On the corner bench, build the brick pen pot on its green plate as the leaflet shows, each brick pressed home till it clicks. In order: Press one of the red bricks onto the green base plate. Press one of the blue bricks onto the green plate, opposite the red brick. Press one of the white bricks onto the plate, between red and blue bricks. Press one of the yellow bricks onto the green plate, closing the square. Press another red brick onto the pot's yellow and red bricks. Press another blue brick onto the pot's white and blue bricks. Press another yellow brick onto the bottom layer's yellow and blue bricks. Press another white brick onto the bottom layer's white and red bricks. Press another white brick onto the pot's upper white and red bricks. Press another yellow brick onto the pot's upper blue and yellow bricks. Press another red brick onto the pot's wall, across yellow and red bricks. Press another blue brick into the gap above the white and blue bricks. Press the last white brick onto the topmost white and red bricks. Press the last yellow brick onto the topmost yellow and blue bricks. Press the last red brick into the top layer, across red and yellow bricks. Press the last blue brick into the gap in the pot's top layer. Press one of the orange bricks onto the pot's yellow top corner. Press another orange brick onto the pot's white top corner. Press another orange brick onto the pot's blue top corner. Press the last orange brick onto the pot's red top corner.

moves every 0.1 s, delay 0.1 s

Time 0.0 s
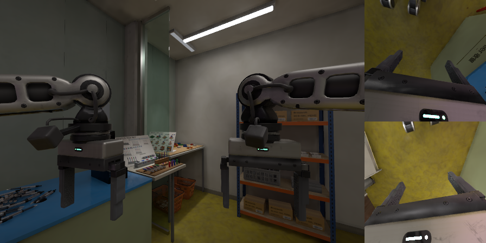C499 R538539316500600500405500532110e580497258 L459540317500600500405500532110e402499277 E518499

hold
R500498500 L500498500
R500494500e500494500 L500493500e500493500
R500487500e500486500 L500487500e500486500
R500481500e500481500 L500481500e500481500
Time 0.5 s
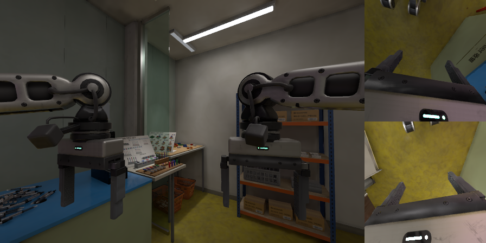C499 R538539316500600500405500532110e580497258 L459539317500600500405500532110e402499276 E518499

R500477500e499479500 L500477500e501479500
R500474500e498478500 L500474500e501478499
R500476500e499479500 L500476500e501478500
R500479500e500480500 L500479500e500479500
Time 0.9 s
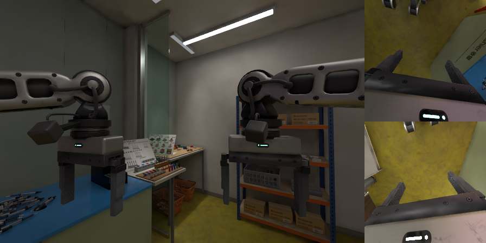C499 R539537316500600500405500532110e580497258 L459538317500600500405500532110e402500276 E518499

R500480500e500480500 L500481500e500480500
R500481500e500480500 L500482500e500480500
R500481500e500480500 L500481500e500480500
R500481500e500480500 L500480500e500480500
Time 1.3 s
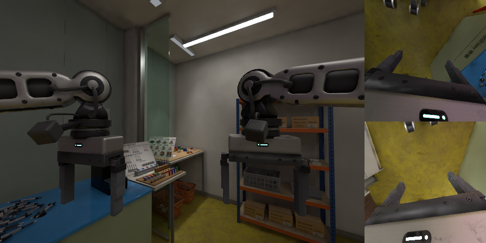C499 R538538316500600500405500532110e580497258 L459538317500600500405500532110e402500276 E518499

R500480500e500480500 L500480500e500480500
R500480500e501480500 L500481500e500480500
R500480500e501480500 L500481500e500480500
R500480500e500480500 L500480500e500480500
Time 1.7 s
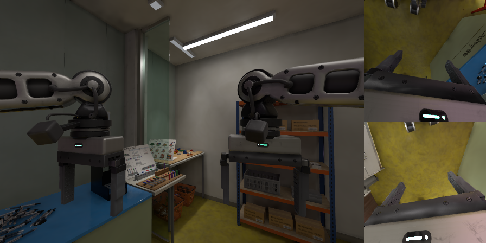C499 R538538316500600500405500532110e580497258 L459538317500600500405500532110e402500276 E518499

R500480500e500480500 L500480500e500480500
R500482500e501480500 L500481500e499481501
R500487500e502481501 L500486500e498482501
R500493500e502488500 L500493500e499489501
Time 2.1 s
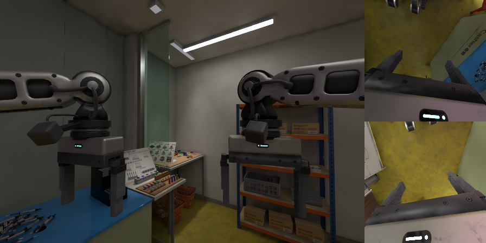C499 R538538316500600500405500532110e580498258 L460538317500600500405500532110e402500276 E518499

hold
hold
hold
hold
L500499500
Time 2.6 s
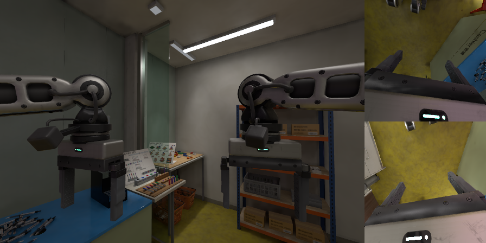C499 R538540316500600500405500532110e580497258 L459540317500600500405500532110e402499277 E518499

R501502496499501498500 L501499500500498500500
R502507487498502496500 L503500499500496500500
R503513475497504492500 L505500498500492500500
R506518465495506489500 L507499497500489500500
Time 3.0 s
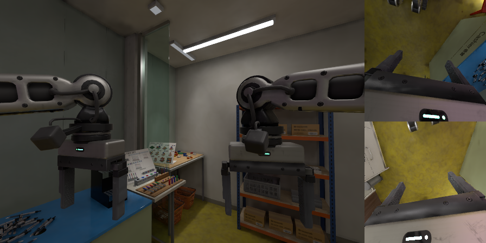C499 R539542312504600498406505534110e581496257 L460540317500600500404500528110e402499276 E518499

R508522459495508487500e502490487 L508499497500487500500
R510524458495508486500e500489486 L509500497500486500500
R511524458495509486500e500491488 L508500497500486500500
R512525459495509487500e500493490 L508500498500487500500
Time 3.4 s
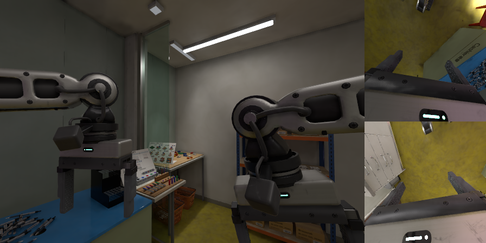C499 R542552294523597489414526543110e582492252 L464539316500600500400500508110e405496275 E518499

R513525460496509488500e499494492 L509500498500487500500
R514526460497510488500e497494493 L509500498500487500500
R515526461497510488500e495495495 L508500497500487500500e503499503
R516526462497510487500 L508500497500487500500e501502505
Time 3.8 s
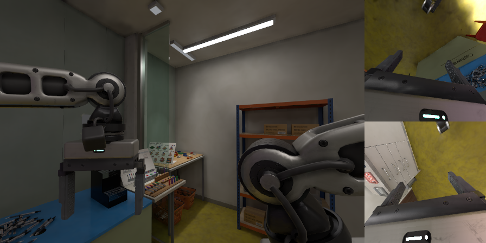C499 R548563276539590480427543553110e581489248 L468540315500600500401500488110e408492274 E518499

R516527463498510488500 L508500498500488500500e502500504
R518527464498510488500 L508500497500488500500e503500504
R519527464498511488500 L508500497500488500500e503500504
R519527465498511488500 L507500498500488500500e503500503
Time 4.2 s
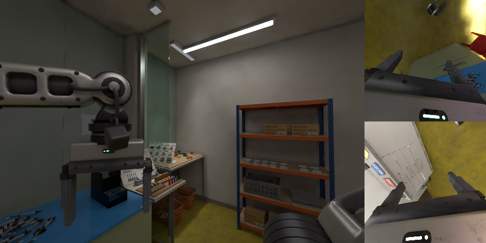C499 R554573262550582471443556561110e578488247 L471540314500600500404500472110e409493277 E518499

R518524470499509490500 L506500498500489499500e502500504
R514519477499507492500 L505500498500492499500e501501504
R509512485499505495500 L503500499500495500500e501501504
hold
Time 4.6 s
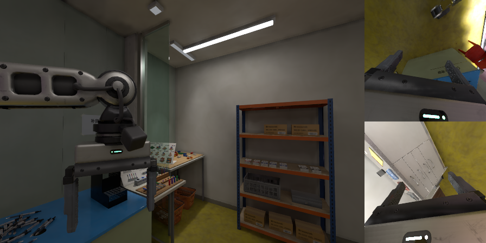C499 R562585248558572461463565566110e573489252 L473540313500600500410500456110e410493278 E518499

hold
hold
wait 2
E497509
E488532
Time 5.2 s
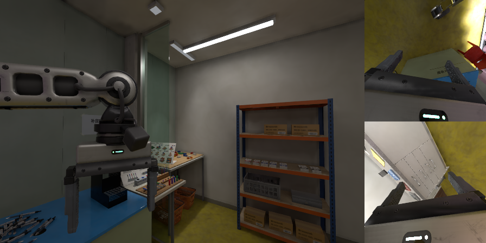C499 R563585247558572461464566566110e573489253 L474540313500600500410500456110e411493279 E518499

E477563
E468586
E467592
E473575
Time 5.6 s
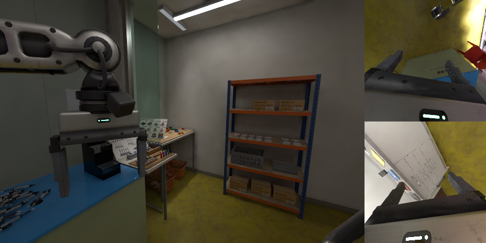C511 R561580252560572465459566563110e571484257 L467535309500600500414500449110e407488271 E513511

hold
hold
hold
hold
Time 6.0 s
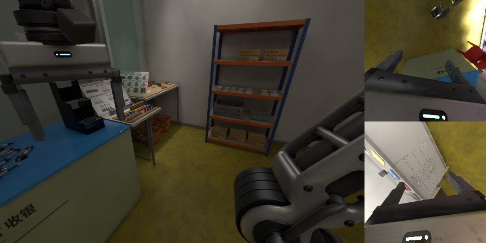C525 R558574257563572471453566559110e567478264 L459529307500600500419500441110e403482263 E508525

hold
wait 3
B503500500
B507500500
B511500499
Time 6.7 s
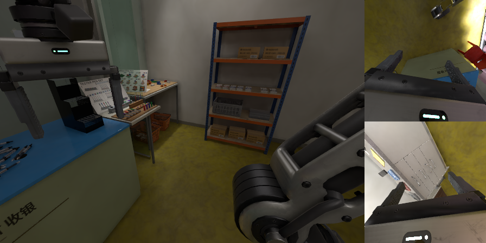C526 R558574258563572471453565559110e567478265 L459528307500600500419500441110e403482262 E508526

B514500499
B518500499
B522500499
B525500499
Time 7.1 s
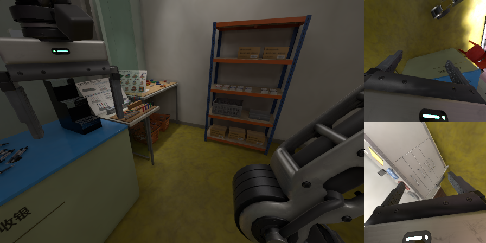C526 R558574258563572471453565559110e567478266 L459528306500600500419500441110e403482263 E508526

B529500499
B533500499
B536500498
B539500498
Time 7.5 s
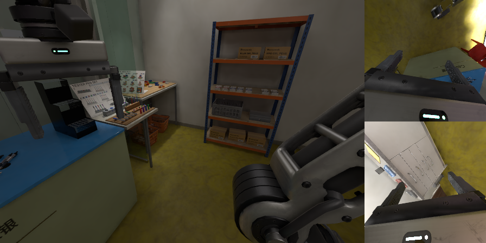C526 R558574258563572471453565559110e568478267 L459528307500600500419500441110e403482264 E508526

B542500498
B546500498
B549500498
B552500498
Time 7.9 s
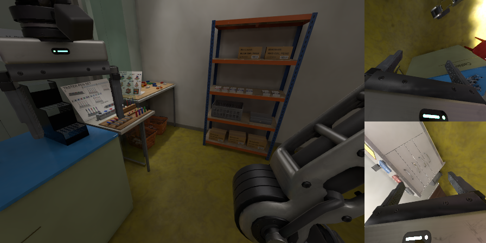C526 R558574258563572471453565559110e567478265 L459528307500600500419500441110e403482262 E508526

B554500497
B557500497
B559499497
B562499497
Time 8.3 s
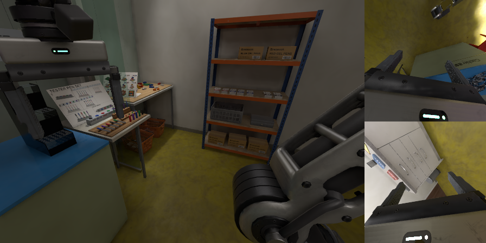C526 R558574258563572471453565559110e568478268 L459528306500600500419500441110e403482266 E508526

B564500497
B566500497
B568500497
B569500497
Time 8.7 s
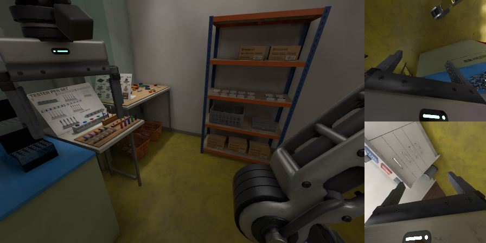C526 R558574258563572471453566559110e567478265 L459528306500600500419500441110e403482262 E508526

B571500497
L500500500 B572500497
B573500496
B574499496
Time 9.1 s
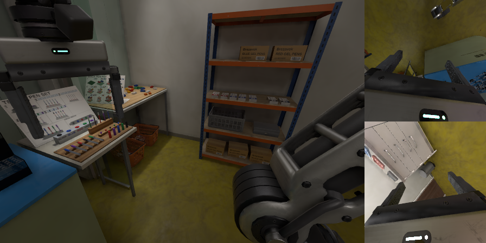C526 R558574258563572471453565559110e567478265 L459528306500600500419500441110e403481262 E508526

B575499496
B576500497
B576500497
B576500497
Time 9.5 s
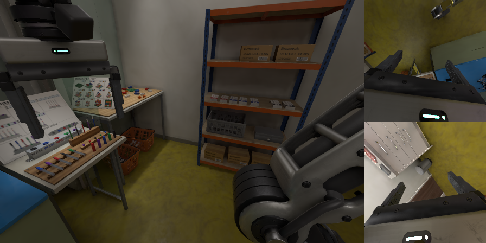C526 R558574258563572471453565559110e567478265 L459528306500600500419500441110e403481262 E508526

B576500496
B576500496
B576500496
B575500497
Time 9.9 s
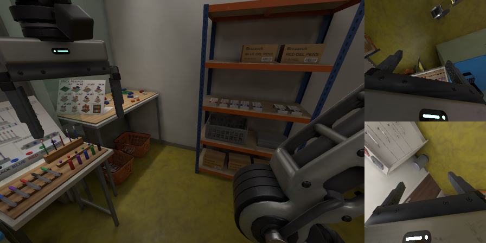C526 R558574258563572471453566559110e567478265 L459528306500600500419500441110e403481262 E508526

B574499497
B573499497
B572500496
B571500496
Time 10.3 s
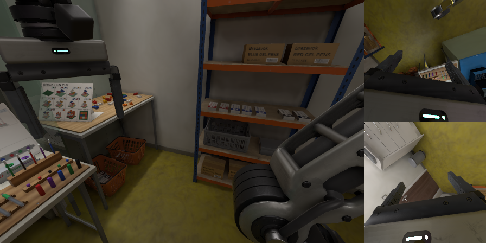C526 R558574258563572471453566559110e567478265 L459528306500600500419500441110e403481262 E508526

B569500497
B567500497
B565500497
B564500497
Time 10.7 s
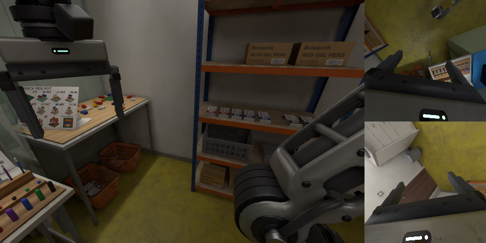C526 R558574258563572471453566559110e567478264 L459528306500600500419500441110e403481262 E508526

B561500497
B559500497
R500500499 B556499498
B554499498
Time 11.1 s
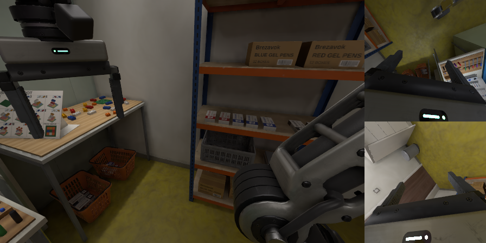C526 R558574258563572471453566559110e567478264 L459528306500600500419500441110e403481262 E508526

B551500497
B548500497
B544500498
B541500499
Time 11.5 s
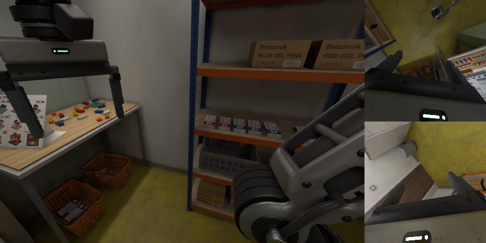C526 R558574258563572471453566559110e567478264 L459528306500600500419500441110e403481262 E508526

B538500498
B535500498
B532500498
B528500499
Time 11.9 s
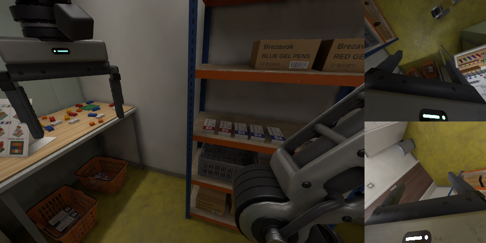C526 R558574258563572471453566559110e568478266 L459528306500600500419500441110e403481264 E508526

B524500499
B520500499
B517500499
B513500500
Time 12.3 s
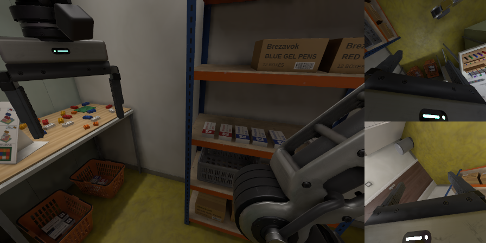C526 R558574258563572471453566559110e567478264 L459528306500600500419500441110e403481262 E508526

B509500500
B505500500
B503500501
B506500506
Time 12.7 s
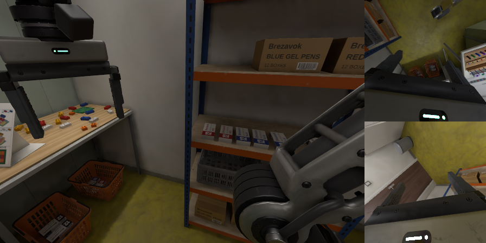C526 R558574258563572471453566559110e567478264 L459528306500600500419500441110e403481262 E508526

B514500514
B524501524
B533501534
B541501542
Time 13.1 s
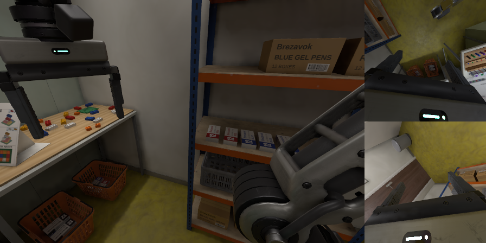C526 R558574258563572471453565559110e567478267 L459528307500600500419500441110e403482263 E508526

B548502549
R500500501 B554503556
L499501501 B559504561
R499500501 B563504566
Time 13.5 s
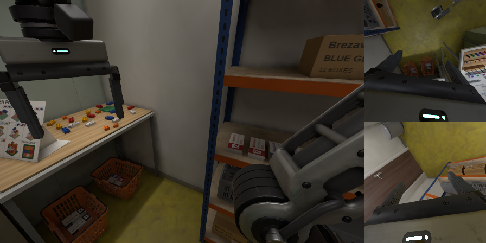C526 R558574258563572471453565559110e567478265 L459528306500600500419500441110e403482262 E508526

L499500500 B567504569
B569504572
B569505572
B568505572
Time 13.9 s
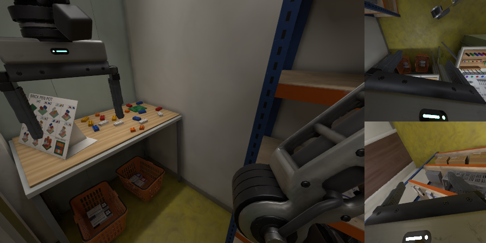C526 R558574258563572471453565559110e566478270 L459528306500600500419500441110e402482263 E508526

B567504570
B565504568
B561504563
B556503558
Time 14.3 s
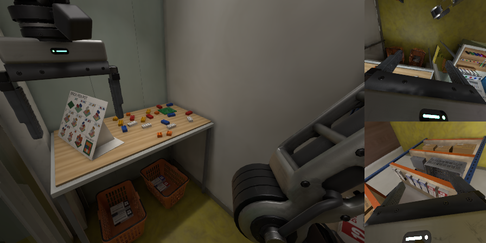C526 R558574258563572471453566559110e566478270 L459528306500600500419500441110e402482263 E508526

B549502552
B542502545
B535501536
B527501528
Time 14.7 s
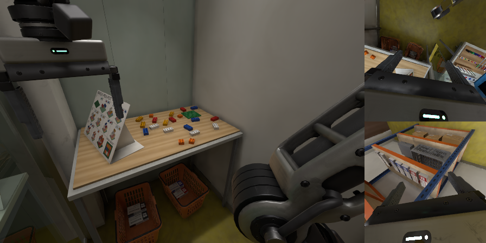C526 R558574258563572471453566559110e567478264 L459528306500600500419500441110e402482262 E508526

B518500519
L501499499 B509500510
hold
hold
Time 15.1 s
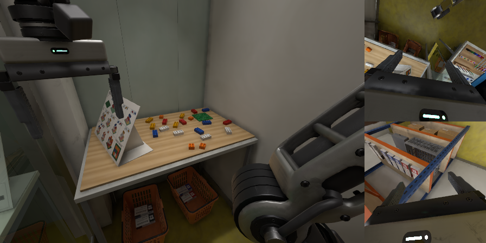C526 R558574258563572471453566559110e567478264 L459528306500600500419500441110e403481262 E508526

R500500499
hold
hold
hold
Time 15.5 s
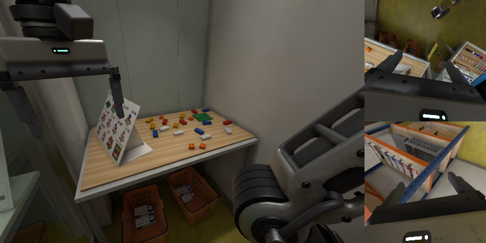C526 R558574258563572471453565559110e567478265 L459528306500600500419500441110e403481262 E508526

hold
B504500497
B512500491
B521500485
B529499480
B536499475
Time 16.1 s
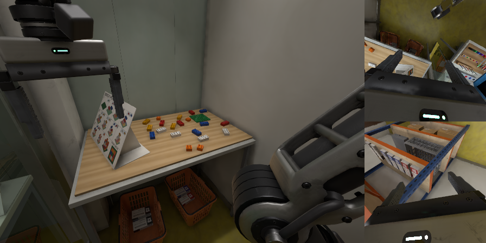C526 R558574258564572471453565559110e567478265 L459528306500600500419500441110e403481262 E508526

L501500501 B543499471
B549499466
B555498462
B560498458
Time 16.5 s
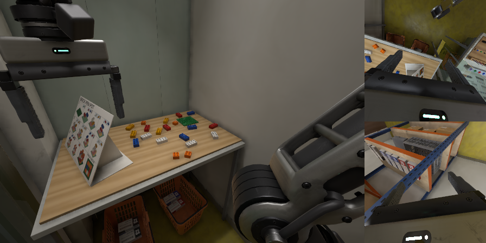C526 R558574258564572471453565559110e567478265 L459528307500600500419500441110e403481262 E508526

B564497456
B566497454
B569497452
B570497451
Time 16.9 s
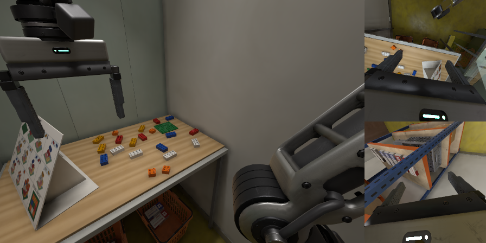C526 R558574258564572471453566559110e567478264 L459528307500600500419500441110e403481262 E508526

B571497450
L501500500 B570497451
R501500499 B569497452
B566497454
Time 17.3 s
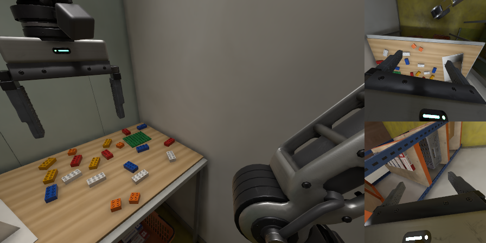C526 R558574258563572471453566559110e569478267 L459528307500600500419500441110e405481268 E508526

B562497456
B558497459
B553498463
B548499467
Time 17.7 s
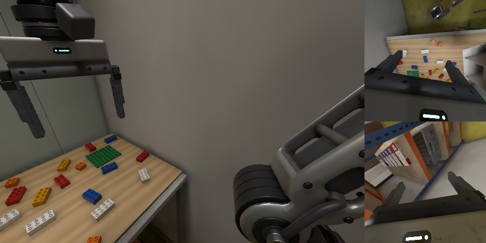C526 R558574257563572471453566559110e569478266 L460528307500600500419500441110e405481267 E508526

L499500499 B541499471
B534499476
B527500482
R499500500 B519500487
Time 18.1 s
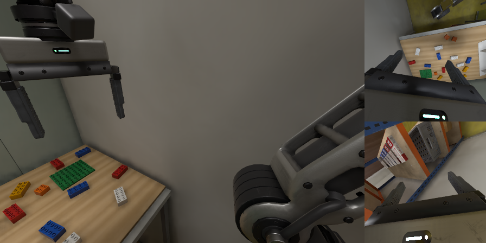C526 R558574257563572471453566559110e568478265 L459528307500600500419500441110e404481264 E508526

B511500492
hold
hold
hold
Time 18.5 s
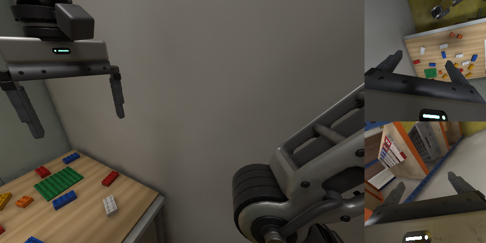C526 R558574258563572471453566559110e567478264 L459528307500600500419500441110e403481262 E508526

hold
L500500500
hold
hold
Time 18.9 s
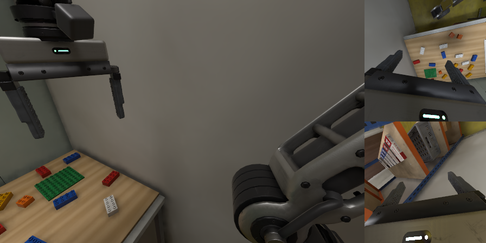C526 R558574258563572471453566559110e567478265 L459528306500600500419500441110e403481262 E508526

hold
E500501
E514506
E541518
E575531
E601542
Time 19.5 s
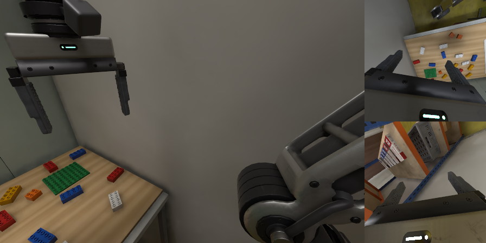C527 R560573255562572468456566562110e569477261 L464527309500600500416500445110e405481268 E511527

E610546
E600542
E571530
hold
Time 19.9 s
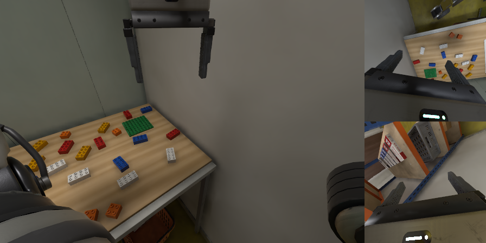C538 R566569229542572445487566574110e578473231 L502523318500600500401500486110e432477306 E536538

hold
hold
hold
hold
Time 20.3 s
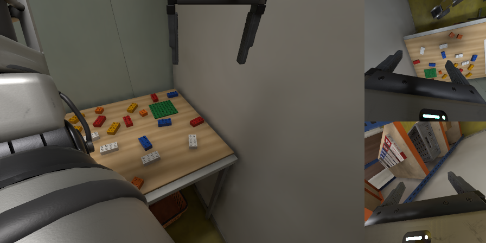C541 R566568221534572439497566575110e577472221 L514522318500600500400500499110e443475315 E544541

hold
L499501501
L494508506
L488517512
L481526520
L475533525
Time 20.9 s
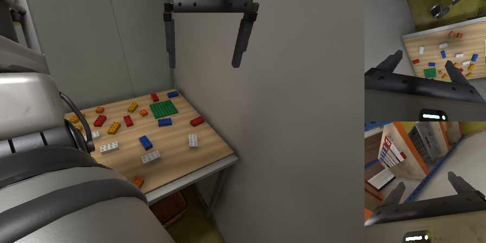C541 R566568221534572439497565576110e577472221 L512526321500600500400500500110e440478317 E544541

L472537527
L472537528
L472536528
L472536527500500501500
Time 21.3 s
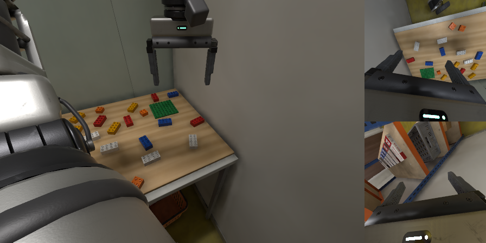C541 R566568221534572439497565576110e577472221 L501541332500600500400500500110e429491322 E544541

L471536527
L471536527
L470535528
L469535528
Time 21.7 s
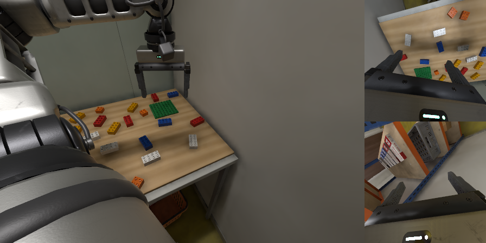C541 R566568221534572439497565576110e577472221 L488557344500600499400500500110e419509325 E544541

L469534528
L469534527e493568495
L468534527500499500500e496555491
L466534526e493534487
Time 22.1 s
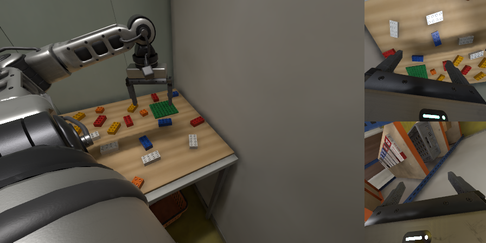C541 R566568221534572439497565576110e577472221 L477570355500600499400500500110e414536324 E544541

L464532526501499501500e492522486
L465530526e494517488
L470524522
L478516516
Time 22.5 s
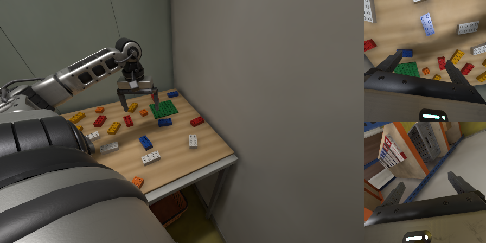C541 R566568221534572439497565576110e577472221 L463585366500600499400500499110e411548319 E544541

L488507508
L496502503
hold
hold
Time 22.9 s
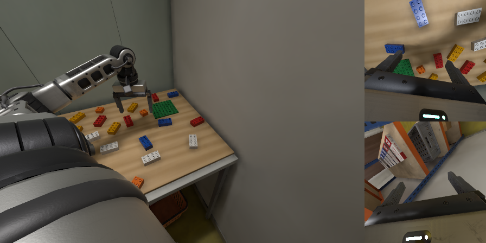C541 R566568221534572439497565575110e577472221 L455591371500600499400500499110e410551317 E544541

L493503504501494500500
L487508508501488500500
L483511510500484500500
L481512511500483500460
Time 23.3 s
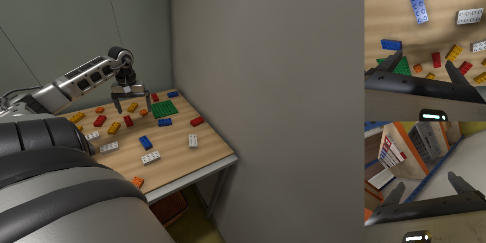C541 R566568221534572439497566575110e577472221 L452592373500600500401500490110e410552316 E544541

L480513512500483500460
L481513512500483500460
L481513511501483500474
L482514511501484500500
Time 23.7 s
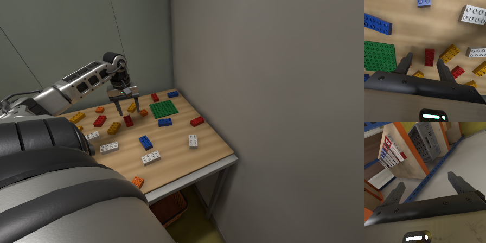C541 R566568221534572439497566575110e577472221 L445597378500600500405500468062e410554316 E544541

L485513509500490500500
L490511507
L495507503
hold
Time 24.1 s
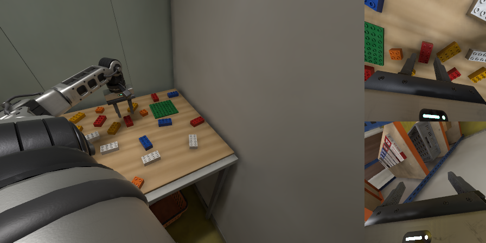C541 R566568221534572439497566575110e577472221 L438603382500600500413500451046e410554316 E544541

hold
hold
hold
L500506500
L501512500
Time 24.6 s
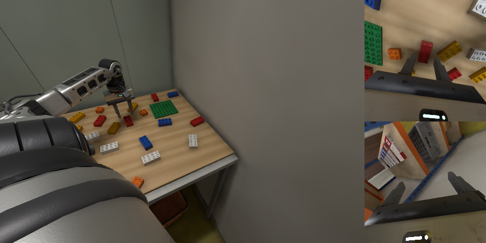C541 R566568221534572439497566575110e577472221 L437604382500600500413500451046e410555315 E544541

L501517500
L501519500
L501515500
L501510500
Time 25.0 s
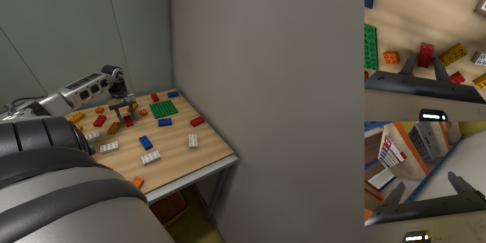C541 R566568221534572439497566575110e577472221 L438611382500600500413500451046e411556315 E544541

hold
hold
hold
L500500500500500500474
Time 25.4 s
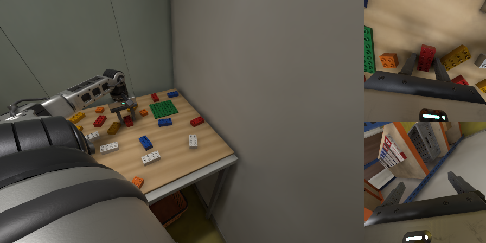C541 R566568221534572439497566575110e577472221 L438613382500600500413500451046e411557315 E544541

hold
hold
hold
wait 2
L501489501
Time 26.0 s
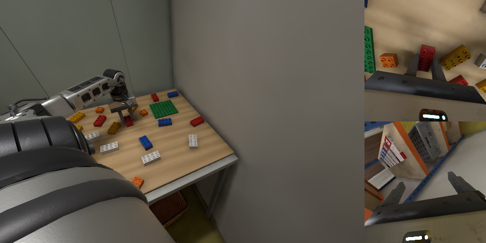C541 R566568221534572439497566575110e577472221 L438613382500600500413500451031e411557315 E544541

L505478502500500499500
L518472507500501494500
L531473512499501489500e510491515
L537482515498502489500e515491520
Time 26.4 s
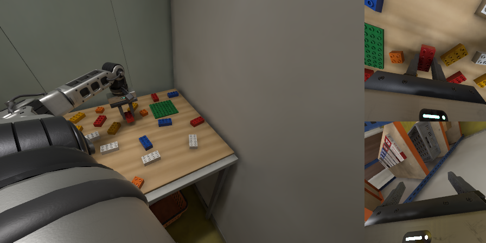C541 R566568221534572439497565575110e577472221 L441606384504600500413504451030e411554317 E544541

L538493516498502491500e519495520
L537499517499502493500e524505518
L536501519500502496500e531512519
L536502519501502498500e537516519
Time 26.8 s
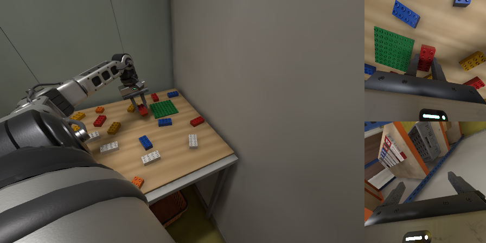C541 R566568221535572439497565575110e577472221 L457601390517598497413514454030e420552326 E544541

L534502523501502501500e543512520
L531504528502502505500e550504523
L531503531502503509500
L533500527503503512500
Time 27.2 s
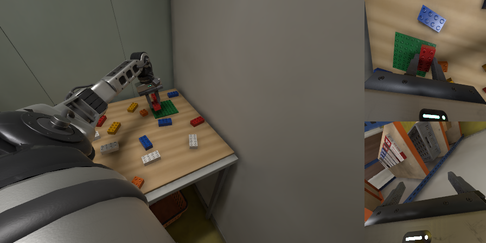C541 R566568221535572439497565576110e577472221 L470602398517598497411514456030e439557334 E544541

L532499521504502512500
L523505513503501508500
L513509507
L505507503
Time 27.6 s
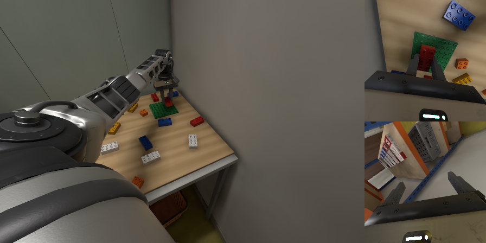C541 R566568221534572439497565576110e577472221 L485603409500600500408500460030e460552341 E544541

hold
L500500500
hold
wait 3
L501505499
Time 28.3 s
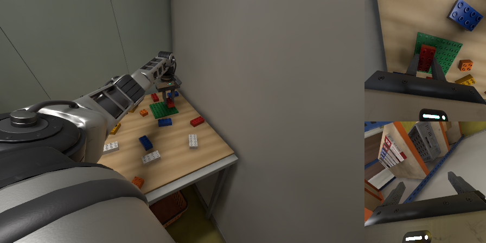C541 R566568221534572439497566575110e577472221 L486605410500600500409500460030e463551341 E544541

L501509498500501500500
L501511499
L500510500
L500509500
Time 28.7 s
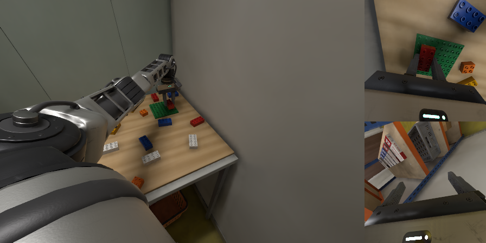C541 R566568221534572439497566575110e577472221 L486608409500600500408500460030e463552340 E544541

L500507500
L500508500
L499510499500500501500
L498515498
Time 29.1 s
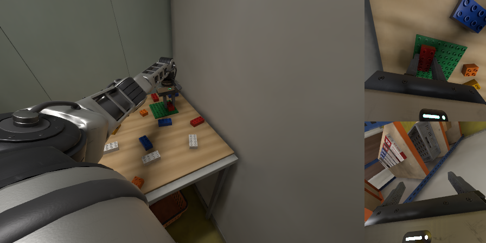C541 R566568221534572439497565576110e577472221 L486611409501600500408501460030e464553341 E544541

L497519496499500502500
L497520496498499502500
L497519496
L498512498498500501500
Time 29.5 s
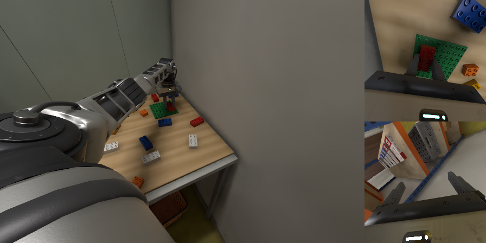C541 R566568221534572440497565576110e577472222 L486611410500600502408500460031e464553341 E544541

L500506499499500500500
L500504500
hold
hold
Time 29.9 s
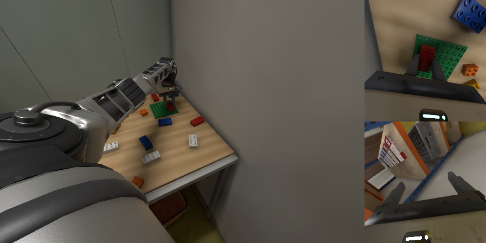C541 R566568221534572439497565576110e577472221 L486611409499600501408500460031e464553340 E544541

L500500500
L500497500500500500500
hold
L500498499
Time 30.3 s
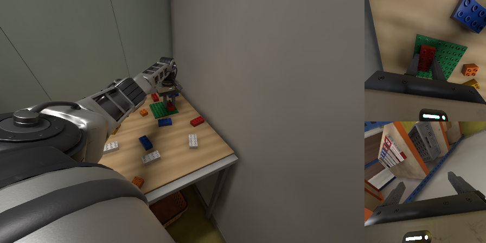C541 R566568221534572439497566575110e577472221 L486610409499600501408500460031e463553340 E544541

L501499499499500499500
L500500500
L500502500500500500500
L500505500
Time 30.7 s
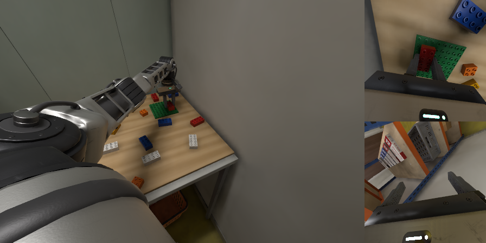C541 R566568221534572439497565575110e577472221 L486610409500600500408500460031e463553340 E544541

L500508500
L499510499
L498514497499500501500
L497518496
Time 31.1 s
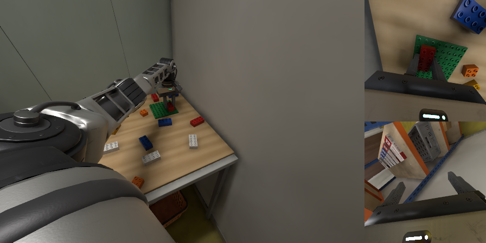C541 R566568221534572440497565576110e577472221 L486611409500600501408500460031e463553341 E544541

L497518495497499502500
L497514496
L498508498498500501500
L500502500499500500500
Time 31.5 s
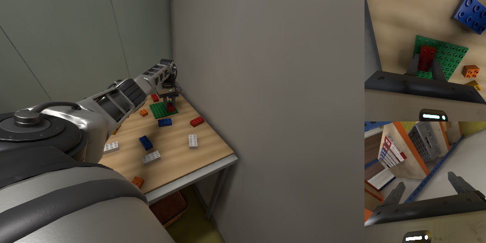C541 R566568221534572440497565576110e577472222 L486612409499600502408500460031e464554341 E544541

L500500500
hold
hold
L500500500500500500511
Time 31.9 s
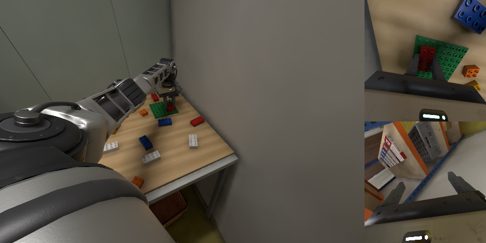C541 R566568221534572439497566575110e577472221 L486612409500600501408500460031e463553340 E544541

hold
hold
hold
hold
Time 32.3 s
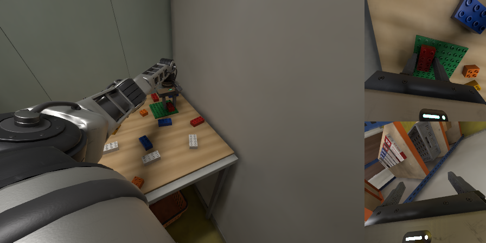C541 R566568221534572439497565576110e577472221 L486612409500600501408500460042e463553340 E544541

hold
L500490499
L499481497500499500500
L498480495501494500500e488505498
L499484492500488500510e489506497
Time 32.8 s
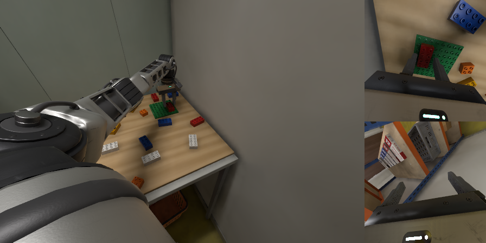C541 R566568221534572439497566575110e577472221 L486607408500600501409500459042e461553340 E544541

L499489491500484500500
L499492490500482500500
L498494489499481500500
L498495489499482500500
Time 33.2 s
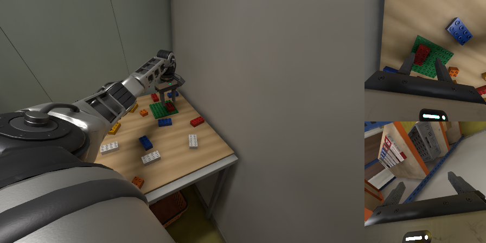C541 R566568221534572439497566575110e577472221 L486602404499600502422500438052e456556339 E544541

L499496488500482500500
L499497487500482499500
L498499487500482499500
L498500488499482500500
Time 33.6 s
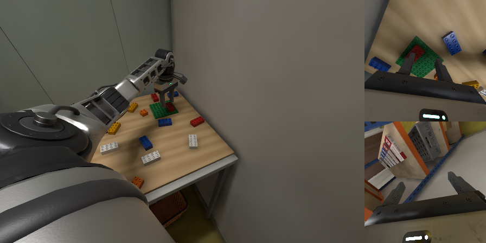C541 R566568221534572439497566575110e577472221 L485600400499600501439501421052e450559337 E544541

L499500488499482500500
L499500487500482500500e487503496
L498501487500482500500
L498501487500482499500
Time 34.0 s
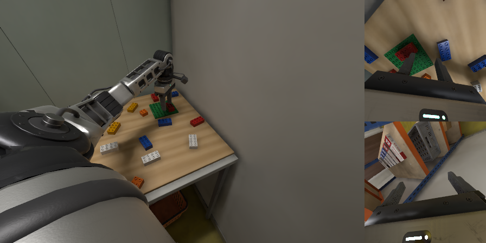C541 R566567221534572439497566575110e577472221 L484600393499600501466501406052e445560335 E544541

L499501488500482499500e488501495
L498501488499481500500e487497496
L498502487499481500500e486495497
L498502487500482500500e485495496
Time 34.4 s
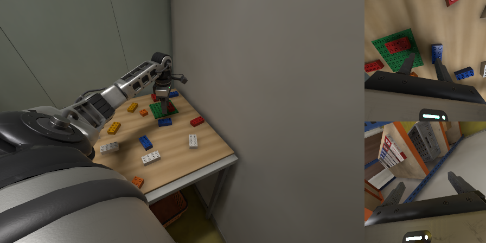C541 R566568221534572439497565576110e577472221 L484600389500600501489501401052e440561333 E544541

L499503488500482499500e487497495
L499503488500483499500e490501495
L498505487500490500500
L498507487500496500500
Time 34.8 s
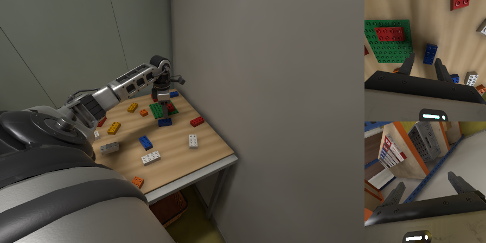C541 R566568221534572439497566575110e577472221 L483602382500600501518501402052e434560331 E544541

L499505492
hold
hold
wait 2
L500506500
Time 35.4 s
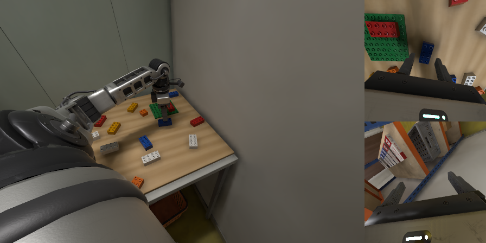C541 R566568221534572439497566575110e577472221 L482604380500600501520501402052e431560329 E544541

L500513500500501500500
L500519499
L500520499
L500516499499500500500
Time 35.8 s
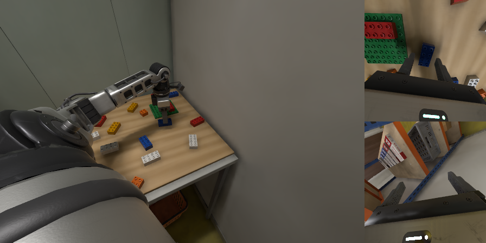C541 R566568221534572439497566575110e577472221 L482608380500600501519501402052e431562329 E544541

L500511500
hold
L500501500
hold
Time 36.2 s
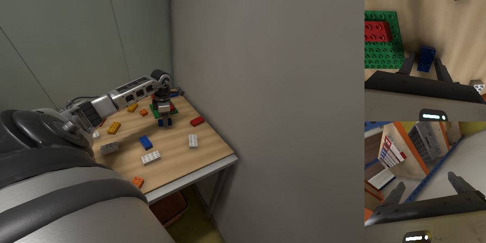C541 R566568221534572439497566575110e577472221 L482613379500600500519500402052e432563328 E544541

L500500500500500500468
hold
hold
hold
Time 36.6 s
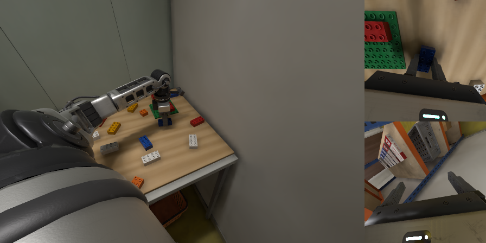C541 R566568221534572439497566575110e577472221 L482613379500600500519500402031e432563328 E544541

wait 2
L499490502
L498481504500501500500
L497480506500506500500
L497484507500512500500
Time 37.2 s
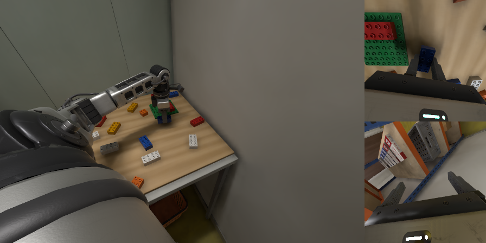C541 R566568221534572439497566575110e577472221 L482608381500600500517500402030e432562329 E544541

L496487509500516500500
L495490510500518500500
L495492511500518500500
L495493512500518500500
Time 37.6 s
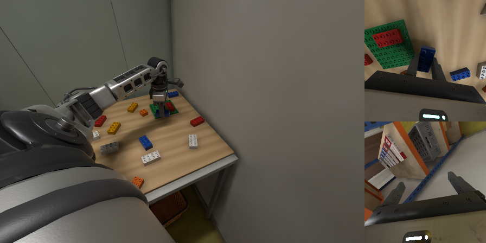C541 R566568221534572439497566575110e577472221 L480603385500600500493500400030e432558331 E544541

L494495513500518500500
L494496513501518500500
L494498513501518500500
L494498513500518500500
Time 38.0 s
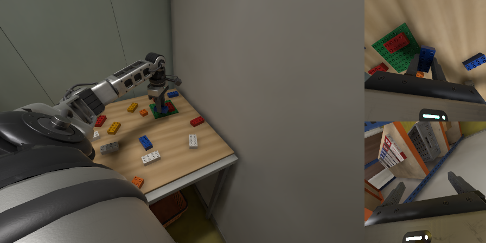C541 R566568221534572439497566575110e577472221 L478601390500600500466500406030e434556333 E544541

L494499513500518500500
L494499513500518500500
L494500513500518501500
L494500513501518501500
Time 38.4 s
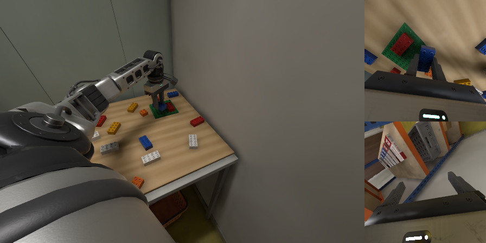C541 R566568221534572439497566575110e577472221 L475601395500600500445500416030e437554335 E544541

L494500513501518500500
L494500513500518500500
L494501513500518500500
L494501514500518500500
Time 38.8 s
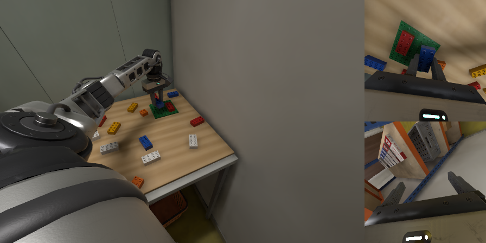C541 R566568221534572439497565575110e577472221 L472601402500600500422500437030e441553337 E544541

L494502513500519500500
L494503513501517500500
L494506513501511500500
L495508511
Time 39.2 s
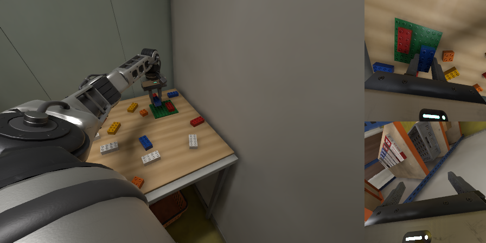C541 R566568221534572439497566575110e577472221 L470602407500600500410500457030e445551339 E544541

L497506506
hold
hold
L500500500
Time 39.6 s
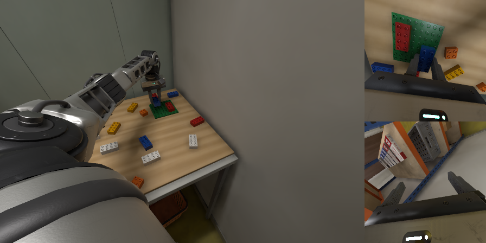C541 R566568221534572439497566575110e577472221 L469604410500600501408500460030e449550340 E544541

hold
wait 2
L500507501
L500514501
L500515501
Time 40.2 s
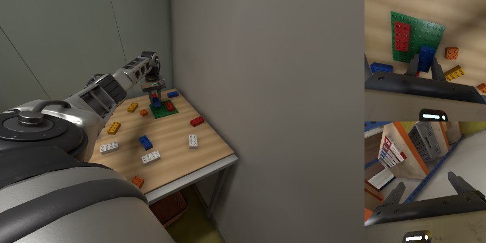C541 R566568221534572439497565575110e577472221 L469605410500600501408500460030e450550340 E544541

L500512500
L500509500
L500507500
L500507500
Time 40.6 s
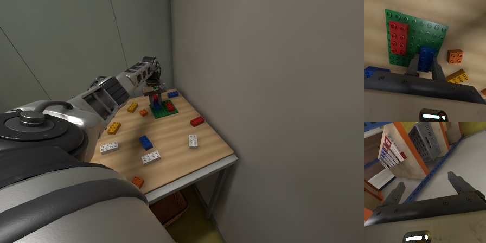C541 R566568221534572439497566575110e577472221 L469611410500600500408500460030e451552340 E544541

L500510499499500501500
L499514498
L498518497498500501500
L498515497498500501500
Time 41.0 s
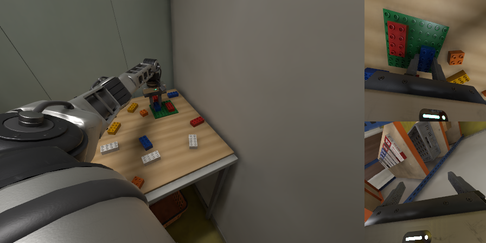C541 R566568221534572440497565576110e577472221 L468612410500600500408500460031e453552340 E544541

L498514497
L499508499499500501500
L500502500500500500500
L500501500
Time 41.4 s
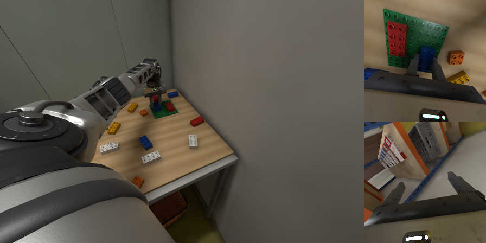C541 R566568221534572439497565576110e577472221 L469612410500600500408500460030e453552340 E544541

hold
hold
L500501501500500500511
hold
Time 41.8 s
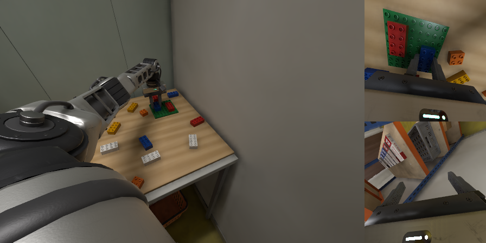C541 R566568221534572439497565575110e577472221 L469612410500600500408500460030e452552340 E544541

hold
hold
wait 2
L500490500
L500479500500499500500
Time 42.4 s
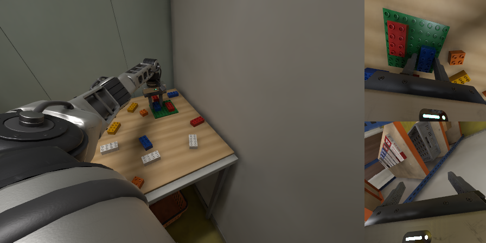C541 R566568221534572439497566575110e577472221 L469612410500600500408500460041e452552340 E544541

L500472497500493500500e491497499
L501471492500487500510
L501475484500484500500
L502480476500482500500
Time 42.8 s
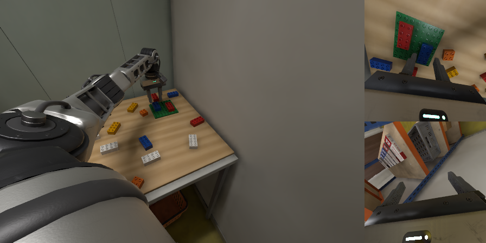C541 R566568221534572439497566575110e577472221 L469601408500600501413500451043e448551339 E544541

L503487471499482500500
L504492469499482500500
L504496468499481500500
L503499467499481500500
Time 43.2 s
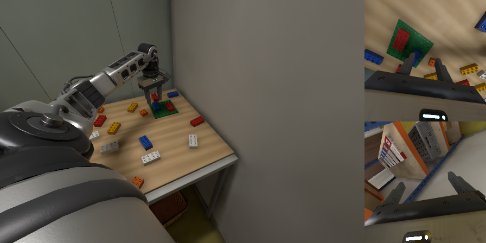C541 R566568221534572439497566575110e577472221 L470595395499600501431500428051e435552335 E544541

L503501467500481499500
L504502467500481499500
L504502467499482499500
L504502468499482499500
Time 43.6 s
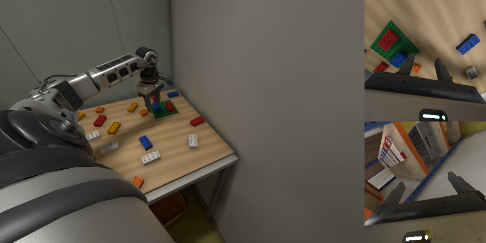C541 R566568221534572439497566575110e577472221 L472595381499600501454500411051e423549329 E544541

L503502468499481499500
L503502468500481500500
L504502467500482500500
L505502467499482499500
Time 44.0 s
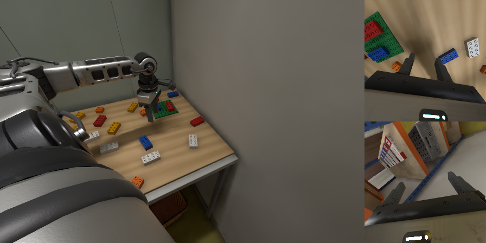C541 R566568221534572439497566575110e577472221 L473596367499600501480501402051e415536325 E544541

L504502467499481499500
L503502467499481499500
L503502468500481499500
L504502468500481500500
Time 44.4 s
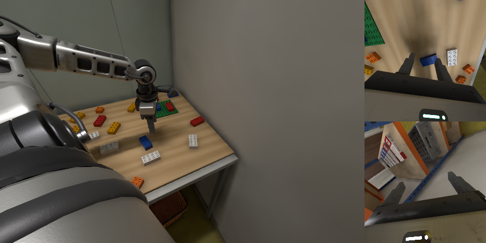C541 R566568221534572439497566575110e577472221 L474596354500600500504500400051e414516323 E544541

L504503468500481500500
L503505469500482500500
L503508469499482500500
L503511471499483500500
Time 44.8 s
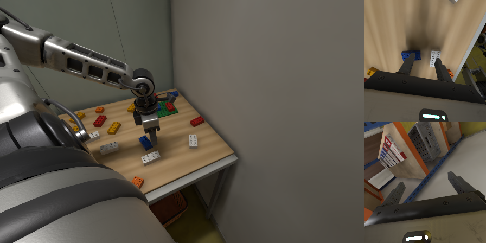C541 R566568221534572439497566575110e577472221 L475598340500600501532501405051e414510321 E544541

L503513479500489499500
L501513488
L500509494500499500500
L501503498
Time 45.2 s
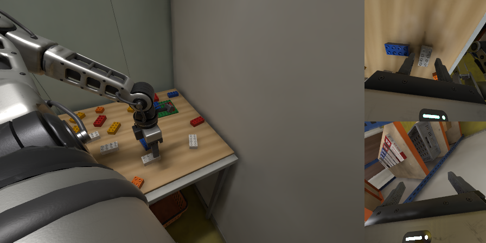C541 R566568221534572439497566575110e577472221 L476603330500600500547500412051e414512322 E544541

hold
hold
hold
L500506501
L500513501
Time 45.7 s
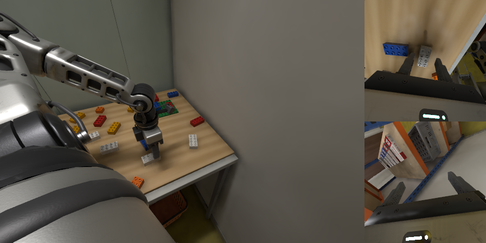C541 R566568221534572439497565575110e577472221 L476604330500600500547500412051e414513323 E544541

L500518500
L500520500
L500516500
L500510500
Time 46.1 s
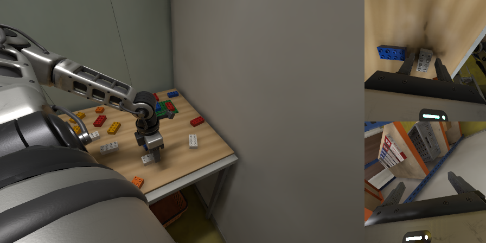C541 R566568221534572439497565575110e577472221 L477611330500600500547500412051e414520324 E544541

L500505500
hold
L500500500
L500500500500500500468
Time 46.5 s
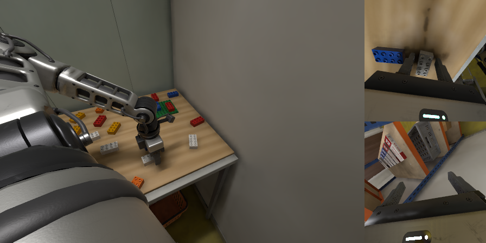C541 R566568221534572439497565575110e577472221 L477614330500600500547500412051e414523325 E544541

hold
hold
hold
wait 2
L500490503
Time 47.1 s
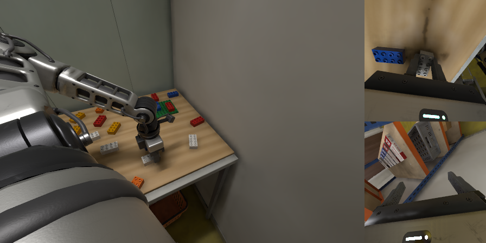C541 R566568221534572439497566575110e577472221 L476614330500600500547500412031e414523325 E544541

L500479508
L501474520500501500500
L501475534
L502482546500502500500
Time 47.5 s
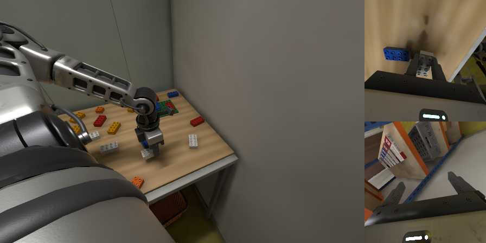C541 R566568221534572439497566575110e577472221 L477608333500600500547500412031e414517324 E544541

L503489553500502500500
L502495554500502500500
L500499552
L500501552501501501500e523564508
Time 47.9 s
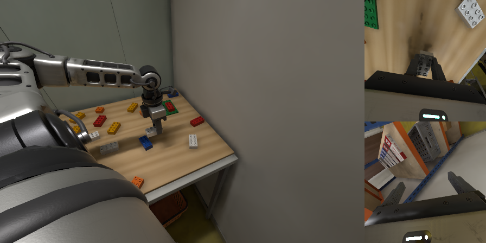C541 R566568221534572439497565576110e577472221 L478600353500600500545500411031e414532325 E544541

L503501554501502501500e533542514
L504500556501503501500
L503501557
L502502553501502501500
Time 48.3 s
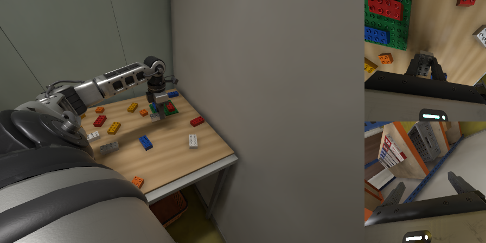C541 R566568221534572439497565576110e577472221 L479601379500600499542499409031e427553330 E544541

L502504547
L502506536502501501500
L501508523
L500507512
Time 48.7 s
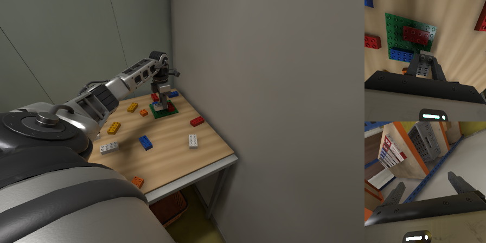C541 R566568221535572439497565576110e577472221 L480602399500600498540498408031e445555337 E544541

hold
hold
hold
hold
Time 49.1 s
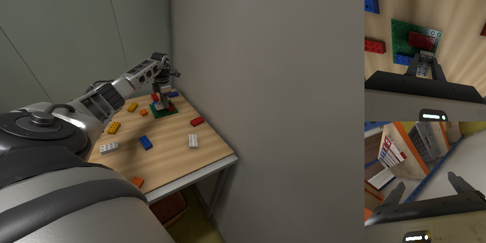C541 R566568221534572439497566575110e577472221 L480604402500600500540500408030e447555338 E544541

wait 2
L499502500
L499505500
L499509500
L500511500
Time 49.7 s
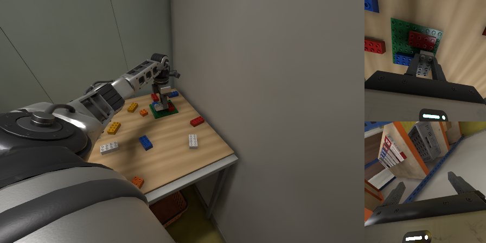C541 R566568221534572439497566575110e577472221 L480606402499600500540500408030e447555338 E544541

L501511501
L501510501
L501508501
L500507500
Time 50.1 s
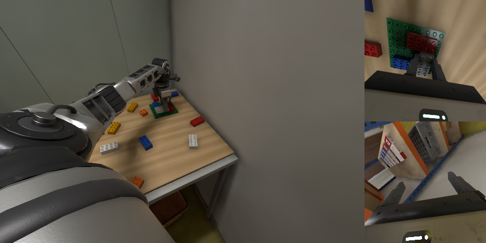C541 R566568221534572439497566575110e577472221 L480610402499600500540500408030e448557337 E544541

L499509500
L499512499
L499518498499500499500
L498522496499500498500
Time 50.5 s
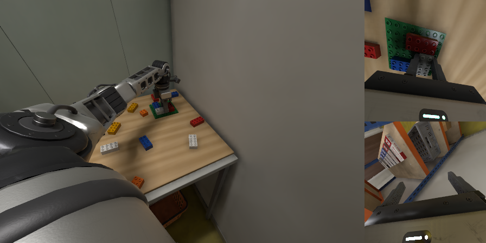C541 R566568221534572440497565576110e577472222 L480612403500600501540501408031e449558338 E544541

L498520496499500498500
L498519496
L498510498
L499502500498500502500
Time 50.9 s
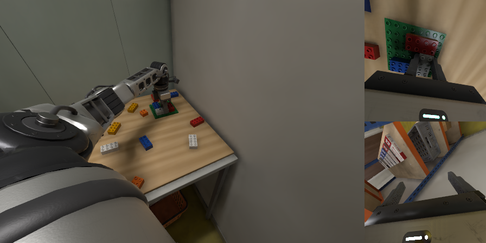C541 R566568221534572440497565576110e577472222 L480612403503600502540500408031e447558337 E544541

L499500500
hold
hold
L500501500500500501511
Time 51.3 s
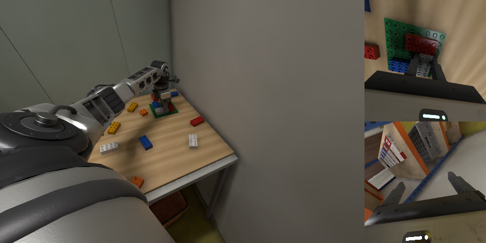C541 R566567221534572439497566575110e577472221 L480612402502600501540500408031e447558337 E544541

hold
L500500500
hold
hold
hold
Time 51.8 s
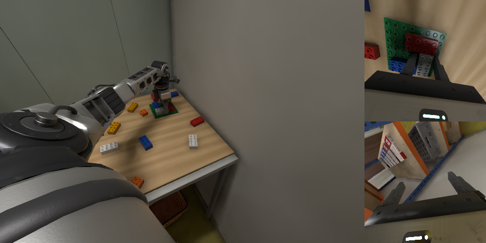C541 R566568221534572439497565576110e577472221 L480612402501600501540500408042e448558337 E544541

L500490500
L499478500
L498465500500496501500
L496457499499492502510
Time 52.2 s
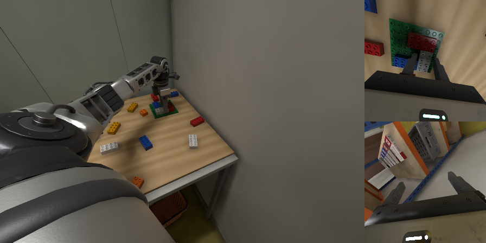C541 R566568221534572439497566575110e577472221 L480606402501600501540500408042e447556337 E544541

L494451498499489502500
L490449496498487502500e500484505
L484449494498487502500e496482504
L478452492498488503500e488476502
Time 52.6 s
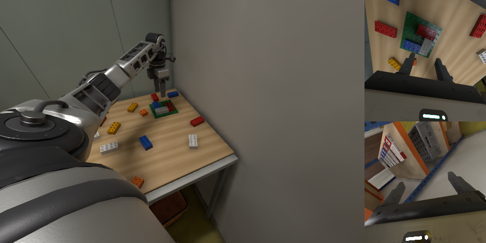C541 R566568221534572439497566575110e577472221 L477587401498600499553500415052e446549339 E544541

L469459489498487503500e476473497
L460469486498487502500e468476493
L453483484497487502500e465484488
L450494483497487502500e464489484
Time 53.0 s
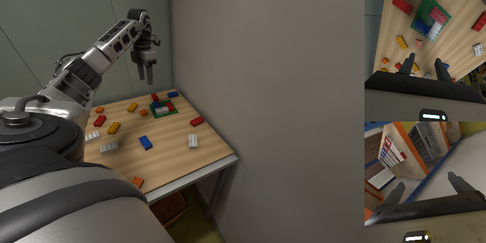C541 R566568221534572439497566575110e577472221 L461568396495600496570501429052e436539338 E544541

L449499482497488502500
L448499482498488501500
L448499482498487501500
L448500482497487502500
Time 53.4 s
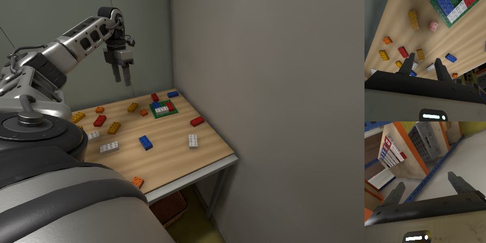C541 R566568221534572439497566575110e577472221 L439568388494599491583500444052e420533330 E544541

L449500483497487502500
L449500483497487501500
L449500482497487501500
L449500482497488501500
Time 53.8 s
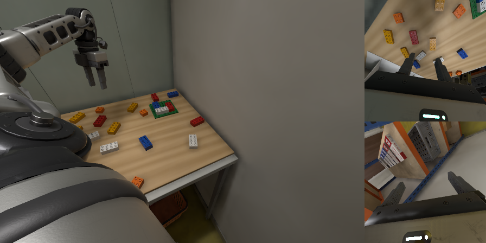C541 R566568221534572439497566575110e577472221 L416568381494599485592500461052e409524320 E544541

L449504482497488501500e490491485
L451511483498487501500
L457523485498487501500
L465535487497487501500
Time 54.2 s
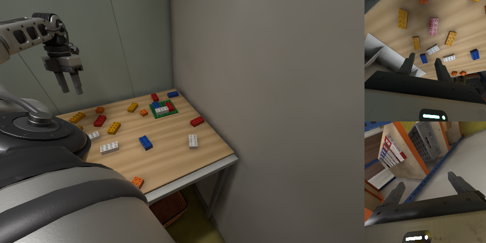C541 R566568221534572439497565576110e577472221 L395571374496598481598500479052e404519313 E544541

L475544491497488500500
L483548494497488500500
L490547496497488501500
L495542498498490501500
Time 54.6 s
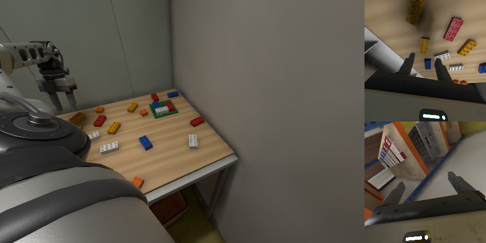C541 R566568221534572439497565576110e577472221 L385588370500597476600499496052e405522315 E544541

L498532500499495501500
L499521500500498500500
L500511500
hold
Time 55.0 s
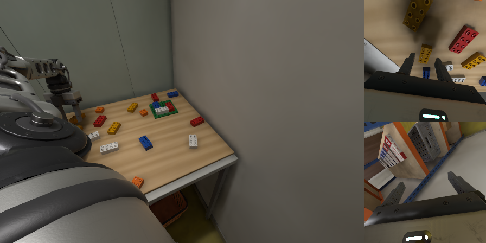C541 R566568221534572439497565576110e577472221 L384603369502597474600500506052e409528320 E544541

hold
hold
hold
L500506499
L500513497500501500500
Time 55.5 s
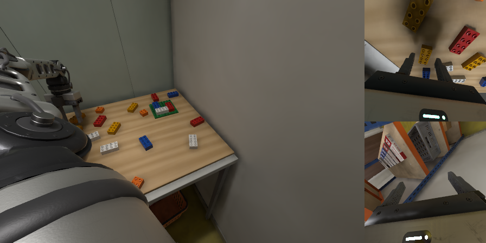C541 R566568221534572439497566575110e577472221 L384603370502597474600500506052e409528320 E544541

L501518496
L501519496
L501516497
L500510499
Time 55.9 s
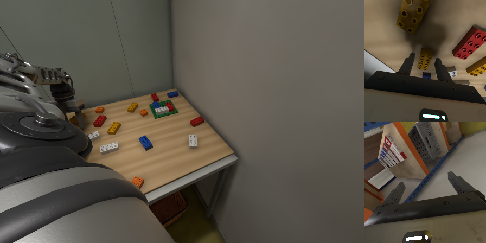C541 R566568221534572439497566575110e577472221 L384611368502597474600500505052e410530321 E544541

L500504499
hold
L500500500
L500500500500500501468
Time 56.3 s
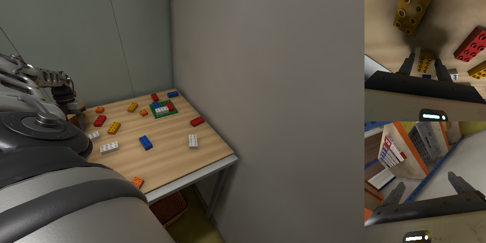C541 R566568221534572439497566575110e577472221 L384613368502597474600500505052e410531321 E544541

hold
L500500500500500500500
hold
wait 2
L500492500
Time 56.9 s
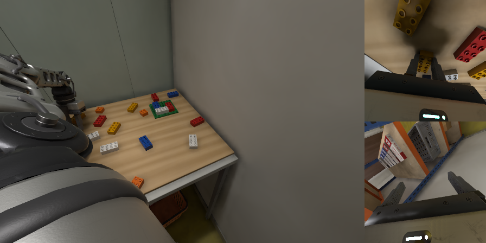C541 R566568221534572439497566575110e577472221 L384613368501597474600500505030e410531321 E544541

L500484500
L499477500
L500474500
L500477500
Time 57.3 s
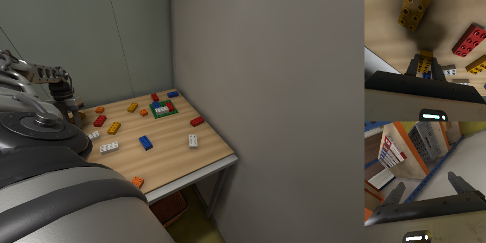C541 R566568221534572439497566575110e577472221 L384608368501597474600500505030e408528319 E544541

L500482499500499500500
L500490499
hold
hold
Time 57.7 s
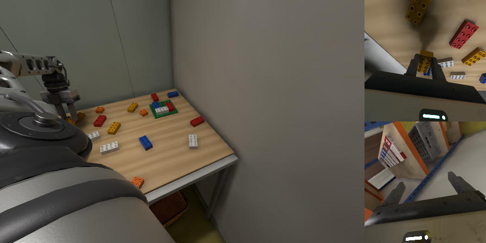C541 R566568221534572439497566575110e577472221 L384599367501597475600500506030e406524316 E544541

hold
B500500496
B501500484
B503500467
L502500501 B505500451
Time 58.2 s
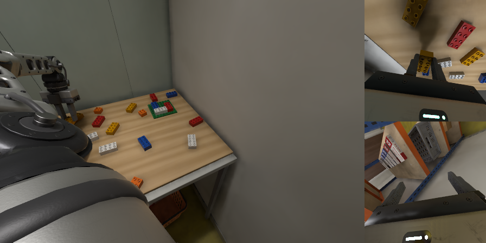C541 R566568221535572439497566575110e578472221 L384599367501597475600500506030e406524317 E544541

B506500440
R500500499 L501500501 B507499435
B507499435
B506500439
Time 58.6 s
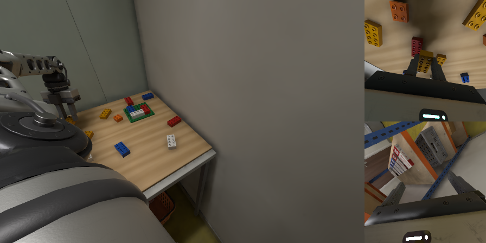C541 R566568221534572439497566575110e578472219 L384599368501597474600500506030e409524319 E544541

L500500500 B505500449
B503500463
R500500500 L499500499 B502500480
hold
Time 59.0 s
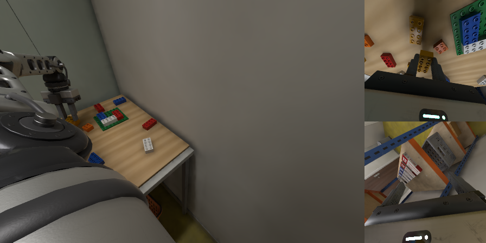C541 R566568220534572439497565575110e577472220 L384599368501597474600500506030e407524318 E544541

R500500501 L498500499
R500500501
hold
L500500500
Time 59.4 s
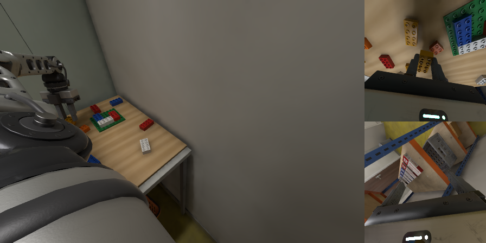C541 R566568221534572439497565576110e577472221 L384599367501597474600500506030e406524316 E544541

hold
hold
L501496501500492500500
L502492502500484500500
L504492503500481500500
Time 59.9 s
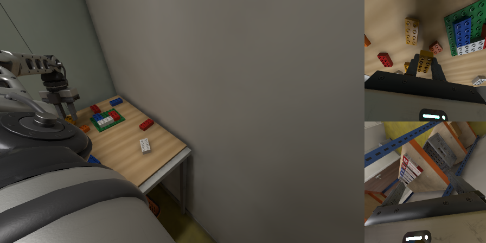C541 R566568221534572439497566575110e577472221 L384598368503597475599500514030e406524317 E544541

L505493504500481500500
L506495506500482500500
L506496507500482500500
L506497507500481500500
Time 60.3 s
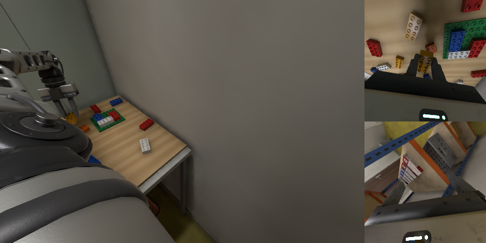C541 R566568221534572439497566575110e577472221 L387595370510597477591500541030e407524317 E544541

L507497508500481500500
L507498508500481500500
L507499508500481500500
L507500508500481500500
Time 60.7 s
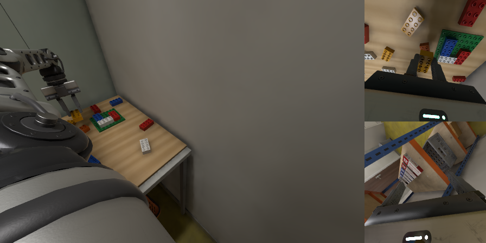C541 R566568221534572439497566575110e577472221 L389594373516597480576501565030e408526319 E544541

L507500508500482500500
L506500508500482500500
L506500509501481499500
L506501509501481500500
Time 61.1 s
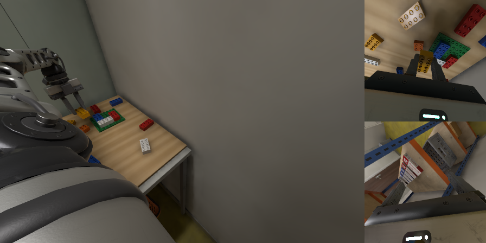C541 R566568221534572439497566575110e577472221 L392594377521597486555500584030e408526319 E544541

L506501508500482500500
L507500508500482500500
L507500508500481500500
L505501508500481500500
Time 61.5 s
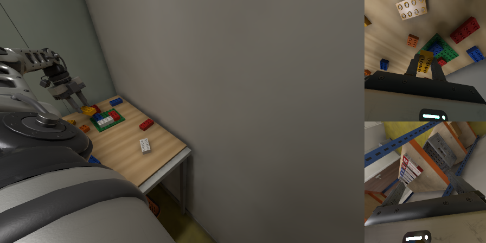C541 R566568221534572439497566575110e577472221 L395594380524597492533500595030e408526319 E544541

L505501509500481500500
L506502509500481500500
L506502508500482500500
L506502508500482500500
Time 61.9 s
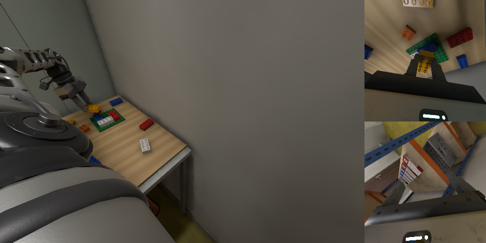C541 R566568221534572439497566575110e577472221 L397595384525597499504500600030e408525318 E544541

L506502508501481500500
L505502508501481500500
L505502508500481500500e497501498
L505503509500482499500
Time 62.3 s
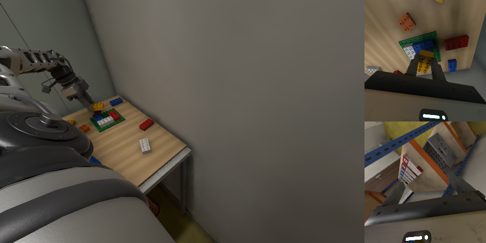C541 R566568221534572439497565575110e577472221 L400596387524597507472500596030e407523317 E544541

L505504508500482500500
L504505507500481500500
L505505507500481500500
L504506506500481500500
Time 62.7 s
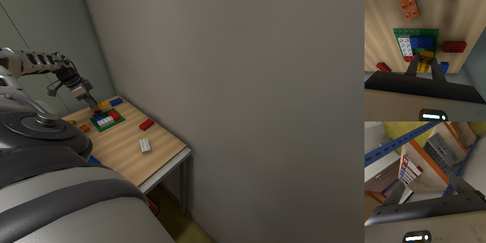C541 R566568221534572439497566575110e577472221 L402598391522597514447500585030e406523316 E544541

L503507506500483500500
L503510505500489500500
L503514504
L501510502500499500500
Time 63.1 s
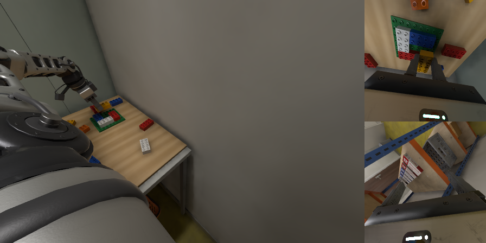C541 R566568221534572439497565575110e577472221 L404602393518597518430500572030e406523317 E544541

hold
L500499500
hold
hold
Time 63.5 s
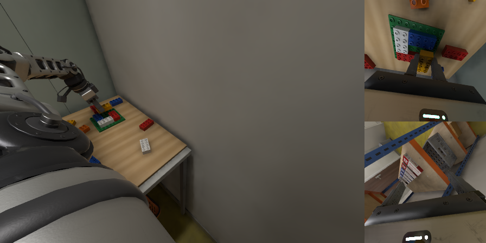C541 R566568221534572439497565575110e577472221 L404603394518597518430500572030e407524318 E544541

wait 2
L502503502
L504506504500501500500
L503509503
L501510500
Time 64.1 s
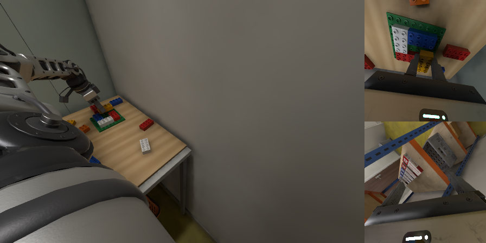C541 R566568221534572439497566575110e577472221 L405605395519597518431500572030e408525319 E544541

L499511499
L500510499
L500509499
L500507499
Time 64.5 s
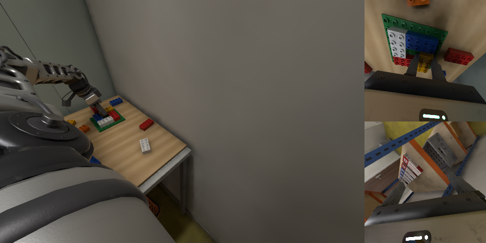C541 R566568221534572439497566575110e577472221 L405609394519597518431500572030e409527320 E544541

L500508499
L501512499499500501500
L503518497496501503500
L505522495493502504500
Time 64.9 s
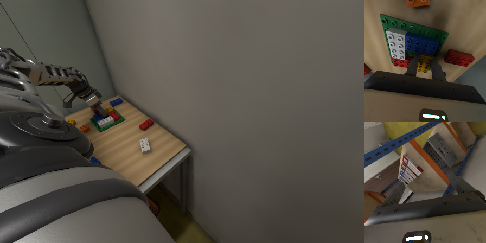C541 R566568221534572440497565576110e577472222 L405611395518597518430499572031e409528321 E544541

L505523495
L505521495
L503511498499501499500
L501500501502501498500
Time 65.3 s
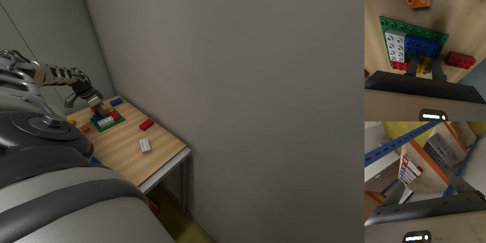C541 R566568221534572439497565576110e577472222 L405612394515598515431500572031e410529322 E544541

L501498501502500498500
L501498501502500498500
L500499501
hold
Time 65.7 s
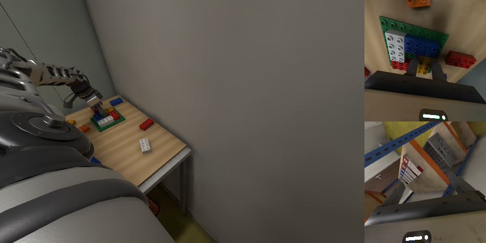C541 R566568221534572439497566575110e577472221 L405612394517597517431500572031e410528321 E544541

hold
L500500500500500500511
hold
hold
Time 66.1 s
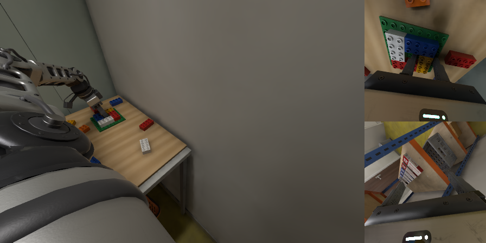C541 R566568221534572439497565576110e577472221 L405612394517597517431500572042e410528321 E544541

L500500500
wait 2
L500493500
L501486501
L503483503
L507485506
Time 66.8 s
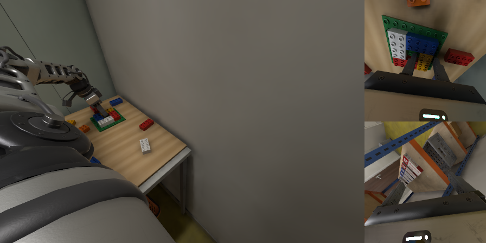C541 R566568221534572439497566575110e577472221 L405610394517597517431500572042e409527320 E544541

L509491508
L509497509
L506500506
hold
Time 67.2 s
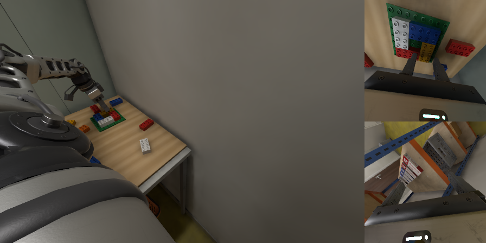C541 R566568221534572439497566575110e577472221 L409604397517597517431500572042e410527321 E544541

hold
L500500500500500500472
hold
hold
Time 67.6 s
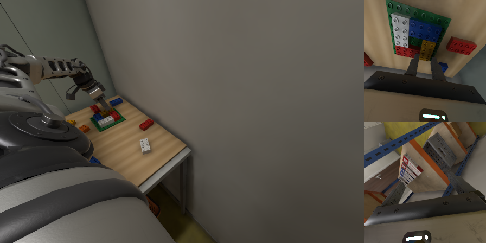C541 R566568221534572439497566575110e577472221 L409604398517597517431500572016e410528321 E544541

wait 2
L500502500
L500504500
L500506500
L500508500
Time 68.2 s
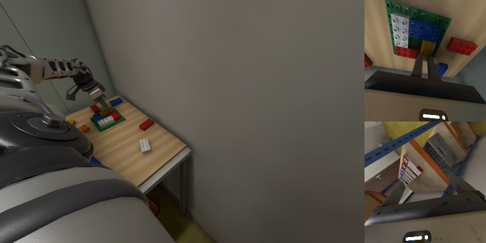C541 R566568221534572439497566575110e577472221 L409605398517597517431500572014e410528321 E544541

L502511499
L503512498499501500500
L504514497498502500500
L506518496497502500500
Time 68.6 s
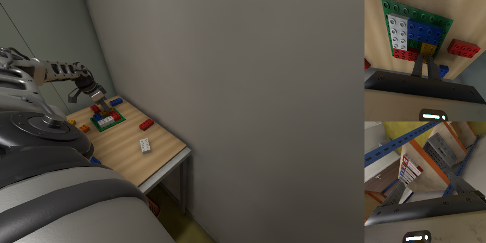C541 R566568221534572439497565576110e577472221 L409608398517597517431499572014e411529322 E544541

L506518496
L506517496
L503510498497501500500
L500501499498500500500
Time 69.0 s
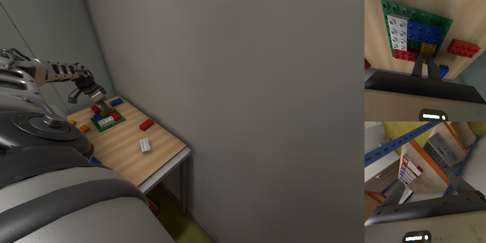C541 R566568221534572440497565576110e577472222 L409608399517597518431499572014e411529323 E544541

L500496500
L500491500500500500500
hold
L500496500
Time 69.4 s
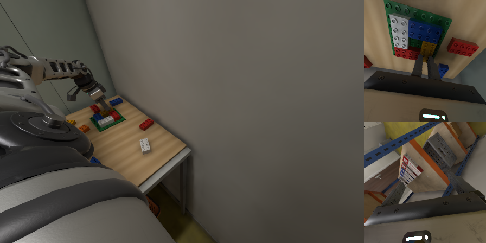C541 R566568221534572439497566575110e577472221 L409605398517597517431500572014e410528322 E544541

hold
L500500500
L500499500
L499491500
L498482501500501500500
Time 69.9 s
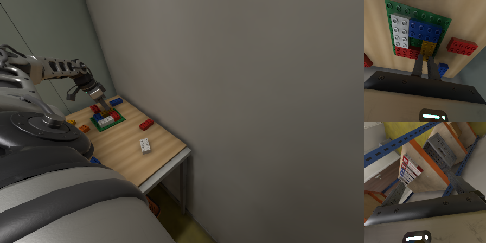C541 R566568221534572439497565576110e577472221 L409605398517597517431500572014e410528321 E544541

L497482500499506501500
L496487499497512503538
L496493499496515504500
L496495500497516505500
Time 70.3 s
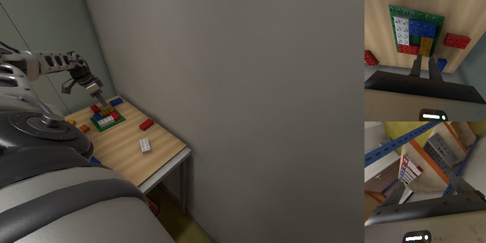C541 R566568221534572439497565575110e577472221 L408598398516598513438500578034e410527321 E544541

L495496500497517505500
L494497500497518505500
L494499500498518505500
L493499501498517505500
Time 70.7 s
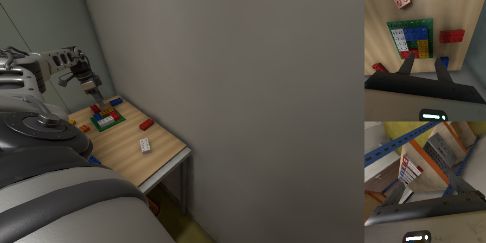C541 R566568221534572439497566575110e577472221 L406596398512599505460500592052e414531325 E544541

L492500501498517506500
L493501501499517506500
L493502501500517506500
L492502501500517505500
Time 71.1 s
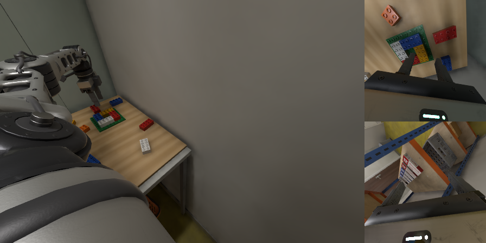C541 R566568221534572439497566575110e577472221 L403596398504600501485500599052e417534328 E544541

L493502502500518505500
L493502502500518506500
L493503502500517506500
L493503502501517506500
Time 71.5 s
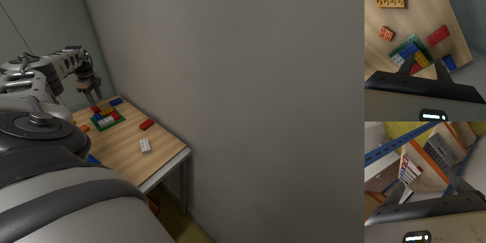C541 R566568221534572439497566575110e577472221 L400597399496600501512500599052e418535328 E544541

L494503502502517506500
L493503502502517505500
L493503502502517505500
L494503503502517505500
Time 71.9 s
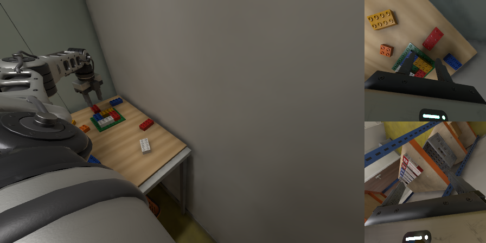C541 R566568221534572439497565575110e577472221 L397598400488599505537500593052e416534327 E544541

L494502503503517505500
L494503503503517505500
L494503503503517504500
L494504503503516504500
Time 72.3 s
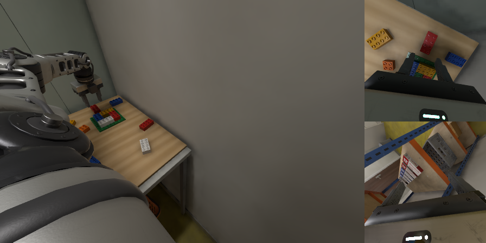C541 R566568221534572439497566575110e577472221 L394599401483598511557500582052e413531324 E544541

L493507503503511502500
L491510502
L494508502
hold
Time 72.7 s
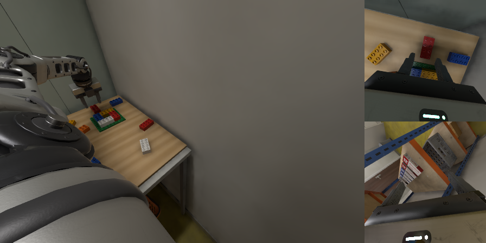C541 R566568221534572439497565575110e577472221 L391603402482597519572500569052e412530323 E544541

hold
hold
hold
L501506502
L501513504
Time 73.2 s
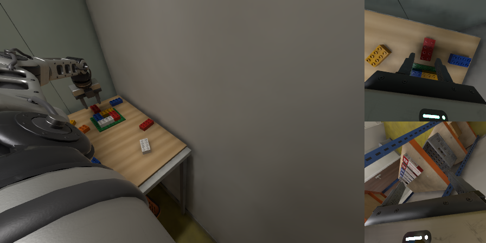C541 R566568221534572439497566575110e577472221 L390603402482597519572500570052e412531324 E544541

L500518504
L499519504
L498516503500500501500
L498511502
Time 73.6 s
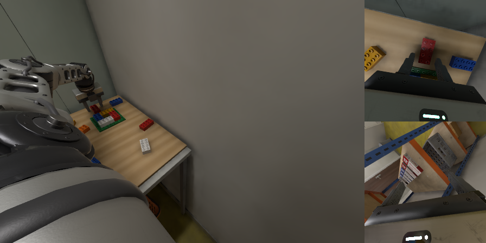C541 R566568221534572439497565575110e577472221 L390610404483597519572500570052e416536326 E544541

hold
L500501500
hold
L500500500500500500468
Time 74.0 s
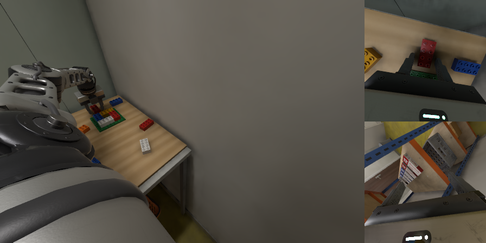C541 R566568221534572439497565575110e577472221 L390613404482597519572500570052e418539328 E544541

hold
hold
hold
hold
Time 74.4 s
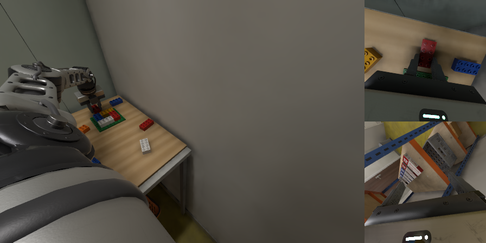C541 R566568221534572439497566575110e577472221 L390613404482597518572500570030e418539328 E544541

hold
L501491499
L503481498
L511472495
L522470491
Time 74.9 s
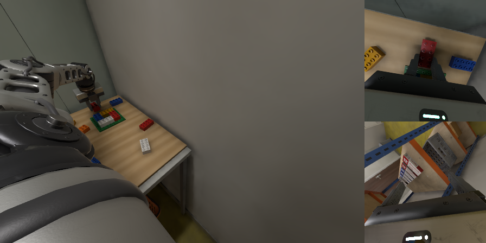C541 R566568221534572439497566575110e577472221 L391609404482597519572500570030e416535326 E544541

L533475487500501500500
L541484484
L541493485
L536499486
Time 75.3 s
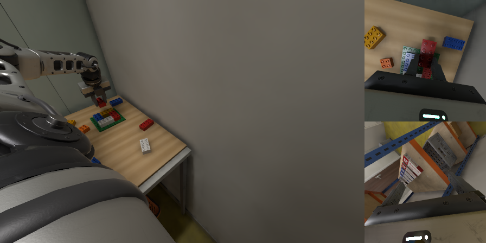C541 R566568221534572439497566575110e577472221 L406598398481596519572500569030e409524320 E544541

L526505490
L515508494
L507506497
hold
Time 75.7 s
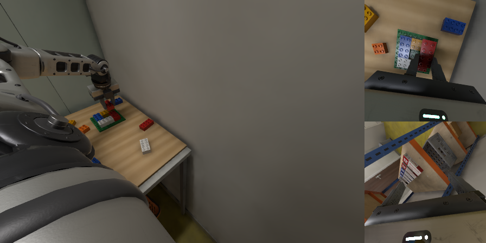C541 R566568221534572439497566575110e577472221 L415600394482596519572500569030e408522318 E544541

L500500500
hold
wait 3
L501505501
L501509501
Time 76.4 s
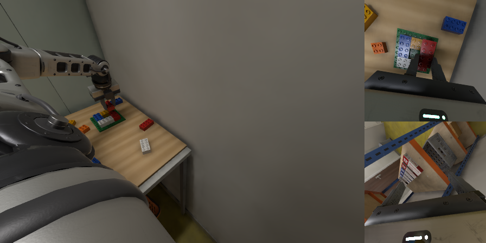C541 R566568221534572439497566575110e577472221 L416600394482597519572500569030e408522318 E544541

L500511501
L499510500
L500509500
L500507500
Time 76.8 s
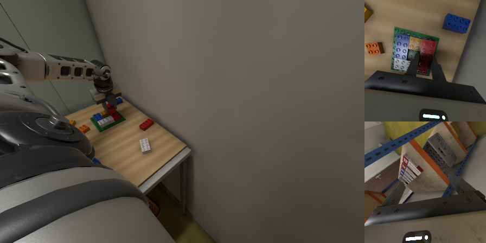C541 R566568221534572439497565575110e577472221 L416605394482597519572500569030e409523320 E544541

L500508500
L500513499499501499500
L502518497496501498500
L503523495493501497500
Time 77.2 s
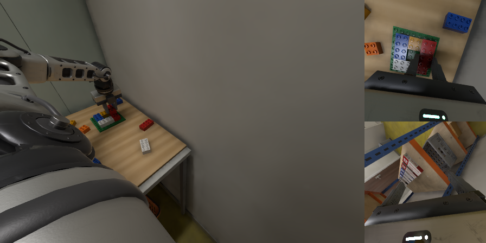C541 R566568221534572440497565576110e577472222 L415606395482597519573500569031e409524321 E544541

L503524494493501496500
L503518496496501498500
L502510499499501500500
L500502501501500501500
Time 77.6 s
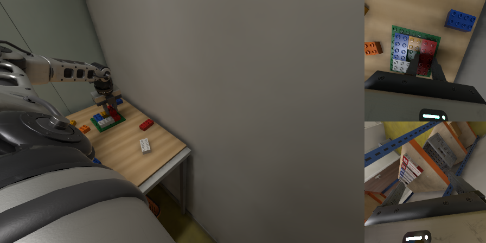C541 R566568221534572440497565576110e577472222 L415607395484597516573500569031e409526322 E544541

L500500501502500501500
hold
hold
hold
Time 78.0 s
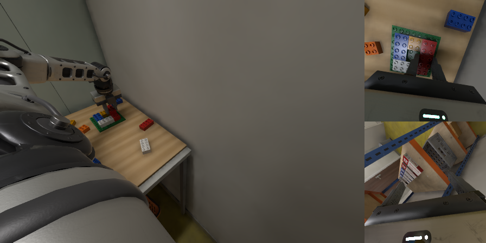C541 R566568221534572439497565575110e577472221 L416607394484597517573500569031e409525320 E544541

L500501502501500501511
hold
hold
hold
L500499499500500500500
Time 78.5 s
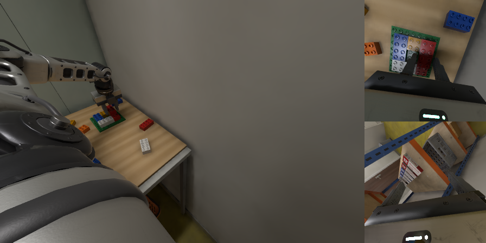C541 R566568221534572439497566575110e577472221 L416607394483597518573500569042e409525320 E544541

hold
hold
hold
L500491500
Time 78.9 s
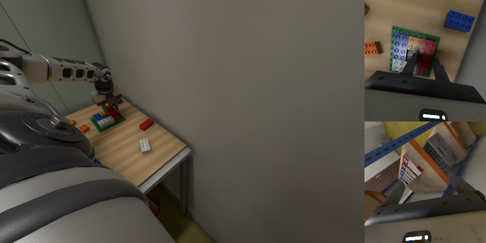C541 R566568221534572439497566575110e577472221 L416607394483597518573500569042e409525320 E544541

L500481501
L499471505504500504500
L499467512507500507531
L497471526510500510500
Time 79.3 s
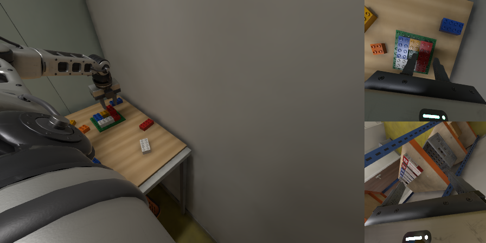C541 R566568221534572439497566575110e577472221 L416600395481596520573500569042e408522319 E544541

L496481539512500511500
L496496545512500512500
L496508544512499512500
L497520534512500511500
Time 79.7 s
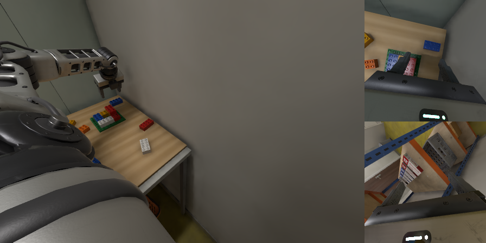C541 R566568221534572439497565575110e577472221 L414591410467588535573500569073e412528323 E544541

L498527522510500510500
L498525510506500506500
L499519504
L499510501
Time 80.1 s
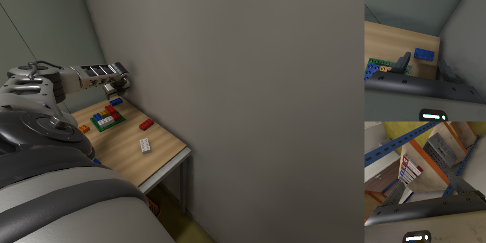C541 R566568221534572439497566575110e577472221 L413600420456577545572500569073e418539328 E544541

hold
hold
hold
hold
L498506502
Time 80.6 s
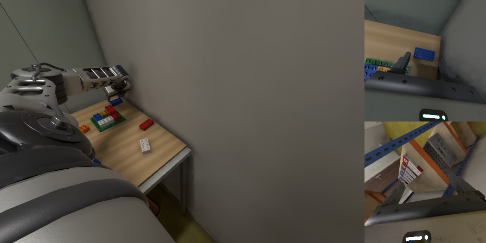C541 R566568221534572439497565575110e577472221 L413603420456577546572500569073e419540328 E544541

L495513505
L493518507
L492518507
L493514506
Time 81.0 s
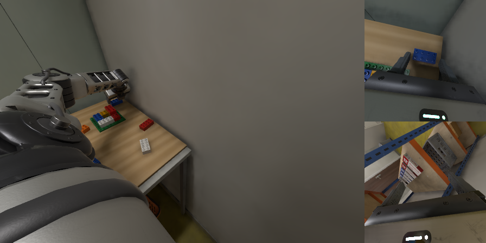C541 R566568221534572439497566575110e577472221 L411609423456577546572500569073e422543330 E544541

L496510504
L498505502
hold
hold
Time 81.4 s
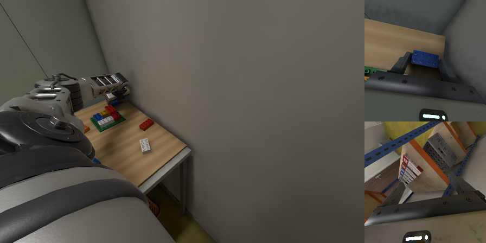C541 R566568221534572439497566575110e577472221 L409612424456577546572500569073e425547331 E544541

L500499500501500500479
hold
L500500500
hold
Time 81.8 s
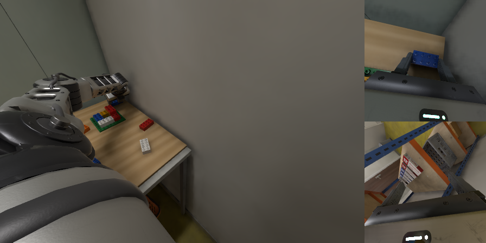C541 R566568221534572439497566575110e577472221 L409612424456576547572500569062e424547331 E544541

hold
hold
L500490500
L499479500500501500500
L498467500500506500500
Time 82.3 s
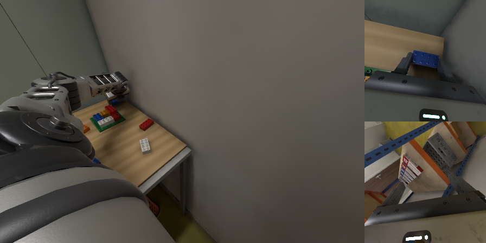C541 R566568221534572439497566575110e577472221 L409609424456576547572500569062e424546330 E544541

L496459499499511499500
L492455498499515499500
L489456498499517500500
L486459496499517500500
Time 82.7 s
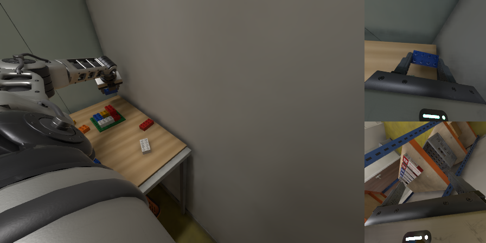C541 R566568221534572439497566575110e577472221 L407594424463577552581500558062e415534326 E544541

L484463492499517499500e482470480
L485466486499518499500
L488470481500518500500
L492476475500518501500
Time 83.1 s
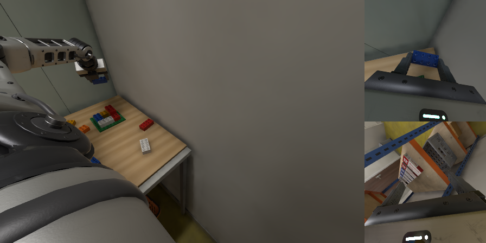C541 R566568221534572439497566575110e577472221 L400576419480578560595500532062e407520317 E544541

L497482470499518500500
L501489467499517500500
L504495466499517500500
L506500467500518499500
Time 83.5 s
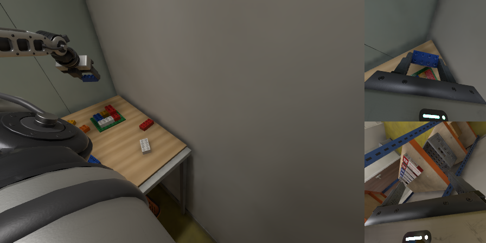C541 R566568221534572439497566575110e577472221 L399569406495578563600501506062e400510303 E544541

L507502468500518499500
L508506469500518500500
L509510471499518500500
L510515474500518500500
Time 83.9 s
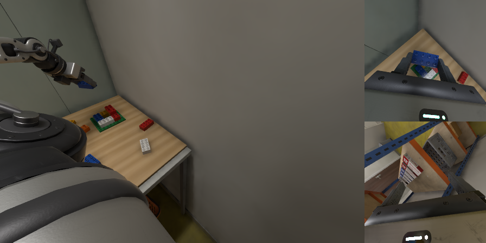C541 R566568221534572439497566575110e577472221 L402570394510577563599501483062e394511289 E544541

L509519477500518500500
L508523483500518500500
L507525488500518500500
L505527492500518500500e497531502
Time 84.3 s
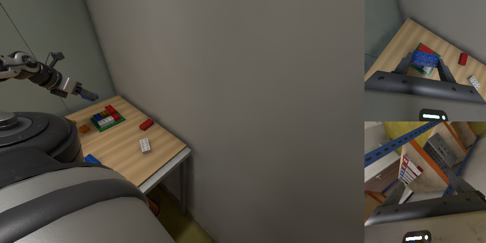C541 R566568221534572439497565576110e577472221 L406579383529577557589500454062e391519282 E544541

L503527494500518500500e499530506
L503528495500518500500
L503527496500516500500
L502523498501511500500
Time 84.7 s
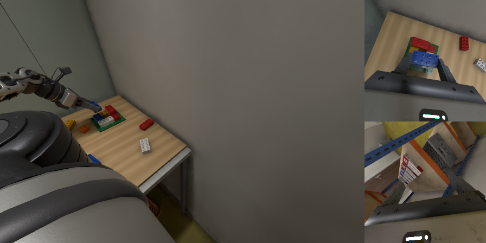C541 R566568221534572439497565575110e577472221 L407591380543577547574500432062e390532284 E544541

L501519499500505500500
L500511500
L499504500500500500500
hold
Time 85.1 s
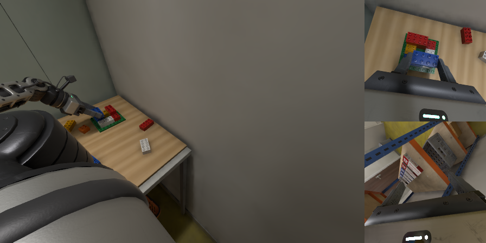C541 R566568221534572439497565576110e577472221 L408598380547577544569500427062e391536287 E544541

hold
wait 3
L500507500
L501514499500499500500
L501514499
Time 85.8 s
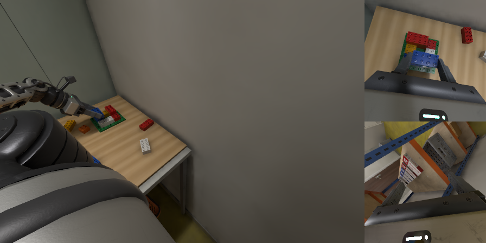C541 R566568221534572439497566575110e577472221 L408598380547577544569500427062e391537287 E544541

L500511499
L499509500
L500507501
L500507500
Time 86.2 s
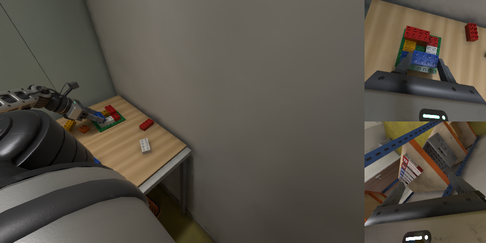C541 R566568221534572439497566575110e577472221 L408604380546577545569500428062e392539288 E544541

L500508499
L500512498498500502500
L499515497496501503500
hold
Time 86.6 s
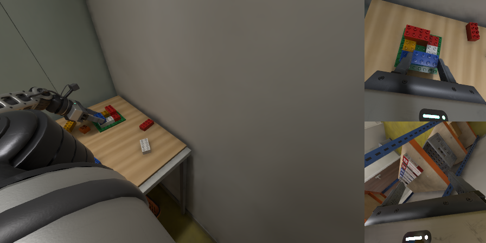C541 R566568221534572440497565576110e577472222 L408605380546576545569501428062e392540288 E544541

hold
L500507498498500501500
L500502500499500500500
L500501500500500500500
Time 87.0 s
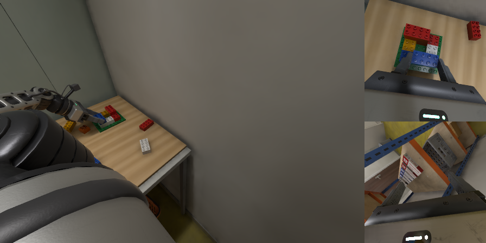C541 R566568221534572439497565576110e577472222 L407606380546577544569500428063e392539289 E544541

hold
hold
L500501500500500500511
hold
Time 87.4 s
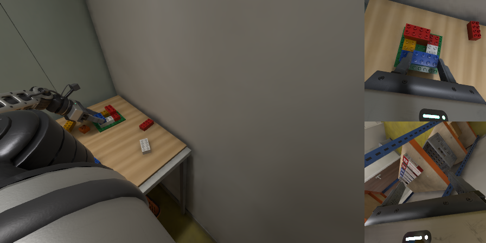C541 R566568221534572439497566575110e577472221 L408606380546577544569500428065e392539288 E544541

hold
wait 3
L500490500
L500480499500499500500
L498475497497495503500
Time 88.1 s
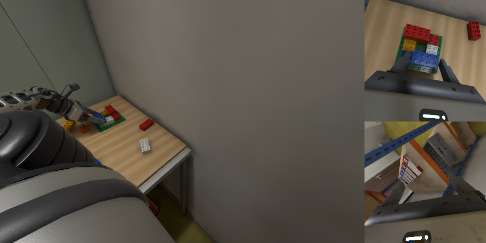C541 R566568221534572439497566575110e577472221 L408605380546577545569501428074e392539288 E544541

L494475495494490505478e496474491
L489478489493486506500e497474488
Re500500499 L485483483492485506500e499471486
L482490479492485505500
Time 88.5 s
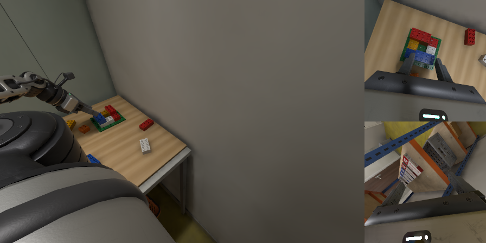C541 R566568221534572439497566575110e577472221 L406595378537581544576500435052e390528284 E544541

L481496478491485505500
L481499477491485505500
L481502476491485504500
L481504476490484503500
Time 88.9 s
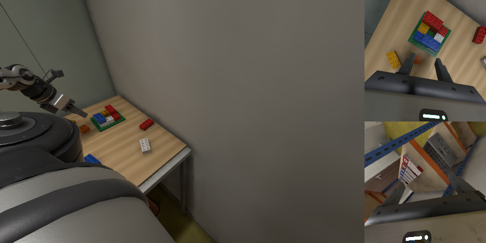C541 R566567221534572439497566575110e577472221 L397591368518590539590501457052e391516279 E544541

L481506475490484503500
L482506475490485503500
L482506475489485502500e503490500
L482506475489485501500e503492501
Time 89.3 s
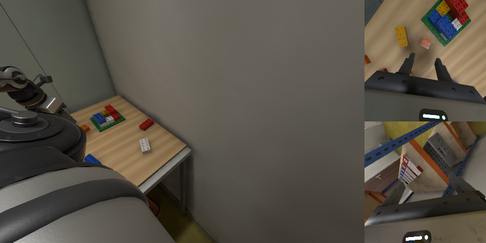C541 R566568221534572439497566575110e577472221 L389593357506596529598501479052e393507278 E544541

L482507475490485501500
L483508475490485500500
L484508476489485499500
L485511477489485499500
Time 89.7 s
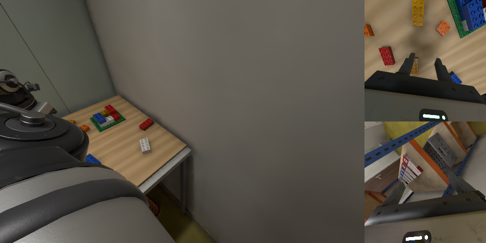C541 R566567221534572439497566575110e577472221 L382596347500599516600500499052e394504278 E544541

L486513478490486499500
L490514484494491499500
L494514490
L497509496500499500500
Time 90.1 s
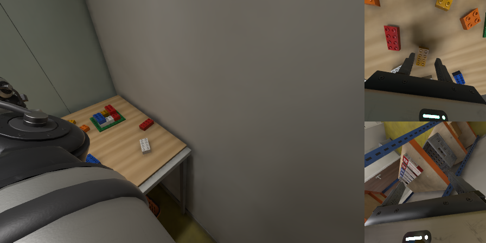C541 R566567221534572439497566575110e577472221 L375600338500600501598500520052e394505281 E544541

L499503499
hold
hold
hold
L500506500
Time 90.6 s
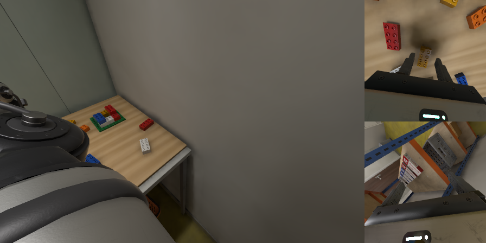C541 R566567221534572439497565575110e577472221 L374604336500600500597500522052e394506281 E544541

L500513500
L500518500
L500519500e497512505
L499515500e497511503
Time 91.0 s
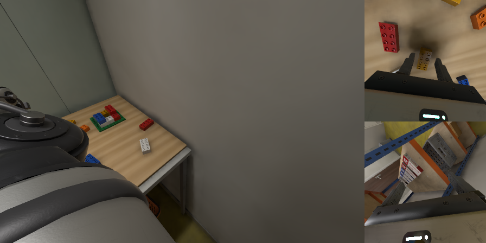C541 R566567221534572439497566575110e577472221 L374608336500600500598500522052e394508283 E544541

L499510499
L500505499
hold
L500500500
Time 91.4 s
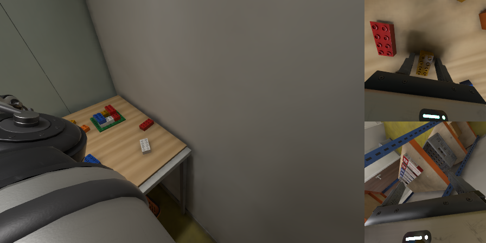C541 R566568221534572439497565576110e577472221 L374613336500600500598500522052e393512284 E544541

L500500500500500500468
hold
hold
hold
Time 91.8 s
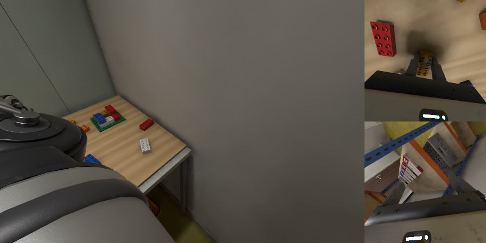C541 R566568221534572439497566575110e577472221 L374613336500600500598500522031e393511284 E544541

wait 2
L501491502
L502481505500501500500
L506476511500506500500
L511476519500511500500
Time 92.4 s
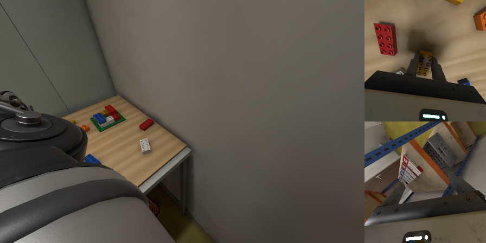C541 R566568221534572439497566575110e577472221 L375609337500600500598500522031e393509284 E544541

L513480526500515500500
L515486530500517500500
L517491531500518500500
L517493532500518500500
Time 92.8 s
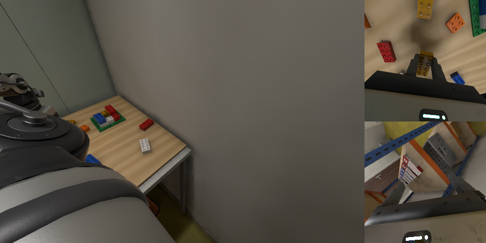C541 R566568221534572439497566575110e577472221 L380601347500600501600500501031e395508288 E544541

L517495533500517500500e503512521
L517497533500517500500e504514522
L517497533500518500500e506513523
L517497533500518500500e508513524
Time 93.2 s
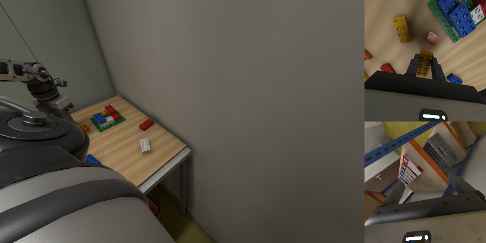C541 R566568221534572439497565576110e577472221 L387599360500600500598500478031e396512297 E544541

L517497533500517500500e509515525
L517498533500517500500
L517498533501518500500
L517499533501518500500
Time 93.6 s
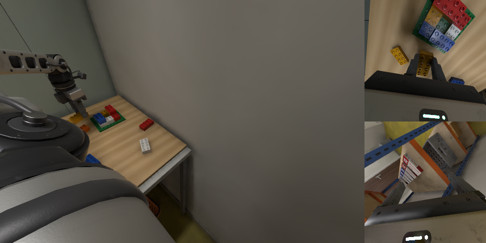C541 R566568221534572439497566575110e577472221 L395597376500600500587499450031e401519308 E544541

L516500533501517500500
L515502530500515500500
L512505523500509501500
L508507515
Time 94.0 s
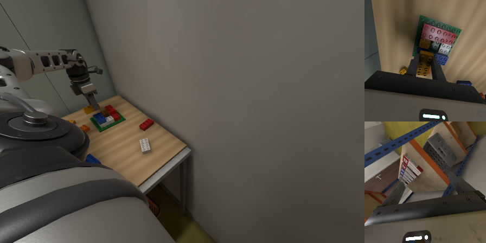C541 R566568221534572439497565576110e577472221 L402597389501600500571499429031e408527319 E544541

L504505507
L501502502
hold
hold
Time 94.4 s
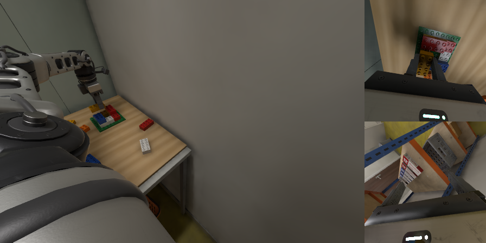C541 R566568221534572439497565575110e577472221 L405599393500600500569500428031e412530323 E544541

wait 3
L499502500
L498505500
L499509500
L500511500
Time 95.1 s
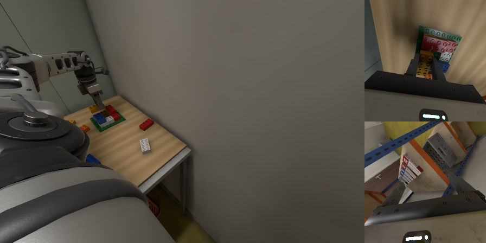C541 R566568221534572439497566575110e577472221 L404600393500600500569500428031e412530323 E544541

L501511500
L501510500
L501508501
L500507500
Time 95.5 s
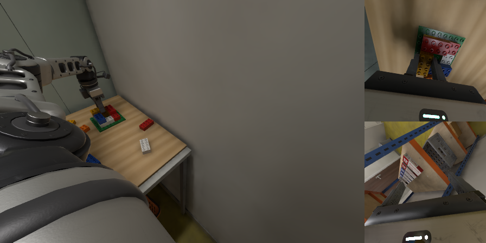C541 R566568221534572439497566575110e577472221 L404605393500600500569500428031e413531324 E544541

L500508500
L500509500500501499500
L502514499501501498500
L503518499501501498500
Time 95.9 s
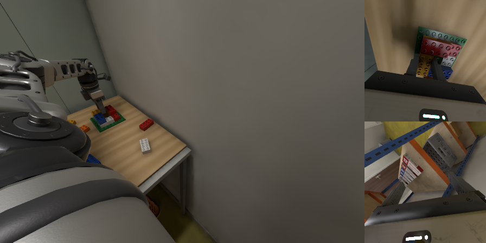C541 R566568221534572440497565576110e577472221 L404606394500600501569500428031e413532325 E544541

L503516498500501498500
L503514498
L502508499498501500500
L500502500497500501500
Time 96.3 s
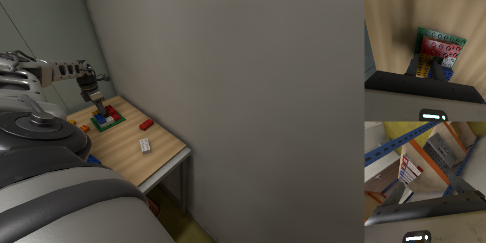C541 R566568221534572440497565576110e577472222 L404607394502600504569501428031e412532324 E544541

L500500500
hold
hold
L500501499500500500511
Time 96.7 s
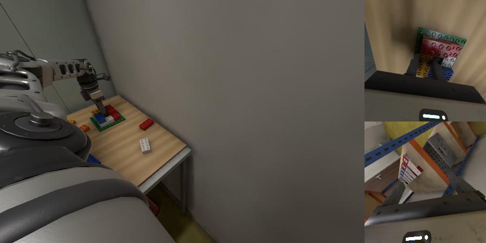C541 R566568221534572439497566575110e577472221 L405607394502600502569500428031e413532324 E544541

hold
hold
hold
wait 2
L500493500
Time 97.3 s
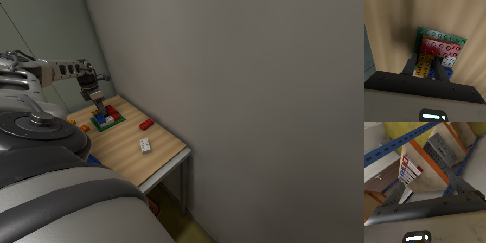C541 R566568221534572439497565576110e577472221 L405607393502600502569500428042e413531324 E544541

L500484500
L500477500
L501474500
L500477500
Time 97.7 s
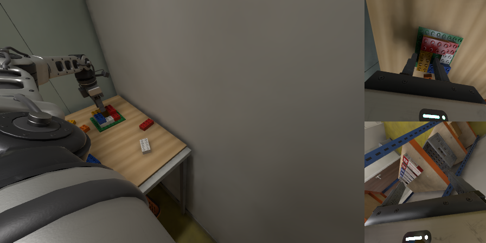C541 R566568221534572439497566575110e577472221 L405603393502600502569500428042e411530323 E544541

L500482500
L500491500
L500497500
hold
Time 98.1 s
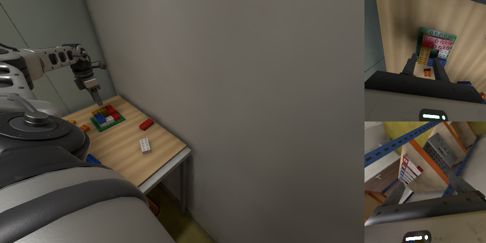C541 R566568221534572439497566575110e577472221 L405594393502600502569500428042e410528321 E544541

hold
B500500501
B500500509
B500500524
L498500499 B500500541
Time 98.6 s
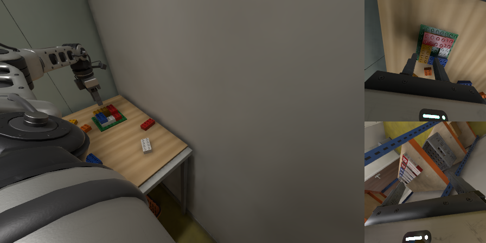C541 R566568221534572439497566575110e577472220 L405593393502600502569500428042e411528322 E544541

B500500554
R500500501 L498500499 B500500563
R500500501 B500500568
B500500567
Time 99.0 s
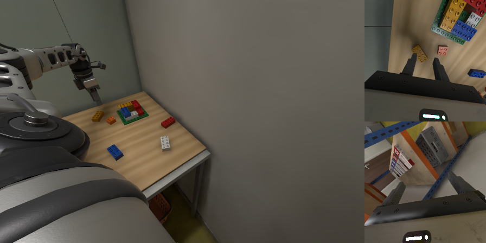C541 R566568221534572439497565575110e577472219 L404593393502600502569500428042e412528323 E544541

B500500561
B500500551
B500500538
L501500500 B500500522
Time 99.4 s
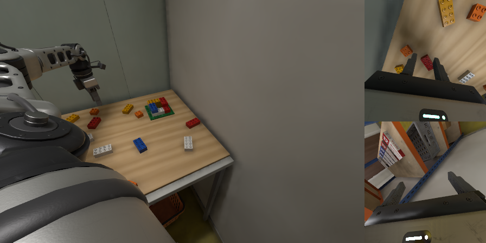C541 R566568221534572439497566575110e577472220 L404593393502600502569500428042e411528322 E544541

R500500499 L502500501
L502500501
hold
L500500500
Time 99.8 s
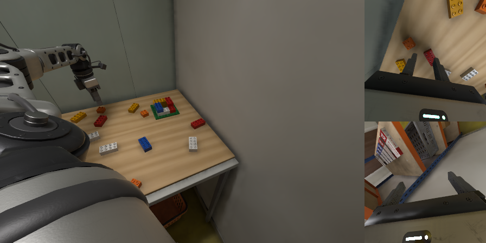C541 R566568221534572439497566575110e577472221 L405593393502600502569500428042e410528321 E544541

hold
hold
L499502490500501500500
L498504478500503500500
L497506465500505501500
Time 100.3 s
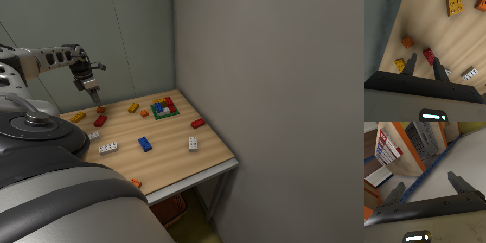C541 R566568221534572439497566575110e577472221 L405594392502600502568500427042e409527320 E544541

L498508456499506501510
L498510448499506500500
L498511446499507500500
L498511450499507500500e488482466
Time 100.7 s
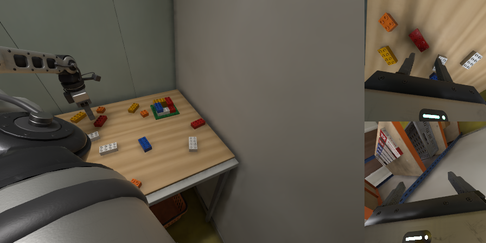C541 R566568221534572439497566575110e577472221 L403597374500600501562501422052e400515306 E544541

L499511457499505500500e491489472
L499511469499503500500
L499510480
L499506490
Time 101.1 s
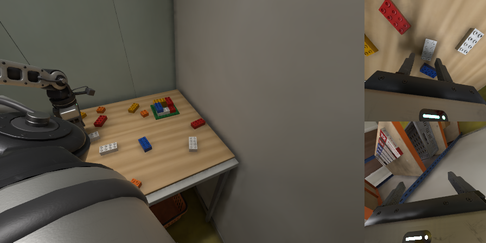C541 R566568221534572439497566575110e577472221 L403602355500600500556500417052e396509294 E544541

hold
hold
hold
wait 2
L501506501
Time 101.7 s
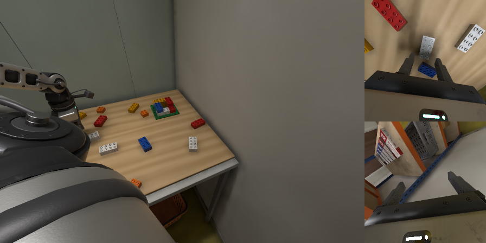C541 R566567221534572439497566575110e577472221 L402604353500600500556500417052e396509293 E544541

L501513502500501500500
L501518502
L501519501
L500516501
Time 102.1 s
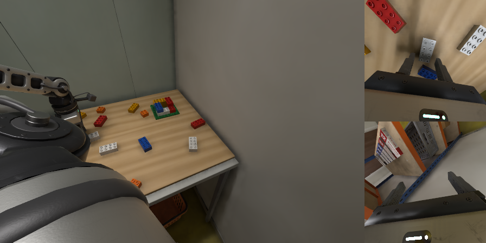C541 R566567221534572439497566575110e577472221 L403608353500600500555500416052e397511296 E544541

L500511500
L500505500
hold
hold
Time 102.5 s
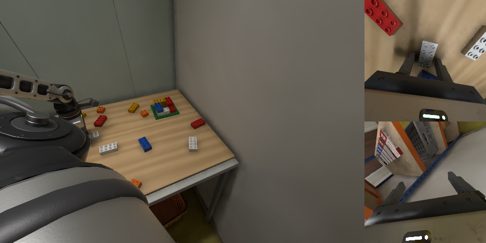C541 R566567221534572439497566575110e577472221 L403613353500600500555500417052e397513298 E544541

L500500500500500500468
hold
hold
hold
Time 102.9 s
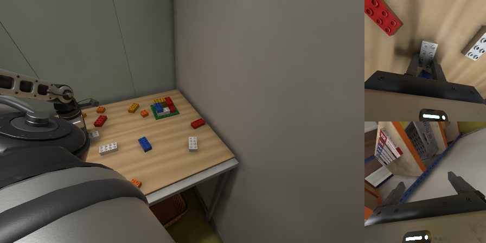C541 R566567221534572439497566575110e577472221 L403614353500600500555500417030e397513298 E544541

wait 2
L502490501
L506480503
L516474509500501500500
L527474516500502500500
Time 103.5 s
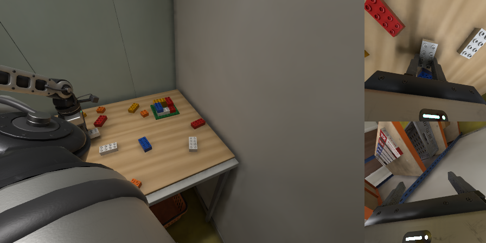C541 R566567221534572439497566575110e577472221 L405608354500600500555500416030e397511297 E544541

L537479522500503500500
L543486526500504500500e506511520
L546493527500504500500e508518526
L547496528500504500500
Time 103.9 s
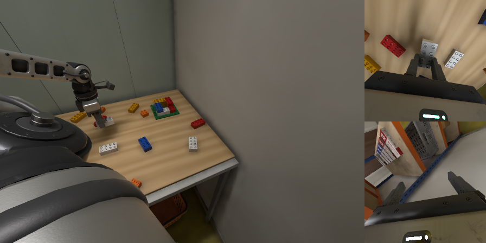C541 R566567221534572439497566575110e577472221 L421600364500600500551500414030e399512302 E544541

L547497528500503500500
L547497528500503500500
L547497528500504500500
L547497528501504500500
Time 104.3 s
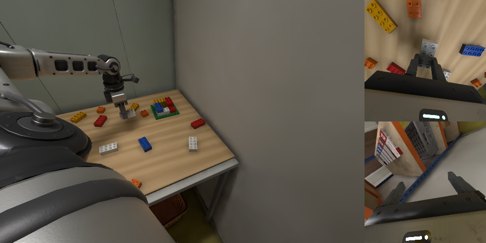C541 R566568221534572439497565576110e577472221 L439598374500600500547500412030e405521315 E544541

L547497528501504500500
L547497528500504500500
L547497528500503500500
L546498527501503500500
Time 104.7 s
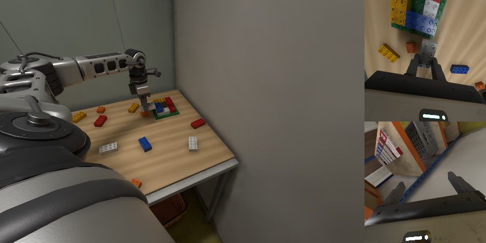C541 R566568221535572439497565576110e577472221 L462597388500600499541499409030e418535328 E544541

L542500525501504500500
L537502522e541508518
L527506516501502500500e531504512
L516507510501501500500
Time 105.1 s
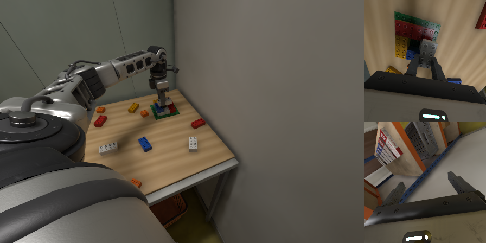C541 R566567221535572439497566575110e577472221 L480597398500600500537500407030e437543338 E544541

L507506504
hold
hold
hold
hold
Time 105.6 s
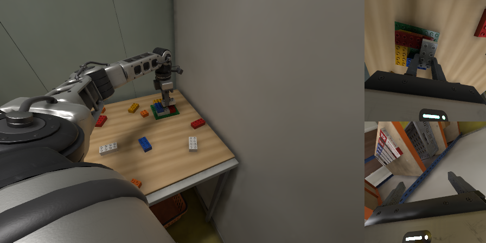C541 R566568221534572439497565575110e577472221 L483599400500600500536500407030e443544340 E544541

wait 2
L500503500
L501506501
L501509501
L500510500
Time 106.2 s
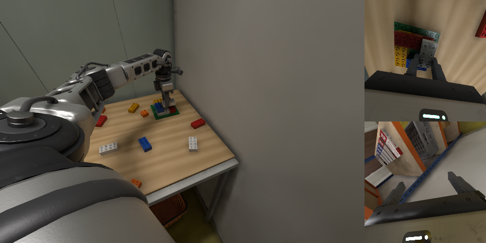C541 R566568221534572439497566575110e577472221 L483600400500600500537500407030e443544340 E544541

L499510500
L499510501
L499509500
L499507500
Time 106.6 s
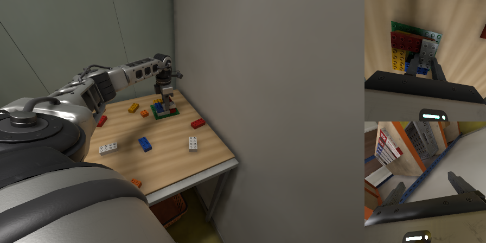C541 R566568221534572439497566575110e577472221 L483605400500600500537500407030e444546339 E544541

L500508500
L499511499499500501500
L498517498498500504500
L496521496496500506500
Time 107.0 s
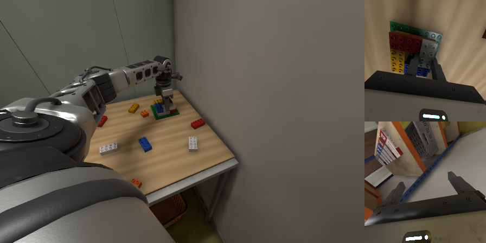C541 R566568221534572440497565576110e577472222 L483607401500600500537500407031e444547340 E544541

L496519495496500506500
L496517496
L498510498499500500500
L500502500500500498500
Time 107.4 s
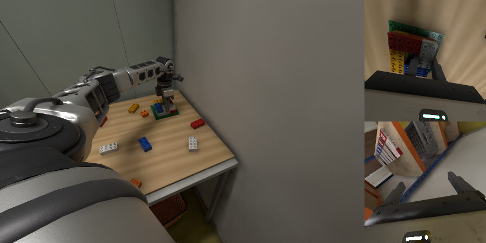C541 R566568221534572440497565576110e577472222 L482608400497600499537501407031e446547341 E544541

L500500500
hold
L500500500
L500500500500500499500
hold
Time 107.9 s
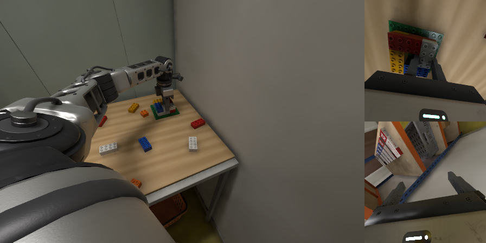C541 R566567221534572439497566575110e577472221 L483607400498600499537500407031e445547340 E544541

hold
L500500500500500499511
hold
hold
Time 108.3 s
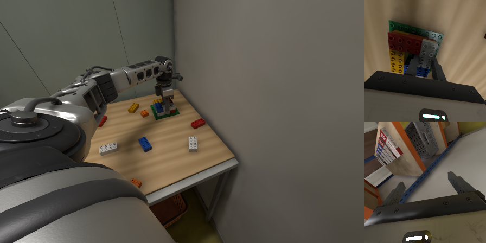C541 R566568221534572439497565576110e577472221 L483607400498600500537500407031e444547340 E544541

hold
hold
hold
L500491500
L500481499500499500500
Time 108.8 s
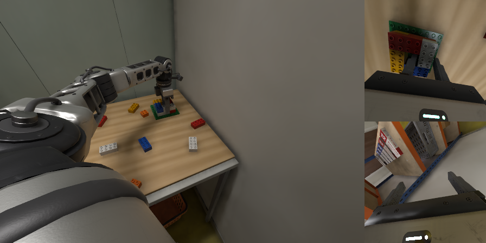C541 R566568221534572439497566575110e577472221 L483607400499600500537500407042e444547339 E544541

L502472497500494500500
L505470492500489500510
L509474484500485500500
L513481477500483500500
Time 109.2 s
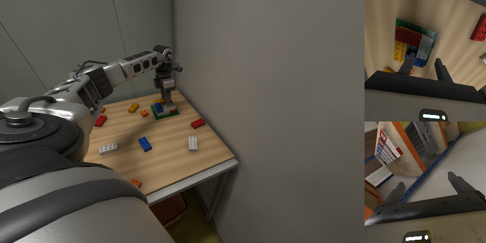C541 R566568221534572439497566575110e577472221 L484597398499600500545500410052e442543339 E544541

L516489472500482500500
L518496470499482500500
L518501469499483500500
L518503469500483499500
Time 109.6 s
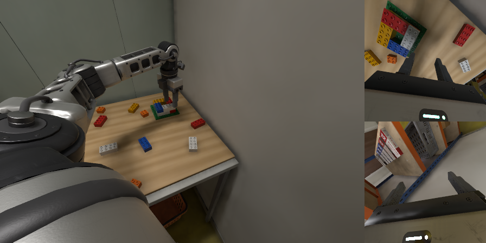C541 R566568221534572439497566575110e577472221 L491591385499600500569500427052e437542338 E544541

L518504470500482499500
L518505470499482500500
L518506469499482500500
L517506469500482500500
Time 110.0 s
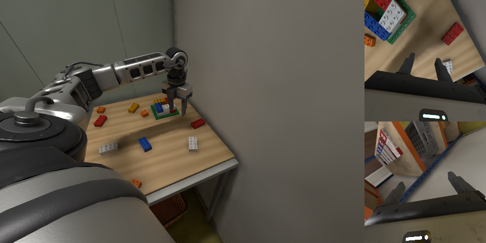C541 R566568221534572439497566575110e577472221 L499593372500600500585500448052e436543337 E544541

L517505470500482500500
L518506470500482500500
L518507470500482500500
L517508471500483500500
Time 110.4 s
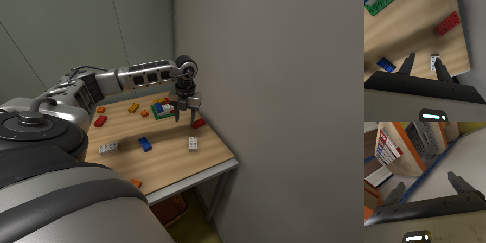C541 R566568221534572439497566575110e577472221 L505595360500600500595500469052e437545337 E544541

L516511472499483500500
L515514474499484499500
L511515482500490499500
L506514490
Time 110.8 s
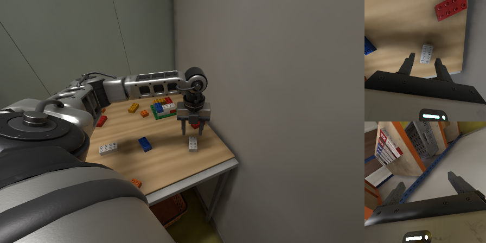C541 R566568221534572439497566575110e577472221 L512600348500600500600500494052e441549338 E544541

L502508496
hold
L500500500
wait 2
L500506500
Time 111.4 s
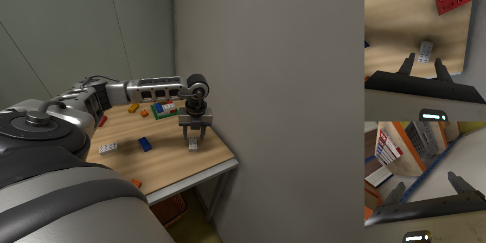C541 R566568221534572439497566575110e577472221 L514604345500600500600500497052e442551337 E544541

L499513500
L499518500
L499519501
L500516501
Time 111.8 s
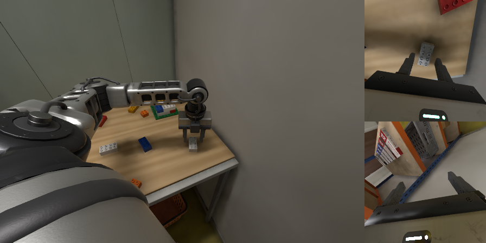C541 R566568221534572439497566575110e577472221 L513607345500600500600500497052e441553337 E544541

L500511501
hold
hold
L500500500
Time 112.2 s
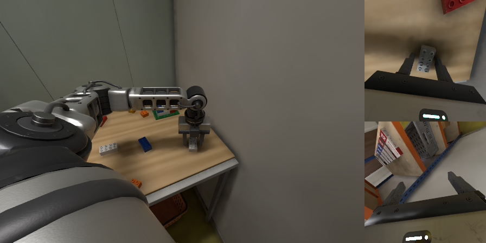C541 R566568221534572439497566575110e577472221 L513614345500600500600500497052e441554336 E544541

L500500500500500501468
hold
L500500500500500500500
L500500500
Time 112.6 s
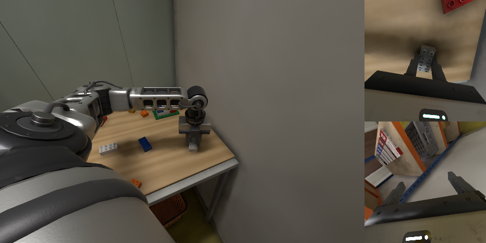C541 R566568221534572439497566575110e577472221 L513614345500600500600500497031e442554336 E544541

hold
hold
L499490502
L498480505
L493473515500497500500
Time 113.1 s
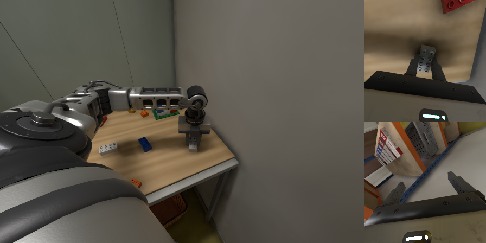C541 R566568221534572439497566575110e577472221 L513612346500600500600500497030e442554337 E544541

L489472527500494500500
L484476538500491500500
L481483544500490500500
L480488547500490500500
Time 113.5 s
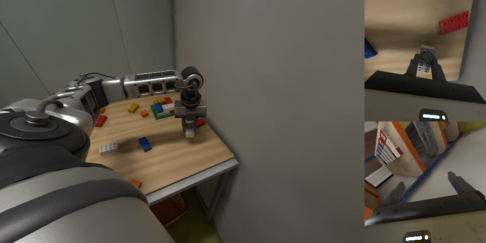C541 R566568221534572439497566575110e577472221 L509601356500600500600500505030e439549337 E544541

L480491548500491500500
L479493549501491500500
L479493549501490501500
L480493549501490501500
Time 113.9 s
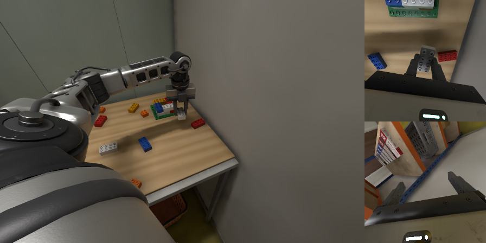C541 R566568221534572439497565575110e577472221 L501597375500600499598500518030e440546338 E544541

L480494549501491500500
L482497545501492500500
L484500538501493500500
L489504528501495501500
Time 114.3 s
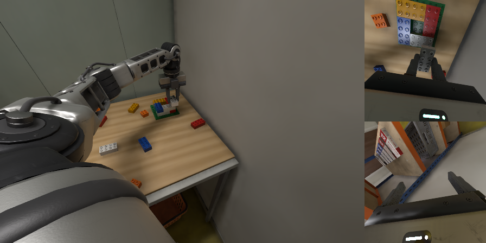C541 R566568221534572439497565576110e577472221 L492594396500600499595500531030e448545341 E544541

L493507518
L497505508
hold
hold
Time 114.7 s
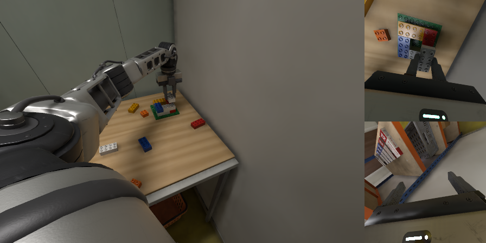C541 R566568221534572439497565575110e577472221 L488596406500600499593500537030e455544342 E544541

L500501500
hold
hold
hold
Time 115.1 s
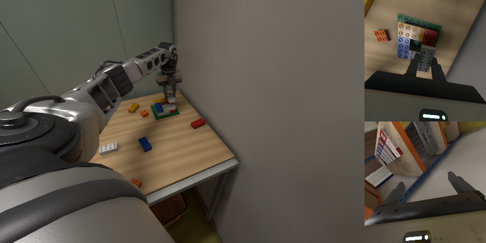C541 R566568221534572439497566575110e577472221 L488596406500600500593500537030e455544342 E544541

L500504500
L500508500
L500511500
L500511501
L501508501
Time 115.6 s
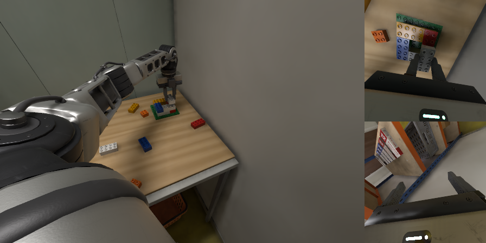C541 R566568221534572439497566575110e577472221 L488599406500600500593501537030e456545342 E544541

L501507500
L500508499
L499510499
L498515498
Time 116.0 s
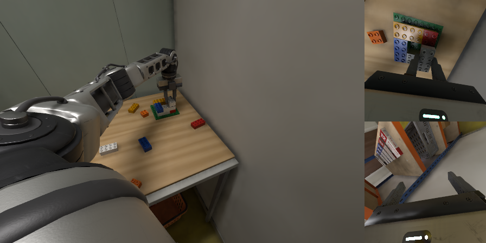C541 R566568221534572439497565576110e577472221 L488601407500600500593500537030e456546342 E544541

L497519497498500501500
hold
L497518497498500502500
L498512498
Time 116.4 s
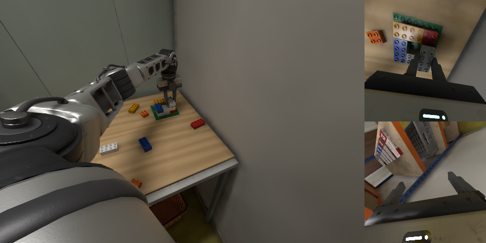C541 R566568221534572440497565576110e577472222 L488602407501600501593499537031e457546343 E544541

L499506499499500500500
L499505500
hold
hold
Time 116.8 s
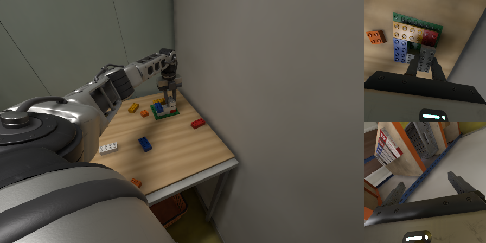C541 R566568221534572439497565576110e577472221 L488601407500600501593499537031e456546342 E544541

hold
L500501500
L500498500500500500500
L499497499
L499497499500500500500
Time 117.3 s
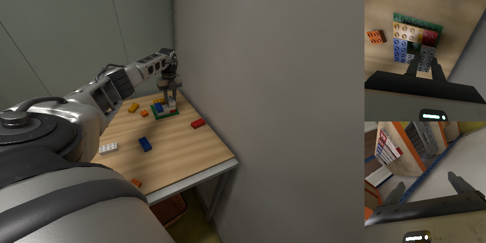C541 R566568221534572439497566575110e577472221 L488601406500600500593500537031e456546342 E544541

L499499499
L500501500
L500503500
L500504500
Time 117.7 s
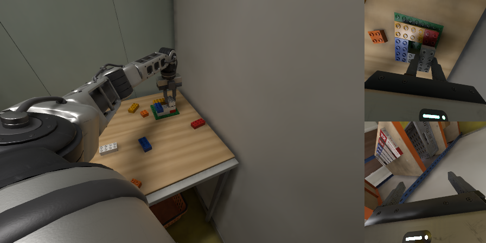C541 R566568221534572439497566575110e577472221 L488601406500600500593500537031e455546342 E544541

L500507500
L499509499499500501500
L498513498
L497517497498500502500
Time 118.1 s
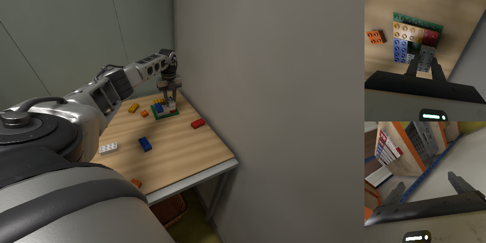C541 R566568221534572439497565576110e577472221 L488602407500600501593499537031e455546342 E544541

L497517497
L497515497
L498508498498499501500
L500502500499500500500
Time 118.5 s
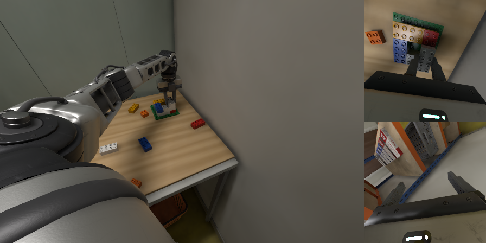C541 R566568221534572440497565576110e577472222 L488603407500600501593500537031e455546342 E544541

L500501500
hold
hold
L500501500499500500511
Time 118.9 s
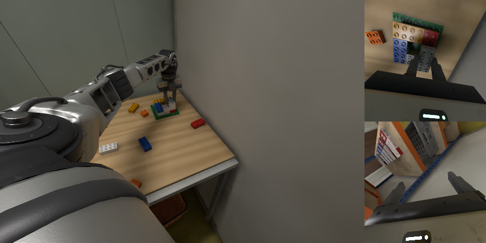C541 R566568221534572439497566575110e577472221 L488602406500600501593500537030e455546342 E544541

hold
L500500500
hold
hold
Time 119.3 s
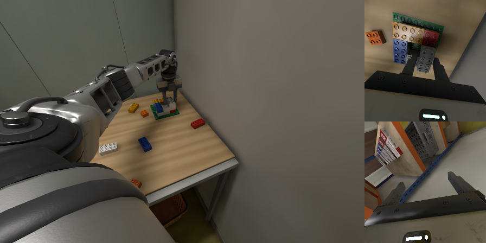C541 R566568221534572439497565575110e577472221 L488603406500600500593500537041e456546342 E544541

hold
L500490500
L498478500500501500500
L490468500500506500500
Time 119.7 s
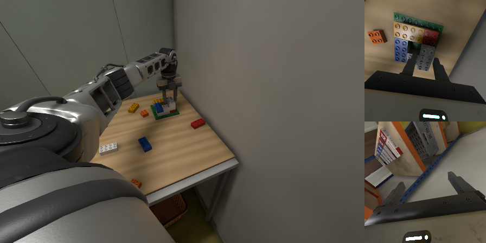C541 R566568221534572439497566575110e577472221 L488600406500600500593500536041e456546342 E544541

L479467500500511500510
L464478501500515500500
L452493502500517500500
L446506502500518500500
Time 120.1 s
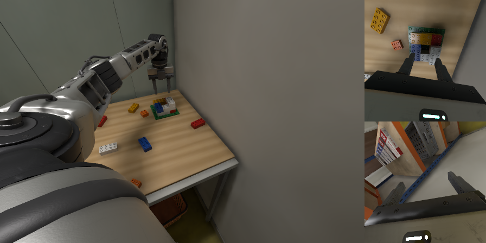C541 R566568221534572439497566575110e577472221 L479589407500600500597500523051e448541342 E544541

L446512502500518500500
L447515502500518500500
L449517502500518500500
L454519501500516500500
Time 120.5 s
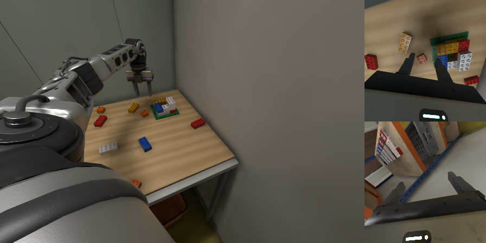C541 R566568221534572439497566575110e577472221 L453594408500600500600500492051e437540338 E544541

L461520501500514500500
L475519501500509501500
L487517501
L495510500
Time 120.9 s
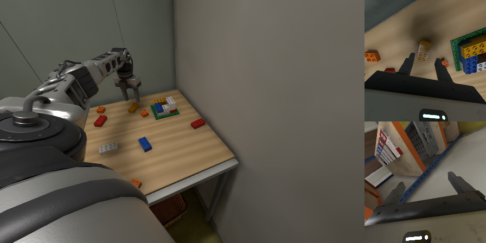C541 R566568221534572439497565576110e577472221 L439602408500600500597500476051e433541337 E544541

L498503500500500500500
L500500500
hold
hold
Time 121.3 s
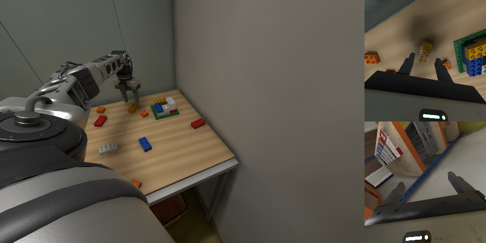C541 R566568221534572439497565576110e577472221 L438604408500600500597500475051e434542337 E544541

hold
L500506500
L500513501
L501518501
L500520501
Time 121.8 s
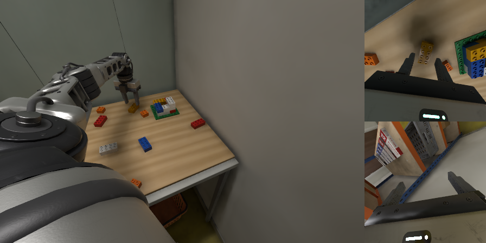C541 R566568221534572439497565575110e577472221 L438606409500600500597500475051e435543337 E544541

L500516501
L500510501
L500505500
hold
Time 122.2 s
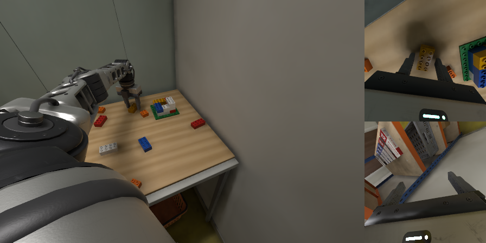C541 R566568221534572439497566575110e577472221 L438613409500600500597500476051e439546338 E544541

hold
L500499500500500500468
hold
hold
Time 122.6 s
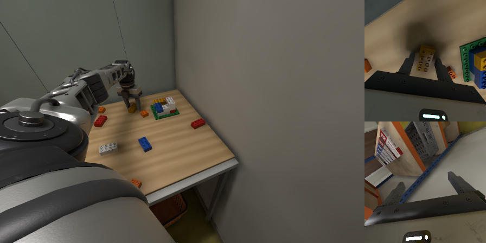C541 R566568221534572439497566575110e577472221 L438613409500600500597500476047e438546338 E544541

hold
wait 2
L501491500
L503481500500499500500
L508475499500494500500
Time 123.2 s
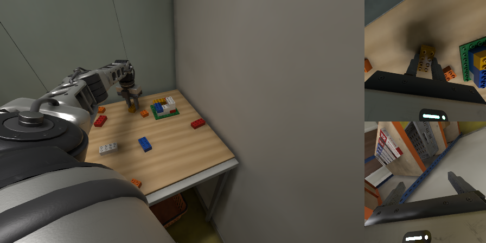C541 R566568221534572439497566575110e577472221 L439612409500600500597500475030e438546337 E544541

L514474499500489500500
L520476500500485500500
L524479500500483500500
L527484499500483500500
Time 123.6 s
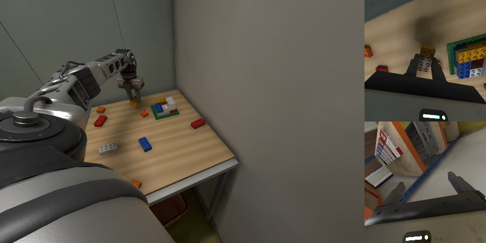C541 R566568221534572439497566575110e577472221 L444601409500600500599500490030e435542337 E544541

L528487499500483500500
L530489499500482500500
L531491499500482499500
L530493500500483499500
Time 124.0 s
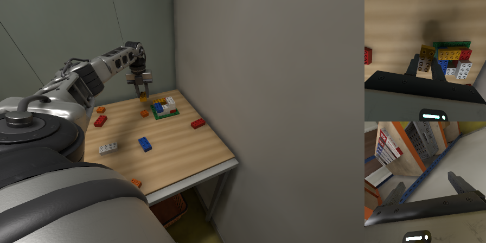C541 R566568221534572439497566575110e577472221 L456595408500600500599500516030e437541338 E544541

L529495500499485500500
L524500499499490500500
L516505499
L507505500
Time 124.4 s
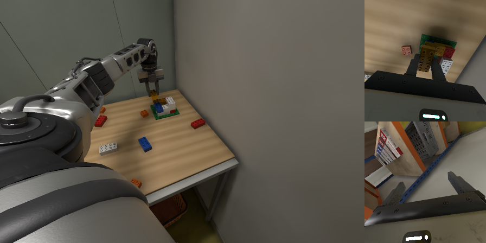C541 R566568221534572439497566575110e577472221 L468593408500600500593500537030e443541340 E544541

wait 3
L500500500
hold
hold
L500507500
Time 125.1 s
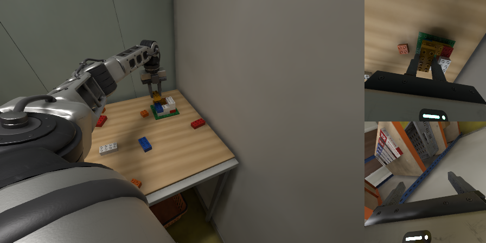C541 R566568221534572439497566575110e577472221 L470594408500600500593500537030e445542340 E544541

L500514500
L500515500
L500512500
L500509500
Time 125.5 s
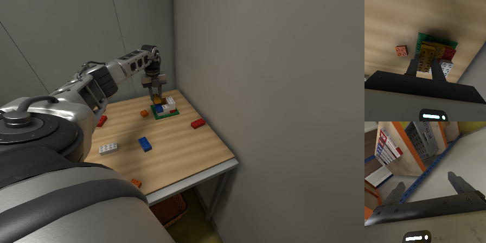C541 R566568221534572439497566575110e577472221 L470599408500600500593500537030e445543340 E544541

L500507500
L500507500
L500509500
L499513499499500501500
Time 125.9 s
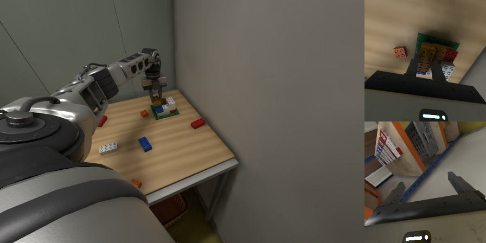C541 R566568221534572439497565576110e577472221 L470602408500600500593500537030e445545340 E544541

L498516498
L498516497498500502500
L498513498
L499507499499500501500
L500502500500500500500
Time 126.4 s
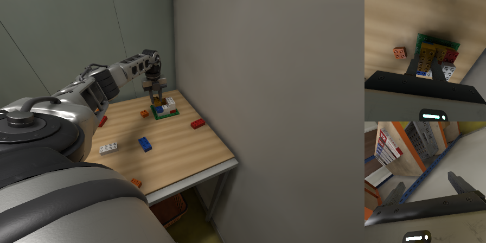C541 R566568221534572440497565576110e577472222 L470603408500600500593500537031e446545341 E544541

L500500500
hold
hold
L500500500500500500511
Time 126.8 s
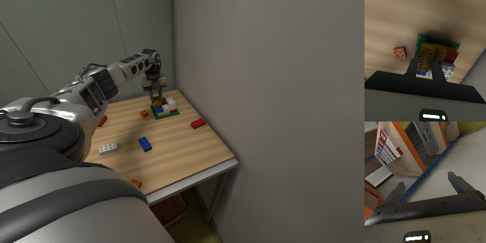C541 R566568221534572439497566575110e577472221 L470602408500600500593500537030e445545340 E544541

hold
hold
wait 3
L502490499
L505481496500501500500
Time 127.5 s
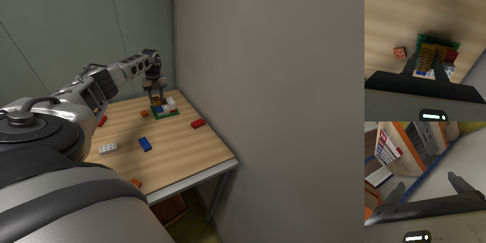C541 R566568221534572439497565575110e577472221 L470602408500600500593500537041e445545340 E544541

L510479493501506500500
L515483490502513501510
L517489487503517501500
L519495486503518501500
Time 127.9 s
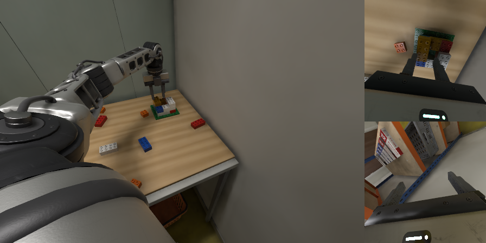C541 R566568221534572439497566575110e577472221 L474594405500600502596500528043e442543340 E544541

L520499486503518500500
L521501486503518500500
L520502486503518500500
L520504486503518500500
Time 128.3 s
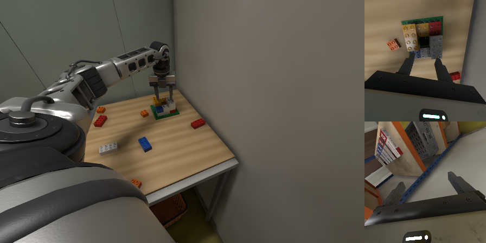C541 R566568221534572439497566575110e577472221 L483593399500600507600500501051e438543338 E544541

L521505486503518499500
L521504486503518499500
L520504486503518499500
L520505486503518499500
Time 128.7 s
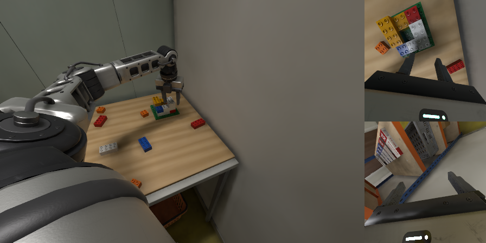C541 R566568221534572439497566575110e577472221 L492595392503599512597500474051e437544338 E544541

L521505486503518498500
L521505486503519498500
L521505486503519498500
L521505486503518498500
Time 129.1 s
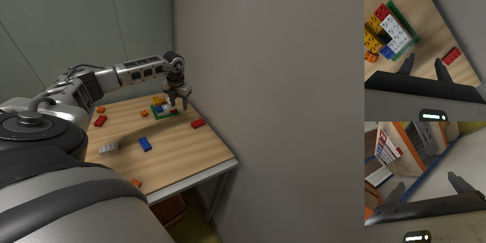C541 R566568221534572439497566575110e577472221 L500597387508599515587500451051e436545337 E544541

L521506485502518498500
L521506485502518497500e502500501
L521506485502518497500
L520506486502517497500
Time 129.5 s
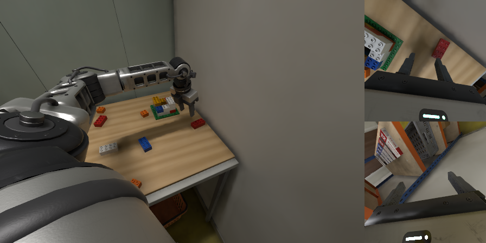C541 R566568221534572439497566575110e577472221 L509599380515598515570500429051e437546337 E544541

L517509488501511498500
L513509491
L507506495
L502502498500500500500
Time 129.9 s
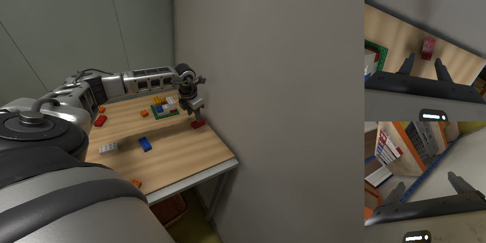C541 R566567221534572439497566575110e577472221 L517603374522597514555500416051e439547338 E544541

hold
hold
hold
L501506501
L502513501500501500500
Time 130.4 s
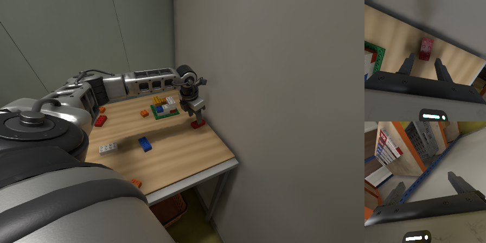C541 R566567221534572439497565575110e577472221 L518603374522597514555500416051e439548338 E544541

L502518502
L502519502
L502516501
L502510501
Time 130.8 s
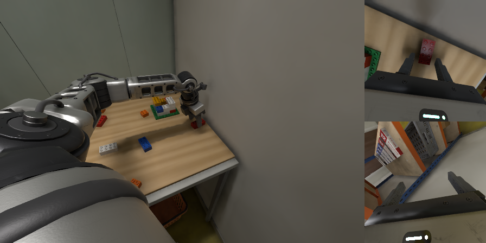C541 R566567221534572439497566575110e577472221 L518610375522597514554500416051e441550338 E544541

L501504501
L500502500
hold
L500500500500500500468
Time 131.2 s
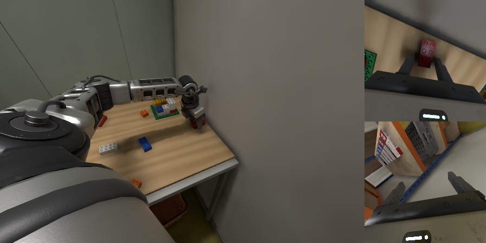C541 R566567221534572439497566575110e577472221 L519613375522597514554500416051e442551337 E544541

hold
hold
hold
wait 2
L500490500
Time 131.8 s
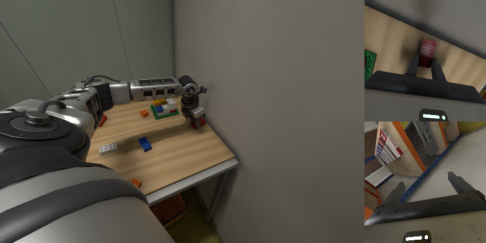C541 R566567221534572439497566575110e577472221 L519613375522597514554500416030e442551337 E544541

L500479501
L496468505500501500500
L489463510500503500500
L479465519500504500500
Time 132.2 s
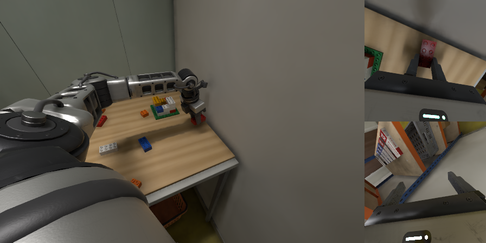C541 R566567221534572439497566575110e577472221 L519607375522597514554500416030e441549338 E544541

L470472527500504500500
L465481532500505500500
L463487535500505500500
L462491536500504500500
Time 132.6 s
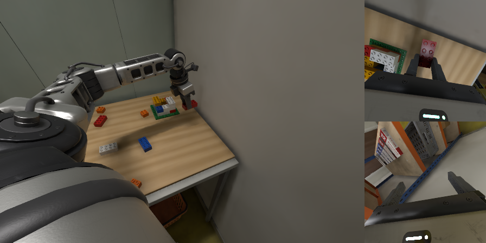C541 R566567221534572439497566575110e577472221 L509593385523597513549500413030e436543337 E544541

L462493536500504500500
L461494536500505500500
L462497535501505501500
L466502532501504501500
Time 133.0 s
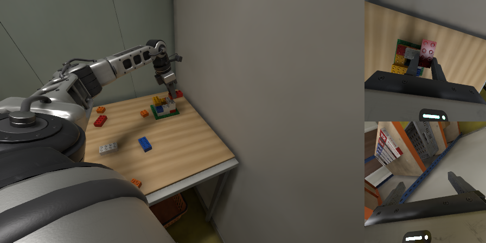C541 R566567221534572439497565575110e577472221 L490589402524597510542499409030e436541338 E544541

L471507527501504501500
L482512518
L491514510
L496510504
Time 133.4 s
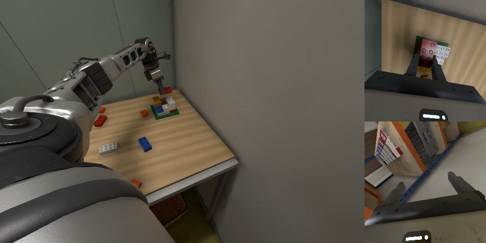C541 R566567221534572439497565575110e577472221 L478591414524597509537500407030e443541340 E544541

hold
hold
hold
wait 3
L501502501
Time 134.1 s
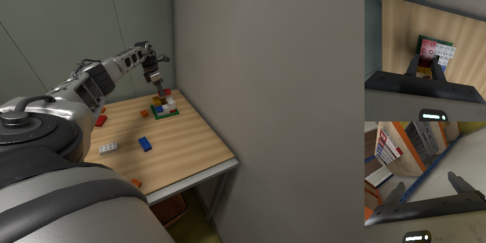C541 R566567221534572439497566575110e577472221 L477594415524597510537501407030e443542340 E544541

L501505501499499500500
L500508500
L500510500500500500500
L500511499
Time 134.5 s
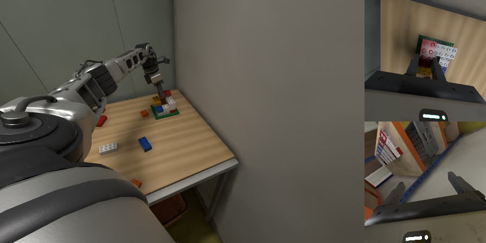C541 R566567221534572439497566575110e577472221 L477596415523597509538500407030e445543340 E544541

L500511499
L499509499
L500507500
L500509500
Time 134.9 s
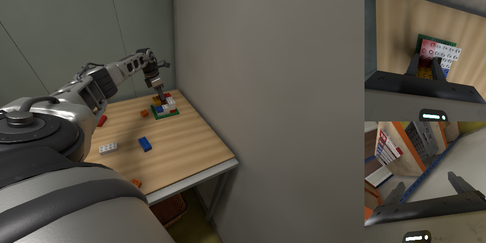C541 R566567221534572439497566575110e577472221 L477601415524597510537500407030e445544340 E544541

L499512499499500501500
L498518497497500505500
L497523495495500508500
L496521495495500507500
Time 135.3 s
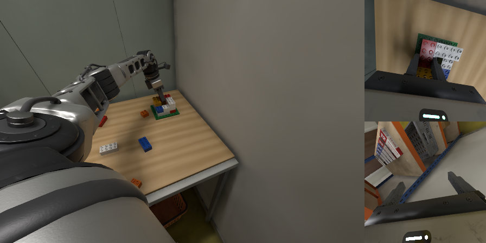C541 R566568221534572440497565576110e577472222 L477602415522597509537500407031e446545341 E544541

L497519495
L499510498498500500500
L500501500500500497500
L501499500
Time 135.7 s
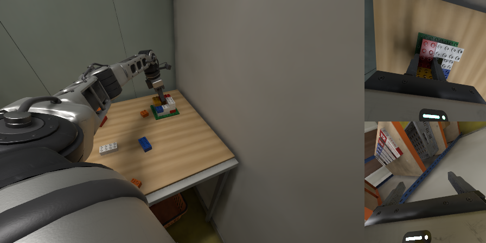C541 R566568221534572439497565576110e577472221 L477602415520598509537500407031e447545341 E544541

L501499500501500498500
hold
hold
hold
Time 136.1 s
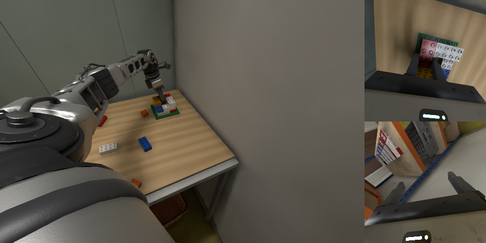C541 R566567221534572439497566575110e577472221 L477602415522597509537500407031e445545340 E544541

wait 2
L501501501
hold
L501501501500500499500
hold
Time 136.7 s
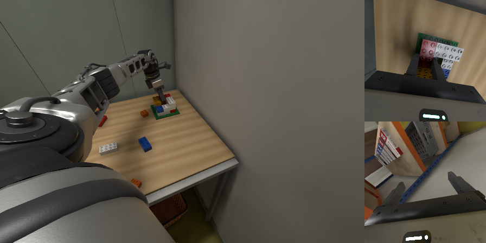C541 R566567221534572439497565576110e577472221 L477602415522597509537500407031e446545340 E544541

hold
hold
L501500500500501499511
hold
L500501500500500499500
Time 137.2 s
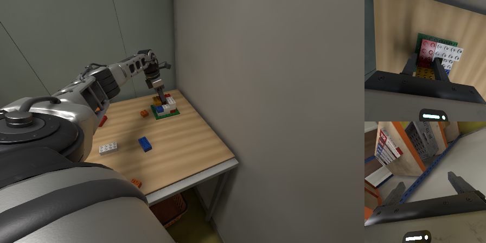C541 R566567221534572439497566575110e577472221 L477602415522597509537500407042e446545340 E544541

hold
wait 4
L499500500
hold
hold
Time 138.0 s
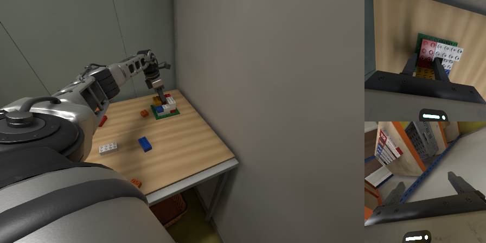C541 R566567221534572439497566575110e577472221 L477602415523597509537500407042e446545340 E544541

hold
L500490500
L500479499500501500500
L500472493500506501500
L499471485499512502510
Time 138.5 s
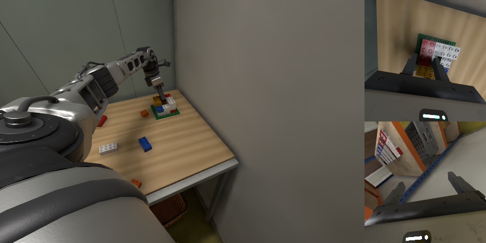C541 R566567221534572439497566575110e577472221 L477598415523597509537500407042e445543340 E544541

L497475475499517503500
L496483467499518503500
L495491462499518503500
L495495461499519503500
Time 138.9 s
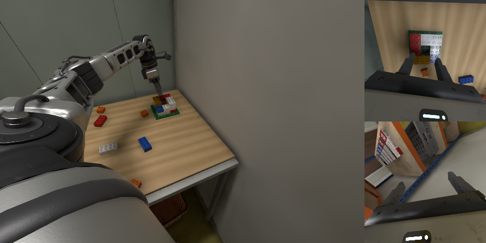C541 R566567221534572439497566575110e577472221 L476587405520598504515501401052e435540337 E544541

L495498461499519503500
L495500460499518503500
L495501460500518503500
L495501461500518503500
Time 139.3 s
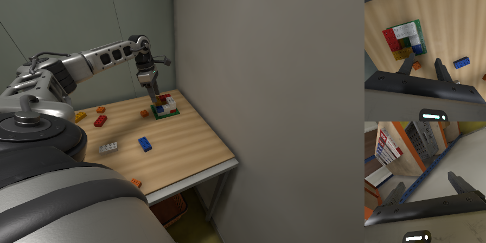C541 R566567221534572439497566575110e577472221 L474586390516599499491500400052e422536331 E544541

L495501461500519503500
L495501461500519503500
L495500462500518503500
L495501462501518503500
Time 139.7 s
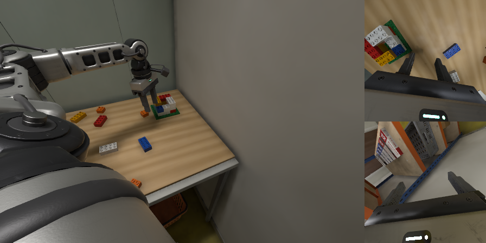C541 R566567221534572439497566575110e577472221 L471586371509600496461500408052e413529324 E544541

L495504462501518502500
L495507463501518502500
L495513466502518503500e489492486
L495520470502518503500e493494490
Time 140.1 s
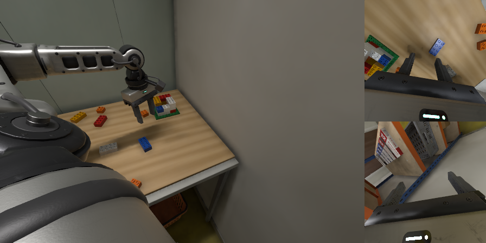C541 R566567221534572439497566575110e577472221 L469588354505600497437500422052e406523317 E544541

L497526477502518502500e497496495
L498530483501517502500
L498526491501510501500
L499520496
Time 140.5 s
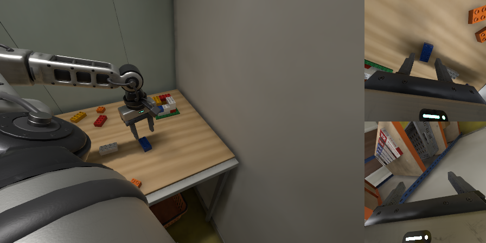C541 R566567221534572439497566575110e577472221 L467598344500600500419500441052e405521315 E544541

L500511499500501500500
hold
hold
hold
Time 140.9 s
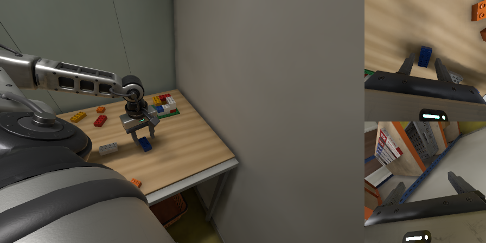C541 R566567221534572439497565575110e577472221 L467604343500600500417500444052e406522316 E544541

hold
L500506500
L500513500
L500518500
L500519499500499500500
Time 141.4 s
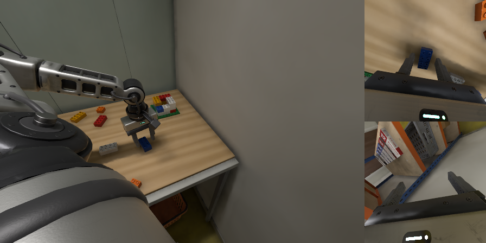C541 R566567221534572439497566575110e577472221 L467607343500600500417500444052e406522316 E544541

L500516500
L499510500
L500505500
hold
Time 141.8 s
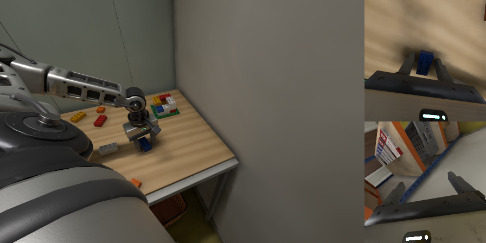C541 R566567221534572439497566575110e577472221 L466613343500600500417500444052e408524318 E544541

hold
L500499500500500500468
hold
hold
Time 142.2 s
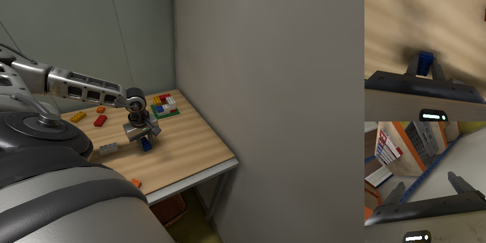C541 R566567221534572439497566575110e577472221 L467613343500600500417500444030e408525318 E544541

hold
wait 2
L501491502
L502481504500499500500
L503477509500494500500
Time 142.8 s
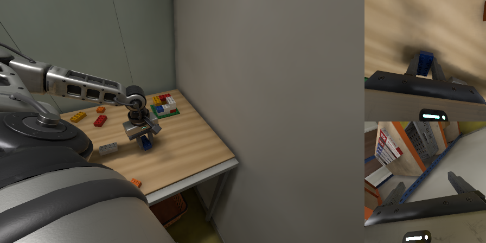C541 R566567221534572439497566575110e577472221 L467610343500600500417500443031e407524318 E544541

L503478515500488500500
L505482519500484500500
L506485521500482500500
L506488523500482500500
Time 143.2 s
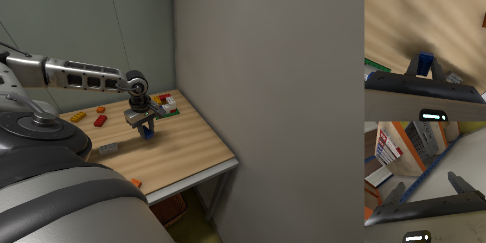C541 R566567221534572439497566575110e577472221 L469602350500600500430500429031e407524318 E544541

L506490524500482500500
L506492525500482500500
L506494525500482500500
L507495525501482500500
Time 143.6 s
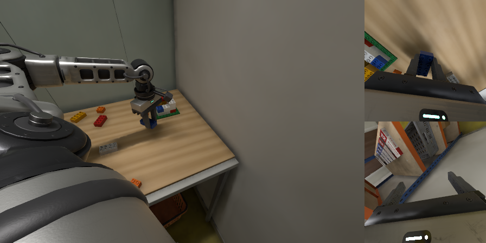C541 R566567221534572439497566575110e577472221 L471598359500600499449500414031e411528322 E544541

L507495526501482500500
L506495526500482500500
L506496525500482500500
L506496525501482500500
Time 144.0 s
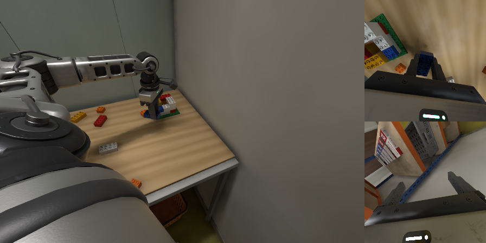C541 R566567221534572439497565575110e577472221 L474595372500600499477499403031e417533327 E544541

L506495526501482500500
L507495526500482500500e518505512
L507496526500482501500e521506512
L507496526501482501500
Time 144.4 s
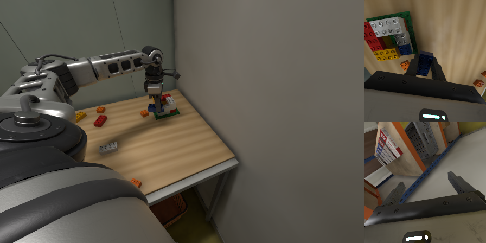C541 R566567221534572439497565576110e577472221 L477593383500600499505499400031e424537332 E544541

L506498525500482500500
L506498526501482500500
L506500525501483500500
L505503520501489500500
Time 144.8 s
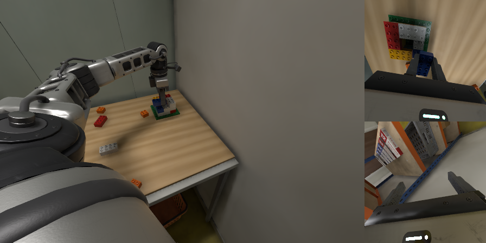C541 R566568221534572439497565575110e577472221 L480593393500600500528500404031e434541337 E544541

L504506515
L502505508
L501502503
hold
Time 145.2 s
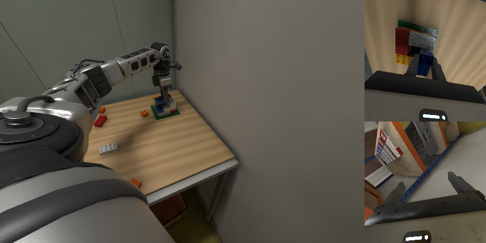C541 R566568221534572439497566575110e577472221 L482595399500600500538500407031e441542339 E544541

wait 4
L500502500
L501505499499500500500
L501509500
L501511500
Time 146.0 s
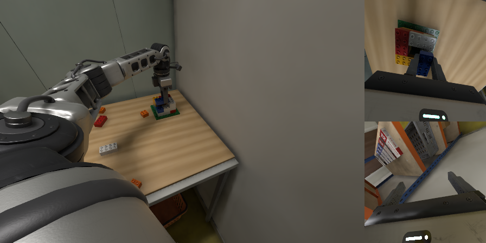C541 R566568221534572439497565575110e577472221 L482596399500600500538500407031e442543339 E544541

L500511501
L500510501
L500508501
L501507500
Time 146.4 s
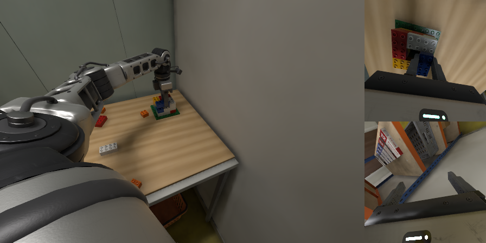C541 R566568221534572439497566575110e577472221 L482600400500600500538499407031e442544339 E544541

L500508500
L500511499
L499516498500500499500
L498520497500500498500
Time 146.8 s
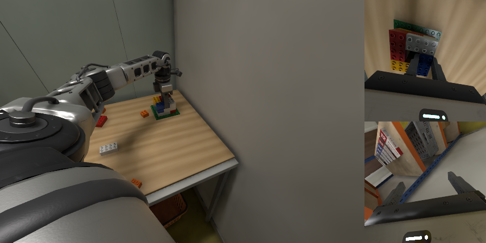C541 R566568221534572440497565576110e577472222 L482602400500600500538500407031e443545340 E544541

L498518496499500498500
L498517497
L499509498
L500501499498500502500
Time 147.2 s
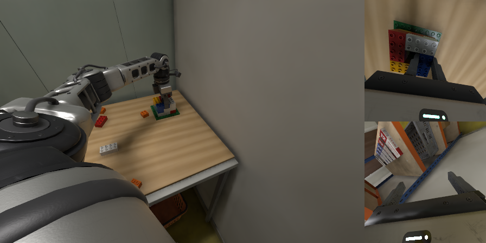C541 R566568221534572440497565576110e577472222 L482603400503600502538501407031e441545339 E544541

L500499500
hold
hold
hold
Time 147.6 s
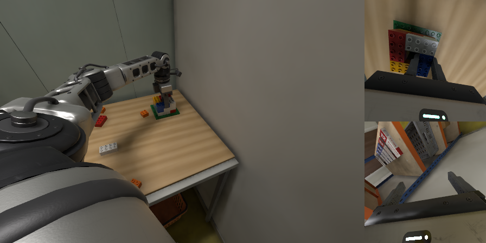C541 R566568221534572439497566575110e577472221 L482603400502600501538500407031e442545339 E544541

L500500499500500501511
hold
hold
hold
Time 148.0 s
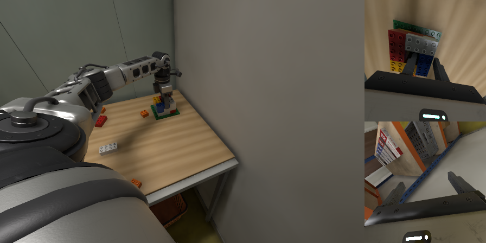C541 R566568221534572439497565576110e577472221 L482603399501600501538500407042e441545339 E544541

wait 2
L500490500
L499480499
L496470495500500499500
L491466489501500497510
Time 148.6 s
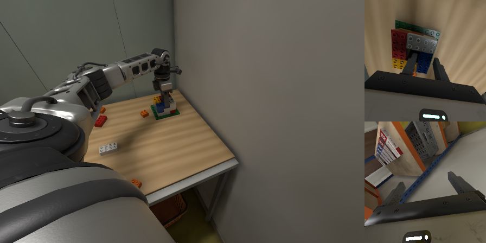C541 R566568221534572439497566575110e577472221 L482599399501600501537500407042e441544339 E544541

L481473478501500496500
L472485468501500496500
L468496463501500496500
L467503461501500496500
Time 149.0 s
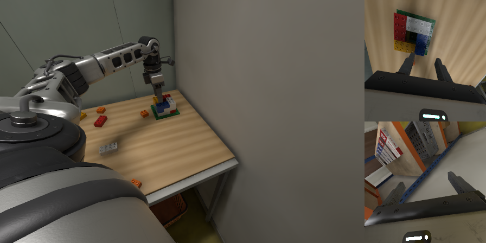C541 R566568221534572439497566575110e577472221 L476588392505600502537500407052e426538333 E544541

L467508460501500496500
L468509461501500496500e464467460
L468509461501500495500e470469458
L467509461501501495500e475472457
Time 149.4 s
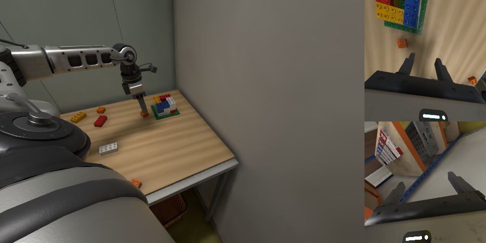C541 R566568221534572439497566575110e577472221 L462589376510599505537501407052e407524317 E544541

L467509461501501496500e480473457
L468509462501500496500e484479458
L468510462501500496500
L468512463501500496500
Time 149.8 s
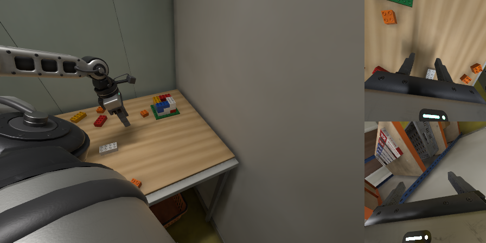C541 R566567221534572439497566575110e577472221 L448593359517598507537501407052e397512299 E544541

L472514467501500496500
L478515474501500497500
L485516483500500498500
L492515491
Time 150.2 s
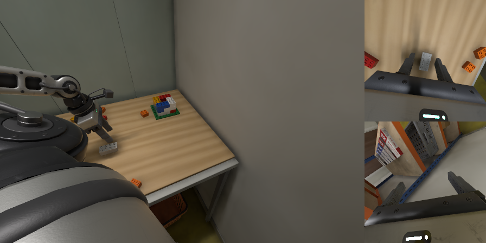C541 R566568221534572439497566575110e577472221 L434599343524597510537500407052e394508283 E544541

L497509496
hold
hold
hold
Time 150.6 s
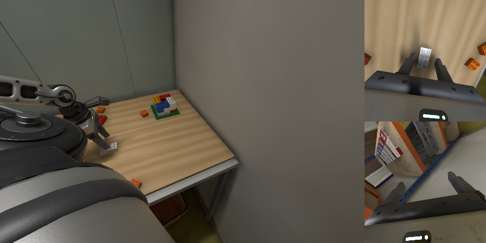C541 R566568221534572439497566575110e577472221 L432603341524597509537500407052e393508282 E544541

hold
L501506501
L502513501
L503518501e500508511
L503519501e500509511
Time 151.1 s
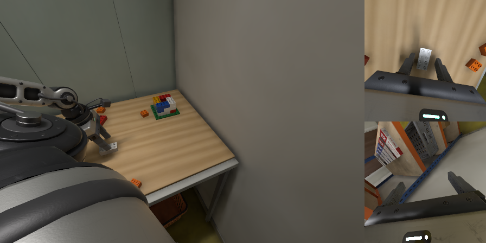C541 R566568221534572439497565575110e577472221 L432606341524597509537500407052e394509284 E544541

L503515501
L502510501
L501505500
hold
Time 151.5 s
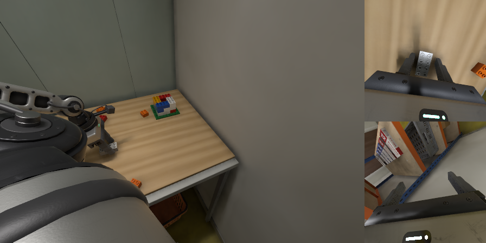C541 R566567221534572439497566575110e577472221 L433612341524597509537500407052e394512288 E544541

L500500500
L500500500500500500468
hold
hold
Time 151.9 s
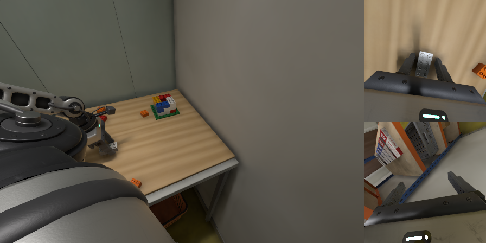C541 R566567221534572439497565575110e577472221 L433613341524597509537500407040e394512289 E544541

hold
hold
hold
L501490502
L504479505500499500500
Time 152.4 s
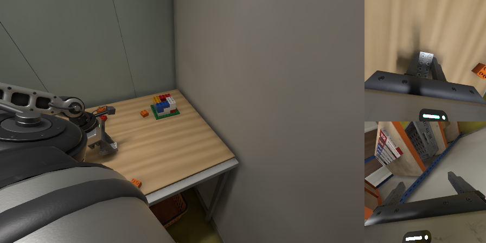C541 R566567221534572439497566575110e577472221 L434612341524597509537499407031e394512289 E544541

L508474512500493500500
L512475519500486500500
L516479525500483500500e504499513
L519484529500482500500e505504520
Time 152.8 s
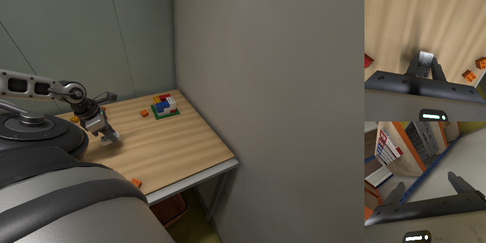C541 R566567221534572439497566575110e577472221 L438601348523597512549500413031e395509288 E544541

L520488532500481500500e506506524
L520492532500480500500
L521493532500480500500
L521494532500481500500
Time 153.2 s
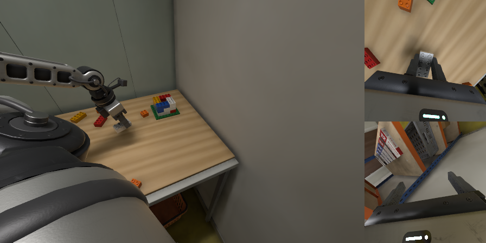C541 R566568221534572439497566575110e577472221 L447597361518597518572499431031e397511298 E544541

L520495531501481500500
L520495531501481500500
L520494532500481500500
L520494532500481500500
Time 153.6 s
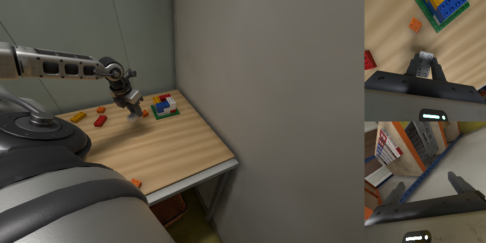C541 R566568221534572439497565575110e577472221 L456594375512597522589499454031e402517310 E544541

L520495531501481500500
L520494531501480501500
L521494531500480501500
L521495531500481500500
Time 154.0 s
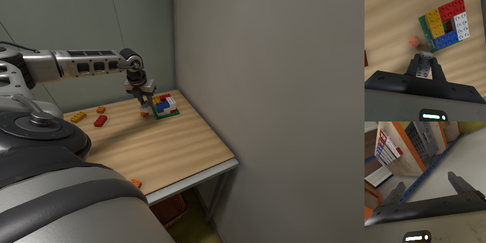C541 R566568221534572439497565576110e577472221 L465592388505597525598500482031e411527322 E544541

L520495531501481500500
L520494531501481500500
L520495531501481500500
L520496531501481500500e544511522
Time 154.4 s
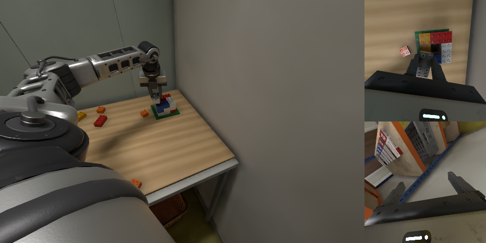C541 R566568221534572439497565576110e577472221 L474590402498597525599500511031e425539333 E544541

L520497531500482501500
L520498530501483501500
L516503523501489501500
L510506516501496500500
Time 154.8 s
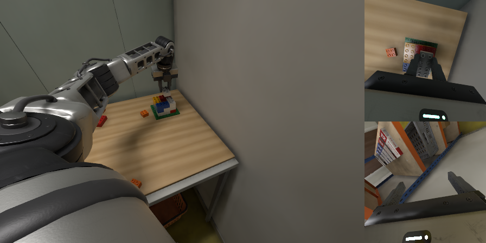C541 R566568221534572439497565575110e577472221 L482589414491597523593500536031e446542341 E544541

L504505508
hold
hold
hold
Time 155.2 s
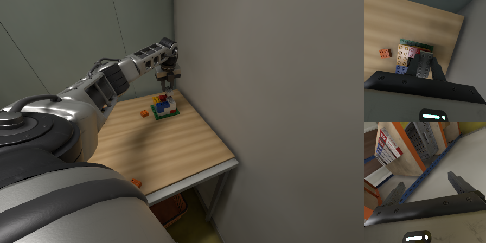C541 R566568221534572439497566575110e577472221 L484590417490597524593500538031e453542342 E544541

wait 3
L500504501
L500508501500501500500
L501511500
L500511500
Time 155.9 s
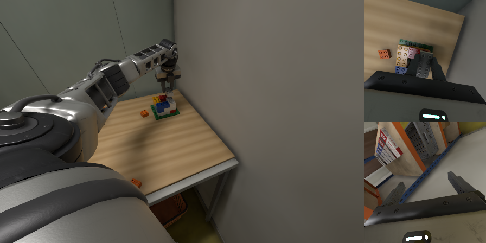C541 R566568221534572439497566575110e577472221 L484592417491597524593500537031e453543342 E544541

L500509500
L500507500
L500508500
L499512500500500501500
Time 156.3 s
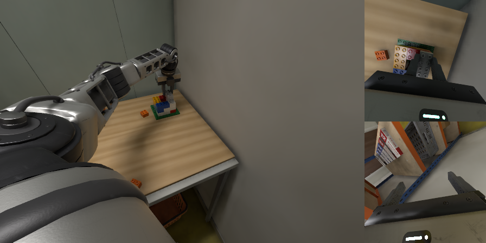C541 R566568221534572439497566575110e577472221 L484596417491597524593500537031e453544342 E544541

L498517499500500502500
L496522497500500503500
L496521497
L497518497
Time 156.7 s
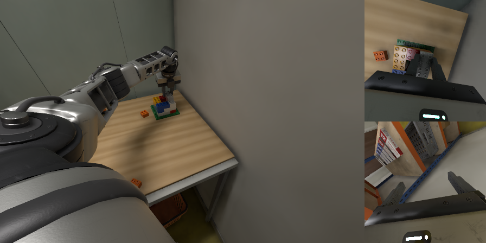C541 R566568221534572440497565576110e577472222 L484597418490596526593500537031e452545342 E544541

L498510499497500501500
L500502500497500500500
L500500500
hold
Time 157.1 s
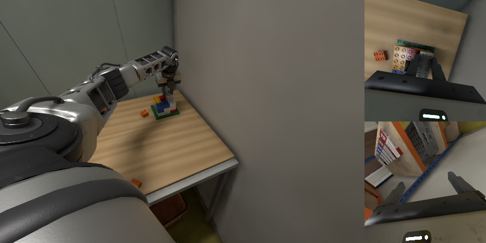C541 R566568221534572439497566575110e577472221 L484597417489596526593500537031e452545342 E544541

hold
L500500499499500500511
hold
hold
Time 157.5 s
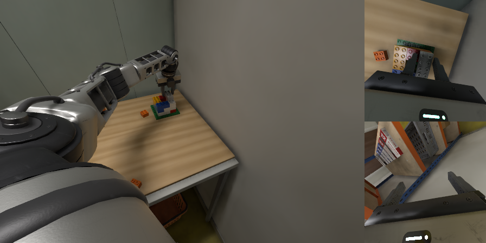C541 R566567221534572439497566575110e577472221 L484597417490596525593500537042e453545342 E544541

hold
hold
hold
L500490500
L499478500500499500500
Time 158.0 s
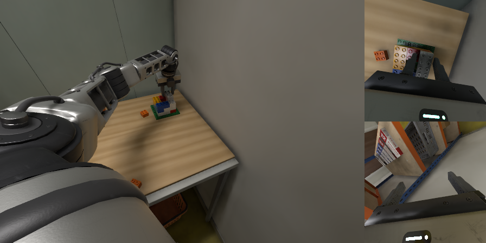C541 R566568221534572439497566575110e577472221 L484597417490596525593501537042e453545342 E544541

L491468498500496500500
L481465495500493500540
L465474491500490500540
L453487487500489500528
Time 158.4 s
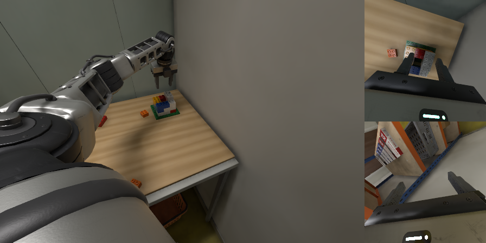C541 R566568221534572439497566575110e577472221 L478583416488596524590500544071e449540342 E544541

L447499486499489500500
L447506486499489500500
L447509486500488500500
L447509485500488500500
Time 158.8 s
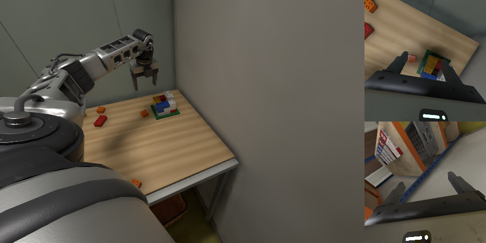C541 R566568221534572439497566575110e577472221 L456583410484596522581500558084e432538336 E544541

L447509485500489499500
L447509486500489499500
L447509486499488500500
L447509486499488500500
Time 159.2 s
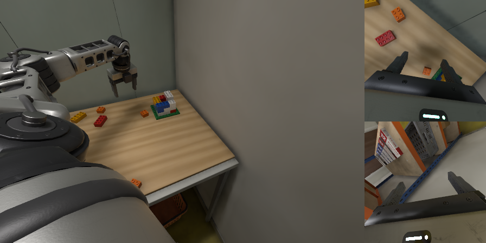C541 R566568221534572439497566575110e577472221 L435587405482596519571499570084e417533328 E544541

L447509486500489500500
L447509485500489500500
L447509485500488500500
L448509486500488500500
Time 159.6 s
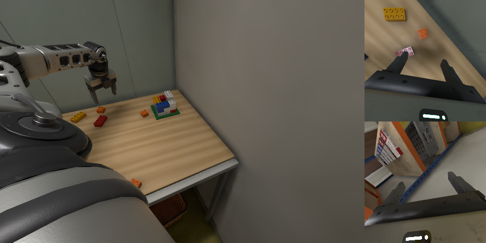C541 R566568221534572439497565575110e577472221 L409591398478597515556500583084e409526321 E544541

L448510486500489500500e493497492
L449512486500489500500
L454514487500490500500
L461516489499491500500
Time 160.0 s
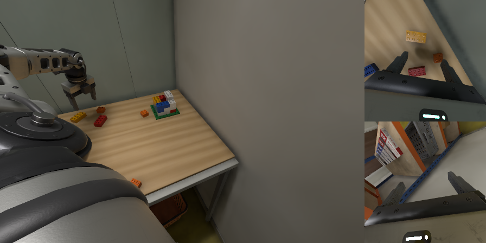C541 R566567221534572439497566575110e577472221 L387596392477597511541500591084e406524317 E544541

L475517493
L486516496500498501500
L494509499
hold
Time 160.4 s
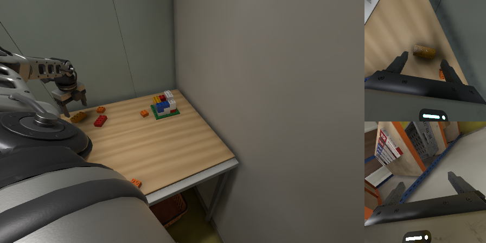C541 R566567221534572439497565575110e577472221 L377602390476597509535500594084e408526318 E544541

L500500500
hold
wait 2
L498506500
L496512500
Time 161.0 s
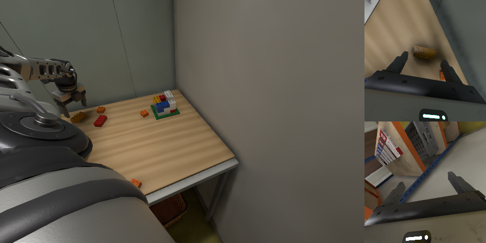C541 R566567221534572439497566575110e577472221 L377603390475596509535500594084e408526319 E544541

L495518500
L495519501
L496516501500499500500
L498511501
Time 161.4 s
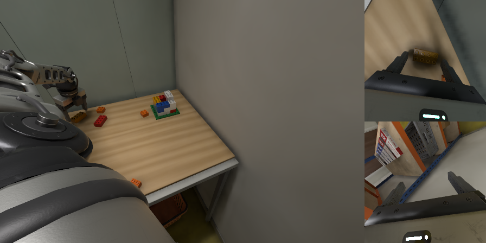C541 R566567221534572439497566575110e577472221 L375609390475597509535500594084e410530321 E544541

L499505500500500500500
hold
L500500500
L501500500500500500467
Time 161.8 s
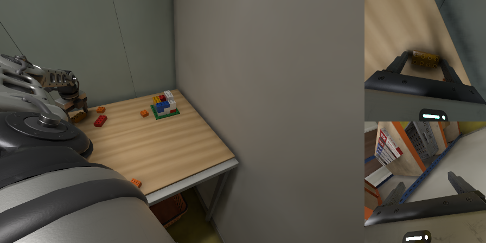C541 R566567221534572439497565575110e577472221 L374613390476597509534500594084e411532323 E544541

hold
hold
L499500500
hold
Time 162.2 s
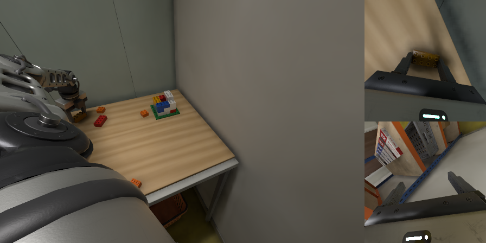C541 R566567221534572439497566575110e577472221 L374612390476597509534500594063e411532323 E544541

hold
hold
L502490501
L506480501
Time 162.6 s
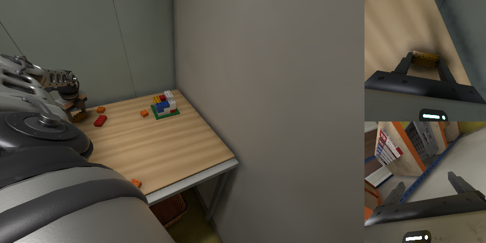C541 R566567221534572439497566575110e577472221 L374612390476597509534500594062e411532323 E544541

L517473501500497500500
L528472503500493500500
L539475505500490500500
L547481506500489500500
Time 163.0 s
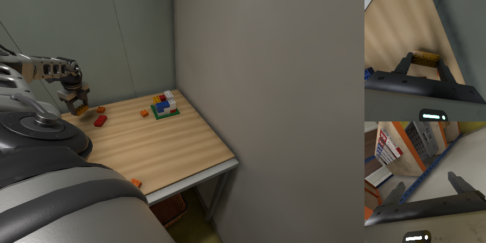C541 R566567221534572439497566575110e577472221 L383601391475596507528500596062e408526319 E544541

L550487506500489500500
L552491506500489499500
L552493506500488499500
L552493506499488500500
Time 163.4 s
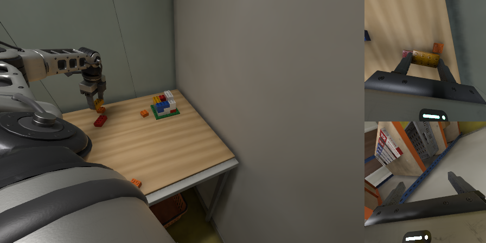C541 R566567221534572439497566575110e577472221 L405595393474597503511499599062e410527321 E544541

L553493506499489500500
L553493506500489500500
L552492506500489500500
L552492506500489500500e528512520
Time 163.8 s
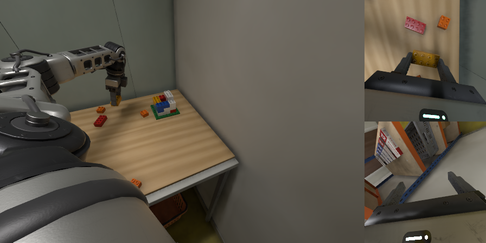C541 R566567221534572439497566575110e577472221 L428592396474597499494500600062e417533327 E544541

L552492506500488500500
L552492507500488500500
L552494506500489500500
L552494506500489500500
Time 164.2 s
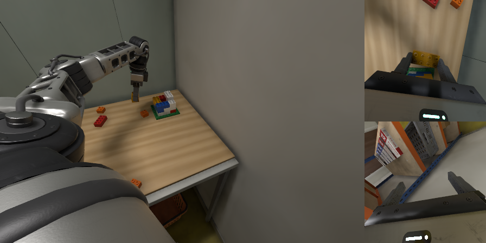C541 R566568221534572439497565576110e577472221 L448589398474597494478500598062e431539336 E544541

L548496506500490500500
L541499505500492500500
L529503503
L518506502501499500500
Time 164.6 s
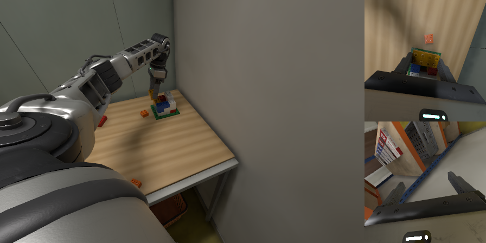C541 R566568221534572439497566575110e577472221 L468587400476596490464500593062e448540342 E544541

L508505502
hold
hold
L500500500
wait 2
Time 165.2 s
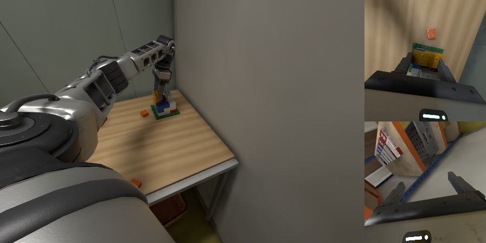C541 R566568221534572439497566575110e577472221 L473589400476597491463500593062e452541342 E544541

hold
L501507500499499500500
L502514500
L501515500500499500500
L500512500
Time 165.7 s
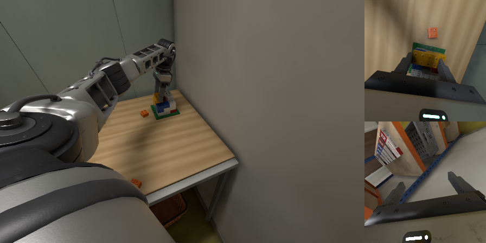C541 R566568221534572439497566575110e577472221 L474592400476596490462500593062e454542342 E544541

L500509500
L500507500
L500507500
L500509499
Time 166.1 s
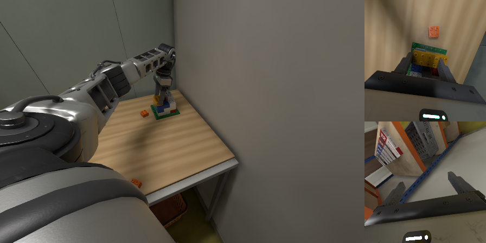C541 R566568221534572439497565575110e577472221 L474596401476597490462500592062e454544342 E544541

L499512499
L498516498
hold
hold
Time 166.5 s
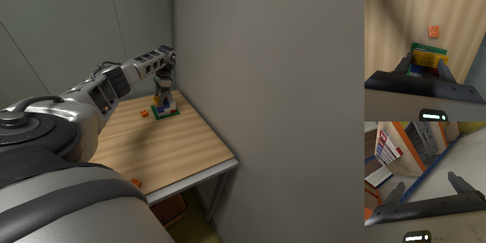C541 R566568221534572440497565576110e577472222 L474597401476597491462499592063e453544342 E544541

L499507499
L500502500
L500500500
hold
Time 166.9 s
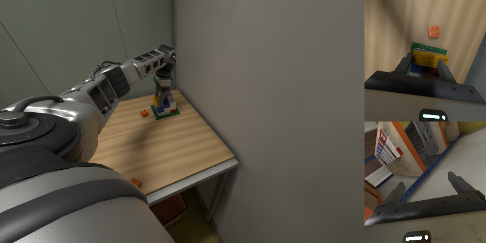C541 R566568221534572439497566575110e577472221 L474597401476597491462499592063e453544342 E544541

hold
L500501499499500500511
hold
hold
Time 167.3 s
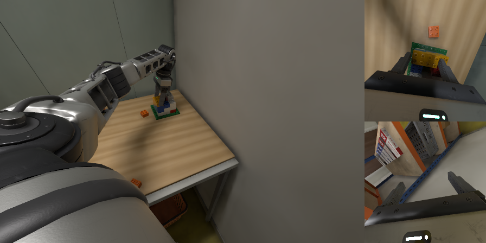C541 R566568221534572439497565575110e577472221 L474597400476597490462500593074e454544342 E544541

hold
hold
hold
L498490500
L495481499500501500500
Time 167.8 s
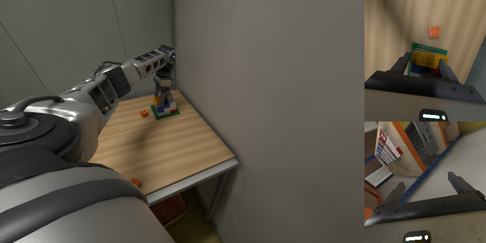C541 R566568221534572439497565575110e577472221 L474597400476596490462500592074e454544342 E544541

L489480497501506498500
L484485496501512497478
L480490496501516496500
L481495496501518496500
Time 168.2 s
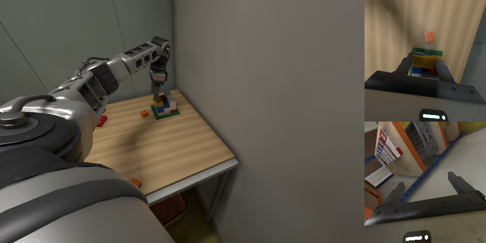C541 R566568221534572439497566575110e577472221 L468589399478597494474500596052e446541341 E544541

L480498495500518495500
L480501495500518495500
L480502495500518495500
L481503495500518495500
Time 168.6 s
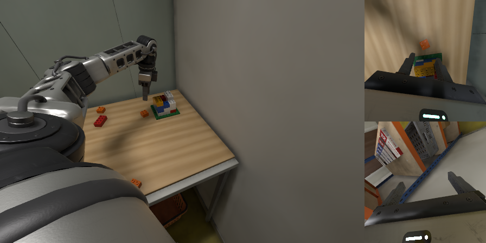C541 R566568221534572439497566575110e577472221 L461588397483599499498500600052e432540336 E544541

L481504495499518495500
L481504495499517496500
L481505495499517496500
L481505494499518495500
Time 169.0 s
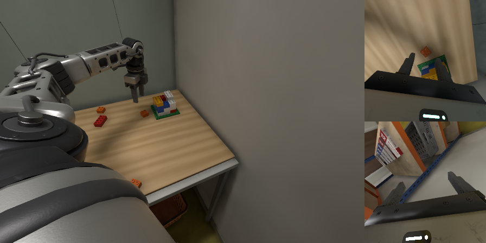C541 R566568221534572439497566575110e577472221 L451590395491600502528500596052e422536331 E544541

L480505494498518495500
L480504494498518496500
L481504494498518496500
L480505493497518496500
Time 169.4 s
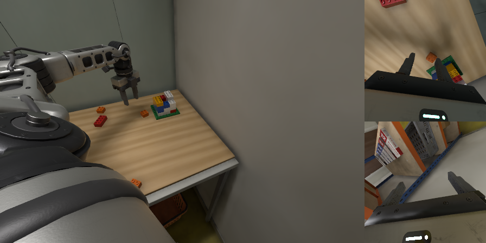C541 R566568221534572439497566575110e577472221 L443592393498600501553500585052e416532326 E544541

L480505493497518496500
L481505494497518497500
L480504494497518497500
L480505493496518497500
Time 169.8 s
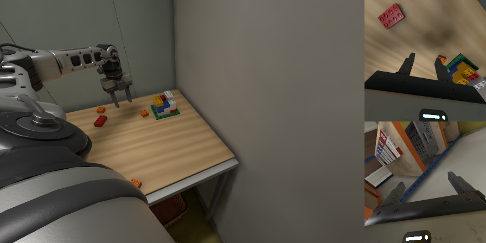C541 R566568221534572439497565575110e577472221 L435594390503600497571500570052e412529324 E544541

L479504493496518497500
L480504493496518498500
L480505493496518498500
L480505493496518498500
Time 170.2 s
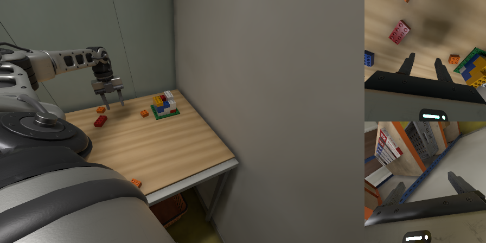C541 R566568221534572439497565575110e577472221 L425596387505599489589500545052e411529323 E544541

L480505493495518498500
L480505493495518499500
L479506493496518499500
L479506493496518499500
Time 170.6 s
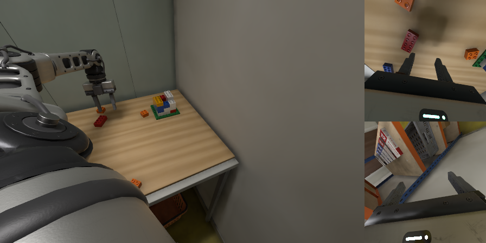C541 R566568221534572439497566575110e577472221 L417598384504598481598500520052e412530324 E544541

L479506493495519500500
L480507494495517500500
L482508495497511500500
L486508495
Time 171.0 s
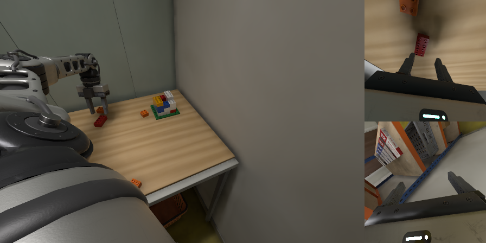C541 R566568221534572439497566575110e577472221 L408601381499597474600499495052e414532325 E544541

L491505497
hold
hold
hold
hold
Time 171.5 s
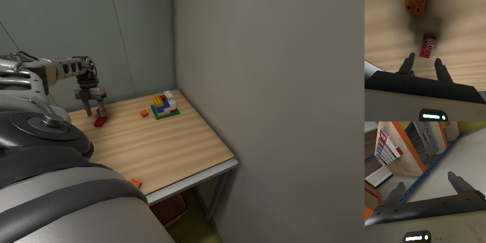C541 R566568221534572439497566575110e577472221 L404603380499597474600500493052e414533325 E544541

hold
L500506500
L500513499500501500500
L500518498
L500519497
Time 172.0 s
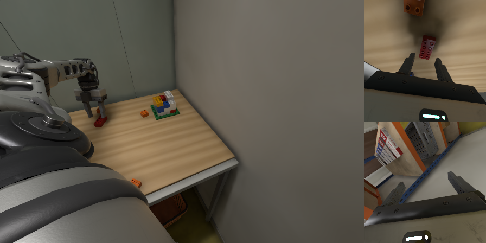C541 R566568221534572439497566575110e577472221 L405606380498597474600500492052e415534326 E544541

L500516497
L500511498
hold
hold
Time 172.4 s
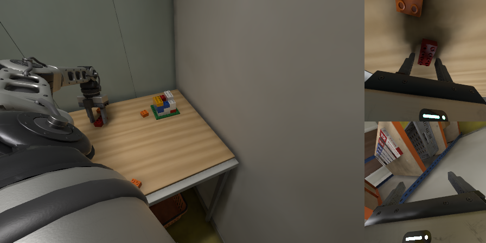C541 R566568221534572439497566575110e577472221 L405613379498597474600500492052e415536326 E544541

L499500500500500501468
hold
L500500500
hold
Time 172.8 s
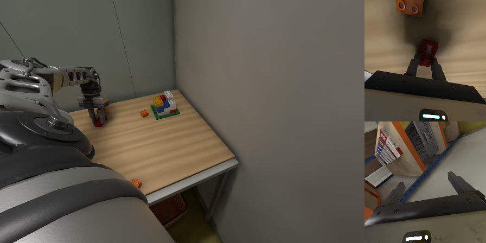C541 R566568221534572439497566575110e577472221 L404613379497596474600501492031e415536326 E544541

hold
hold
L502490501
L505480502500499500500
L510476504500493500500
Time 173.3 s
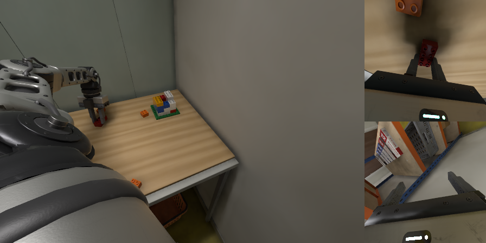C541 R566568221534572439497566575110e577472221 L405611379497596474600500492030e415535326 E544541

L515478506500486500500
L518482508500482500500
L520486509500481500500
L521489510500481500500
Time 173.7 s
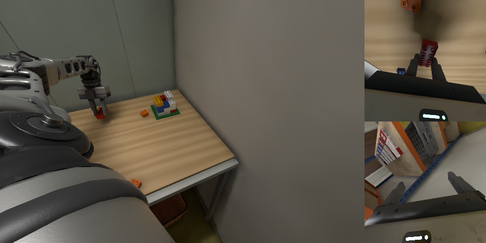C541 R566568221534572439497566575110e577472221 L411602382502597474600500510030e415533326 E544541

L523490511500481500500
L523492511500481500500
L523494511500481500500
L523495511500481500500
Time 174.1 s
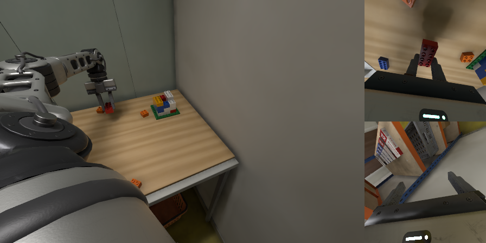C541 R566568221534572439497566575110e577472221 L420597386509597476593501538030e417535328 E544541

L524495511500481499500
L523495511500481499500
L523495512500481500500
L523495512500481500500
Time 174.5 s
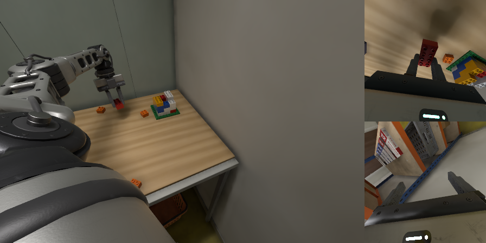C541 R566568221534572439497566575110e577472221 L430595391516596479578500563030e421537330 E544541

L523495512500480500500
L523495512501480500500
L523495512501481500500e504498503
L523495512500481500500e507498505
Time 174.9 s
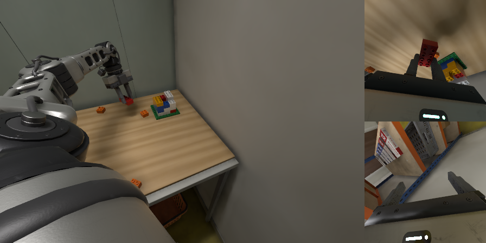C541 R566568221534572439497566575110e577472221 L440593396521597485556500583030e424538332 E544541

L523495512500481500500
L522496512500481500500
L522496512500481499500
L523495512500481499500
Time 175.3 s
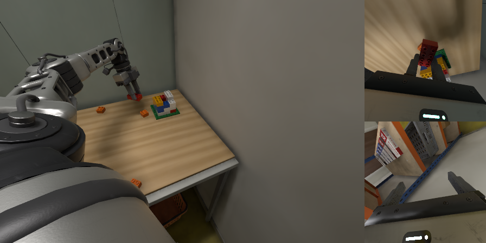C541 R566567221534572439497566575110e577472221 L450591401524597492530500595030e427537334 E544541

L523495512500481500500
L523495512500481500500
L522496512500480500500
L522496512500480500500
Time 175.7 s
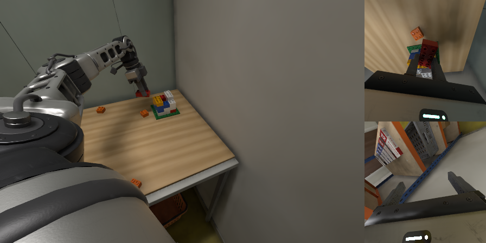C541 R566567221534572439497566575110e577472221 L460589406526597499502500600030e431538336 E544541

L522497512500481500500
L522498512501481500500
L521500512501482500500
L518502510500488500500
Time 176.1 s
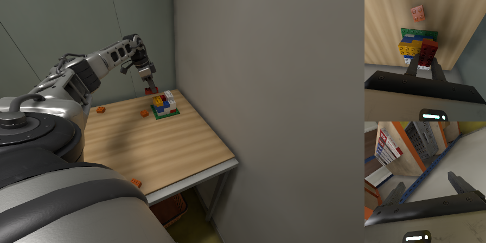C541 R566567221534572439497566575110e577472221 L469587410525597506476500597030e436538338 E544541

L515505508
L509505504500499500500
hold
L499500500
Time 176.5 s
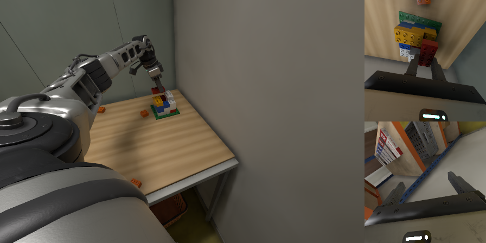C541 R566567221534572439497566575110e577472221 L477589414524597510462500593030e442539340 E544541

hold
hold
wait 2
L499503501
L498506501
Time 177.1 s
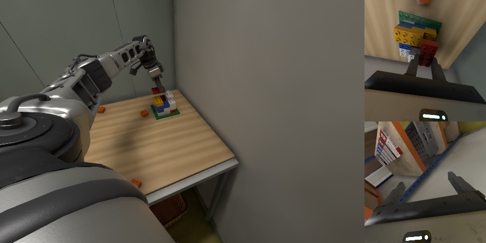C541 R566567221534572439497566575110e577472221 L476589414524597510462500593030e442539340 E544541

L499509500
L500510500
L501511500
L501510500
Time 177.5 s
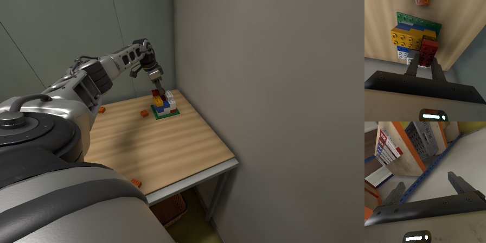C541 R566567221534572439497566575110e577472221 L476592415524597510462500593030e442540340 E544541

L501508500
L500507499
L500509499
L500512499
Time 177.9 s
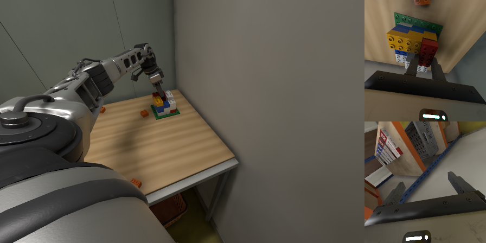C541 R566567221534572439497565575110e577472221 L476596415524596510462500593030e443542340 E544541

L499517499499500500500
L498522497
L498520497498500500500
L498518497
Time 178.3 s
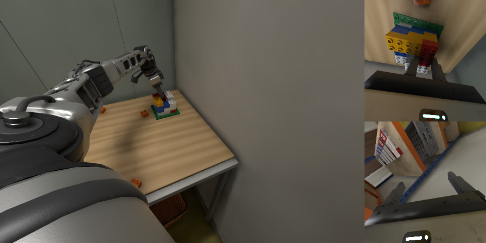C541 R566568221534572440497565576110e577472222 L476597415526596511462499593031e442543340 E544541

L499510499498500502500
L500502500
L500500500
hold
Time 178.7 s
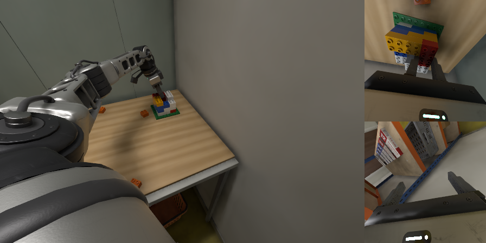C541 R566567221534572439497566575110e577472221 L476597415526596511462500593031e441542340 E544541

hold
L499501500500500500511
hold
L500500500
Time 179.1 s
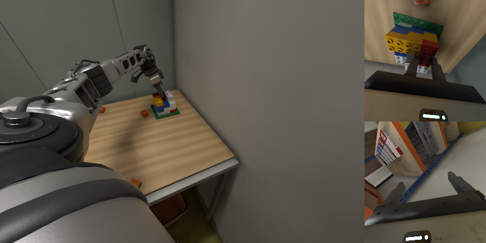C541 R566567221534572439497565575110e577472221 L476597415526596511462500593040e441542340 E544541

hold
hold
hold
L500490500
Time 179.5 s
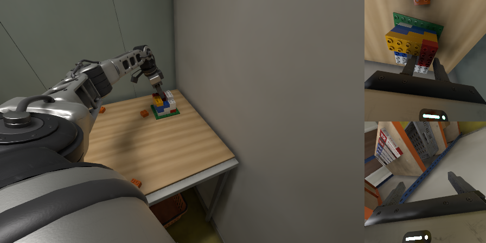C541 R566567221534572439497565575110e577472221 L476597415526596511462500593041e442542340 E544541

L499480499500501500500
L494471494500506501500
L487469488499512502510
L478474480499515502500
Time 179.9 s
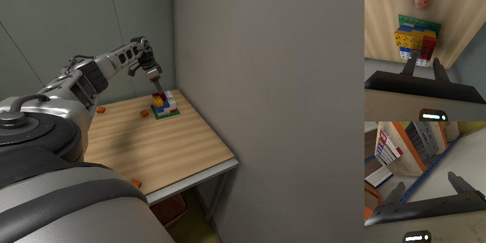C541 R566567221534572439497566575110e577472221 L474588413525596509468499595042e440540339 E544541

L472483474499517502500
L467491470499518503500
L466497469499518503500
L466499469499518503500
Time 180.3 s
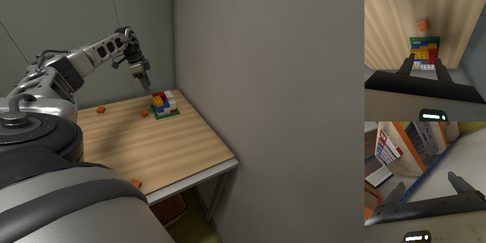C541 R566567221534572439497566575110e577472221 L462581402523597502493499600051e427536334 E544541

L466500469500519503500
L466501469500519503500
L466501469500518503500
L466500470500517503500
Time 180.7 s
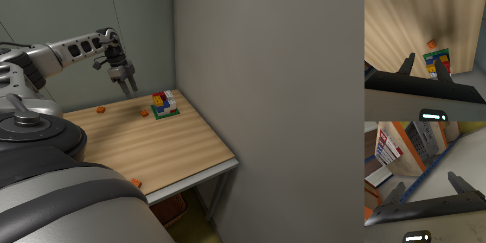C541 R566567221534572439497566575110e577472221 L447581388518598497521499598051e413529324 E544541

L465500470500518503500
L465500470500518503500e481483472
L465500470501518502500e482486471
L466500470501518502500e484487471
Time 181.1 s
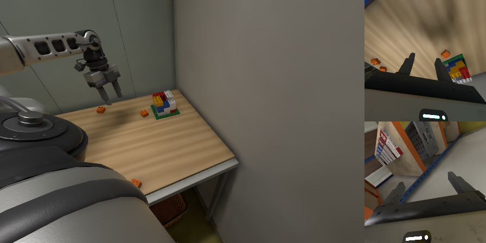C541 R566567221534572439497566575110e577472221 L432581375512599494546500589051e403521312 E544541

L466500470501518503500e486487470
L466500471501518503500e488487469
L466500471502518502500e489489468
L466500471502518502500e490492467
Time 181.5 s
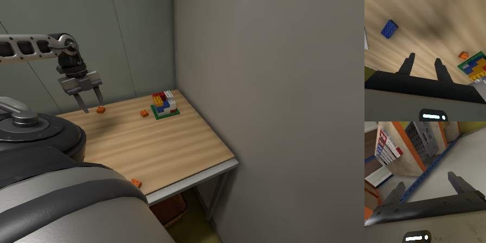C541 R566568221534572439497566575110e577472221 L417581363507600494568500573051e397515299 E544541

L466502471502518502500e492493468
L466507471502518502500e493496468
L468512473502518502500e494500470
L472521476502518501500
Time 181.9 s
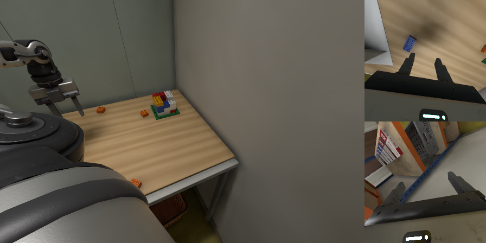C541 R566568221534572439497565575110e577472221 L402583350503600496586500552051e393512284 E544541

L477530481502517501500
L484535487503517501500
L490535492503515501500
L495528496501509501500e498511500
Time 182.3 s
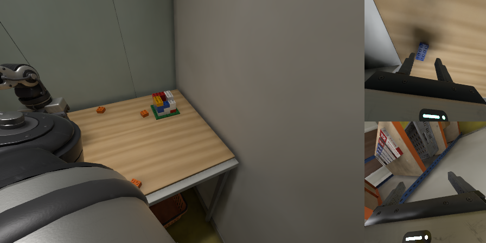C541 R566568221534572439497566575110e577472221 L393596343501600499596499528051e391515276 E544541

L498520499
L499510500
L500503500
hold
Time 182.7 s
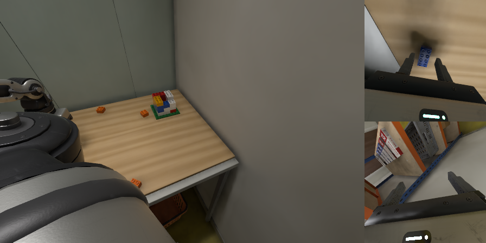C541 R566567221534572439497566575110e577472221 L392603342500600500597500523051e390518277 E544541

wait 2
L500506500500501500500
L500513500
L500518500
L499519500
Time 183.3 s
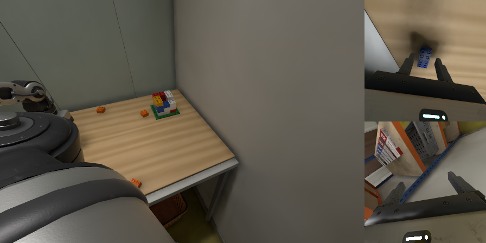C541 R566567221534572439497565575110e577472221 L392606342500600499597500522051e390519278 E544541

L499516501
L500510501
L500505500
hold
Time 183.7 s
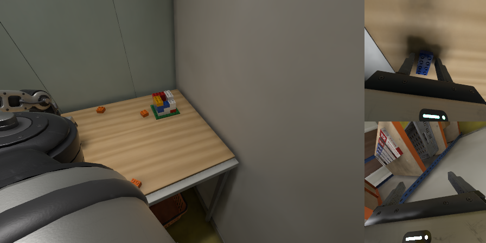C541 R566567221534572439497566575110e577472221 L392613342500600499597500522051e390521281 E544541

hold
L500499500501500500468
hold
L500500500
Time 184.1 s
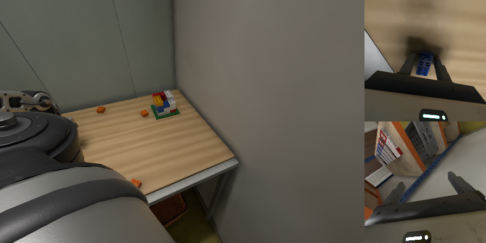C541 R566567221534572439497566575110e577472221 L392613342500600500597500522034e390521280 E544541

hold
hold
hold
L502490501
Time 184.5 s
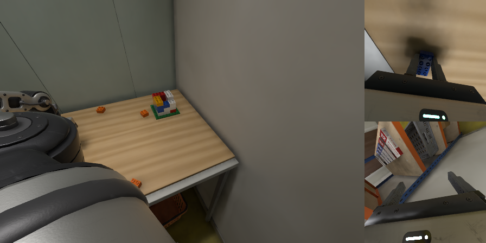C541 R566567221534572439497566575110e577472221 L392613342500600500597500522030e390521280 E544541

L506479503500499500500e500495495
L513473508500493500500e501493500
L521474514500486500500e502493506
L528479518499483500500e503495515
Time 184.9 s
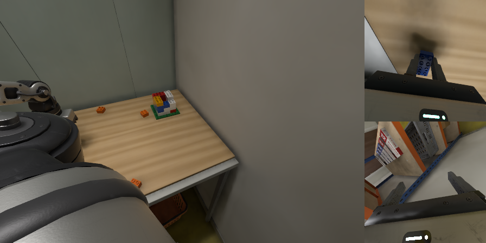C541 R566567221534572439497565576110e577472221 L396604345500600501596500529030e390519279 E544541

L531484520500481500500e504497520
L533489521500481500500e505498523
L534492522500481500500e505504524
L535494523500481500500
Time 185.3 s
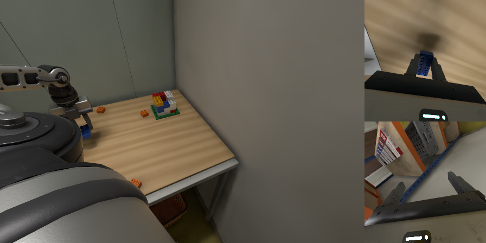C541 R566568221534572439497565575110e577472221 L410598354500600500584500555030e392517287 E544541

L535494523500481499500
L534494522500481500500
L534494522500480500500
L534495522500480500500
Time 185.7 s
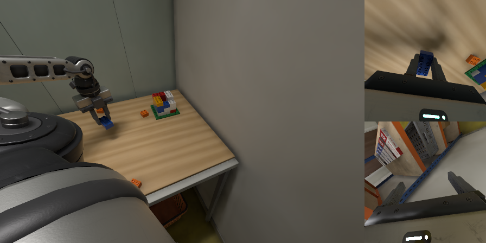C541 R566568221534572439497566575110e577472221 L425595363500600500565500576030e396520299 E544541

L534494522501481500500
L534494522501481500500
L534495522500481500500
L534495523500481500500
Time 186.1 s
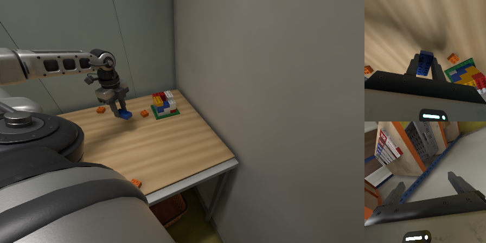C541 R566568221534572439497565575110e577472221 L440593372500600500540500592030e402523311 E544541

L534494523500481500500
L534494522500480500500
L534494522500480500500
L534495522501481500500
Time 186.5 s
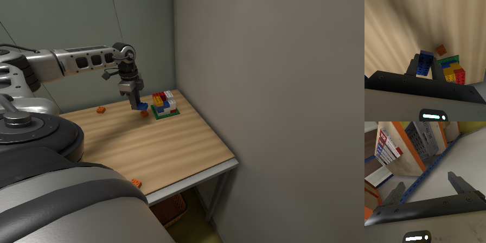C541 R566568221534572439497565575110e577472221 L455590382500600500511500599030e411529323 E544541

L534495522501481500500
L534495522500481500500
L535495522500481500500e536506522
L534497522501481500500
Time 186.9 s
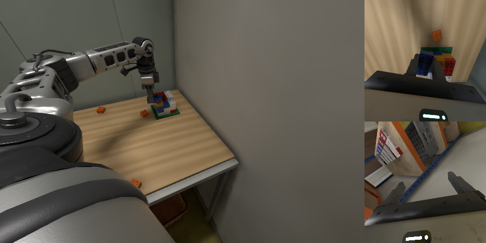C541 R566568221535572439497565576110e577472221 L470588392500600499483501598030e425535333 E544541

L532499521501483500500
L525504516500489500500
L516506510
L507505505
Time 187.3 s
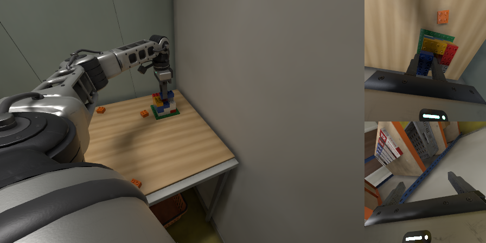C541 R566568221534572439497565576110e577472221 L481588399500600499463501593030e440537340 E544541

hold
hold
L500500500
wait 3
L500502500
L501505500500499500500
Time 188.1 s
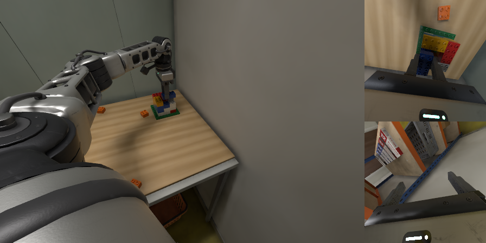C541 R566568221534572439497566575110e577472221 L483590400500600500463500593030e443537341 E544541

L501509500
L500511500
L499511500
L499510500
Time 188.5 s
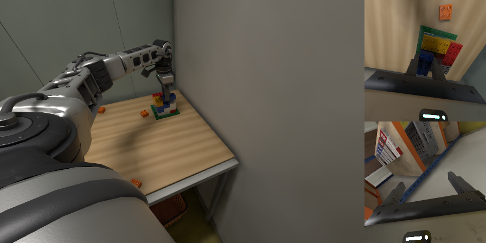C541 R566568221534572439497566575110e577472221 L483593400500600500462500592030e443539340 E544541

L499508500
L500507500
L500508500
L499511500500500501500
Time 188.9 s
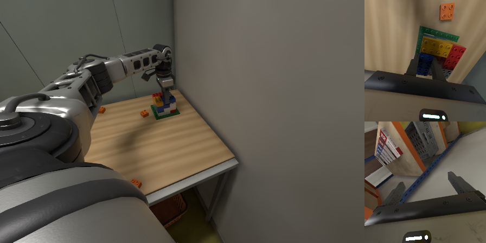C541 R566568221534572439497566575110e577472221 L483597400500600500462500593030e443540340 E544541

L498517498498500504500
L496521497496500506500
L496520497496500506500
L496518497
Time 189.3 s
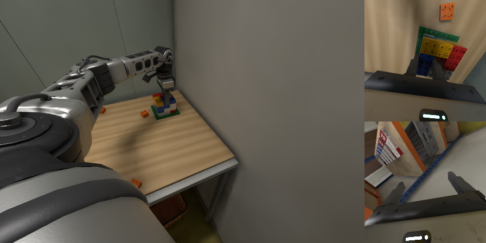C541 R566568221534572440497565576110e577472222 L483598401498600500462499593031e445540341 E544541

L498509499499500500500
L500501500500500497500
L501500500
hold
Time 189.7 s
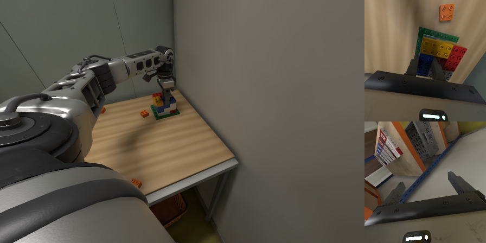C541 R566568221534572439497566575110e577472221 L483598400497600499462500593031e445540341 E544541

L501500500
hold
L501500500500500499511
hold
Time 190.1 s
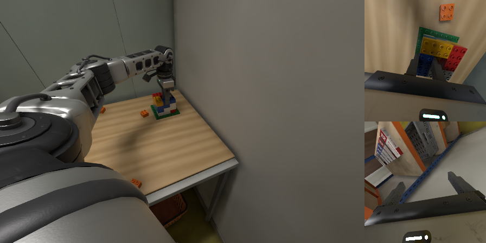C541 R566568221534572439497565575110e577472221 L483598400497600499462500592035e444540341 E544541

hold
hold
L499491500
L497483500
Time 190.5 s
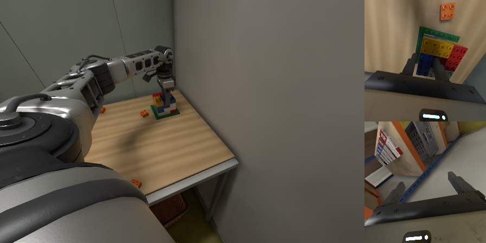C541 R566568221534572439497565575110e577472221 L483598400498600499462500593041e444540341 E544541

L488477498500497500500
L477477496500493500510
L465486495501490499500
L457499494500489499500
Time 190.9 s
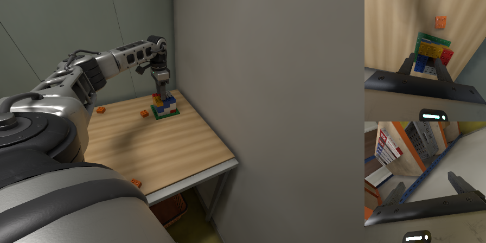C541 R566568221534572439497566575110e577472221 L478589399498600499457500590052e439537339 E544541

L455512494500488499500
L461521494500488499500
L472527495500489500500
L483529498500492500500
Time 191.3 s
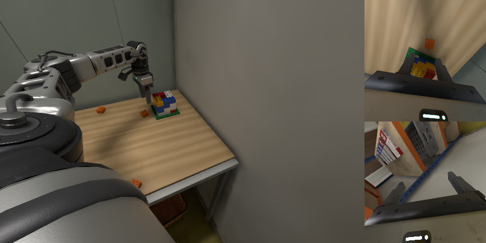C541 R566568221534572439497566575110e577472221 L459594397500600500441500580051e426536334 E544541

L491525499500495500500
L496518499
L499509500
hold
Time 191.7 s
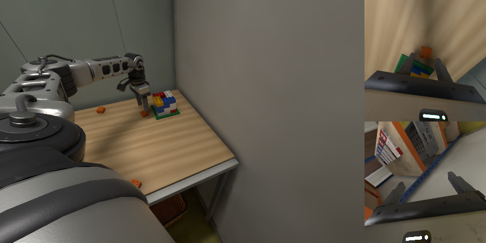C541 R566568221534572439497566575110e577472221 L455603396500600500435500576051e424537332 E544541

hold
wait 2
L500506500
L500513500500501500500
L500518500
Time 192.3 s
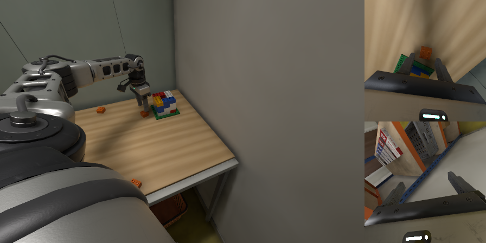C541 R566568221534572439497565576110e577472221 L455605396500600500436500577051e424538332 E544541

L499519500
L499516500
L500510500
L500505500
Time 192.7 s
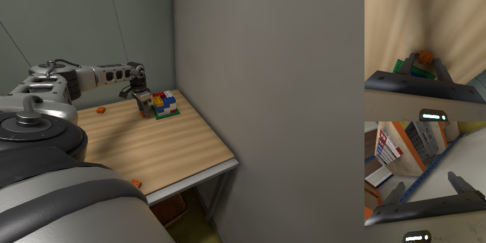C541 R566568221534572439497566575110e577472221 L455612396500600500436500577051e426540333 E544541

hold
hold
L500500500500500500468
hold
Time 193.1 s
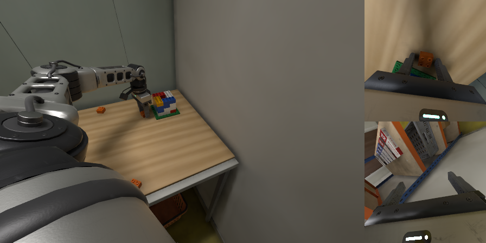C541 R566568221534572439497566575110e577472221 L455614396500600500436500577051e426540333 E544541

hold
hold
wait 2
L500492500
L501482500
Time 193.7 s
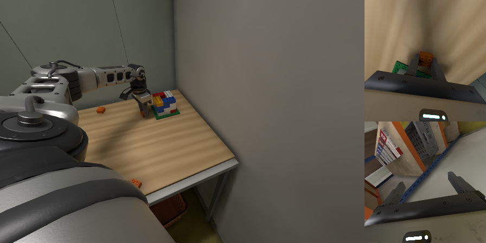C541 R566568221534572439497566575110e577472221 L455613396500600500436500577030e426540333 E544541

L502472500500503500500
L504465500500507500500
L510460500500509500500
L519459500500511500500
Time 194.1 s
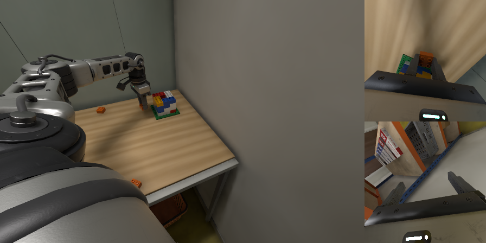C541 R566568221534572439497566575110e577472221 L456600396500600500442500581030e424537332 E544541

L527463501500513500500
L532469501499513500500
L532479501499510500500e520498511
L529490501500508500500e518497510
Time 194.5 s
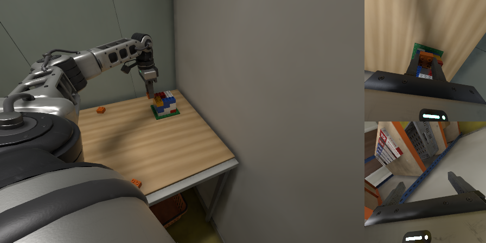C541 R566568221534572439497566575110e577472221 L468585396500600500457500590030e429536335 E544541

L520502501
L509509501
L502509500500500500500
hold
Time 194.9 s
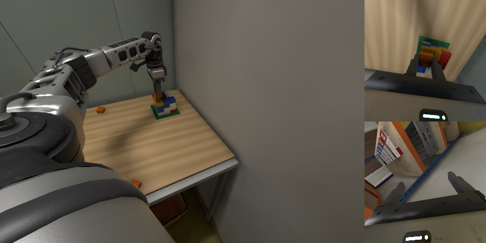C541 R566567221534572439497566575110e577472221 L475585397500600500462500593030e434535338 E544541

L500500500
hold
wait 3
L500504501
L500509501
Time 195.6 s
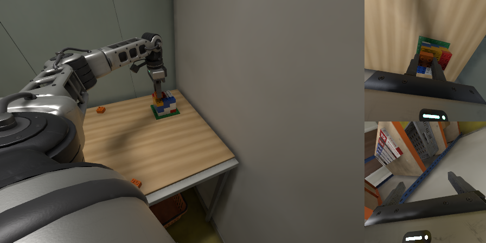C541 R566567221534572439497566575110e577472221 L475586397500600500462500593030e434535338 E544541

L500511500
L500511500
L500509500
L500507500
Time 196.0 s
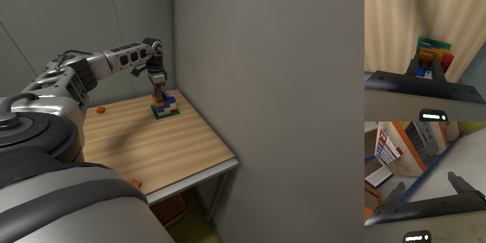C541 R566567221534572439497566575110e577472221 L475591397500600500462500593030e434537338 E544541

L500507500
L500509500
L499513499499500501500
L498514498
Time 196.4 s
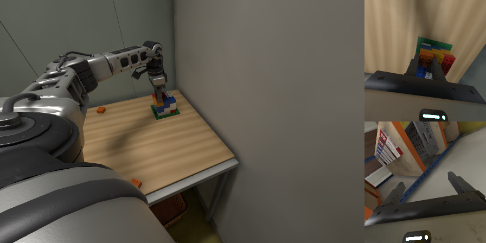C541 R566568221534572439497565576110e577472221 L475593397500600500462500593031e434537338 E544541

L498514498
L498513498
L499508499499500501500
L500502500
L500501500500500500500
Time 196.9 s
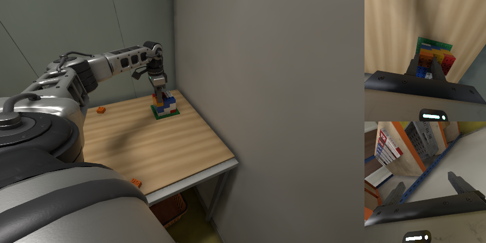C541 R566568221534572439497565576110e577472221 L475593397500600500462500593030e434537338 E544541

hold
hold
L500501500500500500511
hold
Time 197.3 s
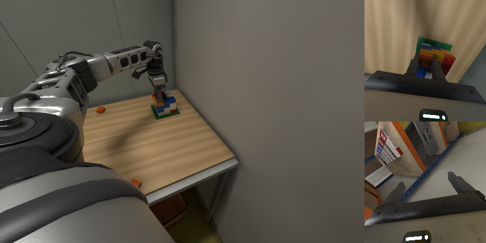C541 R566567221534572439497566575110e577472221 L475593397500600500462500593030e434537338 E544541

hold
hold
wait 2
L498490499
L494480496
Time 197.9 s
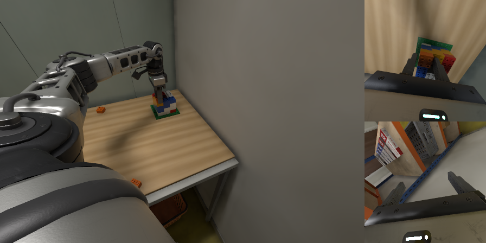C541 R566567221534572439497565575110e577472221 L475593397500600500462500593041e434537337 E544541

L482478489499503503500
L468484481497506506510
L457495476497508508500
L452507475497509509500
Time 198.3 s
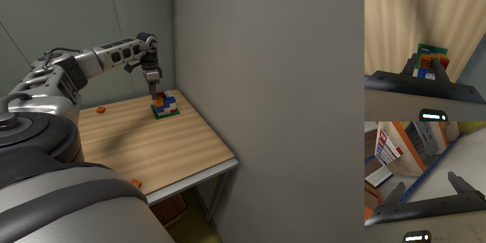C541 R566567221534572439497566575110e577472221 L470586394497600499465499594041e428534335 E544541

L449513480497509509500
L448514487497509509500
L447515497497509510500
L447515507498509510500
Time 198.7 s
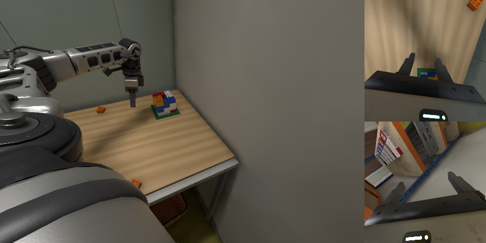C541 R566567221534572439497566575110e577472221 L446589384482598497479499598051e415531326 E544541

L447513516498508510500
L449512522499508510500
L451512526499509510500
L453511528500509510500
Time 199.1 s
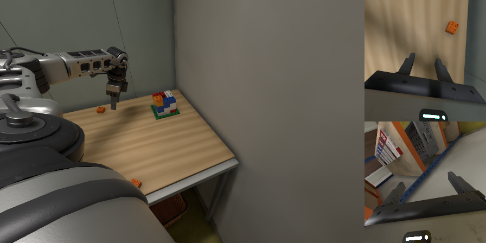C541 R566567221534572439497565575110e577472221 L423595390467594497492500600051e415532326 E544541

L458511527500508509500
L464512524501507508500
L474511518501505505500
L484509512
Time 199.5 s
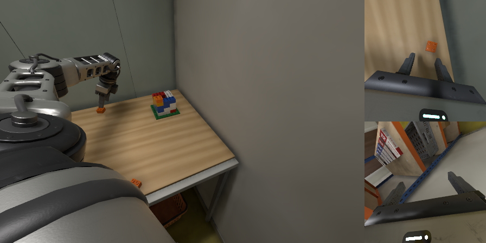C541 R566567221534572439497565576110e577472221 L404600401455589501504501600051e421536330 E544541

L493506506501501501500
hold
hold
hold
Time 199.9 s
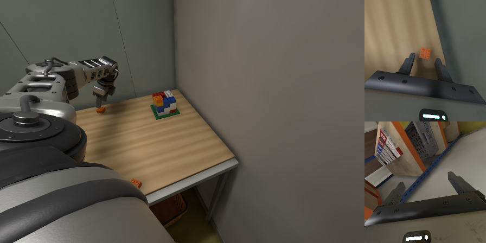C541 R566567221534572439497565576110e577472221 L400603404453588503506500600051e425539332 E544541

hold
hold
L498506500
L495513500
L492518501
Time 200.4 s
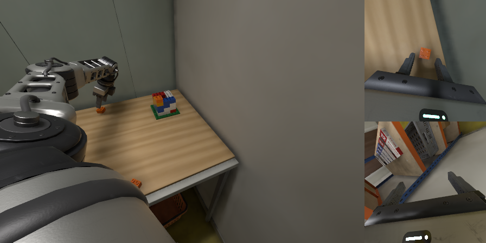C541 R566567221534572439497565575110e577472221 L399604404453588503506500600051e425539333 E544541

L491518501
L493515500
L496510500
L498505500
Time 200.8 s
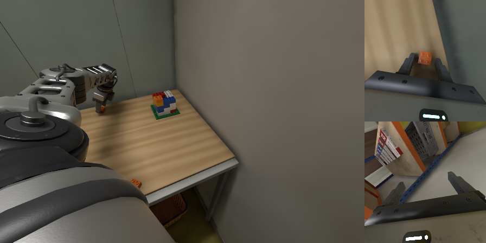C541 R566567221534572439497566575110e577472221 L396610405453588503506500600051e428543334 E544541

hold
hold
L500500500500500500468
hold
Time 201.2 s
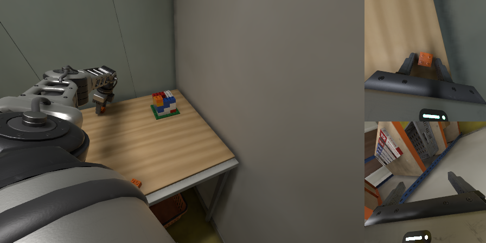C541 R566567221534572439497566575110e577472221 L396612405453588503506500600051e429544334 E544541

hold
hold
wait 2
L502490500
L507479501500501500500
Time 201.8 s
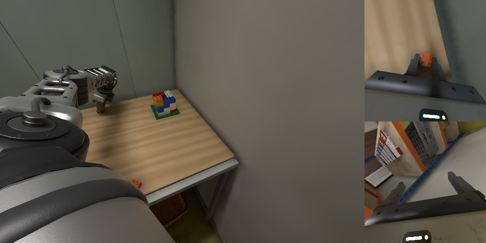C541 R566567221534572439497566575110e577472221 L395612405453588503506500600030e429544334 E544541

L517471503500506500500
L528469506500513500500
L538473507500517500500
L545479508500518500500
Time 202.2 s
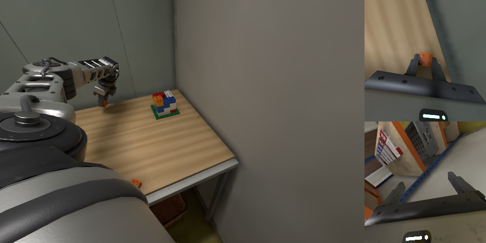C541 R566567221534572439497566575110e577472221 L403601406454588508516500599030e423537331 E544541

L549484509500519500500
L550487509500519500500
L551489509500519500500e507497506
L551489509499519500500
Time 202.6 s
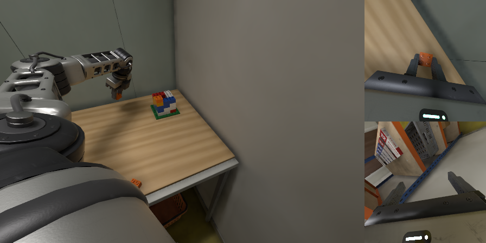C541 R566567221534572439497566575110e577472221 L423593409457588521543500590030e422535331 E544541

L552488509499519499500
L551489509500519499500
L551489509500519500500
L552489508500519500500
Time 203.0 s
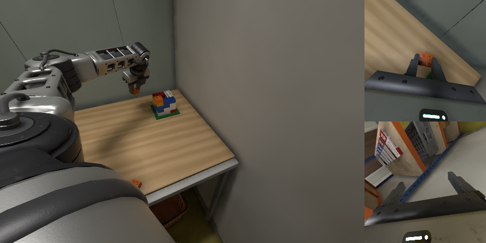C541 R566567221534572439497566575110e577472221 L446588413465588531567500574030e427535334 E544541

L552489508500519500500
L551489508501519500500
L549492508500518500500
L545495507500516499500
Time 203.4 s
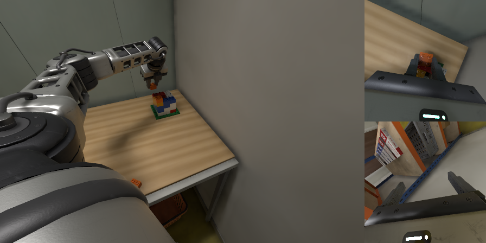C541 R566567221534572439497566575110e577472221 L465584416474588539583500555030e436536338 E544541

L533501505500510499500
L520505503
L509504501
hold
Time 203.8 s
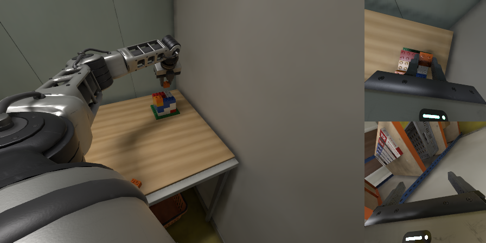C541 R566567221534572439497566575110e577472221 L483583418482589543592500538030e444537341 E544541

L500500500
hold
hold
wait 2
L500507500
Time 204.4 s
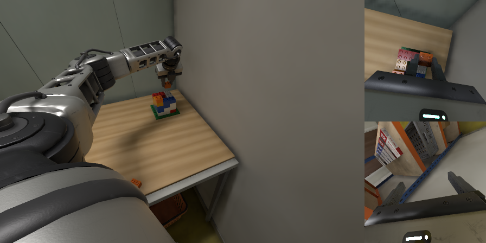C541 R566567221534572439497566575110e577472221 L484584418482589543592500538030e445537341 E544541

L500514500
L500515500
L500512500
L500509500
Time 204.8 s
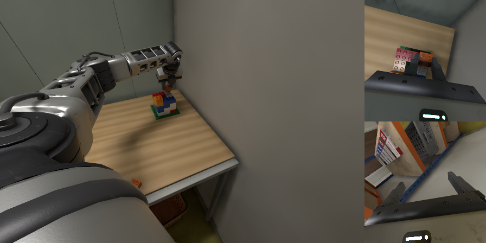C541 R566567221534572439497566575110e577472221 L484588418482589543592500538030e445538341 E544541

L500507500
L500508500
L500510500500501501500
L498514499498501501500
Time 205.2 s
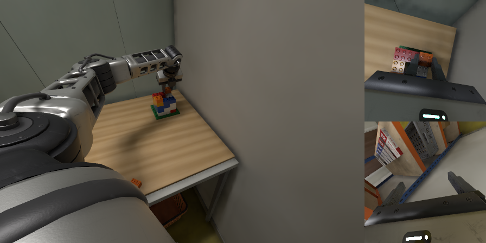C541 R566568221534572439497565576110e577472221 L484591419482588544592500538030e445540341 E544541

L497517498496500501500
L497516497
L498515498
L499509499498500501500
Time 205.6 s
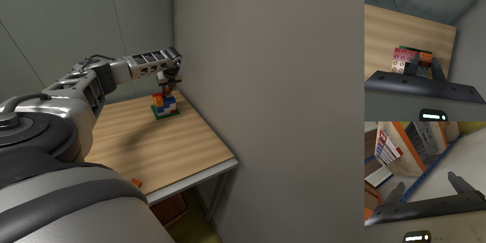C541 R566568221534572440497565576110e577472222 L484592419482588544593500538030e445540342 E544541

L500503500499500500500
L500501500
hold
L500501500500500500500
hold
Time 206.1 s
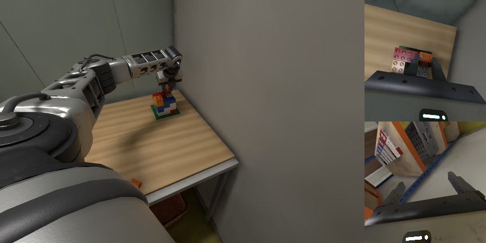C541 R566567221534572439497566575110e577472221 L484592418482588543593500538030e445540341 E544541

hold
L500501500500500500511
hold
hold
hold
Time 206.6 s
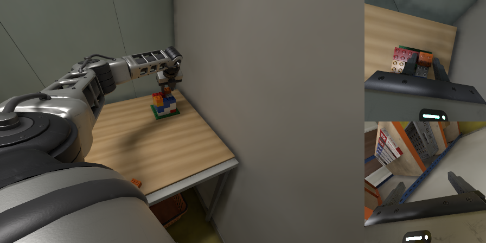C541 R566567221534572439497565575110e577472221 L484592418482588544593500538041e445540341 E544541

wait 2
L500489500
L499478499499501500500
L495469491497505499500
L490468481493509498500
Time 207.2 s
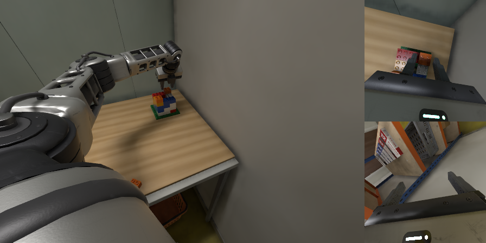C541 R566567221534572439497566575110e577472221 L483586418483589543593500536041e445538341 E544541

L481479469490513497500
L474494458489515497500
L470506453488515497500
L470513452488515498500
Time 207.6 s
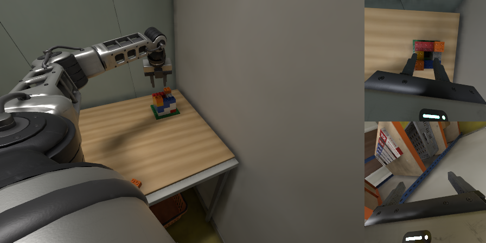C541 R566567221534572439497566575110e577472221 L474579403494594532598500518041e430534336 E544541

L471516452488515499500
L470516452487515500500
L470516452487515500500
L470517453488514500500e473491472
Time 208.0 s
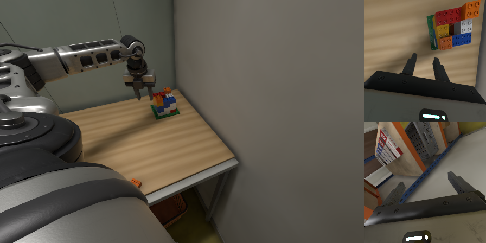C541 R566567221534572439497566575110e577472221 L461585383500599516600501495041e413530324 E544541

L472518457489513501500
L476518463490512501500
L483517473493508501500
L490513484
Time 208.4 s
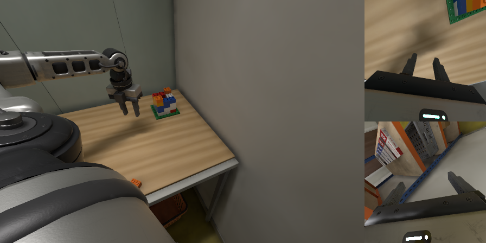C541 R566567221534572439497566575110e577472221 L450592366500600502597500477041e403526313 E544541

L495508493
hold
hold
hold
B501500495
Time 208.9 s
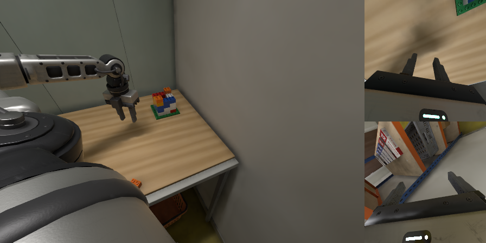C541 R566567221534572439497566575110e577472221 L448595363500600500597500476041e401525310 E544541

B504500483
B508500466
L502500500 B512499451
B515499441
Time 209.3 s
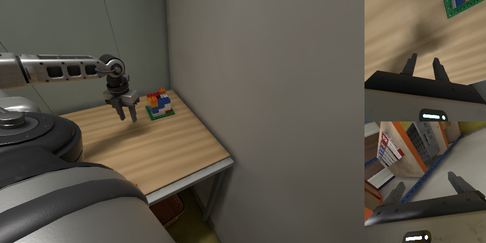C541 R566567221535572439497565576110e578472221 L448595363500600500597500476041e402525310 E544541

R501500499 L502500500 B516499436
R500500499 B515499437
B513499444
B510500456
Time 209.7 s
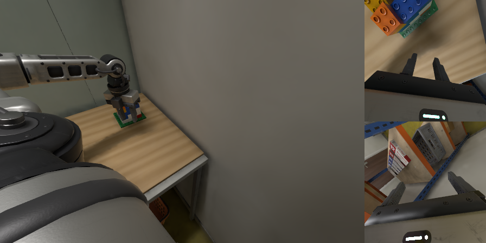C541 R566567220534572439497566575110e577472220 L449595363500600500597500476041e401525310 E544541

L499500500 B506500472
L498500500500500500500 B501500488
R499500501 B492500497
L498500499 B480500498
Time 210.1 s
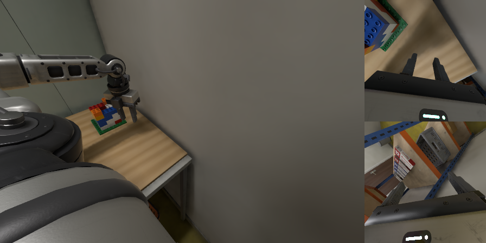C541 R566568220534572439497566575110e577472220 L448595363500600500597500476041e401525310 E544541

B466500495
B454500492
B445501489
B440501488
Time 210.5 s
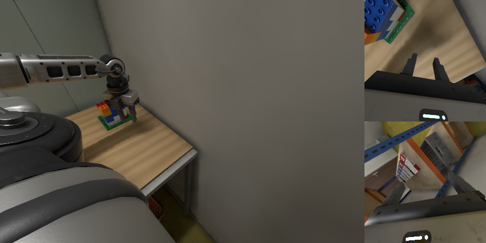C541 R566568221534572439497566575110e577472221 L448595363500600500597500476041e401525310 E544541

B439501488
B440500489
R501500500 B445500490
B452500491
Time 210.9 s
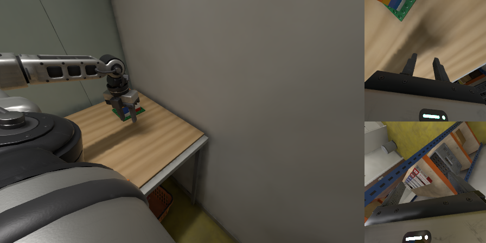C541 R566568221534572439497565575110e577472221 L448595363500600500597500476041e401525310 E544541

L501500501 B463501493
B475501496
B489500498
hold
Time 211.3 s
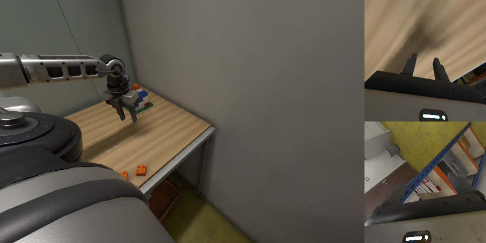C541 R566568221535572439497565576110e578472221 L448595363500600500597500476041e402525311 E544541

hold
hold
hold
hold
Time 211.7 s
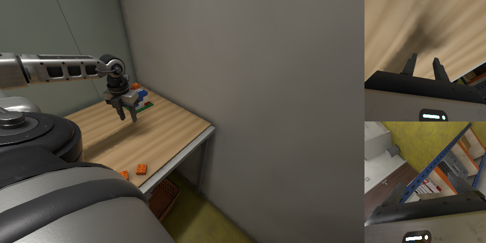C541 R566568221534572439497566575110e577472221 L448595363500600500597500476041e401525310 E544541

R500500500
hold
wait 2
L504504492497505501500
L508507484495510502500
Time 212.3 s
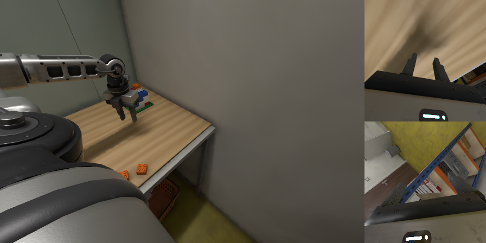C541 R566568221534572439497566575110e577472221 L448595363500600500597500476041e401525310 E544541

L509507477493514502500
L507505473492515503510
L506504471492516503500
L505504472493516504500
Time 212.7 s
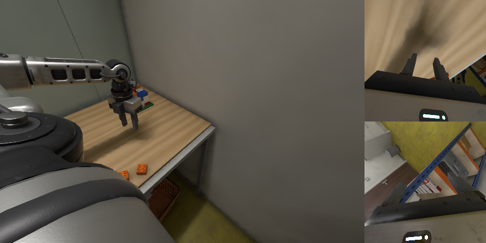C541 R566568221534572439497566575110e577472221 L451598355497600492592500461042e402525312 E544541

L504503471493515504500
L504502471493515505500
L503502471493516505500
L502501472493516505500
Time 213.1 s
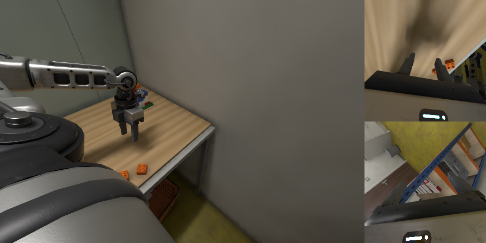C541 R566567221534572439497566575110e577472221 L453599341486598483578500438051e403525313 E544541

L502501472494515506500
L502502472495515507500
L502502472495516507500
L502502472495516507500
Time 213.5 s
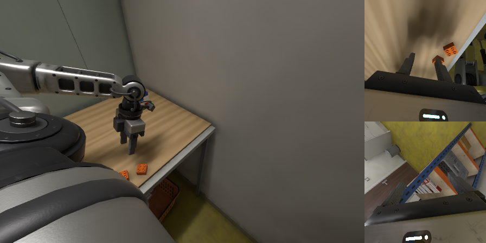C541 R566568221534572439497566575110e577472221 L454600329473594479562501421051e405526315 E544541

L503503472495515507500
L503504473496514507500
L502505478497509504500
L501506484
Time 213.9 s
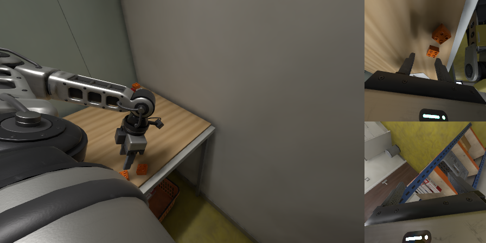C541 R566568221534572439497566575110e577472221 L455601318460590481544501410051e410529321 E544541

L501505492
hold
L500500499
hold
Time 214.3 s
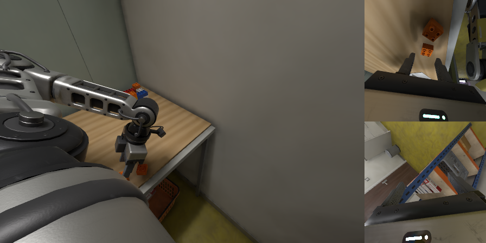C541 R566567221534572439497566575110e577472221 L455603313457588482539500408051e411530322 E544541

hold
hold
L499506499500501500500
L498513497500502500500
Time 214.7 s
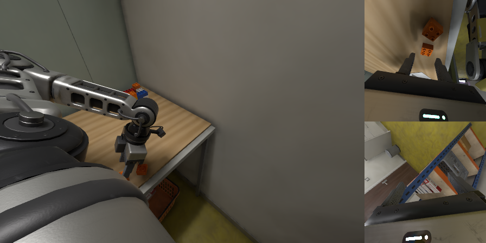C541 R566568221534572439497566575110e577472221 L455603312457588482539500408051e411530322 E544541

L496518496
L494518496500501500500
L495515497
L497510499
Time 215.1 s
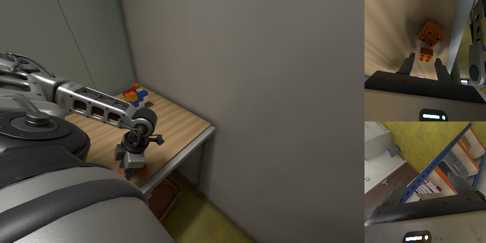C541 R566568221534572439497566575110e577472221 L453610311456588482537500407051e412531323 E544541

L498505500
hold
hold
L500500500500500500468
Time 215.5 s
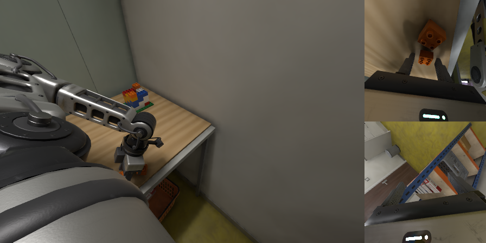C541 R566568221534572439497565575110e577472221 L452612311456588482537500407051e412532323 E544541

hold
hold
hold
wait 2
L500490502
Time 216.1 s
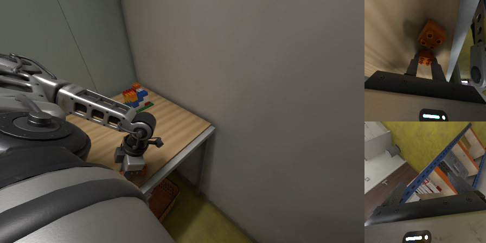C541 R566568221534572439497566575110e577472221 L452612310456588482537500407030e412532323 E544541

L499479507
L498472519500505500500
L498470532500511500500
L498474544500515501500
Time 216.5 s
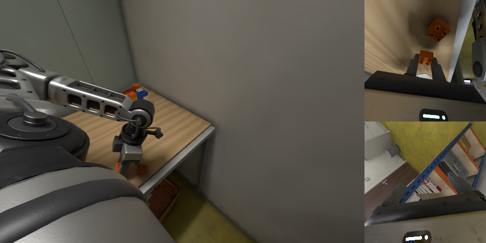C541 R566568221534572439497565575110e577472221 L452605315456588484534500406030e409529321 E544541

L497480551500517501500
L497485555500518500500
L497488557500518500500
L498490558501518500500
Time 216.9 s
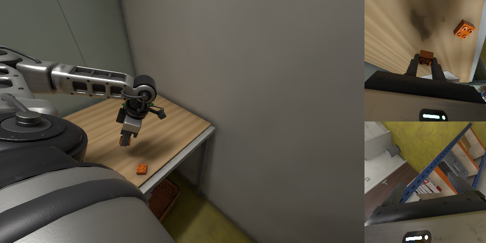C541 R566568221534572439497566575110e577472221 L451595339453588496507499400030e409528321 E544541

L498490558501518500500
L498490558501518500500
L498490558501518500500
L499490557501519500500
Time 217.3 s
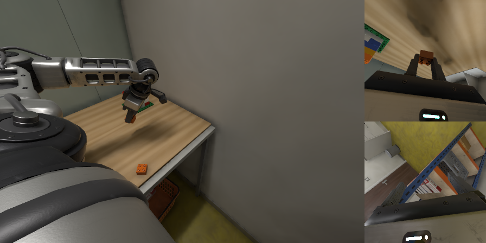C541 R566568221534572439497565575110e577472221 L450590364454588508481499402030e413530324 E544541

L499490557501519500500
L499490558501518500500
L499490558501518500500e517504514
L500490558501518500500e519503514
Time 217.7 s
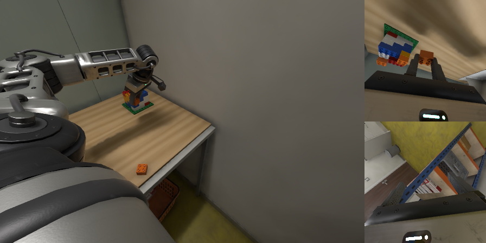C541 R566568221534572439497565576110e577472221 L450586385457589518459499409030e418533329 E544541

L500490557502518500500e521503514
L499493553502517501500e523502515
L499497547501515501500e524503513
L500502535501509500500
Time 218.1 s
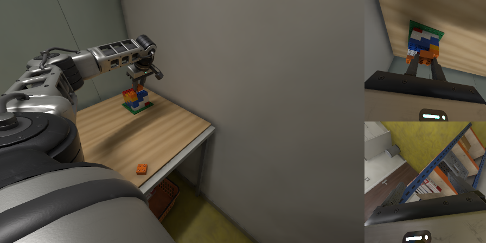C541 R566568221535572439497565575110e577472221 L450582409464589529437499422030e428534335 E544541

L500506522
L500504511
L500502503
hold
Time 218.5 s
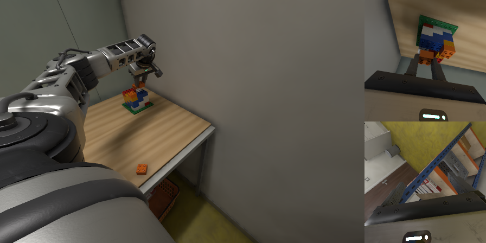C541 R566568221534572439497565576110e577472221 L450584419466588532431500427030e435536338 E544541

hold
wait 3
L504500501500501500500
L507502502500502500500
L505507502
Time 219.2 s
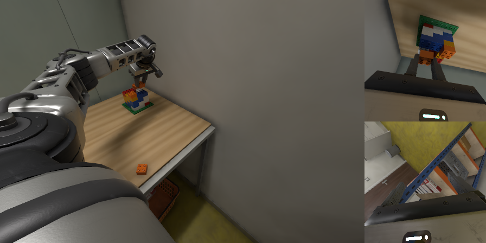C541 R566568221534572439497566575110e577472221 L450584420466588532431500428030e435536338 E544541

L501513501
L500514500
L500512500
L500509500
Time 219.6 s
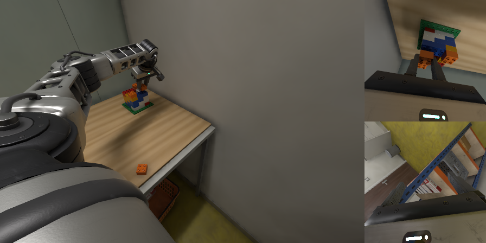C541 R566568221534572439497566575110e577472221 L452588420466588533430500429030e436537338 E544541

L500507500
L500507500
L500509499
L499513499498500500500
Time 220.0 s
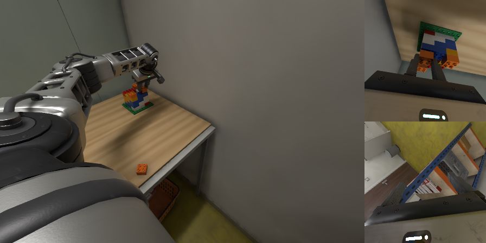C541 R566568221534572439497565576110e577472221 L452591420466588533430500429030e436538338 E544541

L498517498
L498517498
hold
L499511499
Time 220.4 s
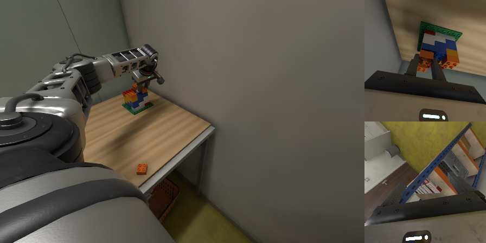C541 R566568221534572440497565576110e577472222 L451591421467588534430501429031e436539339 E544541

L500506500498500500500
L500505500
hold
hold
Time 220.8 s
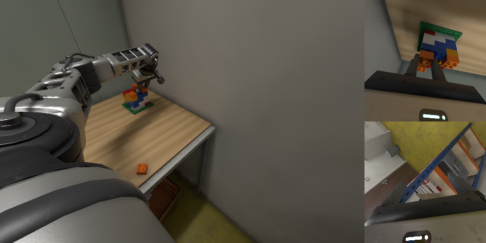C541 R566568221534572439497565576110e577472221 L452591421466588534430501429031e436538339 E544541

L500501500500500500500
L500498500
L500497499
L500498499499500500500
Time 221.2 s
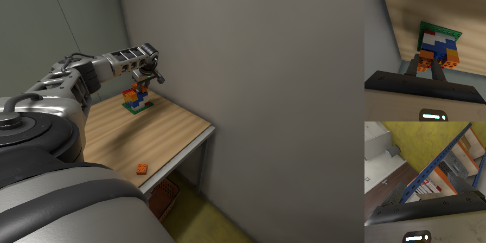C541 R566567221534572439497566575110e577472221 L452591420466588534430500429031e436538338 E544541

hold
hold
L500502500
L500504500
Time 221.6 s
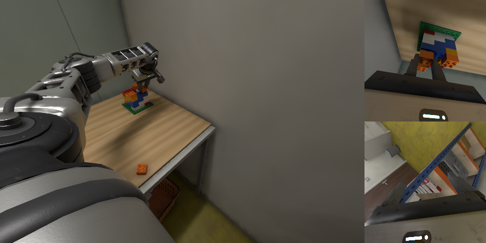C541 R566567221534572439497565575110e577472221 L452590420466588533430500429031e436538338 E544541

L500507499
L500509499
L499512498498500500500
L498514498497500500500
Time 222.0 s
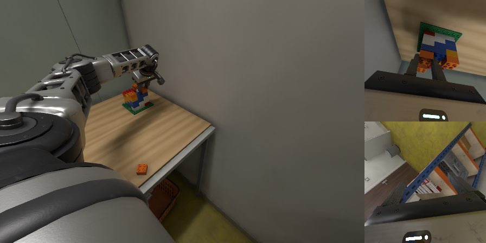C541 R566568221534572439497565576110e577472221 L452592420466588534430501429031e436539338 E544541

L498513497
hold
L499507499
L500502500498500499500
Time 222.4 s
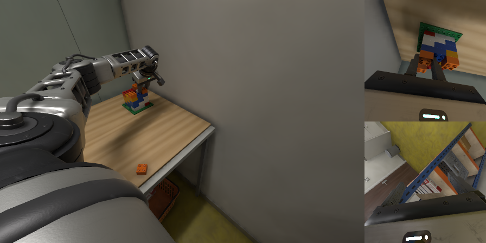C541 R566568221534572440497565576110e577472222 L451592420466587535430501429031e436539339 E544541

L500501500
hold
hold
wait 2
L500501500500500500511
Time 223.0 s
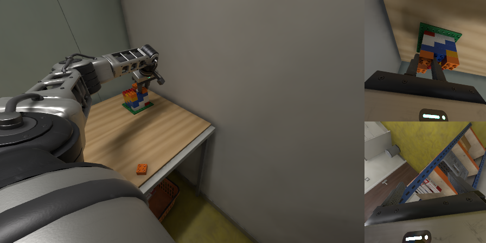C541 R566567221534572439497565575110e577472221 L452592420466588533430500429030e436539338 E544541

hold
hold
hold
hold
hold
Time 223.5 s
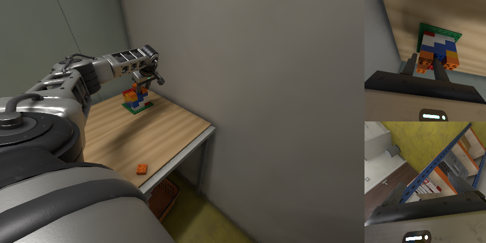C541 R566568221534572439497565575110e577472221 L452592420466588534430500429041e436539338 E544541

L500490497
L500480492499501500500
L503477479497504497500
L506480465493508493510
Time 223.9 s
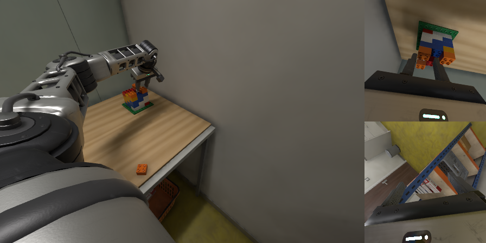C541 R566568221534572439497566575110e577472221 L452587417467589533429500430041e434537337 E544541

L507489454490510491500
L508498449488512490500
L508504446487512491500
L507507445487512491500
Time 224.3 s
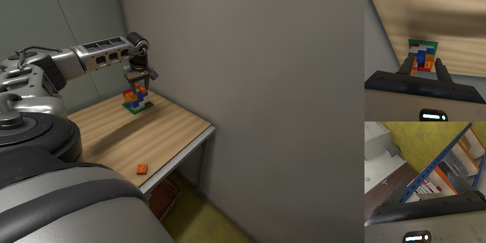C541 R566568221534572439497566575110e577472221 L454582400482595526420501440051e420533330 E544541

L508507445486512492500
L508507445485512492500
L507508445485512493500
L507508444485512494500
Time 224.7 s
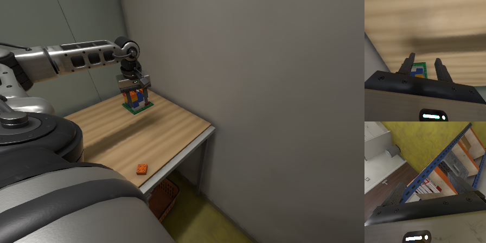C541 R566568221534572439497566575110e577472221 L458585374497600506410500457051e409528320 E544541

L507507444485512494500e487496484
L507507445485512494500
L507508445484512495500
L507509445484512497500
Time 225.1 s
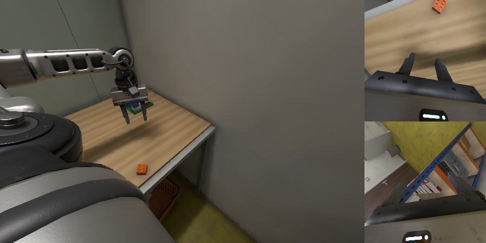C541 R566568221534572439497566575110e577472221 L460588353504599488404500472051e403525313 E544541

L508511445484512497500
L508513448484512497500
L510519457485511498500
L512524469487510499500
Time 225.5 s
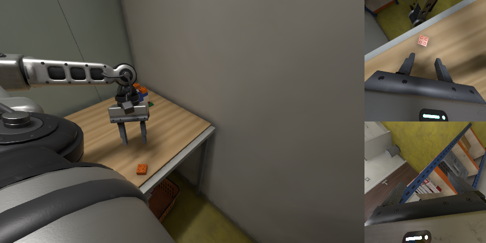C541 R566568221534572439497565575110e577472221 L463593328503593462400500492051e402524311 E544541

L510524482492506500500
L506520492497502500500
L503511497
hold
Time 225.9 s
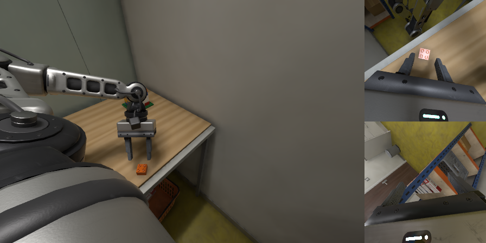C541 R566568221534572439497566575110e577472221 L467603320500588453400500499051e406527317 E544541

hold
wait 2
L500506498
L500513495
L500517493
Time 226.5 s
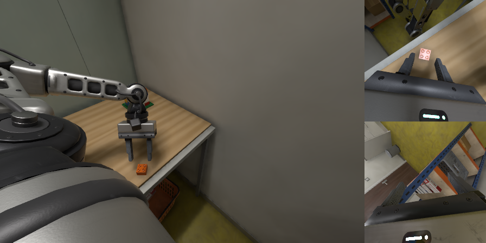C541 R566568221534572439497565575110e577472221 L467604320500588453400500499051e407527318 E544541

L501518493
L501515495
L500510496
L500505498
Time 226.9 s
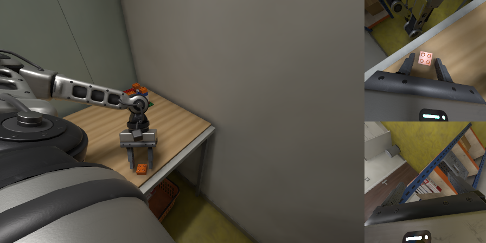C541 R566568221534572439497566575110e577472221 L467610318500588453400500499051e408528319 E544541

hold
hold
L500500500500500500468
hold
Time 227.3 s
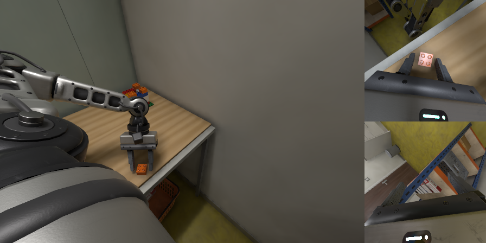C541 R566568221534572439497566575110e577472221 L467612317500588453400500499051e409529320 E544541

hold
hold
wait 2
L500490500
L500479500500499500500
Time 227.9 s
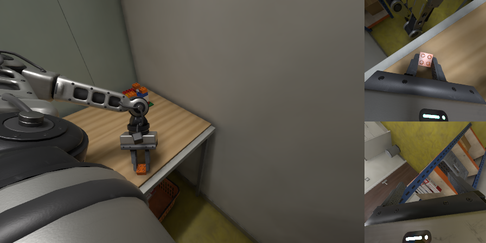C541 R566568221534572439497566575110e577472221 L467612317500588453400500499031e409529320 E544541

L500471500500494500500
L500466501500488500500e487492482
L500464501500484500500e485492478
L500464501499482500500e485492477
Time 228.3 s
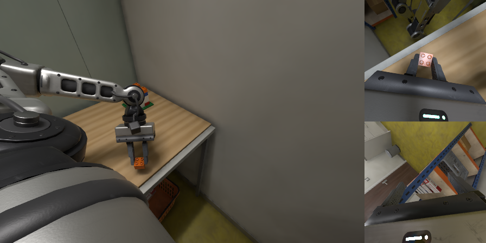C541 R566568221534572439497566575110e577472221 L467601317504589454400500490031e404525314 E544541

L499464502499481500500
L498465503500481500500
L495465504500482500500
L491468506499482500500
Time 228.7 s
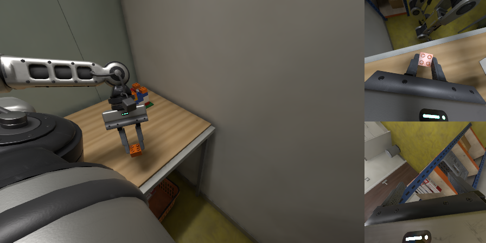C541 R566568221534572439497566575110e577472221 L467587318515589456406500466031e398522304 E544541

L484478513499481499500
L479489521500481499500
L480497528500482500500
L483500532500482501500e499502498
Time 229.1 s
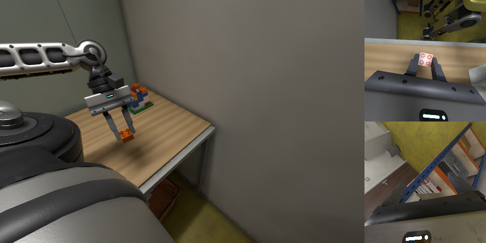C541 R566568221534572439497566575110e577472221 L460575324529588463421500439031e394519293 E544541

L486501534500482501500
L487500535501482500500
L488500535500482500500
L488500536500481500500
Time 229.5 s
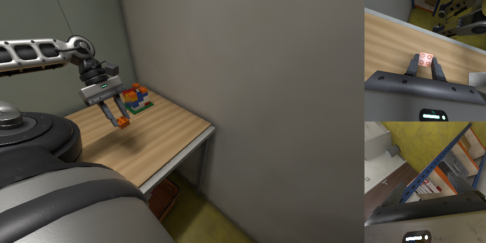C541 R566568221534572439497566575110e577472221 L454575338538588472441500420031e394519294 E544541

L489501536501481500500
L489500536501482500500
L489500536500482500500
L489500537500481501500
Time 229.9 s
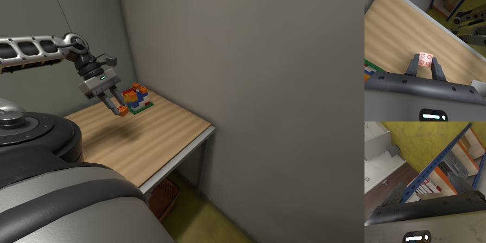C541 R566568221534572439497565576110e577472221 L449575354544588484465500406031e395519298 E544541

L490500537501481501500
L490500537501482500500
L489500537500482500500
L489500537500481500500
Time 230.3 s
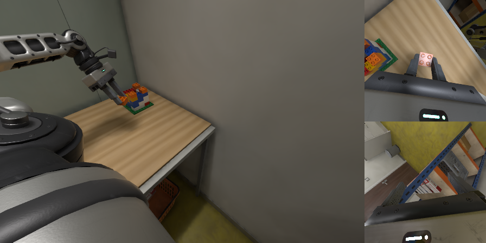C541 R566568221534572439497565576110e577472221 L445575370547588496492500400031e398520304 E544541

L490500536501481500500
L489500536501482500500
L489500537500482501500
L489500537500481501500
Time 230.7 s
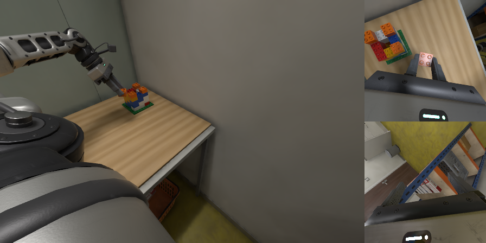C541 R566568221534572439497565576110e577472221 L440575386546588509520500402031e402522310 E544541

L489501537501481500500
L488501537501481500500
L488503536500482500500
L489506536500482501500
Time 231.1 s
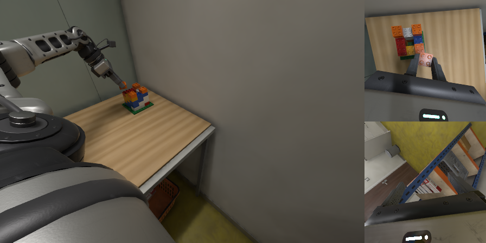C541 R566568221534572439497565576110e577472221 L435575402542588522547500412031e408526318 E544541

L489511534501482501500
L490514531501483501500
L493516521501489501500
L497515511
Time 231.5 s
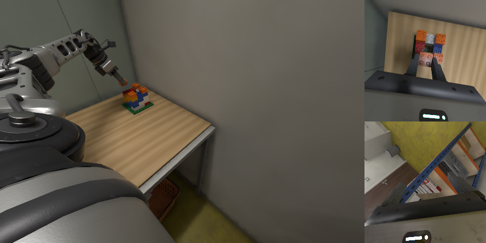C541 R566568221534572439497565576110e577472221 L431579417534588532568500427031e417532327 E544541

L498510504500499500500
hold
hold
hold
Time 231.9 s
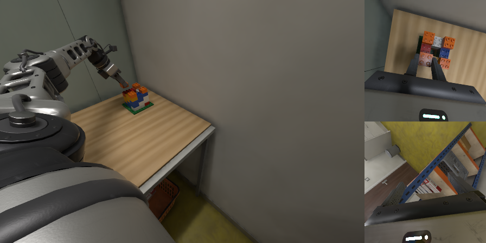C541 R566568221534572439497565575110e577472221 L430584420533588533571500430031e420534330 E544541

hold
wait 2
L499507500
L499514499
L500515499
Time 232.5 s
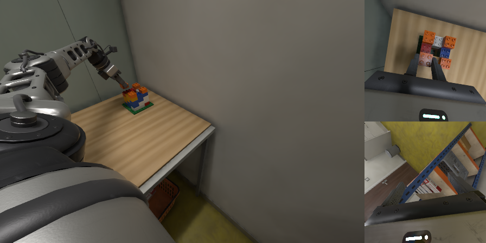C541 R566568221534572439497565575110e577472221 L430585420533588533571500430031e420534330 E544541

L500511500
L500508500
L500507500
L500508500
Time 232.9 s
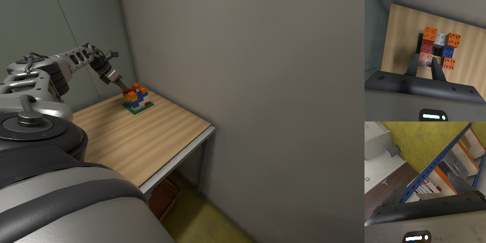C541 R566568221534572439497566575110e577472221 L430590420533588533571500430031e420535330 E544541

L501509500500500501500
L501512499498501502500
L501515498496501503500
L501514498
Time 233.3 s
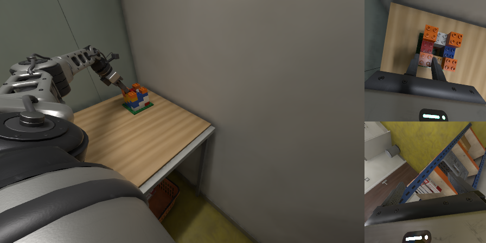C541 R566568221534572439497565576110e577472221 L430592420533588533571500430031e421536331 E544541

L501513498
L500507499498501501500
L500502500500500500500
L500501500
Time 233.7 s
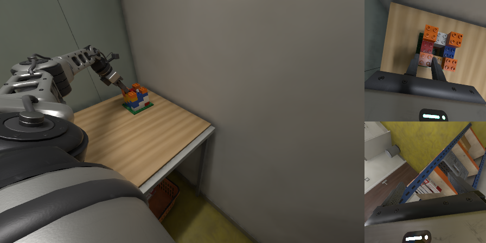C541 R566568221534572439497565576110e577472221 L430592420533588533571500430031e421536331 E544541

hold
hold
L500501500500500500511
hold
hold
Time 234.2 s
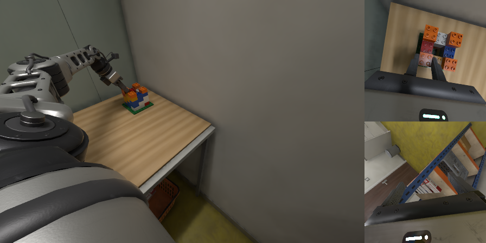C541 R566567221534572439497566575110e577472221 L430592420533588534571500430031e420536330 E544541

hold
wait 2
L500492500
L501483498
L502474493
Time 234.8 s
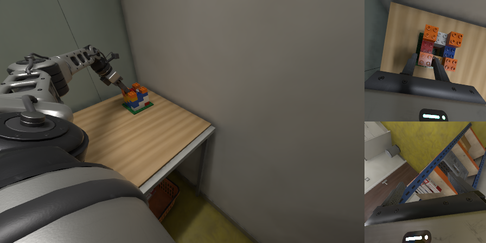C541 R566567221534572439497566575110e577472221 L430591420533588534571500430042e420535330 E544541

L503468488500500500528
L505467478
L508471468e469479468
L510478460e470481465
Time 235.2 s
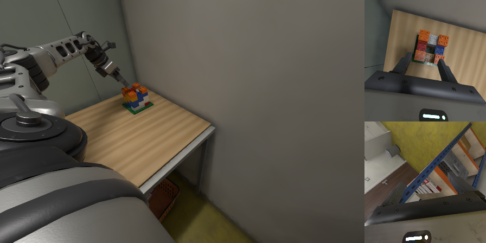C541 R566568221534572439497566575110e577472221 L431580416533588534571501430067e412529323 E544541

L511485457
L510491459
L509495465
L507497474
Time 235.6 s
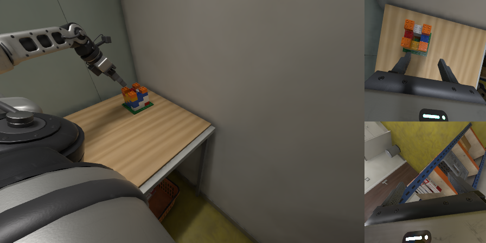C541 R566567221534572439497566575110e577472221 L435571399532588534571501430070e400521308 E544541

L505498482
L503499490
hold
hold
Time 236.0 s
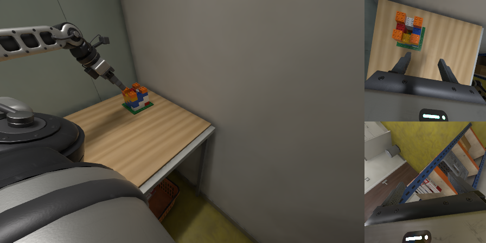C541 R566567221534572439497566575110e577472221 L437569388532588534571501430070e397517301 E544541

hold
hold
hold
hold
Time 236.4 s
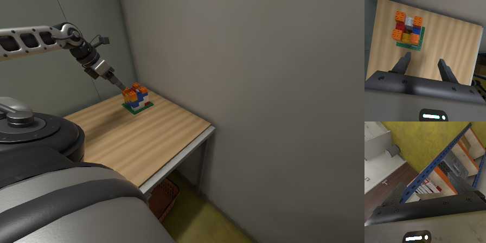C541 R566567221534572439497566575110e577472221 L438569388533588534571500430070e397517301 E544541

hold
hold
hold
hold
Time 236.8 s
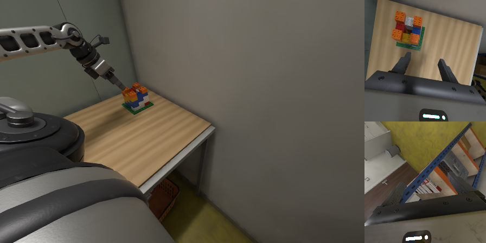C541 R566567221534572439497566575110e577472221 L438569388533588534571500430070e397517301 E544541

hold
hold
hold
hold
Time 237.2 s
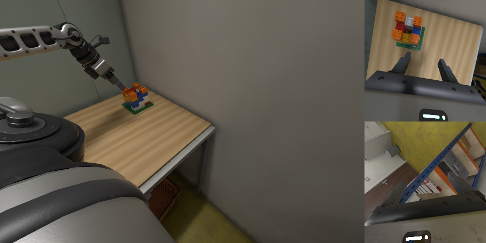C541 R566567221534572439497566575110e577472221 L438569388533588534571500430070e397517301 E544541

done
